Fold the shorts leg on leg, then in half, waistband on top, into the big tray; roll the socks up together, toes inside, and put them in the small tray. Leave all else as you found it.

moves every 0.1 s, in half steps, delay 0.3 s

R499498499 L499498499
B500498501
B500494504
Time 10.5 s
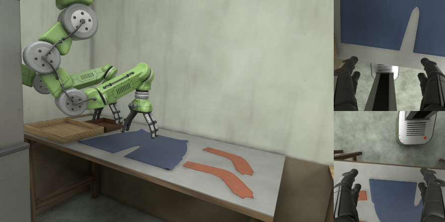C510 R476570502500600500408500539126t518426647i518574647m482574647r482426647e416535461 L426574564500600500592500461126t518574647i518426647m482426647r482574647e362527523

B500488508
R500500497 L500500497 B499482512
B499476516
B499470519
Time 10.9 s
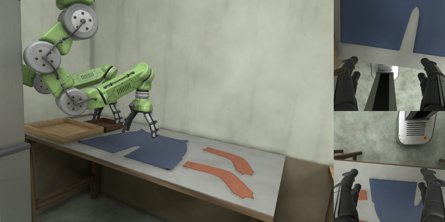C510 R477570503500600500408500538126t518426647i518574647m482574647r482426647e418535461 L426574564500600500592500462126t518574647i518426647m482426647r482574647e363527522

B500465523
B499460526
B499455530
B499451532
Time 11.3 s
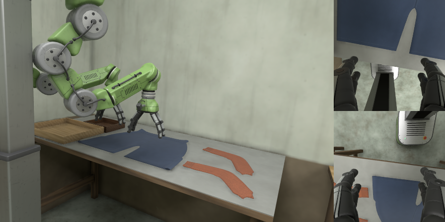C510 R485570503500600500406500533126t518426647i518574647m482574647r482426647e429535459 L432574561500600500594500467126t518574647i518426647m482426647r482574647e371527517

R500500497 B500447535
B500443537
B500440539
B500438541
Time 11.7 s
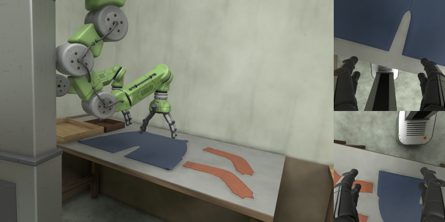C510 R500570506500600500403500524126t518426647i518574647m482574647r482426647e448535457 L441574559500600500597500476126t518574647i518426647m482426647r482574647e384527509

B500437542
B500435543
B500434543
B500434543
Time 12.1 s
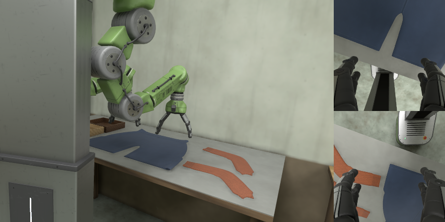C510 R518570512500600500401500513126t518426647i518574647m482574647r482426647e472535457 L453574558500600500599500487126t518574647i518426647m482426647r482574647e403527502

B500435543
B500436543
B500437542
B500440540
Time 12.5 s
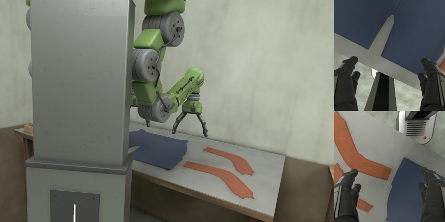C510 R537570520500600500400500500126t518426647i518574647m482574647r482426647e498535460 L467574558500600500600500500126t518574647i518426647m482426647r482574647e423527496

B500442538
B500446535
B499449533
B499454531
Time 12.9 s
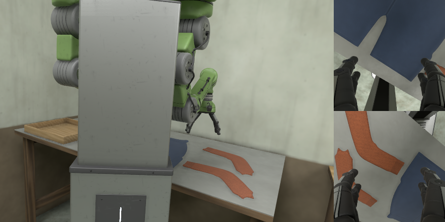C510 R553571530500600500401500489126t518426647i518574647m482574647r482426647e521535466 L479574559500600500599500511126t518574647i518426647m482426647r482574647e443527492

B499458528
B500463524
B500468521
B500474517
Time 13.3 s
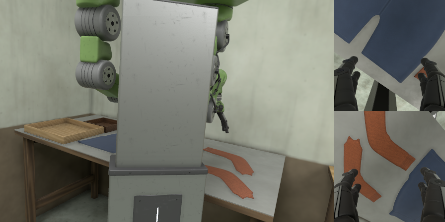C510 R564571539500600500402500480126t518426647i518574647m482574647r482426647e539535472 L488574561500600500598500520126t518574647i518426647m482426647r482574647e458527491

B499479514
B499485510
B499492506
hold
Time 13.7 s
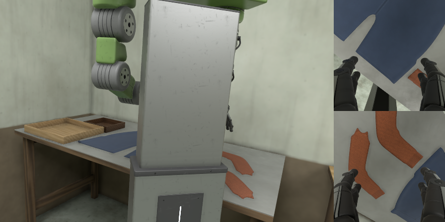C510 R571571545500600500403500474126t518426647i518574647m482574647r482426647e549535476 L493574563500600500597500526126t518574647i518426647m482426647r482574647e467527492

hold
hold
hold
hold
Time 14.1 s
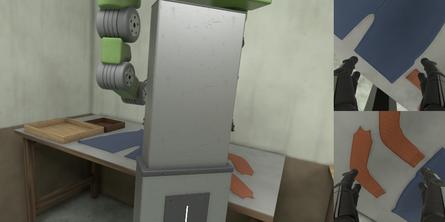C510 R571570546500600500404500473126t518426647i518574647m482574647r482426647e550535477 L494574563500600500596500527126t518574647i518426647m482426647r482574647e469527492

hold
hold
hold
hold
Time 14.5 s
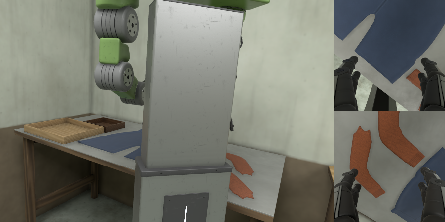C510 R571570546500600500404500474126t518426647i518574647m482574647r482426647e550535477 L494574563500600500596500526126t518574647i518426647m482426647r482574647e469527492

hold
R498504498 L498504498
R500516498e500518500 L500516498e500518500
R500532498e500534500 L500532498e500534500
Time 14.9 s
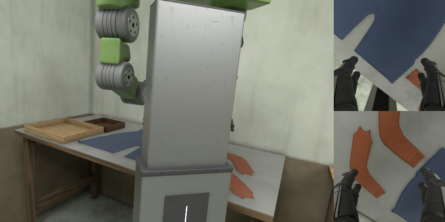C510 R571570546500600500404500473126t518426647i518574647m482574647r482426647e550535477 L494574563500600500596500527126t518574647i518426647m482426647r482574647e469527492

R500546498e500546500 L500546498e500544500
R500552498e500550500 L500552498e500548500
R498550498e500550500 L498550498e500548500
R498546498e500548500 L498546498e500548500
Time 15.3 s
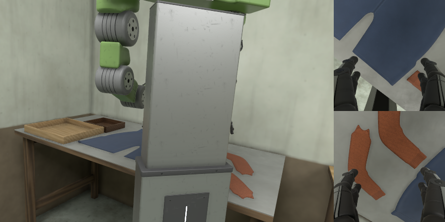C510 R571577546500600500404500473126t518426647i518574647m482574647r482426647e550541477 L494581563500600500596500526126t518574647i518426647m482426647r482574647e469533492

R498544498e500548500 L498544498e500546500
R500544496e500548500 L500544496e500546500
R500544498e500546500 L500544496e500546500
R500544498e500544500 L500542498e500546500
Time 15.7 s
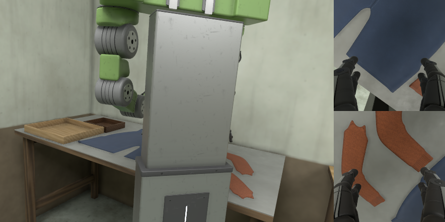C510 R571586546500600500404500474126t518426647i518574647m482574647r482426647e550549477 L494590563500600500596500527126t518574647i518426647m482426647r482574647e469540492

R498542498e500544500 L500542498e500544502
R498536498e500540502 L498538498e500542502
R498526498e500532502 L498528498e500534502
Re500516502 Le500518502
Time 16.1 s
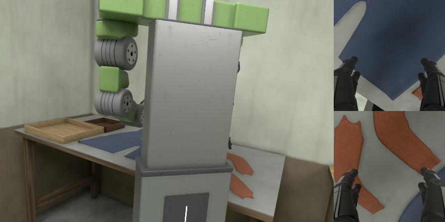C510 R571597546500600500404500474126t518426647i518574647m482574647r482426647e550561477 L494600563500600500596500527126t518574647i518426647m482426647r482574647e469552492

hold
hold
hold
R500500498
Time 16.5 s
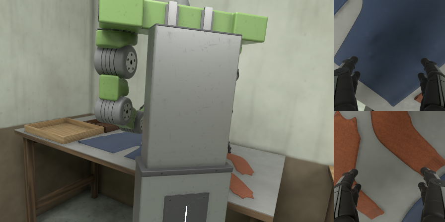C510 R571600546500600500404500473126t518426647i518574647m482574647r482426647e550565477 L494604563500600500596500527126t518574647i518426647m482426647r482574647e469557492

Rt500501500i500499500m500499500r500501500 L500500498t500499500i500501500m500501500r500499500
R496500504500502500500t500505501i500493502m500493502r500507502 L501498494500494500500t500495502i500507503m500507503r500493503
R493498513500504500500t500502500i500498500m500498500r500502500 L503496488500486500500t500498500i500502500m500502500r500498500
R490498521500506500500t500503501i500495502m500495502r500505502 L506494479500476500500t500497501i500505502m500505502r500495502
R487498527500508500500t500509502i500487503m500487503r500513503 L508494475500470500500t500491502i500514503m500514503r500486503
R485498530500508500500t500503499i500498499m500498499r500502499 L508494475500466500500t500497499i500502499m500502499r500498499
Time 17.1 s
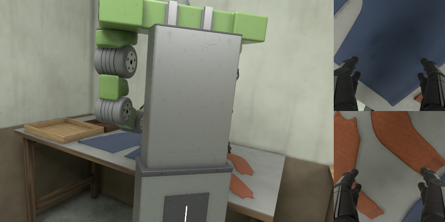C510 R571600547500600500403500474126t518428647i518572647m482572647r482428647e550565478 L494604563500600500596500528126t518573647i518427647m482427647r482573647e469557492

R485496532502508500500t500504501i500493501m500493501r500507501 L510494475500466500500
R485496532502508500500t500496498i500507497m500507497r500493497 L510494475500466500500t500501498i500496497m500496497r500504497
R487498531502510500500t500502499i500500498m500500498r500500498 L508494475500466500500t500498499i500500498m500500498r500500498
R485498532500510500500i500501498m500501498r500499498 L508496475500468500500t500495500i500503499m500503499r500497499
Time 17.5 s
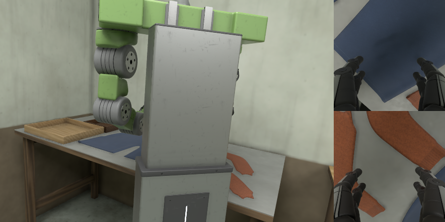C510 R568600553500600499402500480112t518435648i518563649m482563649r482437649e552565484 L496603558500600500587500549113t518566648i518437649m482437649r482563649e469558488

R485498532500508500500t500505500i500498499m500498499r500502499 L508496475500468500500t500494500i500504500m500504500r500496500
R485496534502508500500t500505500i500496500m500496500r500504500 L508498475500466500500i500505500m500505500r500495500
R485496534502508500500i500496500m500496500r500504500 L508498477500466500500i500505500m500505500r500495500
R485498534500508500500i500496500m500496500r500504500 L508498477498468500500i500505500m500505500r500495500
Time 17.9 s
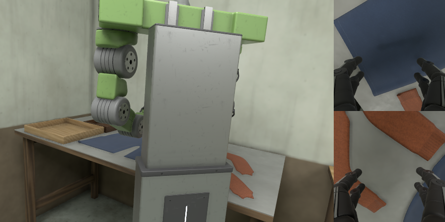C510 R566600560500600499401500486112t518436647i518564647m482564647r482436647e553565490 L498602553500600500573500569112t518564647i518436647m482436647r482564647e469560484

R483498534500508500500t500502500i500496500m500496500r500504500 L508496477498468500500t500498500i500505500m500505500r500495500
R483498534502510500500i500496500m500496500r500504500 L508498479500466500500t500498500i500505500m500505500r500495500
R483498534502510502500t500505500i500496500m500496500r500504500 L508498479500466500500t500495500i500505500m500505500r500495500
R485498534502508502500t500503500i500496500m500496500r500504500 L508498477500466500500t500497500i500505500m500505500r500495500
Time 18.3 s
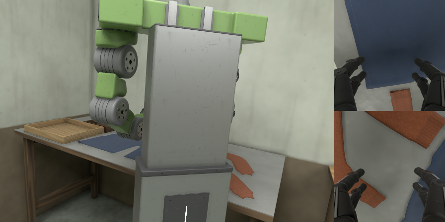C510 R563600568500600499400500492103t518440647i518560647m482560647r482440647e554565498 L500601549500600500554500584103t518560647i518441647m482441647r482558647e469561482

R485496534502508500500t500505500i500495500m500495500r500505500 L508498479500468500500t500494500i500505500m500505500r500495500
R483498534500508500500t500502500i500495500m500495500r500505500 L508500479500468500500t500497500i500505500m500505500r500495500
R483498534500508500500t500505500i500495500m500495500r500505500 L510498479500466500500t500495500i500505500m500505500r500495500
R483498534502510500500t500507500i500495500m500495500r500505500 L508500479500466500500i500504500m500504500r500496500
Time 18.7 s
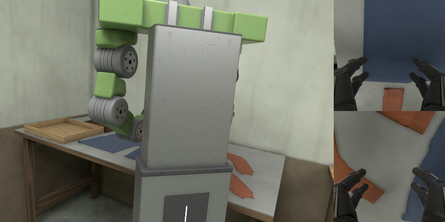C510 R560600575500600500400500498095t518444647i518555647m482555647r482445647e554565505 L501601545500600500531500595092t518556647i518447647m482447647r482553647e469563479

R483498534502510500500t500505500i500495500m500495500r500505500 L508500481500468498500t500497500i500505500m500505500r500495500
R483498536502508500500t500501500i500495500m500495500r500505500 L508500481500468500500t500497500
R483498536500508500500t500501500i500495500m500495500r500505500 L508500481500466500500t500496500i500504500m500504500r500496500
R481500536500510500500t500502500i500495500m500495500r500505500 L508500481500466500500t500496500
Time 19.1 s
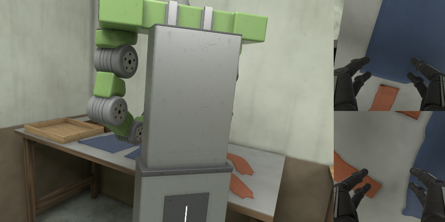C510 R556600583500600500400500505083t518451647i518549647m482549647r482451647e553565512 L504601541500600500508500600082t518550647i518452646m482452646r482548646e468565477

R481502536502510500500t500503500i500495500m500495500r500505500 L506502481500466500500t500496500i500504500m500504500r500496500
R483502536502508500500t500504500 L506504481498468500500t500497500
R483502536502508500500i500496500m500496500r500504500 L508504481498468500500t500496500i500504500m500504500r500496500
R481502536502508500500t500504500i500497500m500497500r500503500 L508502483500466498500t500495500i500503500m500503500r500497500
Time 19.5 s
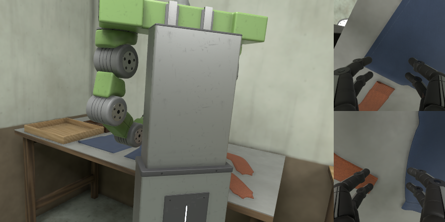C510 R553601591500600499401500512075t518453647i518544647m482544647r482456647e552565520 L506601537500600500483500599074t518546647i518456646m482456646r482544646e468566475

R482504538502510500500t500504500i500496500m500496500r500504500 L508504483500466500500t500495500i500504500m500504500r500496500
R482504538500510500500t500505500 L506504483500468500500t500495500
R482504538500510500500t500505500i500495500m500495500r500505500 L506506483500468500500t500495499i500508499m500508499r500492499
R482506538502508500500t500505500 L508506483500466500500t500487498i500520497m500520497r500480497
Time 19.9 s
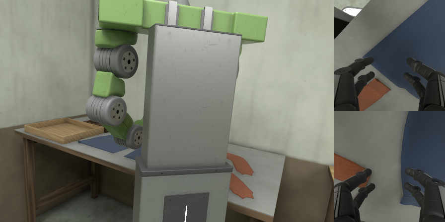C510 R550601598500600500401500517068t518456647i518540647m482540647r482460647e551564525 L507602534500600500463500593066t518542647i518460646m482460646r482540646e468567474

R482506538502508500500t500505500i500495500m500495500r500505500 L508506483500466500500t500496500i500504500m500504500r500496500
R480506538502508500500t500505500i500497500m500497500r500503500 L508506483500466500500t500496500i500504500m500504500r500496500
R480506538502510502500t500506499i500491499m500491499r500509499e494490519 L507508485500468498500t500501501i500495501m500495501r500505501e490468483
R482508538502510502500t500502500i500498500m500498500r500502500 L507508485500468498500
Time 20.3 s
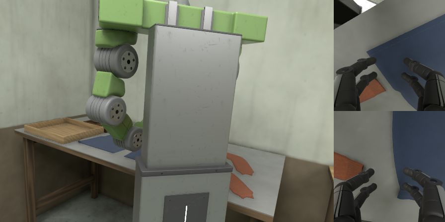C510 R546603608500600499403501524057t518463647i518535647m482535647r482465647e549560535 L509603531500600500439500579043t518532645i518472645m482472645r482528645e468569472

R480506538502510500500t500503499i500496499m500496499r500504499 L508508483500466498500t500498501i500500501m500500501r500500501
R480506538500508500500t500510498i500488497m500488497r500512497 L509508485502466500500t500498500i500504500m500504500r500496500
R482508538502508500500t500504500i500498500m500498500r500502500 L507508487500468500500t500494498i500511498m500511498r500489498
R485506532502508500500t500503500i500494500m500494500r500506500 L505506489500472500500t500498500i500502500m500502500r500498500
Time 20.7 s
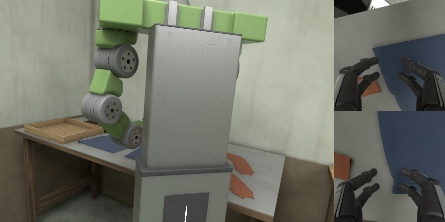C510 R542605615500600500405500530045t518468646i518530646m482530646r482470646e548558540 L511605529500600499424500565045t518531646i518470646m482470646r482530646e467565469

R488504521t500498501i500505502m500505502r500495502 L503504492500480500500t500493499i500507499m500507499r500493499
R493500511 L501502494500490500500t500501501i500495501m500495501r500505501
Li500496501m500496501r500504501
hold
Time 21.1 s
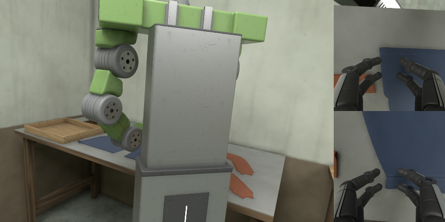C510 R538607624500600499407500537035t518473646i518524646m482524646r482476646e545549548 L512607526500600500410500544035t518527646i518476645m482476645r482524645e467568468

hold
hold
hold
R500496496
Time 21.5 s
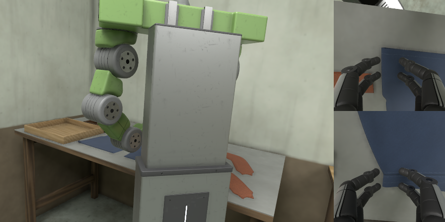C510 R538608625500600500407500537039t518473646i518528647m482528647r482472647e545549548 L513607526500600500409500542039t518528646i518472647m482472647r482528647e467568468

L498498496
hold
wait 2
R498506498 L498506498
R496514500 L498516498
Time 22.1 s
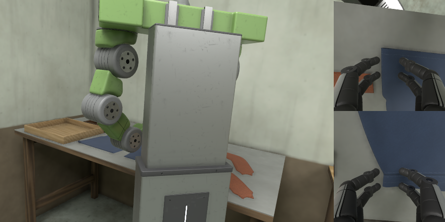C510 R538607625500600500407500537039t518473646i518528647m482528647r482472647e545549548 L512607525500600500409500542039t518528646i518472647m482472647r482528647e467568468

R496522502 L496524500
R496526504 L496528500
R498526500 L496526498
R498520498 L498522498
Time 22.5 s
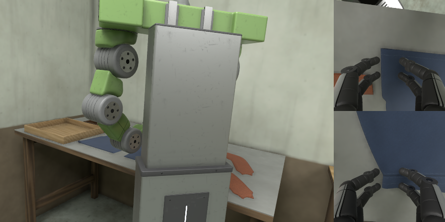C510 R537610625500600500407500537039t518473646i518528647m482528647r482472647e545548549 L512610526500600499409500542039t518528646i518472647m482472647r482528647e466569468

R500516496 L500518498
R500512498 L500514498
R500508498 L498508496
L498506496
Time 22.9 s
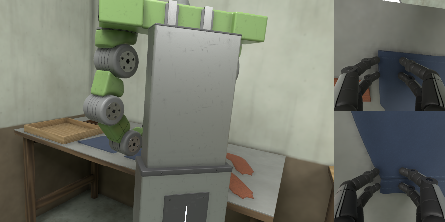C510 R537615626500600500407500537039t518473646i518528647m482528647r482472647e545548549 L512615526500600499409500542039t518528646i518472647m482472647r482528647e466571467

R500506496
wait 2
R500504498t500501500i500497500m500498500r500503499 L498504498t500499500i500503499m500503499r500498500
R498502498t500507498i500489497m500490498r500512497 L496502500t500492498i500512497m500512497r500489498
R496502498t500516495i500477492m500478493r500524492 L494502501t500484495i500524492m500524492r500477493
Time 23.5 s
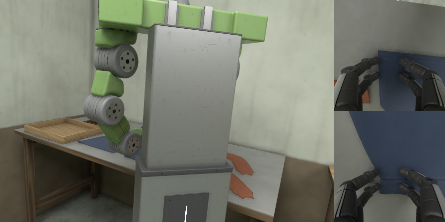C510 R537616626500600501407499537039t518472646i518527646m482527646r482472647e545548549 L512616526500600500409500542039t518528646i518472647m482472647r482528646e466572467

R496502498t500524491i500467486m500467486r500533486 L494502501t500476490i500533485m500533485r500466485
R496500498t500522492i500471487m500469486r500530486 L494500499t500478491i500529486m500529486r500470485
R494496499t500514495i500483493m500480492r500518492 L494498499t500487496i500516494m500517494r500482493
R494496499t500508498i500490497m500486495r500514495 L494498499t500491499i500511498m500512497r500486496
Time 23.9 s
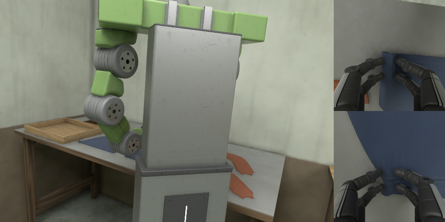C510 R536616626500600500407500537005t518487642i518508640m482510641r482491641e544547550 L511616526500600500409500542004t518513642i518493640m482492640r482509641e465572467

R494498499t500507499i500491498m500487496r500512497 L494500501t500491498i500512496m500513496r500485495
R494500499i500492498m500489496r500512497 L494500501t500490497r500485494
R494500499t500510497i500489495m500485494r500515494 L494502501t500488495i500515493m500516493r500483492
R494500501t500518492i500478488m500474486r500525486 L492502501t500482491i500523487m500524487r500475486
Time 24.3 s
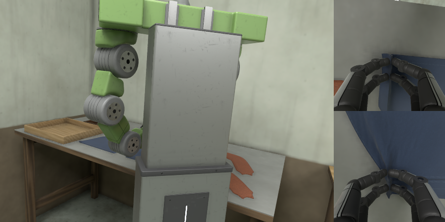C510 R535616627500600500407500537000t518490643i518505641m482508642r482492642e544546550 L510616527500600500409500542001t518511644i518494642m482493642r482509643e465572467

R492500501t500519490i500476486m500472484r500527484 L492502501t500481490i500525486m500526486r500473485
R492500499t500519490i500475486r500528484 L492502501t500480490m500526485
R492500499t500519490i500475485m500472484 L492502501r500472484
Li500526485m500527485
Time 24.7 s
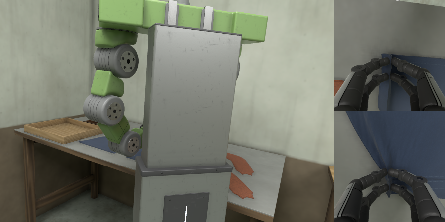C510 R534616627500600500407500537000t519491644i518505642m482508643r482492643e543545551 L509616527500600500409500542000t518510644i518494642m482493642r482509643e465572467

Rt500520489i500474484m500471483 L496502498t500480489
Lm500527484
Lm500527484r500471483
Rr500529482
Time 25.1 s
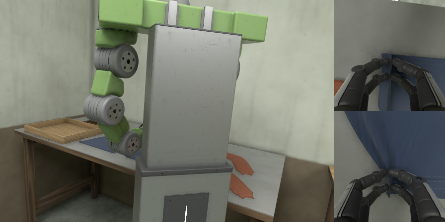C510 R533616628500600500407500537000t519491644i518505643m482508644r482492644e543544551 L508616528500600500409500542000t518510644i518494643m482493643r482509644e465572467

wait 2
R498498498 L496498498
R498492498 L496490498
R498486498 L496482500t500479489
R498480498 L496474500
R496478498 L494470501
R496478498 L492468501i500527484m500528484
R496478500 L488470503m500528483
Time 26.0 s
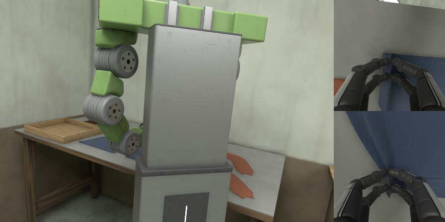C510 R533614628500600500407500537000t519491644i518505643m482508644r482492644e543545551 L508613528500600500409500542000t518510645i518494643m482493643r482509644e465570467

R496478500 L488468505r500470482
R494478501e498492504 L485468508500498500500e498474504
R494480501e498492504 L483468508e496468502
R492480501e498492504 L477468510500498500500e496466502
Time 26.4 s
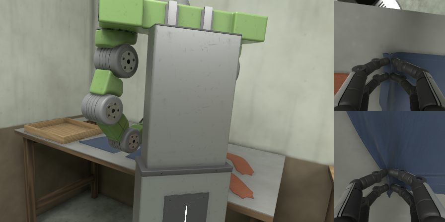C510 R532610628500600500407500537000t519491644i518505643m482508644r482492644e542544551 L506607529500600500409500542000t518510645i518494643m482493643r482509644e465567468

R490480501e495488507 L475466510500498500500e496466502
R490482501e496488504 L471466513e496466504
R492482501e496490504 L467466515500498502500e496464504
R490482501e495486509 L464466518e494464505
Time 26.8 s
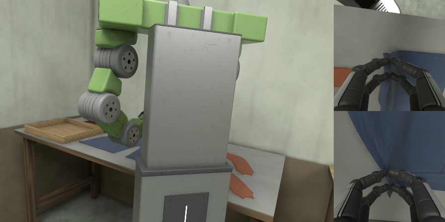C510 R531607629500600500407500537000t519491644i518505643m482508644r482492644e542543552 L502600531500600500409501541000t518510645i518494643m482493643r482509644e464560468

R490482501e496488504 L464464520502498500500e495464507
R490486501e495484509 L469470515500498500500
R494490501 L477478510
R496492500 L486488505
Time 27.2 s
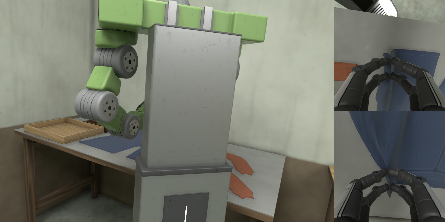C510 R529603630500600500407500537000t519491644i518505643m482508644r482492644e541541553 L495593535500600500408500540000t518510645i518494643m482493643r482509644e463553469

hold
hold
L500498498
hold
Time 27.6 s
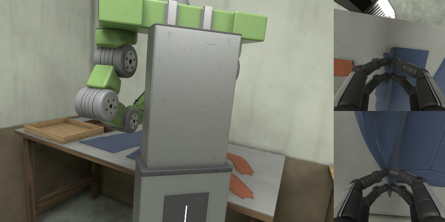C510 R528602630500600500407500537000t519491644i518505643m482508644r482492644e540540554 L491590537500600499408500539000t518510645i518494643m482493643r482509644e463550470

hold
B500501500
B503505498
B507512494
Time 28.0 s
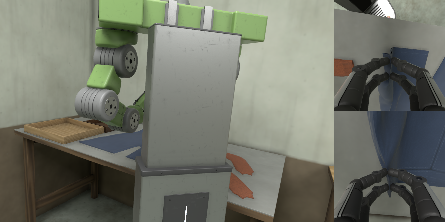C510 R528602630500600500407500537000t519491644i518505643m482508644r482492644e540540554 L491590537500600499408500539000t518510645i518494643m482493643r482509644e463550470

B513521490
B517529488
B521536485
B525542482
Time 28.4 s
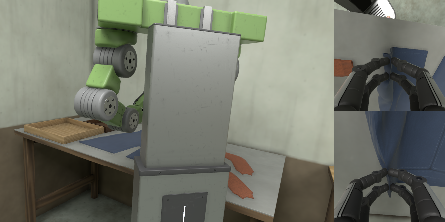C510 R527602631500600500407500538000t519491644i518505643m482508644r482492644e537539555 L490589538499600499408500540000t518510645i518494643m482493643r482509644e458550472

B529548479
B532552477
B534556475
B536559473
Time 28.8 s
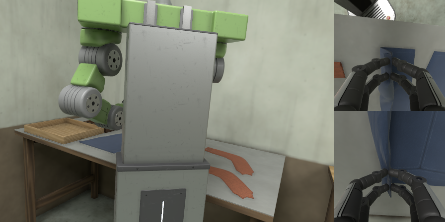C510 R517602635500600500409500542000t519491644i518505643m482508644r482492644e523539559 L475590544500600499410500544000t518510645i518494643m482493643r482509644e440550480

B538561472
B538562472
B538562473
B537561473
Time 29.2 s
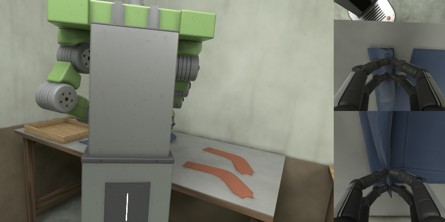C510 R505602642500600500413500549000t519491644i518505643m482508644r482492644e504540566 L456590554500600499414500551000t518510645i518494643m482493643r482509644e416550493

B536558474
B534555476
B531551478
B527546480
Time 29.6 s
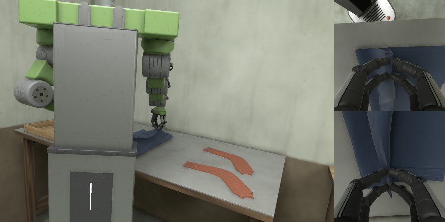C510 R491602651500600500417500555000t518491644i518505642m482508644r482492644e485540574 L435590567500600499418500557000t518510645i518494643m482493643r482509644e391550509

B524540482
B520533485
B516526488
B510518492
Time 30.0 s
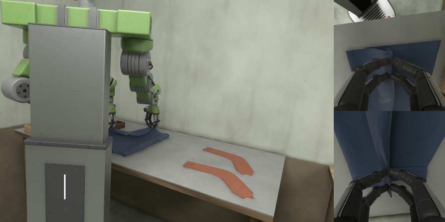C510 R480602658500600500420500560000t518491644i518505642m482508644r482492644e470540582 L420590579500600499422500562000t519510645i518494643m482493643r482509644e373550523

B506510496
hold
hold
hold
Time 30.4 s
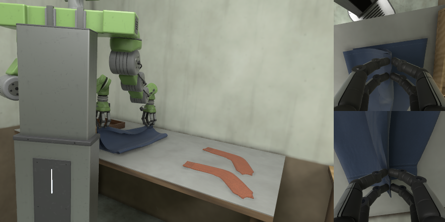C510 R476602662500600500422500563000t518491644i518505642m482508644r482492644e464540585 L412590585500600499424500565000t519510645i518494643m482493643r482509644e365550529

hold
hold
hold
hold
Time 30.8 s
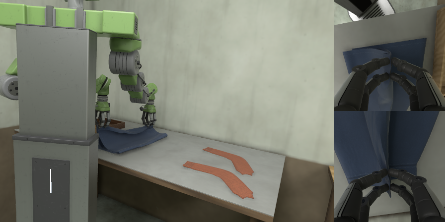C510 R476602662500600500422500563000t518491644i518505642m482508644r482492644e465540586 L413590584500600500424500565000t519510645i518494643m482493643r482509644e365550529

L498498496502500499500
hold
hold
hold
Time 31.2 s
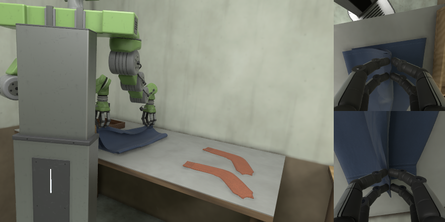C510 R476602662500600500422500563000t518491644i518505642m482508644r482492644e464540586 L413590585500600499424500565000t519510645i518494643m482493643r482509644e365550529

R494500501501500497500 L490502502498500496500
R488502503502500495500 L480506509497498493500
R480504504503500492500 L469512513493496488500
R476506506505498491500 L463516516491496484500
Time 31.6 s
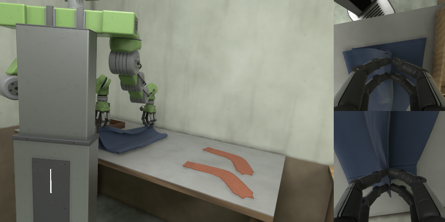C510 R476602662500600500422500563000t518491644i518505642m482508644r482492644e464540586 L413590585500600500424500565000t519510645i518494643m482493643r482509644e365551529

R477508508505498491500 L461518516491496484500
R479508507504500490500 L461518516491496484500
R479508507504500490500 L465518515489496485500
R481508506504498490500 L467518514489496485500
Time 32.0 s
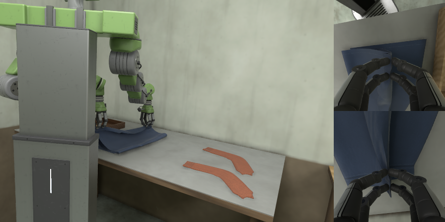C510 R472603664505600503422503562000t518491644i518505642m482508644r482492644e461541585 L407592588509599495423511563000t519510645i518494643m482493643r482509644e362554528

R481508506505498491500 L469518513491496484500
R483508505505500491500 L471518513491496484500i500528483
R482508503505500491500 L472518512493498488500
R484508503505500491500 L474518511494498492500
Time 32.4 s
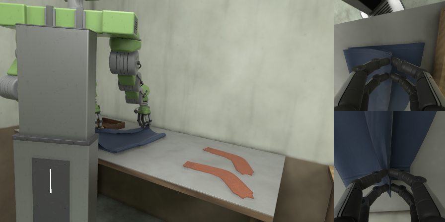C510 R469606666513599505422507562000t518491644i518505642m482508644r482492644e457542585 L400596591521597488423524559000t519510645i518494643m482493643r482509644e360556529

R486508502503500492500 L476520510497498493500
R486508504503500492500 L475520508497498493500
R488506503504502494500 L477520508495498493500
R488508503504502494500 L479520507495498493500
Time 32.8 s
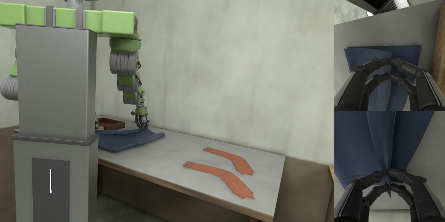C510 R465608668518598508422509562000t518491644i518505642m482508644r482492644e453542585 L395600594529594483424534556000t518510645i518494643m482493644r482509644e358558531

R487508501504500494500 L482520508495498493500
R490508502505500491500 L483518507497498493500
R491506499 L486514504498498494500m500529482
R493502499503500497500 L490512502
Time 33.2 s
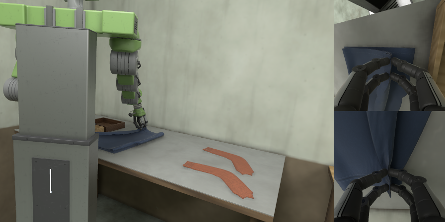C510 R463610669523597510423512563000t518491644i518505642m482508644r482492644e451542585 L391605596535592480426540554000t518510645i518494643m482493644r482509644e357559533

R497500497501500497500 L496506500499500498500
Lt500478488
hold
hold
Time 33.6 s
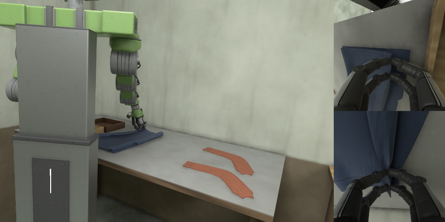C510 R461611669527596512424513563000t518491644i518505642m482508644r482492644e449542585 L388608597538590479426543552000t518510645i518494643m482493644r482509644e357560534

hold
hold
R502498495
hold
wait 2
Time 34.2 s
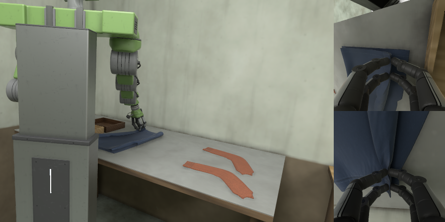C510 R461611669527595512424514563000t518491644i518505643m482508644r482492644e449542585 L388608597538590479427544552000t519510645i518494643m482493644r482509644e357560534

hold
R501496497t500517491i500478487m500475485r500525485 L499498498t500481490i500524486m500525485r500474485
Rt500507497i500491496m500489495r500511495 L501496497t500492496i500511495m500512495r500487494
R501494497t500494502i500509503m500506502r500494502 L501494497t500505501i500493502m500493502r500505501
Rt500493503i500512504m500509503r500491503 L501492497t500506502i500490503m500491503r500508502
R500494496t500487502i500519504m500516502r500485503 L501492497t500513502i500482504m500484503r500515503
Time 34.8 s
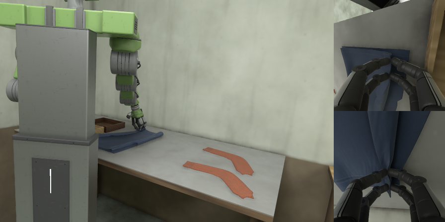C510 R461611669527595512424514563000t518490644i518505643m482508644r482492644e449542585 L388608597538590479427544552000t519510645i518494643m482493644r482509644e357560534

R498494496t500495501i500509502m500508501r500492502 L501492497t500506501i500491502m500492502r500507502
R498488496501500502500t500493500i500508501m500508501r500492501 L499488498t500507500i500492501m500492501r500508501
R498484496t500498500i500502500m500502500r500498500 L496484500501500502500t500501500i500498500m500498500r500502500
R499476494499500503500t500495500i500505500m500505500r500495500 L494480502t500505500i500495500m500494500r500506500
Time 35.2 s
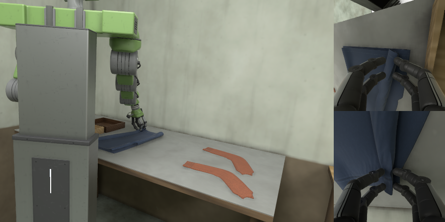C510 R462611669527595512424514563024t518480647i518520647m482520646r482480647e449543585 L389607597538590479427544552024t519520647i518480647m482481647r482519647e357560534

R499470492500500504500t500498500i500502500m500502500r500498500 L494476502502500504500t500502500i500498500m500498500r500502500
R501468491500498504500t500495500i500506500m500506500r500494500 L497472503502500504500t500506500i500494500m500494500r500506500
R499470487500496504500t500498500i500502500m500502500r500498500 L499472503502502506500t500502500i500498500m500498500r500502500
R499468483497490508500t500494500i500506500m500506500r500494500 L502474506508508509500t500506500i500494500m500494500r500506500
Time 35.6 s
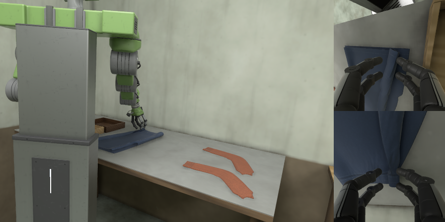C510 R461606669525596512424512563032t518476647i518524647m482524647r482476647e450544584 L387603597537591479426542553031t519524647i518477647m482477647r482524647e357558534

R502468475494482511500t500498500i500502500m500502500r500498500 L506474508513514514500t500501500i500498500m500498500r500502500
R509468466492478512500t500495500i500506500m500506500r500494500 L512474512515520515500t500506500i500494500m500494500r500506500
R514472455492478512500t500498500i500502500m500502500r500498500 L513474516515520515500t500501500i500498500m500498500r500502500
R515472448492476512500t500495500i500505500m500506500r500494500 L516474522516520517500t500506500i500494500m500494500r500506500
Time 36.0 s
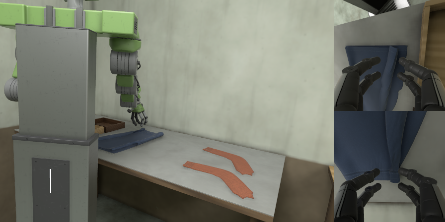C510 R461600666519597512419509557041t518471647i518528647m482528647r482472647e452547581 L388598599530594482426534558041t519529647i518472647m482472647r482528647e358554535

R517472443492478512500t500498500i500502500m500502500r500498500 L516476523515518515500t500501500i500498500m500498500r500502500
R515476448494482511500t500496500i500504500m500505500r500495500 L515480520514516512500t500505500i500495500m500495500r500505500
R511484459494488507500i500503500m500503500 L511484515510512509500t500503500
R505490476495492504500 L507492506
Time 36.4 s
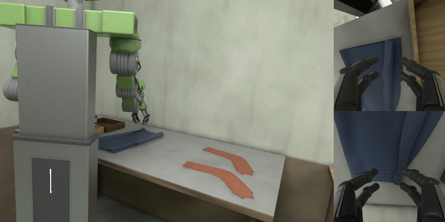C510 R464594656508599510410504543049t518467647i518532647m482533647r482467647e456554575 L390593604517598489433519571049t518533647i518468647m482468647r482532647e361550538

hold
hold
hold
hold
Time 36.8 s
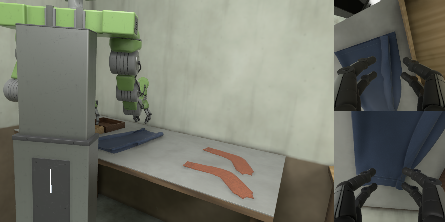C510 R465592650504600508407501537054t518465647i518535647m482535647r482465647e458556573 L392591606512599493436513576055t519535647i518465647m482465647r482535647e362549539

L499498498
R499498498500498500500t500499500i500502500m500501500 L502498499503504501500t500501500i500499500m500499500r500501500
R499498498500492500500 L506498499503510501500
R498500496499486498500t500497500i500503500m500503500r500497500 L513500499503516501500t500504500i500496500m500496500r500504500
R500500496499480498500 L517500499503524501500
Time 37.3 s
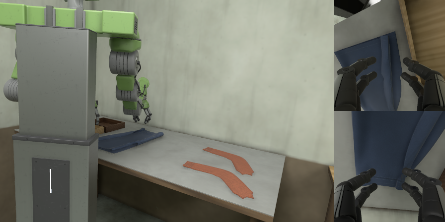C510 R465592650504600507407501537054t518465647i518535647m482535647r482464647e458555573 L392591606512599493436514576055t519535647i518465647m482465647r482536647e362549539

R498500496498476501500t500496500i500504500m500504500r500496500 L520502500503528501500t500504500i500495500m500495500r500505500
R498500496498474501500i500503500 L522502500503530501500t500503500
R498502496497474499500t500496500i500504500m500504500r500496500 L523504499503530501500t500504500i500495500m500495500r500505500
R498504494497474499500 L522504500504530500500t500504500
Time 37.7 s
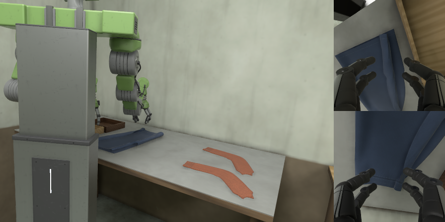C510 R465592650504600507403502526059t518462647i518538647m482537647r482462647e458555573 L395591606510599493447511584062t519539647i518461647m482462647r482539647e364548540

R498502494498476501500t500496500i500504500m500504500r500496500 L522506500504530500500t500505500i500495500m500495500r500505500
R498502496498476501500 L520504502503528501500t500504500m500496500r500504500
R498504496497474499500t500496500i500504500m500504500r500496500 L522504501503528501500t500505500i500495500m500495500r500505500
R497506497499474498500 L522508500503530501500t500504500m500496500r500504500
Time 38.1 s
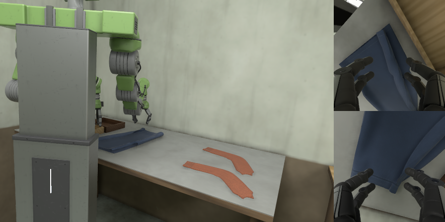C510 R465593650502600506400502507067t518458647i518541647m482541647r482459647e458555573 L400592607508599493467509594071t519543647i518457647m482457647r482543647e366548542

R497508497498474501500t500496500i500504500m500504500r500496500 L522508500504530500500t500505500i500495500m500495500r500505500
R497506497498474501500 L522510500504530500500i500496500m500496500
R498506496498476501500t500497500i500504500m500504500r500496500 L520508500504530500500t500504500i500495500m500495500r500505500
R497508497499476498500t500498500 L520510500504530500500t500504500i500496500m500496500
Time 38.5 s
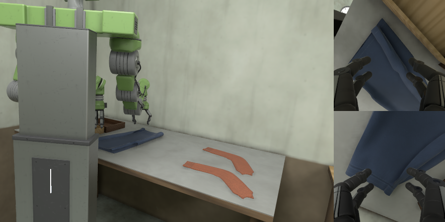C510 R464595650502600505401502489075t518454647i518545647m482545647r482455647e458555573 L404594607506600493487507599081t519549647i518452647m482452647r482548647e368547543

R497510497497474499500t500496500i500504500m500504500r500496500 L520512500503528501500t500504500i500495500m500496500r500504500
R496510495498474501500t500497500 L522512500503528501500t500504500i500496500m500496500r500504500
R497510497498476501500t500496500i500504500m500504500r500496500 L522510500504530500500t500504500i500496500m500496500r500504500e510496504
R497510497498476501500 L522512500504530500500t500504499i500496499m500495499r500505499e510496504
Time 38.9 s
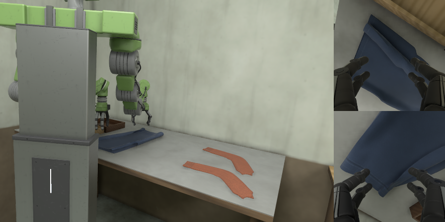C510 R464597650501600504404502471081t518451647i518549647m482549647r482451647e458555573 L409596608504600495509505599091t519554647i518447647m482447647r482553647e370548544

R497510497499474498500t500496500i500504500m500504500r500496500 L520512500504530500500t500504499i500496499m500496499e511498506
R497512497499474498500e498506501 L520514500504530500500t500504500i500495500m500495500r500505500
R497512497498474501500t500497500i500504500m500504500r500496500e499504503 L520514500504530500500i500496500m500496500r500504500
R497510497498476501500t500498500e499500503 L522514500503528501500t500504500i500495500m500495500r500505500
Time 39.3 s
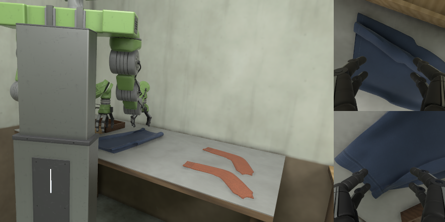C510 R463599649500600502411501454089t518447647i518552647m482552647r482448647e458554573 L414599608502600497530503595100t519558646i518442647m482442647r482558647e373547545

R497512497498476501500t500497500i500503500m500503500r500497500e498498501 L520514500503528501500t500502500i500498500m500498500r500502500
R497516497497476499500e498500501 L522518500503528501500t500505500i500495500m500495500r500505500
R497520497499476498500e497502499 L522520500503528501500i500497500m500497500r500503500
R495526498500476500500e498504496 L522528500502526499500t500506500i500494500m500494500r500506500
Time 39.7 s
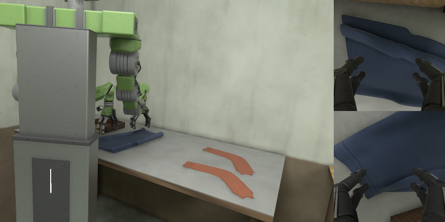C510 R463602649500600501421500438097t518444647i518556647m482556647r482444647e458555573 L418602609500600498549501587110t519563646i518437647m482437647r482563647e375548546

R494532496500476500500e498506494 L522530501502526499500t500503500i500497500m500497500r500503500
R495532498500476500500e498506496 L520534500502524499500t500506500i500494500m500494500r500506500
R493528499500482500500 L513528501502520499500t500502500i500497500m500497500r500503500
R494522501500488500500 L503524503499512498500t500504500i500496500m500496500r500504500
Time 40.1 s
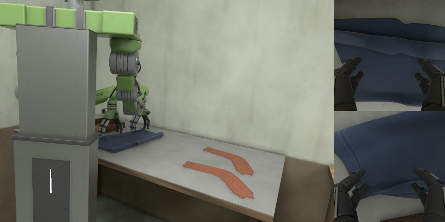C510 R462607649500600500434500425100t518442647i518557647m482557647r482443647e457556573 L423607609500600499566501575121t519569646i518432647m482432647r482568647e378549547

R492514501 L496514506499506498500
R490510502 L488510507
R488506503502504499500 L486504508
R489500505502506499500 L484502509502498499500
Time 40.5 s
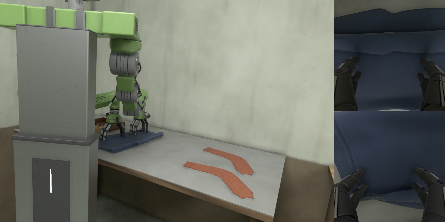C510 R461613649500600499443500418100t518442647i518557647m482557647r482443647e457557573 L425613610500600499575501567126t519573646i518427647m482426647r482573646e379550549

R487496505500508500500 L485500511502496499500
R487496505500510500500 L483498512
R485498506500510500500 L482498514500496500500e498490510
R485500506500510500500 L480500515
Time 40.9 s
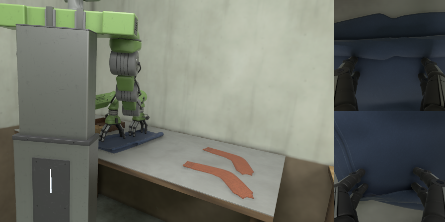C510 R459614650500600500441500419100t518442647i518557647m482557647r482443647e456556574 L423614612500600500574500567126t519575646i518426647m482426647r482574646e378551549

R484498509501510502500 L480498515500498500500
R484498509501508502500 L478498516500496500500
R484496509502508499500 L480498515
R487498505502506499500r500499500 L483500512
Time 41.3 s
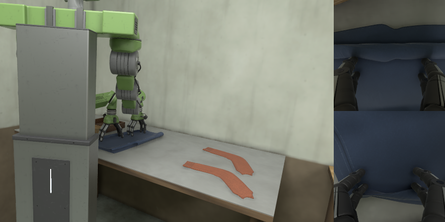C510 R456614652500600500435500424100t518442647i518557647m482557647r482443647e455554575 L419615616500600500573500568126t519575646i518426647m482426647r482574646e377550551

R490500502500504500500 L488500507
Rr500499499
hold
hold
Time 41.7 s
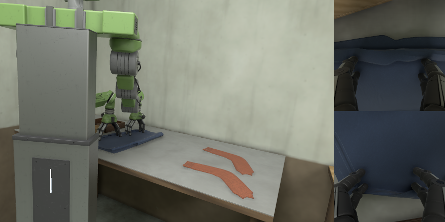C510 R454614654500600500431500427100t518442647i518557647m482557647r482442647e454552577 L415614619500600500572500570126t519575646i518426647m482426647r482574646e376549552

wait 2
Li500501500
R498498501
hold
R499496498 Lt500499500
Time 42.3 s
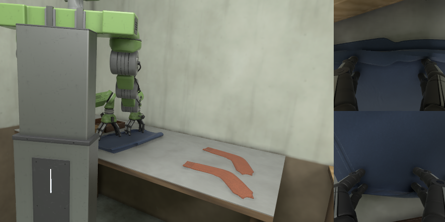C510 R453614655500600500431500428100t518442647i518557647m482557647r482442646e454552577 L415614619500600500572500570126t519575646i518426647m482426647r482574646e376549552

hold
hold
R496498500 L494498501500498500500
R493498503500502500500 L490498507
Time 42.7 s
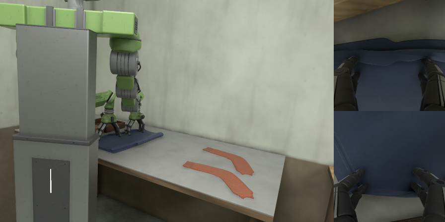C510 R453614655500600500431500428100t518442647i518558647m482557647r482442646e454552577 L415614619500600500572500570126t519574646i518426646m482426647r482574646e376549552

R488498507500506500500 L484498513
R484498509500508500500 L479500518500498500500
R482498510502508499500 L476500519502496499500
R484500509500508500500 L477498516
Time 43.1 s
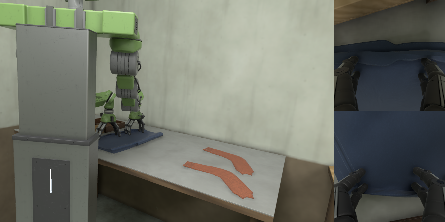C510 R452614656500600500429500429100t518442647i518558647m482557647r482442646e453551578 L414614621500600499571500570126t519574646i518426646m482426647r482574646e376549553

R484498509500508500500 L478498516500496500500
R486496508500508500500 L480498515
R487498505502510499500 L482500514501496502500
R489498505500510500500 L483500512
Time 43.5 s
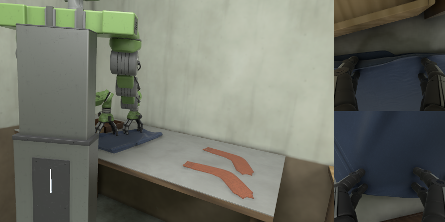C510 R449614658500600500425500434100t518442647i518558647m482557647r482442646e451547581 L409614625500600500569500572126t519574646i518426646m482426647r482574646e374549555

R488498503500508500500r500499501 L487498510500498500500
R488496503500508500500 L489498509500498500500
R489498500500508500500 L490498507500496500500
R490494502r500501500 L491496504
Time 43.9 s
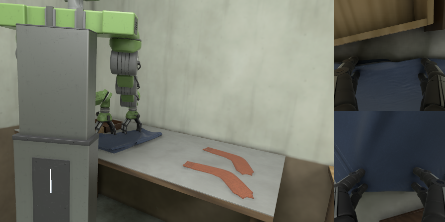C510 R446614660500600500421500439100t518442647i518558647m482557647r482442646e450545583 L406614628500600500568500573126t519574646i518426646m482426647r482574646e374548557

R491488499502502499500 L493488503
R493478499 L493478503
R498470494 L496470502502498499500
R503466492500498500500 L502466499
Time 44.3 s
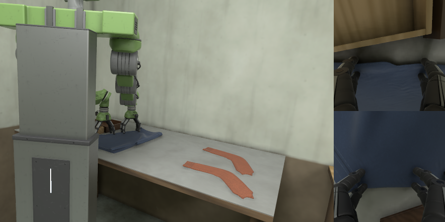C510 R444613661500600500419500442100t518442647i518558647m482557647r482442647e449544584 L404614629500600499567500575126t519574646i518426646m482426647r482574646e373548558

R512462486500494500500 L504464500500496500500
R516460482500494500500 L506460499
R517462480498494501500 L508464499500496500500
R516470480498496501500 L507470497
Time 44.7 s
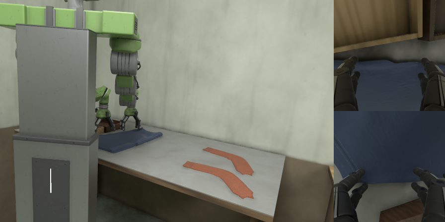C510 R445607660500600501420501440100t518442647i518558647m482557647r482442647e449546582 L404607630500600500565500576126t519574646i518426646m482426647r482574646e373545558

R510480487 L504480498
hold
L499498498
R499498498
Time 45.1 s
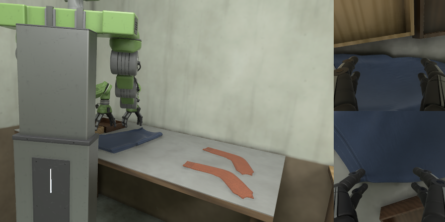C510 R448601657500600500421500438100t518442647i518558647m482557647r482442647e451548580 L406601630500600500564500577126t519574646i518426646m482426647r482574646e374543559

Rt500501500 Lt500499500i500501500m500501500r500499500
R503498488500498500500t500503500i500497500m500497500r500503500 L502498499t500496502i500505502m500505502r500495502
R510498472500496500500t500501500i500501500m500501500r500499500 L504498500500498500500t500499500i500501500m500501500r500499500
R517498454500492500500t500501500i500499500m500499500r500501500 L510498502500496500500t500497500i500503500m500504500r500497500
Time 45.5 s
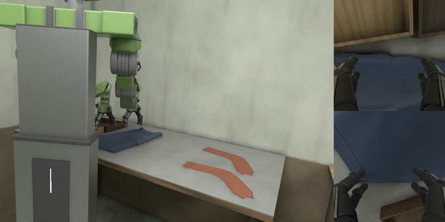C510 R448601657500600500421500438100t518442647i518558647m482557647r482442647e451548580 L406601630500600500564500577126t519573646i518427647m482426647r482574646e374543559

R523498440500490500500t500506501i500492501m500491501r500508501 L513498505500496500500t500492502i500513503m500513503r500487503
R522500434500490500500t500502500i500498500m500497500r500502500 L516500506500496500500t500498499i500502499m500501499r500498499
R522502434500488500500t500504500i500494500m500493500r500506500 L516500506500496500500t500497499i500503499m500502499r500497499
R522502439497488499500t500497499i500502499m500502499r500498499 L515502505500496500500i500499498m500499498r500501498
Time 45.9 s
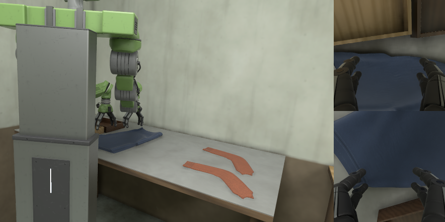C510 R451601649500600500424500434095t518444647i518556647m482555647r482444647e453555573 L407601631500600500562500578121t519569647i518432648m482432648r482569648e375542561

R521500441497488499500t500499500i500500499m500500499r500500499 L515502505500496500500t500496500i500502499m500503499r500497499
R518500445500490500500t500507500i500489500m500488500r500511500 L515502505502496499500t500496500i500504499m500503499r500496499
R519502446500490500500t500504500i500497500m500498500r500503500e507524460 L513502505502496499500t500494500i500505500m500505500r500495500
R517504449497488499500t500504500i500495500m500495500r500505500 L512502503502494499500t500491500i500505500m500504500r500495500
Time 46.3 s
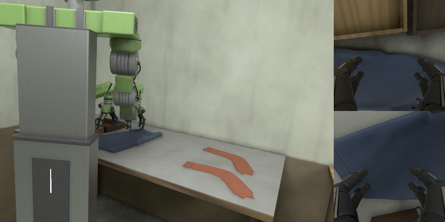C510 R456601636500600501430500428091t518445647i518553647m482552647r482447647e455561562 L411602632500600499560501580114t519565647i518436647m482435647r482565647e377541563

R517504454497488499500t500507500i500491500m500491500r500509500 L514504503500494500500t500492500i500506500m500506500r500494500
R514502457498488501500t500501500i500500499m500501500r500500499 L514504503500496500500t500492500m500510500
R513504460500490500500t500501500i500497500m500497500r500503500e504496464 L514504503500496500500t500494500i500506500m500505500r500494500e505500507
R512504462500490500500t500500499i500503500m500504500r500497500e501494478 L512506502t500494500i500505500m500505500r500495500e508494508
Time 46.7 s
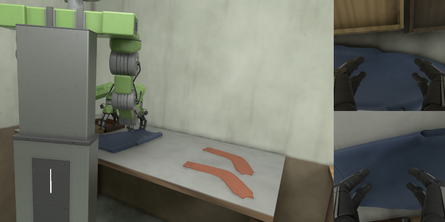C510 R460602626500600501436500423078t518452647i518546647m482545647r482454647e456566553 L414602634500600500557500582099t518556647i518441647m482440647r482559647e379542565

R511504465499488498500t500500499i500501500m500501500r500501500 L512506502502496499500t500495500i500506500m500505500r500494500
R510508467499488498500i500498500m500499500r500502500 L512508502500494500500t500495500i500505500r500495500
R508506473500490500500t500504500i500492499m500493499r500508499 L512506503t500495500i500505500m500505500r500495500
R507508475498492501500t500502501i500501500m500501500r500499500 L513510501500496500500t500501500i500506500m500505500r500494500
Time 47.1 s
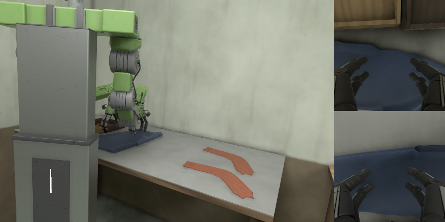C510 R463603618500600500443500418074t518454646i518544647m482544647r482455647e457566545 L417604634500600500555500584085t518549647i518448646m482447647r482552646e381541566

R507514475498492501500i500502500m500502500r500498500 L514516498502496499500t500501500i500505500m500505500r500495500
R506522478500494500500 L513522499502496499500t500501500m500504500r500496500
R505528481500496500500 L513528499499496498500t500498500
R503528488 L508526499499496498500t500501500m500501500
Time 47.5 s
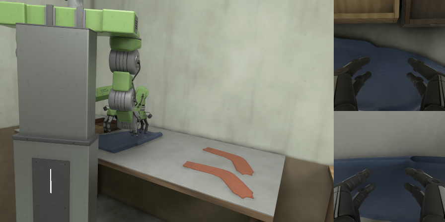C510 R465605613500600500448500414071t518456647i518543647m482543647r482458647e457568540 L420607635499600500552500585077t518547647i518454646m482453647r482546646e383541567

R501524493500498500500 L504522498t500496500i500509500m500508500r500492500
R499520498 L499518498502498499500t500498500i500501500m500501500r500499500
R497516499 L497514499t500495500i500506500m500506500r500494500
R499516498 L497512499t500499500i500496500m500497500r500503500
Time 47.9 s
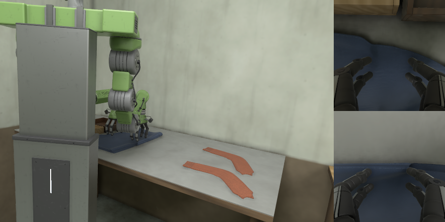C510 R466611610499600500450500413072t518455647i518544646m482544647r482456647e457571537 L422612635500600499550501587074t518546647i518457646m482456647r482543646e384542569

R498514496 L499510498i500497500
R498512496 L499508498t500501500
R499508498 Li500497500m500497500r500503500
Rt500501499 L497506497m500497500r500504500
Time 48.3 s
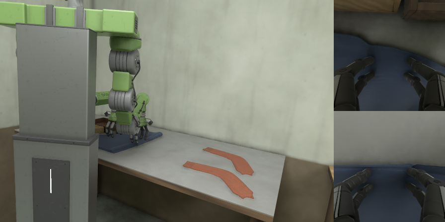C510 R466614611499600500450500413071t518455647i518543646m482544647r482456647e457572537 L422615636500600500549500587069t518543647i518458646m482459647r482541646e384544569

Lt500501500i500497500m500496500
Ri500502501
Li500497500m500496500r500504500
Rt500502500i500499501m500499500r500501500 Lt500499500i500499501m500499501r500501501
Rt500503500i500497500m500497500r500503500 Lt500497500i500505500m500504500r500496500
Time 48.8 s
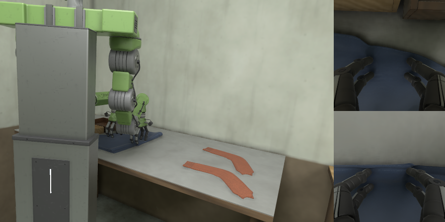C510 R466615611500600500450500413072t518456646i518543646m482545647r482456646e457572537 L422615636500600500549500587070t518543647i518457646m482458646r482543646e384543569

R500504496t500509500i500488499m500488499r500512499 Lt500493499i500511499m500511499r500489499
Rt500517498i500475496m500475496r500525496 Lt500486498i500521497m500521497r500479497
Rt500525496i500465492m500466492r500534492 Lt500480496i500528494m500529494r500471494
R499502498t500522495i500470492m500471492r500529492 Lt500483497i500523495
Rt500514498i500485497m500485497r500515497 Lt500489499i500512498m500512498r500487498
Rt500505501i500497502m500498502r500502502 Lt500496501i500502501m500502501r500497501
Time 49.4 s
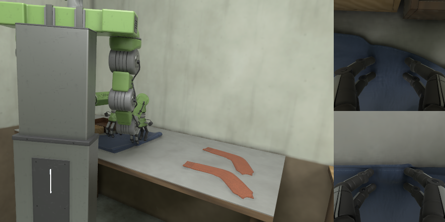C510 R466615610500600500450500413046t518467645i518529645m482530645r482471645e457572537 L422615635500600500549500587048t518534645i518469645m482470645r482531645e384544569

Rt500501502i500503504m500504504r500496504 Lt500499502i500498503m500499503r500501503
Rt500500502i500504503m500505504r500495504 Lt500501502i500497503m500498503r500502503
Rt500499501i500503502 Li500497502m500498502r500502502
Rt500495501i500508502m500508502r500492502 Lt500504501i500493502m500494502r500506502
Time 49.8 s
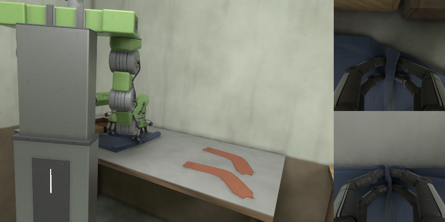C510 R466615611500600500450500413011t518483643i518511642m482511642r482490641e457572536 L422616636500600500549500587020t518521644i518485643m482484643r482516643e384544569

Rt500487502i500516503m500515502r500484502 Lt500510501i500487502m500487502r500513502
Rt500484502i500520502m500519502r500481502 Lt500512501i500484502m500484502r500516502
Rt500485502i500518502m500517502r500482502 Lt500511501i500485501m500484501r500515501
Rt500489501i500515501m500514501r500486501 L498504496t500508501i500487501m500487501r500513501
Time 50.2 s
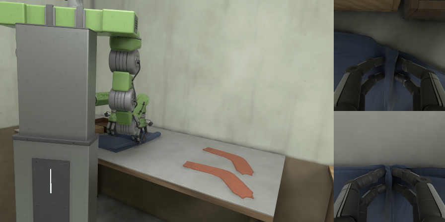C510 R466615610500600500450500413018t518481645i518515644m482517645r482484645e457572536 L422615636500600500549500587025t518522646i518481645m482481645r482519645e384544569

Rt500492500i500513500m500510500r500490500 Lt500506500i500490500m500489500r500510500
Ri500510500m500507500r500493500 Li500492501m500491501r500508501
Rt500499500i500502500m500501500r500498500 Lt500501500i500498501m500498501r500502501
Rt500510499i500486499m500485498r500514498 Lt500490499i500513499m500513499r500487499
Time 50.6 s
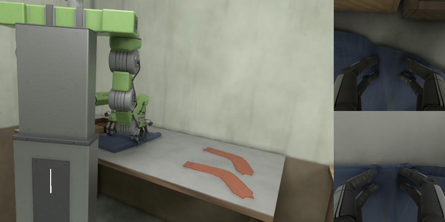C510 R466615611499600500450500413048t518467647i518531646m482533647r482467647e457572537 L422615636500600500549500587050t518534647i518468646m482468646r482532646e384544569

Rt500520495i500472493m500471493r500529493 Lt500480495i500527493m500528493r500473493
Rt500527492i500462487m500461487r500539487 Lt500472491i500538486m500538486r500462486
Rt500524492i500469488m500469488r500531488 Lt500477493i500531489m500532488r500469488
Rt500512498i500487497m500487497r500513497 Lt500489498i500513497m500513496r500486496
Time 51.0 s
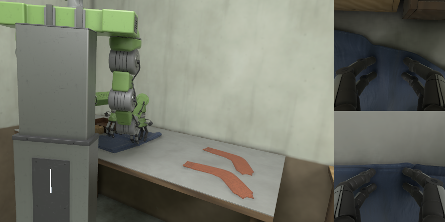C510 R466615611499600500450500413047t518468646i518531646m482531646r482468646e457572536 L422615636500600500549500587048t518532646i518469646m482469646r482531646e384544569

Rt500504501i500498503m500495501r500504501 Lt500496501i500504501m500506500r500494500
Rt500499502i500505504m500502503r500498503 Lt500501502i500497503m500499502r500500502
Rt500491503i500515506m500512505r500488505 Lt500508503i500488505m500489505r500510504
Rt500486504i500521506m500518505r500483505 Lt500512503i500483505m500484505r500515504
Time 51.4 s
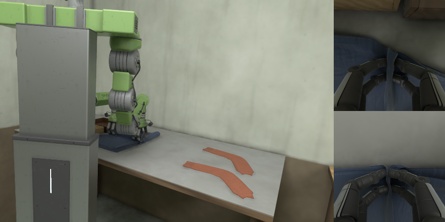C510 R466615610499600500450500413001t518488642i518505639m482508640r482492640e457572536 L422616635500600500549500587006t518514642i518492640m482491640r482510641e384544569

Ri500520505m500517504r500484504 Lt500512503i500483504m500483504r500516504
Rt500491502i500516503m500512502 Lt500510502i500485503m500485503r500514503
Rt500493501i500512502m500508501r500493501 Lt500507501i500489502m500488502r500511502
Rt500494501i500510502m500506501r500495501 Lt500505501i500491502m500491502r500509502
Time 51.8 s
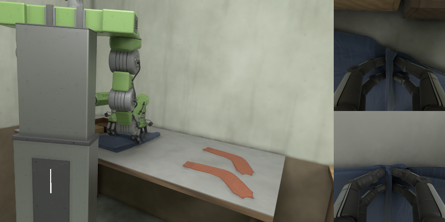C510 R466615611499600500450500413023t518479646i518519645m482519645r482481645e457572536 L422616636500600500549500587025t518522645i518481645m482481645r482519645e384544569

Rt500499500i500503500m500501500r500499500 Lt500501500i500498500m500498500r500502500
Rt500505499i500493499m500492499r500508499 Lt500490498i500513497m500513497r500487497
Rt500512497i500483495m500483495r500517495 Lt500480494i500527491m500526491r500473491
Rt500517495i500475492m500475492r500524492 Lt500473490i500536484m500536484r500463484
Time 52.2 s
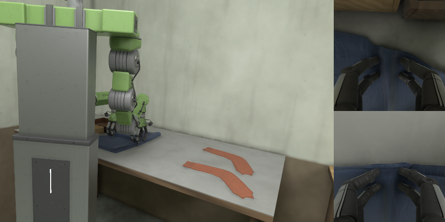C510 R466615611500600500450500413038t518474646i518528647m482528647r482473647e457572537 L422615636500600500549499587043t518530647i518471647m482472647r482529647e384544569

Rt500517494i500475491m500476490r500524490 Lt500479492i500529487m500529487r500470487
Rt500511496i500485495m500485495r500515495 Lt500489496i500514495m500516494r500484494
Rt500504500i500496500m500494499r500507499 Lt500494499i500508499m500510498r500489497
Rt500500502i500501502m500498501r500502501 Lt500495500i500506500m500508499r500491498
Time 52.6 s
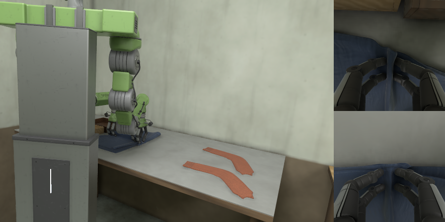C510 R466616611499600500450500413007t518487643i518511642m482510642r482490642e457572536 L422616635500600500549500587003t518512642i518493640m482491640r482509641e384544569

Ri500502502m500499501r500501501 Lt500496500i500503500m500506499r500493499
Ri500501502 Lt500495499i500505499m500507498r500492498
hold
Rt500508497i500490496m500488495r500512495 Lt500487494i500516493m500518492r500481491
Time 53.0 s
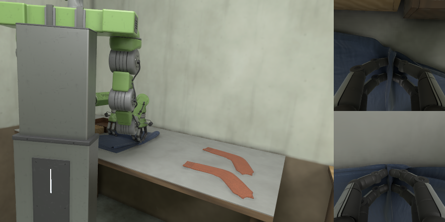C510 R466615610500600500450500413001t518490644i518508642m482509643r482491643e457572536 L422616635500600500549500587003t518512644i518493642m482491643r482510643e384544568

Rt500516493i500479489m500477488r500523488 Lt500480489i500526485m500528484r500471483
Rt500520490i500474485m500472484r500528484 Lt500479489i500526485
Li500526485m500528484
Rt500519490i500473484m500472483r500529483
Lr500471483
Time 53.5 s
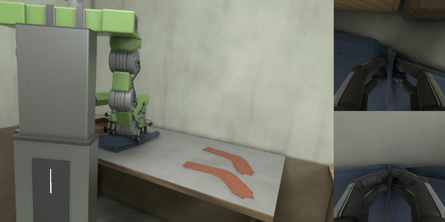C510 R466615610499600500450500413000t518493644i518508643m482508643r482492644e457572536 L422616635500600500549500587002t518510644i518493643m482491643r482509643e384544569

hold
Rm500471483
hold
hold
Ri500472483
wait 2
R499494498 L497496497
R499486498 L497488497
R499478498t500519489 L497478499
R499470498 L499470498m500528483
R499468498 L499468498
R499466498r500530482 L499466498
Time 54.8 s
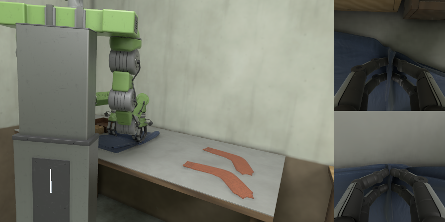C510 R466614611499600500450500413000t518493644i518508643m482508644r482492644e457572537 L422614635500600500549500587002t518510644i518493643m482492643r482509644e384543568

R497466499 L499466498
R497468499 L497466499
R497470499 L497468499
R499468498 L497468497
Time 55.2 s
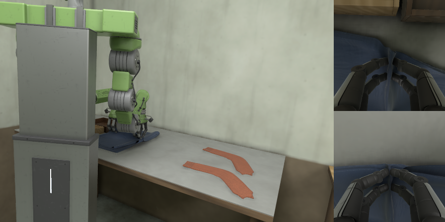C510 R466607611499600500450500413000t518493644i518508643m482508644r482492644e457569538 L422608635500600500549500587002t518510644i518493643m482492643r482509644e384541568

R498474496 L499472498
R499480498 L499480498
R499490498
hold
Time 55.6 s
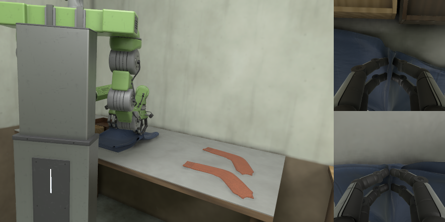C510 R466601611499600500450500413000t518493644i518508643m482508644r482492644e457565539 L422601635500600500549500587002t518510644i518493643m482492643r482509644e384539568

L497498497
hold
hold
hold
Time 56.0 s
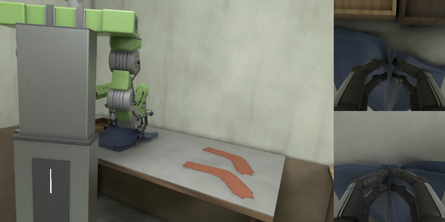C510 R466600611499600500450500413000t518493644i518508643m482508644r482492644e457565539 L422600635500600500549500587002t518510644i518493643m482492643r482509644e384538568

hold
R497490497501500497500 L499490498
R497480497 L499480498502500499500
R498468496504500498500 L497468499504500498500
R498460496504500498500 L497462497504500498500
R498458496506500498500 L498458496504500498500
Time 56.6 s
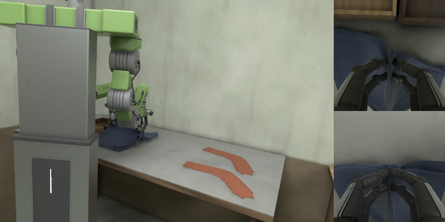C510 R466598611500600500450501413000t518493644i518508643m482508644r482492644e457563539 L422598636500600500549499587002t518510644i518493643m482492643r482509644e384538568

R499458498 L498458496504500498500
R499458498503500497500 L497458499505500496500
R497458499503500497500 L497456499
R497458497506500498500 L497458497504500498500
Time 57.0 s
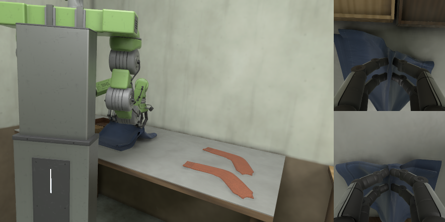C510 R466590610502600504450504413000t518493644i518508643m482508644r482492644e457558538 L422590635501600503549496587002t518511644i518493643m482492643r482509644e383536566

R498458496506500498500 L498458496504500498500
R498466496 L498466496504500498500
R499474498m500471482 L497474499
R497486499502500499500 L497486499
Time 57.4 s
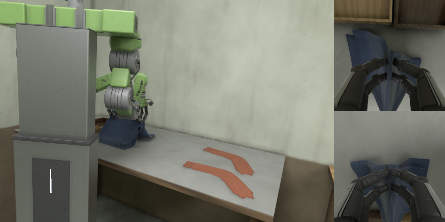C510 R466581610503600507450508413000t518493644i518508643m482508644r482492644e456552537 L422582635504600506549493587002t518511644i518493643m482492643r482509644e382534565

L499494498
hold
hold
R499496498
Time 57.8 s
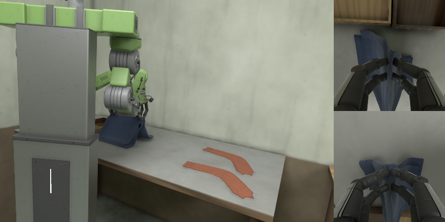C510 R466578611504600508450509414000t518493644i518508643m482508644r482492644e456550536 L422578635504600507549492587002t518511644i518493643m482492643r482509644e382532565

R499490498e501490502 L497492497e498492501
R499478498e501478502 L497478499e498480501
R498466496e501466502 L499464498502500499500e498466501
R498454496e499456503 L499452498e500456500
R498442496e500446504 L498442496e499448503
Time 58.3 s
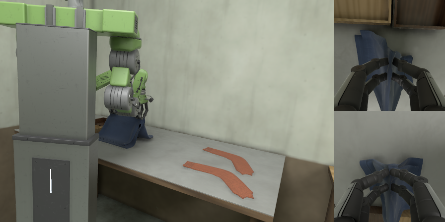C510 R466577611504600508451509413000t518493644i518508643m482508644r482492644e456547536 L422578635504600507549492587002t518511644i518493643m482492643r482509644e382530565

R498436496e500440504 L497436497e500444504
R499444498e500446504 L497444497e500448504
R497454499e500454504 L497454499e500454504
R497454499e500456504 L499456498e502456504
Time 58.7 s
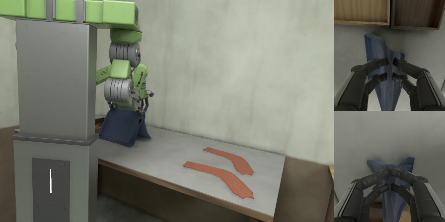C510 R466567610504600508450509414000t518493644i518508643m482508644r482492644e456537536 L422567635504600508549491587002t518511644i518493643m482492643r482509644e382520565

R499454498e499456503 L499456498e501456502
R498456496e501458502 L498456496e499456503
R498456496e499458503 L497456497e499456503
R498454496e500456504 L497454497e499456503
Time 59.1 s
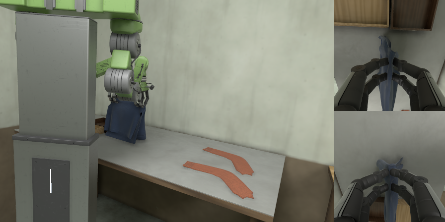C510 R466557611504600508450509414000t518493644i518508643m482508644r482492644e456527536 L422557636504600508549491587002t518511644i518493643m482492643r482509644e382511565

R498458496e500460504 L497458497e499458503
R497472497e501470502 L498472496e498466501
R497486499e499486503 L499486498
Re501496502 Le499494503
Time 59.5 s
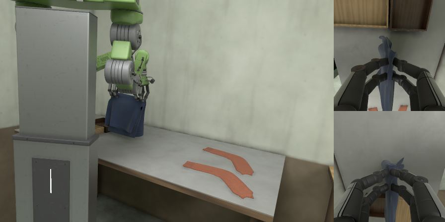C510 R466548611504600508451509414000t518493644i518508643m482508644r482492644e456518536 L422548635504600508549491587002t518511644i518493643m482492643r482509644e382502565

hold
hold
hold
hold
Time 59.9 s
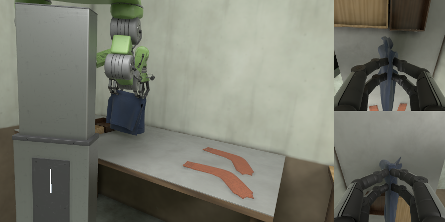C510 R466546611504600508451509414000t518493644i518508643m482508644r482492644e456517536 L422546635504600508549491587002t518511644i518493643m482492643r482509644e382500565

hold
L497498497
hold
hold
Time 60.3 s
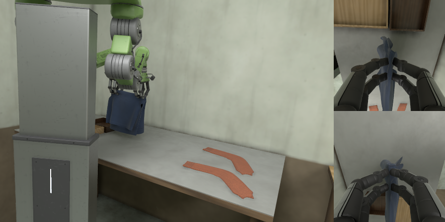C510 R466546611504600508451509414000t518493644i518508643m482508644r482492644e456517536 L422546636504600508549491587002t518511644i518493643m482492643r482509644e382500565

hold
hold
hold
R498498496
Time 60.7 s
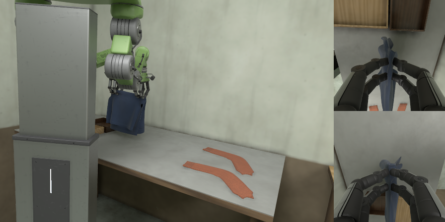C510 R466546611504600508451509414000t518493644i518508643m482508644r482492644e456517536 L422546636504600508549491587002t518511644i518493643m482492643r482509644e382500565

hold
hold
hold
hold
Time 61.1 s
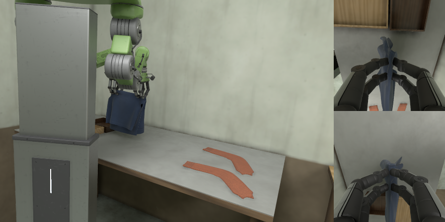C510 R466546611504600508451509414000t518493644i518508643m482508644r482492644e456517536 L422546636504600508549491587002t518511644i518493643m482492643r482509644e382500565

hold
hold
hold
hold
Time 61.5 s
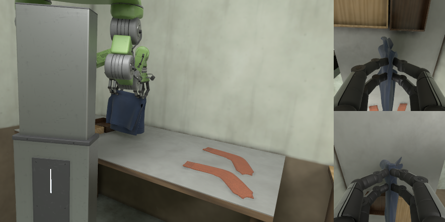C510 R466546611504600508451509414000t518493644i518508643m482508644r482492644e456517536 L422546636504600508549491587002t518511644i518493643m482492643r482509644e382500565

R501494502 L501494502
R502490506503500497500 L502490506503500497500
R507484510505500496500 L505484511505500496500
R508482514505500496500 L506482515506500498500
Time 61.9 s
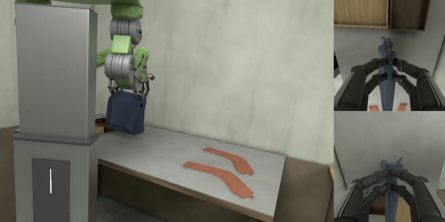C510 R466546611504600508451509414000t518493644i518508643m482508644r482492644e456516536 L422546636504600508549491587002t518511644i518493643m482492643r482509644e382500565

R510480518506500498500e504488514 L508480518507502497500
R510482518507500497500e503488512 L510480518507502495500t500479489
R512480517507500495500 L509480516507500495500
R509482516507500495500 L507480517507500497500
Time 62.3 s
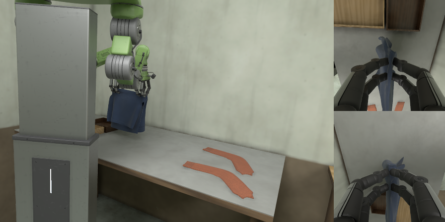C510 R468543614506599511451513414000t518493644i518508643m482508644r482492644e456515539 L424543639506599511549487586002t518511644i518493643m482492643r482509644e383498567

R509480516507500497500 L507480517507500497500i500527484m500529483r500470482
R509482516506500498500e504492514 L507482517505500496500
R507484512505500496500e503488512 L505484513505500496500
R504486509e501488506 L503486507e500498504
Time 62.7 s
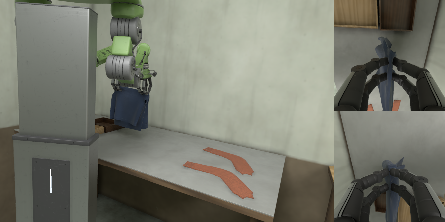C510 R470539619509598516451518415000t518493644i518508643m482508644r482492644e457514541 L427539644509598516549482585002t518510645i518493643m482492643r482509644e384497568

Re502496504 L501492502e503506507
R499496498502500499500 L498494501502500499500e502504506
L497498497e501502502
Le501498502
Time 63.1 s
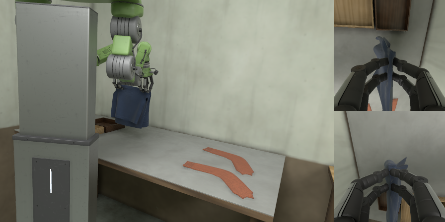C510 R472537621510598517452520415000t518493644i518508643m482508644r482492644e457512542 L428537646511598518549479585002t518510645i518493643m482492644r482510644e385496570

hold
hold
hold
L497496497
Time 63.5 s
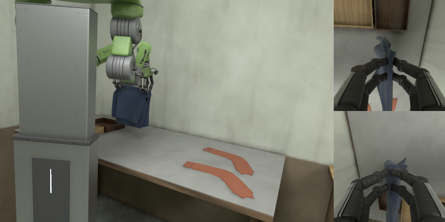C510 R472537621511598518452521415000t518493644i518508643m482508644r482492644e457512542 L428537646511598518549479585002t518510645i518493643m482492644r482510644e385497570

hold
hold
hold
L497498497 B501502500
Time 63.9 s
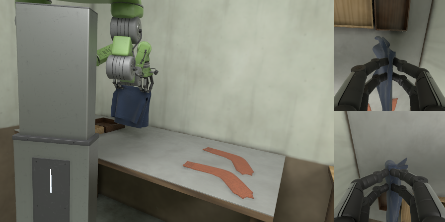C510 R472537621511598518452521415000t518493644i518508643m482508644r482492644e457512542 L428537646511598518549479585002t518510645i518493643m482492644r482510644e385497570

B503508500
B506518500
B510528500
R487496499 B514538500
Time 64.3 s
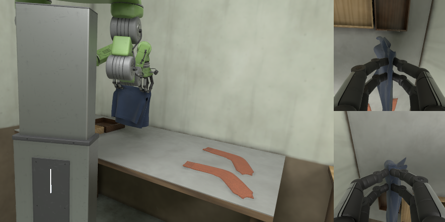C510 R472537621510598518452521415000t518493644i518508643m482508644r482492644e457512542 L428537646511598518549479585002t518510645i518493643m482492644r482510644e384497570

B517547500
B520554500
B522559500
B523563500
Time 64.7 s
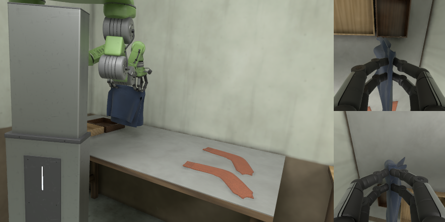C510 R460537626510598518452521415000t518493644i518508643m482508644r482492644e446512546 L416537651510598518549479585002t518510645i518493643m482492644r482510644e374497574

B523565499
B524566499
B524565500
B523564500
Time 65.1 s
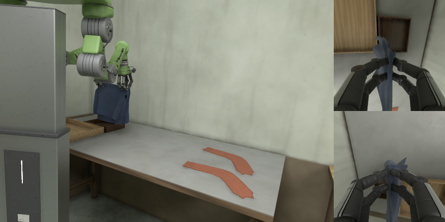C510 R431537638511598518452521415000t518493644i518508643m482508644r482492644e416512559 L387537663511598518549479585002t518510645i518493643m482492644r482510644e344497586

B521559500
B520554500
B517547500
B514539500
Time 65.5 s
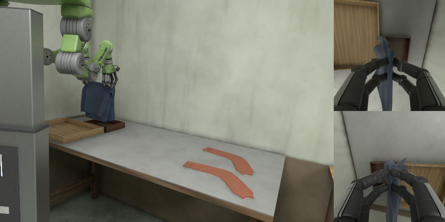C510 R404537648511598518452521415000t518493644i518508643m482508644r482492644e390512569 L361537673511598518549479585002t518510645i518493643m482492644r482510644e318497597

B510529500
B507519500
B503509500
hold
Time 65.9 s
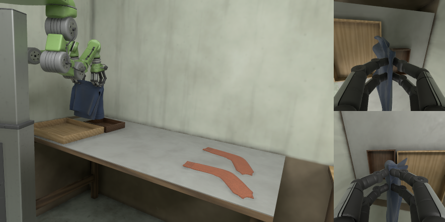C510 R387537655511598518452521415000t518493644i518508643m482508644r482492644e373512576 L343537680511598518549479585002t518510645i518493643m482492644r482510644e301497603

hold
hold
hold
hold
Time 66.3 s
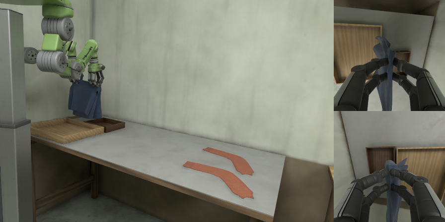C510 R386537656511598518452521415000t518493644i518508643m482508644r482492644e371512577 L342537681511598518549479585002t518510645i518493643m482492644r482510644e299497604

hold
hold
hold
hold
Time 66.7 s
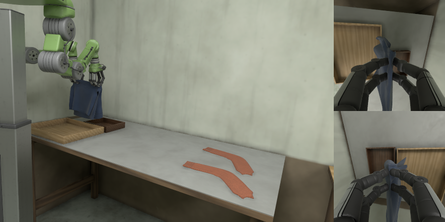C510 R386537656511598518452521415000t518493644i518508643m482508644r482492644e371512577 L342537681511598518549479585002t518510645i518493643m482492644r482510644e299497604

hold
R507500506502500499500 L507500506502500499500
R513500516504500498500 L513502516504500498500
R522504526506500498500 L522504526506500498500
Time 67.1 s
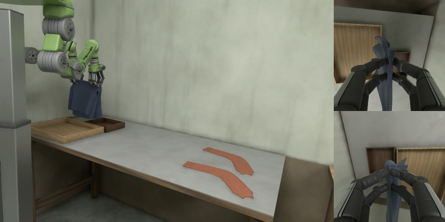C510 R386537656511598518452521415000t518493644i518508643m482508644r482492644e371512577 L342537681511598518549479585002t518510645i518493643m482492644r482510644e299497604

R527508532507500497500 L527508532507500495500
R527512532507500497500 L527512532507500495500
R524514527507500495500 L525514528507500497500
R519516520507500495500 L520516522509500496500
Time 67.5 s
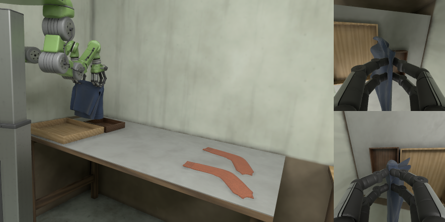C510 R390539661512597521452524416000t518493644i518508643m482508644r482492644e373514580 L347538686512597521548476584002t518510645i518493643m482492644r482510644e301496608

R514516518507500497500 L513518516
R509522516507500497500 L508522514507500495500
R506526515 L506528515
R505534511504500498500 L503534512506500498500
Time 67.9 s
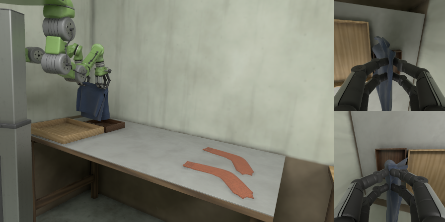C510 R395543667514596525452528417000t518493644i518508643m482508644r482492644e374517583 L352543692514596525548471583002t518511645i518493643m482492644r482510644e304496610

R503534507506500498500 L503532507
R500534500 L499534498504500498500
R497532493 L495532493
R492530486 L490534487
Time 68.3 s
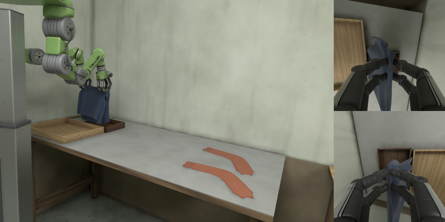C510 R397549670515595528453532418000t518493644i518508643m482508644r482492644e374521583 L353549695515595528547468582002t518511645i518493643m482492643r482510644e304499611

R487530479 L488532481
R486528478 L486528478
R486524478 L485522476
R485518476 L485518474
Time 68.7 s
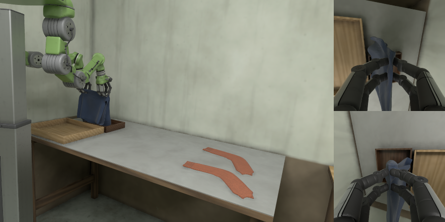C510 R396556668516595528453532418000t518493644i518508643m482508644r482492644e373525579 L352557693516595528547467582002t518511645i518493643m482492643r482510644e303504609

R484514472 L482516473498500501500
R482514468498500501500 L480512469
R481512467 L480512467
R479510466 L479512466
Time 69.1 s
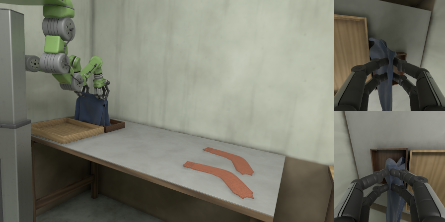C510 R393561664516595528453533418000t518493644i518508643m482508644r482492644e372528574 L350561689516595528547468582002t518511645i518493643m482492643r482510644e300509604

R479510466 L479510466498500501500
R479512466498500501500 L479512466
R481512467 L482512468
R482514468 L482514468
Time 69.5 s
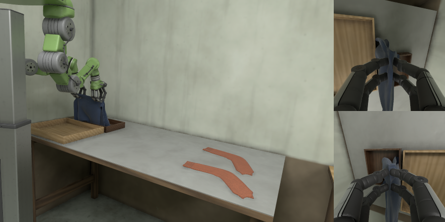C510 R389564657515595528453532418000t518493644i518508643m482508644r482492644e370531567 L346564682516595527547468582002t518511645i518493643m482492643r482510644e297514598

R482514468 L482514468
R482514468 L480514469
R482514468 L480514469
R482514468 L480514469
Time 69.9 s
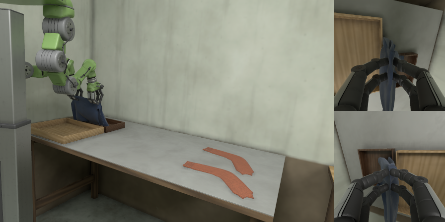C510 R386567651515595527453531418000t518493644i518508643m482508644r482492644e369532561 L342567676515595527547469582002t518511645i518493643m482492644r482510644e293519593

R480514469 L482514468
R480514469 L482514468
R483514470 L483514470
R487512475 L485512476
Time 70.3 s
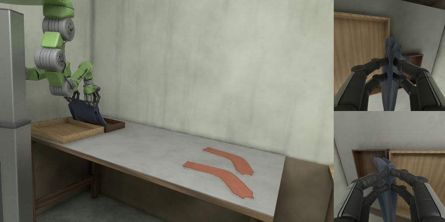C510 R382570644515595527453531418000t518493644i518508643m482508644r482492644e368534554 L339570670515595527547469582002t518511645i518493643m482492644r482510644e290523587

R490508481 L488506483
R493502490 L493502490
hold
hold
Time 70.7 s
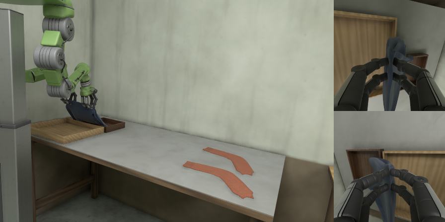C510 R380573640515595527453531418000t518493644i518508643m482508644r482492644e368535548 L336573665515595527547469582002t518511645i518493643m482492644r482510644e287525582

hold
hold
R498498496 L498498496
R496502491 L494502492
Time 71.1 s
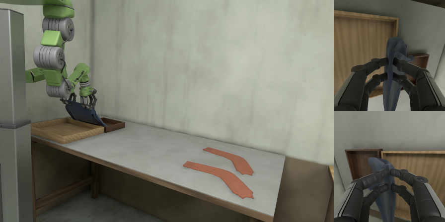C510 R379573639515595527453531417000t518493644i518508643m482508644r482492644e368535548 L336573665515595527547469582002t518511645i518493643m482492644r482510644e287525582

R492508486 L492508486
R487514479 L487514479
R485516474 L485518474
R483520470 L484518472
R484520472 L484520472
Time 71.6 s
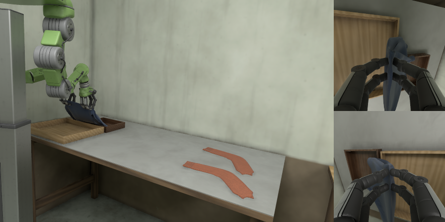C510 R379575638515595527453531417000t518493644i518508643m482508644r482492644e368535546 L335575663515595527547469582002t518511645i518493643m482492644r482510644e286527580

R484520472 L484520472
R484518472 L483520470
R484518472 L484518472
R483520470 L484518472
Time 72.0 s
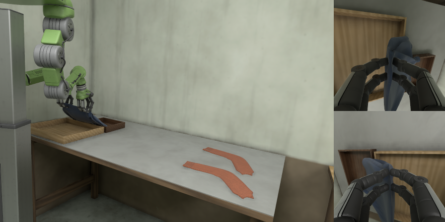C510 R375579632515595527453531417000t518493644i518508643m482508644r482492644e368536539 L332579658515595527547469582002t518511645i518493643m482492644r482510644e282529574

R484518472 L483518470
R485518470 L483518470
R484518472 L484518472
R483520470 L484518472
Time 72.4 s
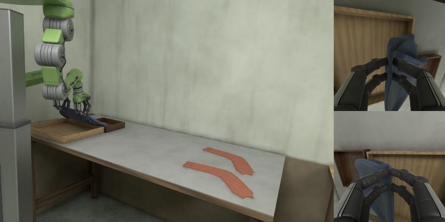C510 R372583627515595527453531418000t518493644i518508643m482508644r482492644e369536533 L329583652515595527547469582002t518511645i518493643m482492644r482510644e279532568

R484518472 L483520470
R484516472 L484518472
R485518470 L484518472
R485518470 L483518470
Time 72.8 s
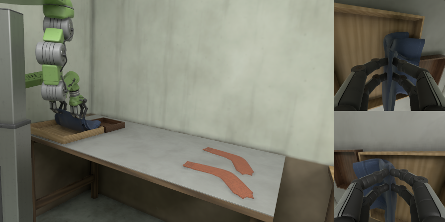C510 R369587622515595527453531418000t518493644i518508643m482508644r482492644e371536529 L326587647515595527547469582002t518511645i518493643m482492644r482510644e276533564

R484518472 L483518470
R484518472 L484518472
R483518470 L484518472
R483516470 L483518470
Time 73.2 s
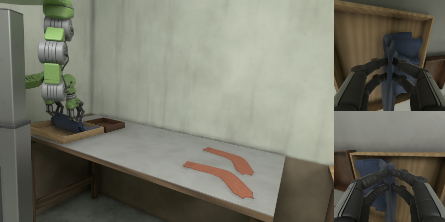C510 R366591616515595527453531418000t518493644i518508643m482508644r482492644e374535523 L322591641515595527547469582002t518511645i518493643m482492644r482510644e272535557

R485518470 L484516472
R486518471 L483516470
R484516472 L483516470
R483516470 L483518470
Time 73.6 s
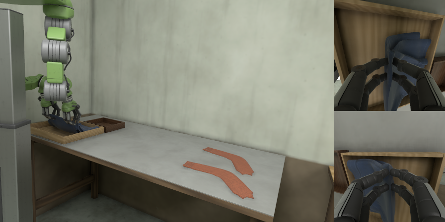C510 R362595610515595527453531418000t518493644i518508643m482508644r482492644e378534520 L319595635515595527547469582002t518511645i518493643m482492644r482510644e269535551

R483516470 L484518472
R483518470 L484516472
R484518472 L483516470
R484516472 L484516472
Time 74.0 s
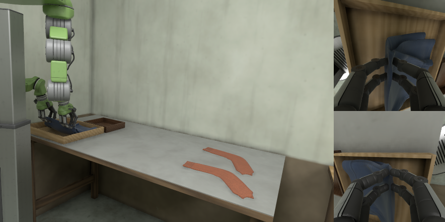C510 R359599604515595527453531418000t518493644i518508643m482508644r482492644e383533518 L315599629515595527547469582002t518511645i518493643m482492644r482510644e265536546

R487512475 L486514478
R490508482 L488510483
R494504492
hold
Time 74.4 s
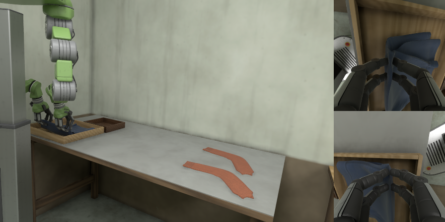C510 R356603598515595527453531418000t518493644i518508643m482508644r482492644e388533518 L312602624515595527547469582002t518511645i518493643m482492644r482510644e262536541

hold
hold
hold
hold
R500500500 L500500500
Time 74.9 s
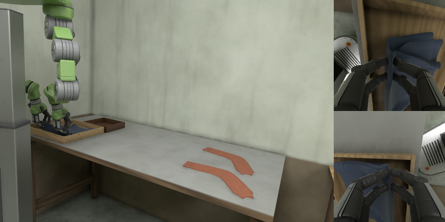C510 R355603597515595527453531417000t518493644i518508643m482508644r482492644e389533518 L311603622515595527547469582002t518511645i518493643m482492644r482510644e262535540

R501502502
L500500500
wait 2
R499500498498500501500 L499502498498500501500
R499502498496500502500 L499504498496500502500
R497504499494500502500 L497504499494500502500
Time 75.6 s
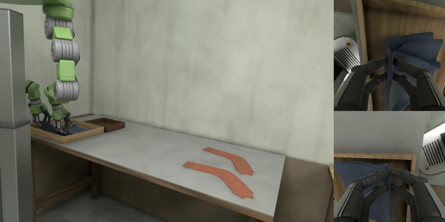C510 R355604597515595527453531417000t518493644i518508643m482508644r482492644e389533518 L311604622515595527547469582002t518511645i518493643m482492644r482510644e262536540

R497506499493500503500 L497506499493500505500
R497508499492500506500 L497506499492500506500
R497508499492500506500 L497508499491500504500
R497506499493500503500 L497506499493500503500
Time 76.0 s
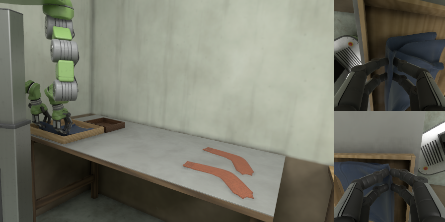C510 R355605597513596523452527416000t518493644i518508643m482508644r482492644e387533518 L311605622513596524548473583002t518511645i518493643m482492644r482510644e263536542

R497504499496500502500 L497504499495500504500
hold
R499500498
hold
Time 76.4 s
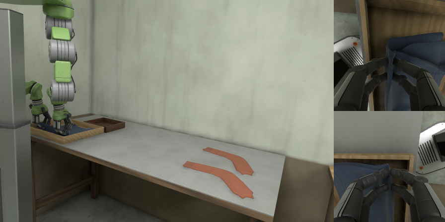C510 R354606597511598519451521415000t518493644i518508643m482508644r482492644e384534518 L310606622510598518549479585002t518511645i518493643m482492644r482510644e265536544

hold
R499498498t500517491i500475486m500474485r500527484 Lt500481490i500524486m500526485r500472484e500492500
R499496498t500507496i500487494m500486493r500514493 L500496500t500491496i500512495m500513494r500485493
R500494500t500493502i500505502m500505501r500495501 L500494500t500504500i500494502m500495501r500503500
R500496500t500491502i500508503m500508502r500492502 L499494498t500506502i500490504m500491503r500507502
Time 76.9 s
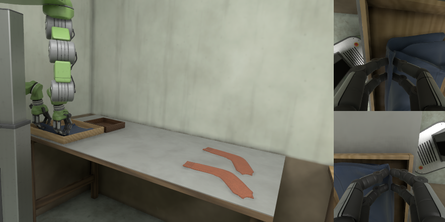C510 R354606596511598519451521415000t518493644i518508643m482508644r482492644e384534518 L310606622510598518549479585002t518511645i518493643m482492644r482510644e265535545

R500494500t500485503i500516504m500516503r500484503 L499494498t500513502i500482504m500484503r500514503
R497492499t500493502i500508502m500509502r500491502 L499492498t500507501i500489502m500490502r500509502
R497488499t500493501i500508501m500509501r500491501 L499490498t500508500i500491500m500491500r500509500
R499484498498500501500t500498500i500503500m500502500r500498500 L497486499t500501500i500499500m500498500r500502500
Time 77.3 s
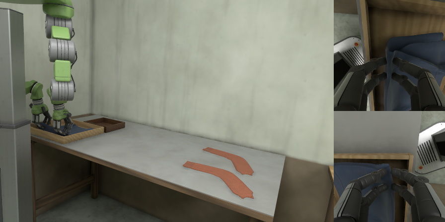C510 R354605597511598519451521415015t518484646i518515646m482515646r482485646e384533518 L311605622510598518549479585017t518517646i518484646m482484646r482516646e265535545

R499478498t500493500i500508500m500507500r500493500 L497478499t500506500i500494500m500494500r500507500
R500470496t500499500i500502500m500501500r500499500 L497468499t500503500i500497500m500497500r500503500
R505458496496500502500t500494500i500506500m500506500r500494500 L494458502496500502500t500507500i500493500m500493500r500507500
R513450495493500503500t500498500i500502500m500502500r500498500 L488450507493500503500t500502500i500498500m500498500r500502500
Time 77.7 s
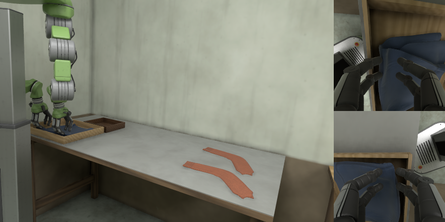C510 R354602596510598518451521415030t518477647i518523647m482523647r482477647e384532518 L310602621510598518549479585031t518524647i518477647m482476647r482523647e264534544

R523444492492500506500t500493500i500507500m500507500r500493500e474502485 L483442516489500505500t500506500i500493500m500494500r500507500
R529442492490500507500t500499500i500502500m500502500r500498500e465506484 L479440522488500507500t500502500i500497500m500498500r500503500e520482533
R534442492487500505500t500494500i500506500m500506500r500494500 L477442527488500507500t500506500i500493500m500493500r500507500
R533446495487500505500t500499500i500502500m500502500r500498500 L477446527488500507500t500502500i500498500m500497500r500502500
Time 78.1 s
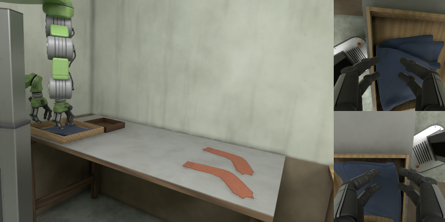C510 R357592595508599514451516414039t518472647i518527647m482527647r482473647e382531515 L308592623508599514549484586042t518529647i518471647m482471647r482528647e266532546

R526460495489500505500t500493500i500507500m500507500r500493500e465502509 L483460520490500507500t500505500i500495500m500494500r500506500
R518472497493500503500e477502508 L488470514493500505500r500504500e508494518
R510484498 L494484507
R504494498
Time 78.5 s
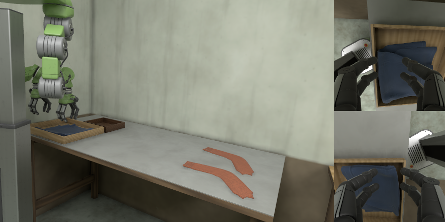C510 R363582593503600506450507413048t518468647i518532647m482532647r482468647e373531515 L304582628504600506550493586052t518534647i518466647m482466647r482533647e270528554

Re501502502 Li500499500e501490502
hold
hold
hold
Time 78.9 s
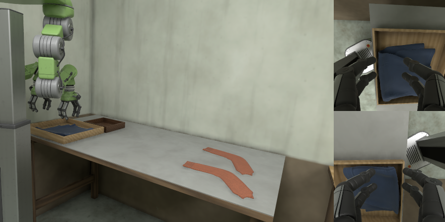C510 R364580593502600505450505413057t518463647i518536647m482536647r482464647e372531515 L303580629503600505550494587057t518536647i518464647m482463647r482537647e271527556

B500497498
B501493495
B501487491
B501481488
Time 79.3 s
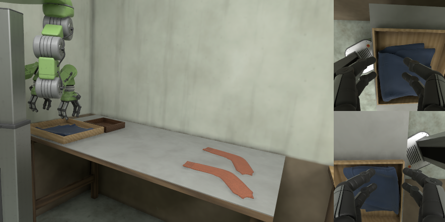C510 R364580593502600505450505413057t518463647i518536647m482536647r482464647e372531515 L303580629503600505550494586057t518537647i518463647m482463647r482537647e271526556

B501475484
B502470481
B502466477
B502461474
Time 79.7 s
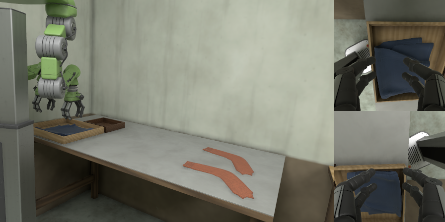C510 R373580592503600505447505415057t518463647i518536647m482536647r482464647e379531514 L313580629503600505553494585057t518537647i518463647m482463647r482537647e279526557

B502457471
B502452468
B502448466
B502444463
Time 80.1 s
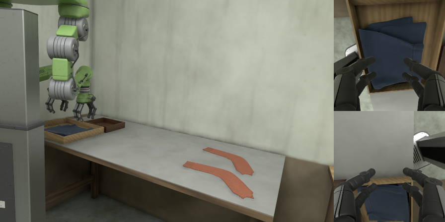C510 R394580588503600504441505419057t518463647i518536647m482536647r482464647e393531509 L336580630503600505559494581057t518537647i518463647m482463647r482537647e297526560

B502441461
B502439459
B502436458
B502434456
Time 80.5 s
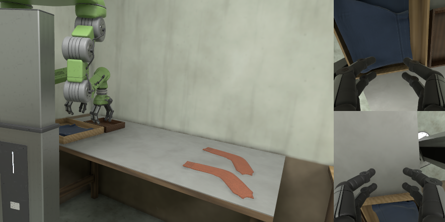C510 R422580579503600504433505426057t518463647i518536647m482536647r482464647e414531501 L370580626504600504567494574057t518537647i518463647m482463647r482537647e323526562

B502433455
B502432455
B502431455
B502431454
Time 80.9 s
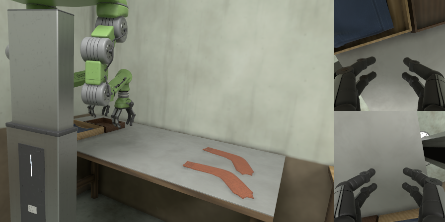C510 R455580565504600504424505435057t518463647i518536647m482536647r482464647e436531488 L409580618504600504576495565057t518537647i518463647m482463647r482537647e354526560

B502431454
B502431454
B502433455
B502435457
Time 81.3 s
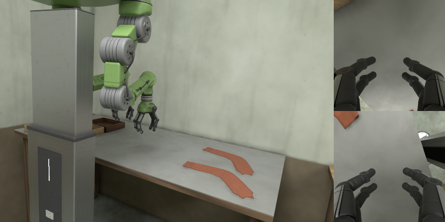C510 R487580545504600503416505446057t518463647i518536647m482536647r482464647e458531472 L449580604504600503584495554057t518537647i518463647m482463647r482537647e387526554

B502437458
B502439460
B502442461
B502445464
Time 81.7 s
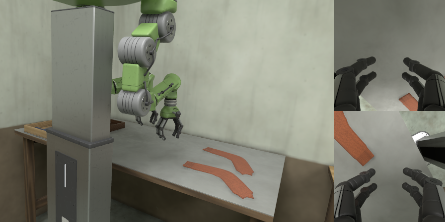C510 R515580522504600503410505457057t518463647i518536647m482536647r482464647e477531453 L485580586505600503590495543057t518537647i518463647m482463647r482537647e417526544

B502449466
B502453469
B502457471
B502462475
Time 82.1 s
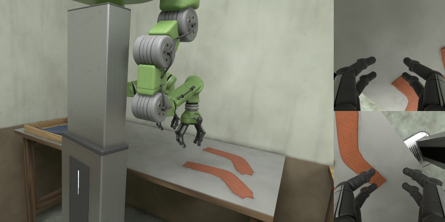C510 R537580500505600502406505466057t518463647i518536647m482536647r482464647e491531436 L513580567505600502594495533057t518537647i518463647m482463647r482537647e441526533

B502467478
B501472481
B501477484
B501482488
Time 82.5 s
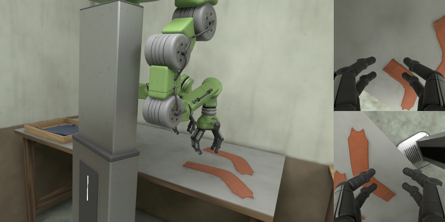C510 R550580484505600502404505474057t518463647i518536647m482536647r482464647e500531423 L532580552505600502596495526057t518537647i518463647m482463647r482537647e457526523

B501488492
B500494496
hold
hold
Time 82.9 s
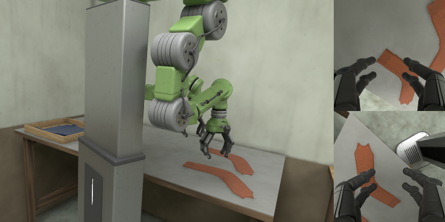C510 R556580475505600502403505477057t518463647i518536647m482536647r482464647e504531417 L540580544505600502597495522057t518537647i518463647m482463647r482537647e465526518

hold
R498508499e498508499 L498508499e500508500
R501522498e500522500 L501522498e500522500
R501538498e500538500 L501538498e500538500
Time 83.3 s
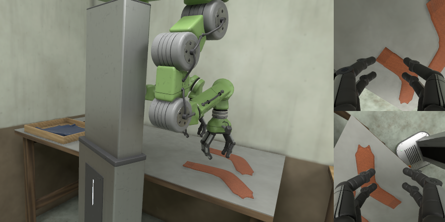C510 R556580475505600501403505478057t518463647i518536647m482536647r482464647e504531416 L540580544505600501597494522057t518537647i518463647m482463647r482537647e465526518

R501550498e500546500 L501550498e500546500
R500556500e498550499 L500556500e500550500
R497552501e498548499 L498552499e500550500
R497546501e500548500 L498546499e500548500
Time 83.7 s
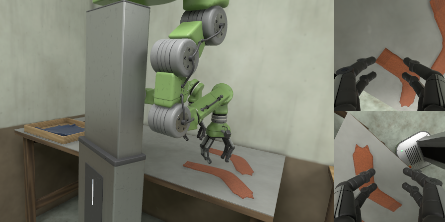C510 R556587475505600502403505477057t518463647i518536647m482536647r482464647e504538416 L540587544505600502597494522057t518537647i518463647m482463647r482537647e465533518

R498546499e500546500 L498546499e500548500
R500546500e500548500 L500546500e500548500
R500546500e500548500 L500544500e500546500
R500538500e500544500 L500538500e502542501
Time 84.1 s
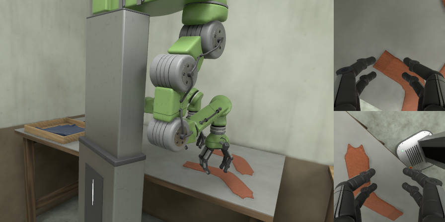C510 R556598475505600501403505478057t518463647i518536647m482536647r482464647e504548416 L540598544505600501597494522057t518537647i518463647m482463647r482537647e465543518

R500524500e499536502 L498526499e500534500
hold
R498502499
hold
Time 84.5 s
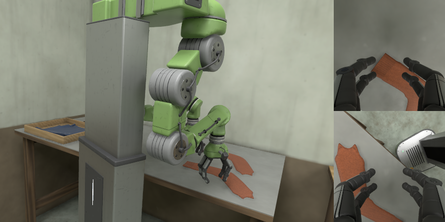C510 R556606475505600502403505477057t518463647i518536647m482536647r482464647e504557416 L540606544505600501597494522057t518537647i518463647m482463647r482537647e465552518

hold
hold
R506498506500506500500 L506498506
R514494514500514500500 L512496515500502500500m500501500r500499500
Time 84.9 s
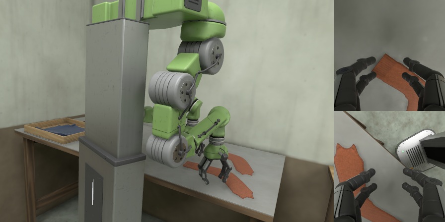C510 R556606475505600502403505478057t518463647i518536647m482536647r482464647e504557416 L540606544505600501597494522057t518537647i518463647m482463647r482537647e465553518

R524492521501524503500 L519494524499504502500
R531492526501528503500t500501500i500499500m500499500r500501500 L523494530499504502500t500499500i500501500
R533492531499532502500 L526494533499504502500
R532492530499532502500 L526494533499504502500m500501500r500499500
R532492530500532500500 L526494533501504503500
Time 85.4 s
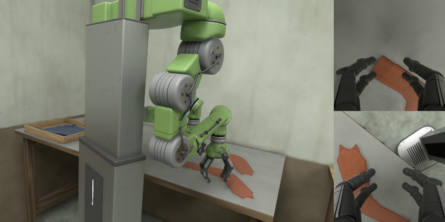C510 R559605477505600501401505487057t518463647i518536647m482536647r482464647e507558420 L542605546505600501598495521057t518537647i518463647m482464647r482536647e468552519

R532494530502532501500t500502500i500498500m500498500r500502500 L526494533502504501500t500499500i500501500m500501500
R532494530502532501500t500501500i500499500m500499500r500501500 L525494530500504500500r500499500
R532494530499532502500i500498500m500499500r500502500 L523496531500506500500
R529496532499532502500i500499500r500501500 L523496531499504502500t500496499i500506499m500506499r500494499
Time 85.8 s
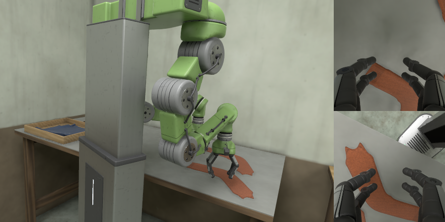C510 R567603485503600500401503513055t518464647i518536647m482536647r482464647e515561431 L549604554503600501598497518056t518536647i518464647m482464647r482536647e478550524

R529496532502532501500t500502499i500498499m500498499r500502499 L523496530499504502500t500499500i500502500m500502500r500499500
R530496530502532501500t500501500i500499500m500499500r500500499 L523496530500504500500t500496499i500505499m500505499r500495499
R530496530501532503500t500501500i500498500m500499500r500502500 L523498530502504501500t500500501i500499500m500499500r500501500
R529498532499532502500i500500501r500500501 L523498530501504503500
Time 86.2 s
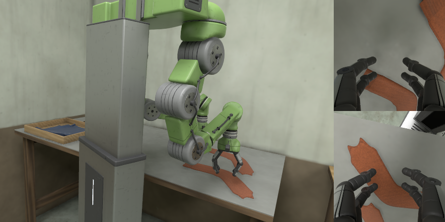C510 R573603491502600500406502535053t518465647i518534647m482535647r482466647e523562439 L554603561502600500599498515051t518533646i518467646m482467646r482533646e485548528

R529498532500532500500t500501500i500499500m500499500r500501500 L523498531499506502500r500501501
R529498532502532501500 L523498531500508500500
R529498532502532501500i500498500m500499500r500502500 L521498531500512500500i500501500m500500501
R527500531500532500500i500499500r500501500 L520498528500518500500t500499500
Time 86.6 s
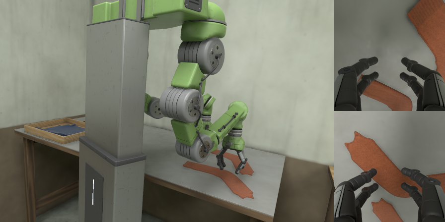C510 R580602498500600499417501556050t518467647i518533647m482534647r482467647e530563446 L560603568500600500599500511050t518533647i518467646m482468646r482533646e492546533

R527500531500532500500 L522498529501522498500i500500501
R526500533501532498500t500501500m500499500 L520502528503524499500i500501501m500501500r500499500
R526502533501532498500i500499500 L522502529503526499500t500499499
R526504533500532500500m500499500 L520504528500526500500i500501500m500502500
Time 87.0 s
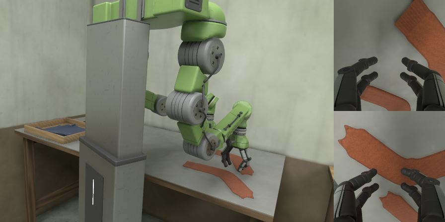C510 R586603505500600499433500574049t518467647i518532647m482533647r482468647e536563453 L564603574500600499600500501049t518533647i518468646m482467647r482533647e498543537

R529504532502532501500r500501500 L520504528500526500500t500498499i500502499r500498499
R529504532503532499500t500501500m500498500 L520504528501526498500t500499501r500499500
R526504533501532498500i500499500m500499500 L520504528501526498500t500500501
R526506533501532498500t500505499i500493499m500494499r500506499 L520504528501524498500t500497499i500506499m500507498r500494499
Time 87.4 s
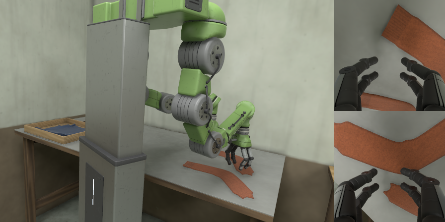C510 R592603512500600499452500588047t518468647i518531647m482532647r482468647e542563460 L569604580499600500598501482047t518531646i518468647m482468647r482532647e504540542

R526508535500532500500t500501500i500499500m500499500r500501500 L520506528500524500500t500499500i500500501m500501500r500499500
R526508533500532500500t500501500m500499500 L518508528500526500500
R526508533501532498500i500502500r500499500 L518508528501526498500i500498501m500498501r500501501
R525510532503532499500 L518508528501526498500
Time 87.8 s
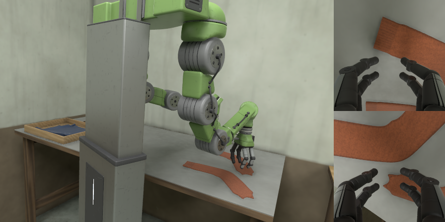C510 R598605519500600500473500596042t518471646i518528647m482529646r482471646e548562466 L574605587500600500594500465042t518529646i518472646m482472646r482529646e509537547

R523510531503532499500 L517508525501524498500
R520506526501526498500 L513506522503520499500
R514504520501518498500 L507504515503514499500
R505502510 L504500508500508500500
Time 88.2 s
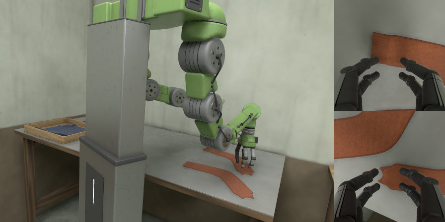C510 R604607526500600500497500600043t518470647i518529647m482529647r482471646e553560472 L578608593500600499585500448043t518530647i518471647m482471647r482529647e514533552

hold
R499498497500500500500
R499498497
hold
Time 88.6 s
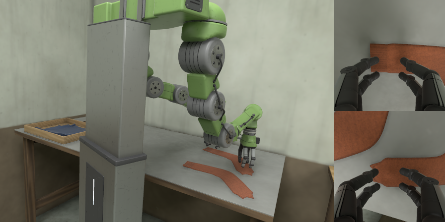C510 R607609530500600500508500600043t518470647i518529647m482529647r482471646e555559474 L580609596500600500580500440043t518530647i518471647m482470647r482529647e517531554

hold
hold
R499498497 L497498497
R499498496 L498498495
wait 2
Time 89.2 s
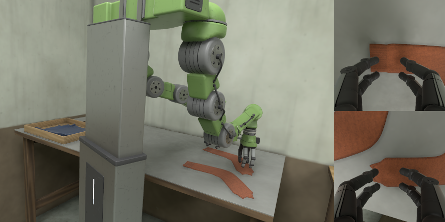C510 R607609530500600500508500600043t518470647i518529647m482529647r482471646e555558474 L580609596500600500580500440043t518530647i518471647m482470647r482529647e517531553

hold
R497504501 L497504501
R497510503 L499510504
R496518505 L498516506
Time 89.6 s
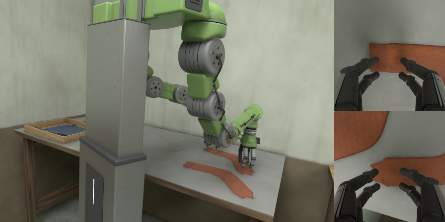C510 R607609530500600500508500600043t518470647i518529647m482529647r482471646e555558474 L580609595500600500580500440043t518530647i518471647m482470647r482529647e517531553

R496520505 L498520506
R497520503 L496520505
R497516501 L497516501
R498514499 L498512499
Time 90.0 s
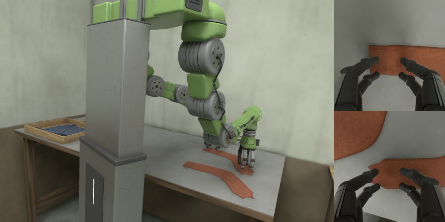C510 R607612531500600499508501600043t518470647i518529647m482529647r482471646e555559474 L580612597500600500580500440043t518530647i518471647m482470647r482529647e518531555

R498512499 L499510497
R499508497 L497508497
R499504497
Lt500499500
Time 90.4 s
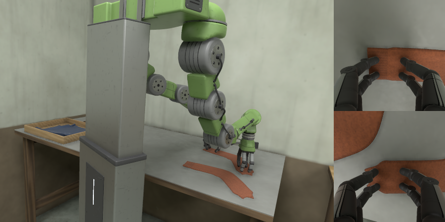C510 R606616531500600500508500600043t518470647i518529647m482529647r482471646e555559474 L580615597500600500580500440043t518530647i518471647m482470647r482529647e519531555

L496506499r500500499
Li500500499m500500499
hold
Rt500503500i500498500m500498500r500502500 L497504497t500497500i500503500m500503500r500498500
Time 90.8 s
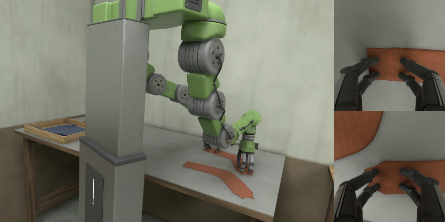C510 R606616531500600500508500600043t518470647i518529646m482529646r482471646e555559474 L580616597500600500580500440043t518529647i518471647m482470647r482529647e519531556

R500504500t500506499i500492499m500492499r500508499 L498504495t500494499i500507499m500507499r500493499
R499504502t500513496i500481495m500481495r500518495 L499504496500500500500t500488496i500516496m500516496r500484496
R499504504t500521493i500470489m500469489r500530489 L500504494t500480493i500527490m500527490r500473490
R499502504t500522492i500469487m500469487r500530487 L500502494t500478492i500530488m500530488r500470488
R499498504t500515495i500481492m500481492r500519492 L502500494i500521492m500521492r500480492
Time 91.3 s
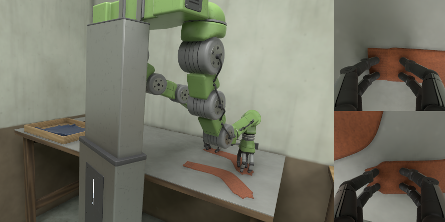C510 R607616532500600500508500600036t518474646i518526646m482526646r482475646e555559474 L580616597500600500580500440036t518526646i518474646m482474646r482526646e519531555

R499496504t500506500i500494500m500491499r500509499 L502496494t500494499i500508499m500510498r500490498
R499498504t500503501i500498502m500496501r500504501 L500496494t500497501i500503501m500506500r500494500
R499498504t500502501i500499502m500497501r500503501 L500498494t500497501i500502501m500504500r500495500
R499498504i500500501m500498500r500502500 Li500501501m500503500r500496500
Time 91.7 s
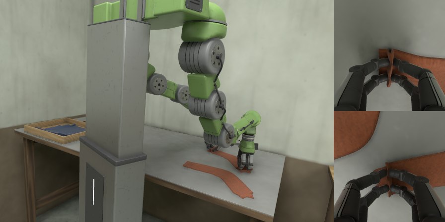C510 R607617533500600500508500600001t518489642i518506640m482508641r482492640e555559475 L582617596500600500580500440001t518510642i518494640m482492641r482509641e520531555

R499500504t500501500i500501501m500499500r500501500 L500500494t500497500i500502500m500504499
R499500504t500500501i500502502m500500501r500500501 L502500494m500504500
R499500504t500502500i500499501m500498500r500502500 L502500494t500496499i500505499m500507498r500494498
R501500504t500510497i500488495m500487495r500513495 L502500494t500488495i500516493m500518492r500483492
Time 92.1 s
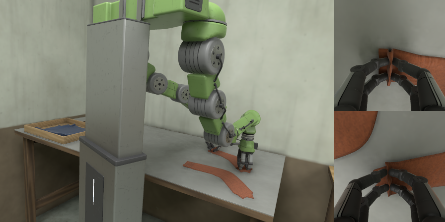C510 R607616534500600500508500600001t518489644i518507643m482508643r482492643e555558476 L582616596500600500580500440002t518510644i518493642m482491643r482509643e520530555

R500500506t500518491i500475486m500475486r500525486 L500500494t500480489i500527484m500528483r500472483
Rt500521489i500472483m500471483r500529483 L500500494t500479489i500527484m500528483r500471483e503504499
R499500504i500472482m500471482 L500500494m500528483e503508499
L499500496e502504501
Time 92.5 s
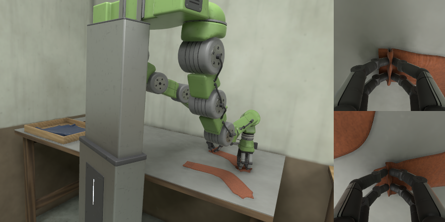C510 R607616535500600500508500600000t518491644i518507644m482508644r482492644e556557477 L583616595500600500580500440000t518509644i518493643m482492644r482509644e521529555

Rt500521489i500471482 Li500528484r500471483e504500501
Lm500529483
hold
Rm500470482
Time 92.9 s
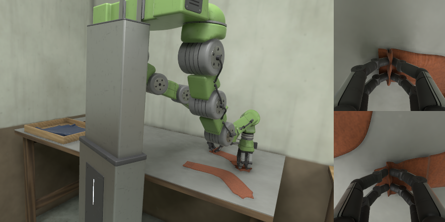C510 R607616536500600500508500600000t518492644i518507644m482508644r482493644e556558477 L584616594500600500580500440000t518508644i518493643m482492643r482509644e521531555

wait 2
R499494497t500521488r500529482 L496494499
R497484497 L495486496
R496474494 L493474495500498500500
R494468492 L492466493t500479488i500528483
R494466487500498500500 L489464490
R493468485 L487468489500498500500
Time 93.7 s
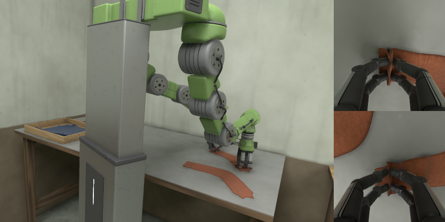C510 R607615535500600500508500600000t518492645i518507644m482508644r482493644e556558477 L584615594500600500580500440000t518509645i518493643m482492644r482509644e520532554

R493472483500498500500 L486472486
R492476480500496500500 L485476484500496500500
R492476476500496500500 L479476476
R489478471500496500500 L474476472500496500500e476522479
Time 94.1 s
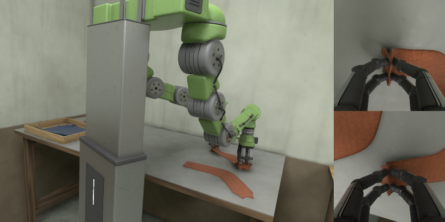C510 R606608533500600500507500600000t518492645i518507644m482508644r482493644e555559475 L582608592500600500581500442000t518509645i518493643m482492644r482509644e516533551

R487478466500496500500 L470478464500496500500
R486478463500496500500 L470480459499496502500
R486482461499496502500 L469484457499496502500
R487486459497494501500 L471486456500494500500
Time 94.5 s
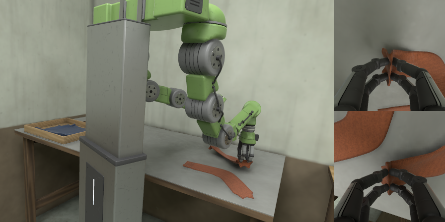C510 R604603528500600500504500600000t518492645i518507644m482508644r482493644e553560471 L578603588501600500583499444000t518509645i518493643m482492644r482509644e510538546

R489492460 L474492455
R488496462500496500500 L476494455499496502500
R491496461500494500500 L479496452499496502500
R491498459500494500500 L480498450499494502500
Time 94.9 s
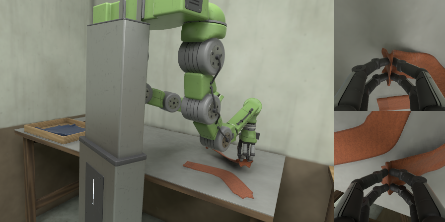C510 R601600520500600500500500600000t518492645i518507644m482508644r482493644e550561466 L572600579501600500585499447000t518509645i518493643m482492644r482509644e503542540

R492500457500496500500 L481500446499494502500
R495500456500494500500 L482500445500494500500
R495500454498494499500 L482500445500494500500
R495500454498494499500 L482500443498494499500
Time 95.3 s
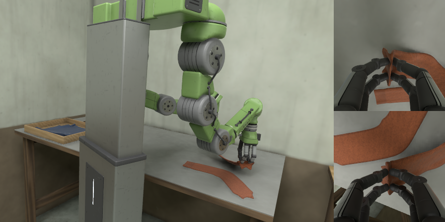C510 R600600512500600501497499600000t518492645i518507644m482508644r482493644e546562460 L567600569500600500586500450000t518509645i518493643m482492644r482509644e497544534

R495500454 L482502443
R497500456500494500500 L483500447499496502500
R496500458499494502500 L484500450499494502500
R493500459499494502500 L485500452500494500500
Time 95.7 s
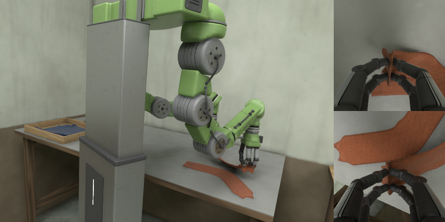C510 R599600502500600500493500600000t518492645i518507644m482508644r482493644e542563455 L564600557501600500588500453000t518509645i518493643m482492644r482509644e492547528

R492500463498494499500 L484502456500494500500
R491500467 L484500460500494500500
R487504472500496500500 L484502467
R485506476500496500500 L482508472498496499500
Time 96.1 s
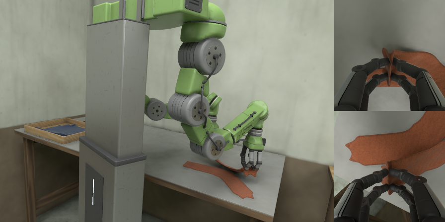C510 R598600493500600500489499599000t518492645i518507644m482508644r482493644e539563451 L561600547500600501590500456000t518509645i518493643m482492644r482509644e487549524

R482512479 L480514478
R479518482498498499500 L479518482500498500500
R476522483500496500500 L476520485499498502500
R475522487 L474522489500496500500
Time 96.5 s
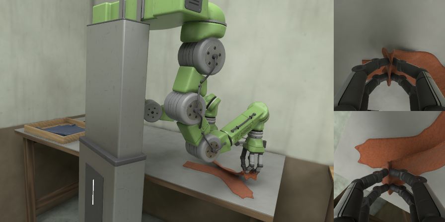C510 R596601488500600500486500599000t518492645i518507644m482508644r482493644e534564447 L558601540500600500591500460000t518509645i518493643m482492644r482509644e483551522

R478518490500498500500 L477520492
R483514494 L485514495500498500500
R490508499 L492506497
R496502501
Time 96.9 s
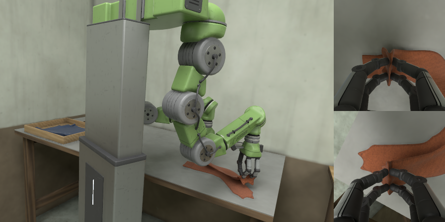C510 R592606484500600500484500599000t518492645i518507644m482508644r482493644e529567444 L553606537500600500592500461000t518509645i518493643m482492644r482509644e478553520

hold
hold
R493502495 L492502497
R488506492 L487506493
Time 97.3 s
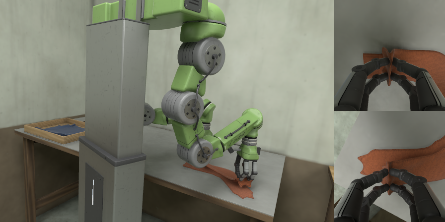C510 R590607484500600500484500599000t518492645i518507644m482508644r482493644e528567444 L552607537500600500592500462000t518509645i518493643m482492644r482509644e477553520

R483510488 L484510492500502500500
R481512487500498500500 L481512489
R483512488 L481514489500502500500
R488514487 L484514492500502500500
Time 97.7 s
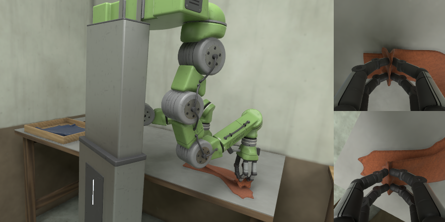C510 R589608483500600500484500599000t518492645i518507644m482508644r482493644e526567442 L551608536500600500592500462000t518509645i518493643m482492644r482509644e475554520

R491514488 L487514495
R493514491 L489514494
R496514492 L491514495
R498512493 L492514497
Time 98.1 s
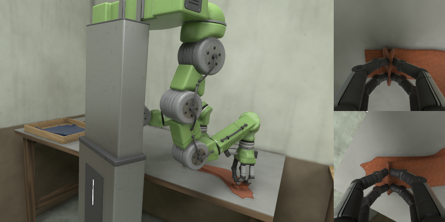C510 R586611480500600500483500599000t518492645i518507644m482508644r482493644e523568440 L547611534500600500592500460000t518509645i518493643m482492644r482509644e472555519

R498510493 L492512497
R498506495 L494508498
R499504497
R498502499
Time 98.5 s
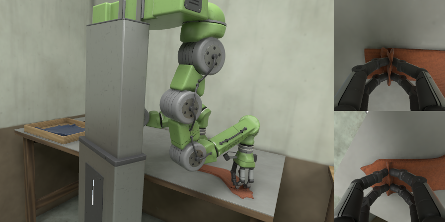C510 R585614479500600500483500599000t518492645i518507644m482508644r482493644e522569439 L546614534500600500592500460000t518509645i518493643m482492644r482509644e471556518

hold
hold
R499500496 L496500501
R498500493t500516491i500476486m500476486r500524487 L493500502t500483491i500522488m500523487r500476487
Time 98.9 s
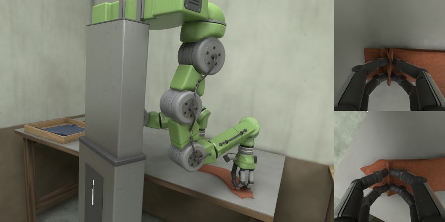C510 R585615479500600500483500599000t518492645i518507644m482508644r482493644e522569439 L546615533500600500592500460000t518509645i518493643m482492644r482509644e470557518

R498498493t500504498i500492496m500492496r500508497 L493500502t500495497i500507497m500508496r500491496
R498498493t500495502i500505502m500505502r500495502 L493500502t500505501i500493503m500495502r500505502
R500500494t500489502i500512503m500512503r500488503 L493500502t500510502i500487504m500489503r500511503
R500500494t500491502i500510503m500510503r500490503 L493500502t500508502r500509503
R500500494t500490501i500515502m500515502r500488502 L493500502t500510501i500485502m500488502r500514502
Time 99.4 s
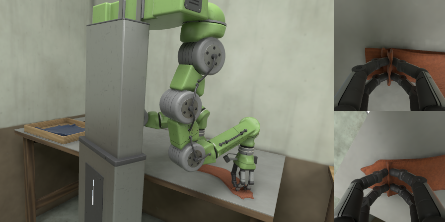C510 R586615478500600500483500599000t518491645i518508644m482508644r482492644e521569439 L545615534500600500592500460001t518510645i518493643m482492644r482509644e469557518

R500500494t500498500i500509501m500509501r500497500 L493500502t500504500i500495500m500496500r500509501
R500500494t500495500i500513500m500513500r500493500 L493500502t500508500i500492500m500494500r500512500
R500500494t500498500i500508500m500507500r500498500 L493500502i500495500m500498500
R498500493t500494500i500511499m500510499r500493500 L493500502t500509500i500491500m500494500r500511500
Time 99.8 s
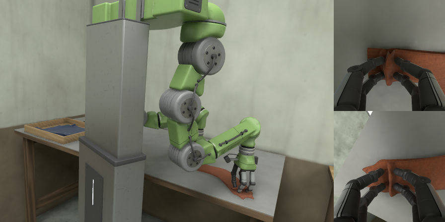C510 R586615476500600500483500599023t518480647i518520647m482520647r482481647e521569439 L544615534500600500592500460024t518520646i518480647m482480647r482520647e468557518

R498498493t500497500i500506500m500506500r500497500 L493498502i500492500
R500498494t500494500i500508499m500508499r500494500 L493498502t500508500i500491500m500494500r500509500
R500500494i500504500m500504500 L493500502t500507500i500491500m500494500r500508500
R500500494t500495500i500501500m500501500r500494500 L495500502t500502500i500497500
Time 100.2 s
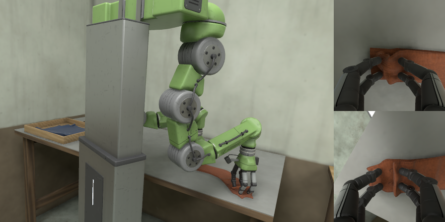C510 R586615475500600500483500599038t518476647i518530647m482530647r482476647e520569439 L542615535500600500592500460038t518528646i518474646m482476647r482530647e467557518

Ri500497501m500497501r500496500 L495500502i500501500m500502500r500502500
R499500497 Lt500494499i500510499m500510498r500491499
Ri500497500m500497500 Lt500488498i500518497m500518496r500481497
Lt500484496i500523494m500523493r500474494
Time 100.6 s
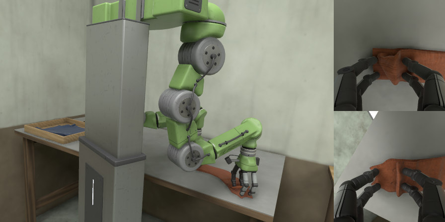C510 R586615474500600500483500599048t518470647i518535646m482534646r482471647e520569439 L542615535500600500592500460052t518534646i518466646m482470647r482537646e467557518

Ri500498500 Lt500489498i500515496m500514496r500483496
Rm500499500 Li500506499m500506499r500493499
Rm500499500 L498494499t500500501i500498502m500498502r500501502
R498500499503500499500i500499500 L498486499t500506502i500490503m500489504r500508503
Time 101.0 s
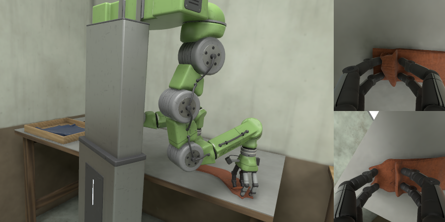C510 R586615474500600500483500599046t518469647i518532647m482531647r482469647e520569439 L541615535500600500592500460019t518520644i518485643m482489642r482518643e466557518

R499502497504500499500 L498474499t500509502i500487503m500483504r500511503
R499504497504500501500m500499500 L498464499t500514503i500481503m500477504r500517503
R499504497504500501500 L499460497t500505502i500491502m500488502r500508502
R498504499 L498464499t500507501i500490501m500489501r500509501
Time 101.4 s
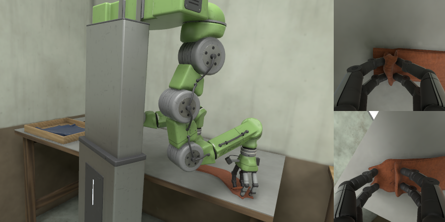C510 R586615474500600501483499599045t518469647i518531647m482531647r482469647e519569438 L541613536500600500592500460022t518521645i518483644m482487644r482518644e466556518

R498504499503500499500t500502499i500497499m500497499r500503499 L497470497498496499500t500503500i500496500m500496500r500504500
R497504501t500506498i500491498m500492498r500509498 L497476497498488499500t500507500i500493500m500492500r500507500
R497504503t500513497i500482496m500483496r500518496 L495482496497478497500t500503500i500497500m500497500r500503500
R499502504t500519494i500473491m500474491r500527491 L493486495497472497500t500506500i500494500m500494500r500506500
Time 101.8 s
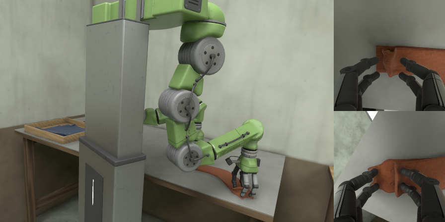C510 R586616474499600504483496598045t518469647i518531647m482531647r482469647e519569438 L541606535500600500592500460046t518531647i518469647m482469647r482531647e467553518

R499500504t500523492i500469487m500469487r500531487 L490488492495468496500t500503500i500496500r500504500
R499500504t500516495i500480492m500479492r500520492 L490488488495468496500t500506500i500494500m500494500r500506500
R499500504t500506500i500493499m500490498r500509498 L486488485494468498500t500503500
R499498504t500502501i500498501m500495500r500504500 L485490484494468498500t500505500i500494500m500494500r500506500
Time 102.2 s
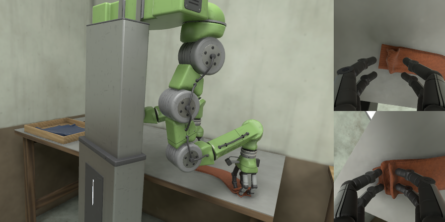C510 R586616475500600504483496598010t518485642i518511641m482512641r482489641e519569438 L540602535502600498597497476057t518537647i518464647m482464647r482536647e465554517

R497498503t500502501i500499502m500497501r500503501 L485492484495468496500t500504500
R496500505t500501501i500501502m500499501r500502501 L483492481495468496500t500505500i500495500m500495500r500505500
R498500506 L483492481495468496500t500504500i500496500m500496500r500504500
R498500506t500501501m500499501r500501501 L486494480495468496500t500504500i500495500m500495500r500505500
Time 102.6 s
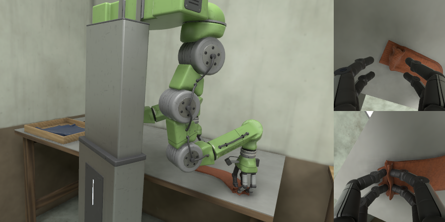C510 R586616475500600504483496598004t518488643i518508642m482510642r482490643e519569438 L538600532506600495600494500068t518542647i518458647m482458647r482542647e460555516

Rt500504499i500496499m500495499r500506498 L486498480495468496500t500505500i500495500m500495500r500505500
R499500504r500506498 L488498481494468498500i500495500m500495500r500505500
R498500506t500510496i500487495m500486494r500515494 L490498481494468498500t500505500i500495500m500496500r500504500
R498502506t500518491i500477487m500475486r500526486 L490500481492468497500t500504500i500496500m500496500r500504500
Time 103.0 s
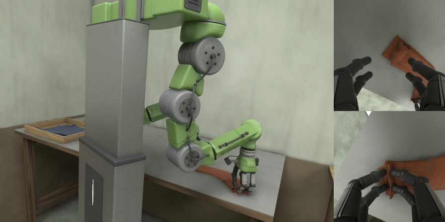C510 R586616476500600504483496598005t518488645i518509643m482511644r482489645e519569438 L535599527510599494597492523078t518547647i518453647m482453647r482547647e455556515

R499502504t500522489i500472484m500471483r500530483 L490500480492470497500t500504500i500496500m500496500r500504500
R499500504i500472483r500529482 L490500480492470499500t500504500i500496500m500495500r500505500
Rt500521488m500471482r500529482 L490500480490470499500i500496500
Rm500470483 L490500480490468499500t500505500i500495500m500495500r500505500
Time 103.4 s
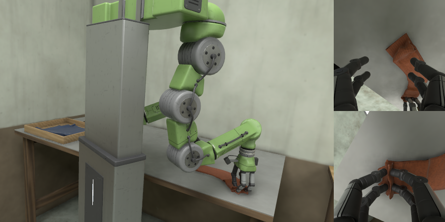C510 R586616477500600504483496598002t518489645i518508643m482509644r482491644e520569439 L533599524514599492589491545089t518553647i518448647m482448647r482552647e451558515

L491500478492468499500
L491500478492468497500t500505500i500495500m500495500r500505500
Rt500521488 L490500475491468497500
Rr500530482 L490500475490468499500t500505500i500495500m500495500r500505500
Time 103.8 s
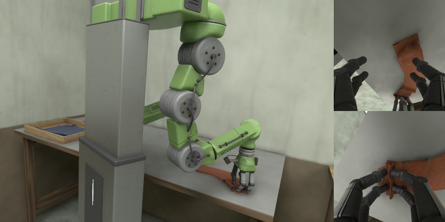C510 R586616478500600504483496598002t518490645i518508643m482509644r482491644e520569439 L531598519517598489576494565099t518557647i518443647m482443647r482557647e447559515

L493500478492472499500
L495498483494478498500t500504500i500496500m500496500r500504500
L496498488496488499500
L498500495
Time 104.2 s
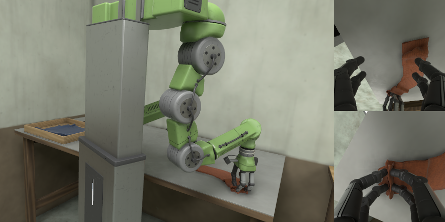C510 R586616478500600504483496598002t518490645i518508643m482509644r482491644e520569439 L529599514521597488559498581109t518563647i518438647m482438647r482562647e443560515

hold
hold
L500500500500498500500
hold
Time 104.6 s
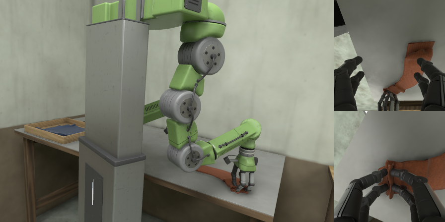C510 R586616478500600504483496598002t518490645i518508643m482509644r482491644e520569439 L529599512522597487553499585115t518566647i518435647m482435647r482565647e441561515

L498498499500500500500
R499500497
R500498494497500501500
R501496490494500500500 L500500500
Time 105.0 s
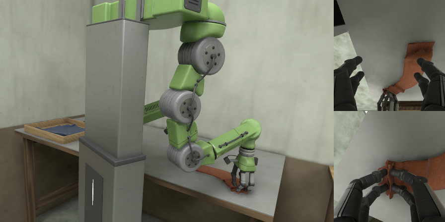C510 R586616478500600504483496598002t518490645i518508643m482509644r482491644e520569439 L529598512522597487552499585115t518566647i518435647m482435647r482565647e441561515

R500494487492500499500
R501492485488500498500
R502488488484500496500
R501486492480500497500
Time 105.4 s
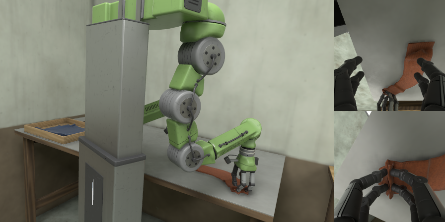C510 R586615476500600501483499598002t518490645i518508643m482509644r482491644e520569439 L529598512522597487552499585115t518566647i518435647m482435647r482565647e442561515

R499484496476500496500m500471482
R498484499474500495500
R499486502474500495500
R500488506474500495500
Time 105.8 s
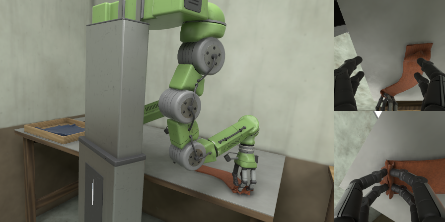C510 R586613474502599487483513598002t518490645i518508643m482509644r482491644e523568440 L529598512522597487552499585115t518566647i518435647m482435647r482565647e442561515

R497490508474500495500
R497492509474500495500
R497494514474500495500
R496494518474500495500
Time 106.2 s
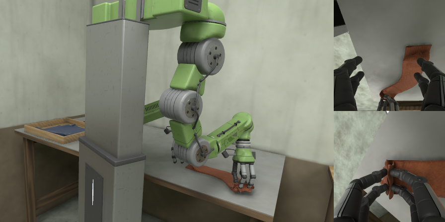C510 R586610474506595469484532593001t518490645i518508643m482508644r482491645e527565443 L529598512522597487552499585115t518566647i518435647m482435647r482565647e442561515

R495494520473500497500
R495496520478500496500
R496500518484500496500
R497500509490500499500e510474519 Le500502500
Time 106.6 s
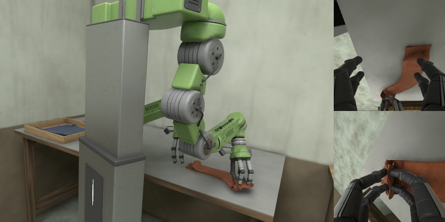C510 R586609477509587451485550585001t518490645i518507643m482508644r482490645e531559449 L529598512522597487552499585115t518566647i518435647m482435647r482565647e442561515

hold
R498500499
hold
hold
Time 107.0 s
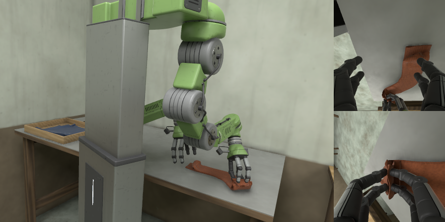C510 R585608479510582444486557581001t518490645i518507643m482508644r482490645e533555452 L529598512523597487552499585115t518566647i518435647m482435647r482565647e442561515

R499500504496500499500
R497502508492500499500
R496504511488500498500
R497508514486500497500
R497510514484500496500
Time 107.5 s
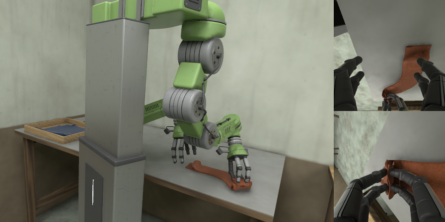C510 R585609480510581442486558580001t518490645i518507643m482508644r482490645e534554454 L529598512522597487552499585115t518566647i518435647m482435647r482565647e442561515

R495510513486500497500
R496510511490500499500
R497512509494500498500t500522488
R498510506496500499500
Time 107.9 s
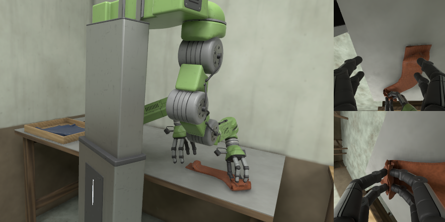C510 R585610483511574434487567573001t518490645i518507643m482508644r482490645e537552460 L529598512522597487552499585115t518566647i518435647m482435647r482565647e442561515

R497508503496500499500t500521488i500473484m500472483
Rt500516492i500480490m500480489r500523487
Rt500504498i500496499m500495498r500507497
Rt500495501i500508503m500507502r500495501
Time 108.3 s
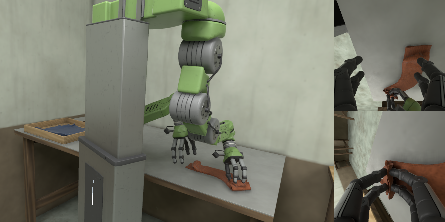C510 R584613484512571431488570570001t518490645i518507643m482508643r482490645e538553463 L529598512522597487552499585115t518566647i518435647m482435647r482565647e442561515

Rt500494501i500510503m500509503r500493501
Rt500494502i500511504m500510504r500493502
Rt500497501i500506502m500508503
R500498500502500501500i500504502r500499501
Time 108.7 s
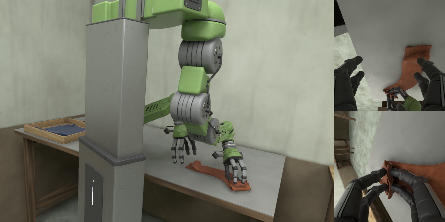C510 R584613485512570430488571569010t518486646i518512645m482512645r482487646e538553463 L529598512522597487552499585115t518566647i518435647m482435647r482565647e442561515

R499498502504500501500t500498500i500506501m500507501r500498500
R499498504508500503500m500507501
R497498503510500501500i500506500m500507500
R497498503510500501500t500497500i500507500m500508500r500497500
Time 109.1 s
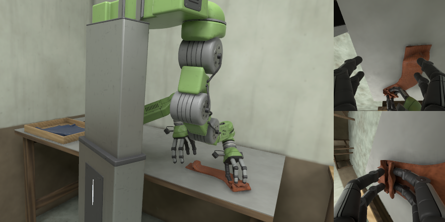C510 R584612485512572431488570570018t518483647i518517647m482518647r482482647e538553463 L529598512522597487552499585115t518566647i518435647m482435647r482565647e442561515

R498496506512500502500t500498500r500498500
R497494509514500503500t500495500i500508500m500509500r500495500
R496492511514500503500t500498500m500507500r500497500
R497490514516500504500t500495500i500508500m500509500r500495500
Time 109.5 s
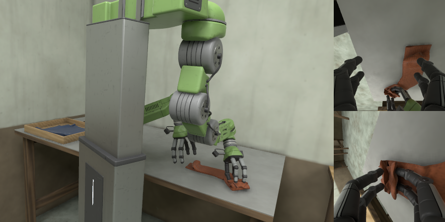C510 R584612486511577437487564576027t518480647i518522647m482523647r482480647e537554461 L529598512522597487552499585115t518566647i518435647m482435647r482565647e442561515

R496486516520500503500t500497500i500504500m500506500
R497480514522500504500t500494500r500494500
R497476509527500503500t500497500i500499500m500498500r500496500
R498472506530500504500t500495500i500501500m500499500r500494500
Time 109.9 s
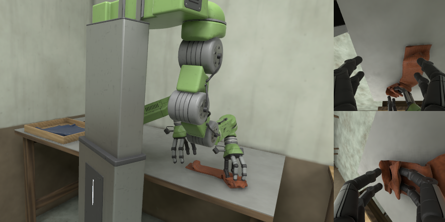C510 R583610490509584447485554583039t518475647i518530647m482531647r482475647e536555458 L529598512522597487552499585115t518566647i518435647m482435647r482565647e442561515

R499470497532500505500r500497500
R501470490531500507500t500495500i500504500m500503500r500495500
R502474484531500507500t500498500i500502500m500501500r500498500
R503480480531500507500t500495500i500505500m500505500r500495500
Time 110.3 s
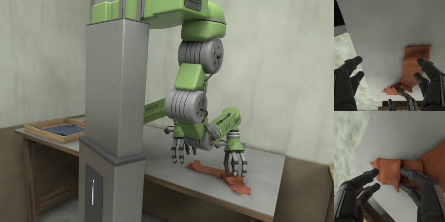C510 R583605492507594466484535592045t518470647i518530647m482531647r482470647e533556452 L529598512522597487552499585115t518566647i518435647m482435647r482565647e442561515

R501486479528500504500
R500492487516500502500
R499498496
hold
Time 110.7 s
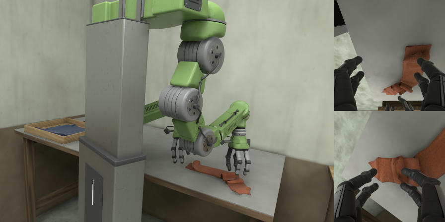C510 R584601489502599487483513598053t518465647i518535647m482534647r482466647e529559445 L529598512522597487552499585115t518566647i518435647m482435647r482565647e442561515

hold
hold
hold
R501502492502500501500t500502500i500498500m500498500r500502500
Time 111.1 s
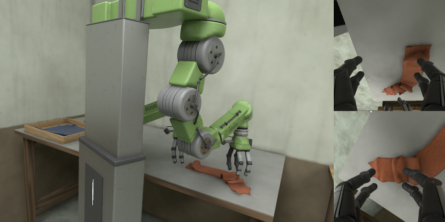C510 R584601488502599490483511598056t518464647i518536647m482536647r482464647e528560444 L529598512522597487552499585115t518566647i518435647m482435647r482565647e442561515

R501506485t500503500i500497500m500497500r500503500
R503510480504500501500t500504499i500495499m500495499r500505499e488502487
R504514476506500500500t500510498i500486497m500487497r500514497e484500486
R507516475508500501500t500504500i500496500m500496500r500504500e484502486
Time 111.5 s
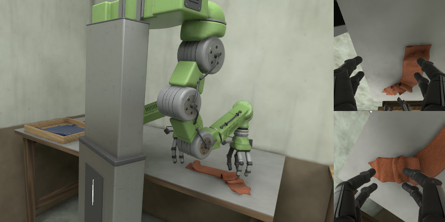C510 R584601487502600490483510598053t518465647i518535647m482535647r482465647e528560444 L529598512522597487552499585115t518566647i518435647m482435647r482565647e442561515

R504516476506500500500t500505499i500493499m500493499r500507499
R503516480506500500500t500512497i500484496m500484496r500516496
R504516482506500500500t500503501i500498501m500498501r500501501
R504518484t500503500i500496500m500496500r500504500
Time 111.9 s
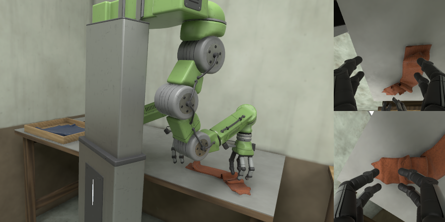C510 R585605482501600495483505598039t518472646i518527646m482527646r482473646e525561441 L529598512522597487552499585115t518566647i518435647m482435647r482565647e442561515

R502518488502500501500t500496502i500507503m500506503r500493503
R501520490502500501500
R500520489i500502501m500502501r500498501
R499518491503500499500t500500501i500501500r500499500
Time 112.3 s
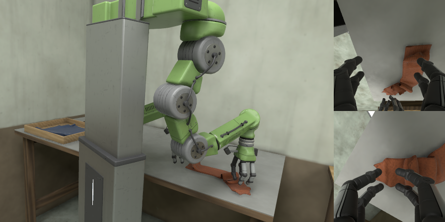C510 R586608479500600498482502598027t518477646i518521646m482521645r482479646e523562440 L529598512522597487552499585115t518566647i518435647m482435647r482565647e442561515

R499516496t500501500
R499516497t500501500
R500514500
R500514500
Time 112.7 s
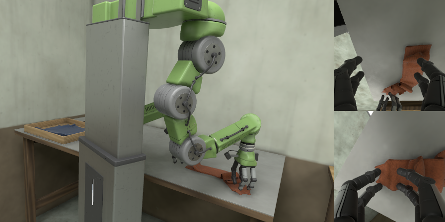C510 R586613478500600500482500598031t518476647i518523646m482523646r482477647e521564439 L529598512522597487552499585115t518566647i518435647m482435647r482565647e442561515

R500512500
R498508499
R498504499
R498504499m500501500
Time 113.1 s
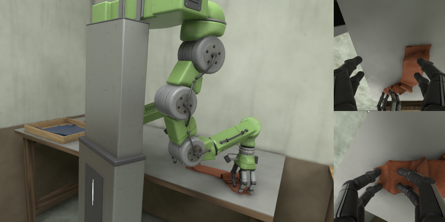C510 R586616478500600500482500598031t518476647i518524646m482523646r482476647e521564439 L529598512522597487552499585115t518566647i518435647m482435647r482565647e442561515

hold
Ri500500501m500501501
Rt500501500m500499500r500501500
Rt500507498i500491498m500491498r500510497
Rt500513496i500483494m500483494r500518494
Rt500515495i500479493m500480493r500521493
Rt500509497i500487496m500488496r500512496
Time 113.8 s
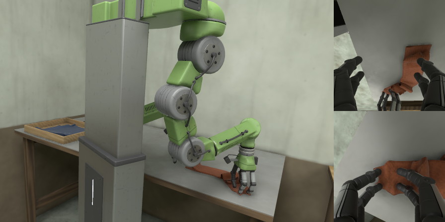C510 R586616478501600500482500598030t518477646i518523646m482523646r482477646e521565439 L529598512522597487552499585115t518566647i518435647m482435647r482565647e442561515

Rt500502500i500497500m500497500r500503500
Rt500500501i500501501m500499501r500501501
Rt500497502i500505503m500503502r500497502
Rt500494504i500510505m500508504r500492504
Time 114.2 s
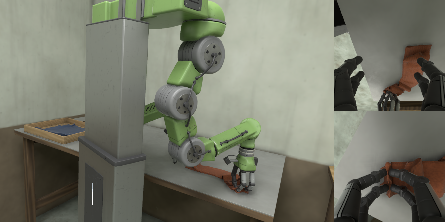C510 R586616478500600500482500598002t518489643i518507642m482509643r482491643e521565439 L529598512522597487552499585115t518566647i518435647m482435647r482565647e442561515

Rt500494503m500509504r500490504
Rt500501502i500500503m500501503r500499503
Rt500504501i500497501m500497501r500503501
Ri500496500m500496500r500505500
Rt500505500i500495500m500494500r500506500
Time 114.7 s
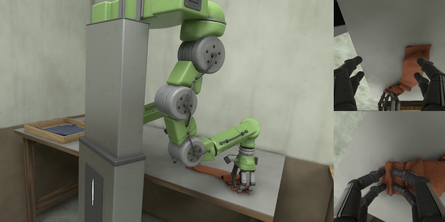C510 R586616478501600500482500598013t518485646i518514646m482515646r482484647e521564439 L529598512522597487552499585115t518566647i518435647m482435647r482565647e442561515

Rt500506500i500495500m500495500r500506500
Rt500506500m500495500r500505500
Rt500506500i500495500m500494500r500506500
Rt500502499i500494499m500494499r500507499
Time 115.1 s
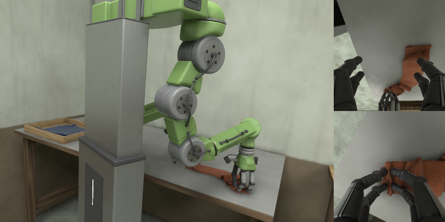C510 R586616478501600500482500598003t518490647i518510647m482510647r482489647e521564439 L529598512522597487552499585115t518566647i518435647m482435647r482565647e442561515

Ri500498499m500493499r500508499
Rt500505498i500496498m500495498r500505498
Rt500515494i500483492m500482491r500518491
R499508497499500502500t500524488i500470483m500469481r500531481
Rt500529482i500462474m500461473r500539473
hold
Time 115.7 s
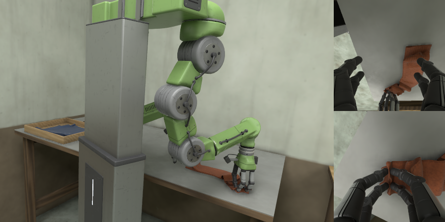C510 R586615478501600500483500598001t518492648i518509647m482509648r482492648e521564439 L529598512523597487552499585115t518566647i518435647m482435647r482565647e442561515

hold
Rm500462474
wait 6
R498502495
R499498491
R502496484
R503492480
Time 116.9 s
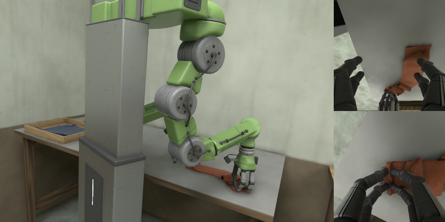C510 R586615478501600500482500598000t518493647i518509647m482508648r482492648e521564439 L529598512522597487552499585115t518566647i518435647m482435647r482565647e442561515

R504490478
R502492475
R501496479
R501498485
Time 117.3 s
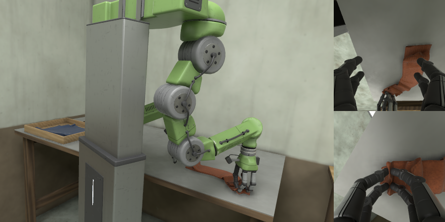C510 R587614474500600500483500598000t518493647i518509647m482508648r482492648e520564439 L529598512522597487552499585115t518566647i518435647m482435647r482565647e442561515

R501498492
hold
hold
hold
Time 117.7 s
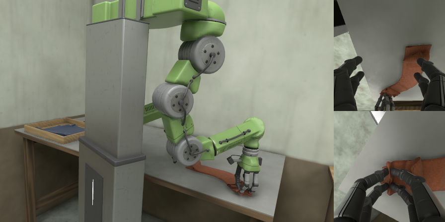C510 R587614471500600500483500598000t518493647i518509647m482508648r482492648e519564438 L529598512522597487552499585115t518566647i518435647m482435647r482565647e442561515

hold
R499494504498500499500
R499488508496500499500
R497484514492500499500
R495480520490500499500
R495480526488500498500
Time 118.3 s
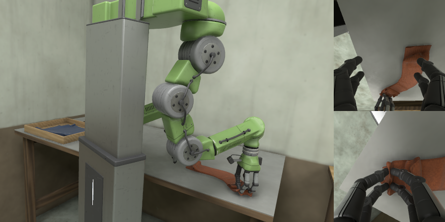C510 R587612471501600499483502598000t518493647i518509647m482508648r482492648e519563439 L529598512522597487552499585115t518566647i518435647m482435647r482565647e442561515

R494484530486500497500
R493488531486500497500
R494492530486500497500
R496496530485500499500
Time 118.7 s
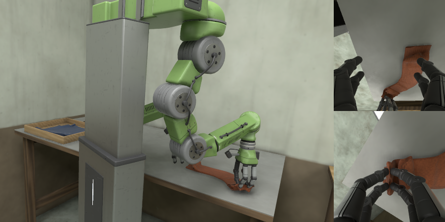C510 R587609476502599490483510598000t518493648i518509647m482508648r482492648e523562440 L529598512522597487552499585115t518566647i518435647m482435647r482565647e442561515

R495500532484500498500
R492502533484500496500i500462475
R493502531484500496500
R493504531484500496500
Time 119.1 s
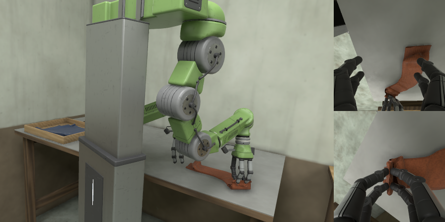C510 R586608481503598480483520597000t518493648i518509647m482508648r482492648e527561443 L529598512522597487552499585115t518566647i518435647m482435647r482565647e442561515

R494506530484500496500e519480530 Le500502500
R494506523486500497500
R496504516492500499500
R497504508496500499500
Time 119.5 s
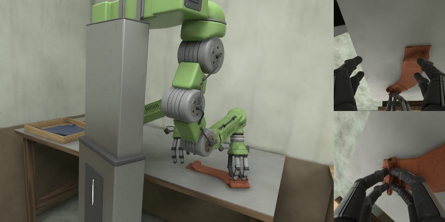C510 R584609489506594467484533593000t518493648i518509647m482508647r482492648e532558450 L529599512522597487552499585115t518566647i518435647m482435647r482565647e442561515

hold
R498500499500500500500
hold
hold
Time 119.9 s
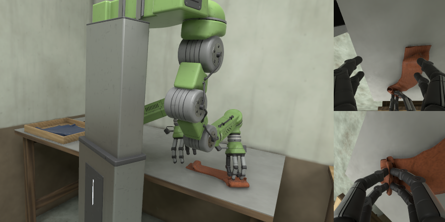C510 R584610491507593463484538591000t518493648i518509647m482508647r482492648e534557453 L529599512522597487552499585115t518566647i518435647m482435647r482565647e442561515

hold
R498500506502500501500
R496502511504500501500
R496504516504500501500
R497504514506500500500t500528483r500538474
R497502509508500501500t500521488i500470483m500470482r500530482
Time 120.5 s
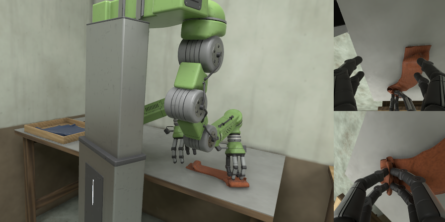C510 R584610492506593464484537592000t518493648i518509647m482508647r482492648e534557453 L529598512522597487552499585115t518566647i518435647m482435647r482565647e442561515

R497502503510500501500t500509495i500485494m500486493r500514493
R499502502510500501500t500496499i500502499m500503499r500497498
R499502502512500502500t500499499i500499499m500500499r500500498
R499500502512500502500t500494499i500506500m500506499r500494499
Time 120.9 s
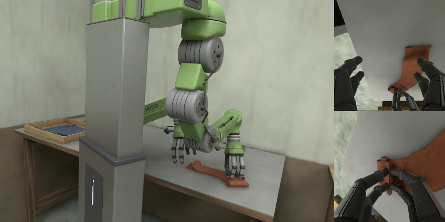C510 R583611495506595468484532593000t518493648i518509647m482508648r482492648e534558453 L529598512522597487552499585115t518566647i518435647m482435647r482565647e442561515

R497502501512500502500t500497499i500503500m500503499r500497499
R498502506516500502500t500491500i500508500m500509500r500491500
R497504508520500503500t500497500i500503500m500503500r500497500
R497504509522500504500t500494500i500507500m500507500r500493500
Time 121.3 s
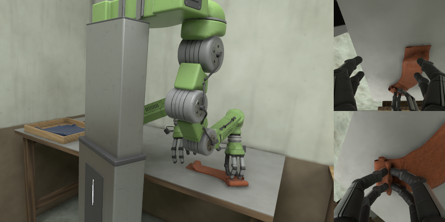C510 R583611495504597476483524596006t518489647i518511647m482511646r482489646e533560451 L529598512522597487552499585115t518566647i518435647m482435647r482565647e442561515

R496504511524500504500t500498500i500504500m500503500r500497500
R497502514522500504500t500493500i500507500m500507500r500494500
R496500516520500503500t500496500i500503500m500503500r500497500
R496500516518500502500t500492500i500506500m500506500r500494500
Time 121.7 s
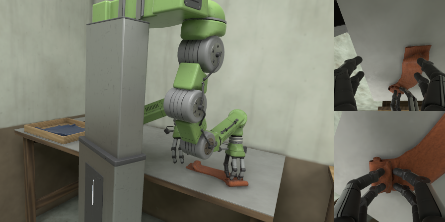C510 R583612498502599490483510598019t518482646i518517647m482517646r482483646e530563447 L529598512522597487552499585115t518566647i518435647m482435647r482565647e442561515

R496500518518500502500t500495500i500503500m500503500r500497500
R495498520516500504500t500494500i500506500m500506500r500494500
R496498522516500504500t500497500i500504500r500495500
R495498526512500502500t500495500i500506500m500506500r500492500
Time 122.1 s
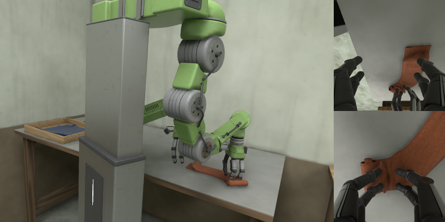C510 R582613501499600504483496598031t518475646i518522647m482523646r482477646e529564445 L529598512522597487552499585115t518566647i518435647m482435647r482565647e442561515

R492498527508500501500t500497500
R492498527506500500500t500495500i500505500m500505500r500492500
R493498525506500500500t500496500i500504500m500504500r500494500
R496492518t500493500i500506500m500506500r500492500
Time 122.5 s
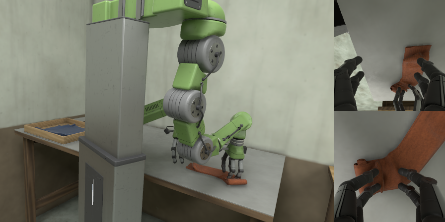C510 R581612507497599514483486598042t518470646i518528647m482528646r482470646e529565445 L529598512522597487552499585115t518566647i518435647m482435647r482565647e442561515

R497484509m500504500
R499468504t500493500i500507500m500506500r500492500
R499460502t500498500i500505500m500505500r500498500
R500470500r500501500
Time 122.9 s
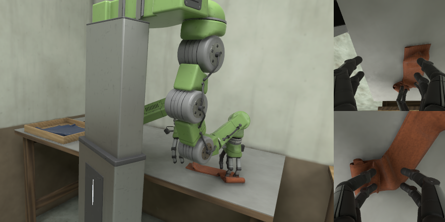C510 R580611511497599517483483597054t518463646i518533647m482534646r482462646e530565447 L529598512522597487552499585115t518566647i518435647m482435647r482565647e442561515

hold
Rt500501500r500503500
hold
hold
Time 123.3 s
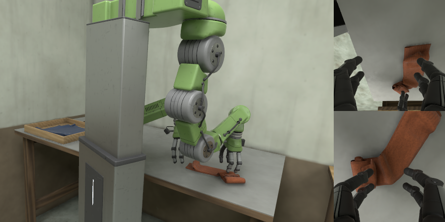C510 R580605512497599517483483597063t518460646i518539647m482539646r482459646e531564447 L529598512522597487552499585115t518566647i518435647m482435647r482565647e442561515

R501500479i500499500m500499500
R505500462t500505500i500493500m500493500r500506500
R506500453498500499500t500502500i500499500m500499500r500502500
R507500458t500504500i500495500m500495500r500505500
R505506462496500501500t500499500i500502500m500502500r500499500
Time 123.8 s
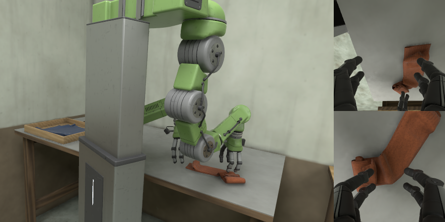C510 R581605509497599517483483597062t518461647i518539647m482539646r482461646e530564446 L529598512522597487552499585115t518566647i518435647m482435647r482565647e442561515

R505512468i500501500m500501500
R502518475496500499500t500499500
R500520483496500499500r500499500
R500520489496500499500
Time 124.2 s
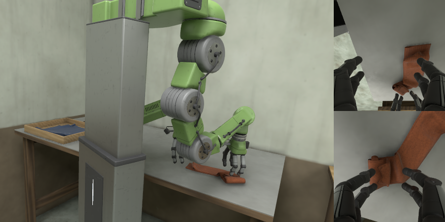C510 R582606501497599515483485597056t518464647i518535647m482535646r482464646e527564443 L529598512522597487552499585115t518566647i518435647m482435647r482565647e442561515

R501520496496500499500t500501500i500499500m500499500r500501500
R501522498496500499500
R498522499496500499500t500503500i500498500m500498500r500503500
R499516497496500499500i500495500m500496500r500504500
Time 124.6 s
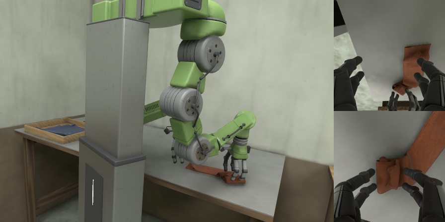C510 R583610498498599513483487598057t518463647i518536647m482536646r482463646e526564442 L529598512522597487552499585115t518566647i518435647m482435647r482565647e442561515

R499508497496500499500t500508499i500488498m500488498r500512498
R499506496t500503500i500497500m500497500r500503500
R499504496498500499500t500507499i500492499m500492499r500509499
R499502496t500512498i500485497m500485497r500515497
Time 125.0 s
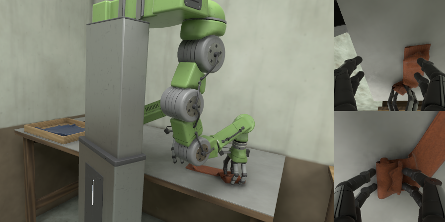C510 R583614497498599510483490598052t518466647i518534647m482534646r482466646e526565442 L529598512522597487552499585115t518566647i518435647m482435647r482565647e442561515

R499502496t500517495i500477493m500477493r500523493
R499502496t500515496i500480493m500480494r500520494
R499500496t500508498i500489497m500489497r500511497
R499498496t500501501i500500501m500498501r500502501
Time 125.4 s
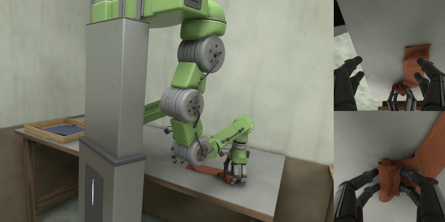C510 R583615497499600509483491598035t518473646i518525646m482525645r482475645e526565442 L529598512522597487552499585115t518566647i518435647m482435647r482565647e442561515

R499500496t500496503i500507504m500505503r500495503
R499500496t500493504i500512505m500509504r500491504
R500500494t500493503i500512504m500510503r500491503
R501498492502500501500r500493502
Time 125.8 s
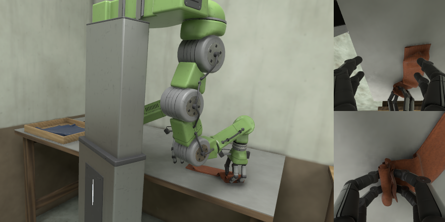C510 R583615496499600509483491598009t518485643i518510642m482513643r482487643e526565442 L529598512522597487552499585115t518566647i518435647m482435647r482565647e442561515

R501500492504500501500t500498500m500504501r500497501
R501500490504500501500r500499500
R500500489504500501500
R500500487504500499500i500499500m500499500
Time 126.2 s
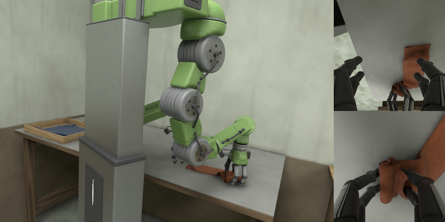C510 R583615495499600509483491598028t518478647i518522646m482522646r482478647e525565441 L529598512522597487552499585115t518566647i518435647m482435647r482565647e442561515

R501500490504500499500i500499500m500499500
R500500494
hold
hold
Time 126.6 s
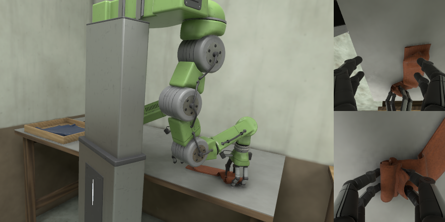C510 R584615493498599513483487598029t518478646i518523647m482523647r482477646e523565440 L529598512522597487552499585115t518566647i518435647m482435647r482565647e442561515

hold
Rt500498501i500501500r500499500
R499498504496500499500m500501500r500498500
R497496508492500499500t500496501i500503500m500503500r500496500
R497492514486500497500t500496500r500498500
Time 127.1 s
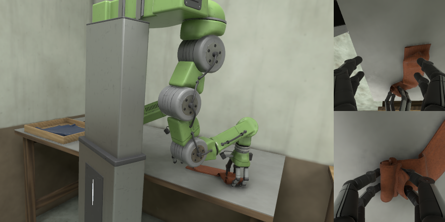C510 R584615492498599513483486598029t518478646i518523647m482523647r482477646e523565440 L529598512522597487552499585115t518566647i518435647m482435647r482565647e442561515

R496490518480500497500t500498500
R497490520478500496500t500498499i500503500m500503500r500498500
R495490520480500497500
R494488521488500498500t500498500i500503500m500503500r500497500
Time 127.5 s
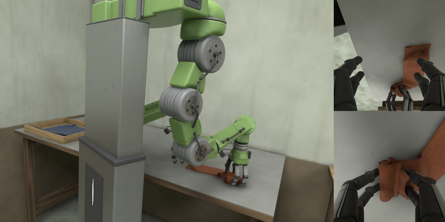C510 R583615494499600506483494598035t518474647i518525647m482525647r482474647e525565441 L529598512522597487552499585115t518566647i518435647m482435647r482565647e442561515

R494488521t500498500r500497500
R496488522t500497500i500503500m500503500r500497500
R496490524502500501500
R493492525504500501500t500497500i500503500m500503500r500497500
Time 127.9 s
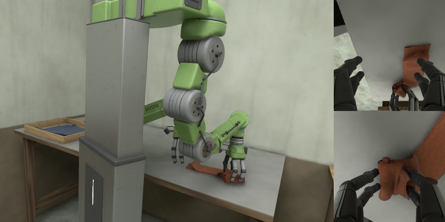C510 R583612499501600494483506598040t518472647i518528647m482528647r482472647e530563447 L529598512522597487552499585115t518566647i518435647m482435647r482565647e442561515

R492492527i500503500
R494494528504500499500t500497500i500503500m500503500r500497500
R494496530504500499500i500503500
R494496530506500500500t500497500i500503500m500503500r500497500
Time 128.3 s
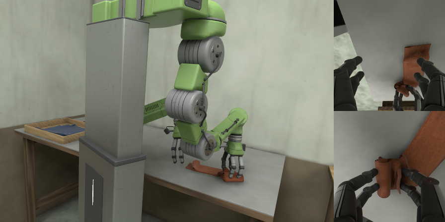C510 R582610504501600495483505598046t518469647i518531647m482531647r482469647e532563450 L529598512522597487552499585115t518566647i518435647m482435647r482565647e442561515

R494496528508500503500m500503500
R494498528509500503500t500497500i500503500m500503500r500497500
R495498526512500502500m500503500r500497500
R495498520511500500500t500498500i500502500
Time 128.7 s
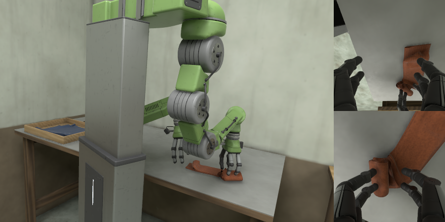C510 R580610511500600499483501599052t518466647i518534647m482534647r482466647e534563452 L529598512522597487552499585115t518566647i518435647m482435647r482565647e442561515

R495498513508500501500
Ri500501500
hold
hold
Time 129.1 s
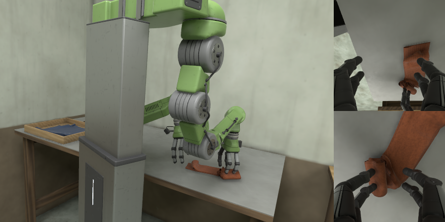C510 R580610515499600506483494598057t518463646i518536647m482536647r482463647e534564452 L529598512522597487552499585115t518566647i518435647m482435647r482565647e442561515

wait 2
R498498499502500501500t500501500r500501500
R499482496506500500500 L496500494500494500500
R501468492512500502500i500499500m500499500 L493498491500486500500
R502472484516500504500 L488498487500478500500
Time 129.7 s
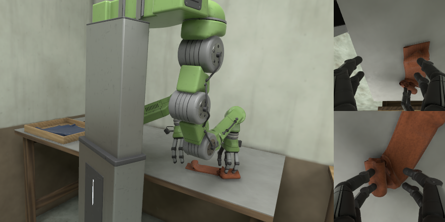C510 R580610516499600507483493598057t518463646i518536647m482536647r482463647e534564452 L529598512522597487552499585115t518566647i518435647m482435647r482565647e442561515

R502488475518500502500r500501500 L485498484500474500500
R503498469518500502500 L483498481497470501500
R503504467520500503500t500501500i500499500m500499500r500501500 L485498482497470501500
R503516473518500504500 L485500482499470502500
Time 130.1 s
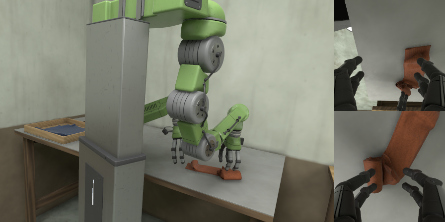C510 R580605513497598517483483597056t518464647i518536647m482536647r482464647e531564448 L527598510524597490540499592115t518566647i518435647m482435647r482565647e439561517

R504526482514500503500 L485498482500470500500
R501530492510500501500 L485498482498470499500
R499526496506500500500 L485498484498470499500
R498522499504500499500 L485498484499470502500
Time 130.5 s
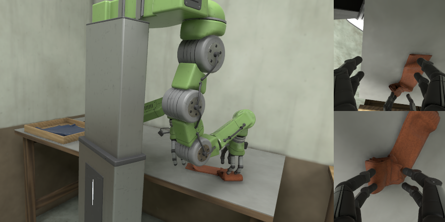C510 R581608508494595529484470594055t518465647i518535647m482535647r482464647e526566442 L524598507525597495519500598115t518566647i518435647m482435647r482565647e436561520

R499520502t500502500i500497500m500497500r500502500 L485498482499470502500
R499514502502500501500t500505500i500492499m500492499r500507500 L485498482497470501500
R498514499506500502500t500510498i500483496m500483496r500515497 L485498482497470501500
R498512499508500503500t500517496i500474492m500473492r500525493 L486498485499470502500
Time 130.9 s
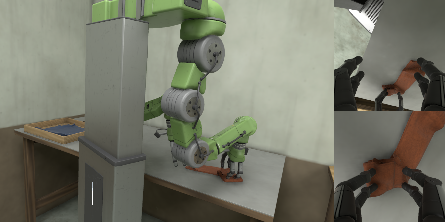C510 R581612508495594533484467593053t518466646i518535647m482535647r482466646e525567441 L521598504525597499500501600115t518566647i518435647m482435647r482565647e435561523

R498510499508500503500t500516495i500476492m500475492r500523493 L488498485499470502500
R500506500506500500500t500509499i500487497m500487497r500512498 L490500488498476499500
R501502498506500500500t500503501i500497501m500498501r500502501 L493500489498482499500
R499500497506500500500t500497503i500505504m500504503r500496503 L494498494
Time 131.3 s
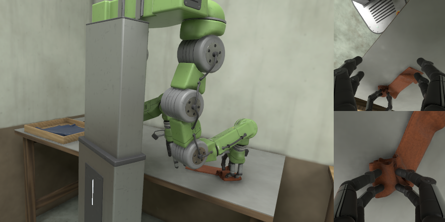C510 R581613508493593536484463592012t518483642i518512641m482511641r482489640e524567440 L518597500524597505475501597115t518566647i518435647m482435647r482565647e437561528

R499500497506500500500t500493503i500511505m500510504r500490504
R498502499506500500500t500490504i500514505m500514505r500486505e496514499
R499504497506500502500t500493503i500510503m500510503r500489504 Le503500499
R499506497506500502500t500494503i500505502m500505502r500491504
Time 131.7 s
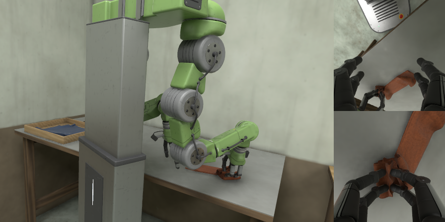C510 R581613508493591540484459590011t518485643i518512643m482512643r482489642e522567440 L517597499524597506467502594115t518566647i518435647m482435647r482565647e438561529

R501504498t500497503i500499501m500499501r500495503
Rt500501500i500494499m500494499r500503500
Rt500507498i500485495m500485495r500511496
R497506501498498499500t500509497i500483494m500483494r500514495
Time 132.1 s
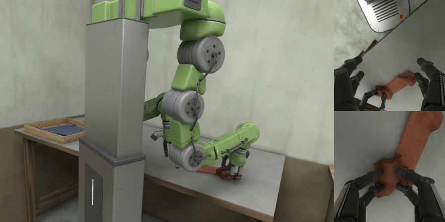C510 R581613508493590543484456588024t518482646i518522647m482522647r482482645e522570439 L517597499524597506467502594115t518566647i518435647m482435647r482565647e438561529

R497504503496498499500t500505499i500491497m500491497r500507498
R497500508486496497500t500501501i500499501m500499501r500501501 L500500500
R497496509479496494500t500499502i500503502m500502502r500498502
R497494509475494493500t500498502i500503502m500502502r500498502
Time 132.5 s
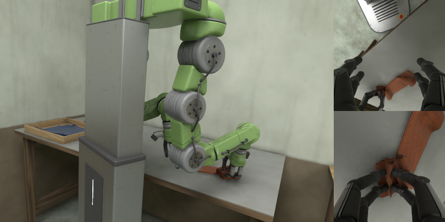C510 R581614508493590542484457589003t518489644i518508643m482509643r482492643e522570439 L517597499524597506467502594115t518566647i518435647m482435647r482565647e438561529

R497496509473494492500t500499501r500498502
R497496508472496494500m500501501
R497496508474496495500i500501501m500501501r500499501
R499494508475494493500m500501501r500499501
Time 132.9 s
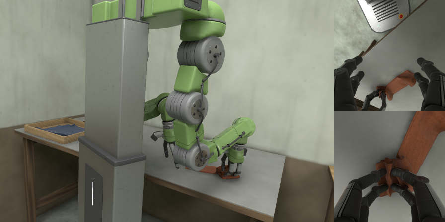C510 R581613509496597526479474594008t518487646i518511645m482511645r482489645e527569443 L517597499524597506467502594115t518566647i518435647m482435647r482565647e438561529

R497496508475494493500i500501501
R498496506473494492500m500501500
R499496504472496494500
R499494504474496495500i500501500
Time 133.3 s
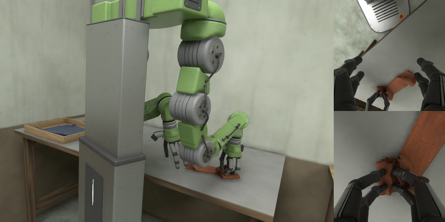C510 R580612510500600507474493596009t518487646i518512646m482512646r482488646e532568449 L517597499524597506467502594115t518566647i518435647m482435647r482565647e438561529

R499496504475494493500
R499496504477494494500
R497496503477492494500r500499500
R497496501479490493500
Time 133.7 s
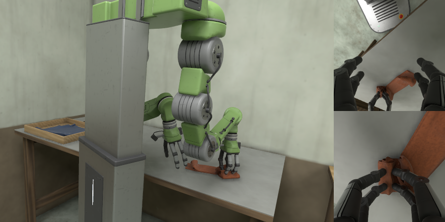C510 R580612511504599488471513595010t518487646i518513646m482513646r482488646e535565456 L517597499524597506467502594115t518566647i518435647m482435647r482565647e438561529

R498494499480488491500
R499494497480486491500
R498496499478484490500e501508522 Le500498500
R498496499478484490500
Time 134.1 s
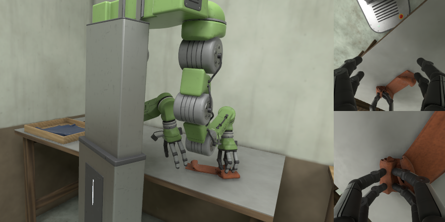C510 R580611511511596473466529589010t518487646i518514646m482513646r482487646e536562461 L517597499524597506467502594115t518566647i518435647m482435647r482565647e438561529

R501496498480486491500
R501496496482488491500
R499498496486490493500e497486508
Rt500498501i500502501m500502501r500498501
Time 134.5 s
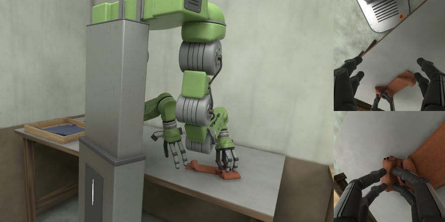C510 R581610510521590461459545580010t518487646i518514646m482513646r482487646e536562465 L517597499524597506467502594115t518566647i518435647m482435647r482565647e438561529

R499498497498498499500t500493501i500506501m500506501r500494501
Rt500494501
Rm500505500r500495500
hold
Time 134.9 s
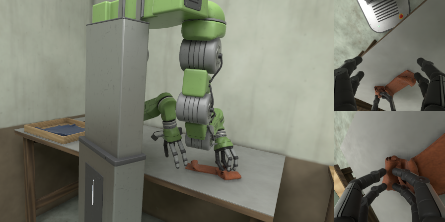C510 R581610510526586456457551574014t518485646i518515647m482515647r482485647e536561466 L517597499524597506467502594115t518566647i518435647m482435647r482565647e437560529

hold
R498498493509506503500t500498500i500502500m500502500r500498500
R500496489520512509500m500502500e501500475
R501498485526516511500t500497500i500503500m500503500r500497500e501498468 Le504510499
R502498488526518511500m500502500r500498500e500500470
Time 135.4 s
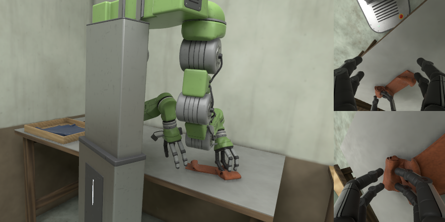C510 R581610510525586456457551575022t518481647i518519647m482519647r482480647e536561466 L517597499524597506467502594115t518566647i518435647m482435647r482565647e437560529

R502500488526516511500t500497500i500503500m500503500r500497500
R503496491526514511500
R501500490528508512500t500497500i500503500m500503500r500497500
R501504490528502512500
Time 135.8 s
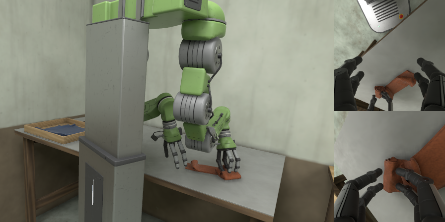C510 R581610508515594468462535586027t518478647i518522647m482522647r482478647e536561461 L517597499524597506467502594115t518566647i518435647m482435647r482565647e438561529

R501506490530500511500t500497500i500503500m500503500r500497500
R501506492530500511500
R500508494530500511500t500497500i500503500m500503500r500497500
R500508494530500511500
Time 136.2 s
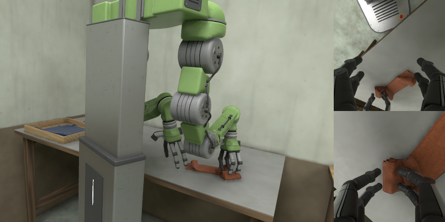C510 R581610507504599489465512593034t518475647i518525647m482525647r482475647e534565452 L517597499524597506467502594115t518566647i518435647m482435647r482565647e438561529

R502508494530500511500
R501508496530500511500i500501500m500501500
R499510496530500511500m500501500
R499510496528500510500
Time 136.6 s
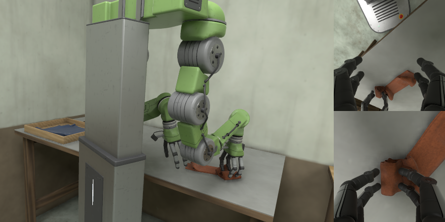C510 R581612506496599511465488593040t518472647i518528647m482528647r482472647e530568446 L517597499524597506467502594115t518566647i518435647m482435647r482565647e438561529

R499506497519500507500
hold
hold
Rt500503500i500496500m500497500r500504500
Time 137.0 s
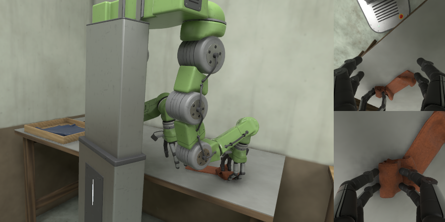C510 R581614506489594531467467589040t518472647i518528647m482528647r482472647e527569443 L517597499524597506467502594115t518566647i518435647m482435647r482565647e438561529

Rt500506500i500494500m500495500r500506500
Rm500495500
Rt500506500i500494500m500495500r500506500
Rt500506500i500494500m500495500r500506500
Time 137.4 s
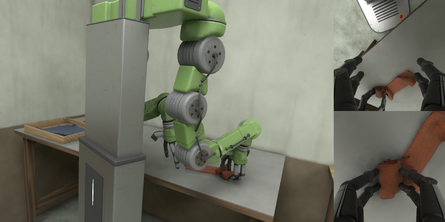C510 R581614506488594532467466588037t518473647i518527647m482527647r482473647e527569443 L517597499524597506467502594115t518566647i518435647m482435647r482565647e438561529

Rt500506500i500494500m500495500r500506500
Rt500506500i500494500m500495500r500507500
Rt500506500i500494500m500495500r500507500
Rt500506500i500494500m500495500r500507500
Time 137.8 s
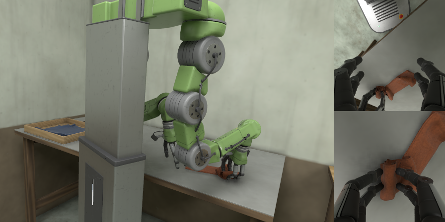C510 R581614506488594532467466588021t518482647i518519647m482521647r482481647e527569443 L517597499524597506467502594115t518566647i518435647m482435647r482565647e438561529

Rt500506500i500493499m500494500r500507499
Rt500506500i500493499m500494500r500507499
Rt500506499i500493499m500494499r500507499
Rt500507499i500493499m500493499r500507499
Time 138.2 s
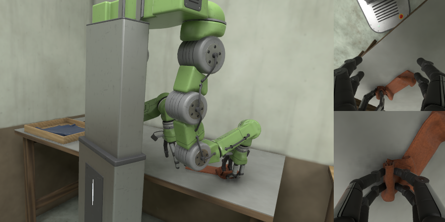C510 R581614506488594532467466588010t518488647i518514648m482516647r482488647e527569443 L517597499524597506467502594115t518566647i518435647m482435647r482565647e438561529

Rt500503499i500497499m500493499r500507499
Rr500508499
Rt500506498i500491497m500494498r500507497
Rt500510496i500485494m500488495r500513494
Rt500514494i500479491m500481491r500518490
Rt500515493i500477490m500480491r500520490
Rm500480491
hold
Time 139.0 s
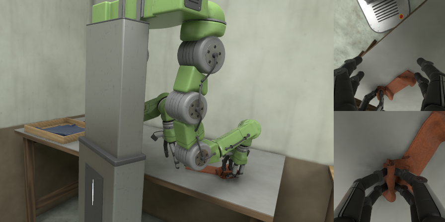C510 R581614506488594532467466588005t518491648i518512648m482513647r482492648e527569443 L517597499524597506467502594115t518566647i518435647m482435647r482565647e438561529

hold
hold
R500502500
hold
R498502499
R498502499
hold
R500502500
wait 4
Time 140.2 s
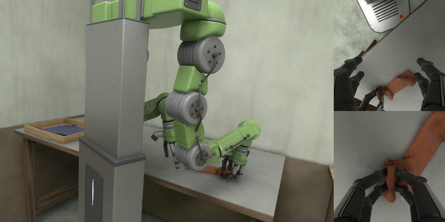C510 R581614506488594532467466588005t518491648i518513648m482513647r482492648e527569443 L517597499524597506467502594115t518566647i518435647m482435647r482565647e438561529

hold
R500498494494500498500
R502494488489500496500
R506490483483500494500
R507486479477500492500
R507486479476500491500
R507486481474500491500
R506486483474500491500r500519490
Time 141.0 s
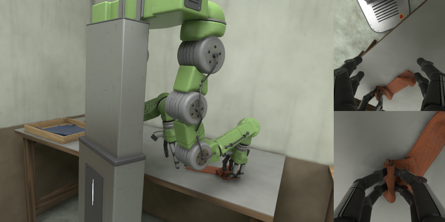C510 R582613503491597524466475591005t518491648i518512648m482513647r482492648e528569444 L517597499524597506467502594115t518566647i518435647m482435647r482565647e438561529

R505484485474500491500
R505486485474500491500
R503486486474500491500
R501486490474500489500
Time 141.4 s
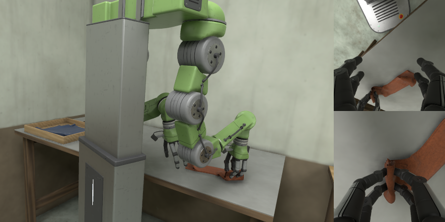C510 R584610499498600505465494594005t518491648i518512648m482513647r482492648e530567446 L517597499524597506467502594115t518566647i518435647m482435647r482565647e438561529

R501486492474500489500
R501486496474500491500
R501486498474500491500i500479490e510468520 Le500502500
R500486500474500491500
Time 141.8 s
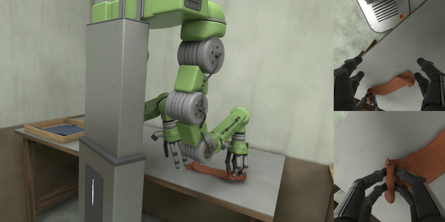C510 R585608496504599489465512593005t518491648i518512648m482513647r482492648e532565448 L517597499524597506467502594115t518566647i518435647m482435647r482565647e438561529

R498486499476500491500
R498488499481500493500
R498490499485500495500
hold
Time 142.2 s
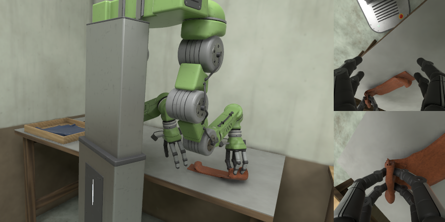C510 R585605495512594468467534588004t518491648i518512648m482512647r482492648e534558454 L517597499524597506467502594115t518566647i518435647m482435647r482565647e438562529

hold
hold
hold
R501510496494500498500
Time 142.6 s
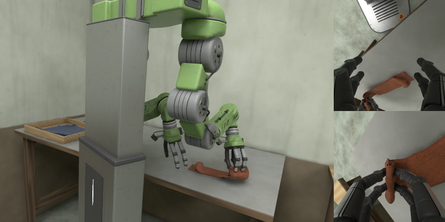C510 R585603495515591460468542585004t518491648i518511648m482512647r482492648e535556456 L517597499524597506467502594115t518566647i518435647m482435647r482565647e438562529

R503518492487500493500
R501524492486500493500
R500522494485500495500
R500522494487500495500
R500522494489500496500
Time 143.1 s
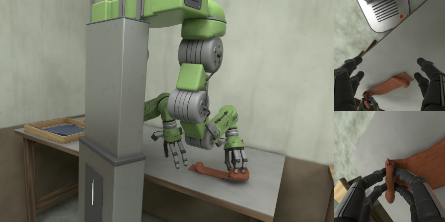C510 R586605494517588456470548583004t518491648i518511647m482512647r482492648e535557457 L517597499524597506467502594115t518566647i518435647m482435647r482565647e438562529

R502522494491500495500
R500522494491500497500i500480491m500482492
R499514496t500510494i500485493m500487494r500513492
Rt500501497i500496497m500496498r500502497
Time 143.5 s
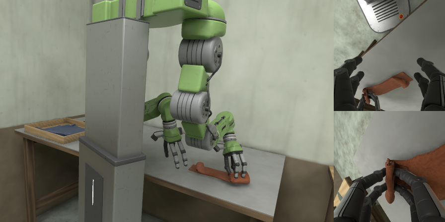C510 R586610493519584448471555578004t518491648i518511647m482512647r482492648e536558459 L517597499524597506467502594115t518566647i518435647m482435647r482565647e438562529

Rt500495499i500503499m500502500r500495499
Rt500495499i500505500m500504500r500494499
Rr500495499
Rt500498499i500503500m500503500
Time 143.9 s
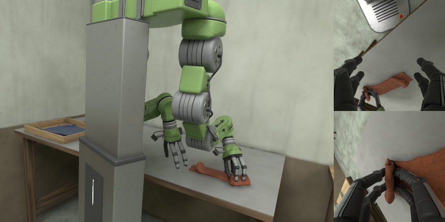C510 R586613492520581445472559576007t518489647i518511647m482512646r482489647e536559460 L517597499524597506467502594115t518566647i518435647m482435647r482565647e438562529

Rt500500499i500501500m500501500r500499500
Rt500501500r500501500e499478497
R501498498511500504500t500502500i500496499m500497499r500503499
R499498497521500507500t500506498i500491497m500492497r500509497
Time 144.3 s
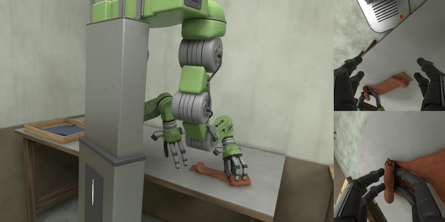C510 R586613492520581445472559576015t518484646i518515647m482515646r482484646e536559460 L517597499524597506467502594115t518566647i518435647m482435647r482565647e438562529

R498498499526500509500t500507497i500489496m500490496r500510496
R498498499526500509500t500504499i500493498m500494498r500506498
R499496502528500510500t500501500i500497499m500497500r500502500
R497498501526500509500i500498499m500498500r500501500
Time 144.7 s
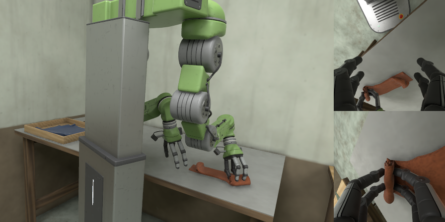C510 R586613493517586453470550581008t518487645i518511645m482512645r482488645e535559456 L517597499524597506467502594115t518566647i518435647m482435647r482565647e438562529

R496498505524500509500t500499500i500500499m500499500r500499500
R495498507521500507500t500497501i500503501m500503501r500497501
R496496511519500507500t500493501i500508501m500508501r500493501
R493498513517500506500t500496501i500506501m500506501r500495501
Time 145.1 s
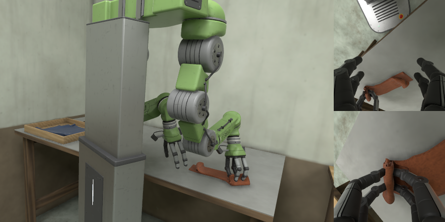C510 R586613494511595470467532589008t518487646i518511646m482512646r482488645e533562451 L517597499524597506467502594115t518566647i518435647m482435647r482565647e438562529

R493498514517500506500t500493500i500509500m500509500r500492500
R492498516515500505500t500498500i500503500m500503500r500497500
R493498519515500505500t500494500i500507500m500506500r500494500
R493498519513500505500t500498500i500503500m500502500r500498500
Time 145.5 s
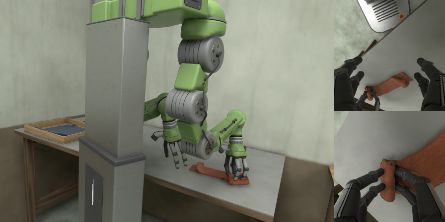C510 R585612497506598483466518592020t518482647i518518646m482518647r482482646e532563449 L517597499524597506467502594115t518566647i518435647m482435647r482565647e438562529

R491500518513500505500t500494500i500506500m500506500r500495500
R491498520511500504500t500498500i500503500m500503500r500498500
R492494516509500503500t500495500i500505500m500505500r500495500
R493488513506500502500t500498500i500503500m500503500r500497500
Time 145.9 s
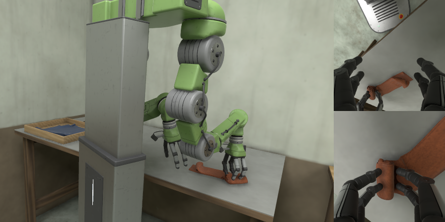C510 R583612501502600493465507594031t518476647i518523646m482523647r482476646e531564448 L517597499524597506467502594115t518566647i518435647m482435647r482565647e438562529

R497478509504500501500t500496500i500504500m500504500r500496500
R497470508t500498500
R497478503
R497490501
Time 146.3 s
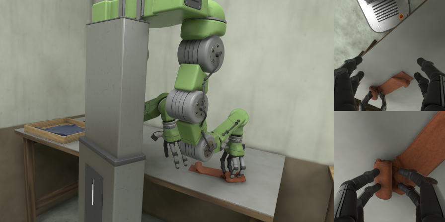C510 R582611504500600499465501594040t518472647i518528646m482528647r482472647e532563449 L517597499524597506467502594115t518566647i518435647m482435647r482565647e438562529

hold
hold
hold
R492494506502492501500
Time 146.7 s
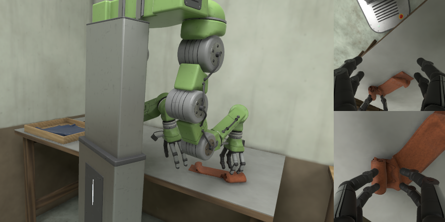C510 R582607505500600500465500594044t518470647i518530646m482530647r482470647e532563449 L517597499524597506467502594115t518566647i518435647m482435647r482565647e438562529

R481486510502484501500
R470480519500476500500
R462478524500470500500
R459482526500466500500
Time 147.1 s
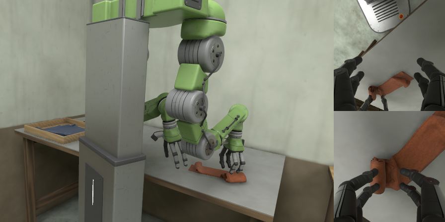C510 R580606506500600500460500592044t518470647i518530646m482530647r482470647e532562449 L517597499524597506467502594115t518566647i518435647m482435647r482565647e438562529

R457490525500466500500
R454496528498466499500
R449498529499466497500
R447500530501466498500
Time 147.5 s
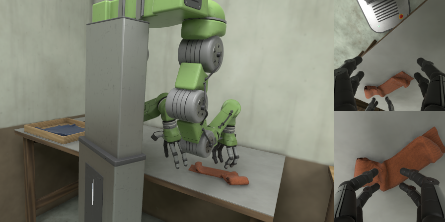C510 R572602512500600500440500580044t518470647i518530646m482530647r482470647e531561450 L517597499524597506467502594115t518566647i518435647m482435647r482565647e438562529

R445500529500466500500
R446502527500466500500
R448502526500466500500t500501500i500499500m500499500r500501500
R453502524498466499500
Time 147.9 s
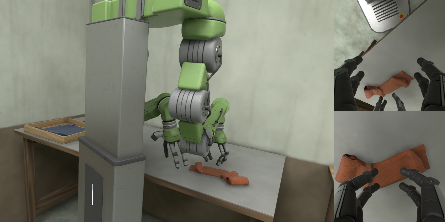C510 R561602518502600499422502563044t518470647i518530646m482530647r482470647e530560451 L517597499524597506467502594115t518566647i518435647m482435647r482565647e438562529

R458502521498466499500
R464502517500470500500
R473506511500478500500
R476516506500488500500
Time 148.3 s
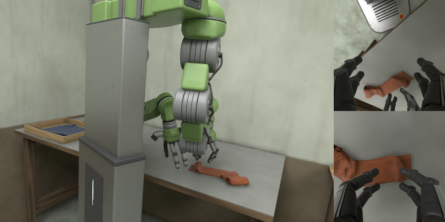C510 R552603523503600498409504542042t518471647i518529646m482529647r482471647e529560453 L517597499524597506467502594115t518566647i518435647m482435647r482565647e438562529

R481524506
R486526503
R493520502502500501500
R496510499
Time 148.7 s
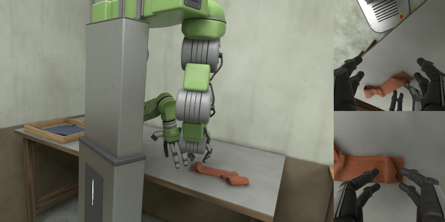C510 R546606525503600498405504532042t518471647i518529646m482529647r482471647e528561453 L517597499524597506467502594115t518566647i518435647m482435647r482565647e438562529

hold
hold
R499510496
R500520494t500499500
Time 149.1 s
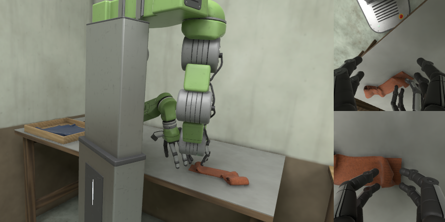C510 R545609526503600499405503532042t518471647i518529646m482529647r482471647e528562453 L517597499524597506467502594115t518566647i518435647m482435647r482565647e438562529

R500524494
R499522496t500502500i500498500m500498500r500502500
R499514497t500504499i500495499m500494499r500505499
R498506499t500502500i500498500m500498500r500502500
R496500499t500503499i500496499m500495499r500504499
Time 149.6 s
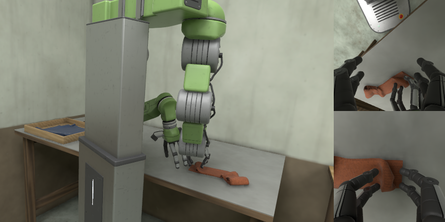C510 R545613525503600499405503532043t518470647i518529646m482529647r482471647e527563451 L517597499524597506467502594115t518566647i518435647m482435647r482565647e438562529

R494500500t500509498i500487497m500487497r500513497
R494500500t500516495i500478493m500478492r500522493
R496502501t500517495i500477492m500477492r500523492
R496502501t500513496i500483494m500483494r500518494
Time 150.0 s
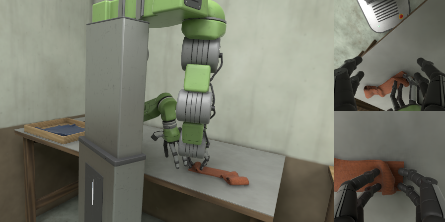C510 R545614525503600499405503532035t518474646i518525646m482525646r482475646e527564451 L517597499524597506467502594115t518566647i518435647m482435647r482565647e438562529

R496502501t500506499i500493499m500492498r500508498
R496504501t500502501i500499502m500496500r500505500
R496506499t500501501i500501502m500498500r500503500
R498506499t500499501i500504502m500501501r500500501
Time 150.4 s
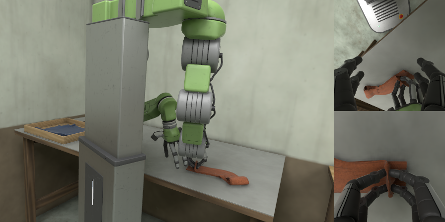C510 R544615525503600499405503532001t518489642i518506640m482508642r482491642e527564451 L517597499524597506467502594115t518566647i518435647m482435647r482565647e438562529

R498504499t500495502i500508503m500506502r500494502
R499504497t500492502i500511503m500510503r500490503
Rt500492503i500510503m500510503r500490503
R501502498t500493502r500491503
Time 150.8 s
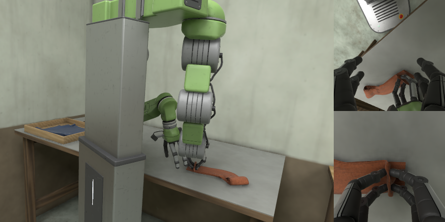C510 R543616526503600499405503532004t518488644i518509643m482510643r482490644e527564451 L517597499524597506467502594115t518566647i518435647m482435647r482565647e438562529

Rt500496502i500502501m500502501r500495502
Rt500502500i500496499m500495499r500503500
Rt500507498i500489497m500489497r500510497
Rt500510496i500484494m500484494r500515494
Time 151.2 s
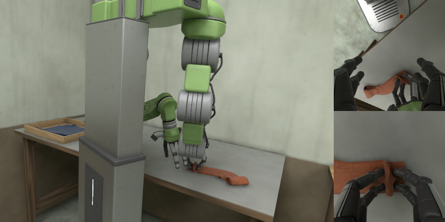C510 R543616526503600499405503532019t518482646i518518646m482518646r482483646e527564451 L517597499524597506467502594115t518566647i518435647m482435647r482565647e438562529

Rt500511496i500485494m500485494r500516494
R501502498t500509497i500488495m500488495r500513495
Rt500509497i500488495m500486494r500514494
Rt500510496i500485494m500483493r500517493
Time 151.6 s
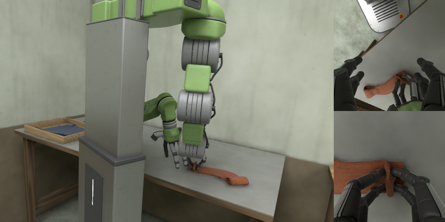C510 R543616525503600499405503532002t518489644i518507643m482509643r482491643e527564451 L517597499524597506467502594115t518566647i518435647m482435647r482565647e438562529

R501500498t500511496i500484493m500482492r500518492
Rt500512495i500484492
Ri500483492m500481491r500519491
hold
hold
Rt500513494
hold
Rm500480490
Ri500482491
Rr500520490
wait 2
R501498498t500509496i500488494m500486494r500514494
R499496497501500503500t500499500i500500499m500498500r500501500
R496494499502500505500t500493502i500509502m500507502r500492502
R496494501502500505500i500510503m500507502r500492502
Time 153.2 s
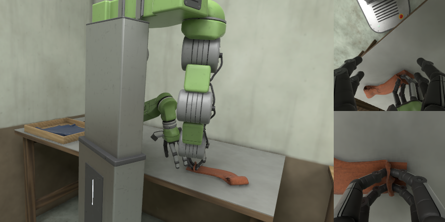C510 R544616525503600499405503532001t519490645i518507644m482509644r482492644e527564451 L517597499524597506467502594115t518566647i518435647m482435647r482565647e438562529

R493496502t500490502i500513503m500512502r500487502
R493498502t500496501i500506502m500506501r500494501
R493500502t500494500i500506500m500507500r500493500
R493500502
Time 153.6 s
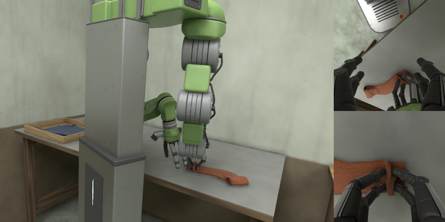C510 R543615525500600500405500532014t519485646i518515646m482514646r482486646e527564451 L517597499524597506467502594115t518566647i518435647m482435647r482565647e438562529

R491500501r500497500
R491502501499500497500
R496504501498500495500
R497504501498500493500
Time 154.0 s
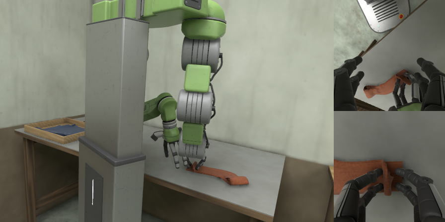C510 R541615526500600500405500532027t519478646i518521647m482522647r482478646e527564451 L517597499524597506467502594115t518566647i518435647m482435647r482565647e438562529

R498504499498500493500
R498506499498500493500t500502500i500498500m500498500r500502500
R501504498t500505499i500493498m500493498r500507498
R503504497499500497500t500511497i500485495m500484495r500516495
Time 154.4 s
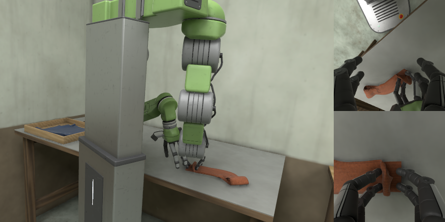C510 R541615526503600499405504532028t519478646i518522646m482522646r482478646e527564452 L517597499524597506467502594115t518566647i518435647m482435647r482565647e438562529

Rt500519493i500474489m500474489r500527489
R503502497499500497500t500522490i500470485m500470485r500530485
R503500497499500497500t500517492i500478489m500477488r500524488
R503500497499500497500t500515493i500480490m500478489r500522489
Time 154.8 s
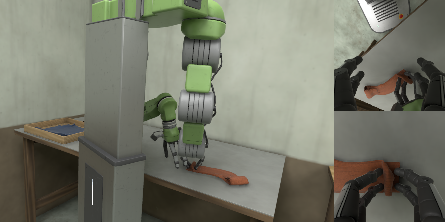C510 R541616526507600498405507532012t519485645i518512643m482513644r482487644e527564452 L517597499524597506467502594115t518566647i518435647m482435647r482565647e438562529

R503500499499500496500
R503500499498500495500t500517492i500478488m500476487r500525487
Rt500519491i500476487m500474486r500527485
R501502498499500497500t500519490i500475486m500473485r500528484
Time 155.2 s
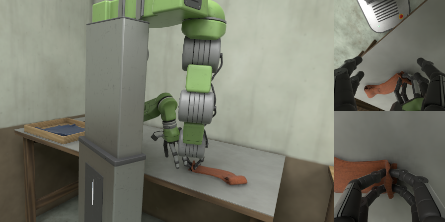C510 R542616526509600497406509532001t519490643i518507642m482509643r482491643e527564452 L517597499524597506467502594115t518566647i518435647m482435647r482565647e438562529

Rt500519490r500528484
R501502498499500497500t500520489i500474485m500472484r500529483
hold
R501500498501500498500
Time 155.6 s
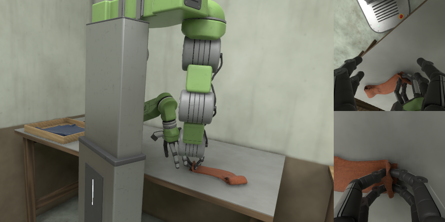C510 R542616526511599496406512532001t519490644i518507642m482508643r482491644e527564452 L517597499524597506467502594115t518566647i518435647m482435647r482565647e438562529

hold
hold
R501502498
hold
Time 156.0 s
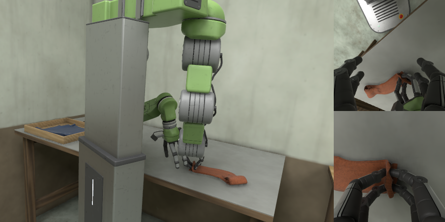C510 R542616526513599496406513532001t519490644i518507642m482508643r482491644e527564452 L517597499524597506467502594115t518566647i518435647m482435647r482565647e438562529

hold
R501500498r500529483
R501498498t500514493i500482491m500480490r500521489
R501496498t500503499i500497500m500495499r500506498
R501494498t500493502i500510504m500508503r500493502
R500488500t500491502i500513504m500511503r500490502
R501482498t500492502i500512503r500491502
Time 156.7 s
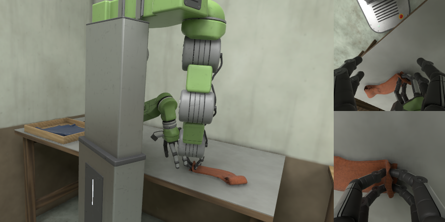C510 R542616526513599496406513532001t519490644i518507643m482509644r482490644e527564452 L517597499524597506467502594115t518566647i518435647m482435647r482565647e438562529

R508466494501506504500t500493501i500510501m500509501r500491501
R518454492504514508500t500497500i500504500m500504500r500496501
R526456488504518508500t500496500i500504500m500504500r500496500
R529468483502520507500
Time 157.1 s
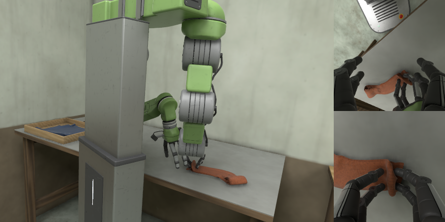C510 R543612525512599496406512533023t519481647i518519647m482519647r482481646e527563453 L517597499524597506467502594115t518566647i518435647m482435647r482565647e438562529

R537480479502526505500m500502500r500498500
R547488476503534503500t500498500i500502500m500502500r500498500
R554492473503538503500
R560492468503538503500m500502500r500498500
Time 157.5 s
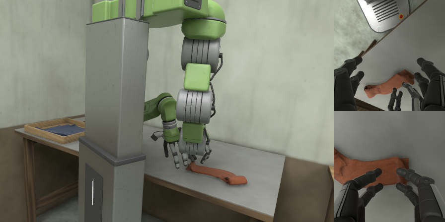C510 R549605522506600497412506547030t519477647i518523647m482523647r482477646e528561452 L517597499524597506467502594115t518566647i518435647m482435647r482565647e438562529

R565494466503536503500i500501500
R565496466501536503500t500499500i500501500
R561496467501538503500i500501500m500501500r500499500
R556498467501536503500
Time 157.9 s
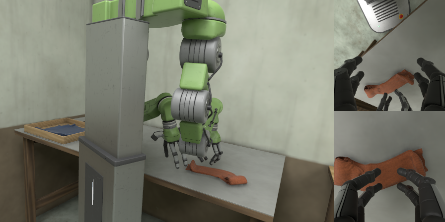C510 R561603516502600499428502569033t519476647i518524647m482525647r482476646e529561450 L517597499524597506467502594115t518566647i518435647m482435647r482565647e438562529

R552500468502530501500
R546502467502524501500
R539506467502520501500
R536508464501520498500
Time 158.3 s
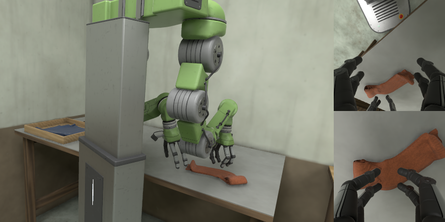C510 R574603510499600500447500585034t519475647i518525647m482525647r482475646e531562449 L517597499524597506467502594115t518566647i518435647m482435647r482565647e438562529

R532512463501520498500
R527514465502518501500
R517518476502510501500
R508518488
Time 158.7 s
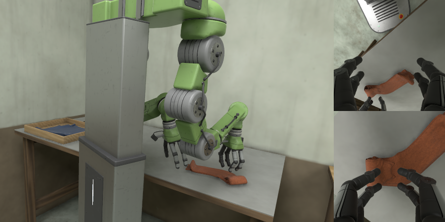C510 R582605503499600502461498592034t519475647i518525647m482525647r482475646e531563448 L517597499524597506467502594115t518566647i518435647m482435647r482565647e438562529

R502516494
R500512494
R501510490
R503508486i500501500
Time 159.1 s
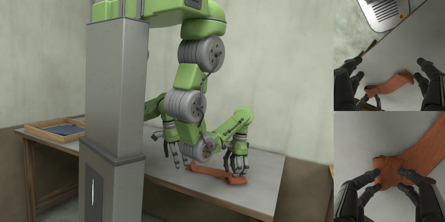C510 R584608499499600502465497594034t519475647i518525647m482525647r482475646e530564446 L517597499524597506467502594115t518566647i518435647m482435647r482565647e438562529

R505504485498502499500
R504504484
R504504484498500499500
R504506484t500499500m500501500r500499500
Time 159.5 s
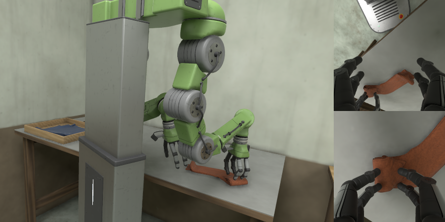C510 R585610497499600502465498594035t519475647i518526647m482525647r482475646e530565445 L517597499524597506467502594115t518566647i518435647m482435647r482565647e438562529

R505506485498500499500
R503506486
R502506488498500499500
R502506488
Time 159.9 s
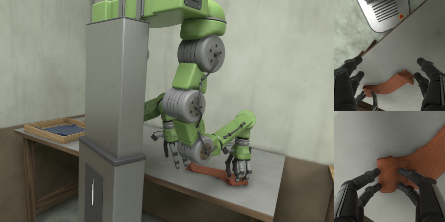C510 R586611494499600501465499594036t519474647i518526647m482526647r482474647e529565445 L517597499524597506467502594115t518566647i518435647m482435647r482565647e438562529

R503504492
hold
hold
hold
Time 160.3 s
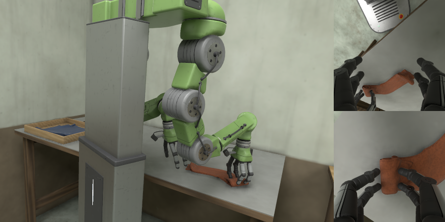C510 R587613492500600500465500594036t519474647i518526647m482526647r482474647e528565444 L517597499524597506467502594115t518566647i518435647m482435647r482565647e438562529

R498502499504500501500t500497500i500503500m500503500r500497500
R499504497508500503500
R501508498510500501500t500496500i500505500m500504500r500495500
R501508498512500502500t500498500i500502500m500502500r500498500
R498508499511500504500i500502500m500502500r500498500
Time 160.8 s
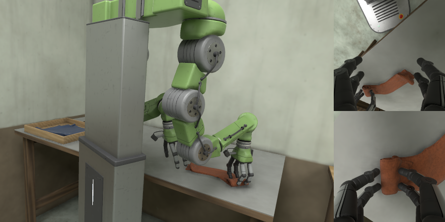C510 R587613492499600503465497594040t519472647i518528647m482528647r482472647e528565444 L517597499524597506467502594115t518566647i518435647m482435647r482565647e438562529

R498508499511500504500i500499500m500499500r500501500
R501506498508500503500t500504499i500493499m500493499r500506499
R501502496504500501500t500502500i500497500m500497500r500502500
R499500496504500501500i500497499m500497499r500503499
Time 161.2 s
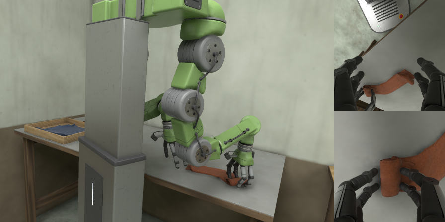C510 R587615492496599511465489593044t519470647i518530647m482530647r482470647e527566442 L517597499524597506467502594115t518566647i518435647m482435647r482565647e438562529

R500500494504500501500t500507499i500490498m500490498r500510498
R500500494504500501500t500513497i500482495m500482495r500518495
R502500494504500501500t500514496i500480494m500480494r500519494
R502500494506500502500t500512496i500483494m500484494r500516495
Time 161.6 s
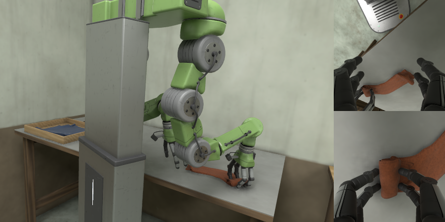C510 R587615491495599514466485593036t519473646i518525646m482525646r482475646e526566442 L517597499524597506467502594115t518566647i518435647m482435647r482565647e438562529

R502500494506500502500t500509498i500488496m500488496r500511497
R499500496506500502500t500507499r500510498
R499500496508500503500i500491497m500488496r500510497
R500500494509500503500t500508498i500489497m500487496r500511497
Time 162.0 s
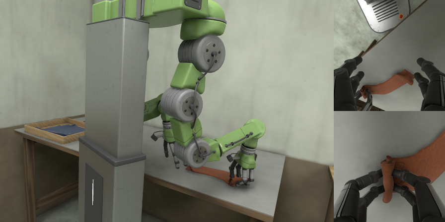C510 R587615490494598517466482592007t519486643i518510642m482512643r482489642e526566442 L517597499524597506467502594115t518566647i518435647m482435647r482565647e438562529

R502500494509500503500i500488496m500486495r500512496
R501500496509500503500t500508497i500487495m500485494
R501500496509500503500t500509497r500513495
R501500496509500503500i500486494m500484494
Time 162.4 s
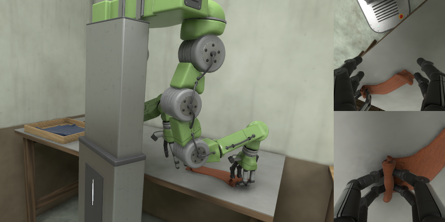C510 R588615489491597523466475591007t519488644i518510644m482512644r482489643e525566441 L517597499524597506467502594115t518566647i518435647m482435647r482565647e438562529

R501500496509500503500
Rt500509496r500514495
R498500499i500485494m500483493
Rt500510496
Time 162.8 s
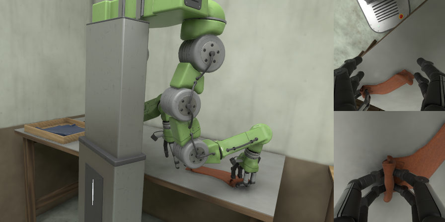C510 R588615489489595530467468589006t519488645i518511644m482512645r482489644e524567441 L517597499524597506467502594115t518566647i518435647m482435647r482565647e438562529

hold
Rm500483492
Ri500484493r500515494
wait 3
Rm500482492
hold
hold
R499494502494500498500
R499488502487500495500
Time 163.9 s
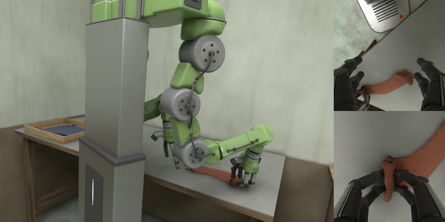C510 R588615489489595530467468589006t519488645i518510645m482512646r482490644e524567441 L517597499524597506467502594115t518566647i518435647m482435647r482565647e438562529

R497480503479500493500
R496474505474500491500
R497472508472500490500
R497476508472500490500t500511496
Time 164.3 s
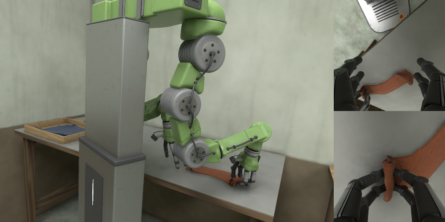C510 R588613489492597522466476591006t519488645i518510645m482512646r482489644e525566442 L517597499524597506467502594115t518566647i518435647m482435647r482565647e438562529

R495480507470500489500
R495482509470500489500r500516493
R494484511472500490500t500512495i500484493
R495488513472500490500r500517493
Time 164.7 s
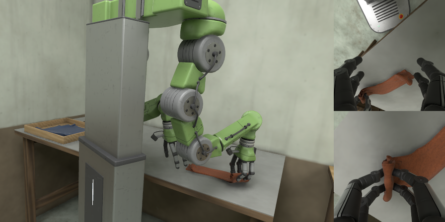C510 R587608490499600501465498594006t519488646i518510645m482511645r482489645e528564444 L517597499524597506467502594115t518566647i518435647m482435647r482565647e438562529

R492492516470498489500
R491494518470500489500
R493496521472500488500m500483492e514474533 Le500502500
R492500523472500488500r500518492e514468537 Le500504500
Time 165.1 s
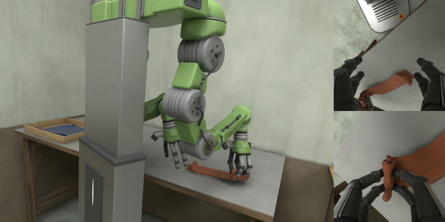C510 R587606492507598480466521592006t519488646i518509645m482511645r482488646e532561449 L517597499524597506467502594115t518566647i518435647m482435647r482565647e438562529

R489502524472500490500
R489504524472500490500
R492504523477500492500
R492504516483500494500
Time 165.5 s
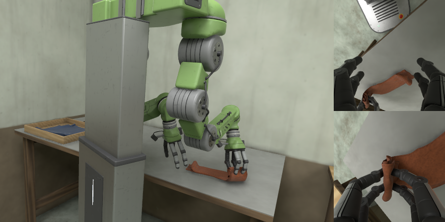C510 R585606496514591460469542585006t519487646i518509644m482510645r482488646e535555457 L517597499524597506467502594115t518566647i518435647m482435647r482565647e438562529

hold
hold
hold
hold
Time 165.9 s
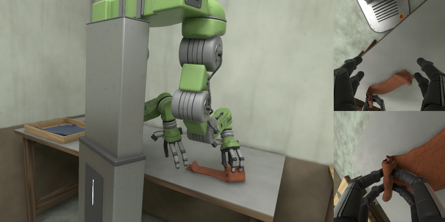C510 R584606500519584449471555579005t519487646i518509644m482510645r482488646e537553463 L517597499524597506467502594115t518566647i518435647m482435647r482565647e438562529

hold
hold
hold
hold
hold
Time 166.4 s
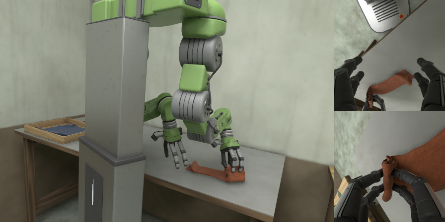C510 R584606500518584449471554579005t519487646i518509644m482510645r482488646e537553463 L517597499524597506467502594115t518566647i518435647m482435647r482565647e438562529

R498502499499500497500
R497506501497500497500
R499508504492500497500
R497508508491500497500
R494506511491500497500
R493506514491500497500
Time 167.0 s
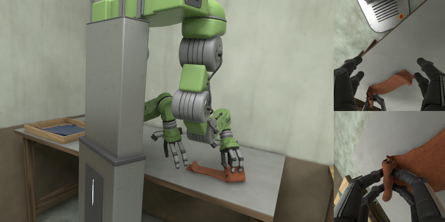C510 R584607500520583448471556578005t519487646i518509644m482510645r482488646e537553465 L517597499524597506467502594115t518566647i518435647m482435647r482565647e438562529

R493504514491500497500
R493504514491498497500
R493506513491498497500
R493508513491500497500
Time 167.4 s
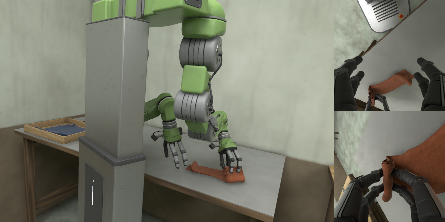C510 R583609502521578442473562574005t519487646i518509644m482510645r482488646e538552470 L517597499524597506467502594115t518566647i518435647m482435647r482565647e438562529

R494510511493500495500
R495510509493500495500
R496508505494500498500
R497506503496500499500
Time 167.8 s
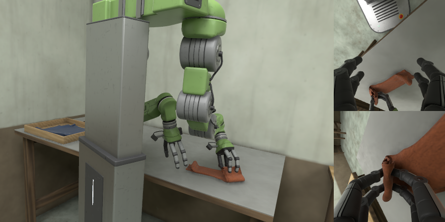C510 R582610505524573436474568569005t519487646i518509644m482510645r482488646e539551475 L517597499524597506467502594115t518566647i518435647m482435647r482565647e438562529

R498504499
hold
hold
hold
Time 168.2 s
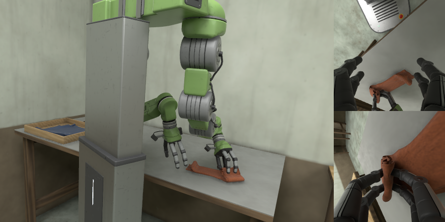C510 R581612507525571434475571566005t519487646i518509644m482510645r482488646e539551478 L517597499524597506467502594115t518566647i518435647m482435647r482565647e438562529

R499500497500490500500
R499500496502480501500e486506480
R498498495502474501500
R498498493502474501500
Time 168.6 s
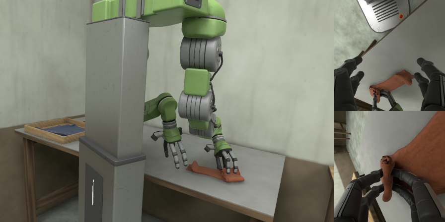C510 R581612506525571434475571566005t519487646i518509644m482510645r482488646e539551478 L517597499524597506467502594115t518566647i518435647m482435647r482565647e438562529

R496500492500474500500
R498500495502476501500m500484493
R499498497500484500500t500509496i500490496m500489496r500513494
R499498497502494501500t500503499i500499500m500498500r500504498
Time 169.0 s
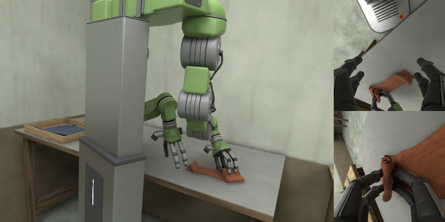C510 R581612506536572440463570561005t519487646i518509644m482510645r482488646e535554470 L517597499524597506467502594115t518566647i518435647m482435647r482565647e438562529

R501498496507500505500t500498500i500506502m500505502r500498500
R503500492513500511500i500506502r500497501
R505498491517500512500t499498500i500506501m500505501
R505498491517500512500t499497500i500506501m500505500r500497500
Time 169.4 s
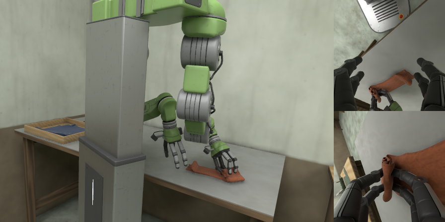C510 R581612506542572445457569558006t519487646i518509645m482511645r482487646e533555468 L517597499524597506467502594115t518566647i518435647m482435647r482565647e438562529

R503498492517500512500t500498500i500503500m500503500
R502498494517500512500t500497500i500503500m500502500r500497499
R501498496519500513500i500501500m500501500r500498500
R501498496519500513500t500497500i500503500m500503500r500497500
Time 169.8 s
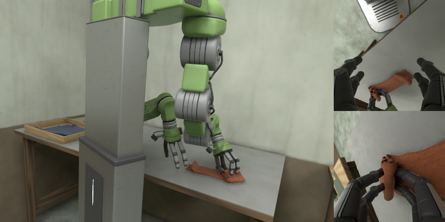C510 R582612505534582454451557566018t518483646i518517647m482517647r482484647e533557461 L517597499524597506467502594115t518566647i518435647m482435647r482565647e438562529

R499500496517500512500i500502500
R501500496517500512500t500497500i500503500m500503500r500497500
R501500496517500512500t500497500i500503500m500503500r500497500
R501500496517500512500t500497500i500503500m500503500r500497500
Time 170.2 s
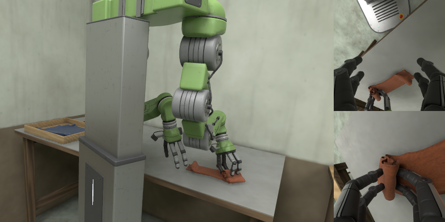C510 R582612504526590465446543572023t518481646i518519647m482519647r482481646e533558456 L517597499524597506467502594115t518566647i518435647m482435647r482565647e438562529

R501500496517500512500t500497500i500504500m500504500r500496500
R499500496517500512500t500497500
R501500496517500512500t500496500i500504500m500504500r500496500
R501500498519500513500
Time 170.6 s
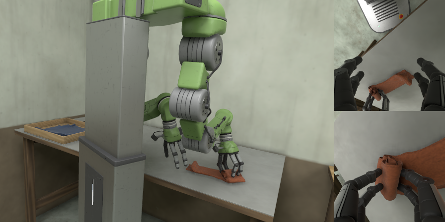C510 R583612504518596477443529577030t518477646i518523647m482523647r482478647e532559452 L517597499524597506467502594115t518566647i518435647m482435647r482565647e438562529

R501502498519500513500t500496500i500504500m500505500r500495500
R499502497517500512500m500503500r500497500
R498502499517500512500t500495500i500505500m500505500r500494500
R497504501517500512500t500497500i500503500m500502500r500497500
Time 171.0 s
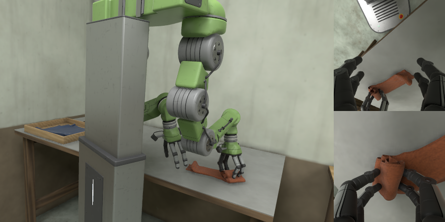C510 R583613504508599489441514580038t518473646i518527647m482527647r482474647e531560449 L517597499524597506467502594115t518566647i518435647m482435647r482565647e438562529

R497504501517500512500t500494500i500506500m500506500r500494500
R497502501517500512500t500498500i500503500m500503500r500497500
R497500501515500512500t500494500i500506500m500507500r500492500
R497500501512500508500t500495500r500493500
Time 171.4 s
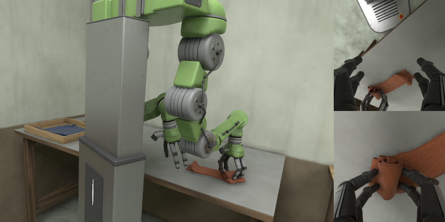C510 R582614505499600501440499580046t518469646i518531647m482531647r482469647e531561447 L517597499524597506467502594115t518566647i518435647m482435647r482565647e438562529

Rt500495500i500504500m500504500r500493500
Rt500496500r500494500
hold
Rt500498501
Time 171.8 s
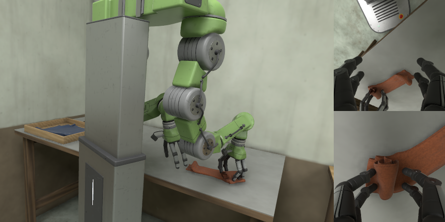C510 R582613505492599511441487580057t518463646i518536647m482537647r482464646e531561446 L517597499524597506467502594115t518566647i518435647m482435647r482565647e438562529

hold
Rr500497501
R501498498t500504499i500494499m500494499r500505500
R501494498t500508498i500489498m500489498r500511499
R501490496t500507499
R502488494498500499500t500505500i500494500m500494500r500507500
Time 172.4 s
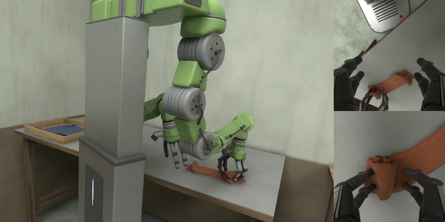C510 R582613505492599511441487580060t518461647i518537647m482537647r482462646e531561447 L517597499524597506467502594115t518566647i518435647m482435647r482565647e438562529

R503486492496500499500t500503500
R505486493i500499501m500499501
R505490493499500497500t500499501i500502501m500502501r500498501
R503494492499500497500t500495501i500508501m500508501r500493501
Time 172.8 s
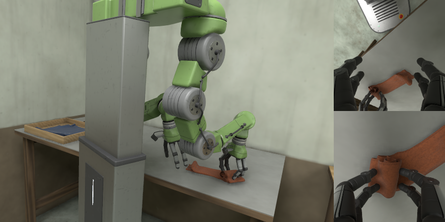C510 R582611504493599510441488580043t518468646i518528646m482528646r482471646e531561447 L517597499524597506467502594115t518566647i518435647m482435647r482565647e438562529

R501496496498500499500t500493501i500511501m500510501r500491501
Ri500509500m500509500r500492500
hold
hold
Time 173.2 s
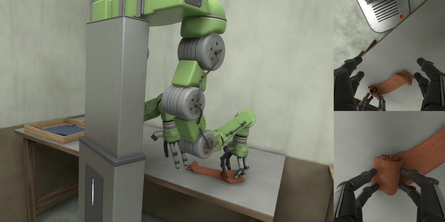C510 R583610503494599509441489580052t518465647i518533647m482533647r482466647e531560447 L517597499524597506467502594115t518566647i518435647m482435647r482565647e438562529

hold
hold
R498488499499498497500t500502500i500497500m500497500r500503500
R496476501499496497500t500506499i500492499m500492499r500508499
R490468505497492497500t500504500i500496500m500496500r500504500
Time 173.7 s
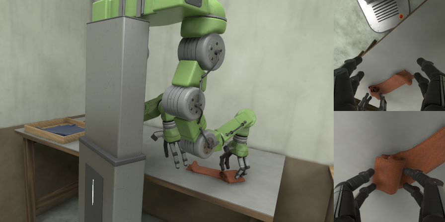C510 R583609503494599508441489580060t518462647i518538647m482538647r482462647e531560447 L517597499524597506467502594115t518566647i518435647m482435647r482565647e438562529

R484466509495488496500t500505499i500494499m500494499r500506499
R476476515495480496500t500501500i500499500m500499500r500501500
R465492519495474496500t500503500i500495500m500495500r500505500
R452500527496470494500t500501501i500499501m500499501r500501501
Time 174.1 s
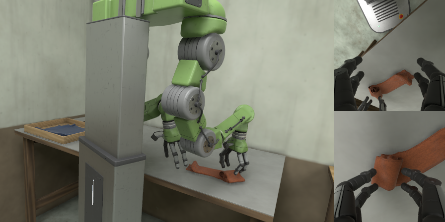C510 R581604504496600506436493577050t518467646i518533646m482533646r482467646e531558447 L517597499524597506467502594115t518566647i518435647m482435647r482565647e438562529

R438500535496470494500t500503500i500495500m500495500r500505500
R431498539496470494500i500499500m500499500r500501500
R426498540496470494500t500504499i500495499m500495499r500505499
R429500538496470494500t500508499i500490498m500490498r500510498
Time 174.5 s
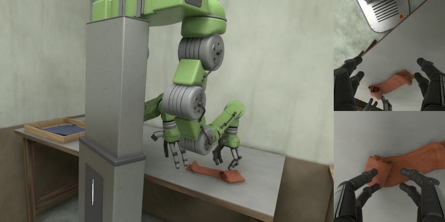C510 R572603510499600502422498563045t518469647i518530646m482530646r482470646e530558448 L517597499524597506467502594115t518566647i518435647m482435647r482565647e438562529

R432502535497472497500t500500501i500499500m500499500r500500501
R438506531499478497500t500503500i500495500m500495500r500504500
R441512528498484499500t500499500i500504501m500504501r500496501
R444518527500488500500
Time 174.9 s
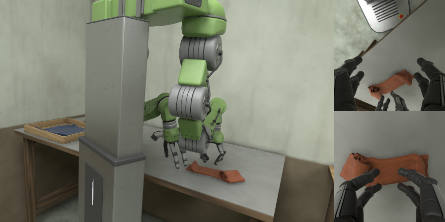C510 R558603518504600499411504545031t518475646i518523645m482523645r482477645e528557449 L517597499524597506467502594115t518566647i518435647m482435647r482565647e438562529

R448524526500488500500i500503501m500503501r500498501
R457524519501490498500t500500501
R469518515501492498500
R483508507
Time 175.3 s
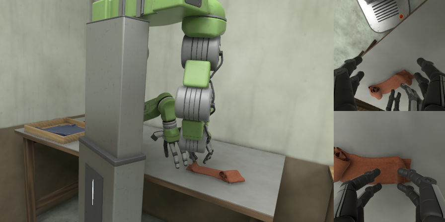C510 R546607524505600498406505535035t518474646i518526646m482526646r482474646e527559451 L517597499524597506467502594115t518566647i518435647m482435647r482565647e438562529

hold
hold
hold
R500508494t500501500i500499500m500498500r500501500
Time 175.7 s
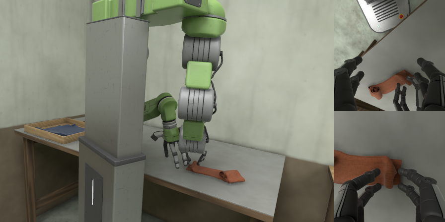C510 R542609526506600498405506532036t518474647i518526647m482526647r482474647e527560452 L517597499524597506467502594115t518566647i518435647m482435647r482565647e438562529

R499518491
R498524493m500499500
R499524497i500499500
R501520498
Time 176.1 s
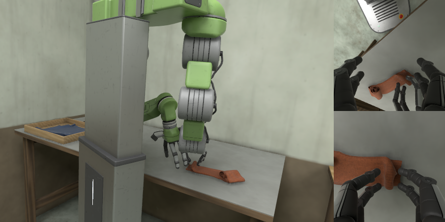C510 R542611525506600498405506532035t518475647i518526647m482525647r482474647e527560451 L517597499524597506467502594115t518566647i518435647m482435647r482565647e438562529

R501516498
R500510500
R500506500t500502500i500498500m500498500r500502500
R501506498t500505499i500495499m500495499r500506498
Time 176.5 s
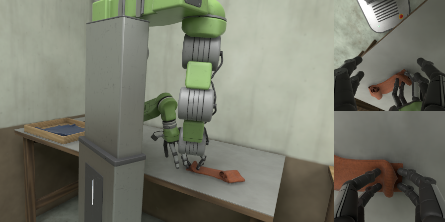C510 R542615525506600498405506532034t518475647i518525647m482525647r482475647e527561450 L517597499524597506467502594115t518566647i518435647m482435647r482565647e438562529

Rt500509497i500489497m500489497r500512496
R501506498499500497500t500514495i500481494m500481494r500520493
R501504498t500517494i500477491m500477491r500524491
R501502498499500497500t500514495i500481492m500481492r500520492
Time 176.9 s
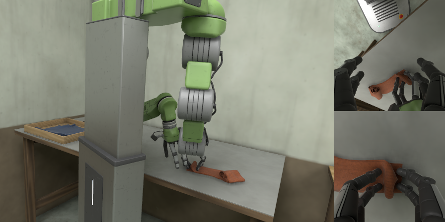C510 R542616525506600498405506532024t518480646i518520645m482520645r482480645e527561450 L517597499524597506467502594115t518566647i518435647m482435647r482565647e438562529

R501500498t500509497i500488496m500487495r500514495
Rt500507498i500491497m500489496r500511496
R501500498499500497500t500508497i500489496m500487495r500513495
Rt500509497i500488496m500486495r500514495
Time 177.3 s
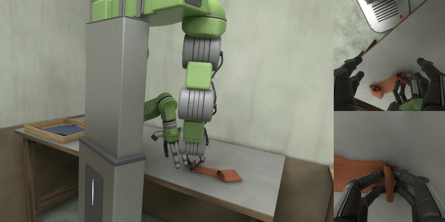C510 R542616525507600498405508532003t518489643i518508642m482510642r482490642e527562451 L517597499524597506467502594115t518566647i518435647m482435647r482565647e438562529

R501500498499500497500t500512496i500485494m500483493r500517493
R501500498499500496500t500515493i500481490m500479489r500521489
R503502499499500496500t500518491i500476487m500475486r500525486
R503502499499500496500m500474486r500526485
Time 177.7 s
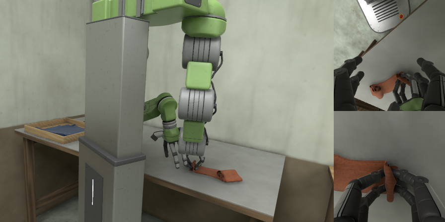C510 R542616525509600497406509532002t518489644i518508643m482510643r482491644e527561451 L517597499524597506467502594115t518566647i518435647m482435647r482565647e438562529

R501502498499500496500t500518491r500526486
Rm500475487
Ri500477487r500525486
Ri500477488m500476488r500525487
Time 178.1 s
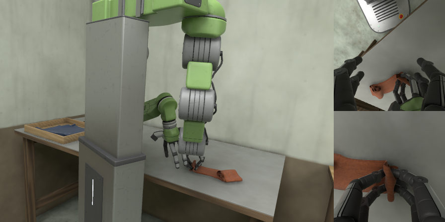C510 R542616525512599496406512532002t518490644i518508643m482509643r482491644e526561451 L517597499524597506467502594115t518566647i518435647m482435647r482565647e438562529

Rt500520489i500473484m500472484r500529483
Rt500521489m500471483
Ri500472484r500530482
hold
hold
Ri500472483
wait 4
R503492499499502502500
R505478498501504504500
R510464497504508508500
R516454497505512510500
R523450495505518510500t500521488e507480505 Le500502500
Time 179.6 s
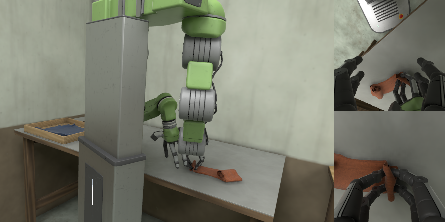C510 R543615525511599496406512532002t519490645i518508644m482509644r482491644e527561451 L517597499524597506467502594115t518566647i518435647m482435647r482565647e438562529

R529452496505520510500
R532456494505522510500
R533458491503522510500
R534460487504524508500m500470482
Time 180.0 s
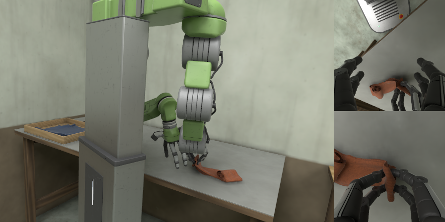C510 R546606524504600499409504542002t518490645i518508644m482509644r482491644e528558451 L517597499524597506467502595115t518566647i518435647m482435647r482565647e438562529

R538462484504526508500
R539466480506526506500
R542468479506524506500
R540474476506524506500
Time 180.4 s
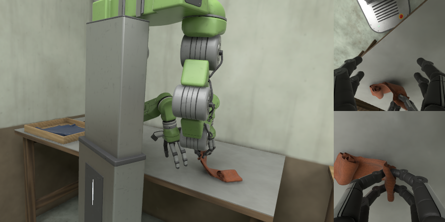C510 R553597522497600502417497556001t518491645i518508644m482509644r482491644e529555452 L517597499524597506467502594115t518566647i518435647m482435647r482565647e438562529

R541478474506524506500
R540480472506524506500
R539482467506524506500
R530488468504520506500
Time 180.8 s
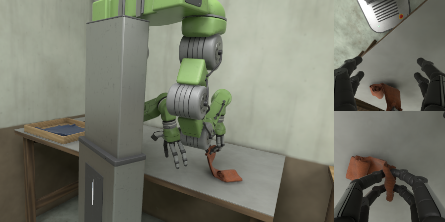C510 R562591518493599508429489570001t518491645i518508644m482509644r482491644e530554450 L517597499524597506467502594115t518566647i518435647m482435647r482565647e438562529

R521494476503514503500
R511496487502508501500
hold
hold
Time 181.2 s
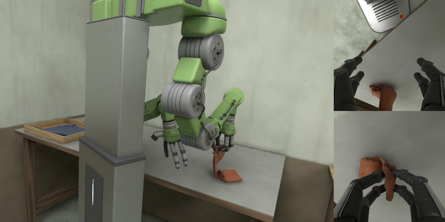C510 R569588512490599513441483579001t518491645i518508644m482509644r482491644e530554448 L517597499524597506467502594115t518566647i518435647m482435647r482565647e438562529

hold
hold
R506500489502504501500
R516502480505510504500
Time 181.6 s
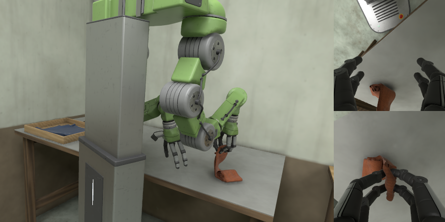C510 R570588511490598514443483580001t518491645i518508644m482509644r482491644e530554447 L517597499524597506467502594115t518566647i518435647m482435647r482565647e438562529

R524504468509514505500
R529506460511518506500
R529510455511518506500
R529516455511516506500
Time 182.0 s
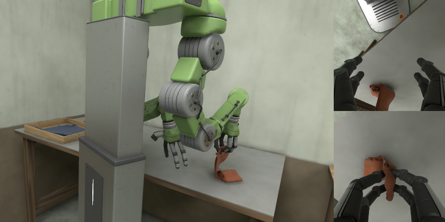C510 R572588509489598517447480582001t518491645i518508644m482509644r482491644e530555446 L517597499524597506467502594115t518566647i518435647m482435647r482565647e438562529

R526524456511512506500
R522530461511510506500
R518536466511510504500
R515540469509508503500
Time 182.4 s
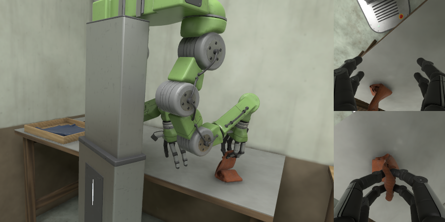C510 R579591500487596526458471586001t518491645i518508644m482509644r482491644e527558442 L517597499524597506467502594115t518566647i518435647m482435647r482565647e438562529

R511540474508506503500
R509540480508504503500
R509538486508504503500
R505536491506502502500
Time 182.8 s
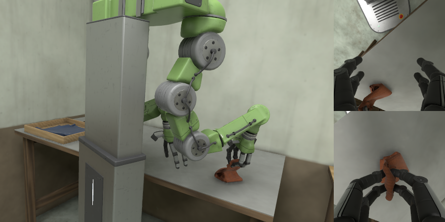C510 R582598493485593534464463586001t518491644i518508644m482509644r482491644e524561441 L517597499524597506467502594115t518566647i518435647m482435647r482565647e438562529

R501532496502502501500
R500528500
R499520502
R497512501
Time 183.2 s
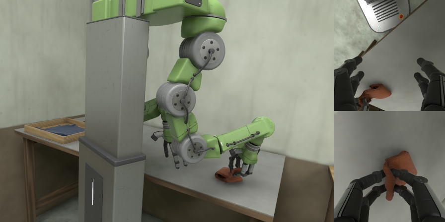C510 R584606491484591539466458584001t518491644i518508644m482509644r482491644e522563441 L517597499524597506467502594115t518566647i518435647m482435647r482565647e438562529

R497506501
hold
hold
hold
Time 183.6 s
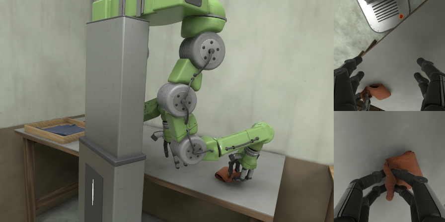C510 R584610491485591539467458585001t518491644i518508644m482509644r482491644e522563440 L517597499524597506467502594115t518566647i518435647m482435647r482565647e438562529

R498498499502500501500
hold
hold
hold
R502504494498502499500
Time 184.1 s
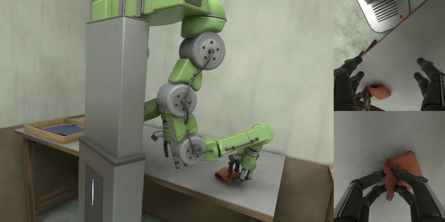C510 R584610491484590540467457584001t518491644i518508644m482509644r482491644e522563440 L517597499524597506467502594115t518566647i518435647m482435647r482565647e438562529

R505506491496502499500
R506508489494502498500
R505508491494502498500
R503510492489504496500
R502510494481506493500t501519490i500474485m500473484r500527484
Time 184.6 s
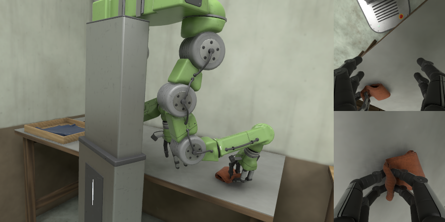C510 R585611490486592538467460585001t518491644i518508644m482509644r482491644e522563440 L517597499524597506467502594115t518566647i518435647m482435647r482565647e438562529

R501506496477504492500t501516492i500478489m500477488r500523488
R501500496477502492500t501514493i500480490m500479489r500521489
R501498496481500493500t500510496i500486494m500485493r500515493
R499498496485500495500t500501500i500499500m500498499r500502499
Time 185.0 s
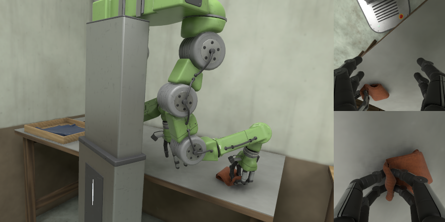C510 R586613488490596527468471590002t518490645i518508644m482509644r482491644e522563440 L517597499524597506467502594115t518566647i518435647m482435647r482565647e438562529

R499498496489500496500t500494502i500508503m500506502r500494502
R499500496491500497500t500493501i500509502m500507502r500493502
R501500496492500497500t500490501i500512502m500511502r500489502
R501498496494500498500t500496500i500505501m500505501r500495501
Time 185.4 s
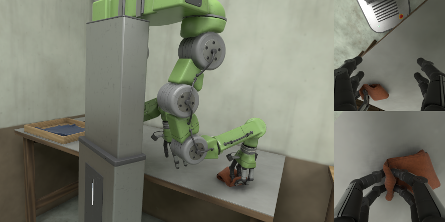C510 R586613487494598517467482593003t518489646i518509644m482510645r482490645e523563440 L517597499524597506467502594115t518566647i518435647m482435647r482565647e438562529

R502498494494500498500t500495500i500506500m500507500r500493500
R500498494494500498500m500504500r500496500
Ri500503500m500503500r500497500
hold
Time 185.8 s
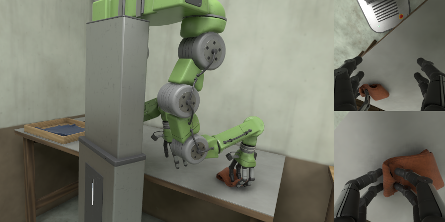C510 R586613487496599512467487594022t518481647i518519647m482519647r482481647e524563440 L517597499524597506467502594115t518566647i518435647m482435647r482565647e438562529

hold
R500490500496498499500t500498500i500502500m500502500r500498500
R500482500492496497500t500497500i500503500m500503500r500497500
R499478502489496496500t500495500i500505500m500505500r500495500
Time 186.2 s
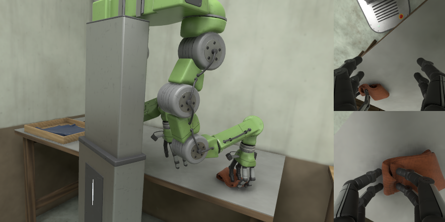C510 R586613486496599510467490594028t518478647i518522647m482522646r482478647e524562441 L517597499524597506467502594115t518566647i518435647m482435647r482565647e438562529

R499478502489496494500t500498500i500503500m500503500r500497500
R498476506489496494500t500496500i500505500m500505500r500495500
R497478508489496496500i500503500m500503500r500497500
R497478509491494497500t500495500i500505500m500505500r500495500
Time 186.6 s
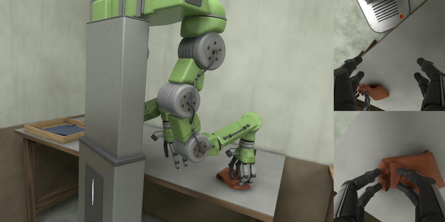C510 R587609486499600503464497593036t518474647i518526647m482526646r482474647e525561441 L517597499524597506467502594115t518566647i518435647m482435647r482565647e438562529

R497480509494494498500t500498500i500502500m500502500r500498500
R494480511494494498500t500496500i500504500m500504500r500496500
R494482511m500503500
R495488507498498499500
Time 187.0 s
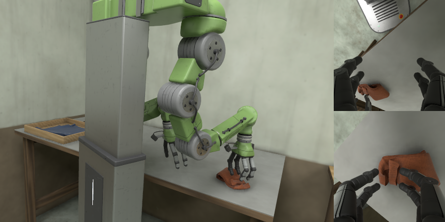C510 R586605488502600497461504592044t518470647i518530647m482530647r482470647e527560443 L517597499524597506467502594115t518566647i518435647m482435647r482565647e438562529

hold
hold
R500500500
Rt500498500i500502500m500503500r500498500
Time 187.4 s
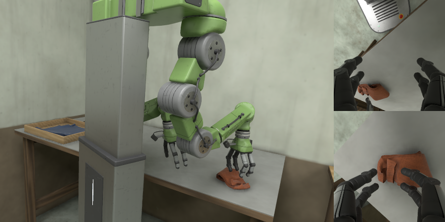C510 R586602489503600495459506591049t518467647i518533647m482533647r482467647e528558443 L517597499524597506467502594115t518566647i518435647m482435647r482565647e438562529

R496498505498498499500
R493494514498494499500t500498500i500503500r500497500
R487492523496492499500t500495500i500505500m500505500r500495500
R484490528494492498500t500497500i500503500m500502500r500497500
R483494530496490499500t500493500i500507500m500507500r500493500
R485496531499490497500t500498500i500503500m500502500r500497500
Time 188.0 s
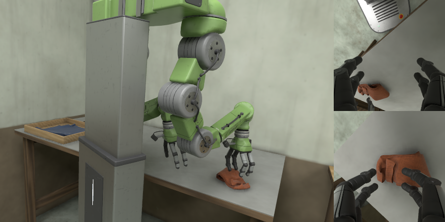C510 R585602491503600494457507590053t518465647i518535647m482535647r482465647e529558445 L517597499524597506467502594115t518566647i518435647m482435647r482565647e438562529

R485498531500488500500t500493500i500507500m500507500r500493500
R485498529500488500500t500498500i500502500m500503500r500498500
R486500527500488500500t500493500i500507500m500508500r500493500
R486502522500490500500t500498500i500503500m500503500r500497500
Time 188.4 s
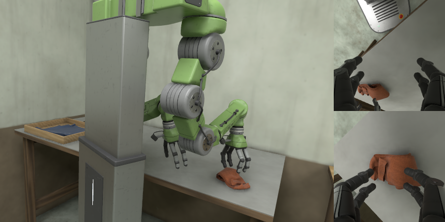C510 R582601498505599491451510587064t518460647i518540647m482540647r482460647e530557447 L517597499524597506467502594115t518566647i518435647m482435647r482565647e438562529

R489506519497494497500t500493500i500508500m500507500r500492500
R490512516494498494500t500498500i500503500m500502500r500497500
R492522512490500492500t500493500i500507500m500507500r500493500
R490530509489500494500t500498500i500502500m500502500r500498500
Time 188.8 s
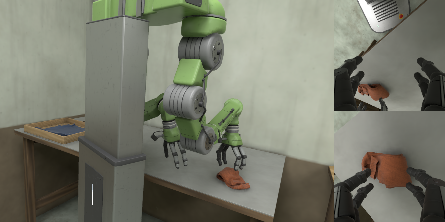C510 R579601502506599491445511583075t518454647i518545647m482546647r482455647e531557448 L517597499524597506467502594115t518566647i518435647m482435647r482565647e438562529

R493530508488500492500t500493500i500507500m500507500r500493500
R494528506488500492500t500494500i500507500m500507500r500493500
R494520504490500492500
R497514503492500493500
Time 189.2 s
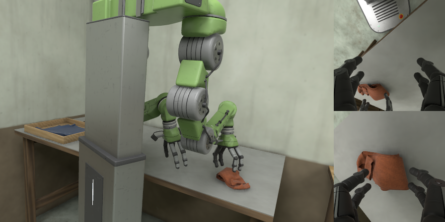C510 R577606505511598484445520581086t518449647i518551647m482551647r482449647e531559451 L517597499524597506467502594115t518566647i518435647m482435647r482565647e438562529

hold
hold
hold
hold
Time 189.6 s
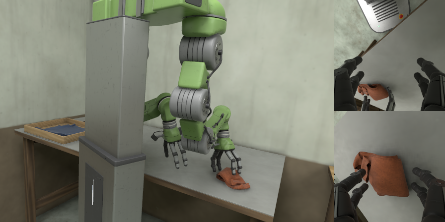C510 R577610506516596476446529579098t518443647i518557647m482557647r482443647e531559453 L517597499524597506467502594115t518566647i518435647m482435647r482565647e438562529

R501500498t500503500m500499500
Rt500507500i500494500m500493500r500506500
R499502497t500504500i500499500m500498500r500501500
R499502496t500503500i500496500m500496500r500504500
R501502496501500503500i500496500m500497500r500504500
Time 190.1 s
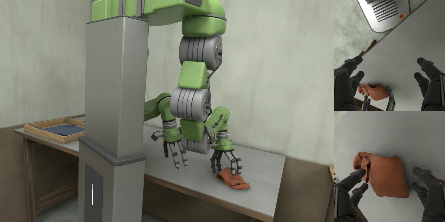C510 R577610506516596476446529579097t518444647i518557647m482557647r482443647e531559453 L517597499524597506467502594115t518566647i518435647m482435647r482565647e438562529

Rm500496500r500503500
R501500498t500502500i500496500m500495500r500504500
R499502496t500503500i500496500m500495500r500504500
Ri500496500m500495500
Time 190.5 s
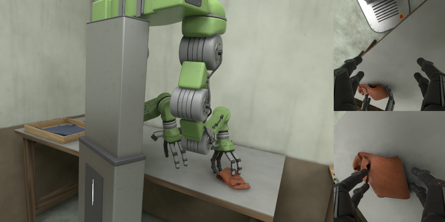C510 R577611506515596477446528579088t518448647i518552647m482552647r482448647e531560453 L517597499524597506467502594115t518566647i518435647m482435647r482565647e438562529

R501500496t500505500i500496500m500495500r500504500
R501500496t500503500i500495500m500495500r500504500
R502500494t500505500i500495500m500495500r500504500
R502502494t500502500i500495500m500495500r500504500
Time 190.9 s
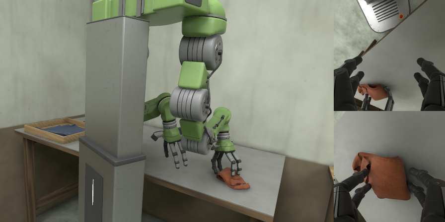C510 R577611505515596477446528579081t518451647i518548647m482547647r482451647e531560453 L517597499524597506467502594115t518566647i518435647m482435647r482565647e438562529

Rt500504500i500495500m500495500r500504500
R501500496499500497500t500503500i500495500m500495500r500504500
R501500496t500504500i500495500m500495500r500504500
R501500496t500505500i500495500m500496500r500505500
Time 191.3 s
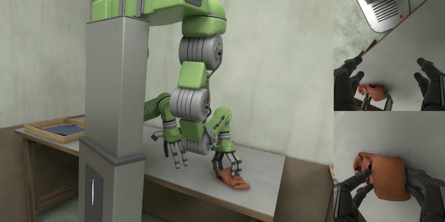C510 R578612505515596477446528579071t518456647i518543647m482541647r482456647e531560452 L517597499524597506467502594115t518566647i518435647m482435647r482565647e438562529

R499502496t500505500i500495500m500495500r500505500
R501500496498500499500t500505500i500495500r500505500
R502500494t500505500i500495500m500495500r500505500
R501500496498500499500t500505500i500495500m500495500r500505500
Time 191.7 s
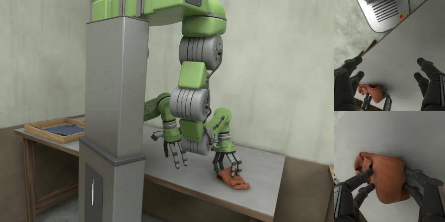C510 R578612504516596477446529579060t518461647i518537647m482536647r482460647e531560452 L517597499524597506467502594115t518566647i518435647m482435647r482565647e438562529

R499502496498500499500t500505500i500495500m500495500r500505500
R499502496499500497500t500505500i500495500m500495500r500505500
R501500496497500497500t500505500i500494500m500495500r500506500
R501500496t500505500m500495500r500506500
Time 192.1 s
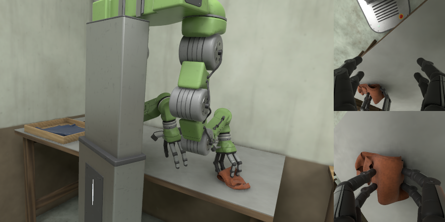C510 R579612503517595475446530579049t518467647i518532647m482531647r482466647e531560452 L517597499524597506467502594115t518566647i518435647m482435647r482565647e438562529

R501500498496500499500t500505500i500494500m500494500r500506500
R501502496497500497500t500505500r500506500
R501502498497500497500t500504499i500494499m500495499r500506499
Rt500508498i500488497m500488497r500512497
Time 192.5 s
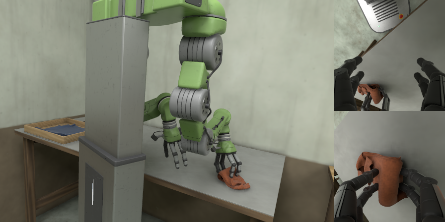C510 R579612503518595473447532578038t518473647i518526647m482526647r482472647e531560452 L517597499524597506467502594115t518566647i518435647m482435647r482565647e438562529

Rt500512496i500483494m500483494r500517494
Rt500509498i500487496m500487496r500513496
Rt500509498i500488496m500488496r500513496
Rt500508498i500489496m500488496r500513496
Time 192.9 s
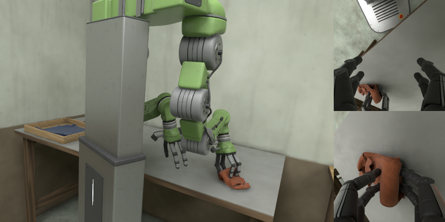C510 R579613503520594472447534578023t518479646i518518646m482518646r482480646e531560453 L517597499524597506467502594115t518566647i518435647m482435647r482565647e438562529

Rt500509497i500488496m500487496
Rr500513496
Ri500488496m500487495
Rm500487495r500514495
Rt501509497
hold
Ri500488495
Rt500509497i500487495m500486495
hold
hold
Rr500515495
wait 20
R499494497502500501500
R501490496
R501484496505500504500
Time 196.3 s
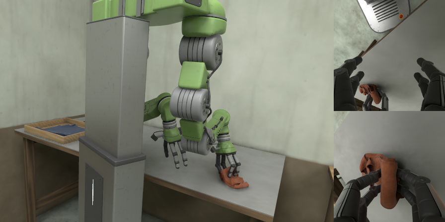C510 R579613503520594472447535577013t518484645i518513645m482514645r482484646e531560453 L517597499524597506467502594115t518566647i518435647m482435647r482565647e438562529

R501478496507500505500
R499472496507500505500
R499468496507500505500
R499466496510500508500m500485494
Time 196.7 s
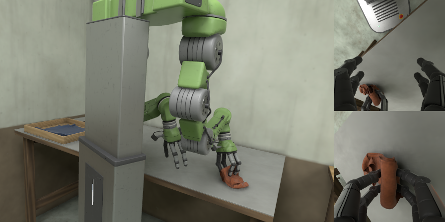C510 R580610502518595475446531578013t518484645i518513645m482514645r482484646e531559451 L517597499524597506467502594115t518566647i518435647m482435647r482565647e438562529

R499462496515498512500t500510496
R498458495519498513500t500510497
R499454496519498513500
R497450497517498512500i500486495
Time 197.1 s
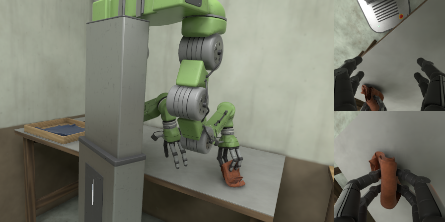C510 R579603502512598482444522580013t518484645i518513645m482514646r482484646e531557450 L517597499524597506467502594115t518566647i518435647m482435647r482565647e438562529

R497450497517498512500e499468491 Le500502500
R496456499514498509500i500485494r500515494e496468492
R496466499510498508500m500484494e498476495 Le500498500
R498480499
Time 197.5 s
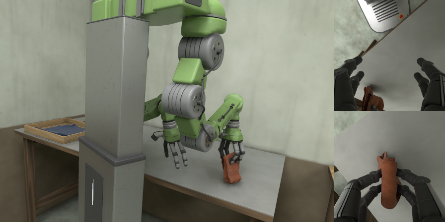C510 R579593502504600495441506581013t518485646i518514646m482515646r482485645e530553448 L517597499524597506467502594115t518566647i518435647m482435647r482565647e438562529

R499494497
Rt500510496m500483493
hold
hold
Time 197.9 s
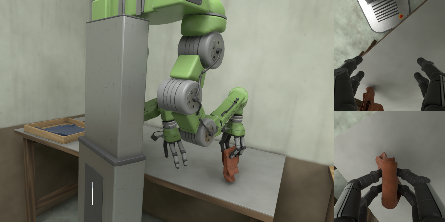C510 R579588502500600500440500580013t518485646i518514646m482515646r482485645e530550447 L517597499524597506467502594115t518566647i518435647m482435647r482565647e438562529

hold
hold
hold
hold
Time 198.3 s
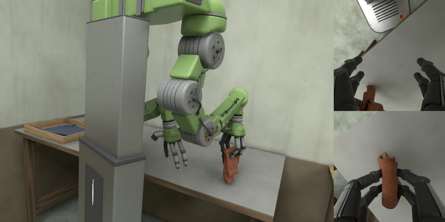C510 R579588501500600500440500580013t518485646i518514646m482515646r482485645e530550447 L517597499524597506467502594115t518566647i518435647m482435647r482565647e438562529

hold
hold
hold
hold
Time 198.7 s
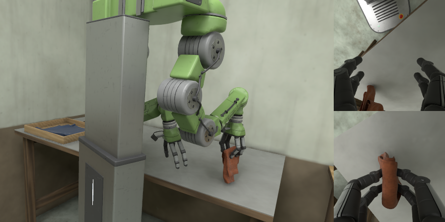C510 R579588501500600500441500580013t518485646i518514646m482515646r482485645e530550447 L517597499524597506467502594115t518566647i518435647m482435647r482565647e438562529

hold
hold
hold
hold
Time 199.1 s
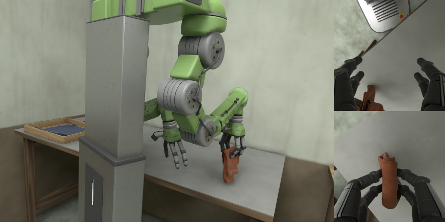C510 R579588501500600500441500580013t518485646i518514646m482515646r482485645e530550447 L517597499524597506467502594115t518566647i518435647m482435647r482565647e438562529

R503488503502504501500 L502496501502502501500
R510476508503506503500 L505492504502506501500
R518464515505508504500 L509486510502510501500
R523458519505510504500 L512482513503512499500
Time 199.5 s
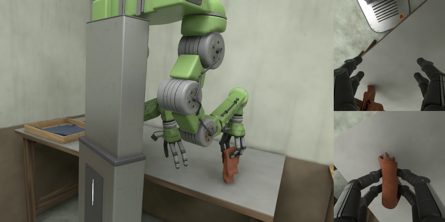C510 R579588502500600500441500581013t518485646i518514646m482515646r482485645e530550447 L517597499524597506468502595115t518566647i518435647m482435647r482565647e438562529

R528456523505512504500 L517482517503514499500
R531460526504514506500 L520482520503516499500
R533468527504516506500 L522482521504520499500
R535472527507516505500 L524482521504524499500
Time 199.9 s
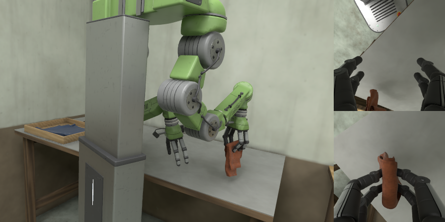C510 R583580506497600503447496585013t518485646i518514646m482515646r482485645e535545452 L520594502524597505476501597115t518566647i518435647m482435647r482565647e439562526

R539476529509518505500 L527482525504528499500
R539478533508520507500 L530480528506532500500
R541480534508522507500 L533480533506532500500
R544482537508522507500 L537480534507532498500
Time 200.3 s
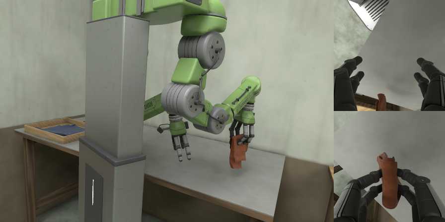C510 R591574512494599508457490590013t518485646i518514646m482515646r482485645e543540458 L525590506525597503493498600115t518566647i518435647m482435647r482565647e442562522

R548484538508522507500 L540482538507534498500
R550484539508522507500 L543482539507534498500
R551486542509522505500 L547482542506532500500
R550490543509520505500 L547482542507532498500
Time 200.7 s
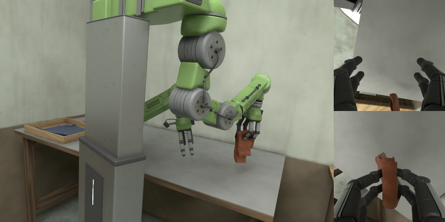C510 R600570520489598514472484595013t518485646i518514646m482515646r482485645e553538465 L533586514526597502517494598115t518566647i518435647m482435647r482565647e449561518

R542494536507516505500 L538484537504526499500
R531496526505512504500 L528488529504520499500
R515496512504508501500 L514492515503510499500
R503496503 L503496503
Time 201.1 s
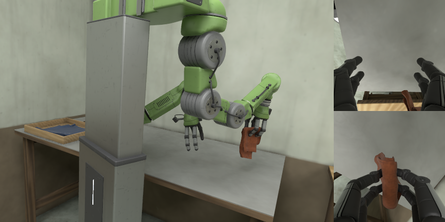C510 R611569529487597520486478597013t518485646i518514646m482515646r482485645e564538472 L543583522526596499538490592115t518566647i518435647m482435647r482565647e459560516

hold
hold
hold
hold
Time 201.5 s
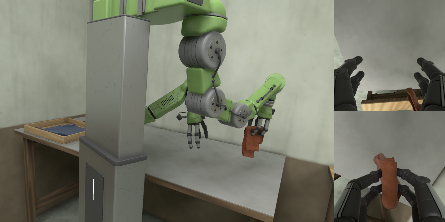C510 R613568531487597522490477597013t518485646i518514646m482515646r482486645e566538473 L545582524527596499542489590115t518566647i518435647m482435647r482565647e461560517

hold
B500502502
B498510507
B496521516
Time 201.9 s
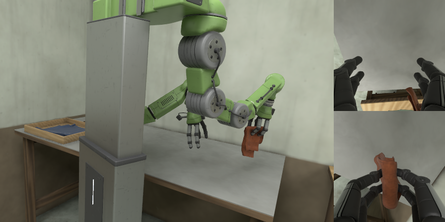C510 R613569531487597522490477597013t518485646i518514646m482515646r482486645e566538473 L545582524527596499542489590115t518566647i518435647m482435647r482565647e461560517

B494532524
B493542532
B491550537
B489557542
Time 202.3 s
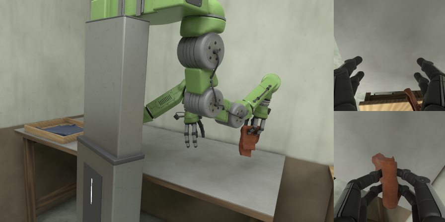C510 R606569540485597522486476596013t518485646i518514646m482515646r482486645e559538482 L538582531526597501538489592115t518566647i518435647m482435647r482565647e453560521

B488561546
B487564548
B487564549
B487564549
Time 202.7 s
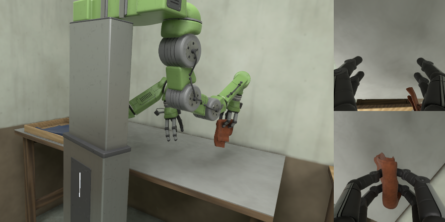C510 R581569566484597519476477594013t518485646i518514646m482515646r482486645e545538499 L514582550526596503529490595115t518566647i518435647m482435647r482565647e436560529

B488561547
R500498497 B489557543
B490551538
B492543532
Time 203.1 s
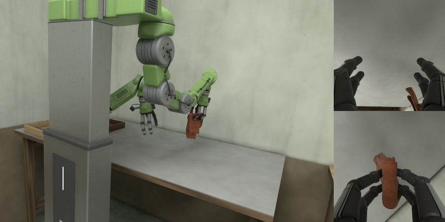C510 R539569599481597517462477590013t518485646i518514646m482515646r482486645e511538529 L476582572526596507513489599115t518566647i518435647m482435647r482565647e398560540

B494534526
B496523518
B498513510
B500506505
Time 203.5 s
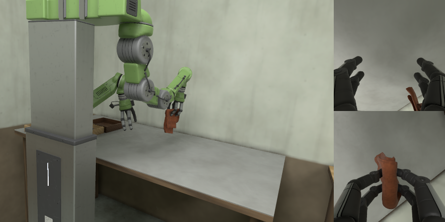C510 R510568616480597515453477585013t518485646i518514646m482515646r482485645e489538544 L450582583525596509504490599115t518566647i518435647m482435647r482565647e377560544

B503509507
B507519515
B510532524
B512542532
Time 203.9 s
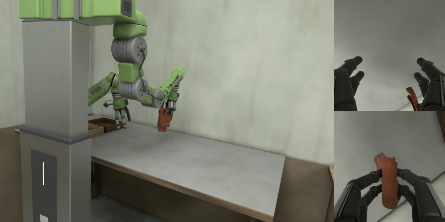C510 R505569619479597515451477584013t518485646i518514646m482515646r482485645e484538548 L445582585525596510501489599115t518566647i518435647m482435647r482565647e372560545

B514551538
B516557543
B517561546
B517564549
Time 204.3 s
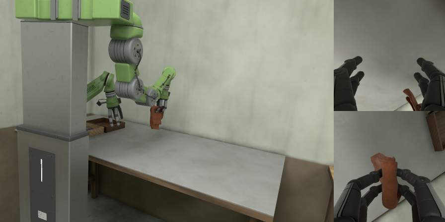C510 R486569635478597513446477581013t518485646i518514646m482515646r482485645e474538560 L429582597524596512494489599115t518566647i518435647m482435647r482565647e361560550

B518565550
B517563549
B517560546
B515556542
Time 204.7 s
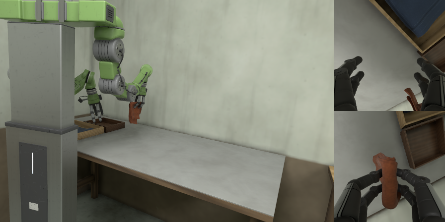C510 R441569665476597509434477571013t518485646i518514646m482515646r482485645e438538590 L391582618522596515479489597115t518566647i518435647m482435647r482565647e328560562

B514549537
B511540531
B509530524
B506519515
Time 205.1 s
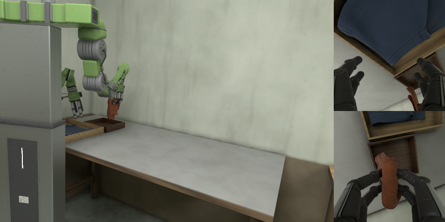C510 R405569682476597506426477563013t518485646i518514646m482515646r482485645e415538605 L360582630520596517468490594115t518566647i518435647m482435647r482565647e308560566

B503508507
hold
hold
hold
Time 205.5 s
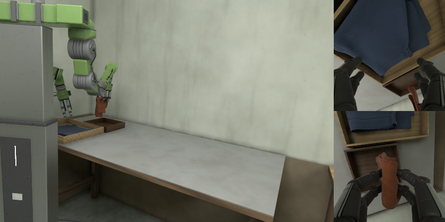C510 R385569689475597505422477559013t518485646i518514646m482515646r482485645e396538615 L343582635519596519462490592115t518566647i518435647m482435647r482565647e293560568

hold
hold
hold
hold
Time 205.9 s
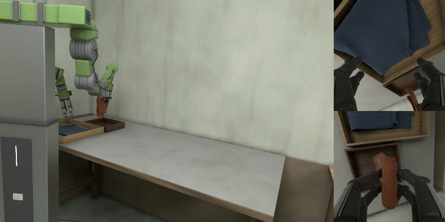C510 R387569689475597505422477559013t518485646i518514646m482515646r482485645e396538615 L345582634519596519462489592115t518566647i518435647m482435647r482565647e293560568

hold
hold
hold
hold
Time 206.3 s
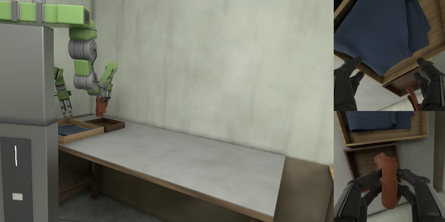C510 R386569689475597505422477559013t518485646i518514646m482515646r482485645e396538615 L344582635519596519462489592115t518566647i518435647m482435647r482565647e293560568

hold
hold
hold
hold
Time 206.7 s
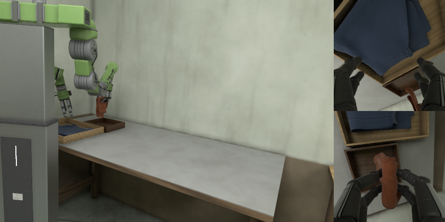C510 R386569689475597505422477559013t518485646i518514646m482515646r482485645e396538615 L345582635519596519462489592115t518566647i518435647m482435647r482565647e293560568

hold
hold
hold
hold
hold
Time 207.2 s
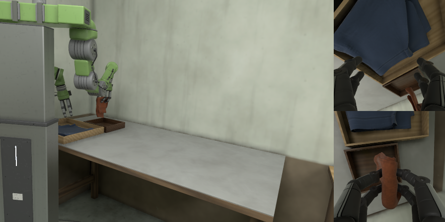C510 R386569689475597505422477559013t518485646i518514646m482515646r482485645e396538615 L345582635519596519462489592115t518566647i518435647m482435647r482565647e293560568

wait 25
R482498508502494499500
R463498520504488498500e486492517
R444500533508480499500e475488524
R432504540510474498500
R428506540512472497500
R433508535512472497500
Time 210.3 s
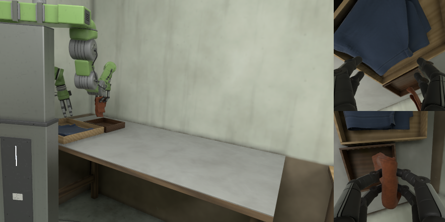C510 R380569693475597505418476552013t518485646i518514646m482515646r482485645e393537618 L345582635519596519462489592115t518566647i518435647m482435647r482565647e293559568

R439512530510476498500
R444514526506484499500
R447524525504492500500
R453532522
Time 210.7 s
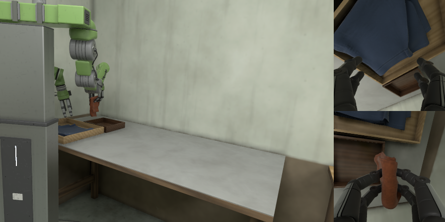C510 R366571701476597507409475534013t518485646i518514646m482515646r482485645e387535624 L344582635519596519462489592115t518566647i518435647m482435647r482565647e293560568

R467540514503498501500
R483542505503500503500
R497546499502500506500
R506546493502500506500
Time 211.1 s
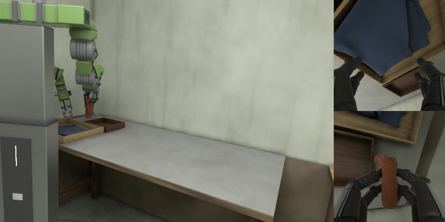C510 R356578706476597507408475530013t518485646i518514646m482515646r482485645e383534627 L344582635519596519462489592115t518566647i518435647m482435647r482565647e293560568

R514536492502500506500
R519524488502500506500
R530512485504500505500
R541508478504500505500
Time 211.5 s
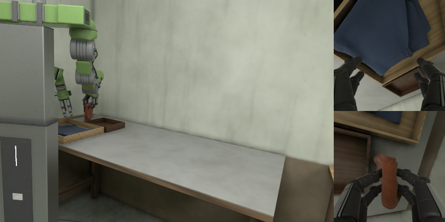C510 R357587706473596508409472530013t518485646i518514646m482515646r482485645e384539625 L344582635519596519462489592115t518566647i518435647m482435647r482565647e293560568

R547506473502498506500
R551506472501498506500
R548508475
R543512477502500504500
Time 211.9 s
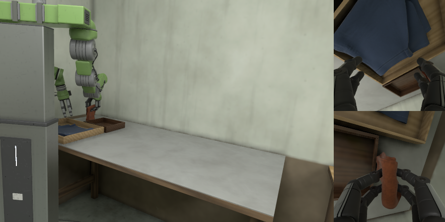C510 R364589702469595511410467529013t518485646i518514646m482515646r482485645e388544619 L344582635519596519462489592115t518566647i518435647m482435647r482565647e293560568

R539516479502500504500
R537518480
R535518481501500502500
R535518481
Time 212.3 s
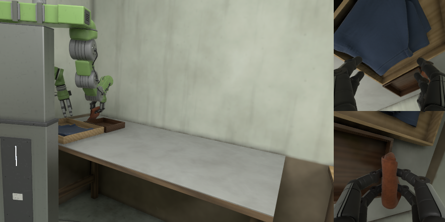C510 R374592697466593511411464529013t518485646i518514646m482515646r482485645e393548614 L345582635519596519462489592115t518566647i518435647m482435647r482565647e293560568

R533518481
R532516482499500498500
R530516483498500496500
R529514486498500496500
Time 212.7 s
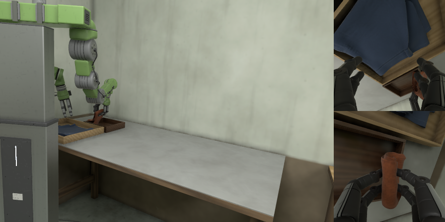C510 R381596694465593512411463528013t518485646i518514646m482515646r482485645e396550610 L345582635519596519462489592115t518566647i518435647m482435647r482565647e293560568

R520512487
R515510489499498498500
hold
R503500497
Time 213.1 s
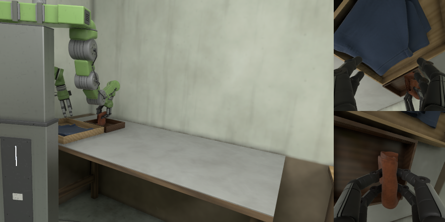C510 R387599691467594511411465529013t518485646i518514646m482515646r482485645e398551608 L345582635519596519462489592115t518566647i518435647m482435647r482565647e293560568

hold
R499498498
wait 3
R497498499
hold
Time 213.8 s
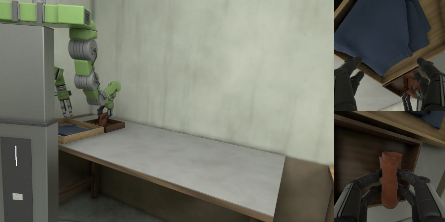C510 R388600690468594510410466529013t518485646i518514646m482515646r482485645e398552608 L345582635519596519462489592115t518566647i518435647m482435647r482565647e293560568

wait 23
R511498491499500498500
R526500485498500496500
R540502476499500492500
R548504475498500490500
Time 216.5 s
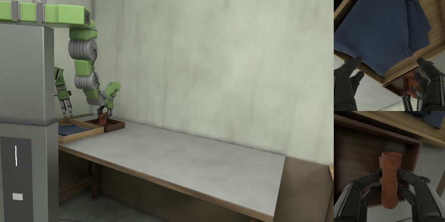C510 R389600690468594510410466529013t518485646i518514646m482515646r482485645e398552608 L345582635519596519462489592115t518566647i518435647m482435647r482565647e293560568

R545504474497500488500
R537504480495500489500
R522502486494500485500
R508500494494500481500
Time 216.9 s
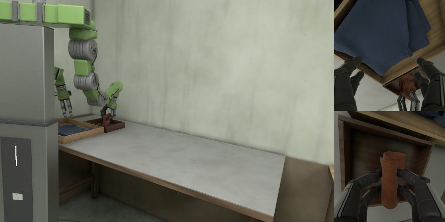C510 R398601685474596509408473530013t518485646i518514646m482514646r482485645e400553605 L345582635519596519462489592115t518566647i518435647m482435647r482565647e293560568

R497500499493498475500
R492500501492498471500
R490498502490500467500
R488500503488500468500
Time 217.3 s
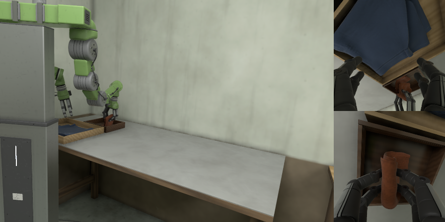C510 R401602684487599504406486530013t518485646i518514646m482514646r482485645e398552606 L345582635519596519462489592115t518566647i518435647m482435647r482565647e293560568

R488500503488500468500
R488500503490500467500
R486502504490500467500
R486502504491500469500
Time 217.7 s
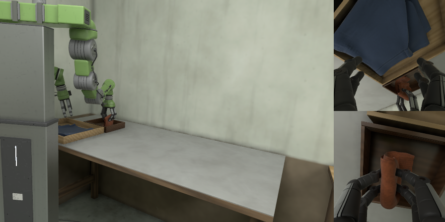C510 R400602685509600497405510531012t518485646i518513645m482513645r482484646e393549610 L345582635519596519462489592115t518566647i518435647m482435647r482565647e293560568

R485504504491500469500r500516494
R485508504490500467500
R483510507490498467500
R483510507489498470500
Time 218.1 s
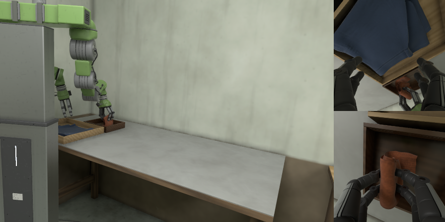C510 R398603685531594490410533529012t518484646i518513645m482513645r482484646e386546615 L344582635519596519462489592115t518566647i518435647m482435647r482565647e293560568

R483510505489500470500
R483512505491500469500
R485514504494500476500
R488512503496500485500
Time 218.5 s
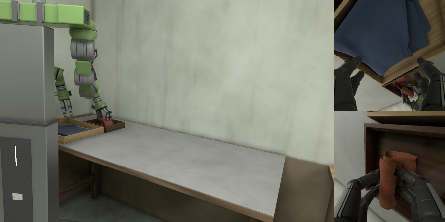C510 R395605687552584483420555525012t518484646i518512645m482512645r482483647e379540623 L344582635519596519462489592115t518566647i518435647m482435647r482565647e293560568

R492510501498500490500
R495506498499498494500e483446536
Re491466519
hold
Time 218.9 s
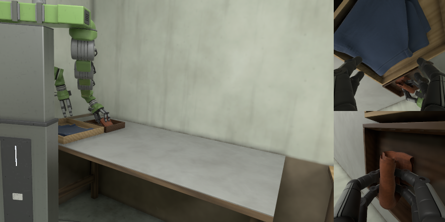C510 R393608688563575479429566523012t518484646i518512645m482512645r482483647e372529633 L344582635519596519462489592115t518566647i518435647m482435647r482565647e293560568

hold
hold
hold
hold
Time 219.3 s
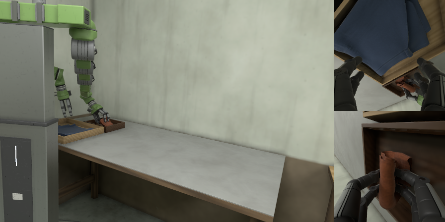C510 R392608688564574480429567523012t518484646i518512645m482512645r482483647e371524636 L344582635519596519462489592115t518566647i518435647m482435647r482565647e293560568

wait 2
R498498501502502506500i500487495m500487495e509530481
R497496499504502514500t500506498i500493498m500493498r500511496e519562463
R498496496504500515500t500500499i500502501m500502501r500502499
R498496494504498514500t500497500i500506502m500507502r500498500
R498496496505500511500t500494500i500510501m500510501r500494500
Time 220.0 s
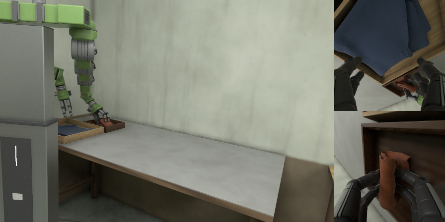C510 R392609689561576480427565524012t518484646i518512645m482512645r482483647e373531632 L344582635519596519462489592115t518566647i518435647m482435647r482565647e293559568

R497496499504500509500t500497500i500506500m500506500r500497499
R497498499503500507500t501493500i500509500m500509500r500493499e506516493
R496498500501500506500t500497500i500504500m500503500r500497500e503510497
Rt500495500i500505500m500504500r500495500e502506499
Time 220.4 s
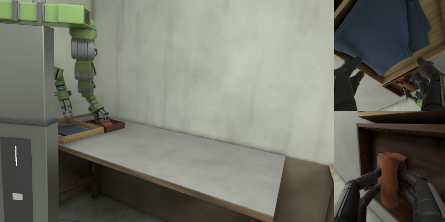C510 R391608689554583483421556526025t518479647i518520647m482521647r482479647e376538626 L344582634519596519462489592115t518566647i518435647m482435647r482565647e293559568

R496496500502500504500i500502500
R497498497502500504500t500496500i500504500m500504500r500495500
R497498497502500504500t500498500i500502500m500503500r500497500
R497498497t500496500i500505500m500505500r500495500
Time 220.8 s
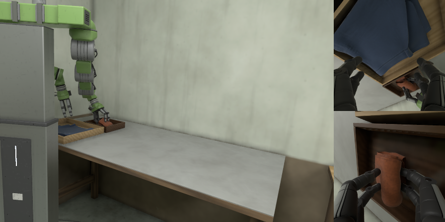C510 R390608689551585483419553526037t518474647i518527647m482526647r482474646e377540625 L344582635519596519462489592115t518566647i518435647m482435647r482565647e293560568

R496498500501500502500t500498500i500502500m500503500r500498500
R496498500501500502500t500495500i500505500m500505500r500495500
R496496500501500502500t500498500i500502500m500502500r500498500
R496496500501500502500t500494500i500506500m500505500r500494500
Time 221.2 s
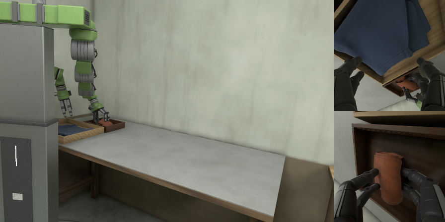C510 R389608689549586484418551526044t518470647i518530647m482530647r482470646e377541625 L344582635519596519462489592115t518566647i518435647m482435647r482565647e293560568

R496496500t500498500i500502500m500502500r500498500
Rt500494500i500506500m500506500r500494500
R497498497501500502500t500498500i500502500m500503500r500498500
R495498498t500494500i500506500m500507500r500493500
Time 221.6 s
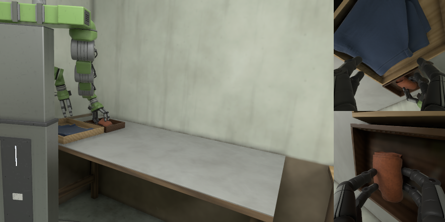C510 R388608690548587485418550526053t518465647i518534647m482534647r482466646e377540625 L344582635519596519462489592115t518566647i518435647m482435647r482565647e293560568

R496496500i500505500m500505500r500495500
hold
hold
hold
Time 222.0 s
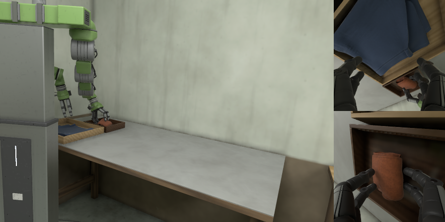C510 R387608690547587485417549527062t518461647i518539647m482539647r482461647e376540625 L344582635519596519462489592115t518566647i518435647m482435647r482565647e293560568

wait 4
R503498497
hold
hold
hold
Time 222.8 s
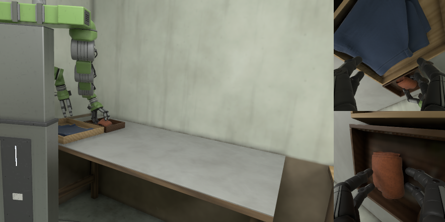C510 R387608690547587485417549527067t518459647i518542647m482542647r482458646e376540625 L344582635519596519462489592115t518566647i518435647m482435647r482565647e293560568

R493494499t500499500i500501500m500501500r500499500
R487490501501500502500t500497500i500503500m500503500r500497500
R483482505502500504500
R483476505502500506500
R485470504502500506500t500497500i500503500m500503500r500497500
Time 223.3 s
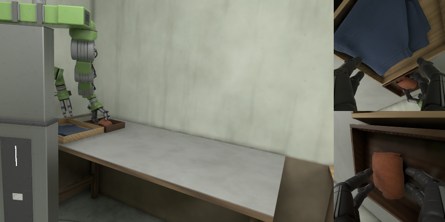C510 R386607690547587485417549527068t518458647i518542647m482542647r482458646e376540626 L344582635519596519462489592115t518566647i518435647m482435647r482565647e293560568

R487470499502500506500
R490466498503500507500t500496500i500504500m500504500r500495500
R497462497503502512500r500497500
R502456495506502519500t500495500i500506500m500505500r500495500
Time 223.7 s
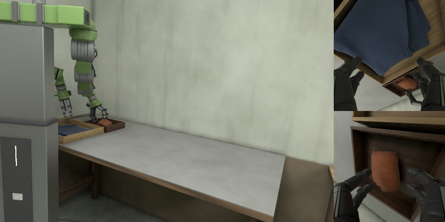C510 R383602691544589486415546527074t518455647i518545647m482545647r482455646e375539625 L344582635519596519462489592115t518566647i518435647m482435647r482565647e293560568

R505454491508504525500t500498500i500502500m500502500r500498500
R508450488508504529500t500494500i500506500m500506500r500494500
R510446487508504529500t500498500i500502500m500502500r500498500
R509452490508502523500t500495500i500505500m500506500r500495500
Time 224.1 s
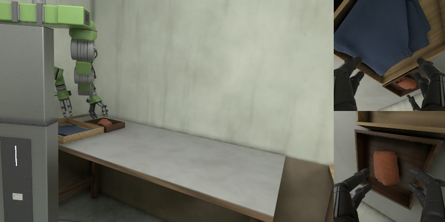C510 R382594691534594490411535530083t518450647i518550647m482549647r482451647e379542622 L344582635519596519462489592115t518566647i518435647m482435647r482565647e293560568

R508464492504502515500
R504480494501502508500i500503500
Rr500498500
R499500498500500500500
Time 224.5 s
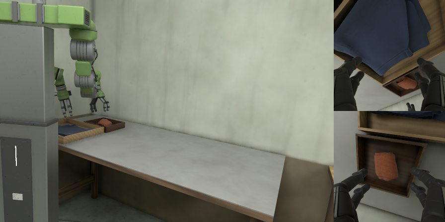C510 R383586689517598495407518533090t518447647i518553647m482553647r482447647e383543619 L345582634519596519462489592115t518566647i518435647m482435647r482565647e293560568

hold
hold
R512496482502500499500t500498500i500502500m500501500r500499500e506500482 L488498497502496499500e501502502
R524496466506500499500t500497500i500503500m500502500r500497500 L473496498504490498500e489502485
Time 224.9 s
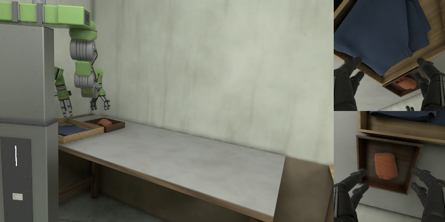C510 R383583689513599495407514534095t518444647i518555647m482556647r482444647e385542618 L344582635519596519462489592115t518566647i518435647m482435647r482565647e293560568

R539496444508500499500t500497500i500504500m500503500 L457496497506486498500
R546494430510500498500i500502500 L446496495506482498500
R551494421510498498500t500496500i500504500m500504500r500496500 L440494497505478496500
R552496423510498498500t500498500i500502500m500502500r500498500 L438496498505478496500
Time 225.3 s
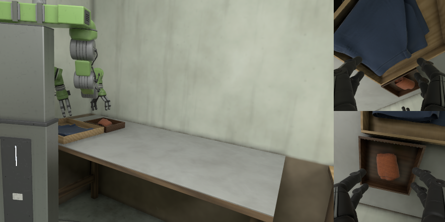C510 R387583685513599498407513534099t518442647i518557647m482557647r482443647e387545611 L341582635519596521458488590115t518566647i518435647m482435647r482565647e291560565

R553496425512500497500t500495500i500505500m500505500r500495500 L439496500506478498500
R553496425512500497500t500498500i500502500m500502500r500498500 L439496500506478499500
R554496423510500498500t500495500i500505500m500505500r500495500 L439496500506478498500
R554496423510500498500t500499500i500502500m500502500r500498500 L439496500506480498500
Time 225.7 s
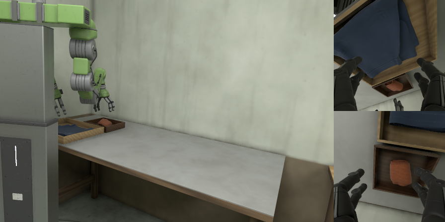C510 R397582670514599507407511534105t518439647i518561647m482560647r482440647e391552593 L328581635518594527445487583115t518566647i518435647m482435647r482565647e288561557

R552498423510500498500t500495500i500505500m500506500r500494500 L438496498506480498500
R552498423510500498500t500499500i500502500m500502500r500498500 L440494497506478498500
R552496423510500498500t500495500i500505500m500505500r500495500 L440494497506478498500
R554496423512498497500t500498500i500502500m500501500r500498500 L439494500506478498500
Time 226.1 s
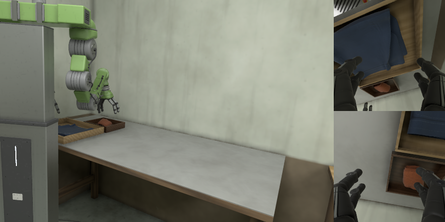C510 R408581654515598516407509535114t518435647i518565647m482565647r482435647e393557575 L316580635516593533433485573115t518566647i518435647m482435647r482565647e289560549

R555496424512498497500t500495500i500505500m500505500r500495500 L439496500506478498500
R549496427510500498500t500498500i500502500m500502500r500498500 L441496499506480498500
R541498439507500497500t500496500i500504500m500504500r500496500 L452496499506484499500
R529498457506500498500 L465498500504488500500e515506496
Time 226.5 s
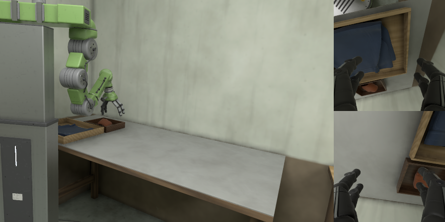C510 R419580639516596524406507535123t518430647i518570647m482569647r482430647e390560558 L303579635513591539422485561115t518566647i518435647m482435647r482565647e293560543

R517500478 L481500502502492499500
Re488480483
Re494474487 Le500502500
hold
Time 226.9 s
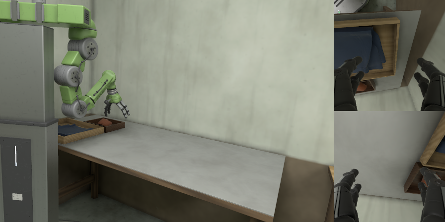C510 R427579628517594530406506535126t518426647i518574647m482574647r482426647e385561551 L294579635509590543416484552115t518566647i518435647m482435647r482565647e297560542

hold
hold
hold
hold
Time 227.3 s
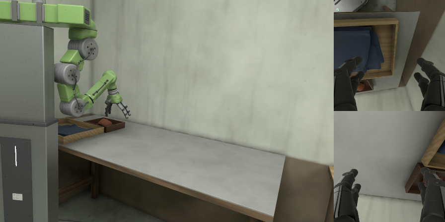C510 R427580628517594529406506535126t518426647i518574647m482574647r482426647e384557550 L293579636509590544415484551115t518566647i518435647m482435647r482565647e297560542

hold
R501500502
hold
hold
hold
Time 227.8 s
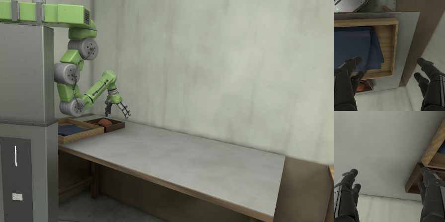C510 R427580628517594530406506535126t518426647i518574647m482574647r482426647e384557550 L293579636509590543415484551115t518566647i518435647m482435647r482565647e297560542

R499500498
hold
L500500500
hold
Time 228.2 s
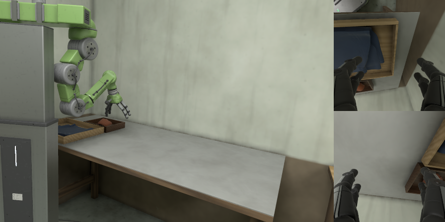C510 R427580628517594530406506535126t518426647i518574647m482574647r482426647e384557550 L293579636509590543415484551115t518566647i518435647m482435647r482565647e297560542

hold
hold
hold
hold
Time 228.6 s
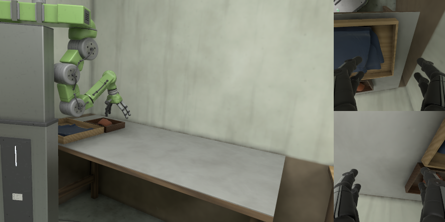C510 R427580628517594530406506535126t518426647i518574647m482574647r482426647e384557550 L293579636509590543415484551115t518566647i518435647m482435647r482565647e297560542

hold
hold
hold
hold
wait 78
done
